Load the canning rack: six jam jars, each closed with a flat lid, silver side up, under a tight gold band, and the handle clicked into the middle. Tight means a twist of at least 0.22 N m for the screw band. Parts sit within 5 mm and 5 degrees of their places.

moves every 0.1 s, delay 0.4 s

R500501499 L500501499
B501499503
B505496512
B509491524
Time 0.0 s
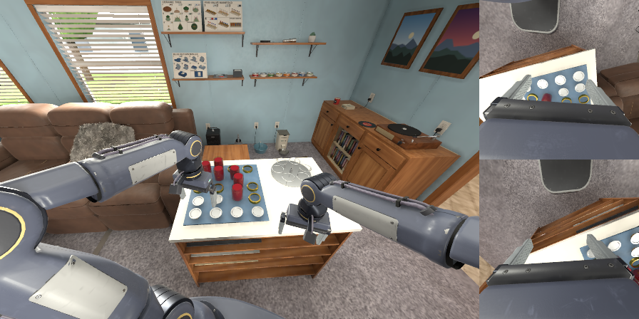C538 R548632316500600500404500529110e576540251 L463615339500600500404500529110e429540270 E516537

B514486536
B519482548
B523480558
B527477566
B529475572
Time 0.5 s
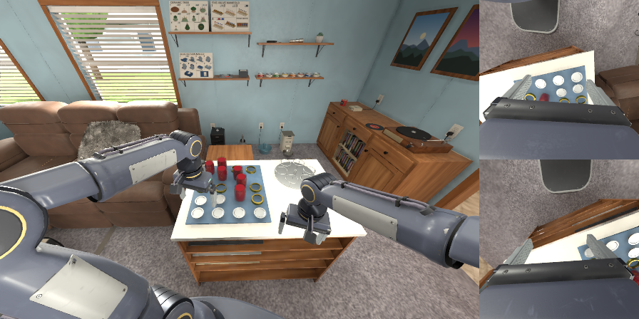C538 R548632316500600500404500529110e576540251 L463615339500600500404500529110e429540271 E516537

B531473577
B532472579
B534471583
B533472582
B531474577
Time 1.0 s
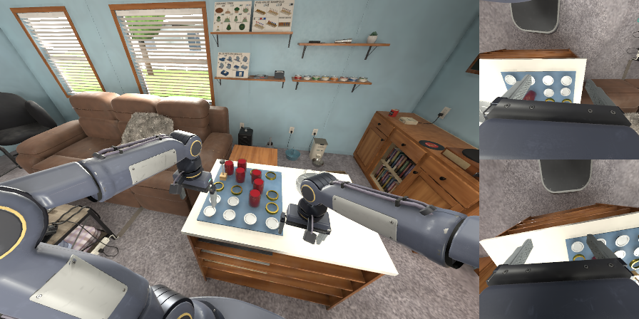C538 R548632316500600500404500529110e576540251 L462615339500600500404500529110e428540270 E516537

B529475571
B526477565
B522480556
B518484546
B514488535
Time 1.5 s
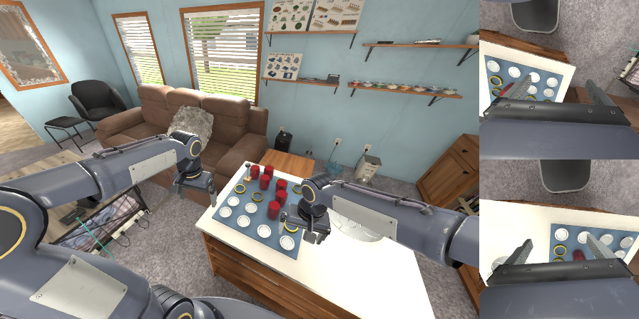C538 R548632316500600500404500529110e574540248 L462615339500600500404500529110e428540271 E516537

B509492523
B504496510
hold
hold
hold
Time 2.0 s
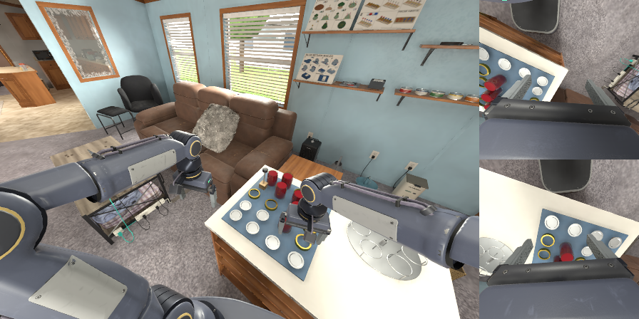C538 R548632315500600500404500529110e575540250 L462615339500600500404500529110e428540270 E516537

hold
hold
hold
E499500
E485503
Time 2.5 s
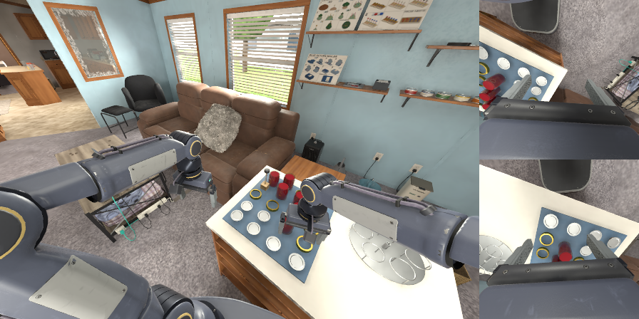C538 R548632316500600500404500529110e576540251 L462615339500600500404500529110e429540270 E516537

E457510
E422517
E391524
E370529
E365530
E376527
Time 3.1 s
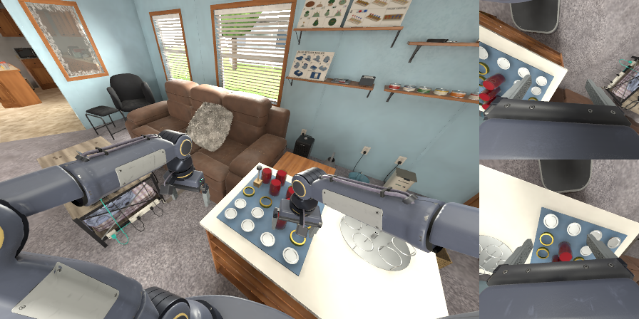C539 R540632320500600500402500520110e573540258 L452615335500600500402500520110e425540264 E511539

E403521
E439513
hold
hold
hold
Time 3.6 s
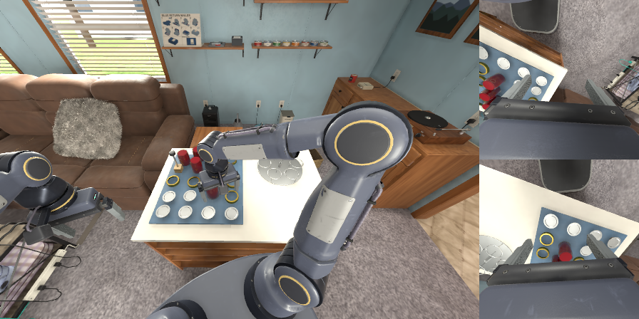C548 R471629327500600500412500453110e536536301 L394611283500600500412500453110e419537210 E472547

hold
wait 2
R495509500500497500472 L502505505501497497478
R489518500500493500500 L503510512501493494500
R483530501500488500500 L504515520501489491500
R480538502500485500500 L505517525502486488500
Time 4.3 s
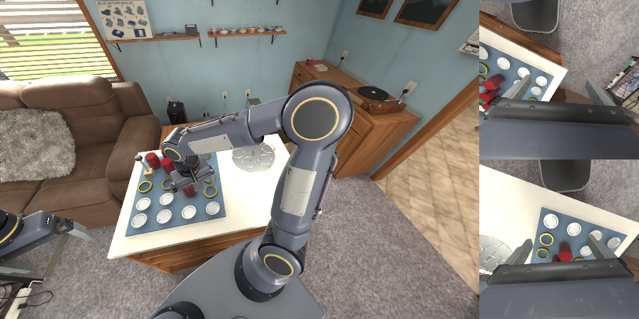C549 R461628324500600500417500444110e529536305 L389611272500600500417500444110e421536202 E466549

R479542502500484501500 L505518527503485487500
R479543502500483501500 L506518527503485487500
R480543501501483501500 L506517527503485488500
R481544501501483501500 L506516527503485488500
R482544501500483500500 L505516528503485487500
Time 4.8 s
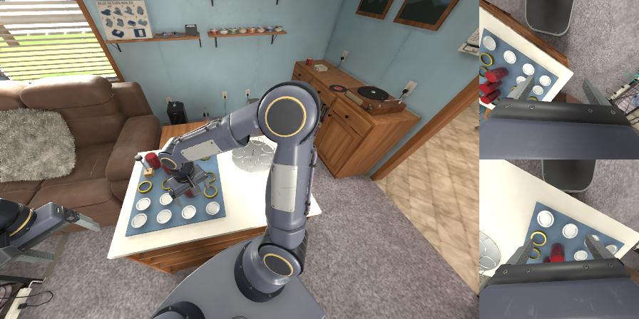C549 R453641324501600500429500429090e514540312 L391617281515599503429513430088e415537213 E466549

R484542501500484500500 L505517528502485487500
R488536500500487501500 L505517529502485487500
R493526500500491501500 L505516529503485487500
R498514500500495501500 L505515528503485488500
L505516529503485487500
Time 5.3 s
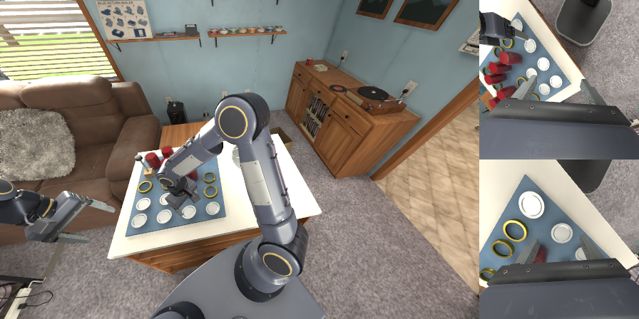C549 R444662325501600500451500413082e499549319 L393625294533594513452528417088e408539223 E466549

L505516529503485487500
L504516529503485487500
L504516529503485487500
L503516529502485487500
L504516529502484487500
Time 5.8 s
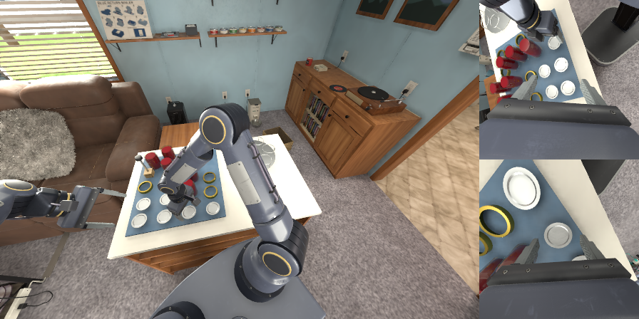C549 R440673325500600500465500406082e491556323 L395634311550582529488540409088e399547236 E466549

L503515529503485488500
L503516530503485488500
L502516529503485488500
L503515529503485487500
L502515528502484487500
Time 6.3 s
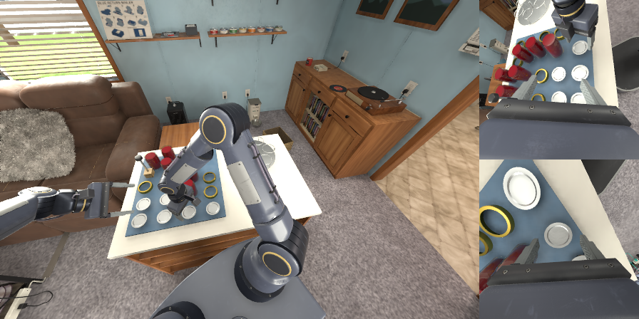C549 R440673325500600500465500406082e491556323 L397642326557568547523542412088e391556244 E466549

L502515528502485488500
L502515529503485488500
L502515529503485488500
L501516528502484487500
L501516528502485487500
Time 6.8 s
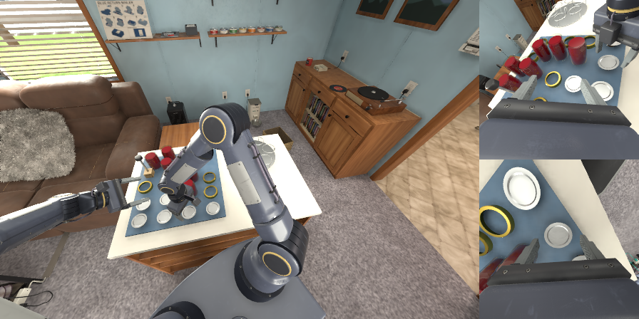C549 R440673325500600500465500406082e491556323 L398649340556554563551537423088e385565250 E466549

L501516528503485487500
L502516528503485488500
L501516528503484488500
L501516528503484488500
L501516526502485488500
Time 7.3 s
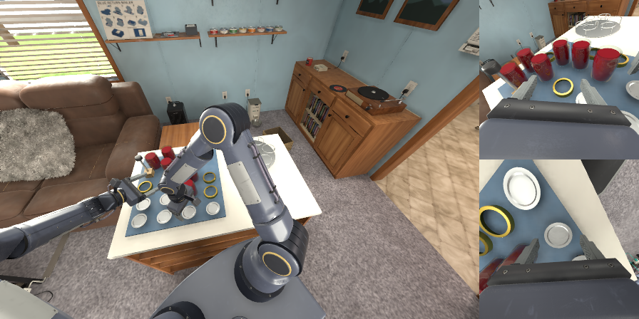C549 R440673325500600500465500406082e491556323 L398658357547537580579523443088e376583256 E466549

L501514522502488489500
L501511516502491492500
L501506508
L501502502500498499500
L501500500500499500500
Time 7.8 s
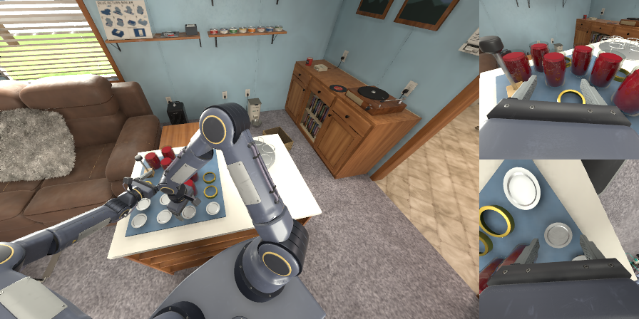C549 R440673325500600500465500406082e491556323 L398666370532526591594506466088e372599259 E466549

hold
hold
L501500499
hold
L501500499
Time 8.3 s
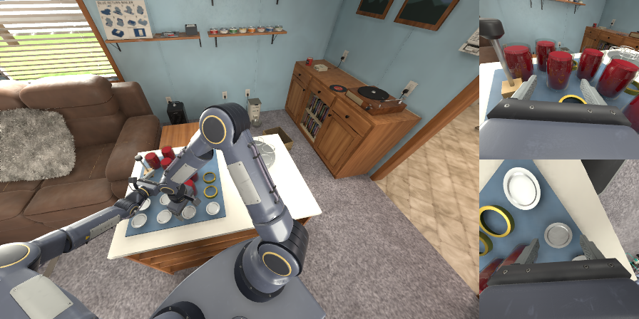C549 R440673325500600500465500406082e491556323 L398669375525523594597500474088e372606260 E466549

R501501499 L502500499
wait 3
R502503500 L503503507
R502505501 L505505516
R502509501 L508505526
R501511500 L509502530
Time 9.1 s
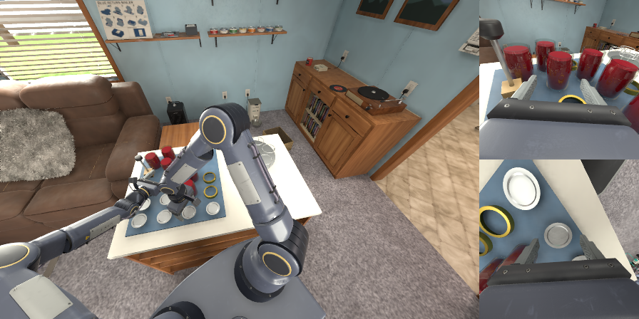C549 R440673325500600500465500406082e491556323 L398668374525523594597500474088e372606260 E466549

R501513500 L509501527
R501513499 L507500523
R501510499 L505500515
R500506499 L503501507
hold
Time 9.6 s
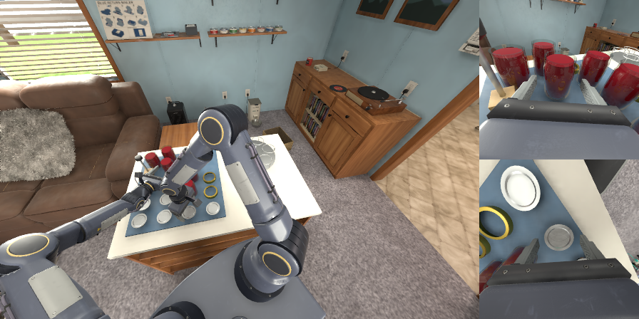C549 R441676325500600500465500406082e490557324 L401670384526523594597500474088e376609267 E466549

L501500500
R501501500501500500479 L501500500501500500460
L501500500501500500460
R501501499500500500500 L500501499500500500460
hold
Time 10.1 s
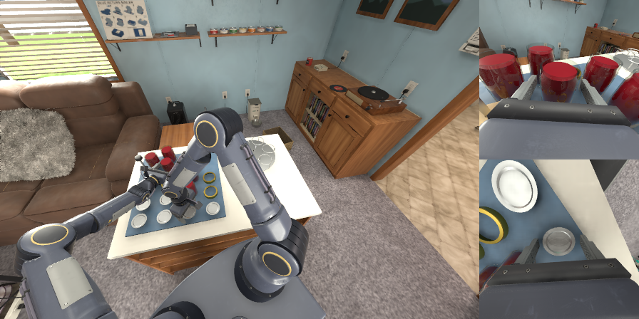C549 R441680325500600500465500406082e487559324 L403670391525523594597500474088e380611273 E466549

hold
hold
L501500499500500500460
L501500499500500500460
R501500500 L501500499500500500490
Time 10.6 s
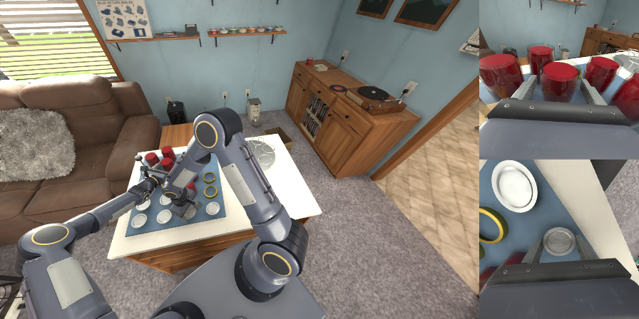C549 R441680325500600500465500406064e487559324 L403670391525522594597500474088e380611273 E466549

R501495500500496500500 L501500499500500500490
R501490499500492500500 L501500499500500500490
R501484499500487500500
R501479499500484500500 L501499497
R500477499500482500500 L499491490
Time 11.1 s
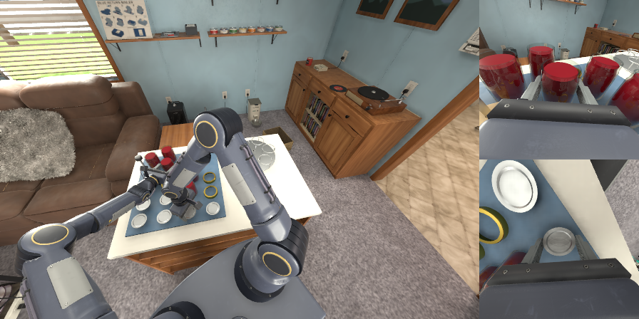C549 R441680325500600500465500406064e487559324 L403670391525522594597500474065e380611273 E466549

R501477499500482500500 L496481481
R501477499500482500500 L493467471
R501477499500482500500 L494462463501501500500
R500477500500482500500 L504467455501506500500
R500477500500482500500 L517477451501511500500
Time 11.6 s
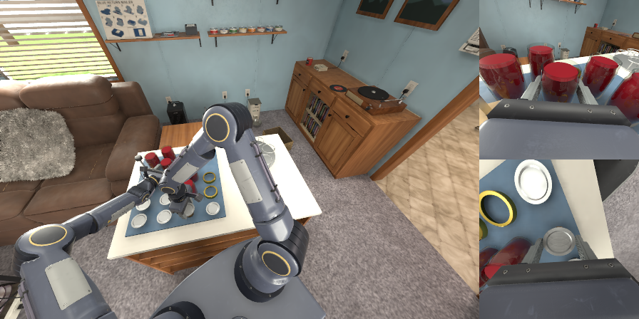C549 R441670325500600500491500400064e495555324 L402668388525523594597499474065e377608269 E466549

R501477500500482500500 L529490450500515500500
R501477499500482500500 L536499451500516500500
R501477499500482500500 L541505452500516500500
R501477499500482500500 L543507453501516500500
R501477500500482500500 L544510454501516500500
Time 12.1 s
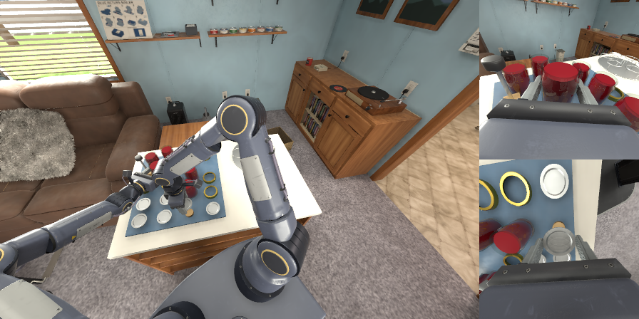C549 R441658326500600500523500403064e503551325 L404653368534522591594500465065e371591253 E466549

R501478500500483500500 L543512456500516500500
R501482499500486500500 L546514456500517500500
R501489499500490500500 L545516460500516499500
R501501500500494500500 L540517470500514499500
R501513500 L531516482500510500500
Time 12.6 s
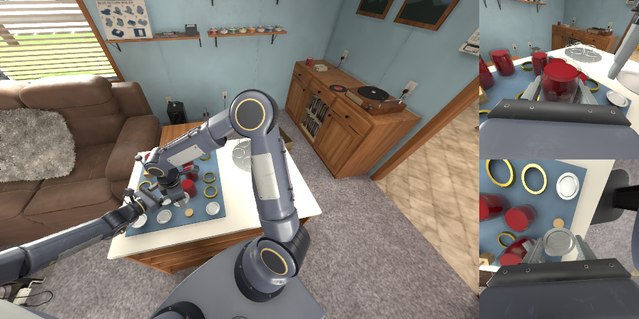C549 R441645326500600500553500416064e510548324 L424657343558523579581500441065e370588247 E466549

R501521499 L519513491500506500500
R501523499 L507509496
R501521499 L501505498
R501516499
R501511499
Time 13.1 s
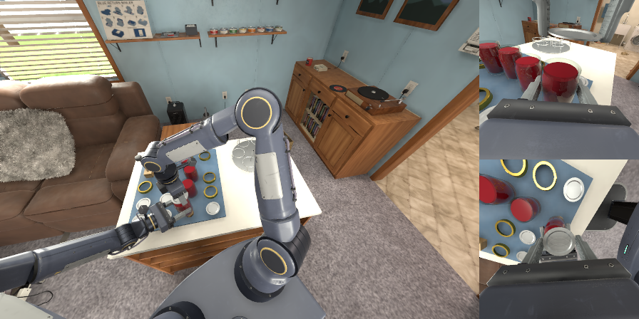C549 R441644326500600500564500423064e509549325 L443665328574523563565500424065e370593251 E466549

R501506499
hold
R500501500
hold
hold
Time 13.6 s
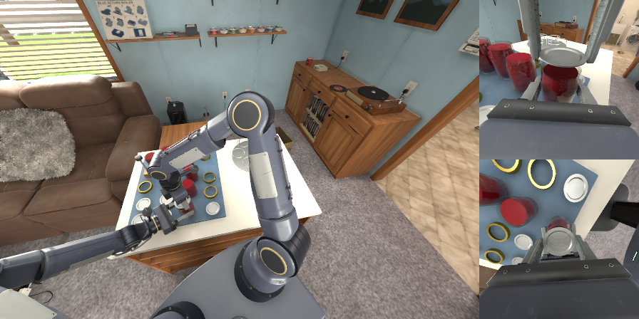C549 R441653325500600500564500423064e506552327 L443666328575522563564500424065e370594251 E466549

R501505500
R501510499e497505505
R501511499
R501507499500500500518
hold
hold
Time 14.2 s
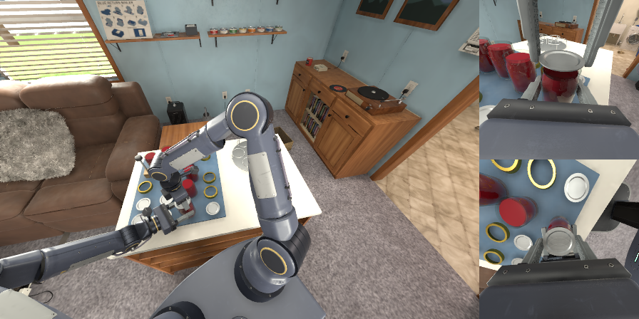C549 R440654326500600500564500423064e506552327 L443666328575522563564500424065e369594251 E466549

R500501500
hold
hold
R502499500
R505491503500499500500
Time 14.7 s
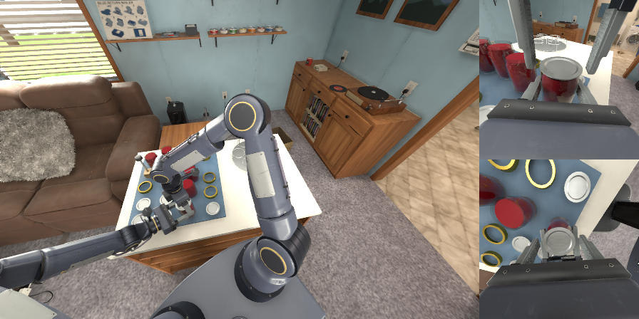C549 R440657326500600500564500423082e504554328 L443667328575522563564500424065e370594251 E466549

R509482509500498500500
R517480521500496500500
R526485532500495500500
R532496540500495500500 L501501500
R532508540500495500500
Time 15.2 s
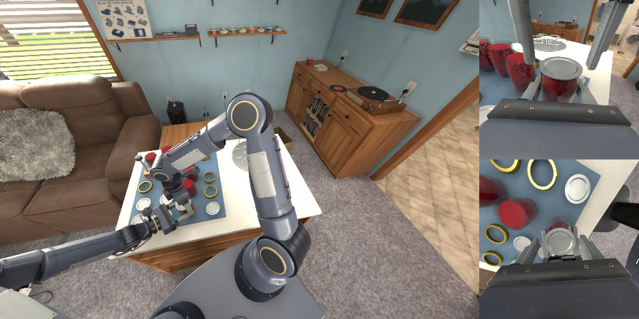C549 R442653328500600500565500424082e508552328 L443667328575522563564500424065e370594251 E466549

R529523536500495500500
R524534530501495500500
R519544522501495500500
R512547514500495500500
R507541507500496500500
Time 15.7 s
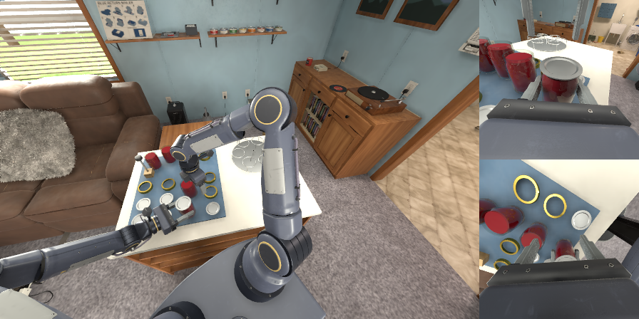C549 R455651344500600500571500429082e519551330 L443667328575523563564500423065e369594251 E466549

R504532503501497500500
R501517500501498500500
hold
hold
hold
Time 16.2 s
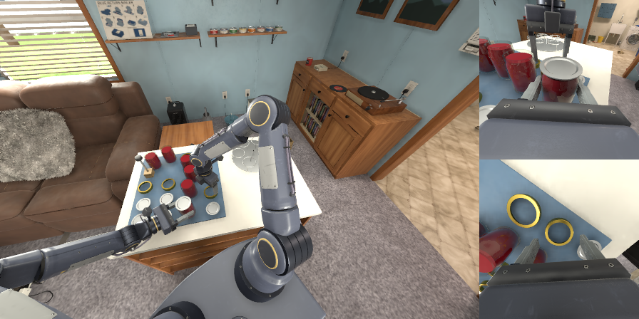C549 R462672353500600500577500436082e518561339 L443667328575523563564499423065e369594251 E466549

R501511499
R501521499
R501522499
R501514500
R501507500
R500503499
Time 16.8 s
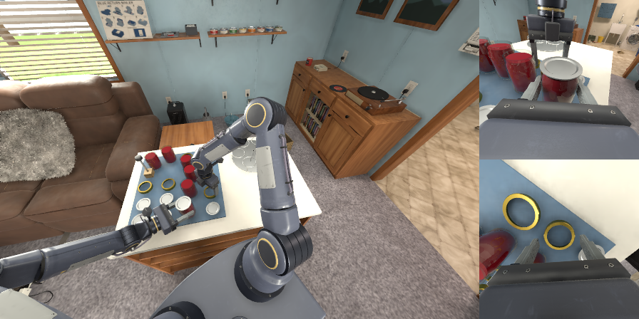C549 R462676354500600500577500437082e516563341 L443667328575523563564500423065e369594251 E466549

hold
R501501499500500500485
hold
hold
hold
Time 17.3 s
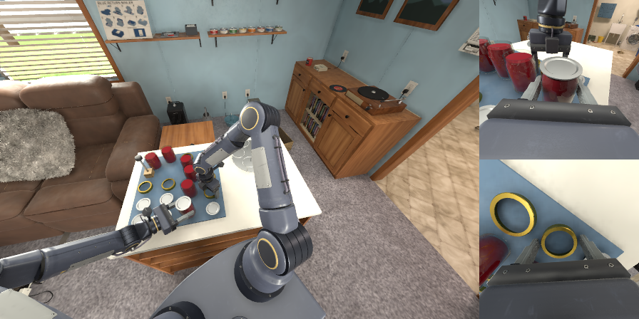C549 R462683354500600500577500437082e513567343 L443667328575523563564500423065e369594251 E466549

hold
hold
R500499500500499501495
R500490499500496501500
R500478498500493500500
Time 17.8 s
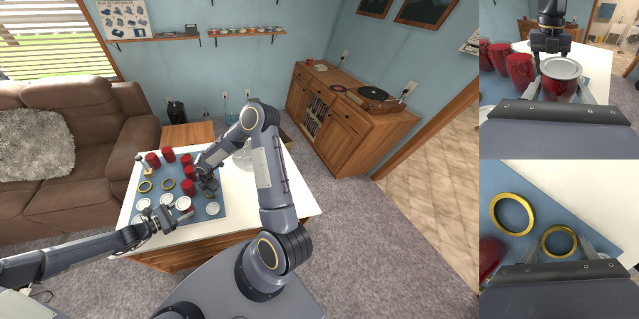C549 R462683353501600500577500437071e513567343 L443667328575523563564499423065e369594251 E466549

R498464496500489500500
R497455495500485500500
R494451491500484500500
R491452487500484500500
R486455482500483500500
R483459478500483499500e503490489
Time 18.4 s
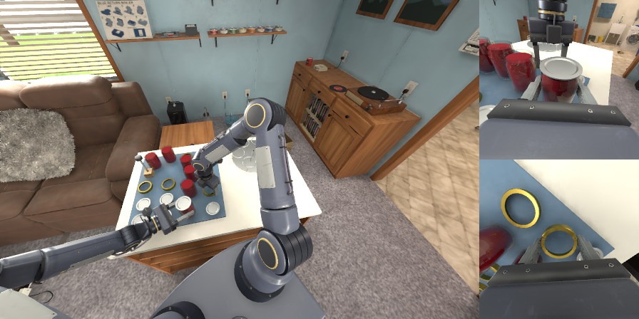C549 R462674353500600500583500444070e517562341 L443667328575522563564500423065e370594251 E466549

R479465472500483499500
R476473467500484500500
R472484462499484500500
R472496462499484500500
R477511470500486500500
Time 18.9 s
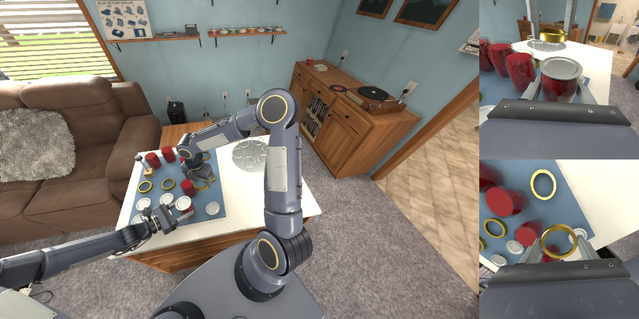C549 R455647344500600501597500475070e522553332 L443666328575522563564500423065e369594251 E466549

R484520479500488501500
R493522489500493501500
R498517496500494501500
R501510499500477500500
R502506500500456500500
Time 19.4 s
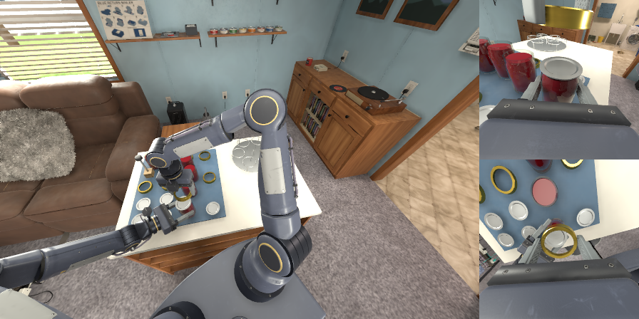C549 R442643328501600500600499500070e513553331 L443666328575522563564500424065e370594251 E466549

R501503500500445500500
R501503500500446500500
R501503499500466500500
R501504499500487500500
hold
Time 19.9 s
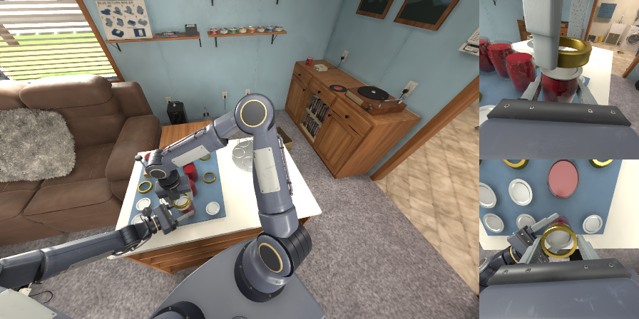C549 R440650326500600500593500537070e510558335 L443666328575522563564500423065e370594251 E466549

hold
hold
R502504499504500505500
R503507498507500509500
R503508497505500507500
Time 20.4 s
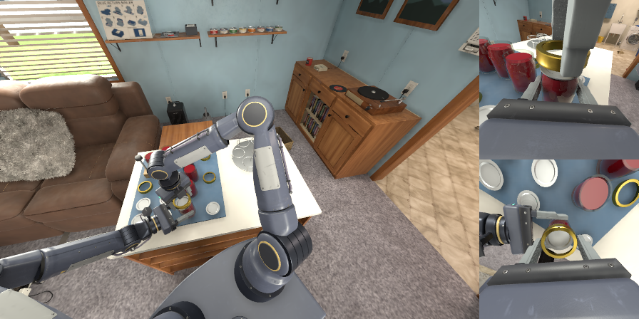C549 R440651326500600500562500578070e510562339 L443666328575522563564500423065e370594251 E466549

R502507499
R499505501
R498503502
R498503501498500497500
R500505500496500495500
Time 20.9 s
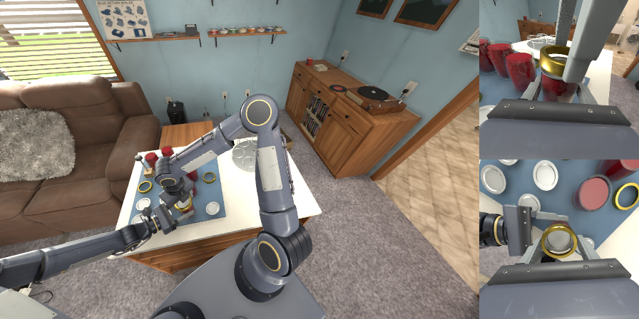C549 R441654325492599507563500578070e512559337 L443666328575522563564500423065e369594251 E466549

R501506499496500494500
R502505499496504496500
R501504499498522498500
R501503499499544499500e496494494
R501503499500555500500
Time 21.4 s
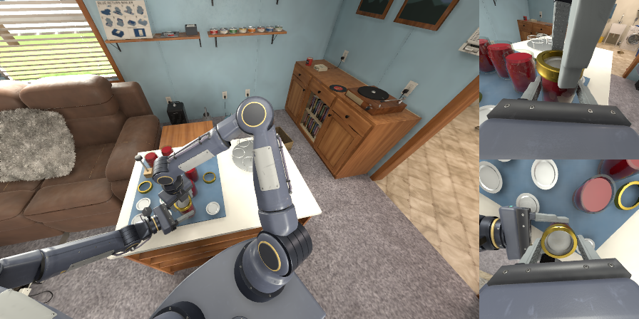C549 R440656326498600502563500578071e509562339 L443666328575523563564500424065e370594251 E466549

R501503499500557500500
R500503499500558500500
R500503499500558500500
R500503499500558500500
R500503499500558501500
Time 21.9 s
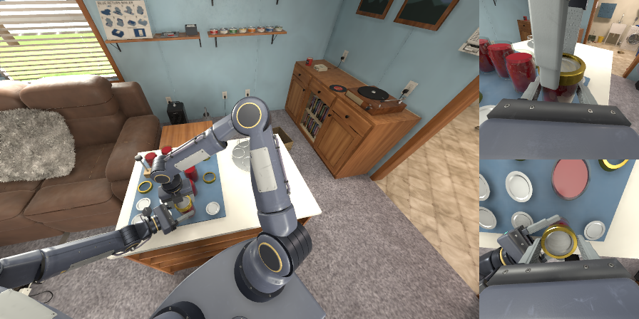C549 R440657326500600500596500528070e507561337 L443666328575522563564500423065e369594251 E466549

R500503499500559501500
R499503500500558500500
R499503500500557500500
R499503500501559500500
R499503500501559500500
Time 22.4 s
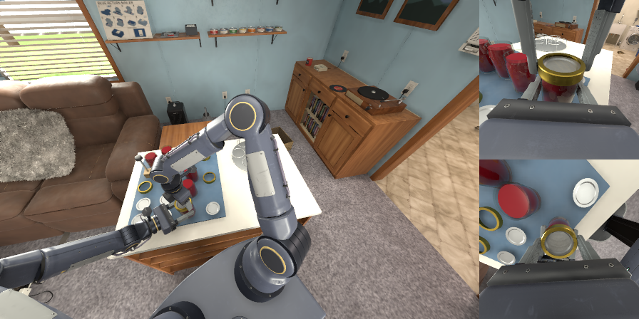C549 R440657326500600500572500431070e504555330 L443666328575522563564500424065e369594251 E466549

R499503500501557501500
R500503500501558501500
R500503501500559501500e494494487
R500502501500558501500
R500502501500559501500
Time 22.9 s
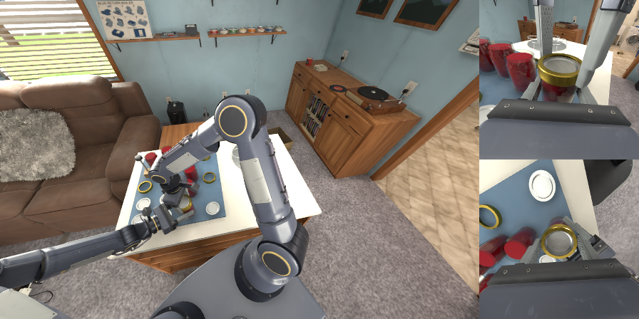C549 R440657326501600500479500402070e500550322 L443666328575522563564499424065e369594251 E466549

R500502500501557500500
R500502501501558500500
R500502501501558501500
R500502501501559501500
R501502501501558501500
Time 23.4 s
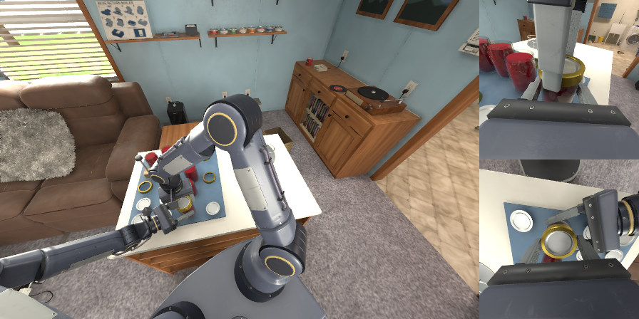C549 R440657326501600500402501478070e495546312 L443666328575522563564499424065e370594252 E466549

R501502501500559500500
R501502501500558500500
R501502500501558500500
R501502500501559500500e489500480
R501502500501555500510
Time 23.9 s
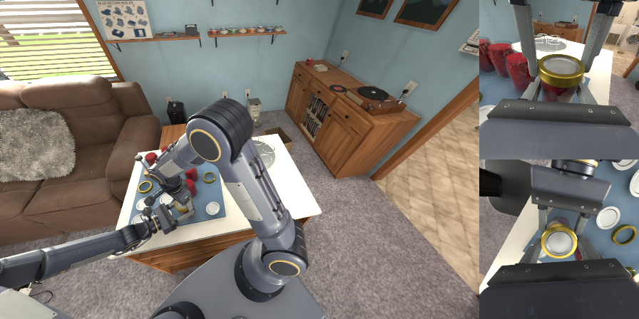C549 R440658326500600499432501573070e490544302 L443667328575523563564499424065e370594252 E466549

R501502500501534500500
R501502500501514500500
hold
R501501500500496500500
R501500500500477500500
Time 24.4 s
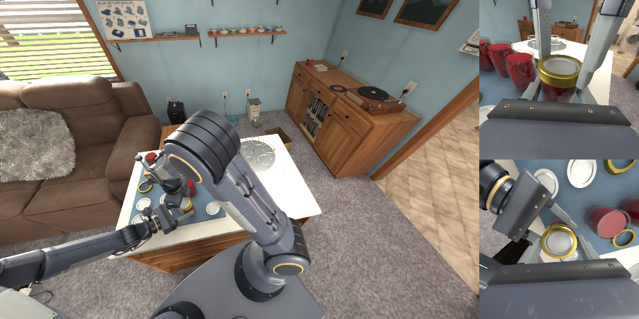C549 R440658326500600500513500599072e485545294 L443667328575522563564500424065e370594251 E466549

R501500500500456500500
R501500500500444500500
R501500499500443500500
R501500499500443500500
R501500499499442500500
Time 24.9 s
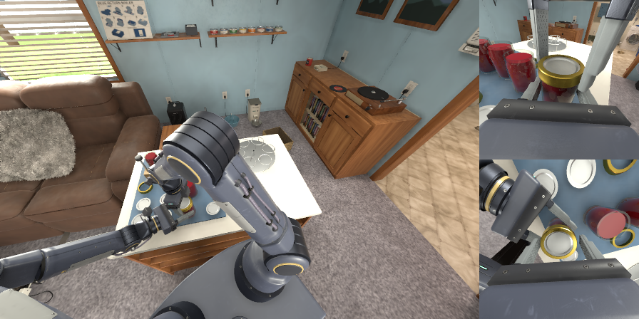C549 R440658326500600500486500599080e486545295 L443667328575522563564500424065e370594251 E466549

R501501500499442500500
R501501500500443500500
R501500500500443501500
R501500499500442500500
R501501500500443500500e512506521
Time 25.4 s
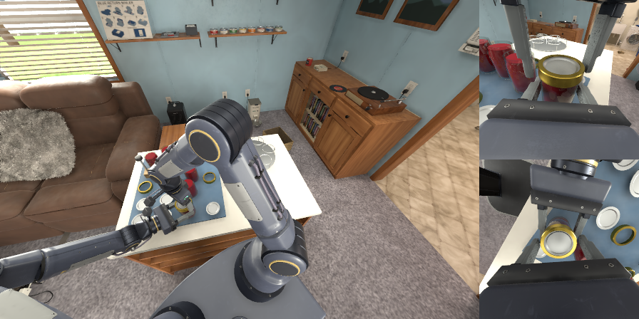C549 R440658326501600500412501548080e491545303 L443667328575522563564500424065e370594251 E466549

R501501499500446500500
R501500500500466500500
hold
R501501499500498500500
R501501499500500500483
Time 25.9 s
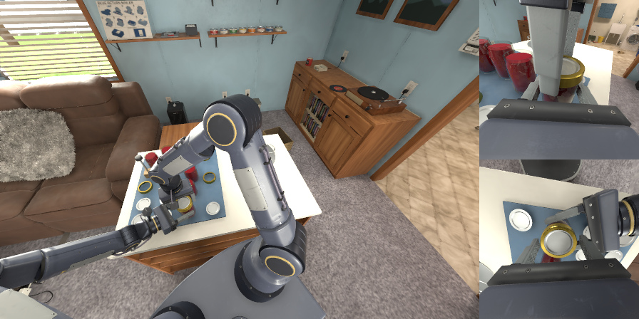C549 R440658326500600500419500441080e497547315 L443666328575523563564500424065e370594251 E466549

hold
hold
hold
hold
hold
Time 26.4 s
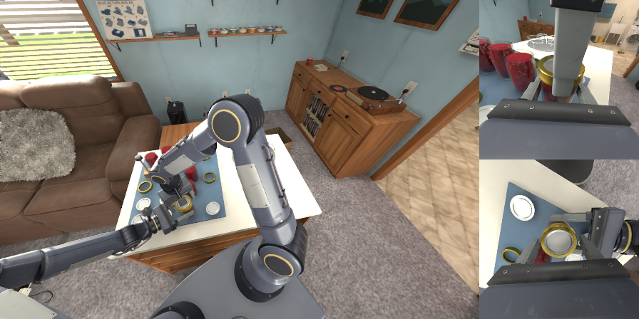C549 R440657326500600500426500432080e498547316 L443666328575522563564500424065e370594251 E466549

R501501499500504500492
R501501499500523500500
R501501499500544500500
R501502499500555500500
R501502499500557500500
R500502499500557501500
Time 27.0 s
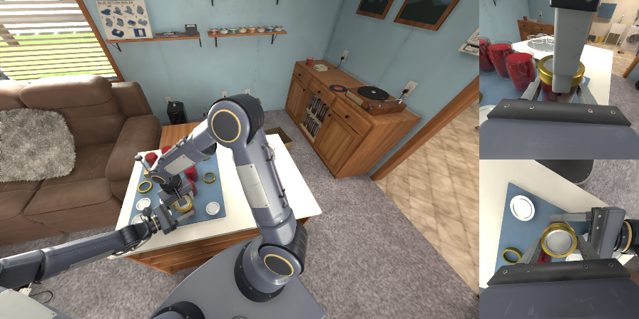C549 R440657326500600500423500436071e497547315 L443666328575522563564500424065e370594251 E466549

R500502499500557501500
R500502499500556501500
R500502499500556500500
R499502499501557500500
R499502499501557500500
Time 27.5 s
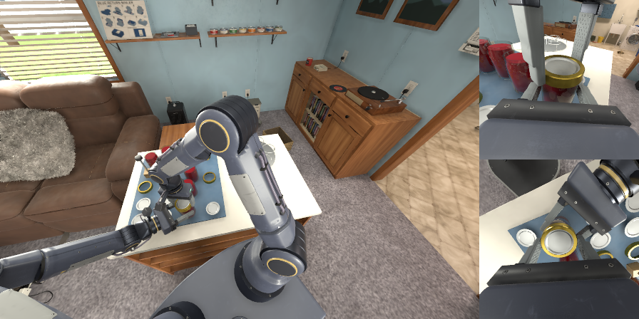C549 R440658326500600500402500519071e493545308 L443666328575522563564500423065e370594251 E466549

R499502500501557501500
R499502500501555501500e490501483
R499502500501540501500
R501502501500524500500
R501501501500512500500
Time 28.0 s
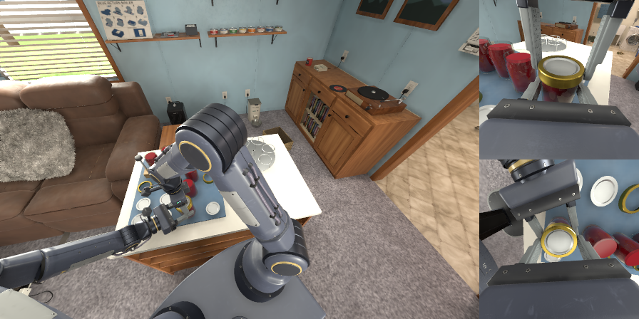C549 R440658326501600500475500597071e486544295 L443666328575522563564499424065e369594251 E466549

hold
hold
hold
R501501500500502501510
hold
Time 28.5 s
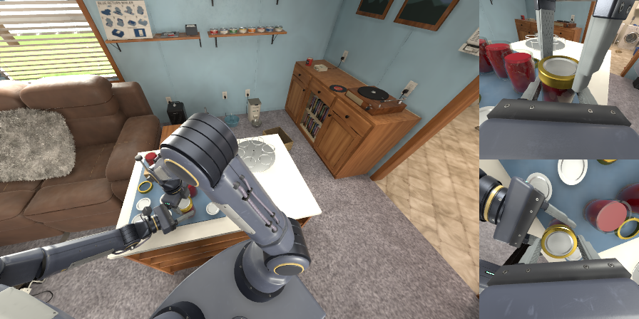C549 R440658326500600500522500598071e484545292 L444667328576523561563500422065e370593252 E466549

hold
hold
R502501500499501496500
R503501500498501489500
R502502500497500484500
R502502499496500483500
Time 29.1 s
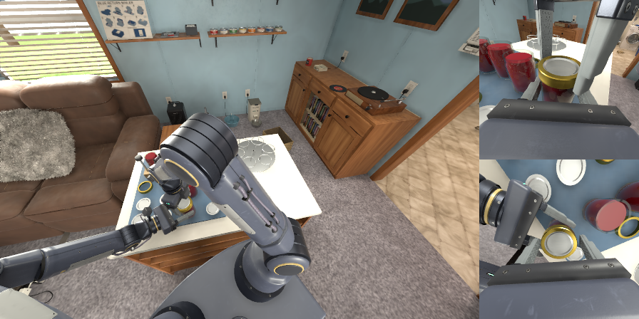C549 R440658326500600500524500597080e484545292 L443667328575523563564500423065e370594251 E466549

R503501499496500486500
hold
hold
hold
R501501499500500500479 L501501500501500500527
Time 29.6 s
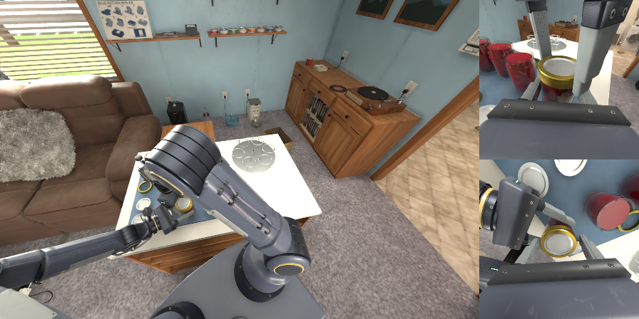C549 R440658326519598496525500597080e476550292 L444667328575523563564500424065e370594251 E466549

hold
L501501500500500500500
hold
hold
hold
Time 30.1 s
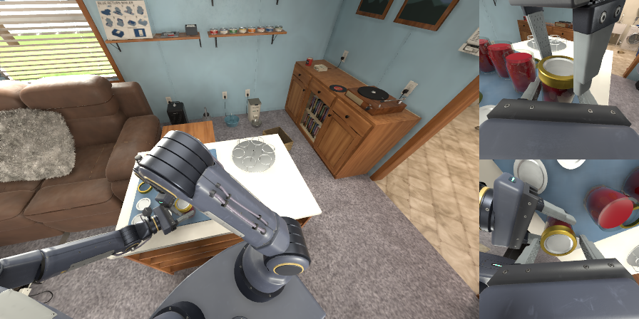C549 R441658325525596494525500597080e474553292 L443667328575522563564500424072e370594251 E466549

R501497500 L497500495
R501491500 L488500488
R502478502500496500500 L480497482
R505464506500490501500 L475494478
R511456514500484501500 L474487482500499500496
R519458523500482500500 L476479493500497500500
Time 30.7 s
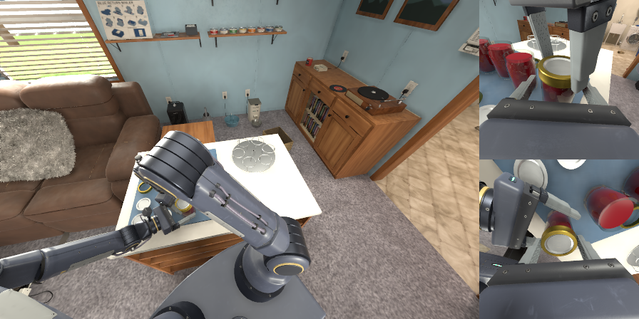C549 R441658325525596493525500597070e474552291 L442666327575523563564500424092e369593249 E466549

R524464532500481500500 L481483512500495500500
R529471538500481500500 L487499531500493500500
R531479540500481500500 L495514542500493500500
R532485541500481500500 L500522544500493500500
R532488542500481500500 L505521538501493500500
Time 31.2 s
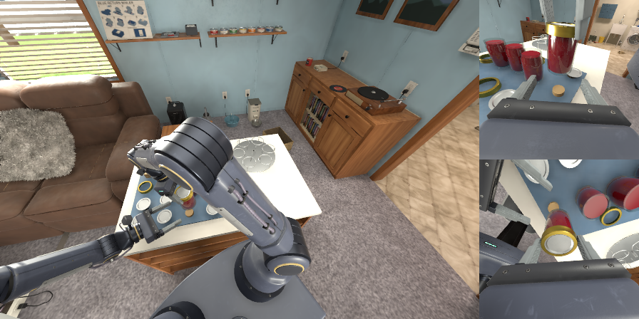C549 R446639333526597500502500600070e487544293 L429660320572523565567500426088e370583241 E466549

R533491543500481500500 L508517528500494500500
R532494542500481500500 L507510516500496501500
R533496543501481500500 L504505507
R533497543501481500500 L502502501
R533499543501481500500
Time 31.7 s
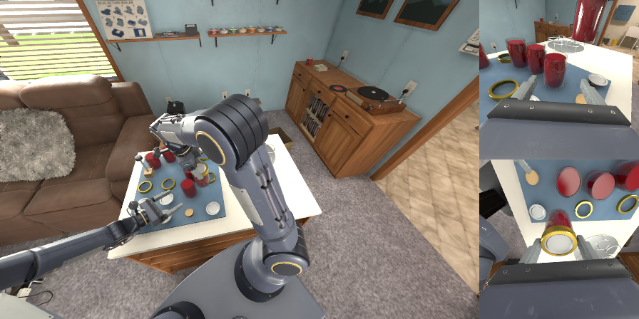C549 R462630354524597508468500595070e499540301 L428667340565522573575499434088e369596251 E466549

R532501543500481500500
R533502544500480499500
R532503543500480500500
R531504541501481500500
R532505542501481500500
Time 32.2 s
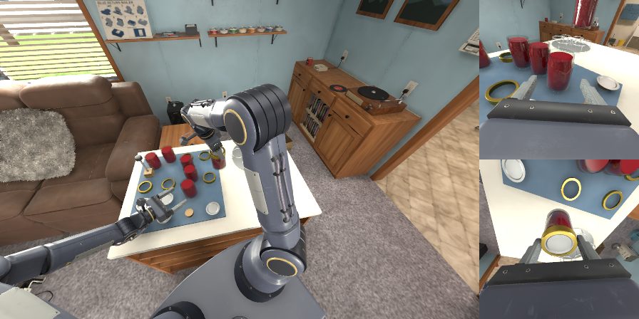C549 R477629374520597515440500580070e507540308 L429669343563523575577500436088e369597252 E466549

R532506542500481500500
R532507542500481500500
R531507541501481500500
R531508541501480500500
R530510540500481500500
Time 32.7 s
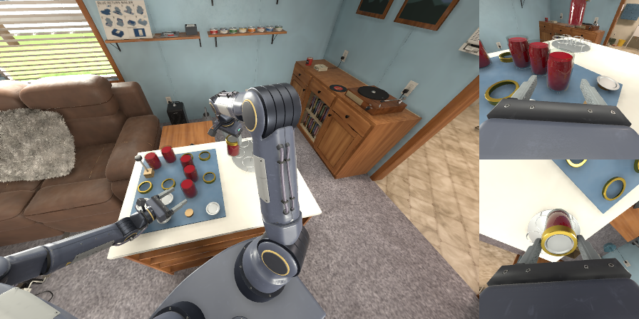C549 R495631400513597522414500552070e516545321 L429669343562523575577500436088e369597252 E466549

R530511540500481500500
R531512540501481500500
R530513539501481500500
R530516539501480500500
R525518534501482500500
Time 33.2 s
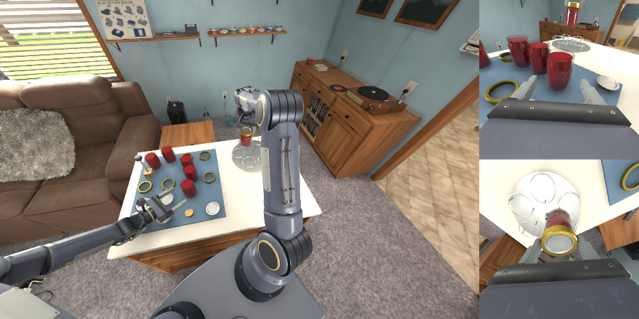C549 R511637422505597525402500520070e524556336 L429669342562523575577500436088e369597252 E466549

R521519526501485500500
R511516515501490500500
R504512505
R500507500
R499503498
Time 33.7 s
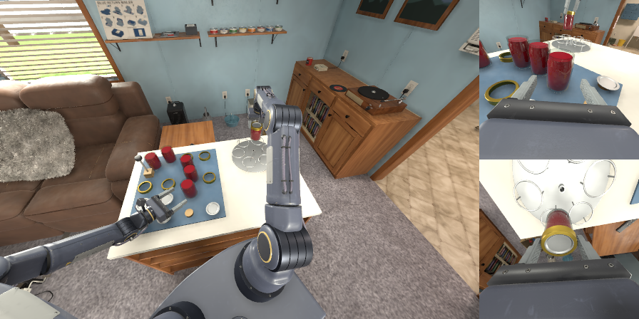C549 R526645441496597525401499486070e532576350 L429669342562523575577500436088e369597252 E466549

R500501498
hold
hold
hold
hold
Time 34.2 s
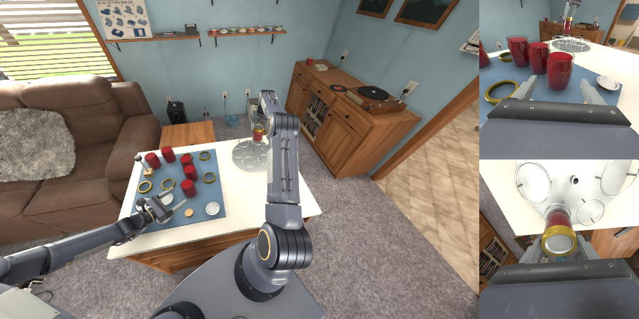C549 R528651444494597525402500480070e533580352 L429669342562523575577500436088e369597252 E466549

R499498498
R498497497 L499501498
L498501498
hold
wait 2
R501503498 L506503505
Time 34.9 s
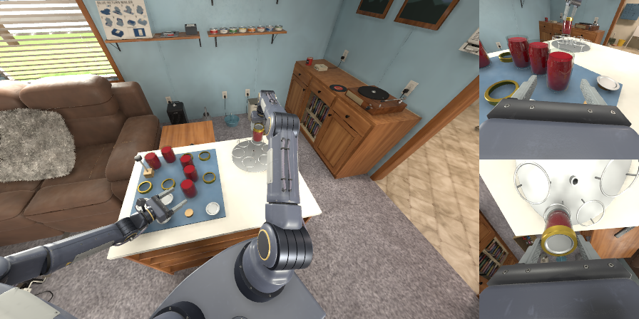C549 R528651444494597525402500480070e533580352 L429669342563523575577500436088e369597252 E466549

R503507499 L511505512
R502515499 L517505519
R501519499 L519503522
R499521497 L518502520
R500519498 L515500516
R500513498 L509500510
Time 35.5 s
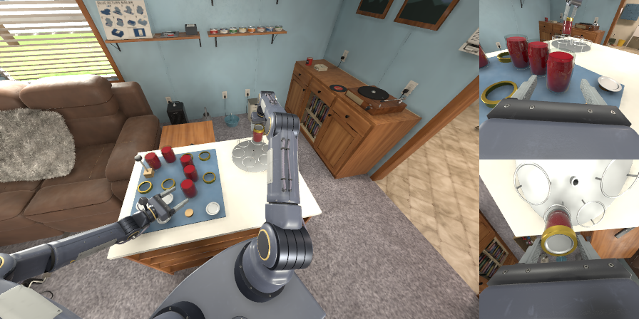C549 R528652444494597525402500480070e533580352 L431670345563523575577500436088e369599254 E466549

R500507498 L505500505
hold
hold
hold
R500501498500500500511 L500501499500500500460
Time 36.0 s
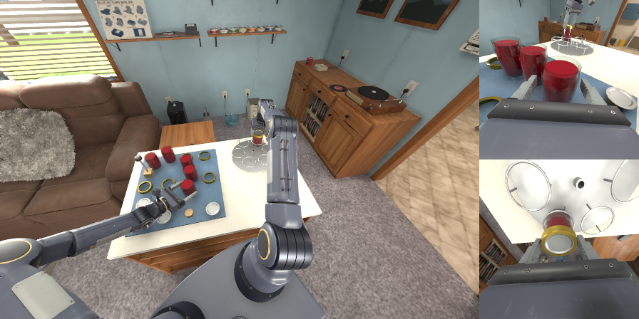C549 R528662444494597525402500480070e533584353 L439670354563523575577500436088e373604262 E466549

L500501499500500500460
L500501499500500500460
L500500498500500500460
L500500499500500500460
L500500499500500500490
R499494498500498500500 L498498494500501500490
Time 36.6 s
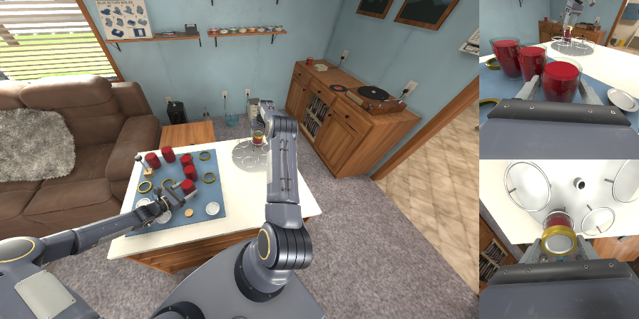C549 R528663444495596526402500480070e533584354 L439671355563523575577500436071e373604263 E466549

R498483497499493500500 L494494486500502500490
R494470494499488499500 L494488474501504499500
R490461489499484499500 L499484462501507499500
R483456484499481499500 L505483454500508500500
R478459479498480500500 L512486452500508500500
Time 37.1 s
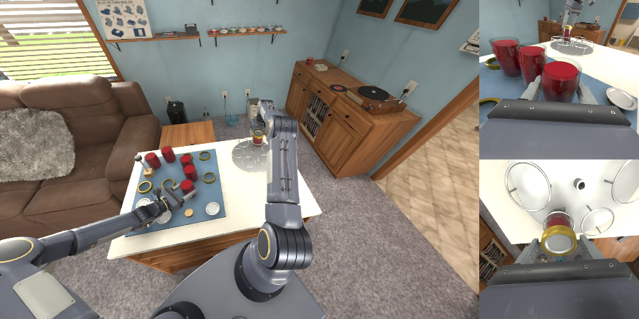C549 R528660444494597525403500476081e534583353 L438670353563523574576500435065e373602261 E466549

R474465475498481499500 L515495459501508500500
R471469472499481499500 L513505470501507500500
R468473470499480499500 L508510483
R466476468498480499500 L504510492500502499500
R465480467498480499500 L501507497
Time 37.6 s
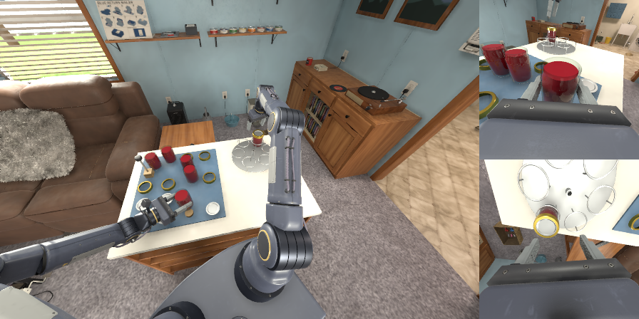C549 R519640436488597519416500446081e534571347 L441663332572523565567500426065e370592251 E466549

R465483467499481499500
R464485465499481499500
R463487465499481499500
R464490465499480498500
R463492464499480498500
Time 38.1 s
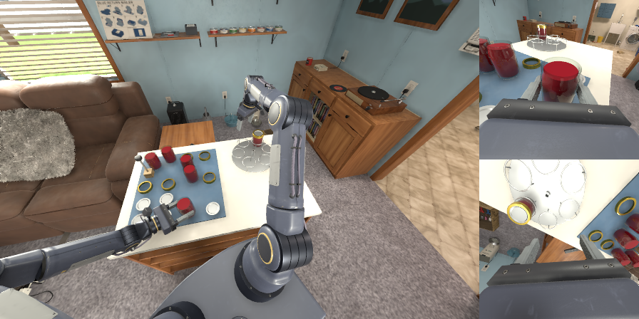C549 R504629422484598513437500422081e532561340 L443667328575522562564500423065e369594251 E466549

R463493464499480499500
R464494465499481499500
R464496465499481498500
R463498465499481498500
R463499465500480499500
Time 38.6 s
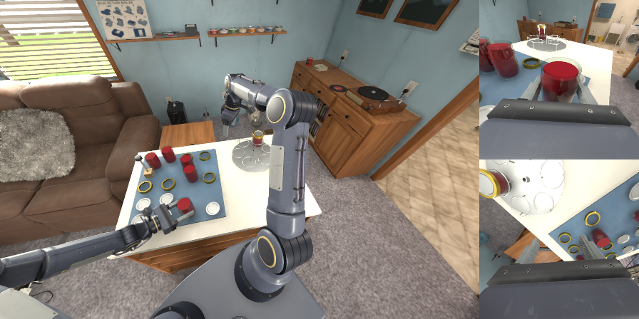C549 R482622403484599505472501404081e529552331 L443667328575522562564500423065e369594251 E466549

R463500465500480499500
R463501464500480499500
R464503465500481498500
R465505465500481498500
R463505465500480499500
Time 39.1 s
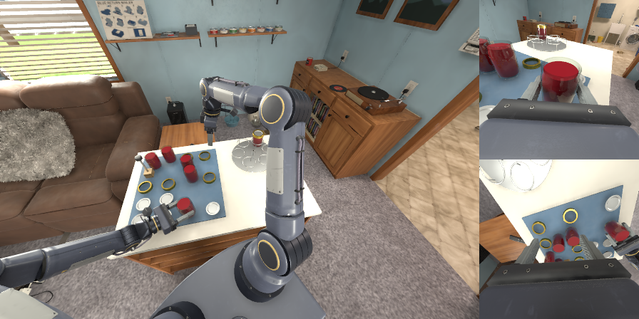C549 R465621387485599500503500400081e524550329 L443667328575522562564500423065e369594251 E466549

R465506466501481499500
R464507465501481499500
R464509465501480499500
R465510467501481499500
R464512466501480499500
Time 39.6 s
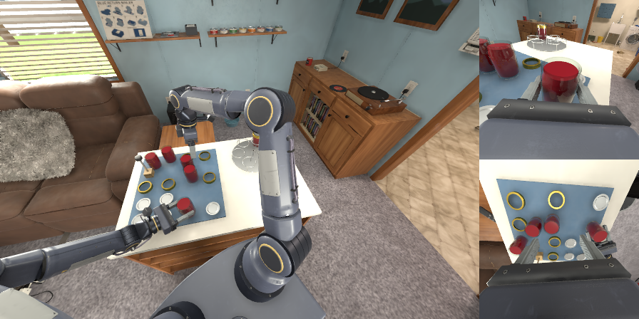C549 R444623367490599496541500409081e514550327 L443667328575522562564500423065e369594251 E466549

R465513466501480499500
R466515467501481499500
R466516468501481499500 L501501499
R466518468501481499500
R466520469502480500500
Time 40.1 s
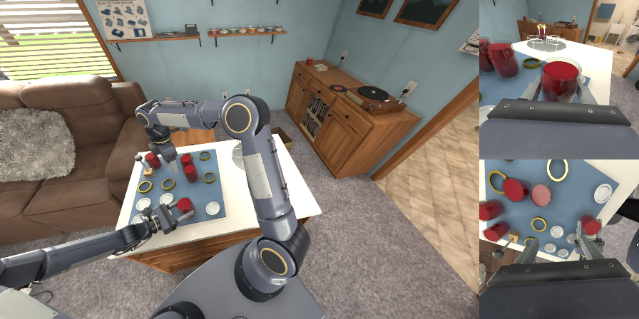C549 R426628352494600494568500427081e503553327 L443667328575522562564500423065e370594251 E466549

R468522470502481500500
R469524470501481500500
R471527472501481500500
R472530473502480500500
R474533475502481500500
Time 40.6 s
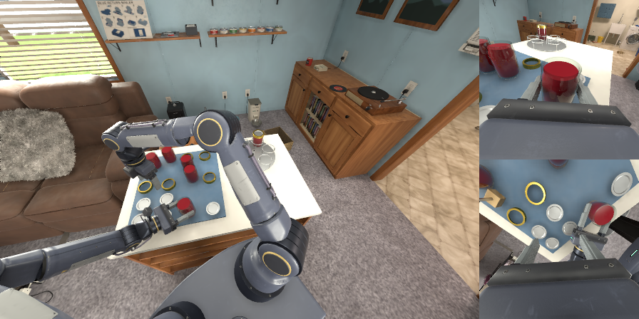C549 R408637335498600495589500455081e487560325 L443667328575522563564500423065e370595251 E466549

R476537477502481500500
R480541482502481501500
R484544485501480501500
R490542490501482501500
R495535494501486501500
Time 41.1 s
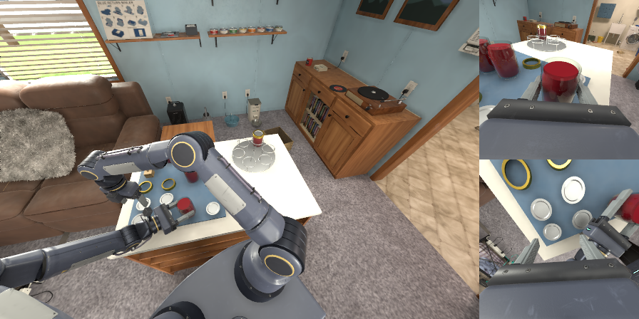C549 R393652322500600497599499488081e470572319 L444667328575522563564500423065e370595252 E466549

R499522498501491501500
R501511499
hold
hold
R501500500
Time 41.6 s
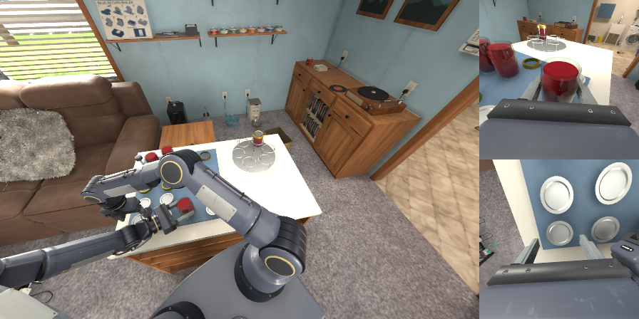C549 R386673316500600500598500520081e460587316 L444667328575522562564500423065e370595252 E466549

R501506500
R502516501
R503521502
R503517501
R502509500
hold
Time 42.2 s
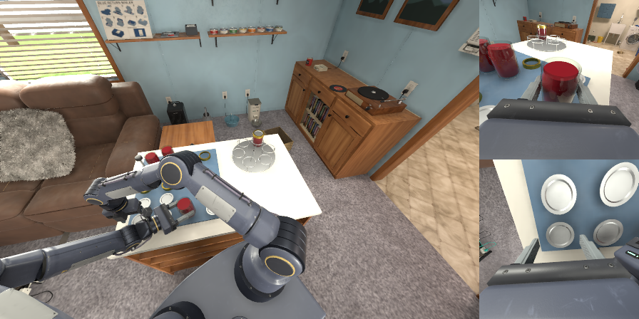C549 R386675316500600500598500520081e459588317 L444667328575522562564500423065e370595252 E466549

hold
R501500500500500500479
hold
hold
hold
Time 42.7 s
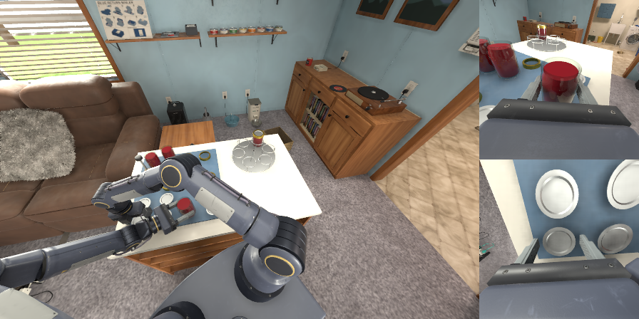C549 R387681316500600500598500520081e459591317 L444667328575522562564500423065e370595252 E466549

hold
hold
R501498499
R501487500500498500500
R502473500500496500500
R505458500500494500500
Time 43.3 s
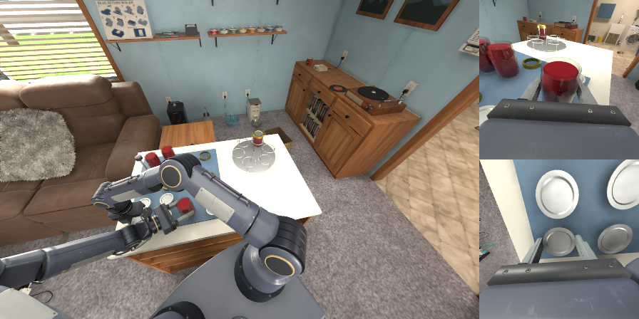C549 R387681316500600500598500520064e459591317 L444667328575522562564500423065e370595252 E466549

R508449501500492500500
R512443502500491500500
R516446502500491500500
R521445503500491500500
R525448504500491500500e528471508
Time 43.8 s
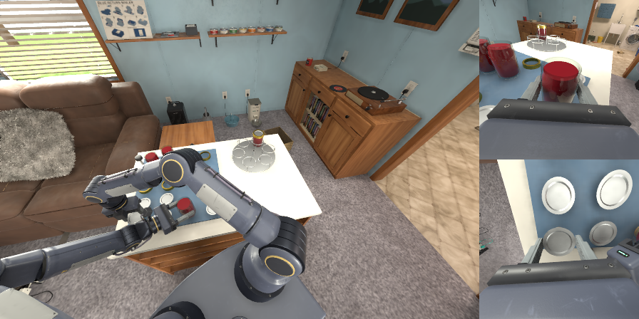C549 R388668316500600500596500527064e461585317 L444667328575522562564500423065e370595252 E466549

R531451505500491500500
R536456506500492499500
R542462507500492499500
R547469508499491499500
R552481509500491500500
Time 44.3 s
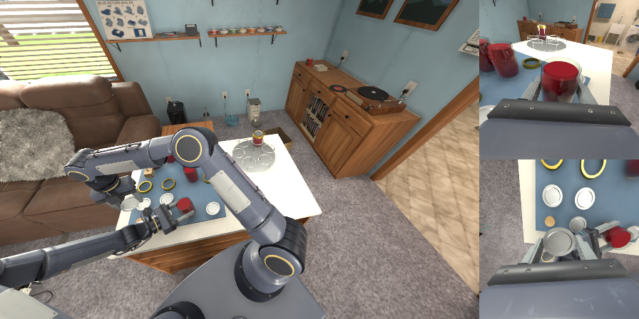C549 R397639318499600500591500542064e473568319 L444667328575522562564500423065e370595252 E466549

R555495510500491500500
R553514509500492499500
R545530507499492499500
R534543505500491500500
R523549504500491500500
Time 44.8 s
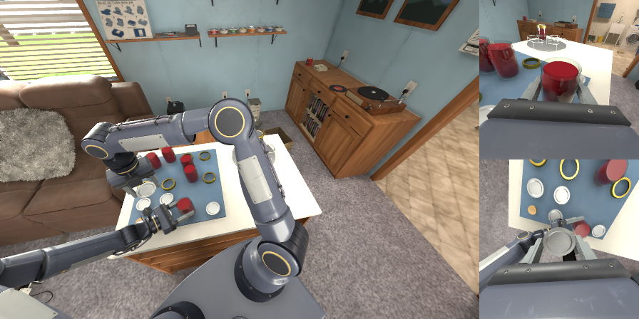C549 R421623322499600501583500556064e495553323 L443667328575522562564500423065e370594251 E466549

R514549502500492500500
R506542501500494500500
R503529500
R501517499
R501509499
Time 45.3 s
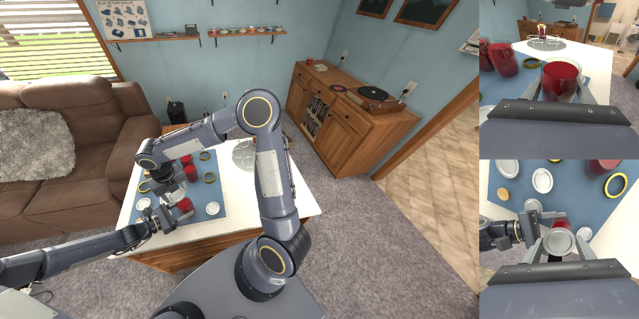C549 R439644326500600500572500569064e510552329 L443667328575523562564500423065e370594251 E466549

R501505499
R501502500
hold
hold
hold
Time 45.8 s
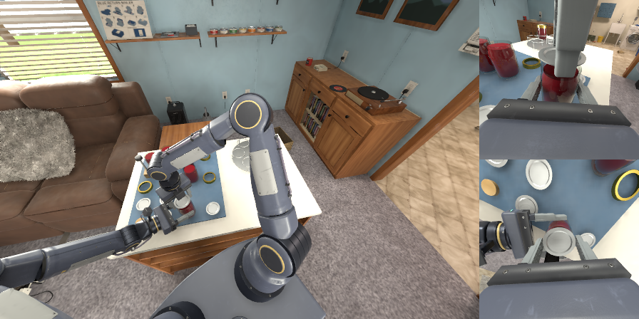C549 R440653326500600500570500571064e507555331 L443667328575522562564500423065e370594251 E466549

hold
R502501500
hold
R502501500
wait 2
R500503499
R499505498
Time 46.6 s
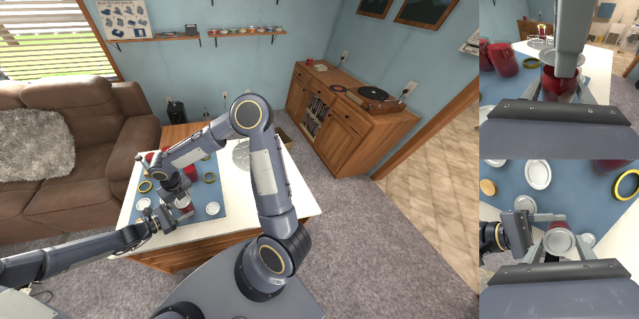C549 R440653326500600500570500571064e507555331 L443667328575522562564500423065e370594251 E466549

R499507498
R500508499
R501508499
R501505500500500500518
R501503500
hold
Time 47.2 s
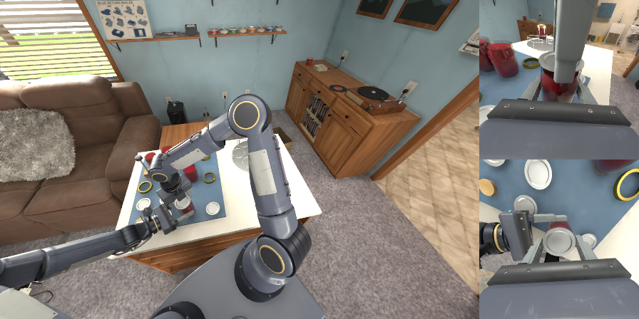C549 R440655326500600500570500571064e506556332 L443667328575522562564500423065e370594252 E466549

hold
R500499500
R496492504
R490486510500501500500
R481486521500502500500
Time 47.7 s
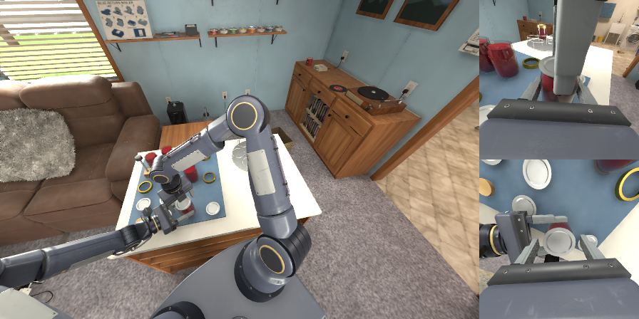C549 R440657326500600500570500571082e505557332 L443667328575522562564500423065e370594251 E466549

R472491532500503500500
R467499538500504500500
R466505539
R467510537500503501500
R467515537501503501500
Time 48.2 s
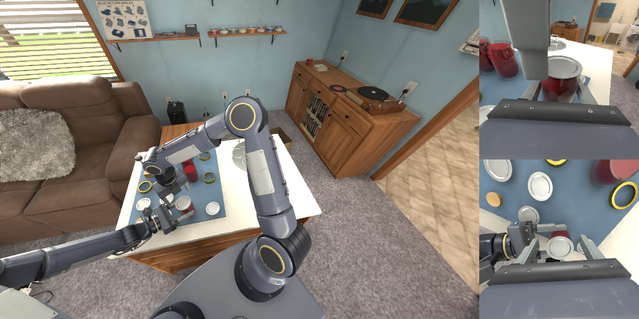C549 R434652332500600500572500570082e504558333 L443667328575522562564500423065e370594252 E466549

R468521536501504500500
R470527533501503500500
R475535528500503501500
R480539523501503501500
R488537515501503501500
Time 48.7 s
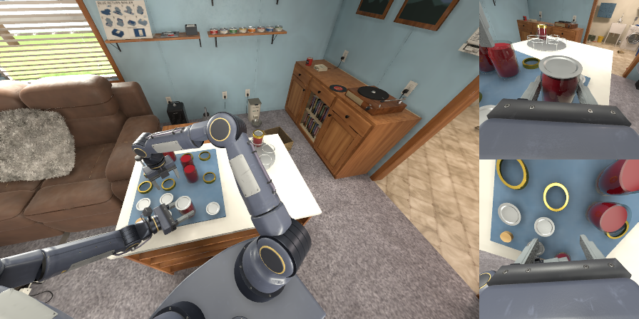C549 R415657354501600500576500565082e487575338 L443667328575522562564500423065e370594251 E466549

R494528506
R499516502
R500506500
hold
hold
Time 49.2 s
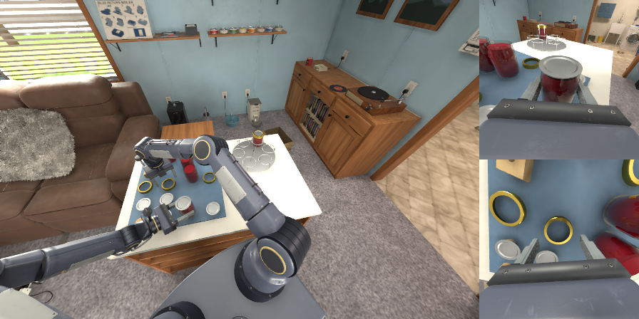C549 R406674364500600499579500561082e476593338 L444667328575522562564500423065e370594251 E466549

R500506500
R499512501
R499516501
R500516501500501500500
R501514500
R501509499
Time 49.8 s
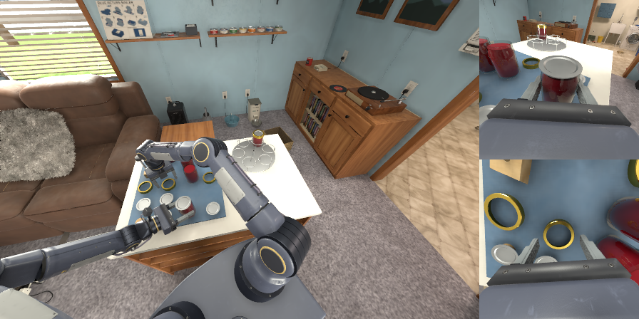C549 R405677365500600500579500561082e475596338 L443667328575522562564500423065e370594251 E466549

hold
hold
hold
R501500499500500500484
hold
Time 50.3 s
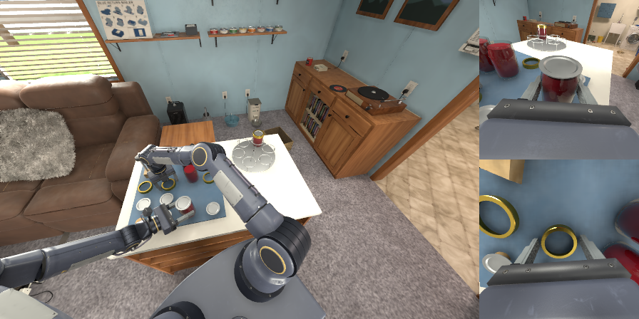C549 R405683365500600500579500561082e474599338 L444667328575522562564500423065e370594251 E466549

hold
hold
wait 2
R502495499500499500500
R503484498500498500500
R507471493500497500500
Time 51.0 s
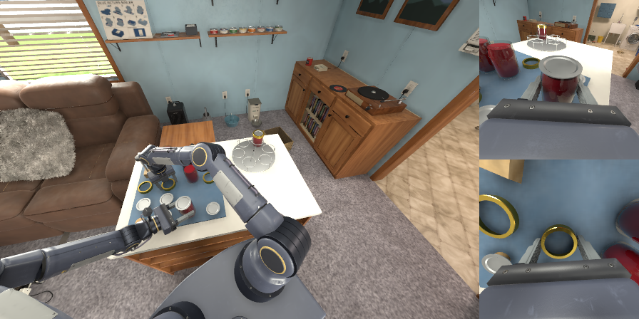C549 R405683365500600500579500561071e474599338 L444667328575522562564500423065e370594251 E466549

R513461485500496500500
R520458478500495500500
R525461473500494500500
R529467470500494500500
R531470467500495500500e532464497
R533474465499495499500e532467495
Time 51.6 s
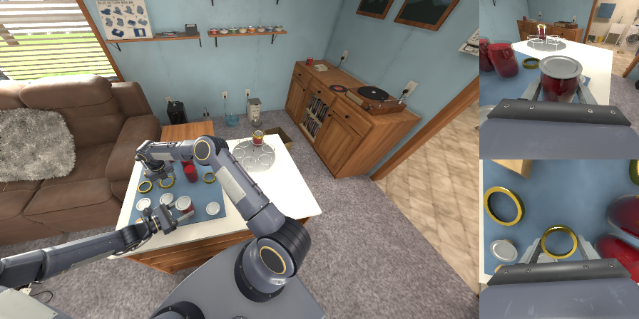C549 R408670361500600500576500565071e481584339 L444667328575522562564500423065e370594251 E466549

R534477463499495499500e530468492
R534481462499495499500
R535484461500494500500
R533490464500495500500
R527498470499496500500
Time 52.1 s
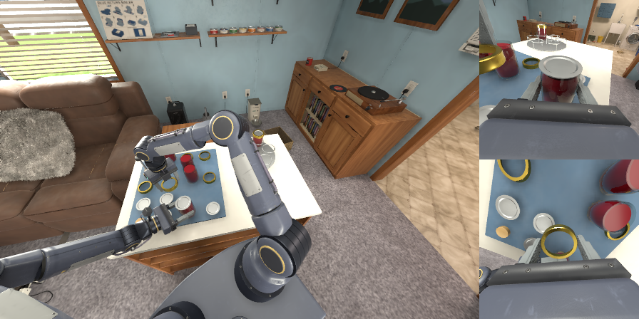C549 R421655346500600501570500571071e494568337 L443667328575522562564500423065e370594251 E466549

R518506480499497499500
R509511490
R503510497
R501507499
hold
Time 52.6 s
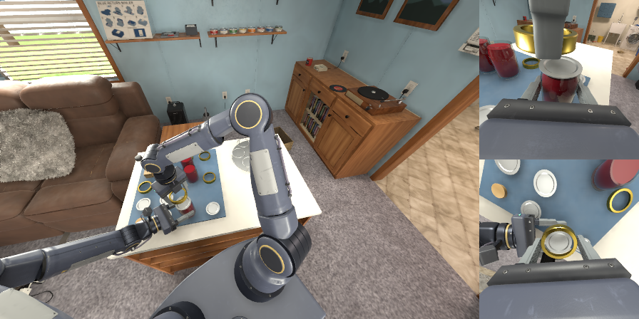C549 R438648327500600500563500578071e508554331 L443667328575522562564500423065e370594252 E466549

hold
hold
R502505499504500505500
R503508499507500509500
R503508498505500507500
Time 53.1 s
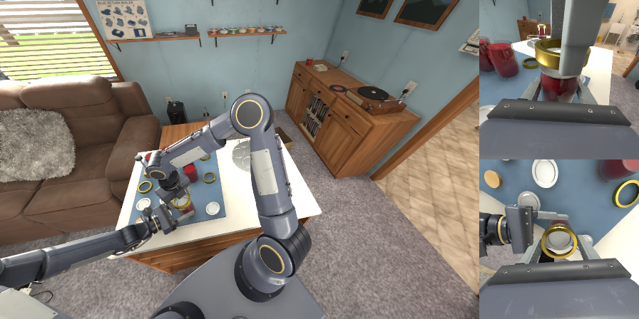C549 R440652326500600500562500578071e507555331 L443667328575522562564500423065e370594251 E466549

R502506499
R499505501
R498504502
R499504501498500497500
R501505500496500495500
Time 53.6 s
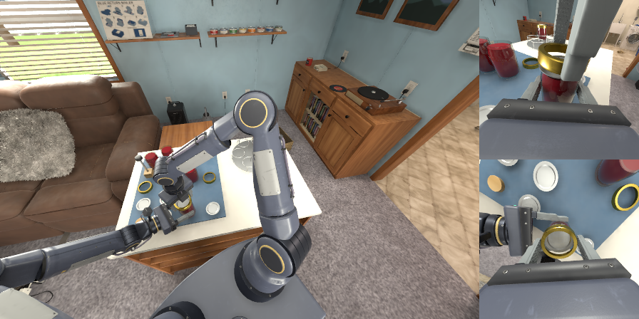C549 R440654325492599506562500578071e509553330 L443667328575522562564500423065e369594252 E466549

R501506499496500495500
R501505499496504496500
R501504498497523497500
R501503499499544499500
R501503499500555500500
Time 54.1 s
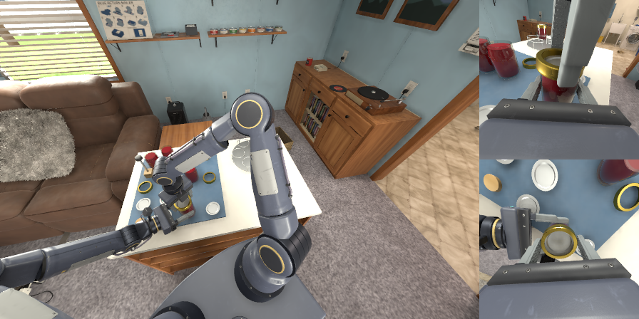C549 R440656326496600504563500578071e507555331 L443667328575522562564500423065e370594252 E466549

R501503499500557500500
R501503499500557500500
R501503499500559500500
R500503499500559500500
R500503499500558500500
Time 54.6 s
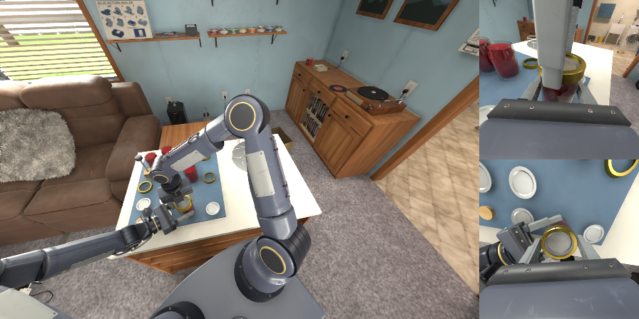C549 R440657326500600500593500537071e504554329 L443667328575522563564500423065e369595252 E466549

R500503499500559500500
R500503499501558500500
R499503499501558500500
R499503499500557501500
R499503500500557501500
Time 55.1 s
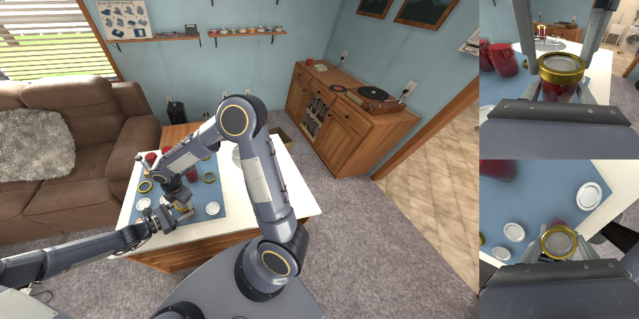C549 R440657326500600500579499439071e500550322 L443667328575522563564500423065e369595252 E466549

R499503500501559501500
R499503500501559500500
R499503500501559500500
R499503500500559501500
R499503501501558501500
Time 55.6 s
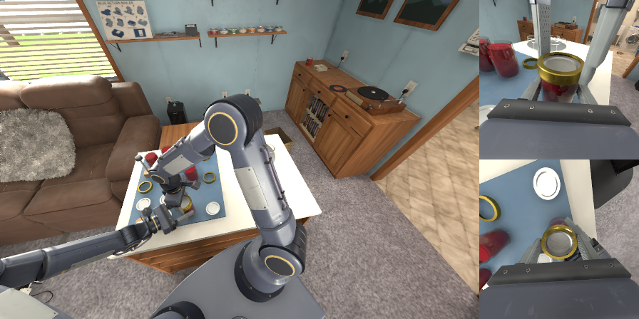C549 R440657326500600499489500401071e496546313 L443667328575522563564499423065e369595252 E466549

R499503501501558500500
R500503501501559500500
R500503501501558501500
R500503501501559501500
R500503501501559500500
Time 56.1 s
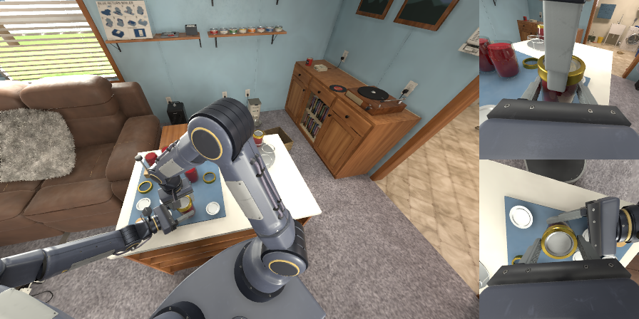C549 R440658325501600500409500458071e491545304 L443667328575522563564499423065e369595252 E466549

R500503501501558500500
R501503501501558500500
R501503501500558501500
R501503501500557501500
R501502501501555500510
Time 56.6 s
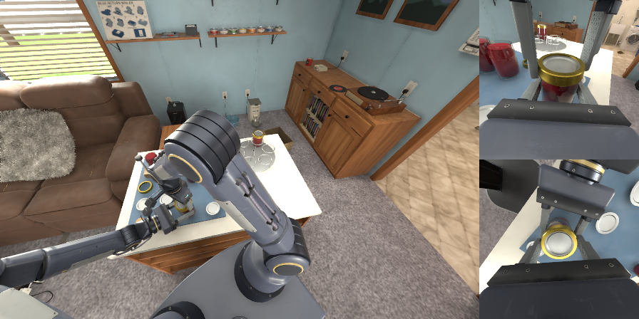C549 R440658326501600500418501558071e485545293 L443667328575522563564500423065e370595252 E466549

R501502500501536500509
R501502500500514500500
hold
hold
hold
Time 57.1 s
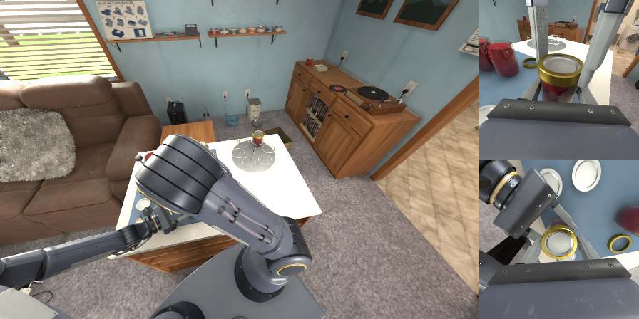C549 R440658326500600500513500599071e477548281 L443667328575522563564500423065e370595252 E466549

R502501500501496500500
R502501500501477500500
R501500499500456500500
R501500500499444500500
R501500500500444500500
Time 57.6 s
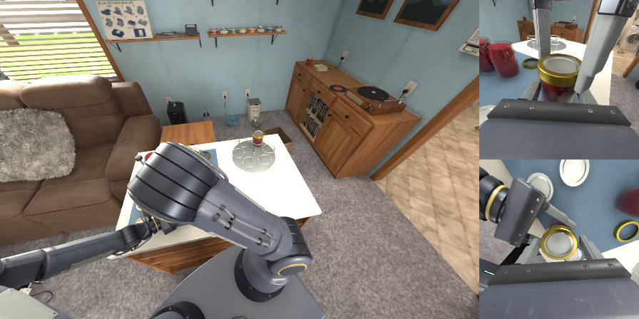C549 R440658326500600500518500598080e477548280 L443667328575522563564500423065e370595252 E466549

R501500500500442501500
R501500499500443501500
R502501500500443500500
R502501499500444499500
R501500500500442500500
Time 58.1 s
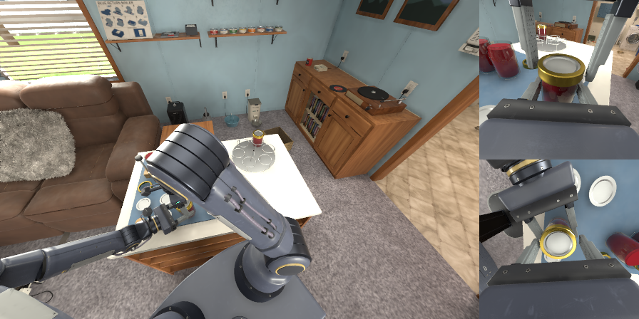C549 R440658326501600500448500585080e482546288 L443667328575522563564500423065e370595251 E466549

R501500499500442500500
R501500499500443500500
R501501499500447500500
R501501500500467500500
R501500500500488500500
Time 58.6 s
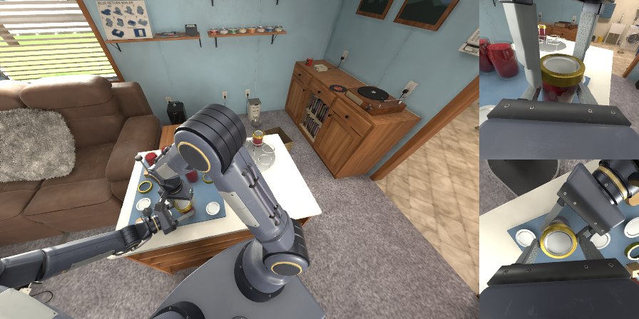C549 R440658326500600500400500498080e489544299 L443667328575522563564500423065e370595252 E466549

hold
R501501499500500500484
hold
hold
hold
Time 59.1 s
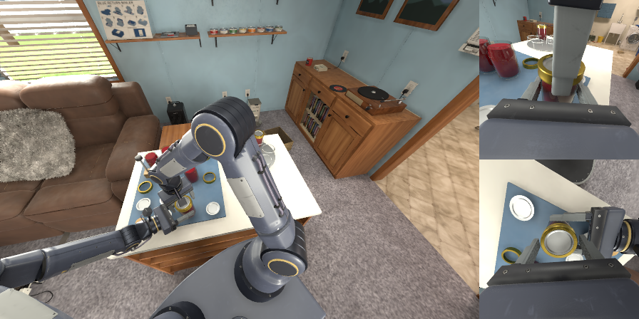C549 R440658326500600500426500433080e493545306 L443667328575522563564500423065e370595251 E466549

R501501500500504500500
R501501500500523500500
R501501499500544500493
R501501499500556500500
R501501499500556500500
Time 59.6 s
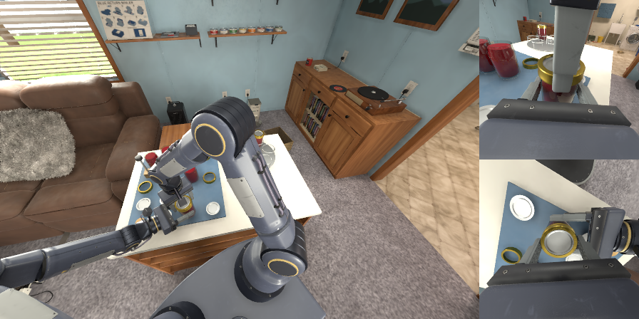C549 R440658326500600501426500433070e493545306 L443667328575522563564500423065e370595251 E466549

R500501499500555501500
R500501499500557501500
R500501499500556501500
R500501499500557501500
R500501500501556500500
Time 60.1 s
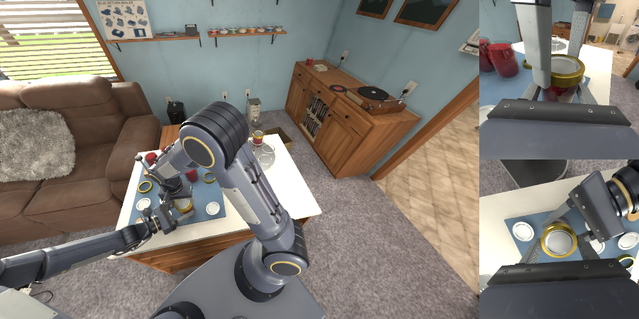C549 R440658326501600500400501509070e487545298 L443667328575522562564500423065e370595252 E466549

R499501500501557500500e485506473
R499502500501557500500
R499502500501553501500
R500501500501539501500
R501501501501526500500
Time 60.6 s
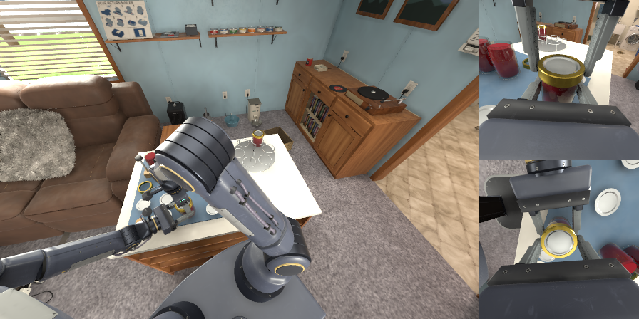C549 R440658326501600499447501585070e482546289 L443667328575522563564500423065e369595252 E466549

R501501501501512500500
R501501501500505500500
hold
hold
R502501500500501500490 L501501500500498500527
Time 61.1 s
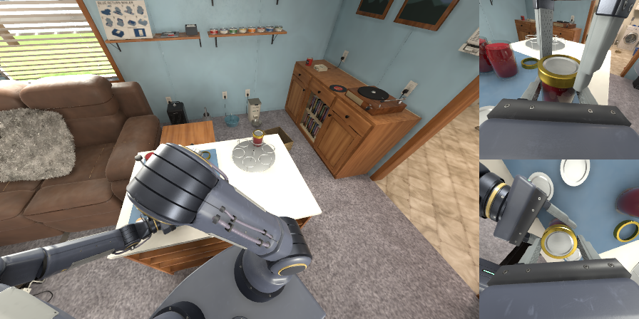C549 R440658326500600500523500597071e476549279 L443667328576522561563500422065e370594252 E466549

hold
hold
hold
hold
hold
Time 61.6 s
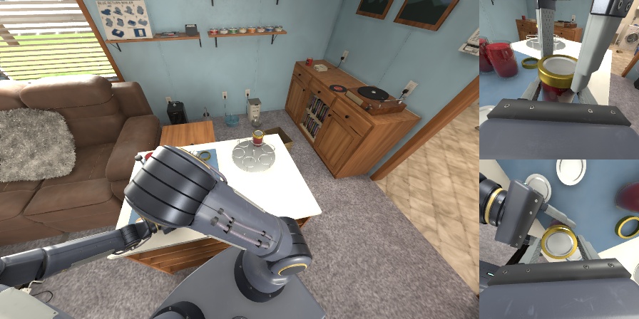C549 R440658326500600500524500597070e476549279 L444667328575523562564500423065e370594252 E466549

hold
hold
R501498500 L496500496
R501491500 L488499488
R506484505501497500500 L479497481
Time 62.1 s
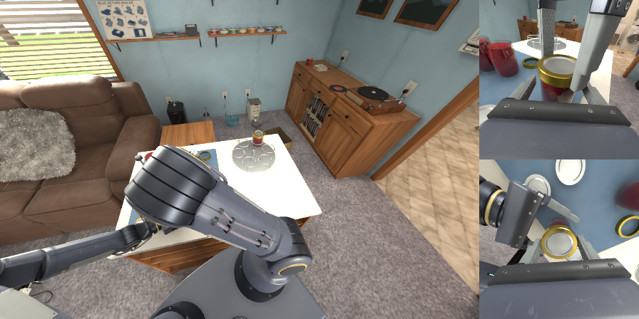C549 R440658326500600500525500597070e476549279 L443667328575523563564500424092e370594252 E466549

R517480515501490501500 L475494477
R527481525500485501500 L478492488500497500496
R533486530499482500500 L486490509500491500500
R535491533500481500500 L494492527501486500500
R536494534500481500500 L499498536501483500500e495515502
R536495533500481500500 L501503540500482500500e495524508
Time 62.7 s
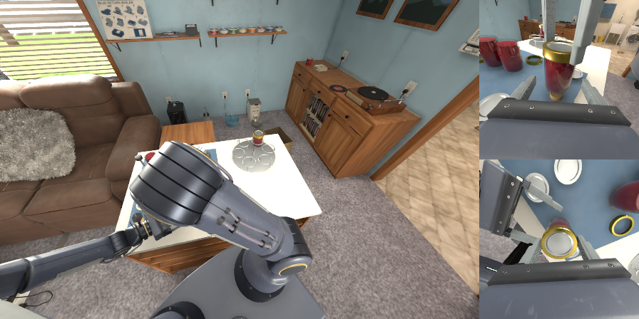C549 R444652330500600501516499599070e483544283 L434665321574523563565500424092e369588244 E466549

R536496533500481500500 L502505541500481500500e496527512
R535497533500481500500 L502507539500482500500e503521523
R535497533500481500500 L503508538500482500500e510511533
R537497534500481500500 L503509539500481501500
R536497533500481500500 L502510538500481501500
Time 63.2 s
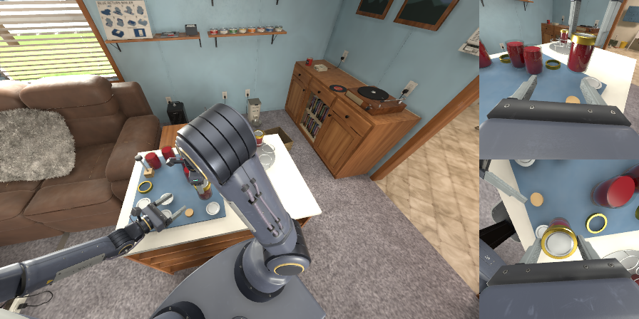C549 R462648347500600500481500598070e495540296 L431663336555522581583500444088e367597245 E466549

R535497532500481500500 L501509533500483501500
R535498532501482500500 L501509525499487500500
R536498534501481500500 L502507516499491500500
R536498533500481500500 L501503507
R535498532500481500500
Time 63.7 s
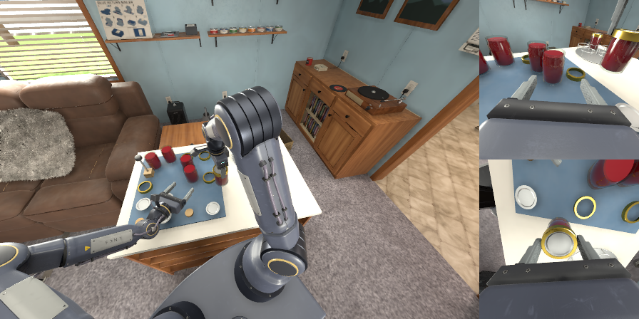C549 R480647364500600499449501586070e505541308 L432667356527522594596500472088e375601265 E466549

R534499532501482500500
R534499532501482500500
R535499533500481500500
R536499533500480500500
R536500533501481500500
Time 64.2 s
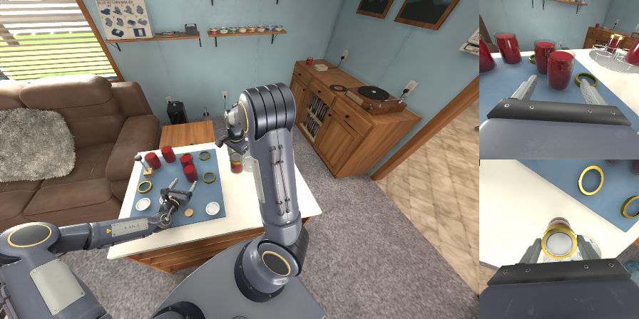C549 R497646380500600500425500567070e512544317 L432669362517523596598500483088e379602270 E466549

R534500532501481500500
R535499533501481500500
R535500533501481500500
R534500532501481500500
R535501532500481499500
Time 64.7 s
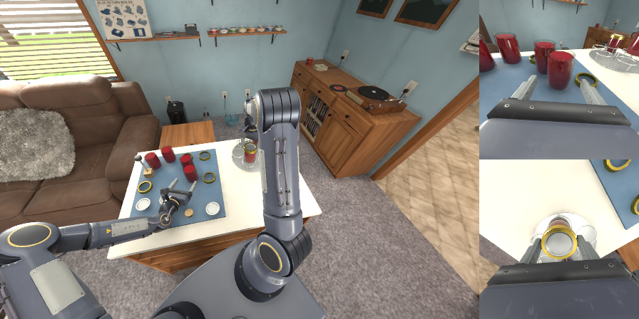C549 R515646397500600500408500538070e520550329 L432669362517523596598500483088e379601270 E466549

R534501532500481499500
R531502529501483500500
R526502524501486500500
R518503515501490500500
R508506506
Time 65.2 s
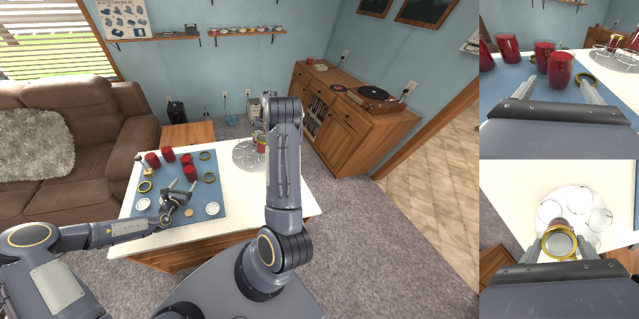C549 R533647415500600500400500504070e528562341 L432669362517523596598500483088e379601270 E466549

R501506500
R499503498
hold
R500499499
hold
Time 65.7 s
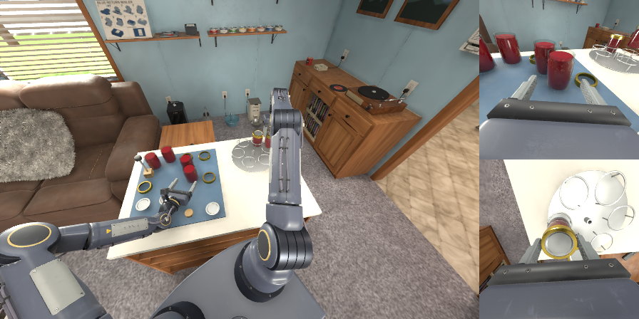C549 R545649426500600500402500482070e534575349 L432669362517523596598500483088e378601270 E466549

hold
R500499498
hold
hold
R499498497
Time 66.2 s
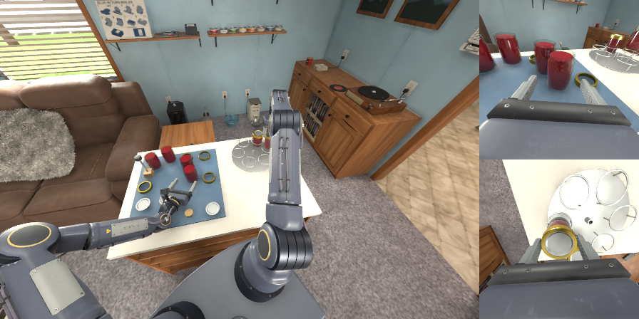C549 R545651426500600500402500482070e534576350 L432669362517523596598500483088e378602270 E466549

hold
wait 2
R498502496 L501503507
R497507495 L503505516
R498514496 L505505524
R499519498 L506503528
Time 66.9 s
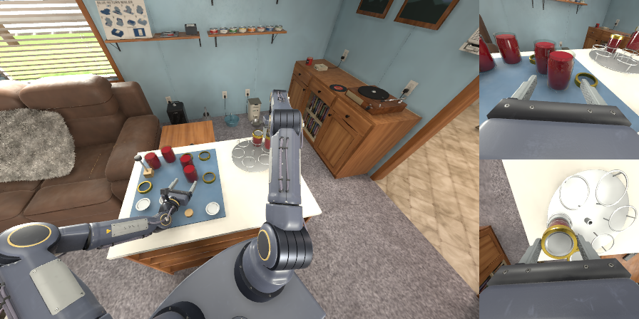C549 R544650426500600500402500482070e534575349 L432669362517523596598500483088e378602270 E466549

R500521498 L505501527
R499519498 L504500522e509504510
R499513498 L502500514
R500507498 L501500506
L500500501
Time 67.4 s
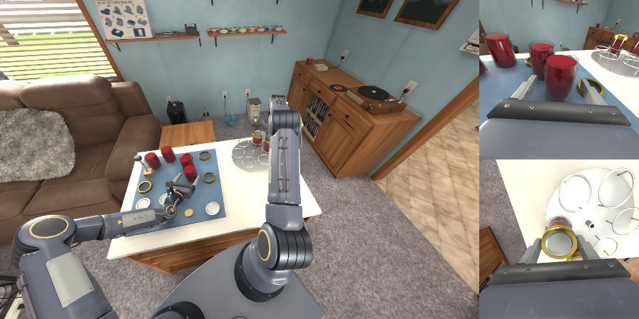C549 R544659425500600500402500482070e533577350 L435670374517523596598500482088e384605277 E466549

hold
hold
R499502498500500500512 L500500499501500500460
L500500499501500500460
L500501499500500500460
hold
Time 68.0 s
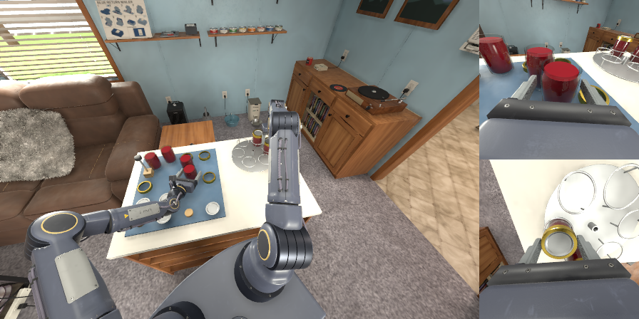C549 R544662425500600500402500482070e533578351 L435670378517523596598500483088e386606279 E466549

L500500499500500500460
L500500498500500500460
R500497498500499500500 L500499497500501500490
R500486498500496500500 L500496488500504500490
R498473496500492500500 L500493478500508500490
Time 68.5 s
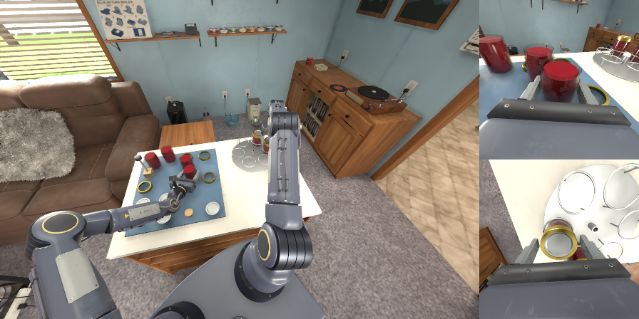C549 R544663425500600500402500482082e533579351 L436670379517523596598500483065e386606279 E466549

R494457491500488500500 L502488465501513500500
R489450486500485500500 L504487457501517500500
R484447479500483500500 L506487451501519500500e467503453
R480453473500483500500 L507489450501519500500
R475459467500483500500 L508490450501519500500e475504453
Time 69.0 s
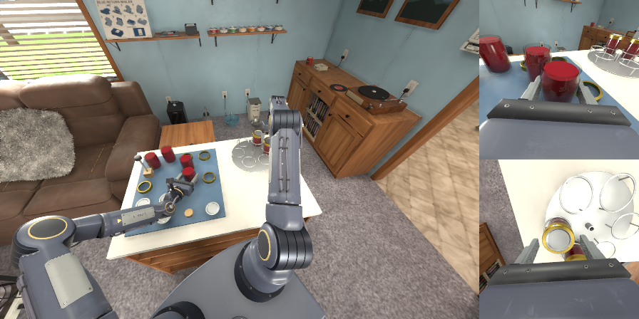C549 R543655424500600500403500475082e534576350 L436668373524523594597500475065e382605275 E466549

R471465462500483500500 L508492449501519500500e486487465
R468472460500484500500 L509495450501519500500e497472481
R466477458500484500500 L510499450500520500500e504467492
R465484456499484500500 L508505460499517499500
R465489455499484500500 L506510472500512499500
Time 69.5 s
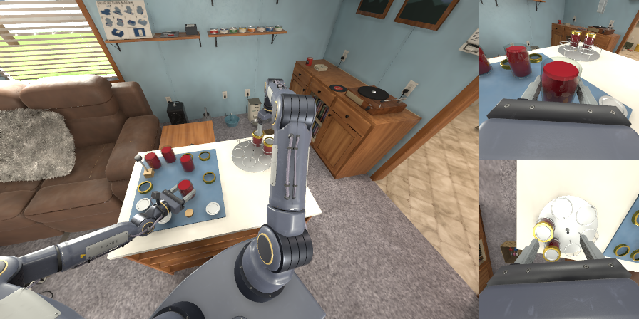C549 R532630410500600500417500445082e533554333 L440663346556523580582500442065e367604250 E466549

R464493454499483500500 L504511485500507500500
R464497454500483500500 L502508494500503500500
R463502453500483500500
R463506453500483500500
R465510454499484500500
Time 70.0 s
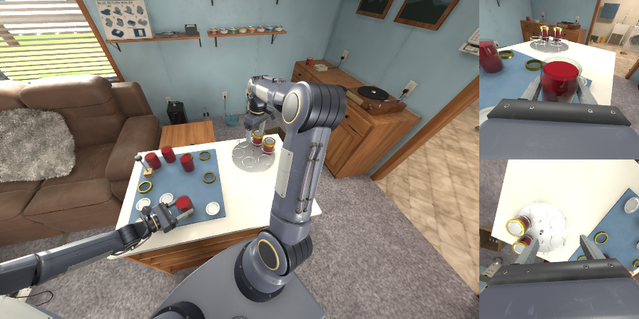C549 R515622390500600500434500425082e534543318 L443666328574522564565500424065e368596248 E466549

R465513455499484500500
R466517457499483500500
R466522457500483500500
R468527458500483500500
R470530460499484501500
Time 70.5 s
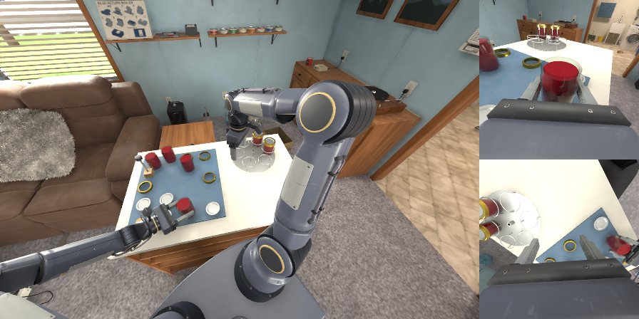C549 R494625364500600500463500407082e538537306 L443667328575523562564500423065e368596249 E466549

R471534463499484501500e478501506
R473539465500483501500
R476544469500483500500
R481548474500484500500
R485551480500484501500
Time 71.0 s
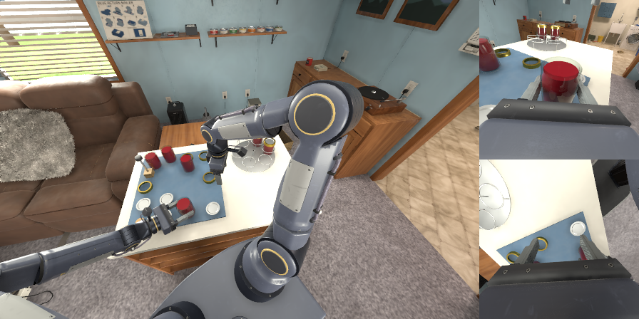C549 R478639344500600500492500400082e531537307 L443667328575523562564500423065e368596249 E466549

R489553485500484501500
R494545491500487501500
R499535496500490500500
R501519499
R500507499500498501500
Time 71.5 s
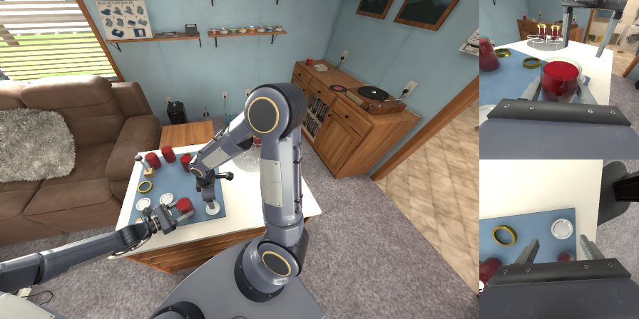C549 R468661332500600500520500402082e516541314 L443667328575523562564500423065e368596249 E466549

hold
R501500499
R501500500
hold
R501501501 L501501500
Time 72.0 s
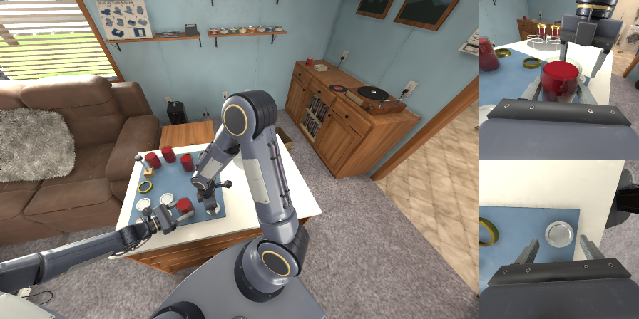C549 R467674330500600500532500405082e504548320 L443667328575523562564500423065e368596249 E466549

L502501500
L502500500
R501501500
hold
hold
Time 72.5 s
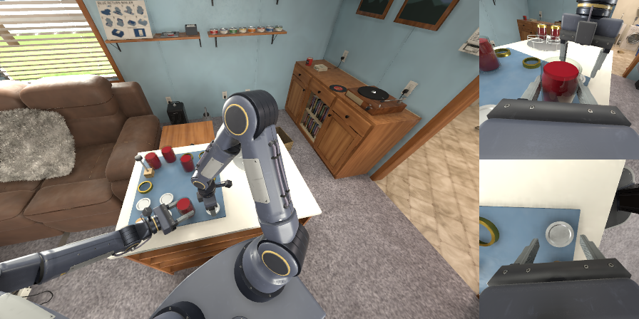C549 R467673331500600500532500405082e505548321 L443667328575523562564500423065e368596249 E466549

R502505499
R503510498
R503515498
R502516499
R501513499
R501508499
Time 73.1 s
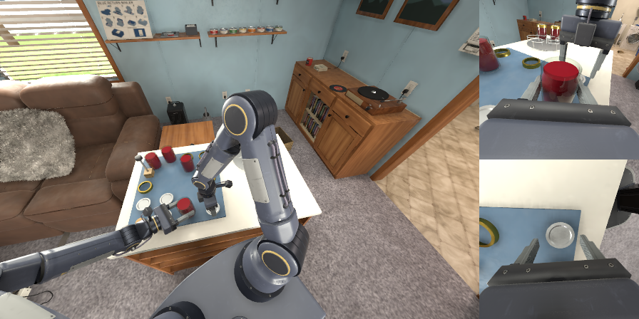C549 R467675331500600500532500405082e504548321 L443667328575523562564500423065e368597250 E466549

hold
hold
hold
R500501500500500500478
hold
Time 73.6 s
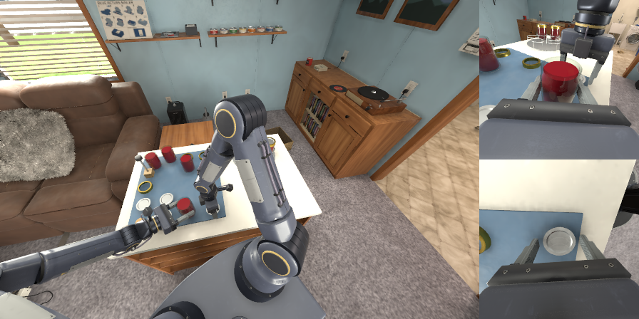C549 R468680330500600500532500405082e500551323 L443667328575523562564500423065e368597249 E466549

hold
R501500499
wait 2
R501495499500498500500
R500485499500495500500
R498472499500490500500
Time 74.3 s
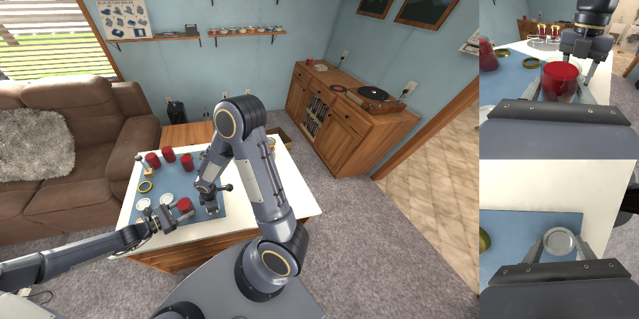C549 R468680331500600500532500405063e500551323 L443667328575523562564500423065e368597249 E466549

R495461498500486500500
R490455498500483500500
R484455496500482500500
R476457495500482500500
R470462494500482500500
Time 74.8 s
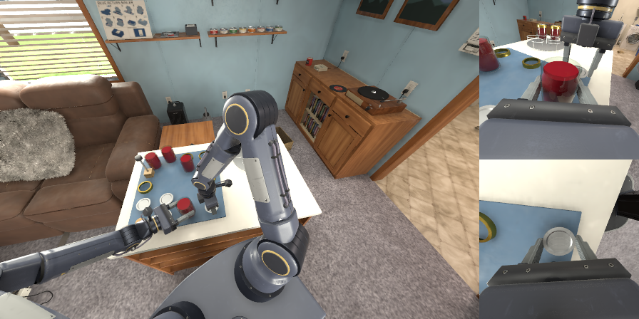C549 R467669330500600500544500410063e509546320 L443667328575523562564500423065e368597249 E466549

R463469493500482500500
R458481491500483500500
R460495491500484500500
R470511493500486500500
R484519497500491500500
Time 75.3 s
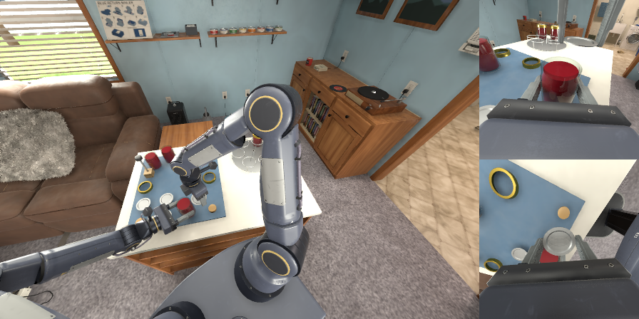C549 R455650328500600500568500426063e515542316 L443667328575523562564500423065e368597250 E466549

R494517499500496501500
R499512499
R502507499
hold
R501501500
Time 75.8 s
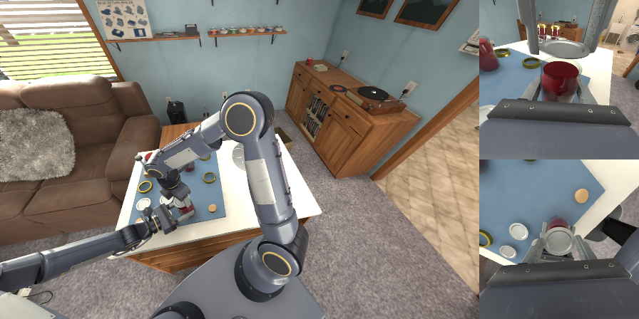C549 R440651326501600500583499444063e504547319 L444667328575523562564500423065e368597249 E466549

hold
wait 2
R501506499
R501510500
R501510500
R501506500500500500518
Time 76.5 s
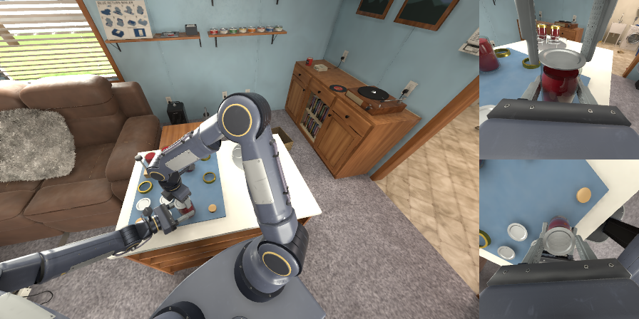C549 R440653326500600500583500444063e502548320 L443667328575523562564500423065e368597249 E466549

R501503499
hold
hold
R501499500500499500500
R502493503500496500500
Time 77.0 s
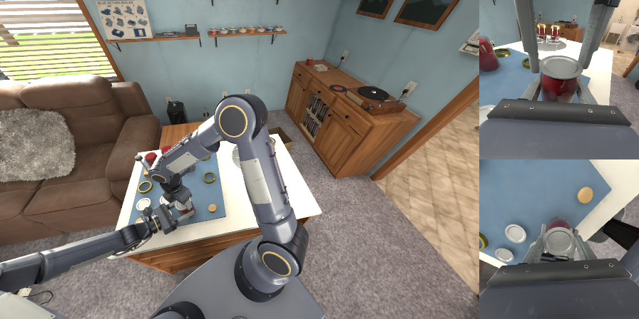C549 R440657326500600500583500444064e501549320 L443667328575523562564500423065e368597249 E466549

R504486508500492500500
R508487520500488500500
R512494532500484500500
R515503539500482500500
R515509540500482500500
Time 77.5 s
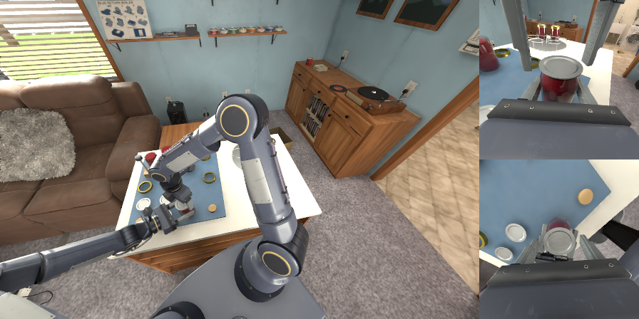C549 R440655327500600500585500448081e501549321 L444667328575523562564500423065e368597249 E466549

R515514538501482500500
R514516538501482500500
R513518536500482501500
R514520536500482500500
R514522536500482500500
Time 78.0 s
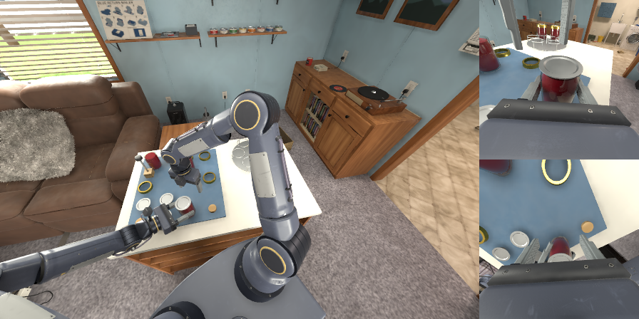C549 R447655346501600500597499478081e509553329 L443667328575523562564500423065e368597249 E466549

R512522534501482500500
R512524534501482501500
R511524530500483501500
R509522523500486500500
R506518514501490500500
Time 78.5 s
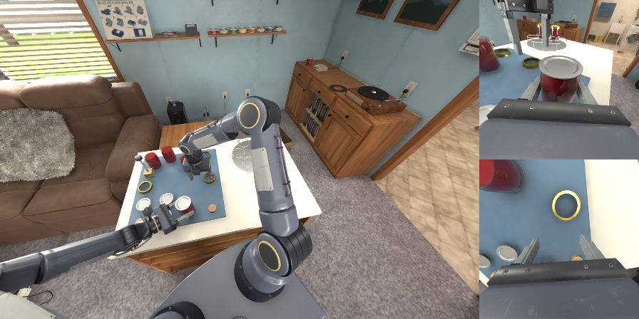C549 R454665365501600500599499510081e512562340 L443667328575523562564500423065e368597249 E466549

R503510506501495500500
hold
hold
hold
hold
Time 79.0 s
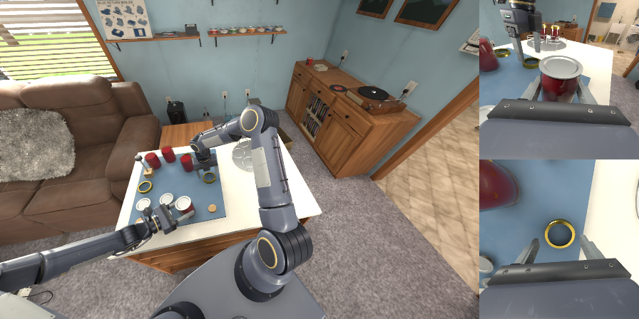C549 R457675375500600500595500532081e514571346 L443667328575523562564500423065e368597249 E466549

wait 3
R500511498
R500520498
R501521499
R501514500
hold
R500502499
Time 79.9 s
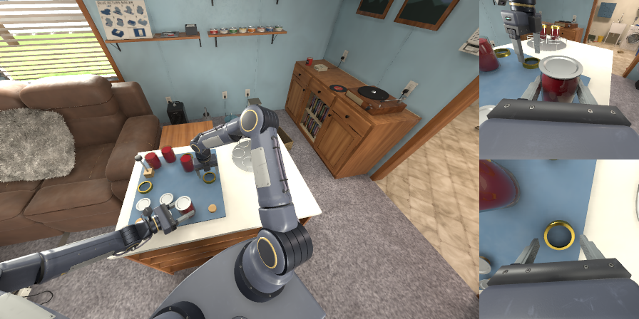C549 R457676376500600500595500532081e513572347 L443667328575523562564500423065e368597249 E466549

hold
R500500499500500500485
hold
hold
hold
hold
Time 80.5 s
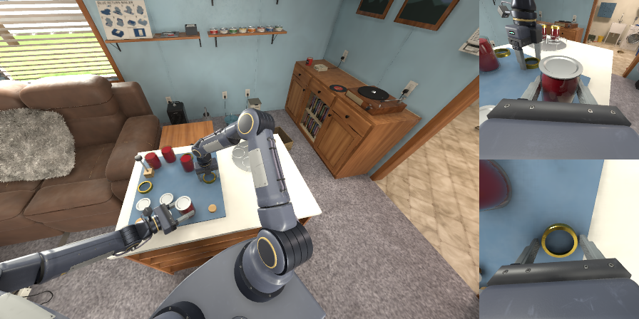C549 R457683375501600500595499532081e512575348 L443667328575523562564500423065e368597249 E466549

hold
R501495499500498500500
R500484497500496500500
R497471490500493501500
R494462480500490500500
R491459472500488500500
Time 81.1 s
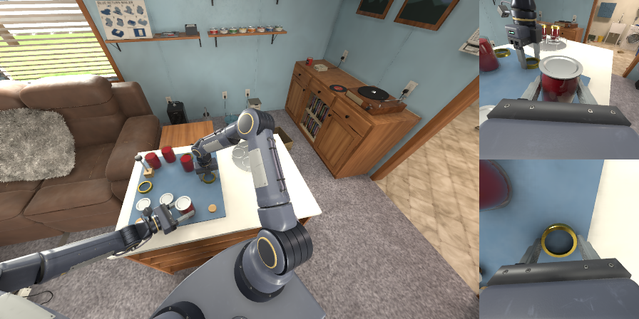C549 R457682375501600500595500532070e512575348 L443667328575523562564500423065e368597249 E466549

R488461465500487500500
R487466460500487500500
R486472457500487500500
R485476455499487500500
R484478453499487500500
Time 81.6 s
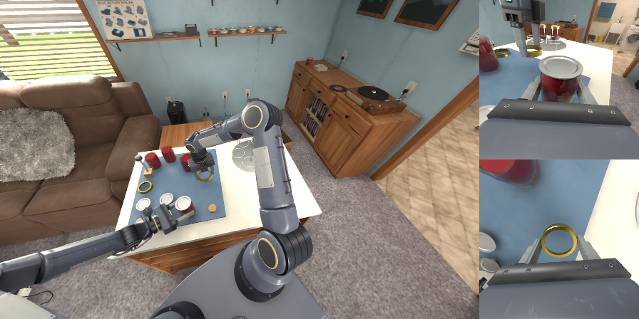C549 R453663365500600500587500549070e515563341 L443667328575523562564500423065e368597249 E466549

R485481452500487499500
R484484451500487500500
R485491454500488500500
R488500462499491500500
R492506473499493500500
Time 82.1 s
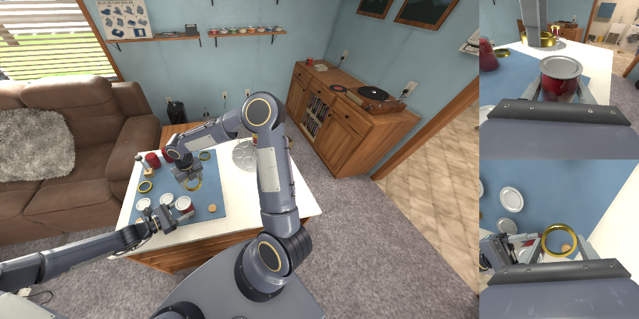C549 R445650342500600500573500568070e514555333 L443667328575523562564500423065e368597249 E466549

R497510488
R500510497
R501507500
R501504500
hold
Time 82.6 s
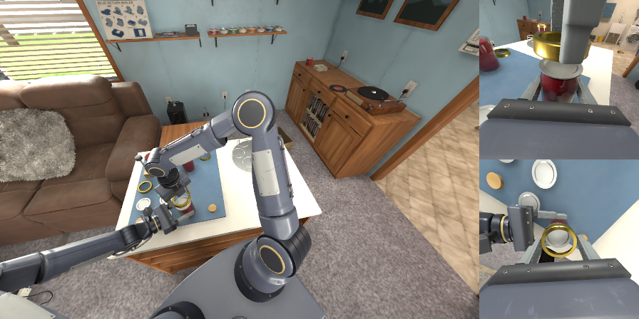C549 R440649326500600500562500578070e509553330 L444667328575523562564500423065e368597250 E466549

hold
hold
R502503499504500505500
R504505498507500508500
R504505497506500507500
R501505498
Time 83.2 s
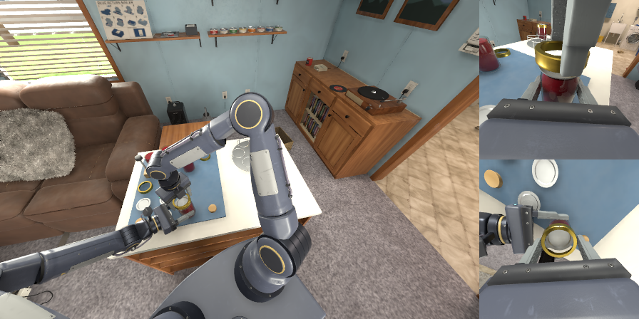C549 R440652325500600500563500578070e507554330 L443667328575523562564500423065e368597249 E466549

R499504501
R498504502499500499500
R499504501498500497500
R500505500496500495500
R501505499495500495500
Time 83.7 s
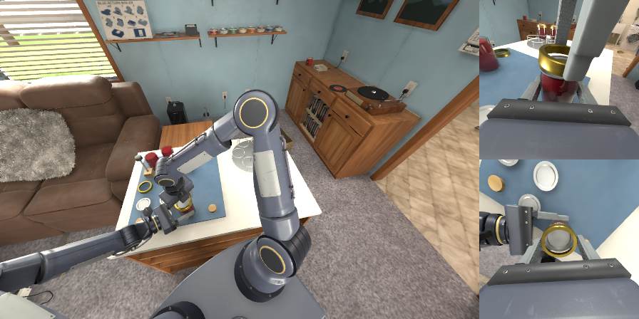C549 R440654325492599507563500578070e509552328 L443667328575523562564500423065e368597250 E466549

R501505499496504496500
R501504499498523498500
R501503499499544499500
R501503499500556500500
R500502499500557500500e491489482
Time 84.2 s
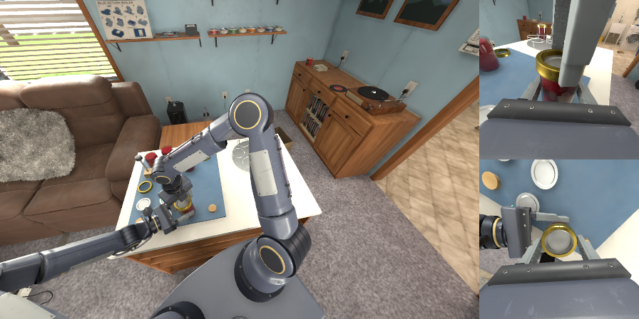C549 R440656325498600501563500578070e506555331 L443667328575523563564499423065e368597249 E466549

R500502499500559500500
R500502499500559500500
R500502499500558500500
R500502499500558500500
R500502500500558500500
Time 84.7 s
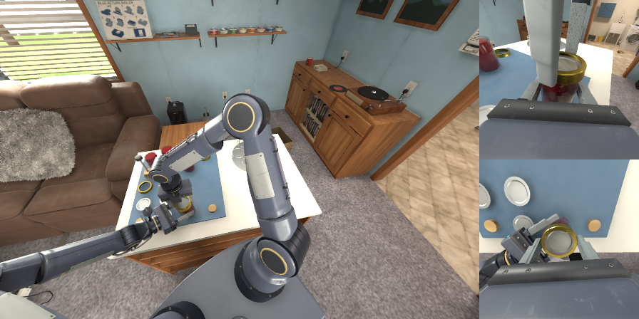C549 R440656325500600500598500518070e503552326 L443667328575523562564500423065e368597250 E466549

R499502500500557500500
R499502500500557500500
R499502500501558500500
R500502500501559500500
R500502500501558501500
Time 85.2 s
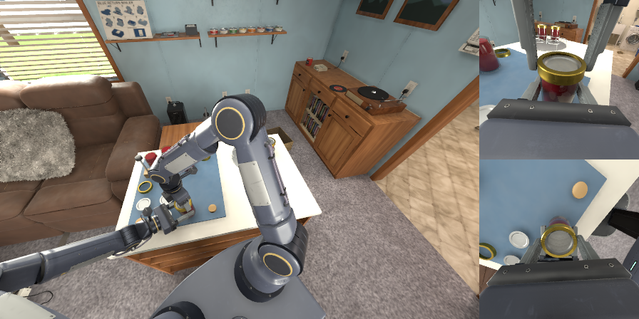C549 R440656325500600500565500424070e499548317 L443667328575522562564499423065e368597250 E466549

R500502501500558501500
R500502501500558501500
R500502501501559500500
R500502501501558500500
R500502501501557500500
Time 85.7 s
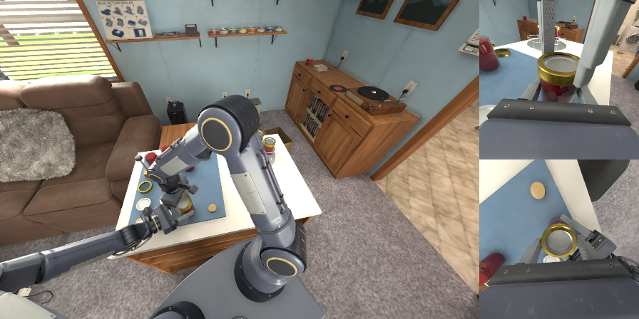C549 R440657326501600500468500405070e494545309 L443667328575522562564499423065e368597250 E466549

R501502501501559501500e487500476
R501502501501559501500
R501502501501558500500
R501502501500558500500 L501500499
R501502500501559500500
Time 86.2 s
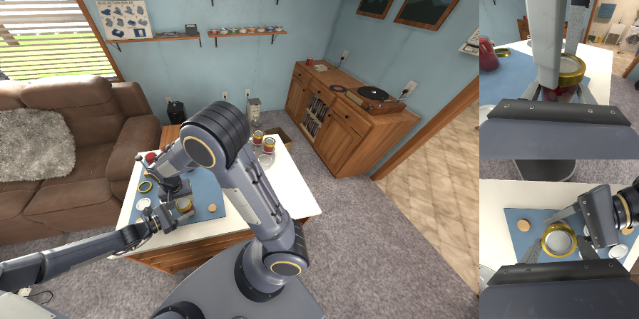C549 R440657326501600500402501478070e489544299 L443667328575523562564499423065e368597250 E466549

R501502500501557500500
R501502500501557500500
R501502500500559500500
R501502500500555500510
R501502500500536500500
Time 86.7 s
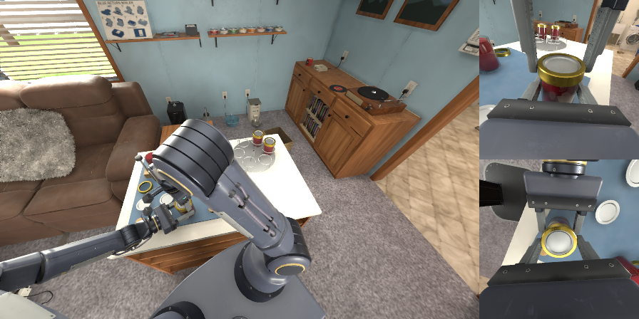C549 R440657326500600500432501574070e482545287 L443667328575523562564499423065e368597250 E466549

hold
hold
R502500499501496500500
R502500499501477500500
R501500499500456500500
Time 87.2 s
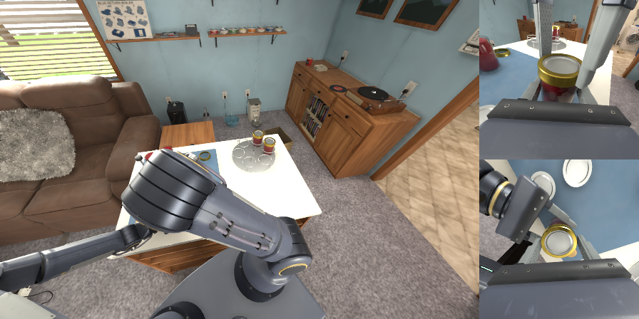C549 R440657326500600500516500599079e476549278 L444667328575523562564500423065e368597250 E466549

R501501500499444500500
R501500500500442500500
R501500500500443501500
R501500500500443501500
R501501500500443500500
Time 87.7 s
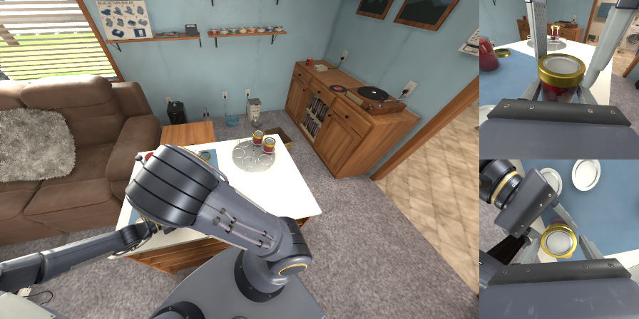C549 R440657326501600500476500597080e479547283 L443667328575523562564500423065e368597250 E466549

R501500499500443500500
R501500499500443500500
R501500500500444500500
R501501500500444500500
R501500500500447500500
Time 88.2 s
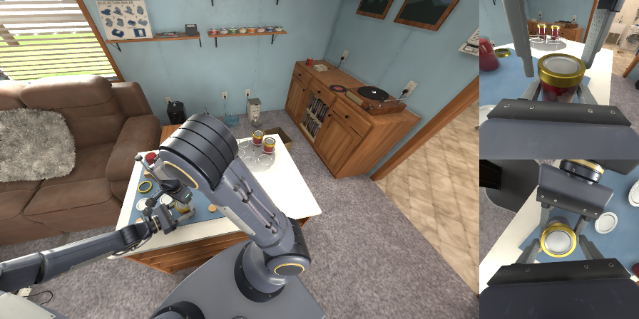C549 R440657326500600500408500538080e485544292 L443667328575523562564500423065e368597250 E466549

R501500499500466500500
R501500499500486500500
hold
R501501500500501500483
hold
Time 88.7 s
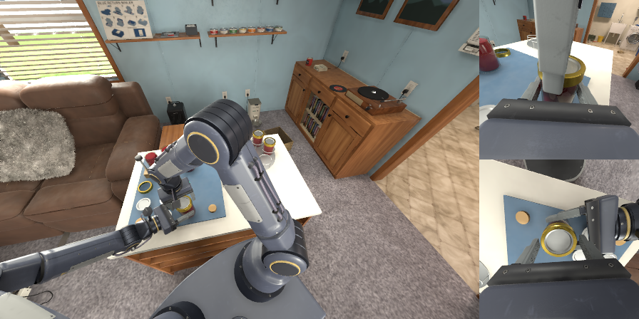C549 R440657326500600500418500442080e491544303 L443667328575523562564500423065e368597249 E466549

hold
R501501499500500500500
hold
hold
R501501499500504500500
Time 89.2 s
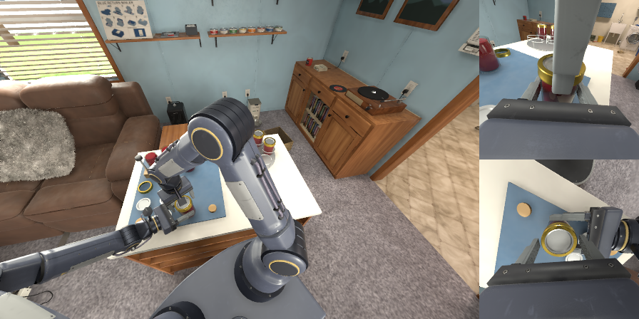C549 R440657326500600500426500433080e492544304 L443667328575523562564500423065e368597250 E466549

R501501499500523500500
R501501499500543500500
R501501499500555500500
R501501499500557500500e487500477
R500501499500557500500
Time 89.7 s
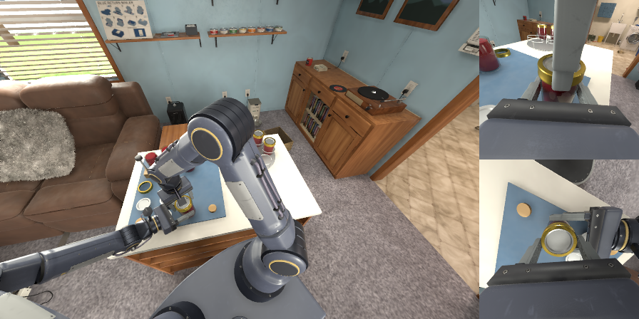C549 R440657326500600500425500434070e492544304 L443667328575523562564500423065e368597250 E466549

R500501499500557500500
R500502499500556500500
R500502499501556500500
R500502499501558500500
R500502499500557501500
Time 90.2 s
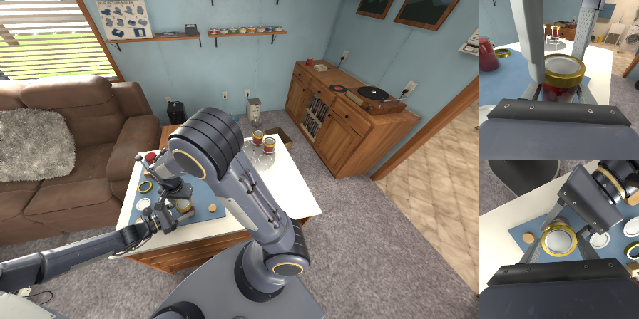C549 R440657326501600500404501529070e485545292 L443667328575522563564500423065e368597249 E466549

R500502500500556501500
R500502500500553500500
R500502500501539500500
R501501501501524500500
R502501501501512500500
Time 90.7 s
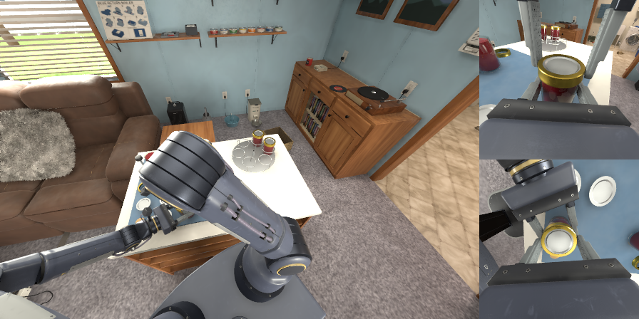C549 R440657326500600500466500594070e479547283 L443667328575522563564499423065e368597250 E466549

R502501501500506500500
hold
hold
R501501500500502500510
hold
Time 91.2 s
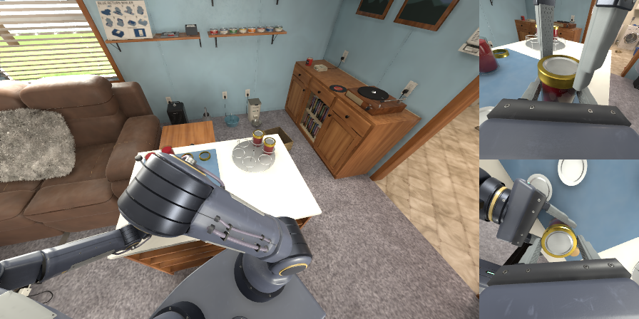C549 R440658326500600500522500597071e475550277 L444667328576522561563500422065e369596251 E466549

hold
hold
R502501500500501497500
R502502500498500492500
R502503499497500488500
R502503499497500486500
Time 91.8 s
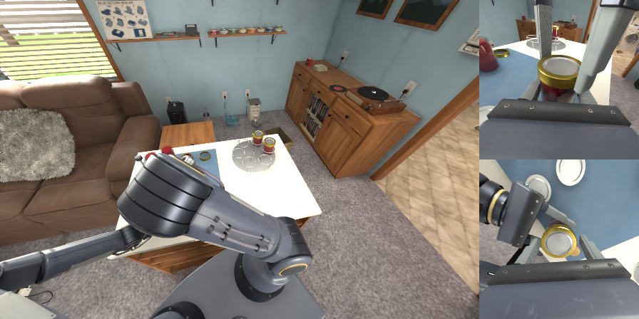C549 R440658326500600500524500597081e475550277 L444667328575522562564500423065e368597250 E466549

R503502499497500489500
hold
hold
R502501499500500500500
R501501499500500500479 L501501500500500500527
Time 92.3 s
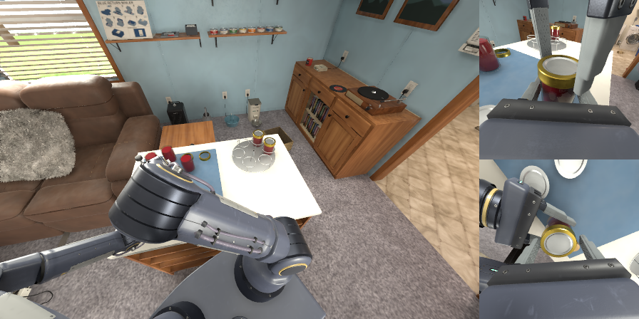C549 R440658326515599496525500597081e469555276 L444667328575522562564500423065e368597250 E466549

hold
hold
hold
hold
hold
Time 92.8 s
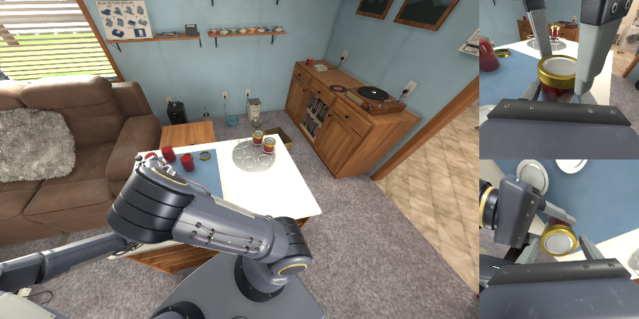C549 R440658325520598495525500597081e467557277 L443667328575522562564500423065e368597250 E466549

hold
hold
R501497501 L497500495
R501491501 L488499488
R505484507500496500500 L480497482
R513480519500489500500 L476494477
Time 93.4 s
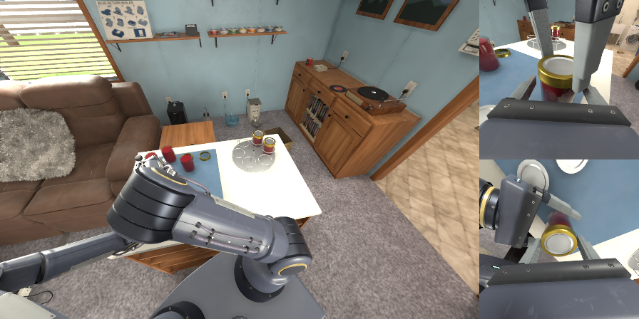C549 R440658325520598495525500597071e467557277 L443667328575522562564500423092e368597250 E466549

R521480533500484500500 L475492477
R524485541500481500500 L480493482
R526490544500480500500 L485495487
R526493544500480500500 L490496490
R526494544500480501500 L494498493
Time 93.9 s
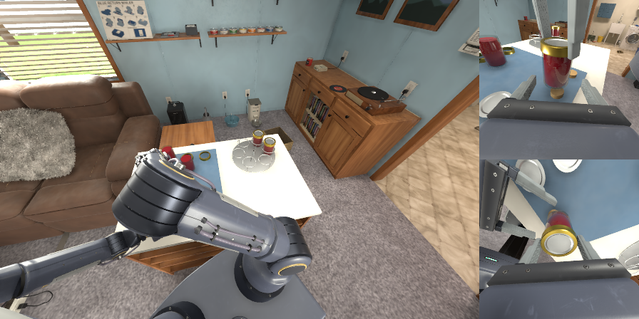C549 R445651333521598497512500599071e471553280 L433665319575522563564500423092e368590241 E466549

R526495544500480501500
R527496545501479500500 L501500499
R527497545501479500500
R526497544500480500500
R526497544500480500500
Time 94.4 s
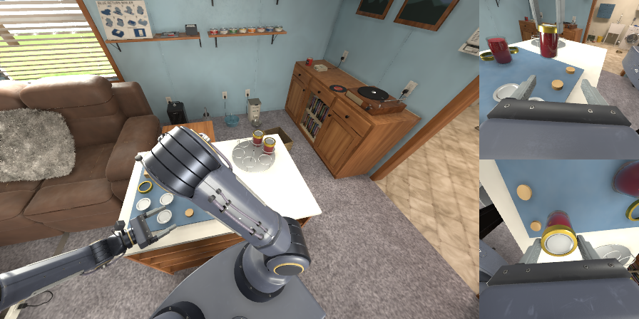C549 R457648356520598505476500597071e478550295 L427663315575522563564500423092e368586237 E466549

R526497544500480500500
R526498544500480500500
R526498544501480500500
R526499544501480500500 L501501500
R525499543500480500500
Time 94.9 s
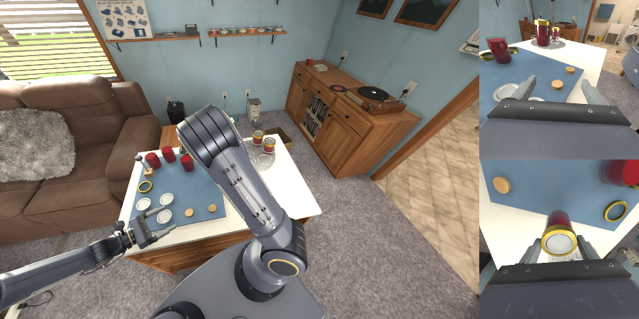C549 R471646379517598512442500582071e487550310 L427663315575522562564500423092e368585237 E466549

R525499544500480500500
R525499543500480501500
R525499543501480501500
R526499543501479500500
R525500543501479500500
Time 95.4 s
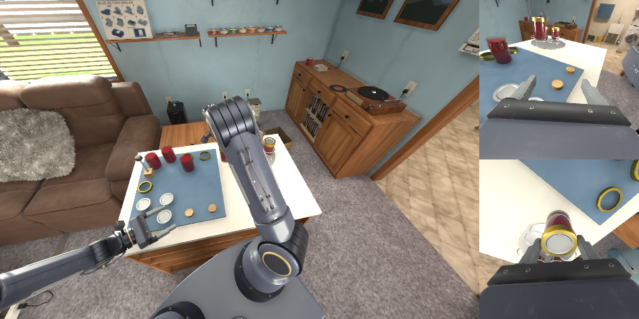C549 R484646402512598517417501556071e497554325 L427663315575522562564500423092e368586237 E466549

R525501543500480500500
R525501543500480500500
R523502540501481500500
R519502533501484500500
R513504522501489500500
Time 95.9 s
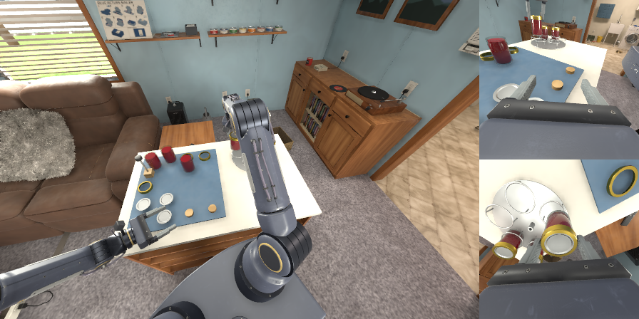C549 R495646423505598520403500525071e506562337 L427663315575523562564500423092e368586237 E466549

R506506510
R501506501
R500503498
R500501498
hold
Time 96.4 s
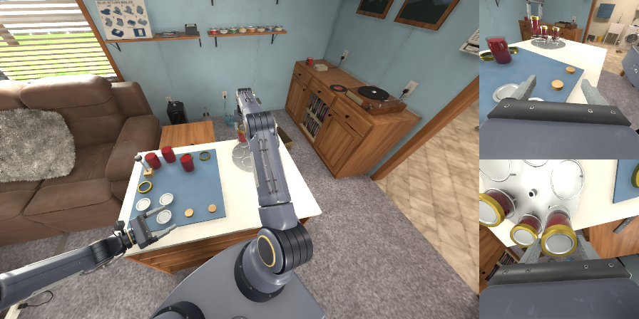C549 R505649440500598520400500498071e515579351 L427663314575523562564500423092e367586236 E466549

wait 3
R501503498
R501508497
R501514497
R500519498
R500522499
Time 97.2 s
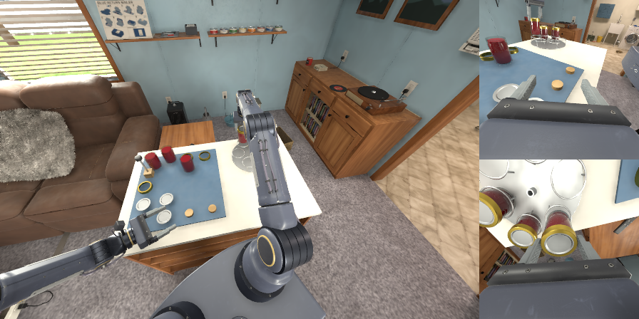C549 R505650440500598521400500499071e515580351 L427663314575523562564500423092e368586237 E466549

R500520498
R500513498
R500508498500500500511
hold
R501500499
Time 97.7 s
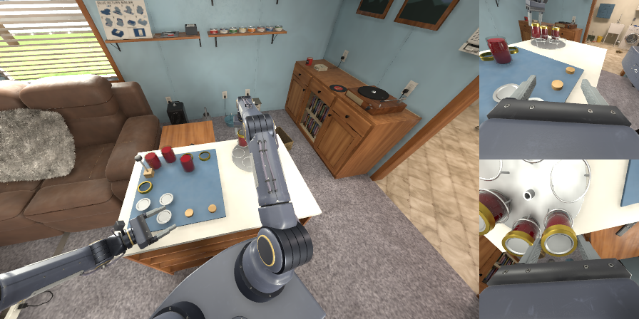C549 R505660440500598521400500499071e514583352 L427663314575523562564500423092e368586237 E466549

hold
hold
hold
R500499498
R499490498
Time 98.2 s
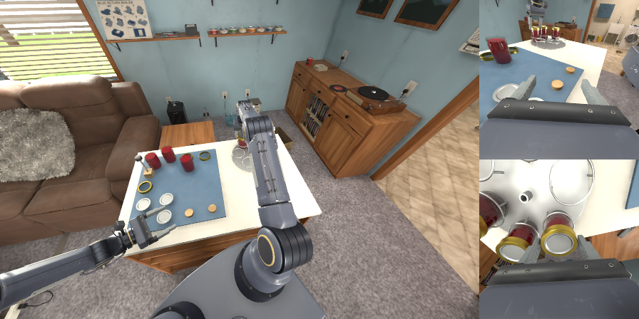C549 R505663440500598521400500499082e514584353 L427663315575522562564500423092e368586237 E466549

R497478497500501500500
R489466494500502500500
R480461490499502500500
R469465485499503500500
R460474481499503500500
R454485478499503500500
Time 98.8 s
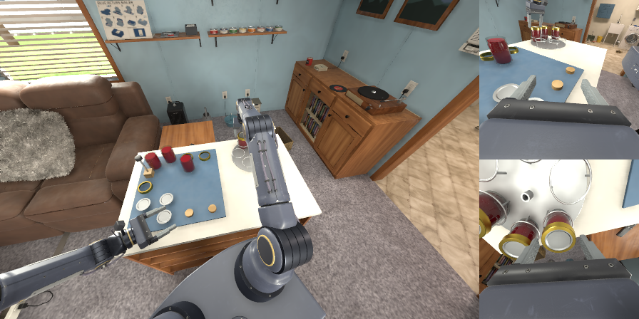C549 R504657439500598521400500500082e513580351 L427663315575522562564500423092e368586237 E466549

R453494478499503500500
R452500478499503500500e471500489
R453504478499502500500
R453507478499502500500
R453509478499503500500
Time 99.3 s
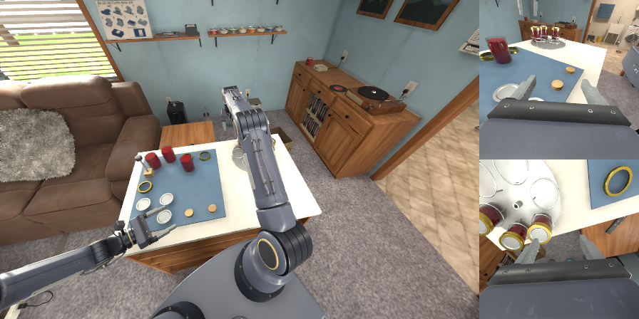C549 R485643431501598519400500505082e504573344 L427663315575522562564500423092e368586237 E466549

R453512478499503500500
R454513479499503501500
R453515478499503501500
R457515479
R464513483499502500500
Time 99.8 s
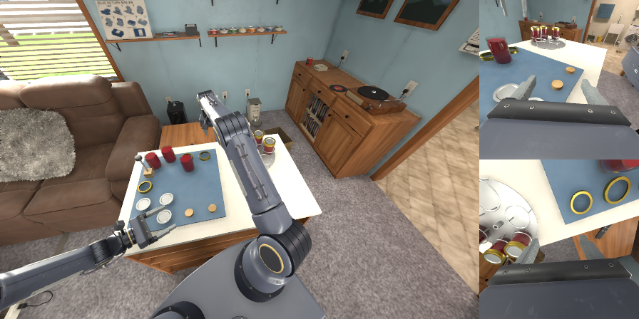C549 R460645421502598518400501510082e490575339 L427662315575522562564500423092e368585237 E466549

R475509488
R487506493
hold
hold
hold
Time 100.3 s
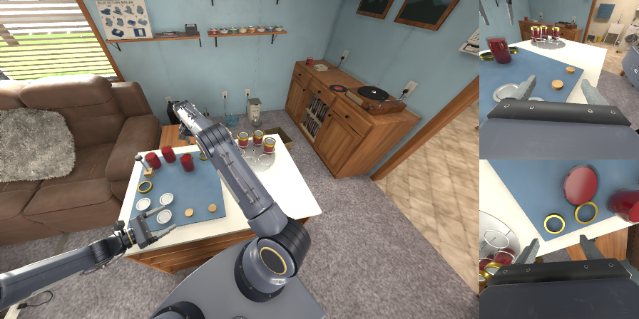C549 R438652411503599516401501514082e479584337 L428663315575522562564500423092e368585237 E466549

hold
hold
R502501499
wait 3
B501503500
B505511500
B510524500
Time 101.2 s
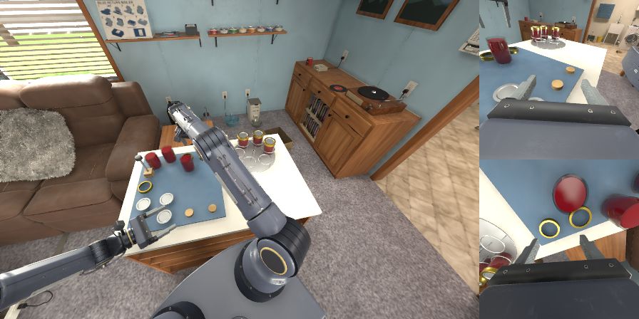C549 R436653410503599516401500514082e478584337 L427663315575522562564500423092e368585237 E466549

R499501499 B514537500
B518547500
B522555500
B524559499
B525561499
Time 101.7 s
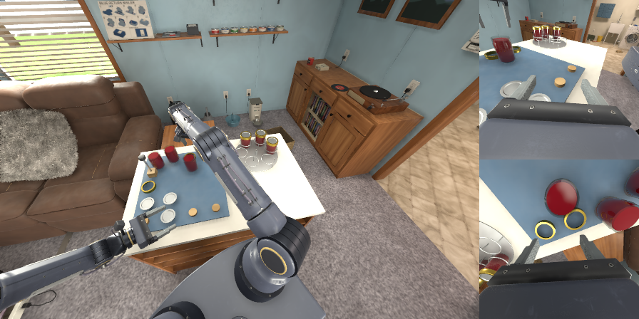C549 R436653410502599515401500514082e477584336 L427662315575523562564500423092e367585236 E466549

B524560500
B521554500
B518547500
B515537500
B510526500
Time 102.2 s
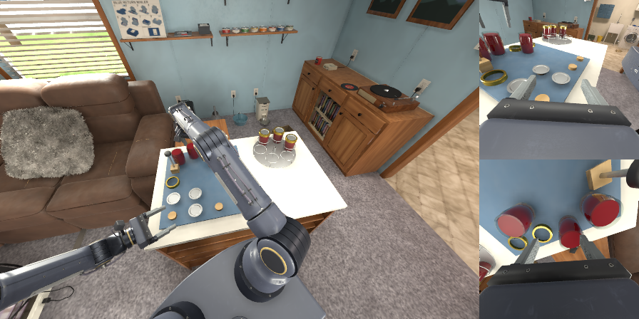C549 R436653410503599516401501514082e479584337 L428663315575522562564500423092e368585237 E466549

B505512500
hold
hold
hold
hold
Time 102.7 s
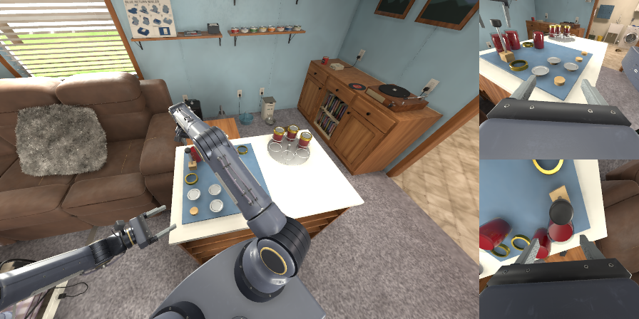C549 R437653410503599516401501514082e480584337 L428663315575522562564500423092e369585237 E466549

hold
hold
hold
R500506499
R499512499
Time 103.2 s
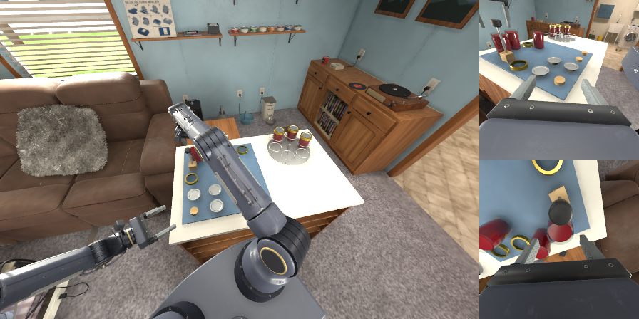C549 R436653410503599516401500514082e479584337 L427663315575522562564500423092e368585237 E466549

R499519499
R500522500
R501523499
R501520499
R501513499
R501508499
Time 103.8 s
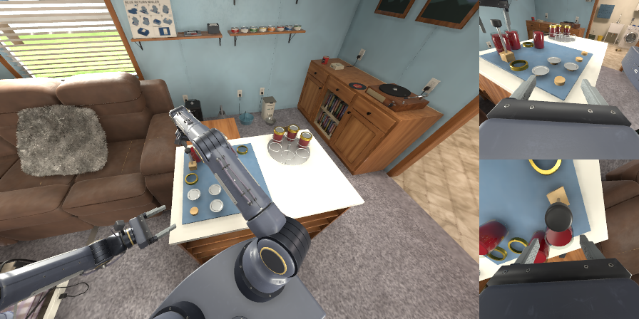C549 R435660410503599516401501514082e478587337 L427663315575522562564500423092e368585237 E466549

R501504499
hold
hold
R501500499500500500460
R501500499500500500460
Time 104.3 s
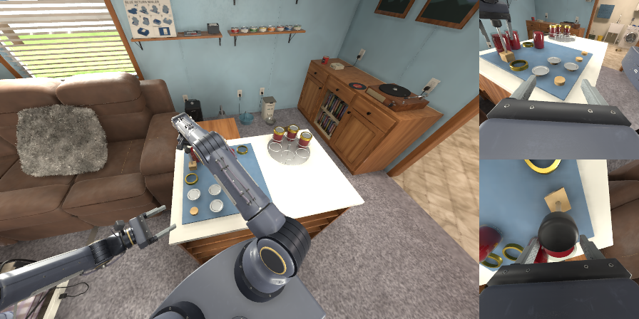C549 R435666410503599516401501514082e477590338 L427663315575522562564500423092e368585237 E466549

R502500499500500500460
hold
R501500499500500500460
R501501499500500500490
R501500499500500500490
R501495500500500500490
R501487500
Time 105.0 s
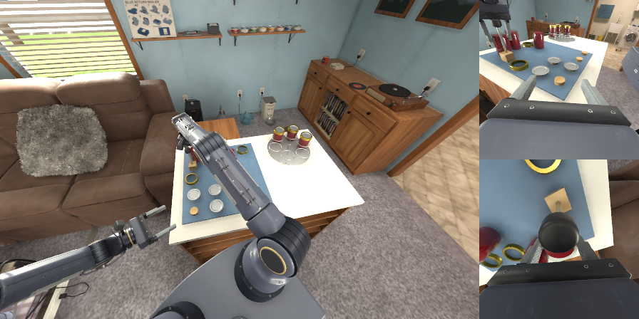C549 R435666410503599515401501514065e477590338 L427663315575522562564500423092e368585237 E466549

R502475501
R504465500
R509457497
R514451494 L502501500500500500496
R517449492 L506502503
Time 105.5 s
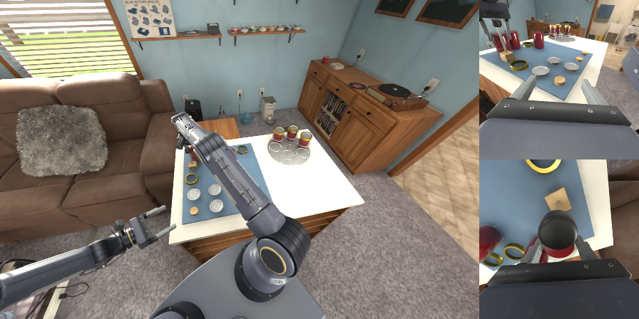C549 R435663410503599515401501514065e478588337 L428663314575522562564500423092e368585236 E466549

R518447491500499501500 L510504507
R518450489500496500500 L513505510
R516456484500491500500 L514506510
R513469473500487500500 L514505510500499501500
R510482461501483500500 L513504508
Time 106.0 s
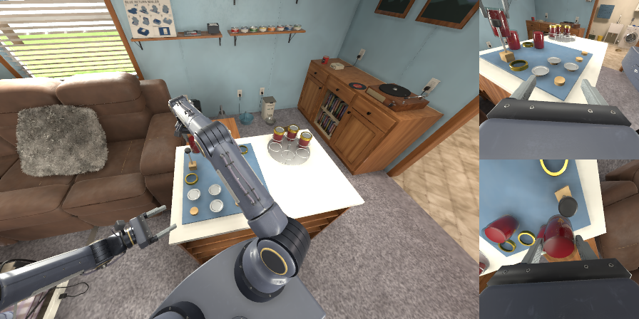C549 R440642409503599515401501514065e482576334 L428663315575522562564500423092e368586237 E466549

R506496453500481500500 L508503504
R503504451500481500500
R502511453500481500500
R501514453500481500500
R501516454499481500500
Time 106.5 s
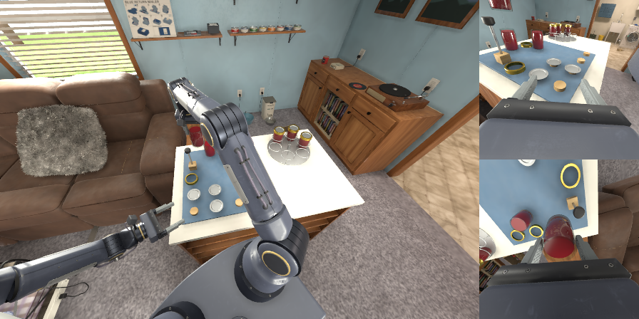C549 R447623395499599516400500493065e494552320 L435665320574523563564500424088e367591242 E466549

R500517455499481500500
R500519456500481499500
R499520456500481500500
R498521456500481500500
R499522458500481500500
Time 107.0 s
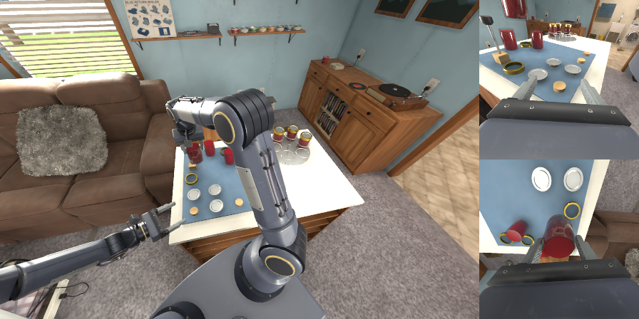C549 R447629374494599515407500463065e502543312 L435665321574523563565500424088e367591242 E466549

R499523459500481500500
R499524458499481500500
R498525458499481500500
R498526461500482500500
R499525469500485500500
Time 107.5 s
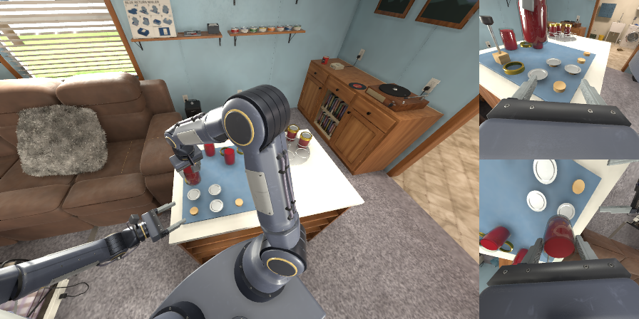C549 R446641350489599512428501431065e506539306 L435665321574523563565500424088e367591243 E466549

R500522477500488500500
R501516488500493500500
R501511495500497500500
R501506499
R501503500
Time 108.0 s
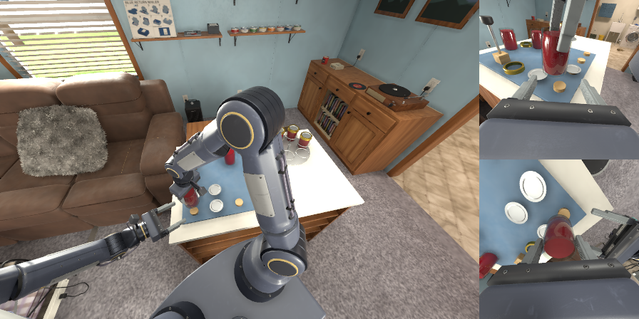C549 R445655331486599508453500412065e502541306 L435665321574523563565500424088e367591243 E466549

hold
hold
hold
R502502498
R502505497
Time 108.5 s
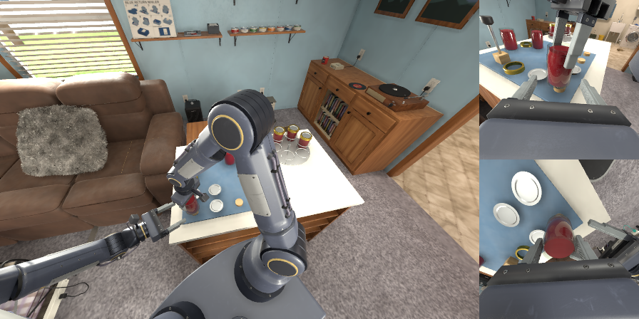C549 R445659329486599507457500410065e500542307 L435665321574523563565500424088e367591243 E466549

R502507498
R501506499
R501504499
R501504499500500500517
hold
hold
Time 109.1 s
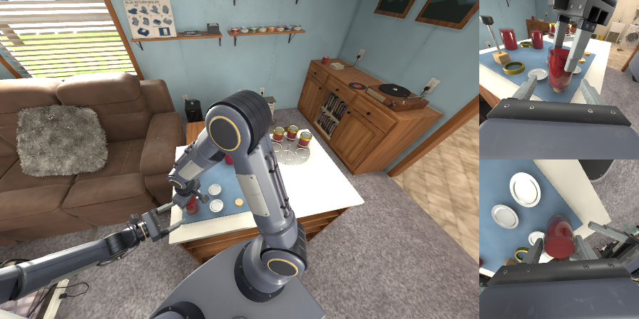C549 R445661328486599507456500410065e498543307 L435665321574523563565500424088e367591243 E466549

hold
hold
hold
R501499500
R502490500500499499500
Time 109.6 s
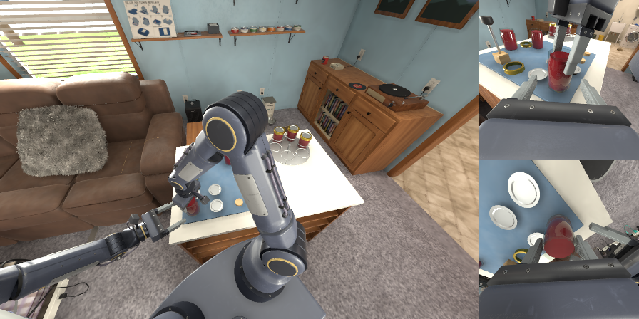C549 R445663328486599507456501410074e498543307 L435665321574523563565500424088e367591243 E466549

R503478499499499499500e515491492 L502501500
R505465499499498498500e525487490 L508502504
R509456501499498497500 L515504508
R519459504498498496500 L522504514
R530472506498498496500 L524503517
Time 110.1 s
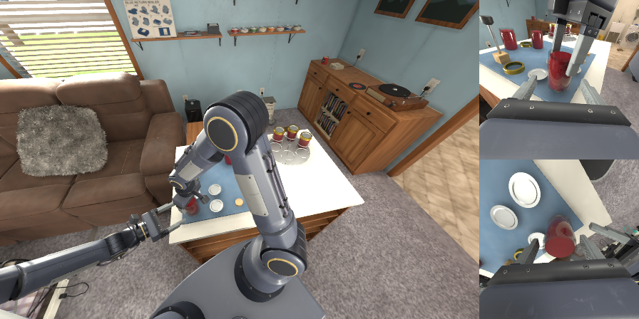C549 R445661328486599507457501410082e499542307 L435665321574523563565500424088e367591243 E466549

R536498508498498497500 L523501517
R537524508499498497500 L518501514
R534540507499497496500 L512501510
R528545506499497496500 L506501505
R522547504498498497500
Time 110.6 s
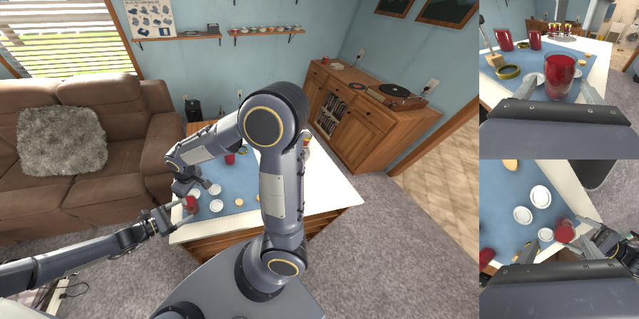C549 R454642330491600504460500408082e517536303 L444667327574523563564500424088e368597249 E466549

R518547503499498497500
R512538501499498497500 L501500499
R507529500
R503516499
R502506499
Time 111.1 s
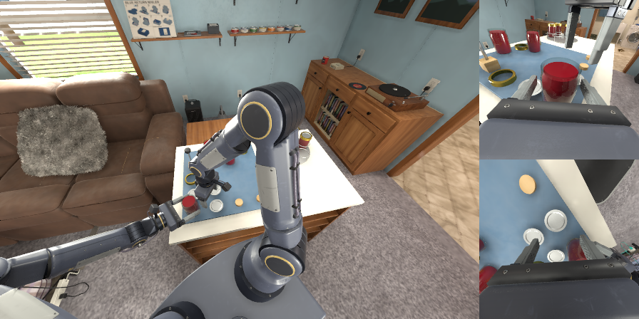C549 R469663333497600501464500407082e508542313 L448667331574523563565500424088e369599252 E466549

hold
L501501499500500500460
L501501500500500500460
L501501500500500500460
L501500499500500500460
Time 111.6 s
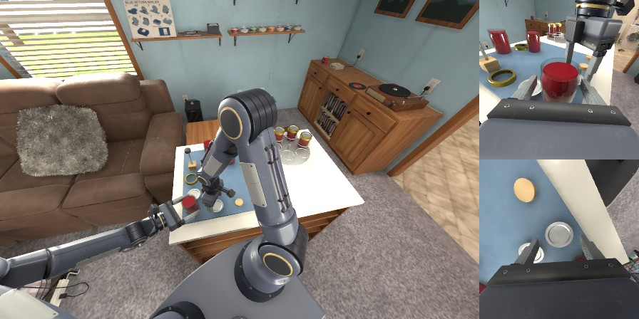C549 R471673334500600500466500406082e503545316 L448666331574523563565500424088e369599252 E466549

L501500499500500500460
L501500499501500500490
L501500499501500500490
L501500500500500500490
hold
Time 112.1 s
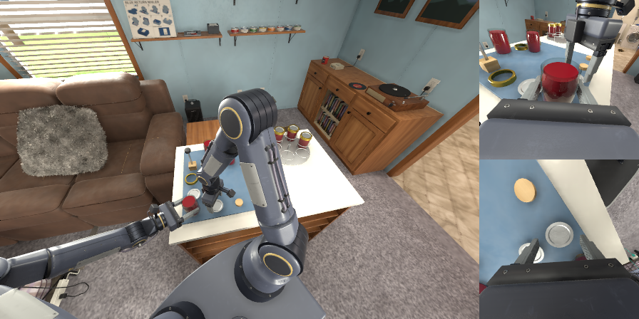C549 R471673334500600500466500406082e503545316 L448667331574523563565500424065e369599252 E466549

hold
hold
hold
hold
hold
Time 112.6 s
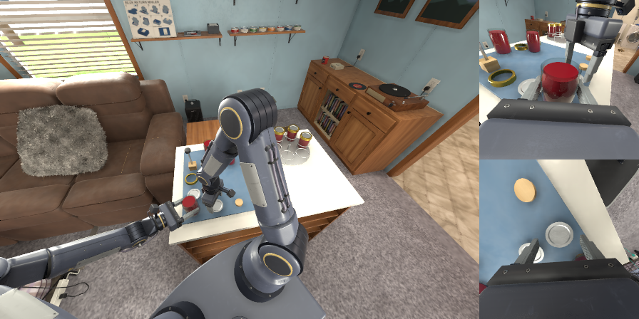C549 R471673334500600500466500406082e503545316 L448667331574523563565500424065e369599252 E466549

hold
R499501500
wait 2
R501501499
hold
R501502499
R502506498
R503511497
R502515498
R501516499
R501513500
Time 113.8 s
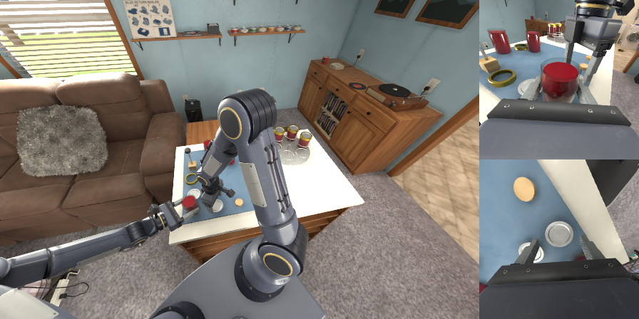C549 R471673334499600500466500406082e502546317 L448667331574523563565500424065e369599252 E466549

R501508500
hold
R500502499
R500501499500500500479
hold
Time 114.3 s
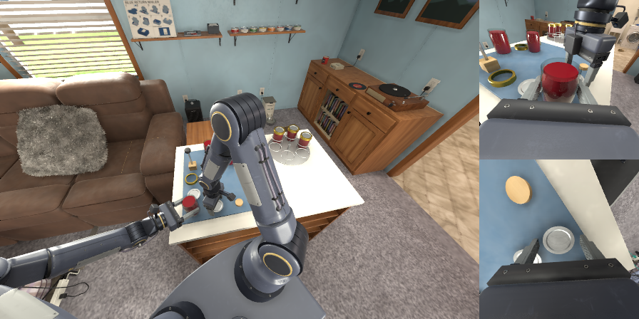C549 R472679333500600500466500406082e498549319 L448667331574523563565500424065e369599252 E466549

hold
hold
hold
hold
R501499499500499500500
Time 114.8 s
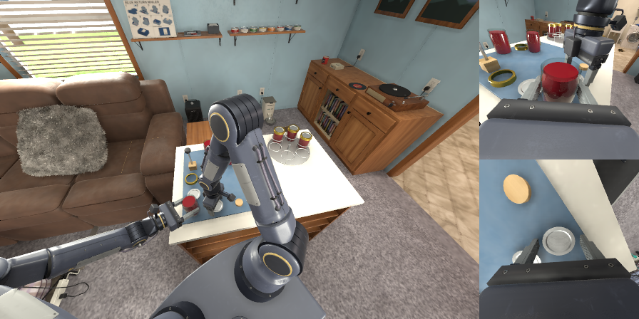C549 R471680333500600500466500406082e497550319 L448667331574523563565500424065e369599252 E466549

R501491499500496500500
R500480499500492500500
R496466499500488500500
R492457498500485500500
R487454497500483500500
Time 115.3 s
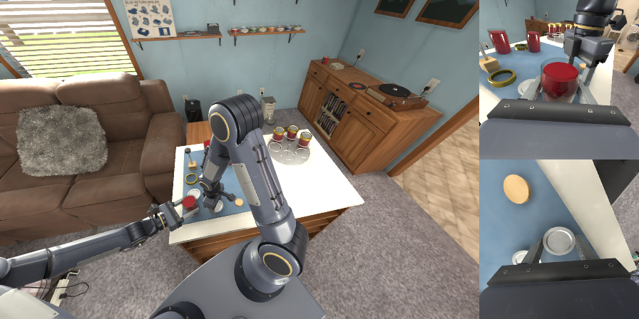C549 R472680333500600500467500406064e499549319 L448667331574523563565500424065e369599252 E466549

R482455496500482500500
R475460494500482500500 L500500499
R468465493500483500500
R461475491500483500500
R458486490500483500500
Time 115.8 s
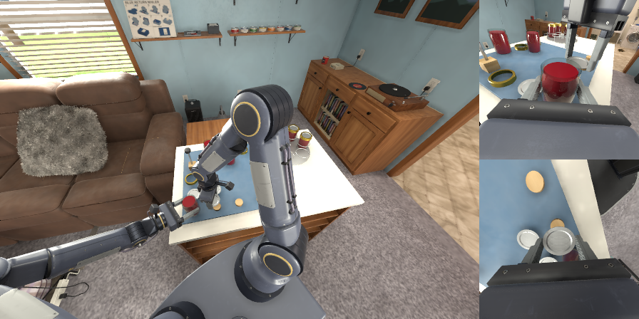C549 R467660333500600500491500400064e513540312 L448667331574523563565500424065e369599252 E466549

R466503492500485500500
R478516495500488500500
R490519498
R497515499e489504501
R501509499
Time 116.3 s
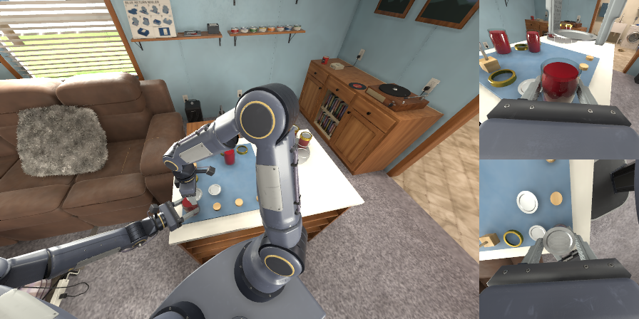C549 R449646329500600500522500402064e508541311 L448667331574523563565500424065e369599252 E466549

R501505499
hold
hold
hold
R502505500
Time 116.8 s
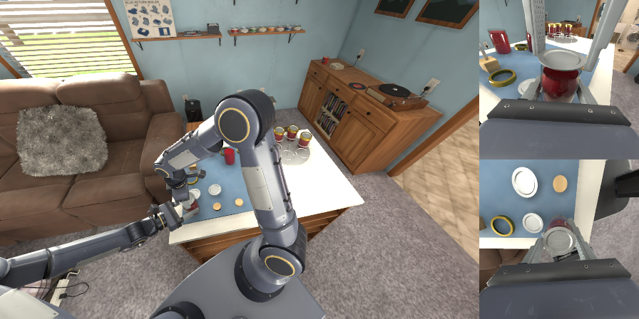C549 R445653328500600500530500404064e502544312 L448667331574523563565500424065e369599252 E466549

R502509500
R502509500500499500500
R501507499500499500518
hold
hold
hold
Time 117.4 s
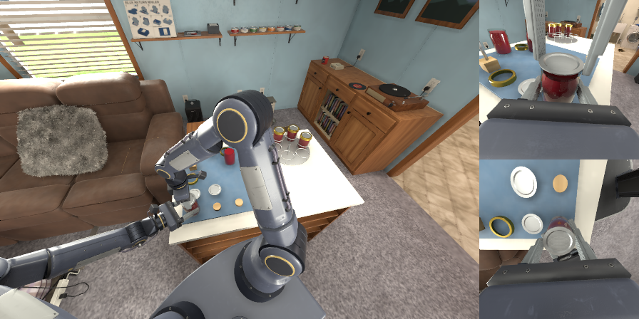C549 R445655328500600500529500404064e501544313 L448667331574523563565500424065e369599252 E466549

hold
hold
R501499500
R501490502500497500500
R500481506500493500500
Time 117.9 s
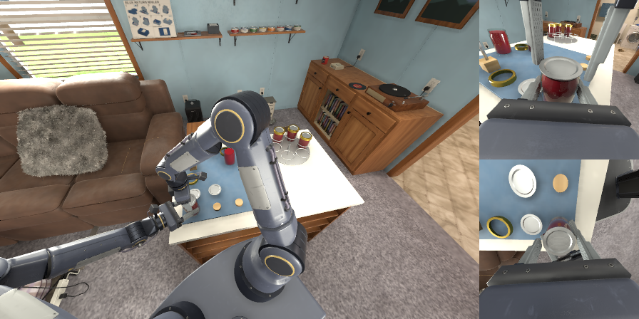C549 R445657328500600500530500405079e500545313 L448667331574523563565500424065e369599252 E466549

R496478519500488501500
R492483533500485501500
R490496542500483500500
R489509546501483500500
R489520544501483500500
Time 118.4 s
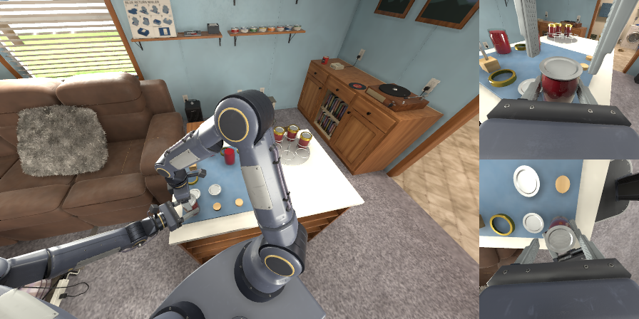C549 R445651330500600500537500407082e504544314 L448667331574523563565500424065e369599252 E466549

R489525543500483500500
R490528541500483500500
R491531539501483501500
R492534536501483501500
R492536532501484501500
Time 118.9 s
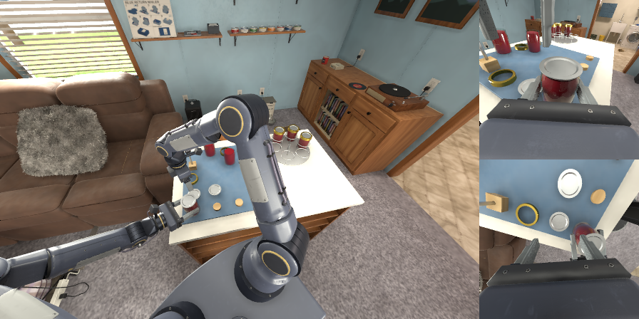C549 R439652350500600500560500420082e500552324 L448667331574523563565500424065e369599252 E466549

R494532522501487500500
R497525512501490500500
R499514504
R500506501500498501500
hold
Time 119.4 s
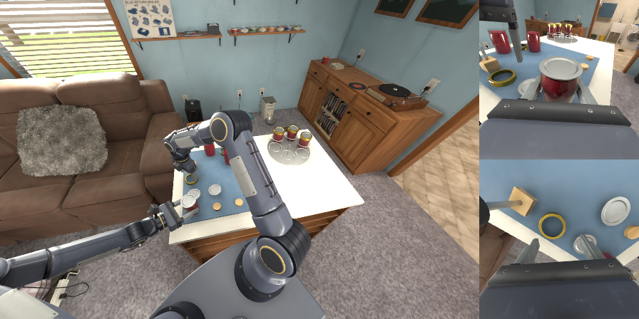C549 R435668370500600500582500442082e493569337 L448667331574523563565500424065e369599251 E466549

hold
R501510499
R500519499
R501521499
R500513500
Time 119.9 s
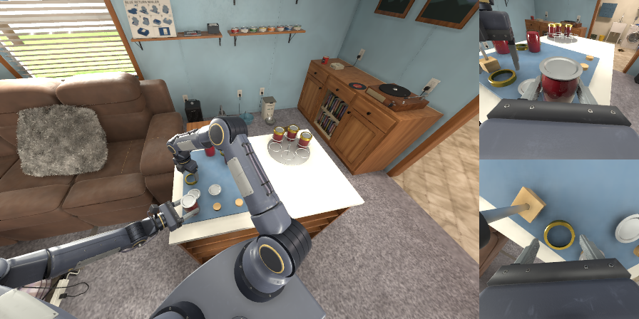C549 R433675373500600500587500450082e491575340 L448667331574523563565500424065e369599251 E466549

R501507499
hold
hold
R501500500500500500485
hold
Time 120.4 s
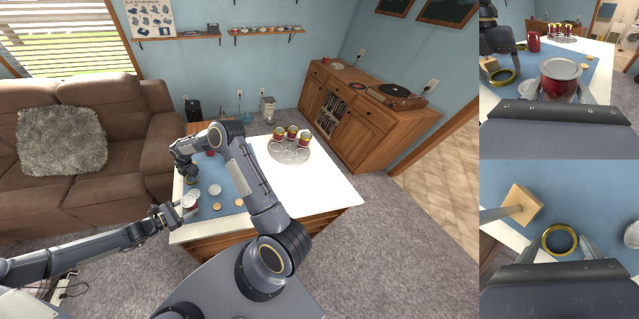C549 R433682373500600500587500450082e489579341 L448667331574523563565500424065e369599251 E466549

hold
hold
hold
hold
R501499498
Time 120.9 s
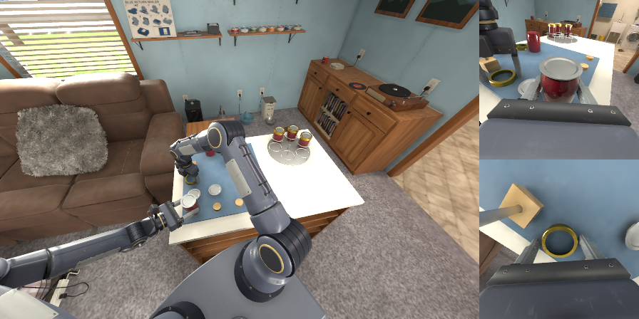C549 R433682373500600500587500450078e489579342 L448667331574523563565500424065e369599251 E466549

R501492496501496500495
R502482493501492500500
R504472486500487500500
R507467478500484500500
R508466473500482500500
R508468471500482500500
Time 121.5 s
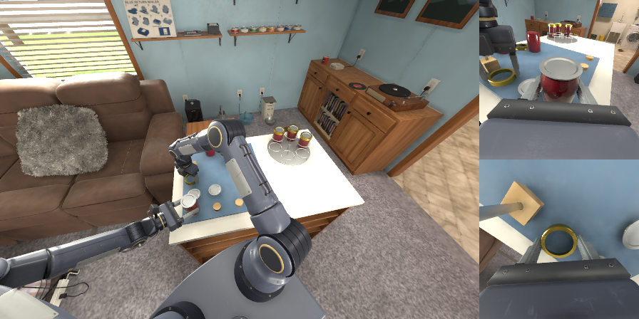C549 R434679372500600500589500455071e490576340 L448667331574523563565500424065e369599251 E466549

R508468469499481500500
R509470468499482500500
R509472468500482499500
R509473467500482499500
R509474465500482500500
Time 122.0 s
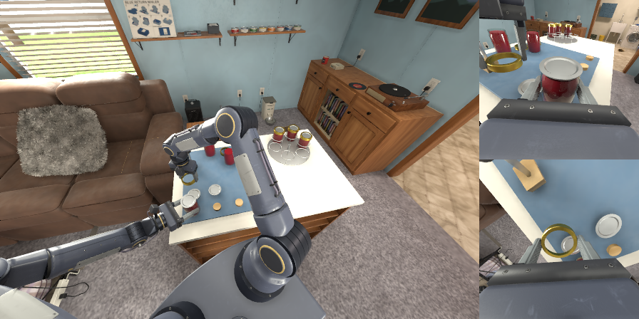C549 R437663361499600501598501481071e497565336 L448667331574523563565500424065e369599252 E466549

R510476464499482500500
R511480462499482500500
R510487463500482500500
R509500469500484500500
R506513478500487500500
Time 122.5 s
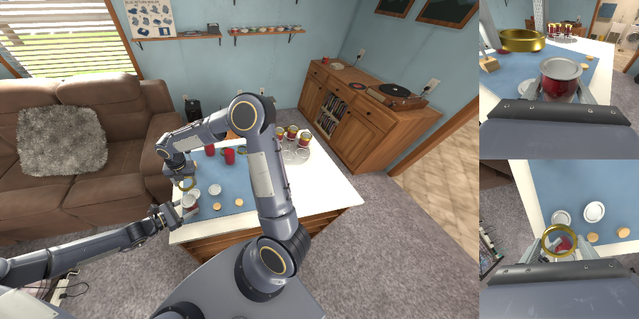C549 R441649343500600501599500515071e507553328 L448667331574523563565500424065e369599252 E466549

R503518488499492500500
R501515496500494500500
R501510500500477500500
R501506500500460500500
R501504500500468500500
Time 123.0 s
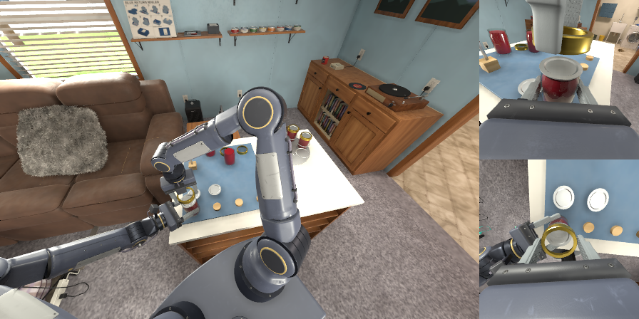C549 R445648328500600500591500542071e511548324 L448667331574523563565500424065e369599252 E466549

R501503499500487500500
R501502499
hold
R501501499500500500500
hold
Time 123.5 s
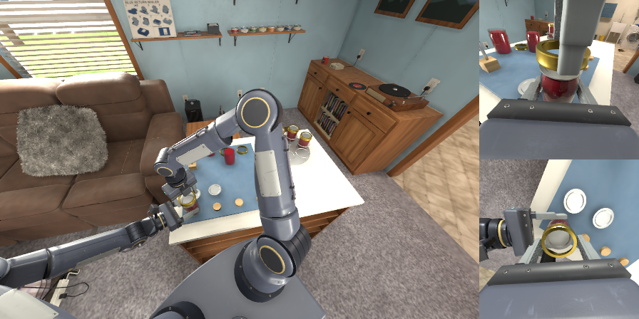C549 R445651328500600500567500575071e511551328 L448667331574523563565500424065e369599252 E466549

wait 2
R502503499504500505500
R503506498507500508500
R503506497506500507500
R501506499
R499505501
R498504502500500499500
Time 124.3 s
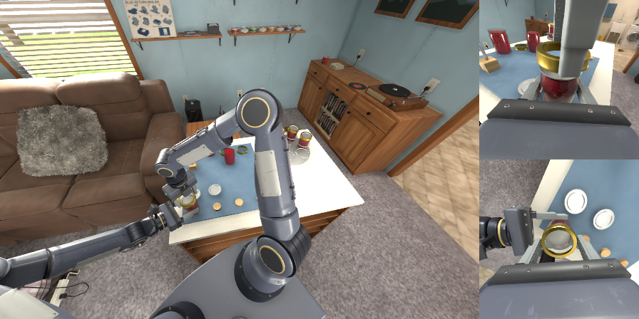C549 R445652328498600502566500575071e512551327 L448667331574523563565500424065e369599252 E466549

R499503501498500497500
R500504500496500495500
R500505499495500495500
R501506499496503496500
R501504499497523498500
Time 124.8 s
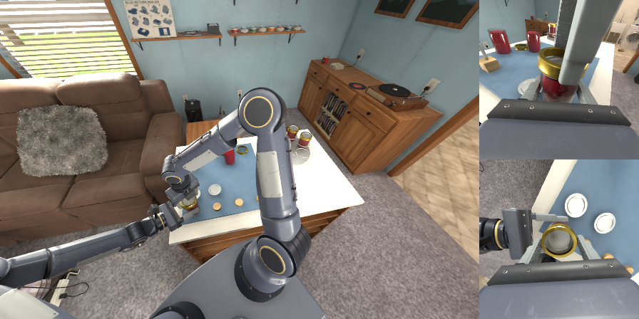C549 R445654328493600507566500575071e511550327 L448667331574523563565500424065e369599252 E466549

R501502499499544499500e492493488
R501502499500556500500
R501502499500557500500
R501502499500559500500
R501502499500558500500
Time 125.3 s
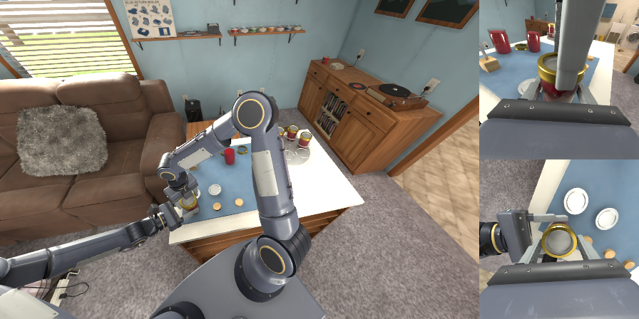C549 R445656328500600500575500567071e509552329 L448667331574523563565500424065e369599252 E466549

R500502499500558500500
R500502499500558500500
R500502499500558500500
R500502499500558500500
R500502500500558500500e489494481
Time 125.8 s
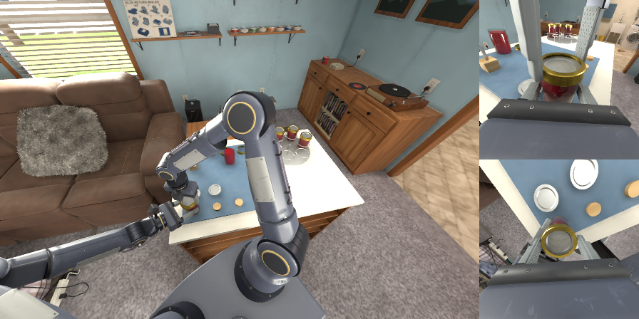C549 R445656328500600500596500472071e504548321 L448667331574523563565500424065e369599252 E466549

R500502500500558500500
R500502500500556500500
R500502500500558500500
R500502500500559501500
R500502500501558501500
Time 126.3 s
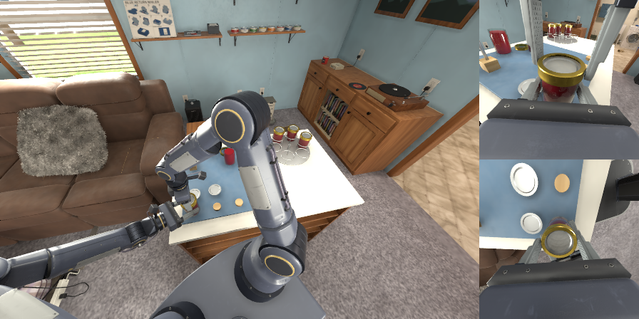C549 R445656328500600500523500403071e499545312 L448667331574523563565499424065e369599252 E466549

R500502500501557500500
R500502500500558500500
R501502500500557500500
R501502500500558501500
R501502500501558500500
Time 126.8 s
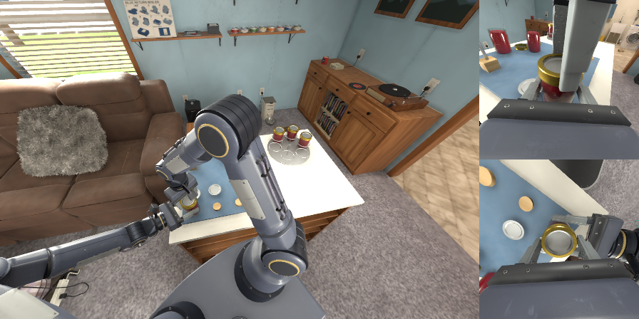C549 R445657328500600500422500437071e493543301 L448667331574523563565500424065e369599252 E466549

R501502500500557500500
R501502500500558500500e483505476
R501502500500557500500
R501502500501557500500
R501502500500558500500
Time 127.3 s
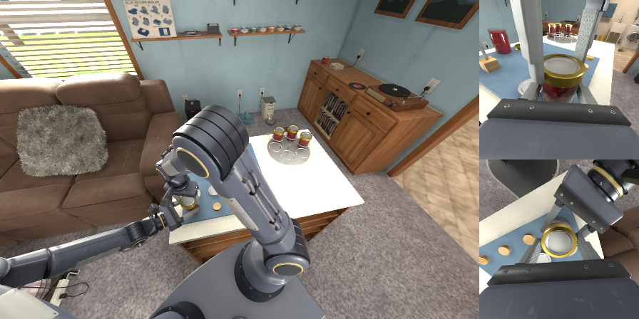C549 R445657328500600500406500535071e486544291 L448667331574523563565500424065e369599252 E466549

R501502500500557500500
R501502500500553499510
R501502500500533499509
R501502500500513500500
hold
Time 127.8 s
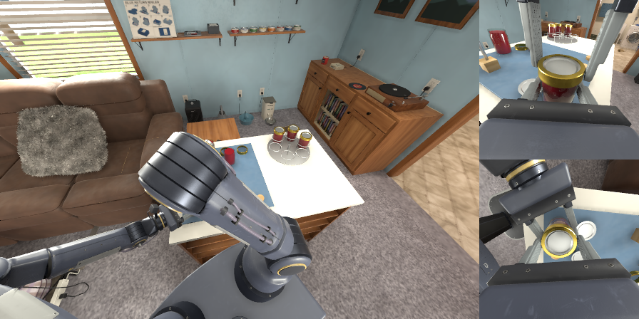C549 R445657328499600500472500596071e480546282 L448667331574523563565500424065e369599252 E466549

R502501499500496500500
R502501499500477500500
R501501499500456500500
R501500500500444500500
R501500500500442500500
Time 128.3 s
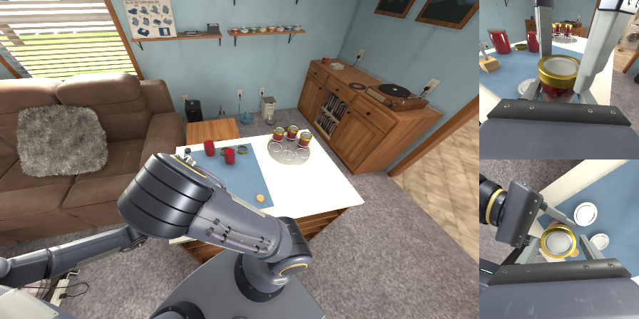C549 R445657328500600500522500597080e475549276 L448667331574523563565500424065e369599252 E466549

R501500500500442501500
R501500499500443501500
R502500499500442500500
R502500499500442500500
R501500500500443500500
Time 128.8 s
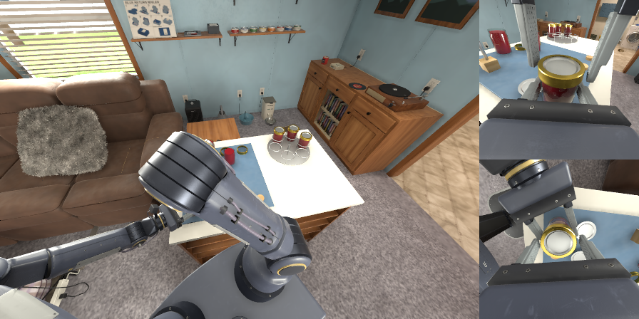C549 R445657328500600500451500587080e481546284 L448667331574523563565500424065e369599252 E466549

R501500500500443500500
R501500500500443500500
R501500500500447500500
R501501499500466500500
R501501499500486500500
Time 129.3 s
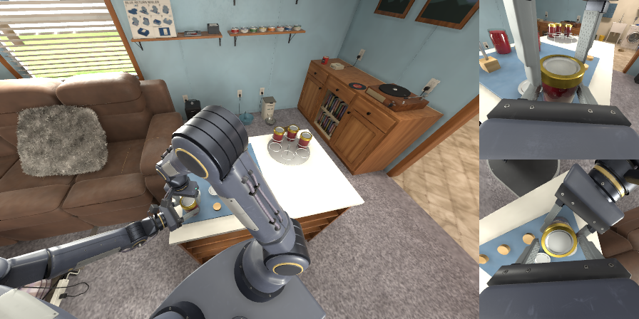C549 R445657328500600500400500492080e490543298 L448667331574523563565500424065e369599252 E466549

hold
R501501500500501500483
hold
hold
R501500499
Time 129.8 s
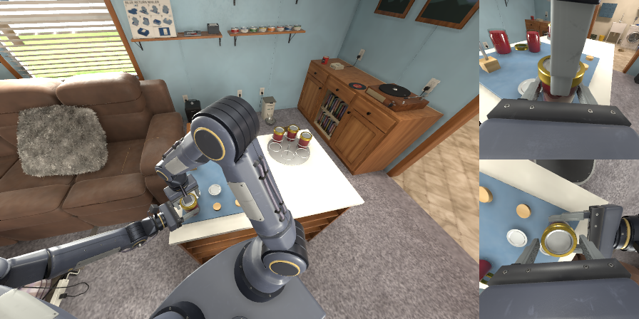C549 R445657328500600500423500436080e494543303 L448667331574523563565500424065e369599252 E466549

hold
hold
R501501499500503500492
R501501499500522500500
R501501499500544500500e491499482
R501501499500554500500
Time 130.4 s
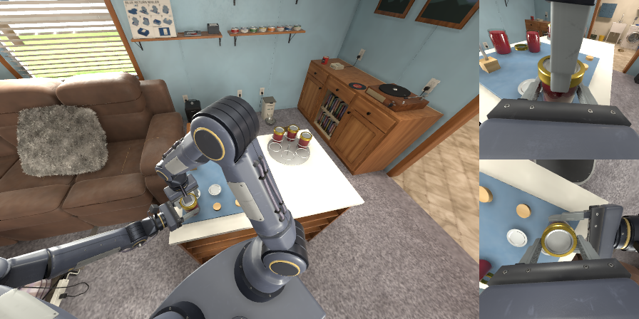C549 R445657328500600500423500437070e493543303 L448667331574523563565500424065e369599252 E466549

R501501499500557500500
R501501499500557500500
R501501499500556500500
R501501499500557500500
R501501499500557500500
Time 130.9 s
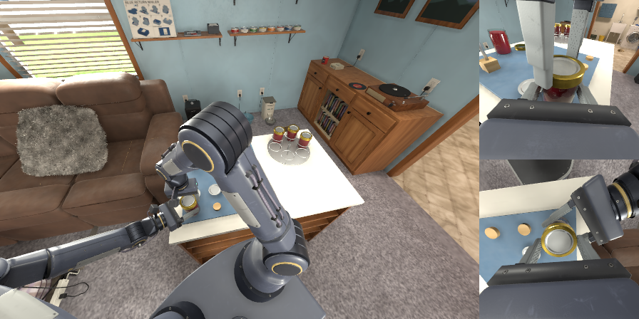C549 R445657328500600500400500504070e489543295 L448666331574523563565500424065e369599252 E466549

R500501499501556500500
R500501500500556500500
R500501500500557500500
R501501500500553500500
R501501500501539500500
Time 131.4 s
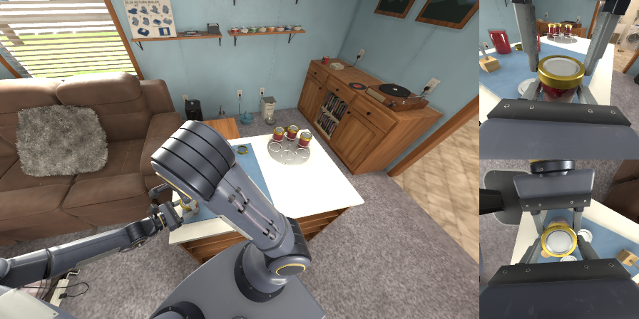C549 R445657328500600500442500582070e483545287 L448666331574523563565500424065e369599252 E466549

R501501501500526500500e491507488
R501501500500512500500
R501501500
hold
hold
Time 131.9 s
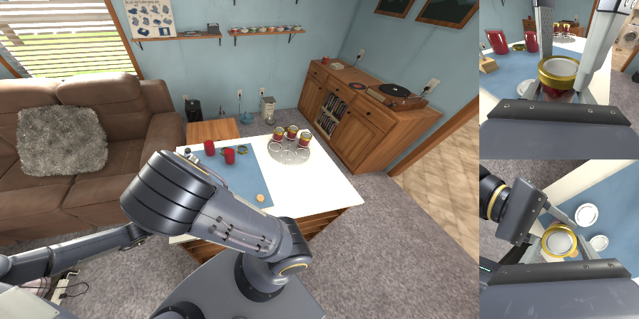C549 R445657328500600500526500597071e475549276 L449666331575523562563500423065e369598253 E466549

R502501500500506500500
R502501500500511500504
R502501500501510500500
hold
hold
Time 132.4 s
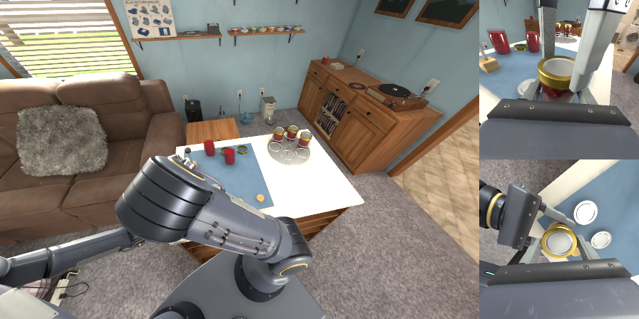C549 R445657328500600500529500596070e475550275 L448666331575523562564500423065e369598252 E466549

hold
hold
R501501500500502500490 L500500500500498500527
hold
hold
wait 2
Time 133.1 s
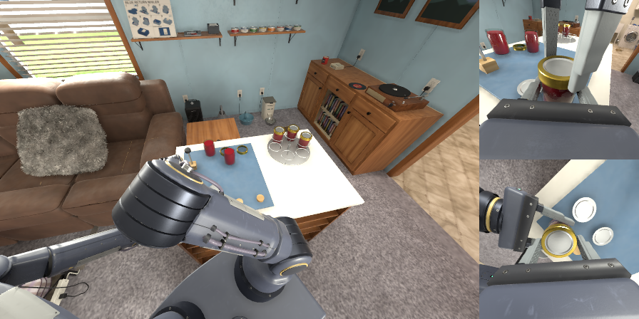C549 R445657328500600500537500593070e474550274 L448666331576523561563500422065e369598253 E466549

R501501500500500500500
R501498500 L497501496
R501491500 L488500488
R508484504500496500500 L480497481
R521481511500490500500 L475493477
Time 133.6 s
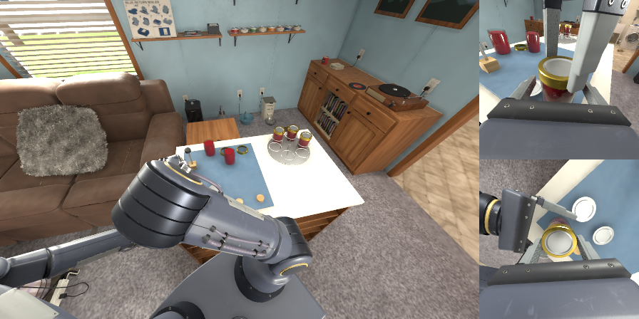C549 R445657328500600500539500592070e474551274 L448666331575523563564500423092e369598252 E466549

R534482519500484500500 L480494481
R542487524500481501500 L490497490
R545491526500481500500 L501499504500500500496
R545494526500481500500 L506498516500498500500
R544495526500481500500 L513497529500497500500
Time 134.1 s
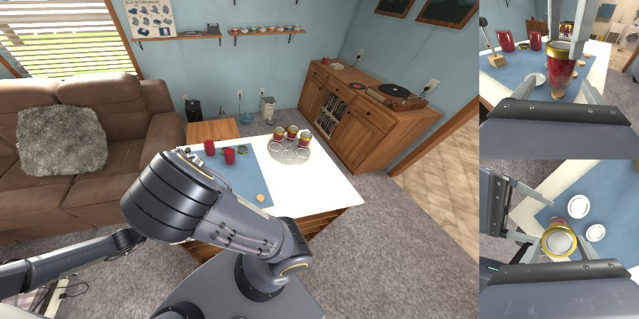C549 R452650333500600500527500596070e481545277 L438664322574523563565500424092e368591244 E466549

R545496526500480500500 L521499540501496500500
R545496526500480500500 L526501548501495501500
R545496525500481500500 L528502550500494500500
R544497525500481500500 L527502549500495500500
R543498525500481500500 L527503549500495500500
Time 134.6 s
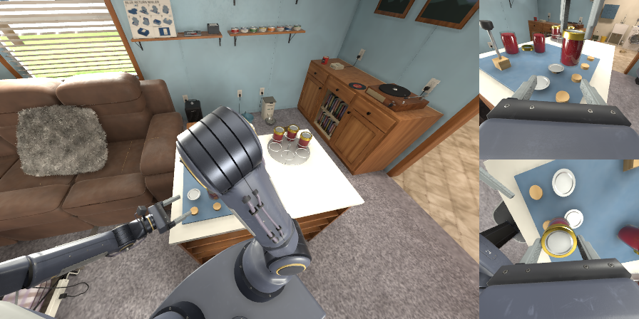C549 R475647346500600500492500600070e496539290 L442663333572522565567500426088e369594250 E466549

R543498525500481500500 L528504550500494501500
R544497525501481500500 L528505550500494500500
R544497525501481500500 L527505549500494500500
R545498525500481500500 L528505549500494500500
R544499525500480500500 L528505549500494500500
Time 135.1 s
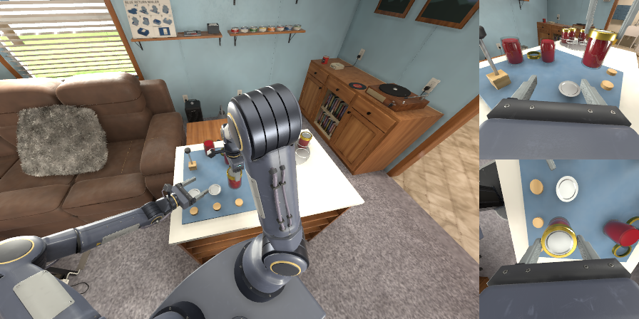C549 R498646359500600499458500591070e511537302 L457664359566523572574500432088e375609267 E466549

R544499525500480500500 L528506549500495500500
R544498526501480500500 L525506544500495501500
R543498525501481500500 L519506535501496501500
R543498525501481500500 L512504522501497500500
R543499524500480499500 L504503509500498500500
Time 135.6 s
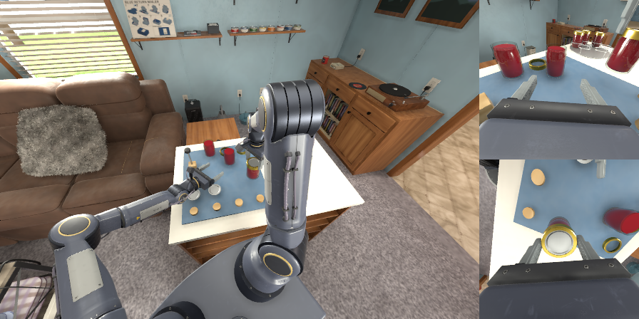C549 R518645371500600500432500573070e520538309 L470666382560523577579499439088e388617281 E466549

R543499524500480499500
R543499524500481500500
R544499525501481500500
R543499525501481500500
R544499525501480500500
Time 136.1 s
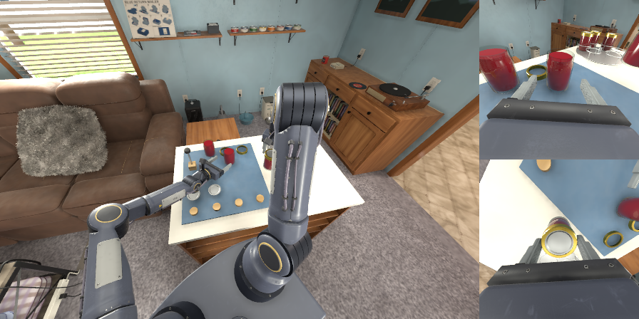C549 R541645385500600499411500545070e528543319 L477668395556523580582500443088e402621291 E466549

R543500524501481499500
R543500524501481499500
R542500524501481500500
R544500525501480500500
R544501525501480499500
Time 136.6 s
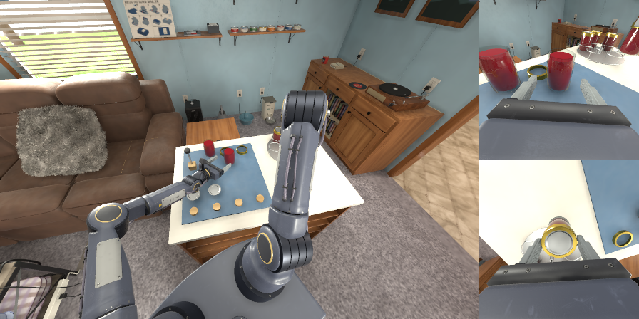C549 R564645399499600500401499511070e536553331 L477668395556523580582500443088e402621291 E466549

R540501523501482499500
R533502519501485500500
R523503512501490500500
R510506505
R501505500
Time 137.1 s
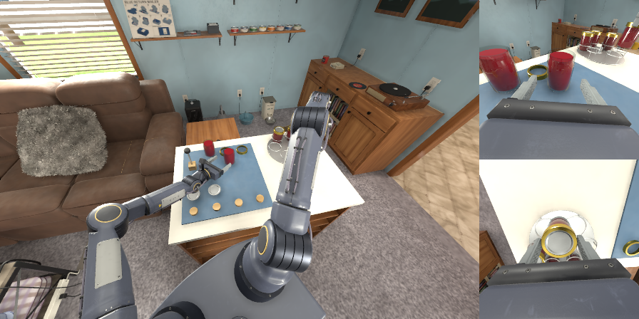C549 R588646413500600500404499473070e551574345 L476668395556523580582500443088e401621291 E466549

R498503499
hold
hold
R500499498
hold
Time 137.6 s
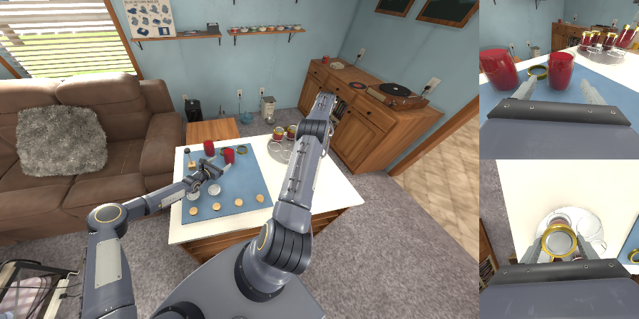C549 R594649416500600500406500465070e557583348 L476668395556523580582500443088e401621291 E466549

hold
hold
R499498497
R498497496 L499500498
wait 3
R499503497 L505502504
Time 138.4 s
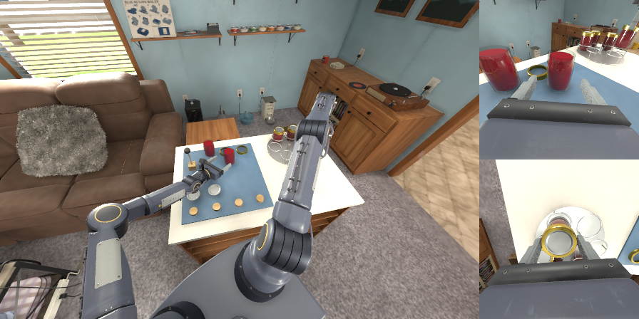C549 R594650416500600500406500465070e556583347 L476668395556523580582500443088e401621291 E466549

R499507496 L511504511
R499514497 L516504519
R500519497 L517502523
R500522498 L516501522
R499519498 L514500517
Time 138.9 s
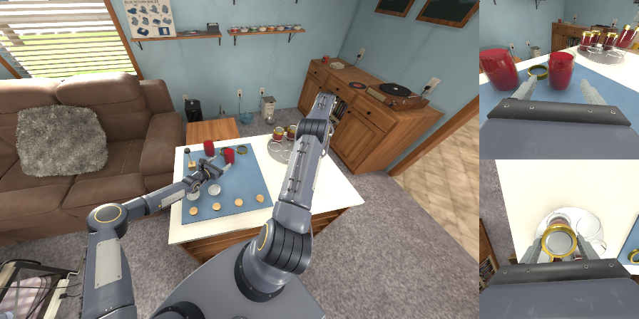C549 R594650416500600500406500465070e556582347 L477668395556523580582500443088e402621292 E466549

R499512498 L508499511
R499507498 L504499505
hold
hold
hold
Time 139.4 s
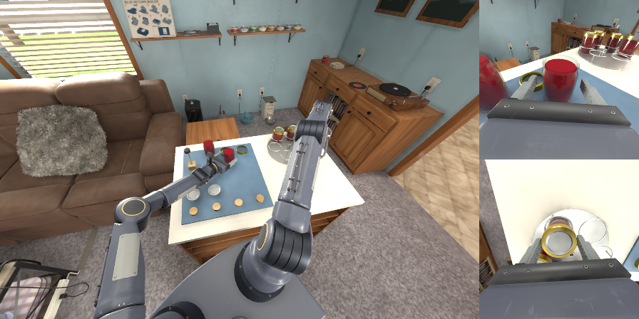C549 R594660416500600500406500465070e556585348 L485670406556523580582500443088e416623298 E466549

R499501498500500500512 L500501498500500500460
L500501498500500500460
L500500498501500500460
L500500499501500500460
L500500499500500500460
L500500498500500500490
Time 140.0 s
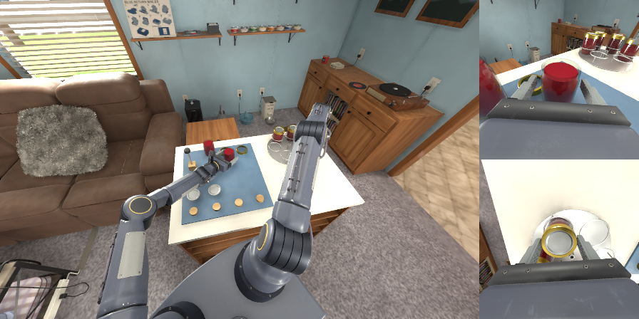C549 R594662416500600500406500465070e556585349 L486670408556523580582500443088e419622299 E466549

R500498498500499500500 L500500497500500500490
R499487498500495500500 L498497487500501500490
R496474497500491500500 L497493474500503500500
R487462493500486500500e489476493 L499489460500504500500e463492486
R479456488500483500500 L505486450501506499500e467478486
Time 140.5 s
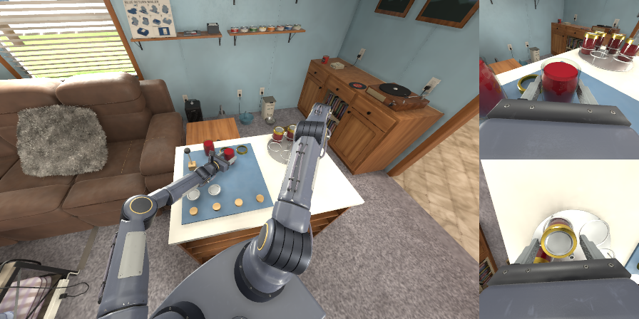C549 R594662416500600500406500465082e556586349 L486670408556523580582500443065e419623299 E466549

R469458484500481500500 L511486443501507500500
R462468481500481500500 L513488443501506500500
R454476479500480500500 L515491443500506500500e489466492
R452484477500481500500 L515493445500506500500e491475492
R450490476500481500500 L515494446500506500500
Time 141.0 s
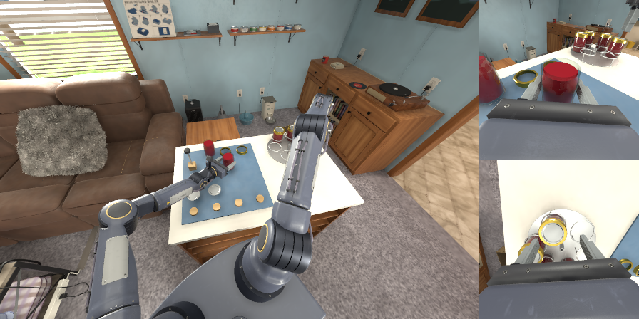C549 R588646413500600500416500445082e551571343 L487666391561523576578500438065e404616293 E466549

R448494476500481500500 L517494444501506499500
R448498476500481500500 L518496444501507499500
R448502476500481500500 L518500447500506500500
R449505476500480500500 L515505457500505500500e501497500
R449506476499481500500 L511509469501504499500e501506502
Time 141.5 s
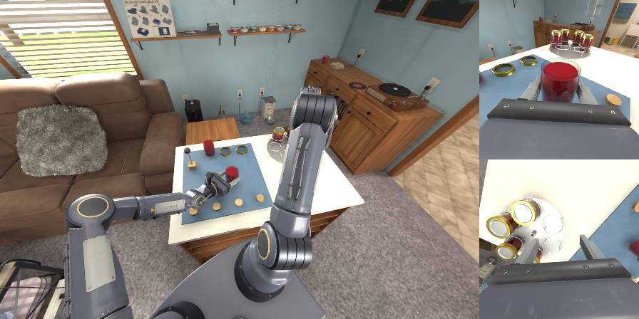C549 R566636404500600500438500422082e542555332 L493663365567524570572500431065e400603290 E466549

R448508476499481500500 L506510482501503499500e498509501
R449509476500481500500 L502507493
R450511476500480500500 L500504498
R450511476500480501500 L500501499
R450513477500481501500
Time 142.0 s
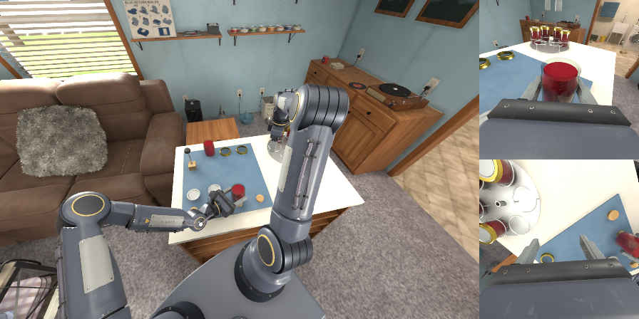C549 R537638391500600500472500404082e537544320 L501665341574523563565500424065e400601290 E466549

R450514477500481500500
R449515476500481500500
R450515476500481500500
R452516477500481500500
R450517477500480500500
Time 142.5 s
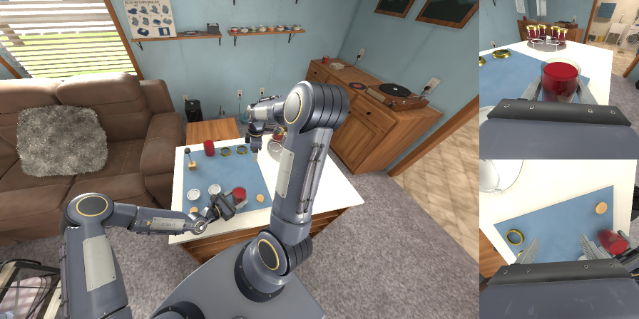C549 R514643381500600500503500400082e534542318 L501666341575523563564500423065e401602290 E466549

R451518478500481501500e473505507
R452518478500481501500e471507506
R452519477500481500500
R452520478500481500500
R453520478500481500500
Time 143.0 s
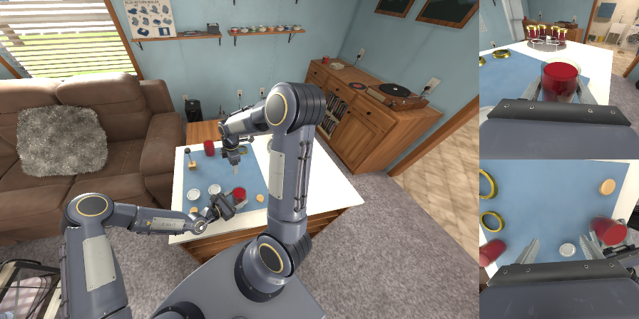C549 R485652368500600500541500409082e521544321 L501666341575523563564500423065e401602290 E466549

R454521478500481501500
R453523478500481501500
R455524479500481501500
R464522483501484500500
R475517488501489500500
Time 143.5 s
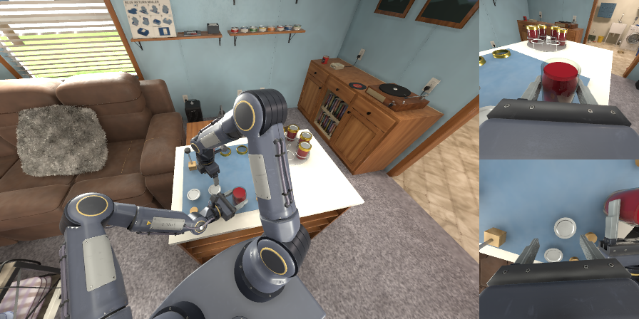C549 R460662357501600500570499428082e505551325 L501666341575523563564500423065e401602290 E466549

R487511493500494501500
R496504497
hold
R500500499500500500500
hold
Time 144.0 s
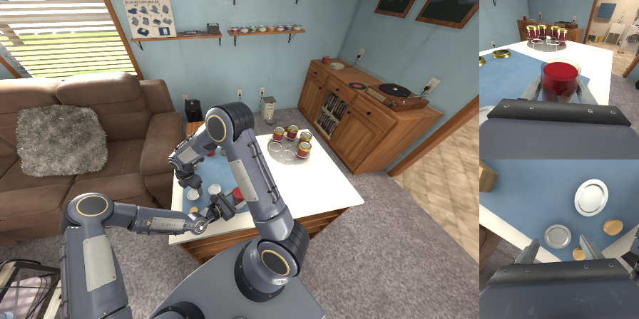C549 R441672349501600500587500450082e492559327 L502666341575522563564500423065e401602290 E466549

hold
hold
hold
R501501500
R502501500
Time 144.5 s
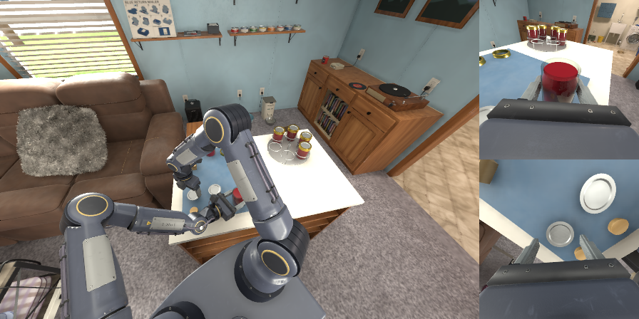C549 R441673349500600500587500451082e492559327 L502666341575522563564500423065e401602290 E466549

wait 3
R501511499
R502521499
R502522499
R501514500
hold
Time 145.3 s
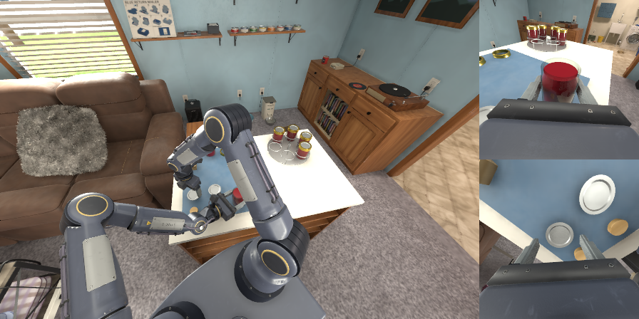C549 R441673349500600500587500451082e492559328 L501666341575522563564500423065e401602290 E466549

R501502499
hold
R500501499500500500479
hold
hold
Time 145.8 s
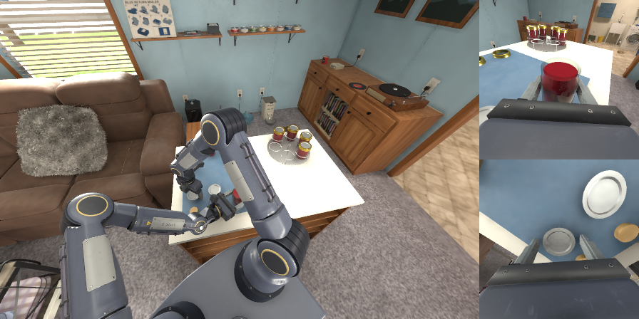C549 R442680349500600500587500450082e489563329 L502666341575522563564500423065e401602290 E466549

hold
hold
hold
R501493499501498500500
R502481498501495500500
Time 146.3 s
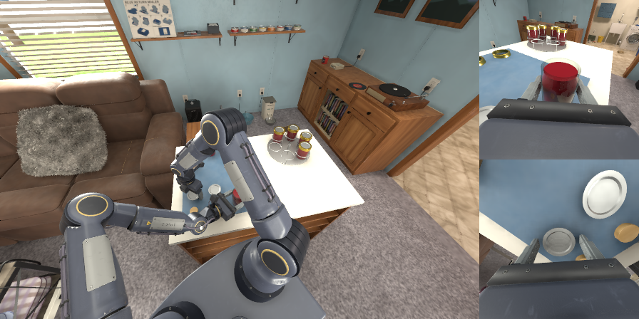C549 R442680349500600500587500450067e489563330 L502666341575522563564500423065e401602290 E466549

R508467497500491500500
R517457496500487500500
R528454495500485500500
R537458493500485500500
R544467491500485499500
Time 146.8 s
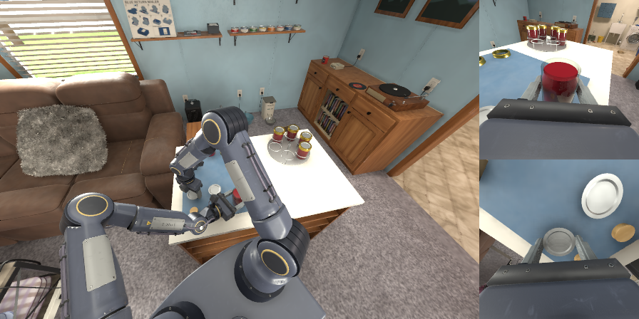C549 R442675348500600500589500455064e494558328 L502666341575522563564500423065e401602290 E466549

R550472490500484499500
R553478489499484500500
R554485489499485500500
R556490489500485499500
R556495489500485499500
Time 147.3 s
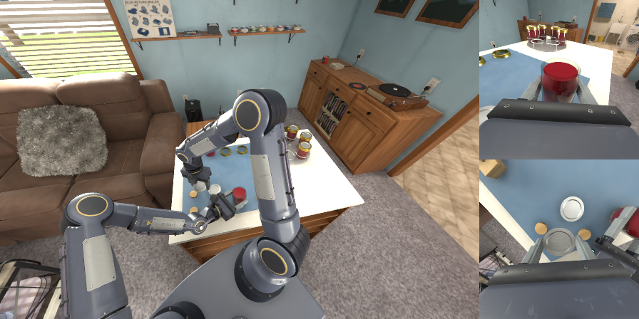C549 R460654345500600501598500480064e518544320 L501666341575523563564500423065e401602290 E466549

R552502490500486500500
R543509491500488500500
R529512493500491499500
R513513496
R503511498
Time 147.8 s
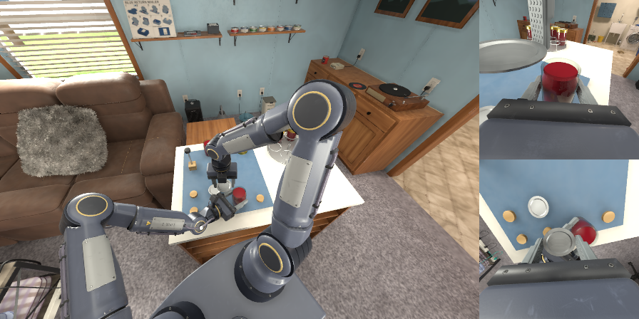C549 R488647340499600500600501508064e540538307 L501666341575523563564500423065e400602290 E466549

R500507499
hold
R500501499
hold
hold
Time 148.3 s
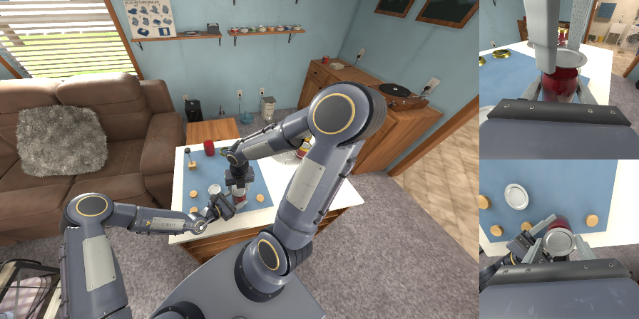C549 R498653338500600500598500518064e542538307 L501666341575523563564500423065e400602290 E466549

R499506500
R499510500
R500510500
R500506499500500500518
hold
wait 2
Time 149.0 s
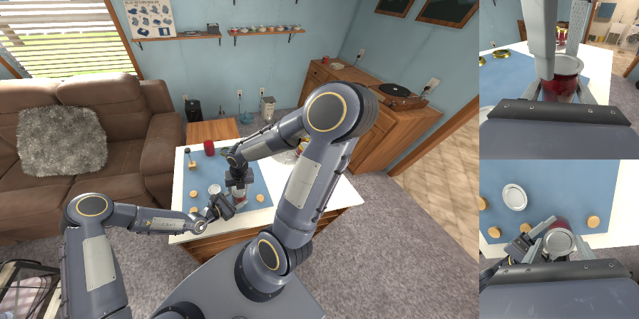C549 R498656339500600500598500518064e540539310 L501666341575523563564500423065e401602290 E466549

hold
R500501499
R500499500
R499489504500503500500
R497479512500507500500
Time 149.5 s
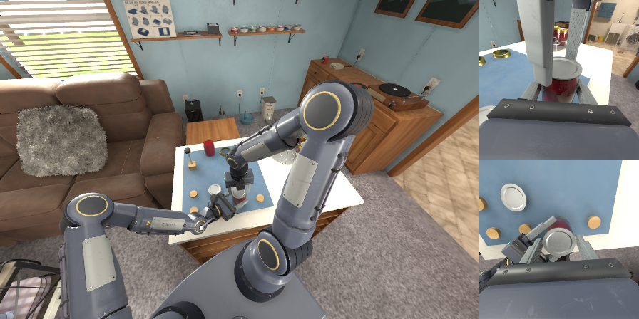C549 R498656339500600500598500518076e540539310 L501666341575523563564500423065e400602290 E466549

R492479529501510500500
R488486545500513500500
R486496554500515500500e479509527
R486505555500515500500e475513531
R486510554501514500500
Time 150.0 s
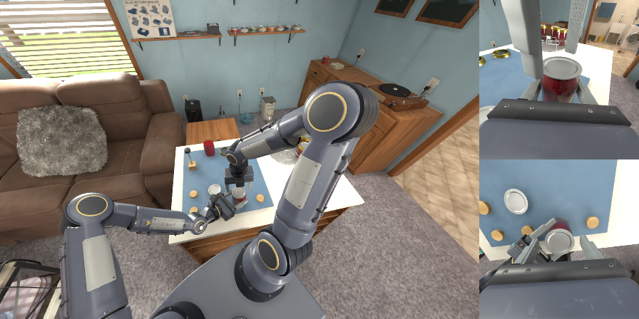C549 R498652341500600500599500513082e541539308 L501666341575523563564500423065e401602290 E466549

R487513555501514500500
R486515555501514500500
R486518554501514500500
R487519552501514500500
R487520552501514500500
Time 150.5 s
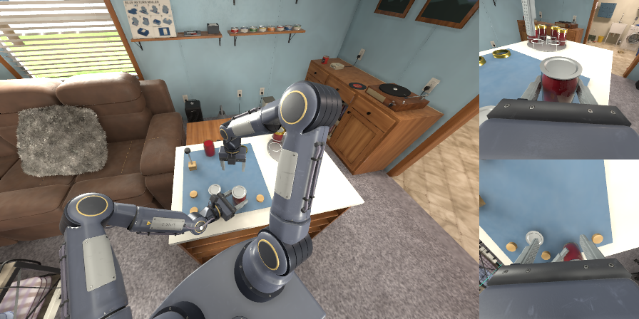C549 R491650368500600500599500488082e532544321 L501666341575523563564500423065e401602290 E466549

R486522553501515500500
R487524551500514500500
R487525550501514500500
R488525547501514500500
R490524537501511500500
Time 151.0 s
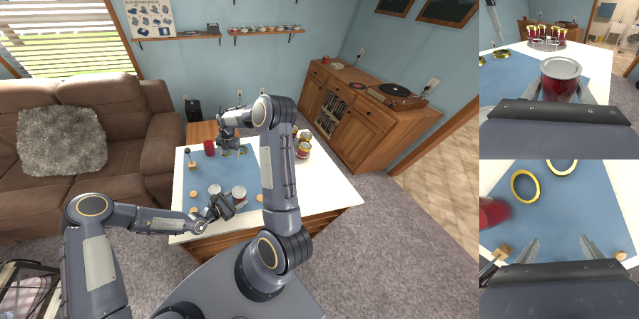C549 R483660399500600500592500461082e517565343 L501666340574523563564500424065e401602290 E466549

R493522527501509500500
R496514515
hold
hold
hold
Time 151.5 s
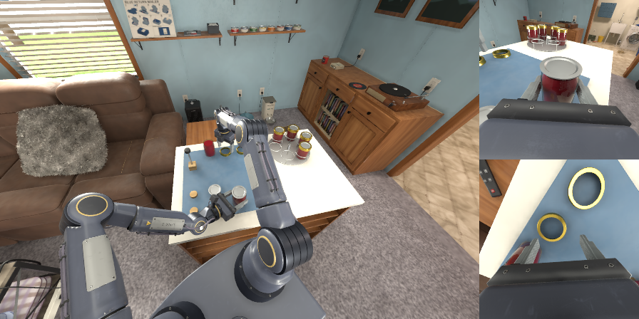C549 R478671421500600499582499442082e508589353 L501666340575523563564500423065e401602290 E466549

hold
hold
hold
R499500498
hold
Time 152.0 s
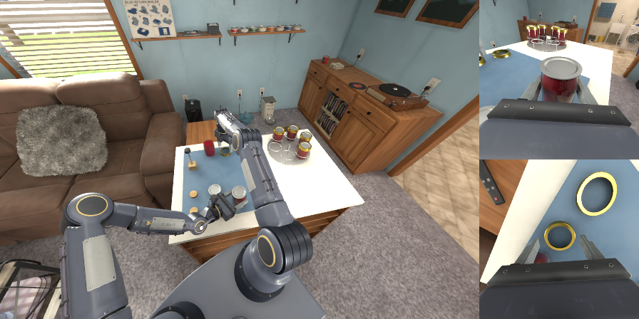C549 R477675426500600500579500439082e506597355 L501666340575523563564500423065e401602290 E466549

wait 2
R501510497
R501519496
R501520496
R500513498
hold
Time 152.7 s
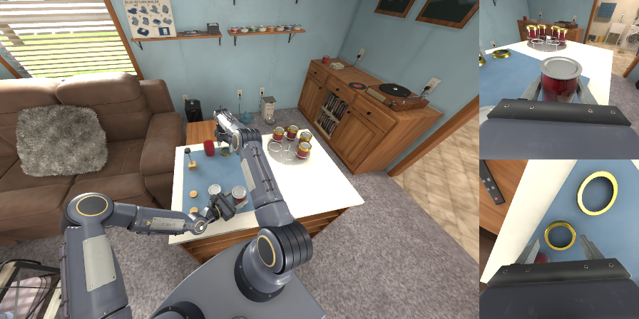C549 R477676426500600500579500439082e506598355 L501666340575523563564500423065e401602290 E466549

hold
R500500499
R500500498500500500485
hold
hold
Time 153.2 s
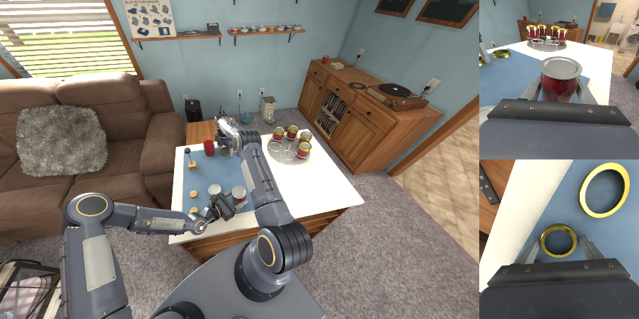C549 R477682425500600500579500439082e506600356 L501666340575523563564500423065e401602290 E466549

hold
hold
hold
R500494497500498500500
R501481493500495500495
R504469483501491501500
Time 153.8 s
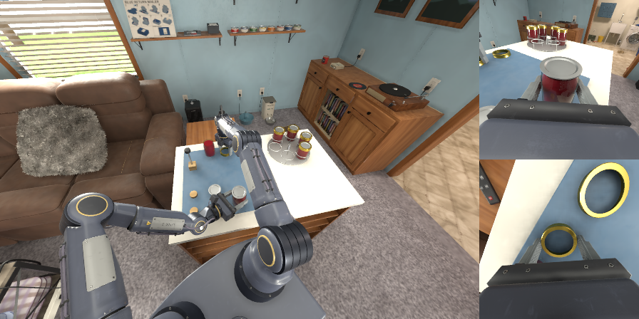C549 R477682425500600500579500439071e506600356 L501666340575523563564500423065e401602290 E466549

R508462469500487500500
R510464458500485500500
R511468452500484500500
R513472447499484500500
R513476445499484500500
R514480445499485499500
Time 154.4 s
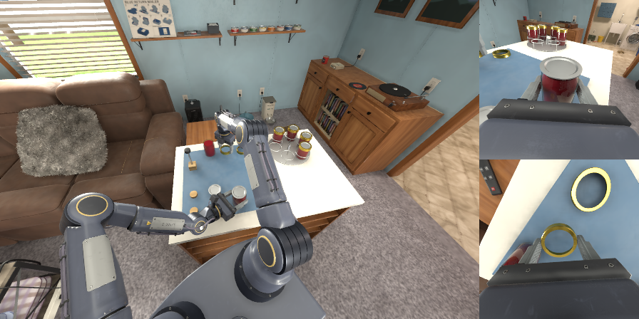C549 R479671418500600500586500449071e510584352 L501666340575523563564500423065e401602290 E466549

R514482444499485499500e520464466
R513484444499484500500e520468466
R513485443499484500500
R514487443500484500500
R514489442500484499500
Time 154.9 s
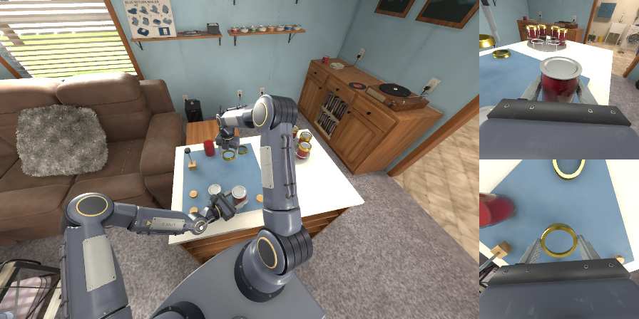C549 R486656390500600501597500477071e525554333 L501666341575523563564500423065e401602290 E466549

R515491442499484499500
R514492441499484500500
R514496446499485500500
R511502454499488500500
R507508469499492499500
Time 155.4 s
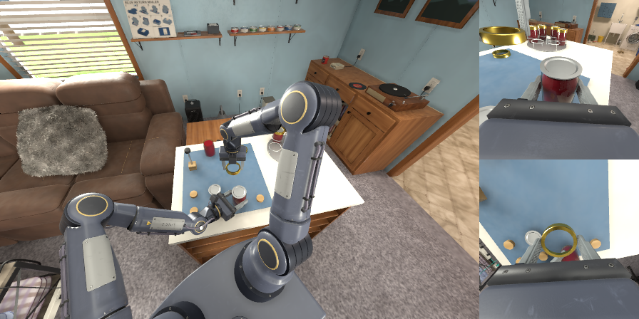C549 R493649361500600501600500506071e537541314 L501666341575523563564500423065e401602290 E466549

R503511485500496499500
R501510496
R500507499
hold
hold
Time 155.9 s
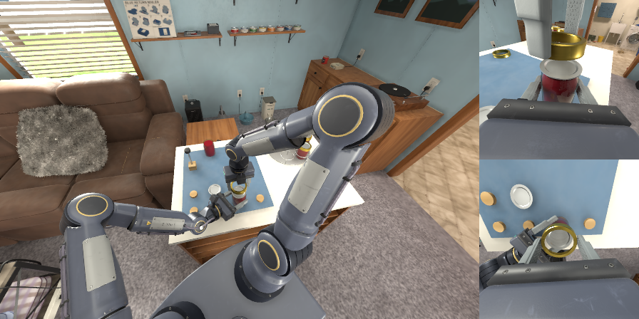C549 R498648339500600500597500526071e544537304 L501666341575523563564500423065e400602290 E466549

hold
R499503501494500499500
R498506503490500498500
R498507503492500498500
R500506500
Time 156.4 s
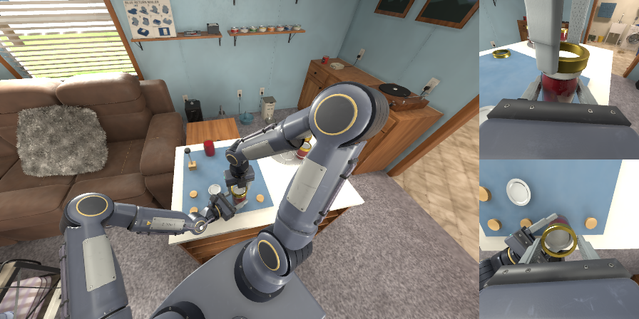C549 R498651338500600500596500527071e543538306 L501666341575523563564500423065e401602290 E466549

R501504496
R501504495
R501504496503500501500
R500505498506500502500
R500505499508500502500
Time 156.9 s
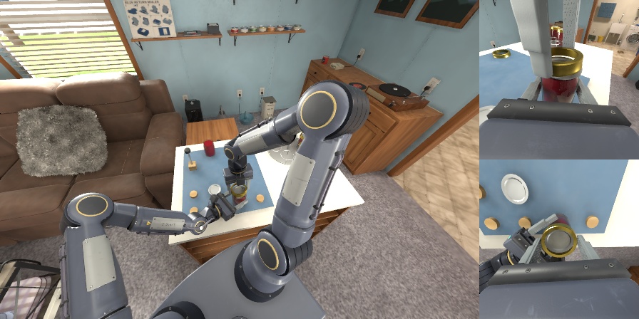C549 R498654339503599490596500527071e540540311 L501666341575523563564500423065e401602290 E466549

R500505499507504501500
R500504499504523500500
R500503499501544500500
R500503500500555500500
R499503500500557500500
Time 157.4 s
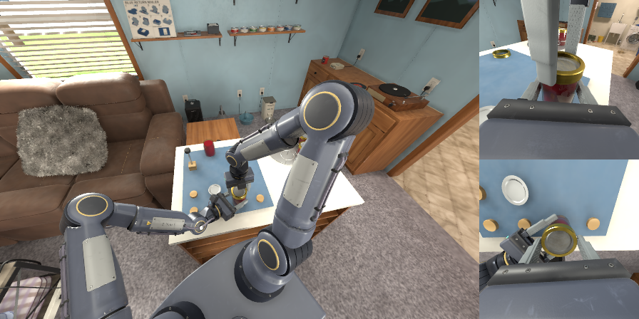C549 R498656338500600499597500525071e540539309 L501666341575522563564500423065e401602290 E466549

R499503500500558500500
R499503500500559500500
R499503500500559500500
R499503500501559500500
R499503500501559500500
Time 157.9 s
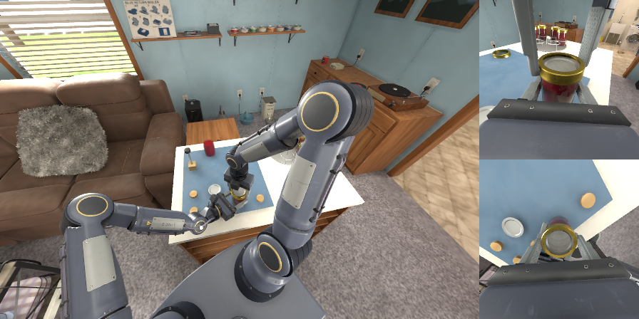C549 R498656339500600500586500448070e539538309 L501666341575522563564500423065e400602290 E466549

R499503500501559501500
R499503501500557501500e491497495
R499503501500557500500
R499503501501557500500
R500503501501559500500
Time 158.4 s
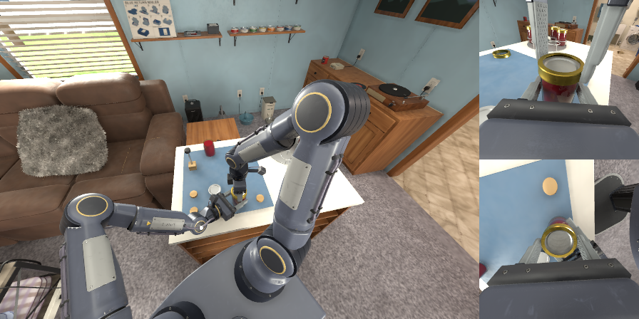C549 R498656339501600500498500400070e536537307 L501666341575522563564500423065e400603290 E466549

R500503501501559500500
R500503501500558500500
R500503501500559500500
R500503501501558500500
R500503500501559500500
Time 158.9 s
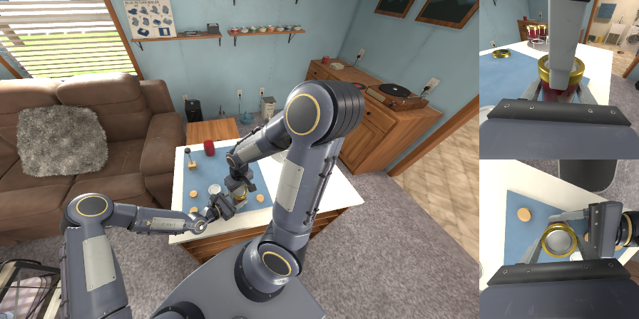C549 R498656339500600500409500458070e531536305 L501666341575523563564500424065e400602290 E466549

R501503500500557500500
R501503500500558500500
R501503500500558500500
R500503500500558500500
R500503500500559499500
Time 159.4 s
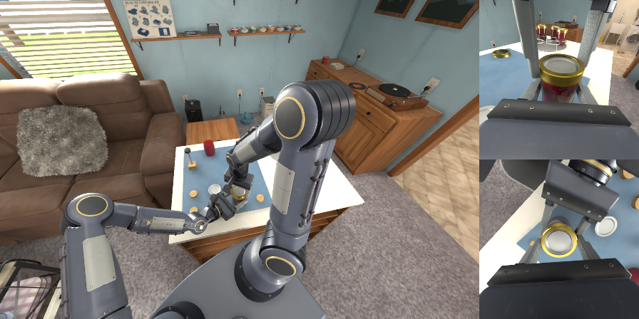C549 R498657339500600500413500549070e526535303 L501666341575523563564500424065e401602290 E466549

R500503499500559499500
R500503499500559500500
R500503499501558500500
R500502499500555500510
R500502500500535500500
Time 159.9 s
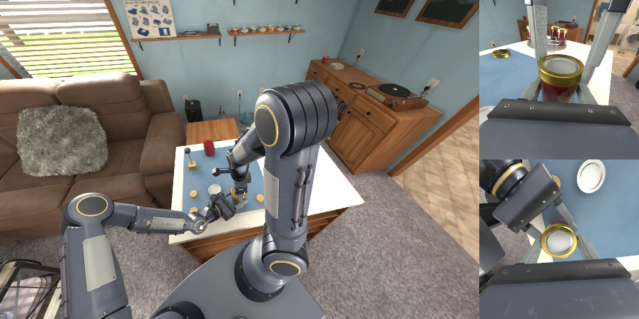C549 R498657339500600500507500600070e516535298 L501666341575523563564500423065e401602290 E466549

R500502500500515500500
hold
R500501499500496500500
R500501499500477500500
R500501499500456500500
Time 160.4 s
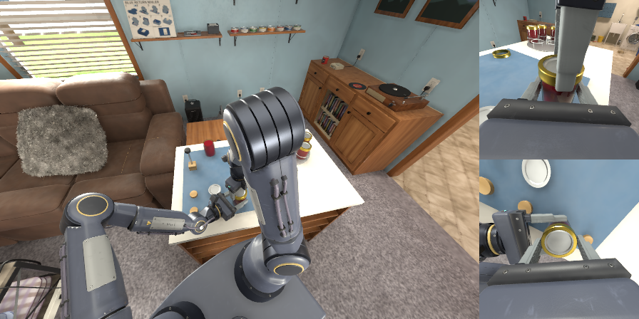C549 R498657339500600500572500570080e506536294 L501666341575522563564500423065e401602290 E466549

R500500499500445500500
R500500499500443500500
R500500499500442500500
R500501499501443500500
R500501499500442500500
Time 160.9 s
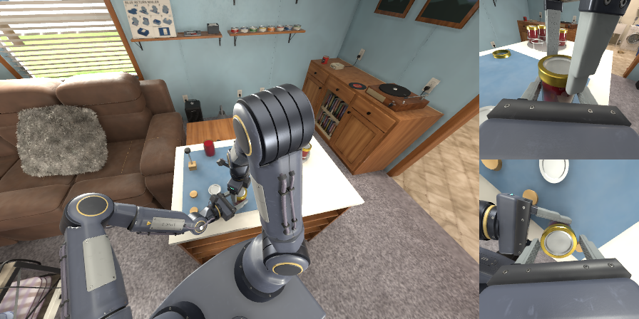C549 R498657339500600500538500593080e510535295 L501666341575522563564500423065e401602290 E466549

R500500499500443500500
R500500500500443500500
R500500499500442500500
R499500499500444500500
R500500499500447500500
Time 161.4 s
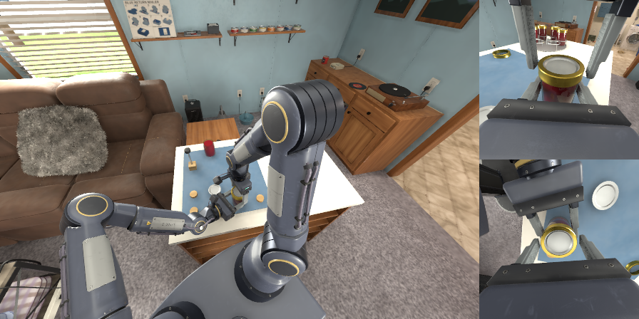C549 R498657339500600500432500573080e523535301 L501666341575522563564500423065e401602290 E466549

R500501499500465500500
R500501499500486500500
hold
R500501499500501500483
hold
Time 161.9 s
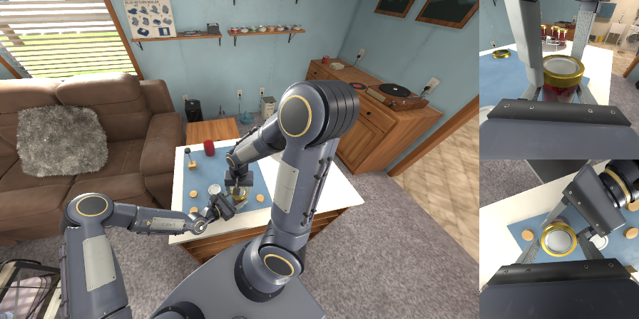C549 R498657339500600500400500493080e529536304 L501666341575522563564500423065e401602290 E466549

hold
R500501498500500500500
hold
hold
R500500499500504500500
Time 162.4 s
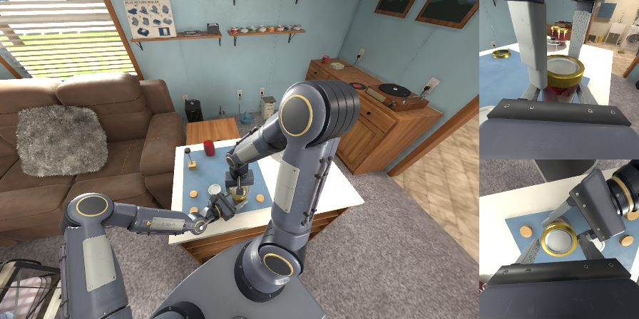C549 R498657339500600500401500488080e529536304 L501666341575522563564500423065e401602290 E466549

R500501499500523500492
R500501499500543500500
R500501498500554500500
R499501499500557500500
R499501499500557500500
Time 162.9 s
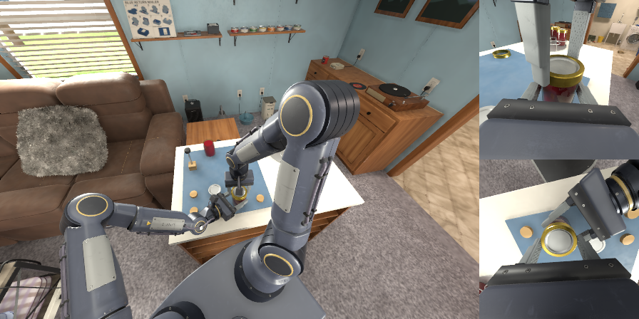C549 R498657339500600500400500494070e529536304 L501666341575522563564500423065e401602290 E466549

R499501499500556500500
R499501499501556501500
R499501499501556500500e480499488
R498501500501557500500
R498501500500557500500
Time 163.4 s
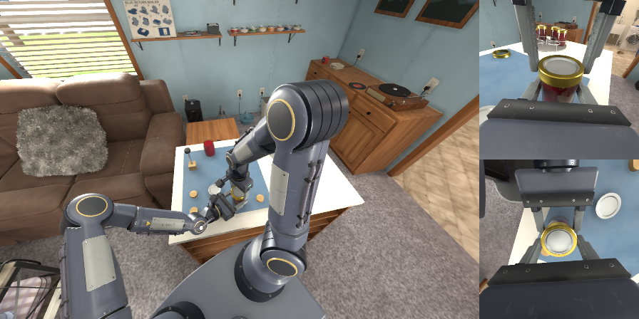C549 R499657339501600499439501579070e523535302 L501666341575522563564500423065e400603290 E466549

R498501500501558501500
R499501500501553500500
R499501501501539500500
R500501501501525500500
R500502500501513500500
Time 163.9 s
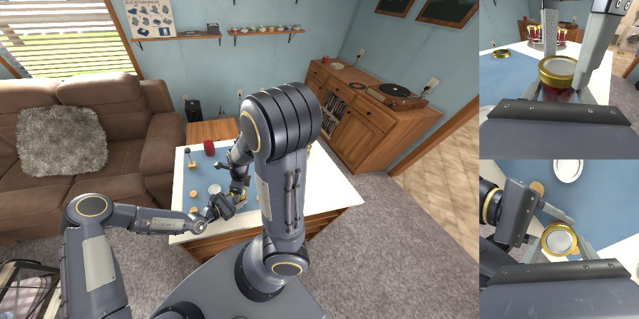C549 R499657338500600499537501593070e513535297 L501666341575522563564499424065e400603290 E466549

hold
hold
L499501500500498500526
hold
hold
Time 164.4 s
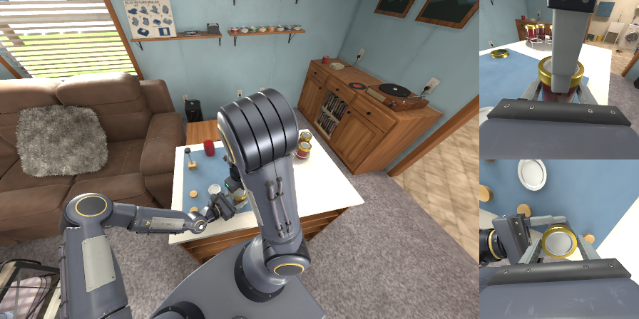C549 R498657339500600500576500565071e505536293 L501666341575523562563500423065e400602290 E466549

hold
hold
hold
R501500499 L499501498
R501495499 L492500491
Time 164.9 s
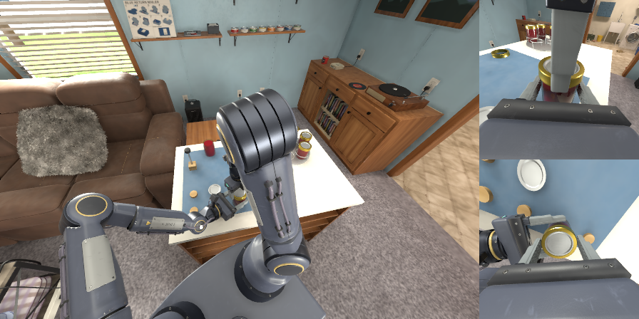C549 R498657339500600500576500564070e504536293 L501666341575523562564500423076e400602290 E466549

R502488501500499500500 L483498484
R506481510500493500500 L475495478
R513479521500486500500 L472492480500499499491
R519483531500483500500 L472491500500496500500e478488480
R523489535500482500500 L472491523500491500500
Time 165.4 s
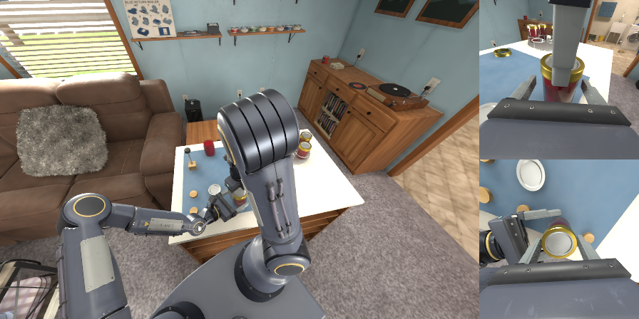C549 R499655339500600500577500564070e506535291 L498666338574523563565500424091e398601288 E466549

R524493537500482500500 L472494540500488500500
R525494538501481500500 L471498548501487500500
R524495538501481500500 L473501550501487500500
R524495538501481500500 L472503550500486500500e506503506
R524496538500481500500 L473503550500486500500
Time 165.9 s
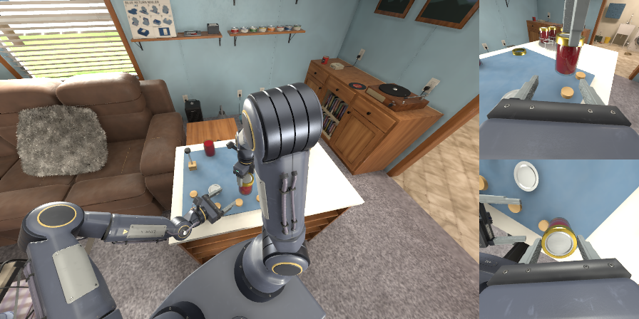C549 R507648352500600499558500582070e513535296 L484662340569523569571500430082e390597281 E466549

R523497537500482500500 L474504549500487500500
R524498538501481500500 L474505551500486500500
R524498537501481500500 L474505550500486500500
R524498537501481500500 L475505549500486500500e518508514
R523498538501482500500 L475506549500486500500
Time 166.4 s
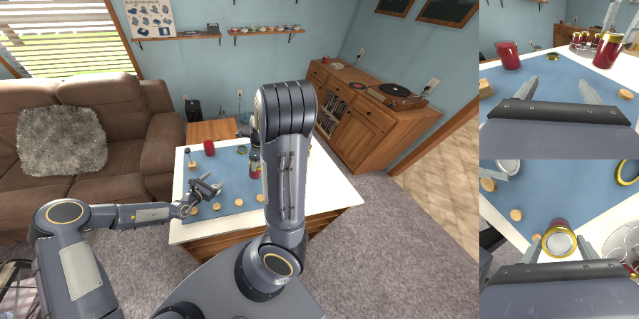C549 R521646375500600499524501597070e518540313 L469663369549523584587500450082e394598284 E466549

R523498537501482500500 L476507549500486500500
R524498536500481500500 L479508547500487501500
R524499537500481500500 L484507540500489501500
R523500537501482500500 L490506528500492500500
R523499537501482500500 L495504514501495500500
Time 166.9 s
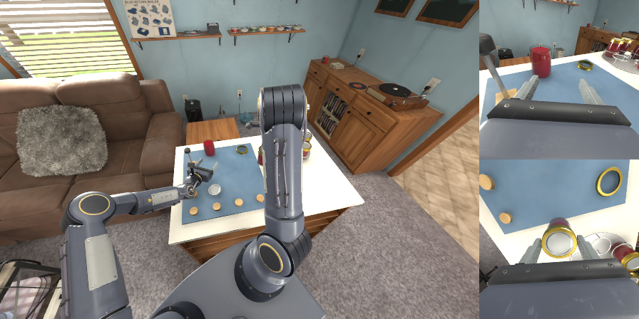C549 R533645395500600500490500599070e522549327 L456665396527523594596499473082e404603292 E466549

R524499537501481500500 L498502504
R524500537501481500500
R523501537501482499500
R520502532501484499500
R515503524501488500500
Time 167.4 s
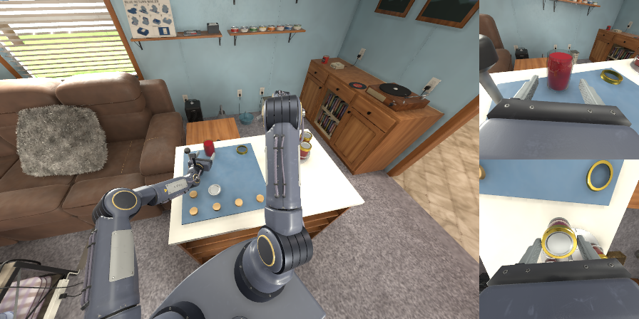C549 R546645414499600499457501590070e528563342 L451668409515522596599500485082e413608297 E466549

R509505513501493500500 L500500498
R503507503
R499504498
R499501498501500500500
hold
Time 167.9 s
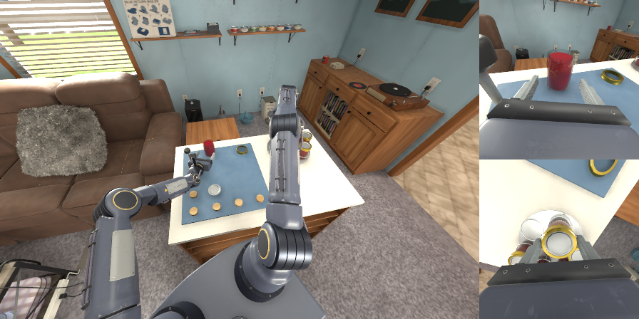C549 R555648429500600499436501577070e536584353 L451668409515523596599500485082e413607297 E466549

hold
hold
hold
hold
R499498497
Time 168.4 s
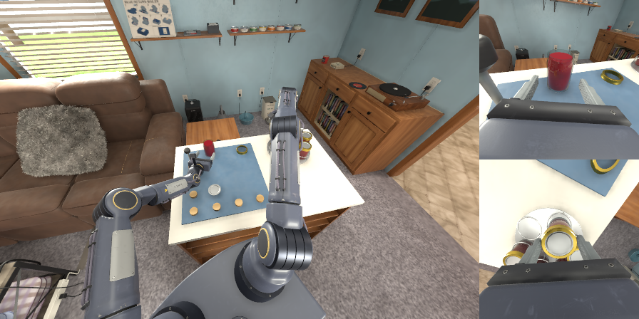C549 R555649429500600500436500577070e536584353 L451668409515522596599500485082e413607297 E466549

R498498497
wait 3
R499503497 L501503507
R498507497 L502506516
R499514497 L505506524
R499519498 L505503528
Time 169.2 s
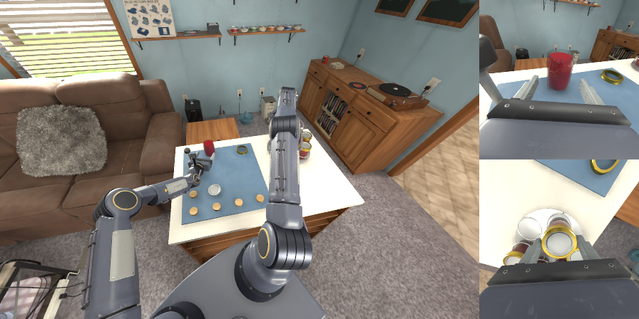C549 R555649429500600500436500577070e536583353 L451668409515522596599500485082e413607297 E466549

R500521497 L505501527
R499519498 L503500522
R500513498 L501500514
R499507498 L499500506
L500499501500500500500
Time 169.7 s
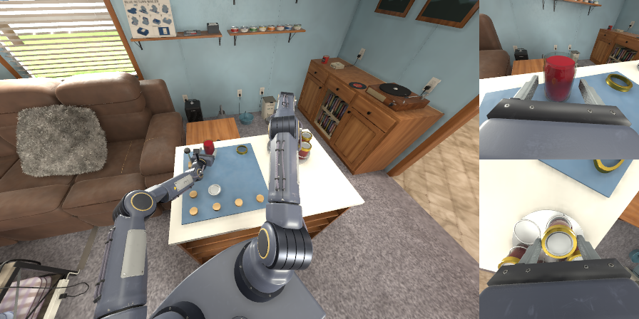C549 R554657429500600500436500577070e535585353 L453670421515523596599500485082e422618300 E466549

hold
R500499498 L500500498
R500500498500500500511 L499500498500500500460
L499500498500500500460
L500500499500500500460
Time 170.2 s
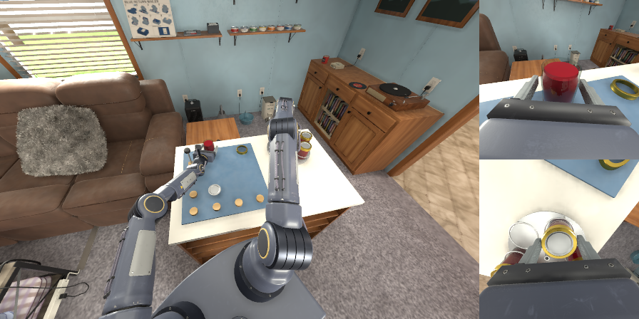C549 R554662429500600500436500577070e535586354 L454670426515523596599500485082e427622301 E466549

hold
L500500498500500500460
L500500498500500500490
R499499497500499500500 L500499496501500500490
R497491495500496500500 L503496487501503500490
R492482492500492500500 L507493475500506500500e473481495
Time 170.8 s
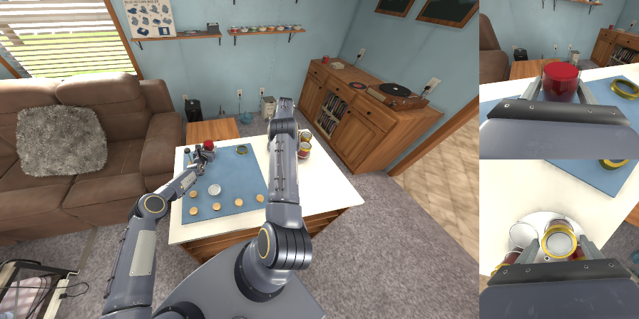C549 R554662429500600500436500577081e535587354 L454670426515523596599500485066e427623301 E466549

R481477483500486500500 L514490461500509500500
R471480474500483500500 L521488452501511500500
R465486469500481500500 L526488447501512500500
R464493468500481500500 L528489448501512500500
R464498468500481500500 L529491450500513500500e476485487
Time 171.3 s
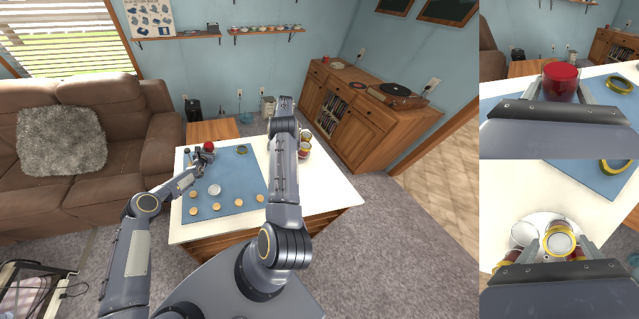C549 R553658427500600500432500573081e534583353 L455670420519523595598500481065e421618299 E466549

R464500467500481500500 L529493450500513499500e479489488
R462502466500480500500 L530493448501513499500e483488489
R462504466500480500500 L532493447501513500500e488488491
R462506467500481500500 L532494448501513500500e488491491
R464506469500482500500 L531494450501512500500e491493493
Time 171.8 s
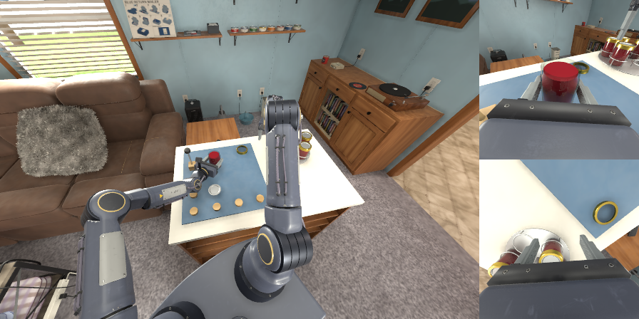C549 R536652414500600500412500547081e527563342 L468665396537524590592501461065e406605293 E466549

R464507469500481500500 L531496449500512499500e495493495
R463508468500481500500 L532497449500513499500e496494496
R463509467500481500500 L532499449501513500500e498498498
R464510468500481500500 L531501451501512500500
R463510468500481500500 L526505458501511500500
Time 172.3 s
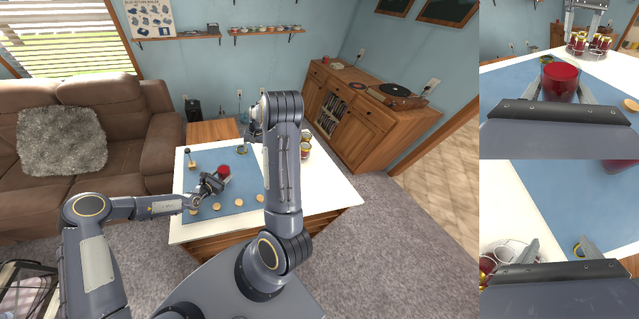C549 R515655396500600500401500510081e522552331 L485663367558523578580500440065e400600289 E466549

R463511468500481500500 L519509469500508499500
R464512469500481500500 L509509484500504499500
R465513469499481500500 L503507494
R465513469500481500500
R464514468500481500500 L500501499
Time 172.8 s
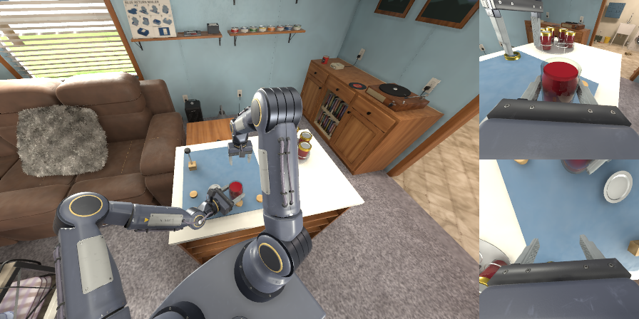C549 R496660380500600500403500475081e517548326 L500664343573523565566500425065e400601289 E466549

R465515469500481500500
R466517470500482500500
R474516477500485501500
R482514483500489501500
R491508491500494500500
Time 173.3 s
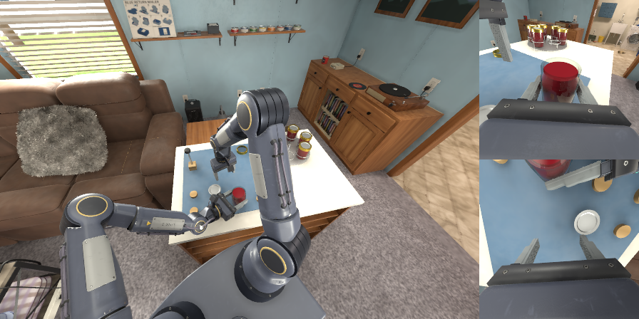C549 R479666366500600500415500447081e510549324 L501667341574523563565500424065e400603290 E466549

R497503496500498500500
hold
hold
hold
hold
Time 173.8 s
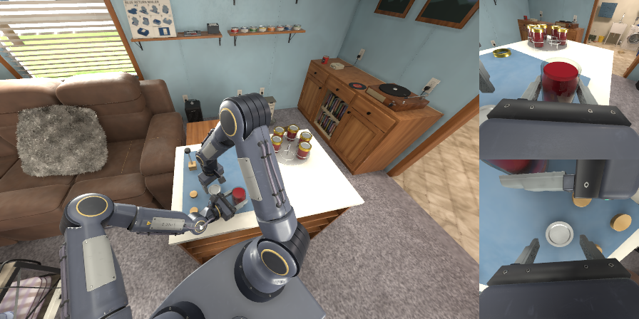C549 R467673356500600500431500428081e502552324 L501667341574523563565500424065e400603290 E466549

R500501500
L501501500
R501501500
hold
hold
hold
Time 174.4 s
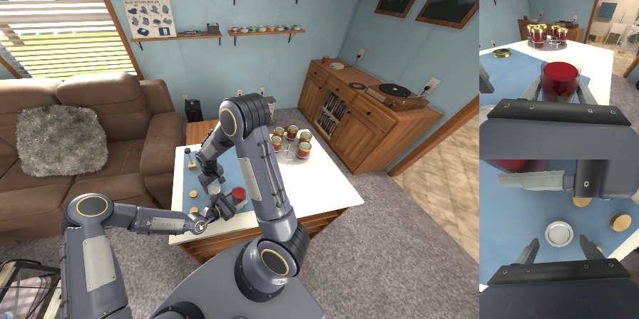C549 R467673356500600500431500428081e502552325 L501667341574523563565500424065e401603290 E466549

R500505498
R501511497
R502516497
R501517498
R500513499
R500508499
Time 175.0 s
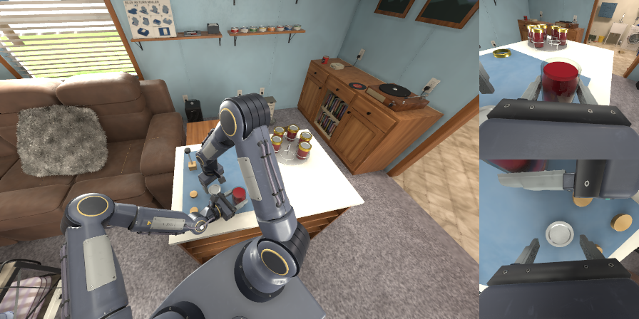C549 R467673356500600500431500428081e501552325 L501667341574523563565500424065e401603290 E466549

hold
hold
hold
R500500499500500500479
hold
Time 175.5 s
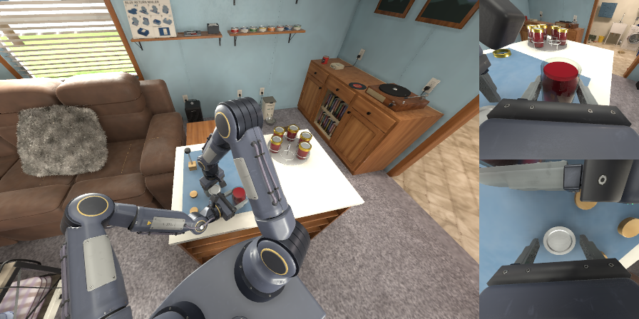C549 R467680355500600500431500428081e498556328 L501667341574523563565500424065e401603290 E466549

hold
hold
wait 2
R500494499500498500500
R501482499500493500500
R503467498500488500500
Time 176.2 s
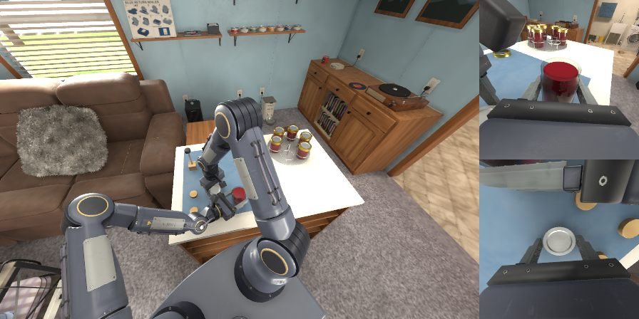C549 R467680355500600500431500428064e498556328 L501667341574523563565500424065e401603290 E466549

R506454496500484500500
R511448493500482500500e536472475
R517448490500480500500
R526455486500480499500
R535462481500480499500
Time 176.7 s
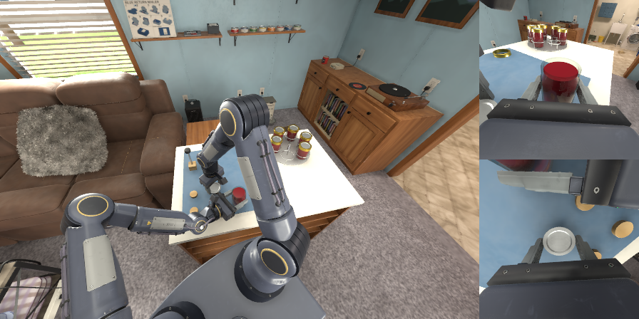C549 R468671355500600500440500420064e507549323 L501667341574523563565500424065e401603290 E466549

R542475476500481499500
R546490474500481500500
R543504476499482500500
R535515480499484499500
R521519488500489499500
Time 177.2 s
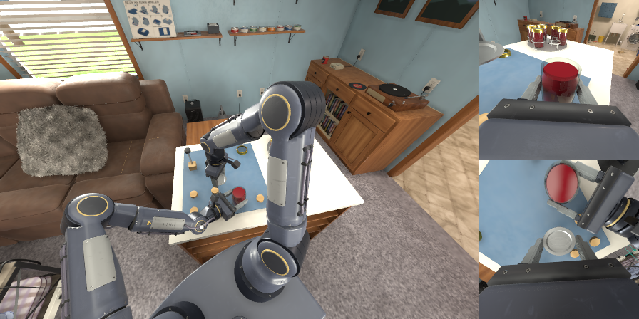C549 R481647348500600500471500404064e530538309 L501667341574523563565500424065e401603290 E466549

R509517494
R502512497
R500507499
R500503499
hold
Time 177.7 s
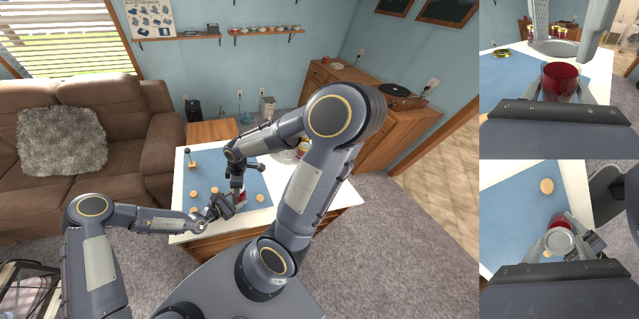C549 R498651339500600500498500400064e539537304 L501667341574523563565500424065e400603290 E466549

R500501499
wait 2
R500505499
R501509498
R501509498
R500506499500500500518
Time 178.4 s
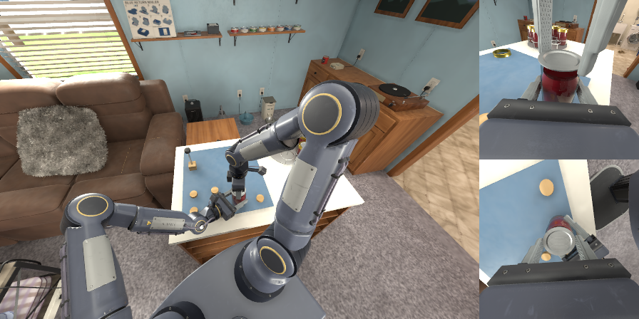C549 R498653339500600500497500400064e538537305 L501667341574523563565500424065e400603290 E466549

R500503499
hold
hold
hold
R500501499
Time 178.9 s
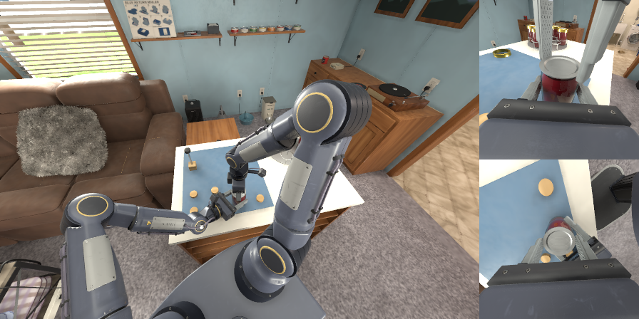C549 R498656339500600500497500400064e536537307 L501667341574523563565500424065e400603290 E466549

R500499499500499500500
R500490501500496500500
R500480505500492500500
R501473517501487500500
R502473529500483500500
R502481540500481500500
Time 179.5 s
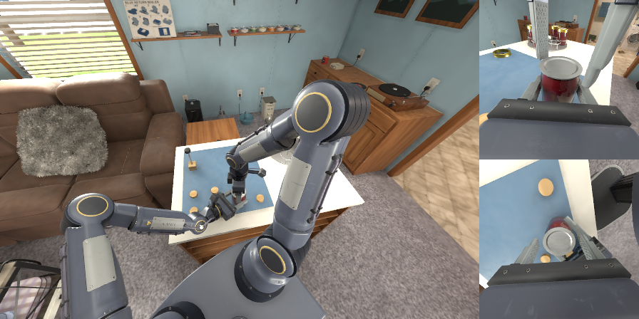C549 R498656339500600500498500400082e537537306 L501667341574523563565500424065e400603290 E466549

R502492546500482500500
R502502549500482500500
R503507548500481500500
R503511548501481500500
R503513547501481500500
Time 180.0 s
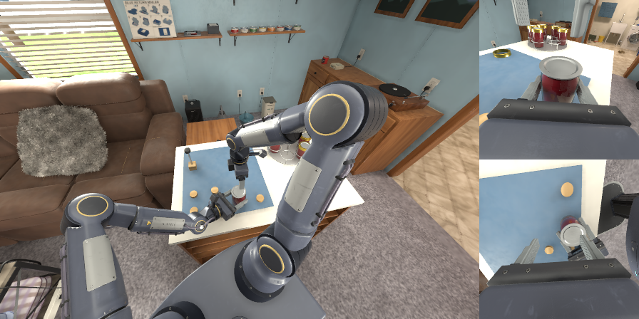C549 R499644350500600500522500402082e540537305 L501667341574523563565500424065e400603290 E466549

R503515547501481500500
R502517546501481500500
R502519546501481500500
R502519545501482500500
R502520544501482500500
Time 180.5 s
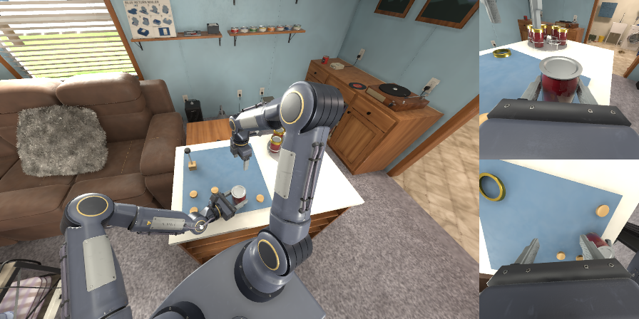C549 R500648376500600499553499415082e532544321 L501667341574523563565500424065e400603290 E466549

R502522544501481501500
R502523544501481501500
R502524543501481500500
R501525542501481500500
R502527540501482500500
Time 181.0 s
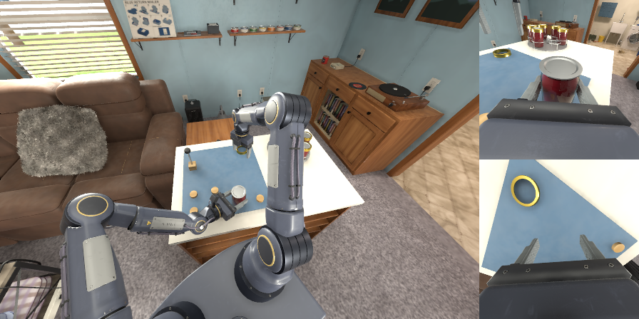C549 R502658402500600499580499440082e528563342 L501667341574523563565500424065e400603290 E466549

R502524531501485500500
R501520521501489500500
R499510510501494500500
hold
R500500499
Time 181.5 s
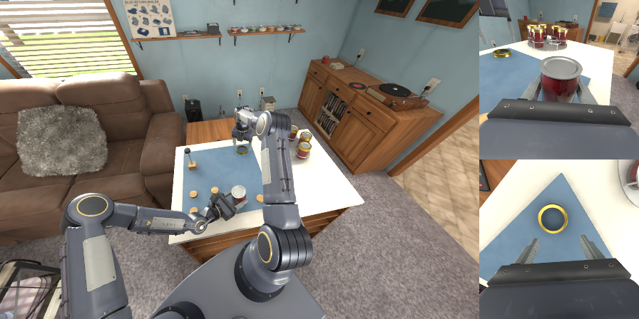C549 R503670422500600499594500467082e525582353 L501667341574523563565500424065e400603290 E466549

hold
R500501499
R499505500
R499510502
R499515501
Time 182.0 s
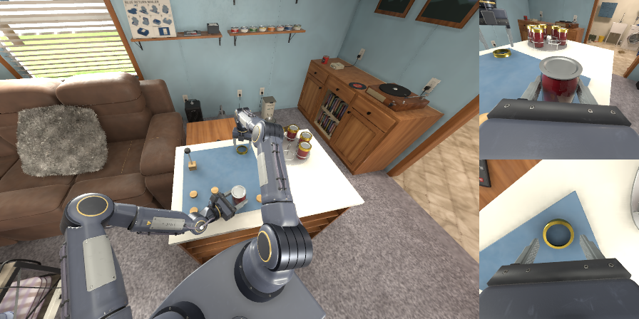C549 R503675428500600500597500477082e523592357 L501667341574523563565500424065e401603290 E466549

R499516499
R500513498
R500508499
hold
hold
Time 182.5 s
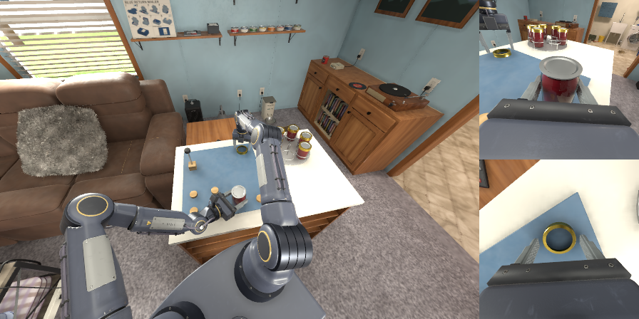C549 R503680429500600500597500477082e523596358 L501667341574523563565500424065e401603290 E466549

hold
R500500499500500500484
hold
hold
hold
R499500498
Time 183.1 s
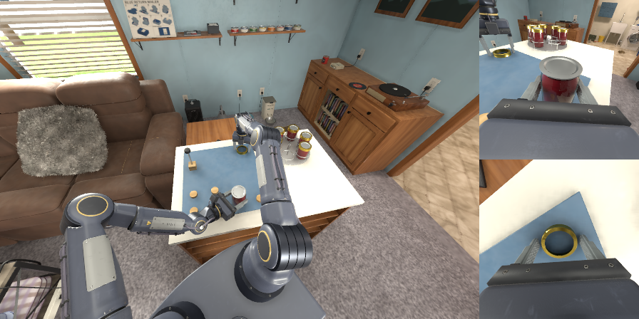C549 R503682429500600500597500477082e523598358 L501667341574523563565500424065e401603290 E466549

hold
R499495494501499500500
R500485487501497500500
R499476475500495500500
R498473461500493500500
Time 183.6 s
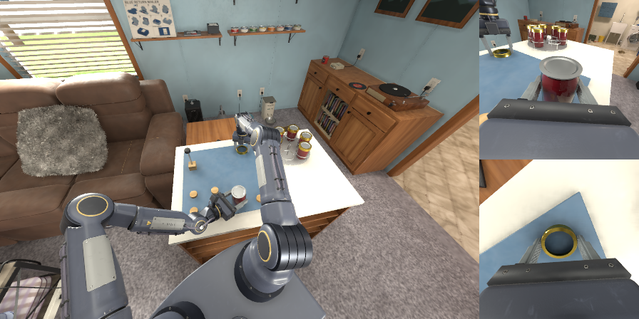C549 R503682429500600499597500477071e522598358 L501667341574523563565500424065e401603290 E466549

R497472450500492500500
R497474446499491500500
R497476445499491500500e509453470
R497479445499491500500
R497480444499492500500
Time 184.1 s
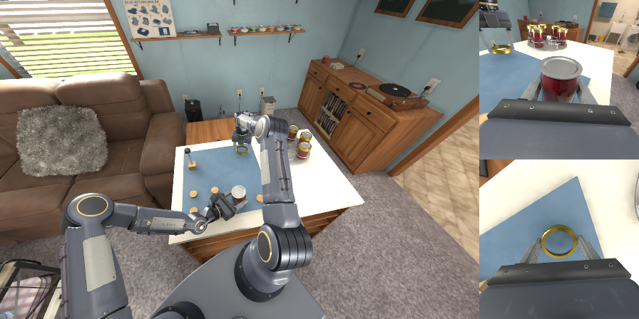C549 R502673417500600501599500485071e528576350 L501667341574523563565500424065e401603290 E466549

R497481444499492500500
R497481444499491500500
R496482444499491500500
R497484444499492499500
R497484442499491499500
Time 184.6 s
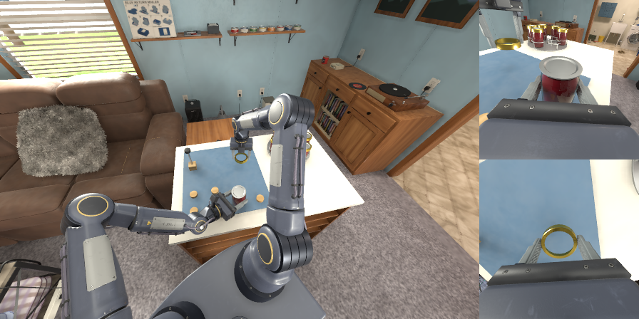C549 R501661390500600501600500500071e534554333 L501667341574523563565500424065e401603290 E466549

R497485444500491500500
R497487444500492500500
R497491447499492500500
R497497454499493500500
R498503469499495500500
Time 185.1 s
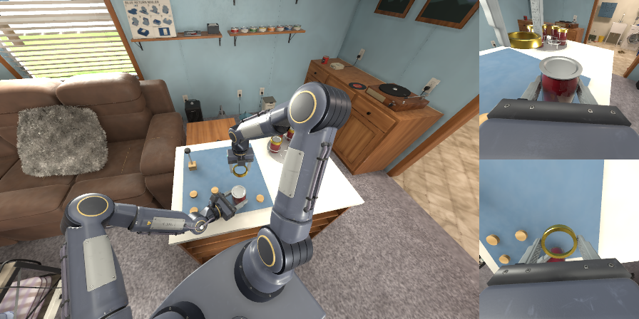C549 R499653363500600500599500515071e539544319 L501667341574523563565500424065e400603290 E466549

R498508485
R499510496
R500507499
R500503499
hold
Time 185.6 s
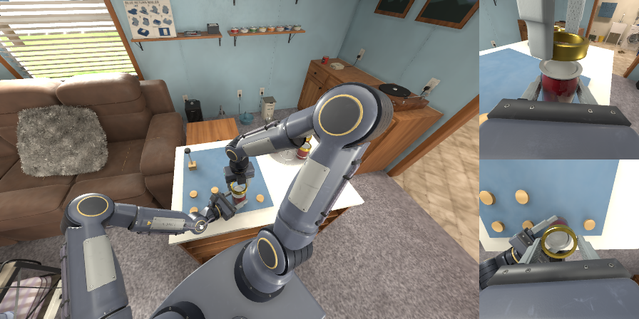C549 R498649340500600501596500527071e544538305 L501667341574523563565500424065e400603290 E466549

R500501499
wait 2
R499504502495500498500
R499506504490500497500
R499507503492500498500
R500506500
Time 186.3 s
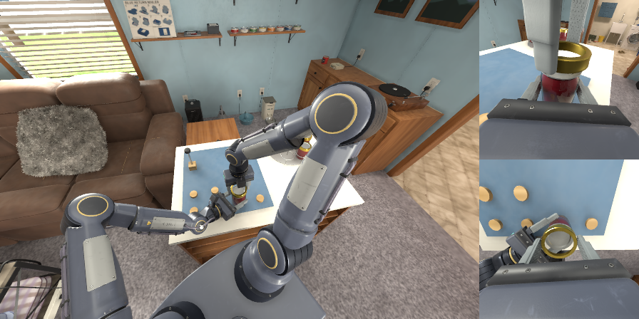C549 R498652339500600500596500528071e543538307 L501667341574523563565500424065e400603290 E466549

R501505497
R501503496
R501504496503500501500
R500505497506500501500
R500505499508500502500
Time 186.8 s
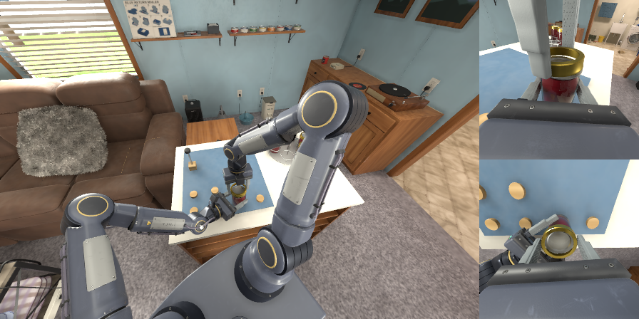C549 R498654340502599490596500527071e540541313 L501667341574523563565500424065e400603290 E466549

R500505499507504502500
R500504499504523501500
R500503499501544500500
R500503499500555500500
R500503499500557500500
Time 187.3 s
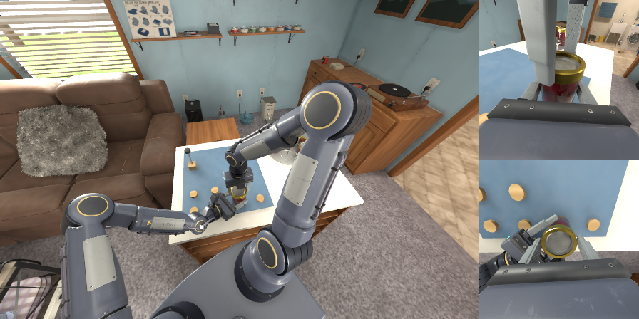C549 R498656339500600499597500526071e541540311 L501667341574523563565500424065e400603290 E466549

R500503499500559500500
R500503499500558500500
R500503499500558501500
R500503499500559501500
R500503499500558500500
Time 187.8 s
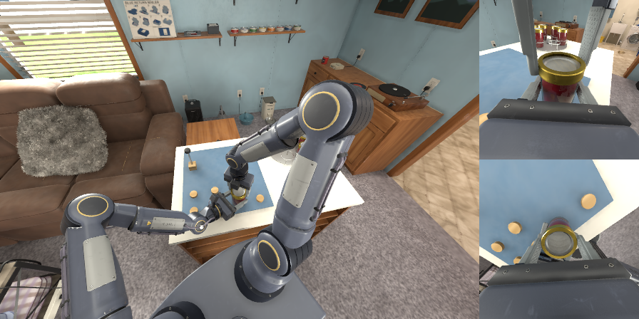C549 R498656339500600500586500448071e539539310 L501667341574523563565500424065e400603290 E466549

R499503499500558500500
R499503499500559500500
R499503499500558500500
R499503499500557500500 L500501498
R499503499500559500500
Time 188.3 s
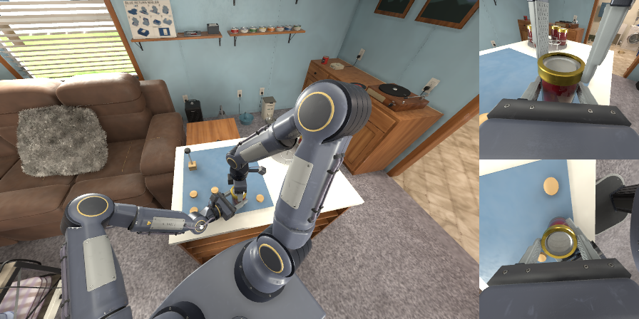C549 R498657339500600500499500400071e537538308 L501667342574523563565500424065e400603290 E466549

R499503500500558501500
R499503500500559501500e490498494
R499503500500558500500
R499503500500558500500
R499503500500559500500
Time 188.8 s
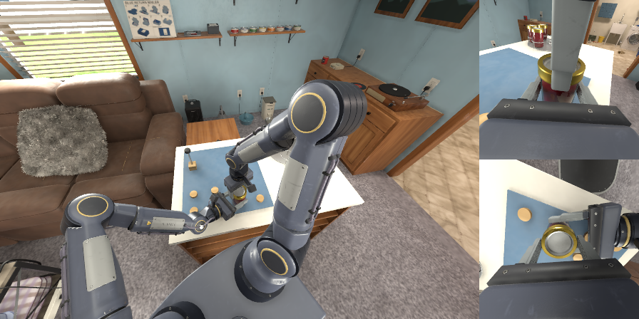C549 R498657339500600500413500450071e534537307 L501667341574523563565500424065e400603290 E466549

R500503500501558500500
R500503501501558500500
R500503501500559500500
R500502501500559500500
R500502500501558500500
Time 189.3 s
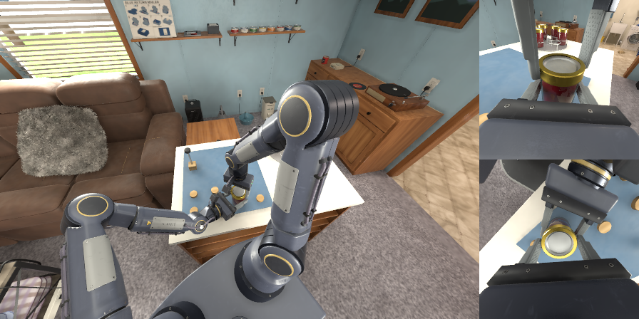C549 R498657338500600499412500548071e528536304 L501667341574523563565500424065e400603290 E466549

R500502500501558500500
R500502500500558500500
R500502500500558500500
R501502500500555500510
R500502500500534500509
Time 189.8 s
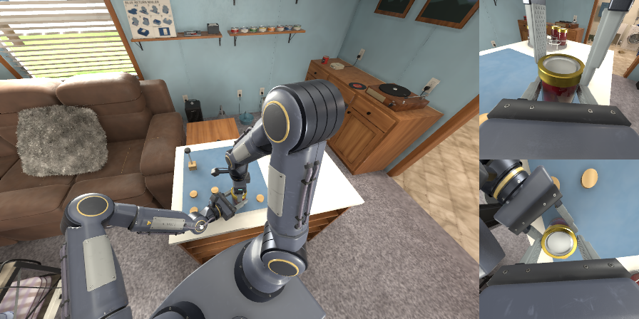C549 R498657339500600500497500600070e521535301 L501666341574523563565500424065e401603290 E466549

R500502500500514500500
hold
R501501499500496500500
R500501498500476500500
R500501498500456500500
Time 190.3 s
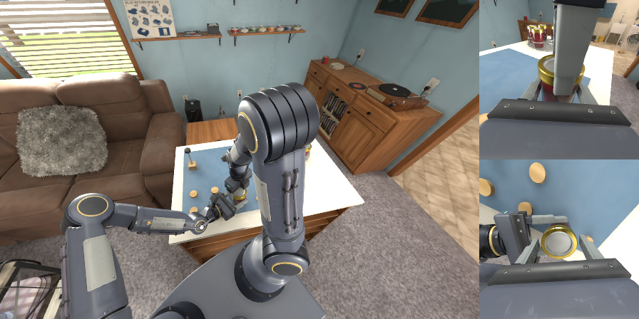C549 R498657339499600500571501570080e512535297 L501666341574522563565500424065e401603290 E466549

R500500499501445500500
R501500499501442500500
R500500499500442500500
R500501499500443500500
R500500499500442500500
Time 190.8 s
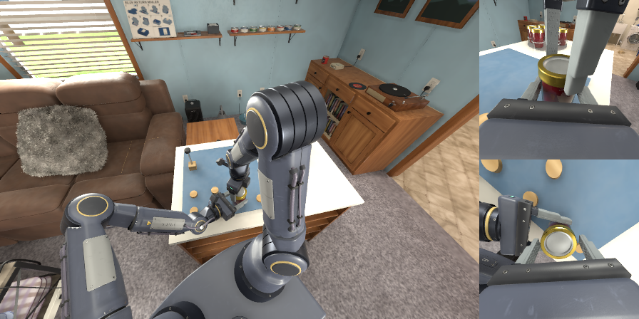C549 R498658339500600500538500592079e515535298 L501667341574523563565500424065e400603290 E466549

R500500498500443500500
R500500499500443500500
R500501499500443500500
R500501499500444500500
R500500498500446500500
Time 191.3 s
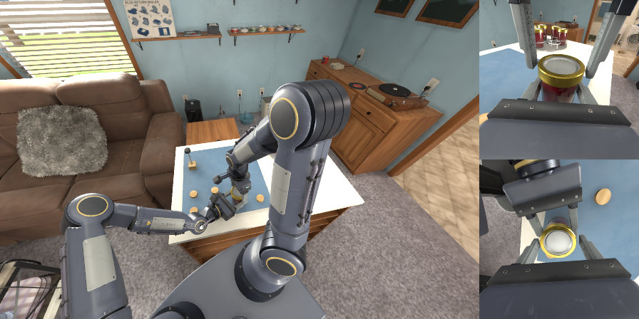C549 R498657339500600500431500572079e526535303 L501667341574523563565500424065e400603290 E466549

R500500498500466500500
R500501498500486500500
R500501499
R500501499501500500484
hold
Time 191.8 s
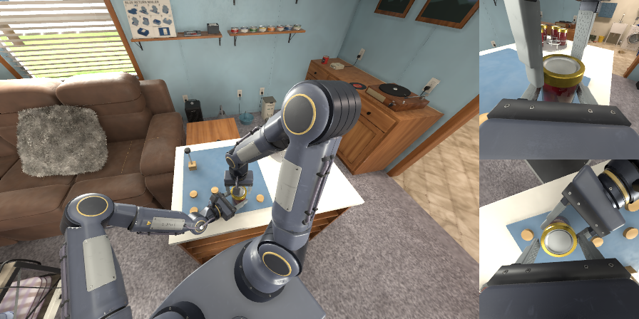C549 R498657339500600500401500490079e531536306 L501667341574523563565500424065e400603290 E466549

R500500499500501500500
hold
hold
hold
R500500499500504500492
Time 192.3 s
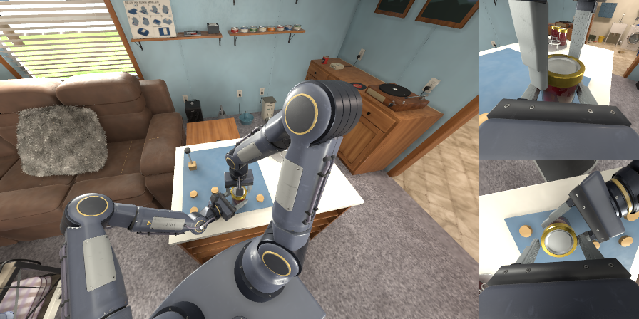C549 R498657339500600500401500488071e531536306 L501667341574523563565500424065e400603290 E466549

R500501499500523500500
R500501499500543500500
R500501499500554500500
R500501499500556500500
R500501499500558500500
R499501499500556500500
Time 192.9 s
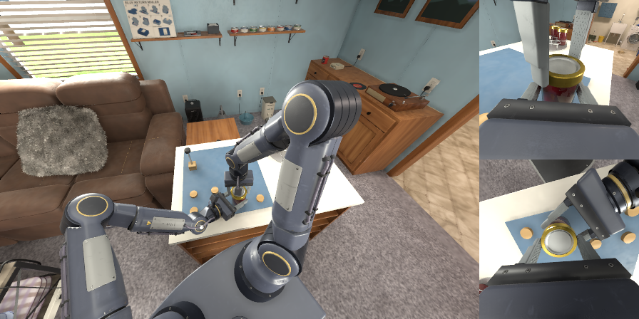C549 R498657339500600500400500501071e530536305 L501667341574523563565500424065e400603290 E466549

R499501499501557500500
R499501499501557500500
R499501500500556500500
R499501500500556500500
R499501500501557500500
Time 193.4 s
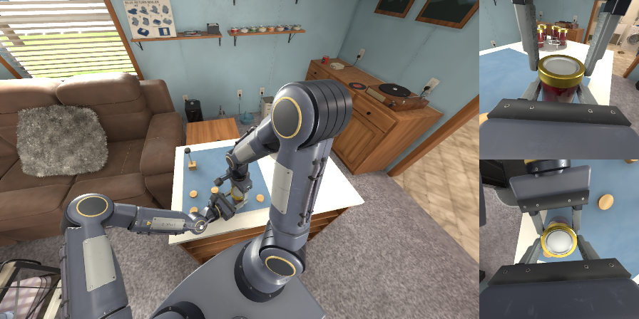C549 R498657339500600499447501585071e525535303 L501666341574523563565500424065e400603290 E466549

R499501500501554500500
R499501500501540500500
R500501500500523500500e487501493
R501501500500512500500
L499501500500498500500
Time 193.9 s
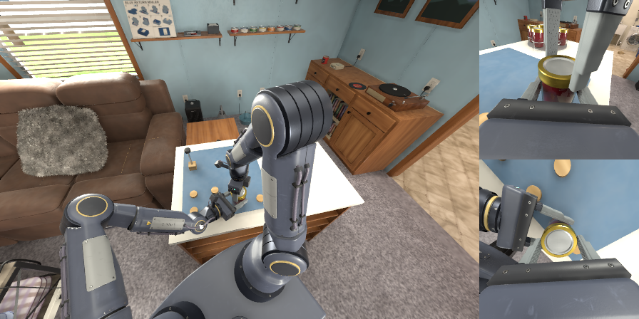C549 R498658339500600500553500585071e513535297 L501666341574522563565499424065e400603290 E466549

hold
hold
R501501499500503500490 L499501500500497500526
hold
L499501500500498500500
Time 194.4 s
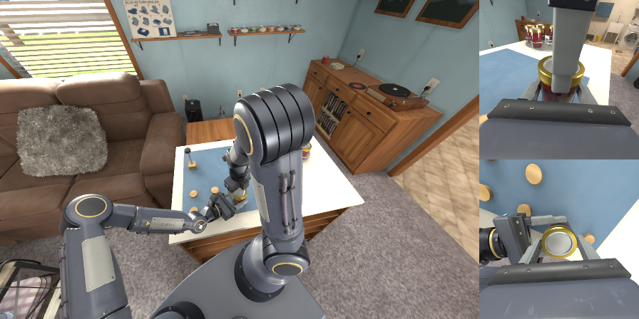C549 R498657339500600500575500566070e510535296 L501666341576523561563500422065e400603290 E466549

hold
hold
hold
R500500499 L499500498
R501495499e498498491 L492500492
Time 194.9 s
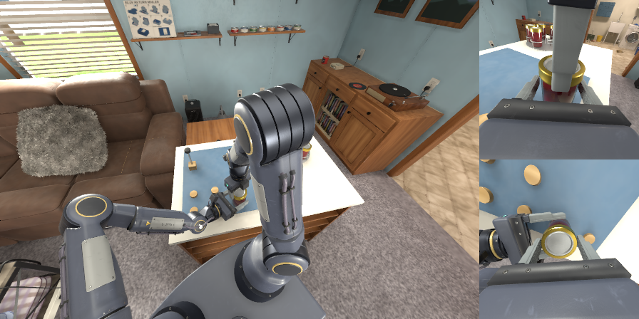C549 R498657339500600500577500564070e510535296 L501667341575523562564500423085e400603290 E466549

R502488501500498500500e500496486 L483498484
R509481509500492500500e512495489 L475495478
R519478518500486500500e524495499 L472491475
R527482527501482500500e528497509 L473482476
R531488531501481500500e525500515 L477473479
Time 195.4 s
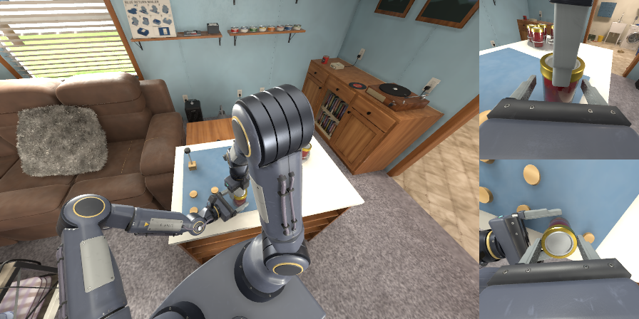C549 R498656339500600500577500564070e509535295 L499666339575523563564500423091e399602289 E466549

R533493533500480500500e524503519 L483471484
R534494533500480500500e521505520 L490475490
R534495534501480500500 L497485495
R533496533501481500500 L500495498
R533497533500480500500 L500500499
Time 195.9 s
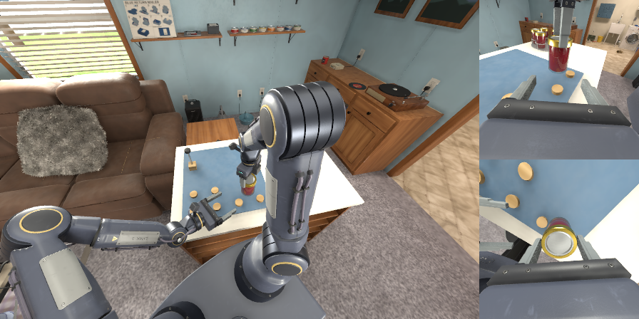C549 R512648353500600499553500585070e522534299 L485656327574523563564500424091e385591275 E466549

R533497533500480500500
R534497533501480500500
R534498533501480500500
R534498533501480500500
R533499533501480500500
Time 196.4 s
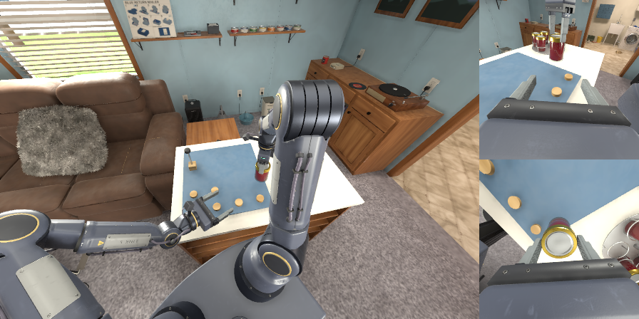C549 R529646370500600499519501598070e526538310 L484652326575523563564500423091e384587272 E466549

R533499532501480500500
R534499533500480499500
R534499533500480499500
R533500532501480500500
R533501532501481500500
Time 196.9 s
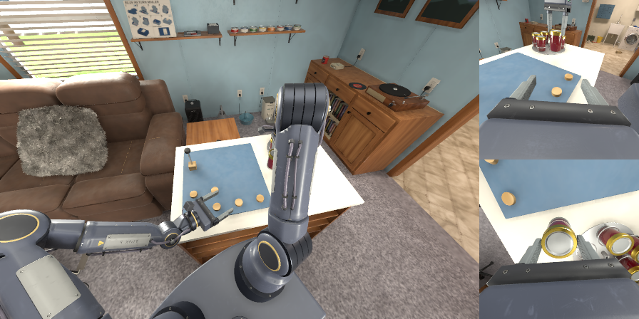C549 R547646388499600500484500599070e530546324 L484652326575523563564500423091e384587272 E466549

R533501532501481500500
R527502527501483500500
R522503521501486500500
R512505511
R504507503
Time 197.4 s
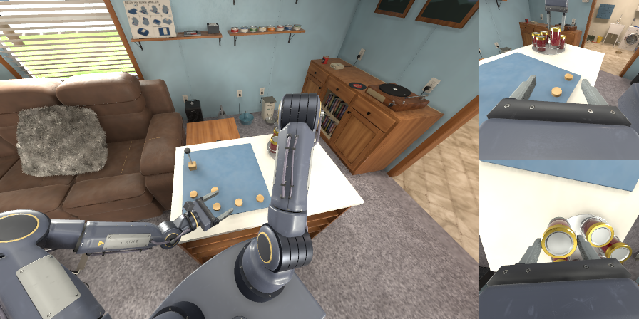C549 R565646406500600499450500587070e537559338 L484652326575523563564500423091e384587271 E466549

R499505499
R499503498
hold
hold
hold
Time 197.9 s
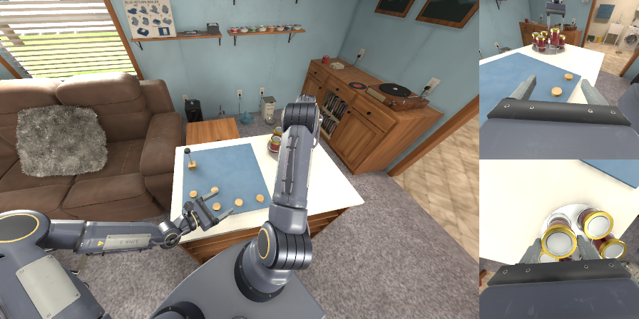C549 R571649412500600500440500580070e541567343 L484652326575523563564500423091e384587271 E466549

hold
hold
R499498498
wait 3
R500502498
R499506498
R499513498500499500500
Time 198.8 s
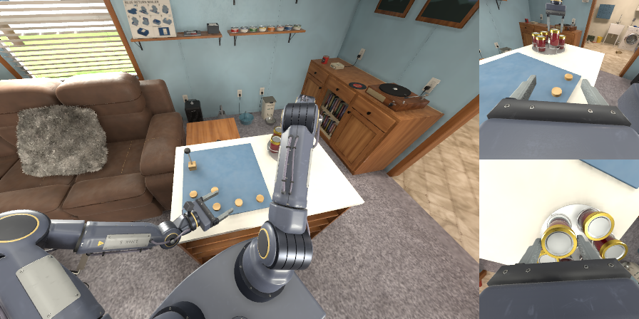C549 R570650411500600500440500580070e541567343 L484652326575523563564500423091e384587271 E466549

R499519498
R500521498
R500518498
R500512498
R500508498500500500512
R500503499
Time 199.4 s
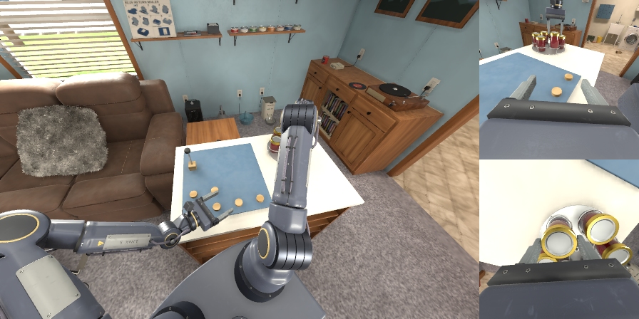C549 R570656411499600500439500579070e541568344 L484652326575523563564500423091e384587271 E466549

hold
hold
hold
hold
R499499498
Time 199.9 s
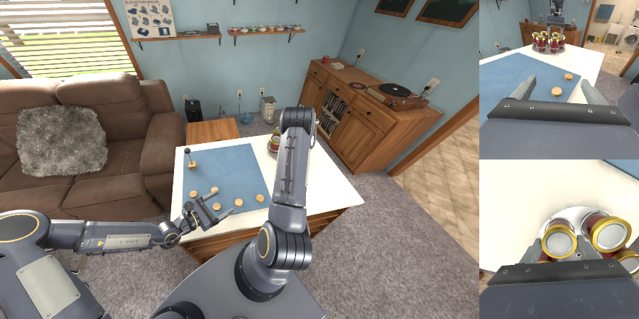C549 R570662411499600500439500579074e541571346 L484652326575523563564500423091e384587271 E466549

R498488498501497499500
R495474498501492498500
R486462497502488498500
R476457496502485498500
R465458495502483498500
R457465494502483498477
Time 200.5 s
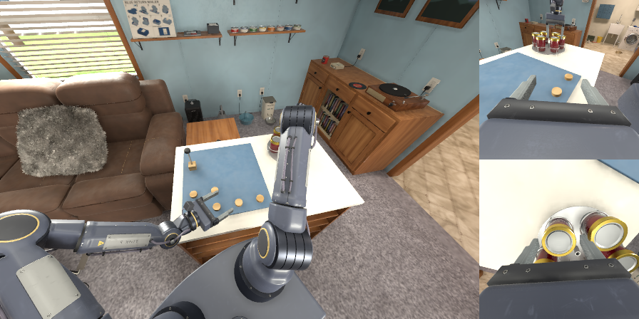C549 R570657411501600501435500576082e540568344 L484652326575523563564500423091e384587271 E466549

R451473493502483499500
R448479492502483499500
R446484492502483499500
R443488493503483499500
R444491492503484499500
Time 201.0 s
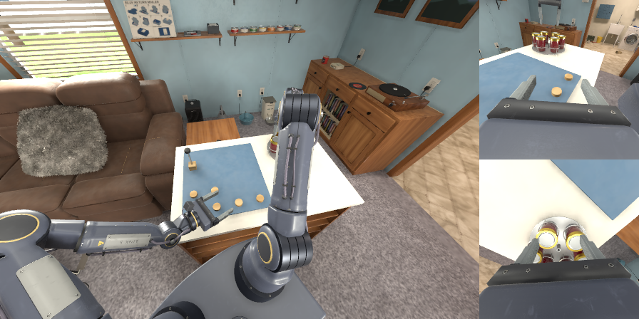C549 R554639410503600505418500557082e535556336 L484652326575523563564500423091e384588272 E466549

R443493492503483499500
R443496492503483499500
R442498492503483500500
R442500492503483500500
R442501492503483500500
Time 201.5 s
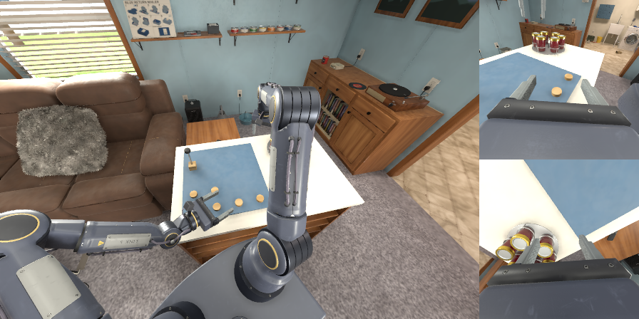C549 R526632406503599510405500530071e528548327 L484652326575523563564500423091e384588272 E466549

R444502493503484500500
R443503492503483501500
R444504492503483501500
R443506492503483501500
R444507493503484501500
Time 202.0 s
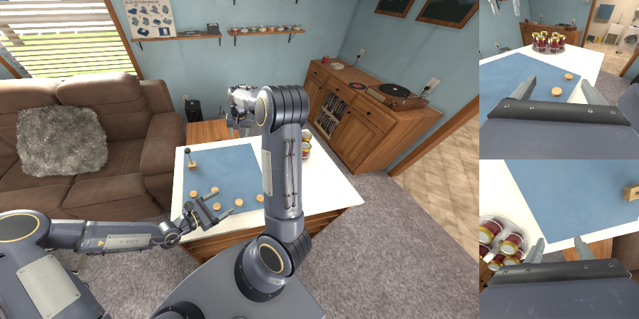C549 R492631403500599517400500496059e518547324 L484652326575523563564500423091e385587272 E466549

R443508492503483501500
R444509492503483501500
R442510491503483502500
R444512492503484502500
R447513493503484502500
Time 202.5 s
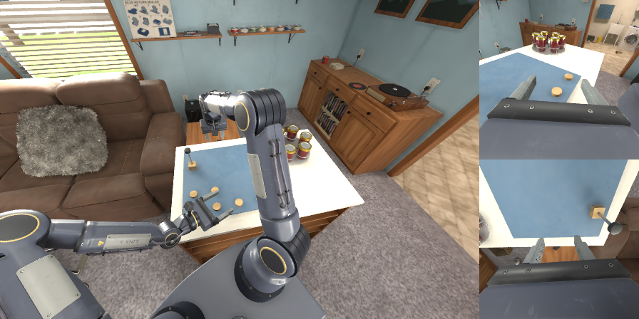C549 R463634400493598521406500467059e508550326 L484652326575523563564500423091e385587272 E466549

R457513494502486501500
R468511495501490501500
R483506497501495501500
R494502498501498501500
hold
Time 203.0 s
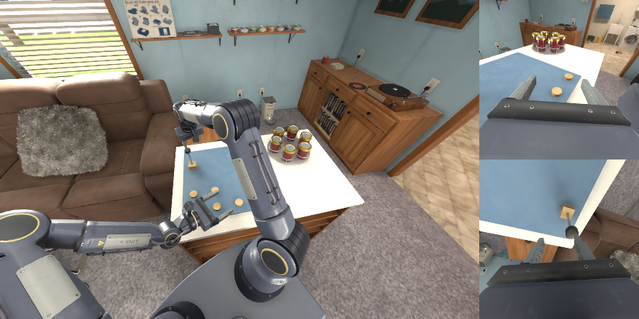C549 R435640396485596521419500441059e495559329 L484652326575523563564500423091e385587272 E466549

hold
hold
hold
R502501499
R502501500
hold
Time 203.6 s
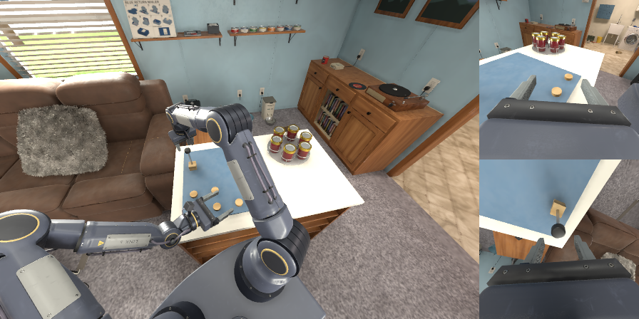C549 R431642396483596521422500437059e493561329 L484652326575523563564500423091e385587272 E466549

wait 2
R501513498
R502524498
R502525499
R501517499
R500508499
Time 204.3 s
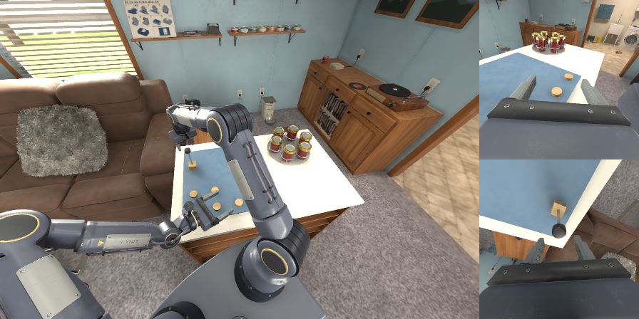C549 R431642396483596521422500437059e493561330 L484652326575523563564500423091e385587272 E466549

hold
hold
R501501498500500500460
R501501499500500500460
R500500499500500500460
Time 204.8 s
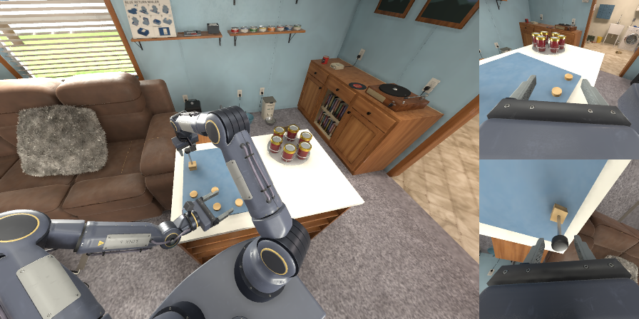C549 R431651396483596522422500437059e491563331 L484652326575523563564500423091e385587272 E466549

R500500499
R500500499500500500460
R501501499500500500469
R501500499
R501494499
R501486499
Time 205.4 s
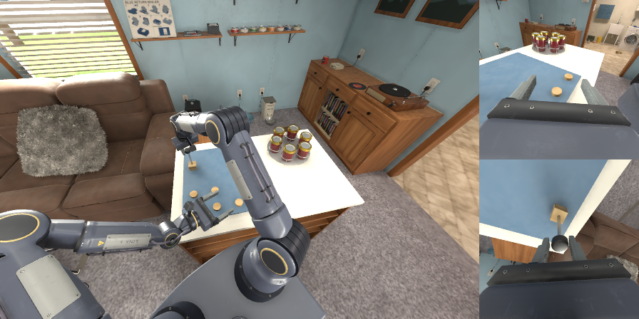C549 R431651396483596521422500437031e491563331 L484652326575523563564500423091e385587272 E466549

R500471499
R503460500
R517460502500503500500e512483489
R533469504500507500500
R545477508500510500500
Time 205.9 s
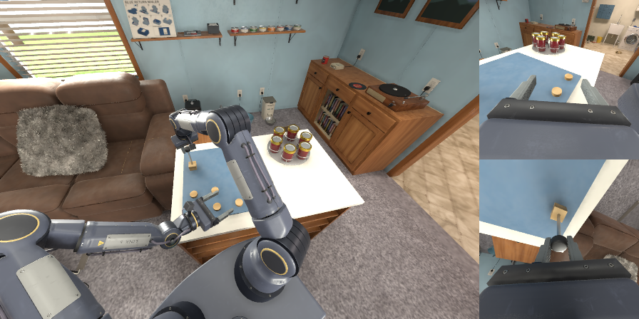C549 R431647396483596521422500437030e492562331 L484652326575523563564500423091e385587272 E466549

R550484511500510500500
R553488513500510500500
R555489513500510500500
R555491513500510500500
R554492513500510500500
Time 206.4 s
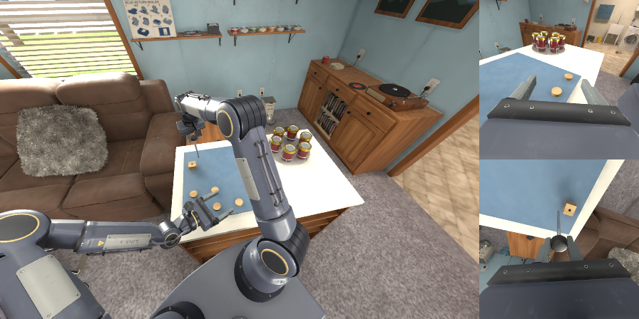C549 R448630399485596523415500447030e503552326 L484652326575523563564500423091e385587272 E466549

R554493513500511499500
R553494513500510499500
R553495513500510500500
R554496514500510500500
R554496514500510500500
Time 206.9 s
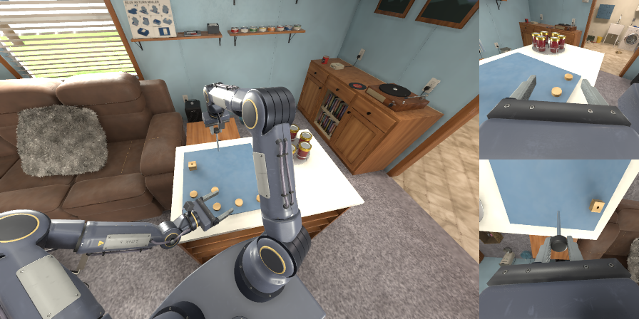C549 R473625406489596525408499461030e514548324 L484652326575523563564500423091e385587272 E466549

R553496514500510500500
R553497514500510500500
R553498513500510500500
R553498513501510500500
R554498514501510499500
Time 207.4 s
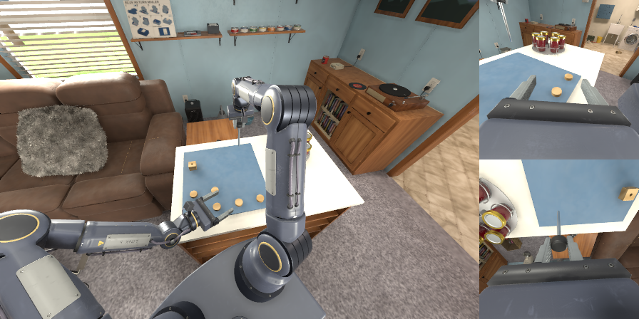C549 R501623413494596527402500479030e524546324 L484652326575523563564500423091e385587272 E466549

R555499514500511499500
R553500514500510500500
R553501514501510500500
R552501513501510500500
R553502513500510499500
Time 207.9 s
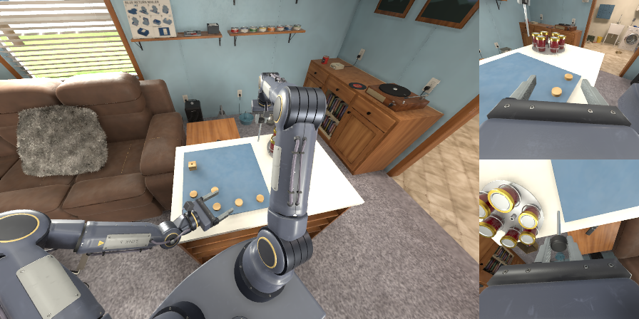C549 R532621422500596527400500499030e532550329 L484652326575523563564500423091e384587272 E466549

R554503514500510500500
R553506514500510500500
R551508512501510500500
R543513510501509499500
R531515507501507499500
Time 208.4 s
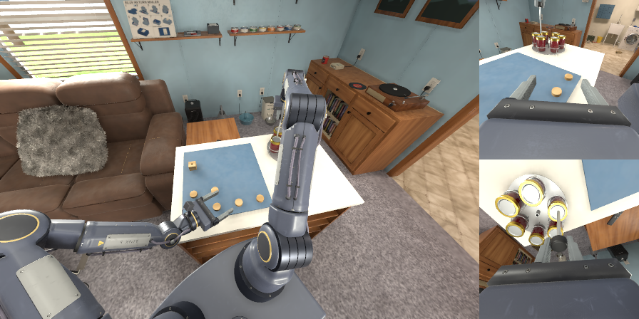C549 R557622429504596527401500515030e538556335 L484652326575523563564500423091e384587272 E466549

R516515503
R506512500
R500508499
R499504498
hold
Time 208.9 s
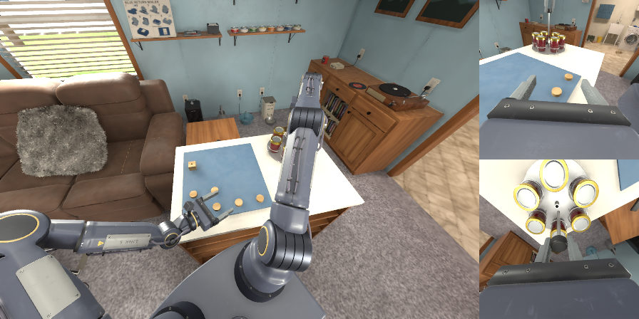C549 R579628435508596526405500530030e547571345 L484652326575523563564500423091e384587271 E466549

hold
hold
hold
hold
R499499498
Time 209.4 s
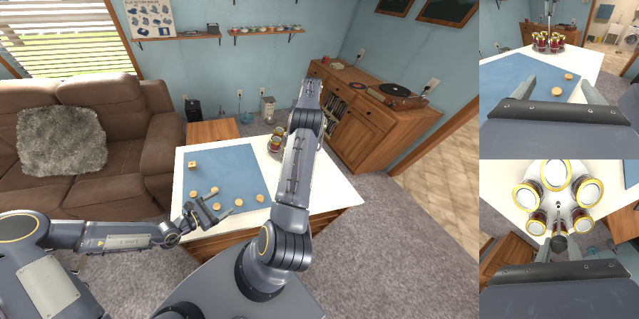C549 R579631435509596526405500530030e547572345 L484652326575523563564500423091e384587271 E466549

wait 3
R499508498
R499517499
R499524499
R500524499
R500519498
R500514498
R500510498
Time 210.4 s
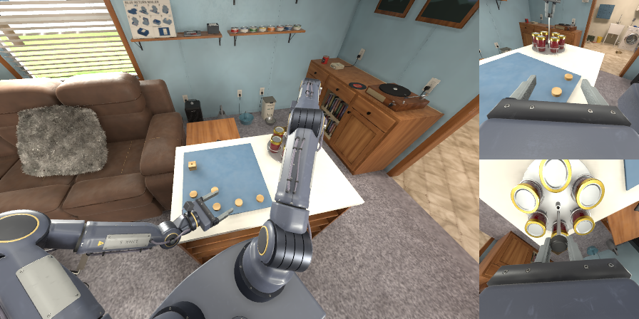C549 R579634435509596526405500530030e547572346 L484652326575523563564500423091e384587271 E466549

R500507498
R499504498
hold
R499499498500500501500
hold
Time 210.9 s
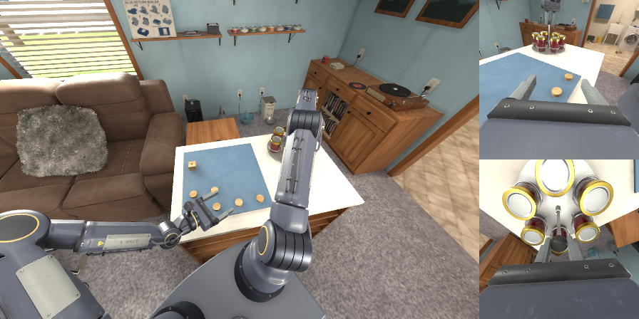C549 R579644435509596527405500530030e547574347 L484652326575523563564500423091e384587271 E466549

R499501499
R499508499
R499517498
R499521498
R499520499
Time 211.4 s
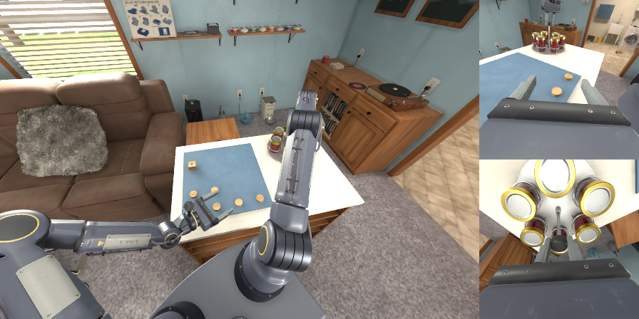C549 R579645435508596527405500530030e547574347 L484652326575523563564500423091e384587271 E466549

R499514499
R499512497
R499513496
R499513496498500501500
hold
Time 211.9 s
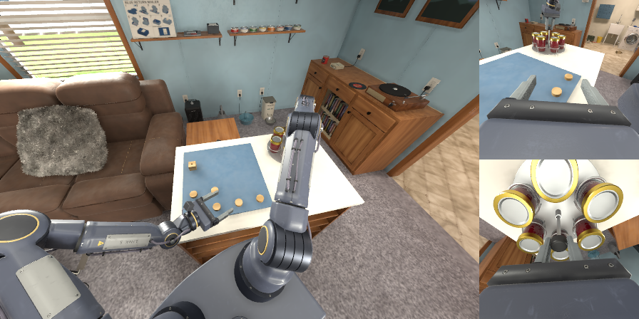C549 R579652436509596527405500530030e547577348 L484652326575523563564500423091e384587272 E466549

hold
R499507496
R499502496
R499499496
R499497496
R499496497
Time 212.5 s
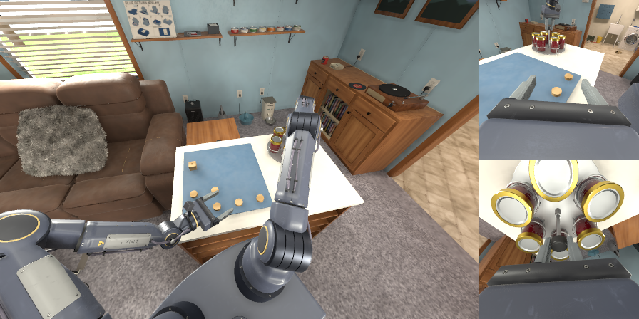C549 R579652436509596528405500530030e548577349 L484652327575523563564500423091e384588272 E466549

hold
hold
R499496497500500500522
hold
hold
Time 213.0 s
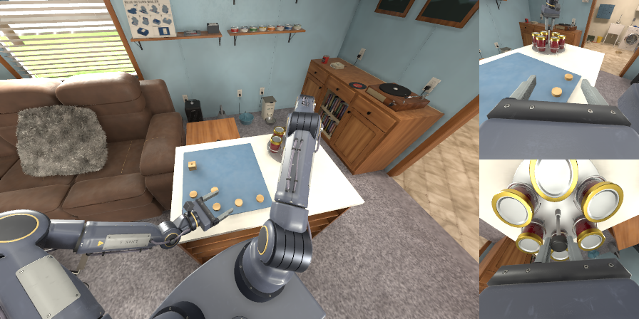C549 R579652435508596526405500530030e547577348 L484652326575523563564500423091e384587271 E466549

hold
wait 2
R500500499
R500490498
R500478497
R498465492
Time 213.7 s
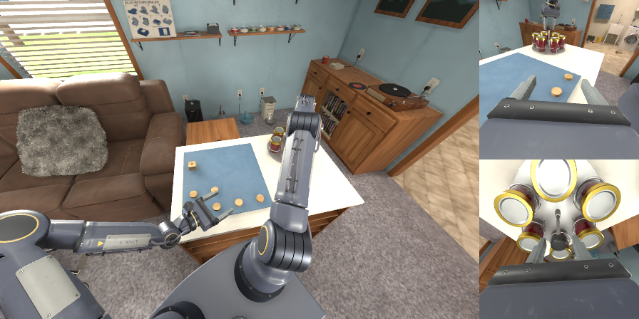C549 R579651435508596526405500530052e547577348 L484652326575523563564500423091e384587271 E466549

R495460485
R491464473
R488474463
R489484464
R492490472
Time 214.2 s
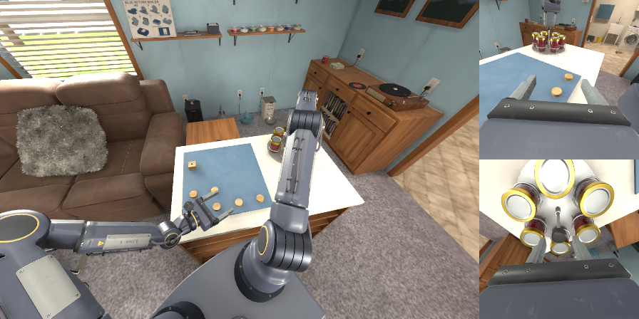C549 R578643434508596526405500530052e547573346 L484652326575523563564500423091e384587271 E466549

R496496485
hold
R499501498
hold
hold
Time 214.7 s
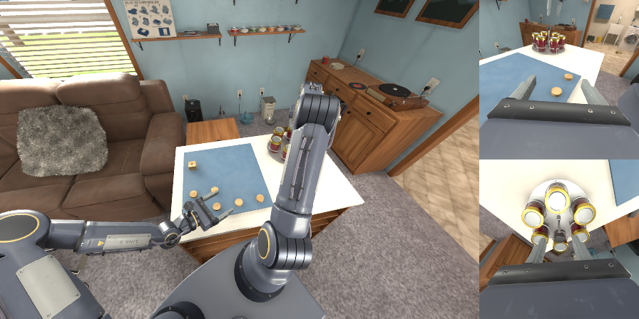C549 R574630419508596527405500530052e544554331 L484652326575523563564500423091e384588272 E466549

hold
hold
hold
hold
hold
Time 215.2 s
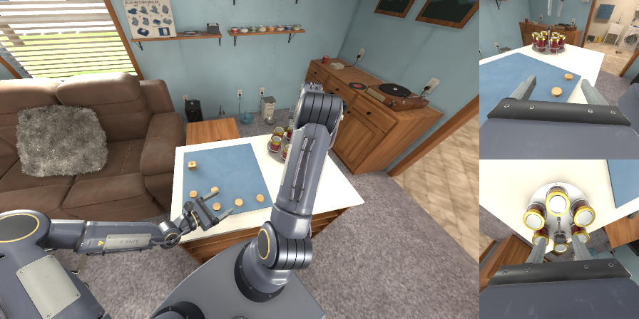C549 R573630418508596526405500530052e544554331 L484652326575523563564500423091e384587272 E466549

hold
hold
hold
hold
hold
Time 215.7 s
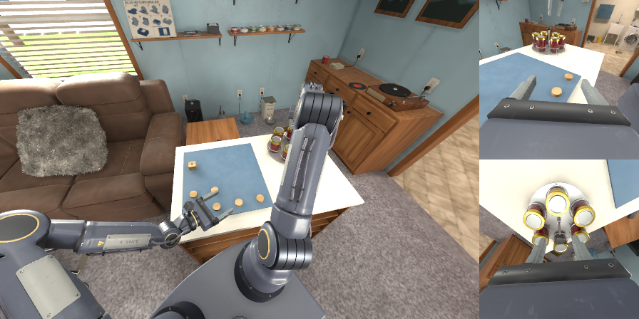C549 R573630418508596526405500530052e544554331 L484652326575523563564500423091e384587272 E466549

done
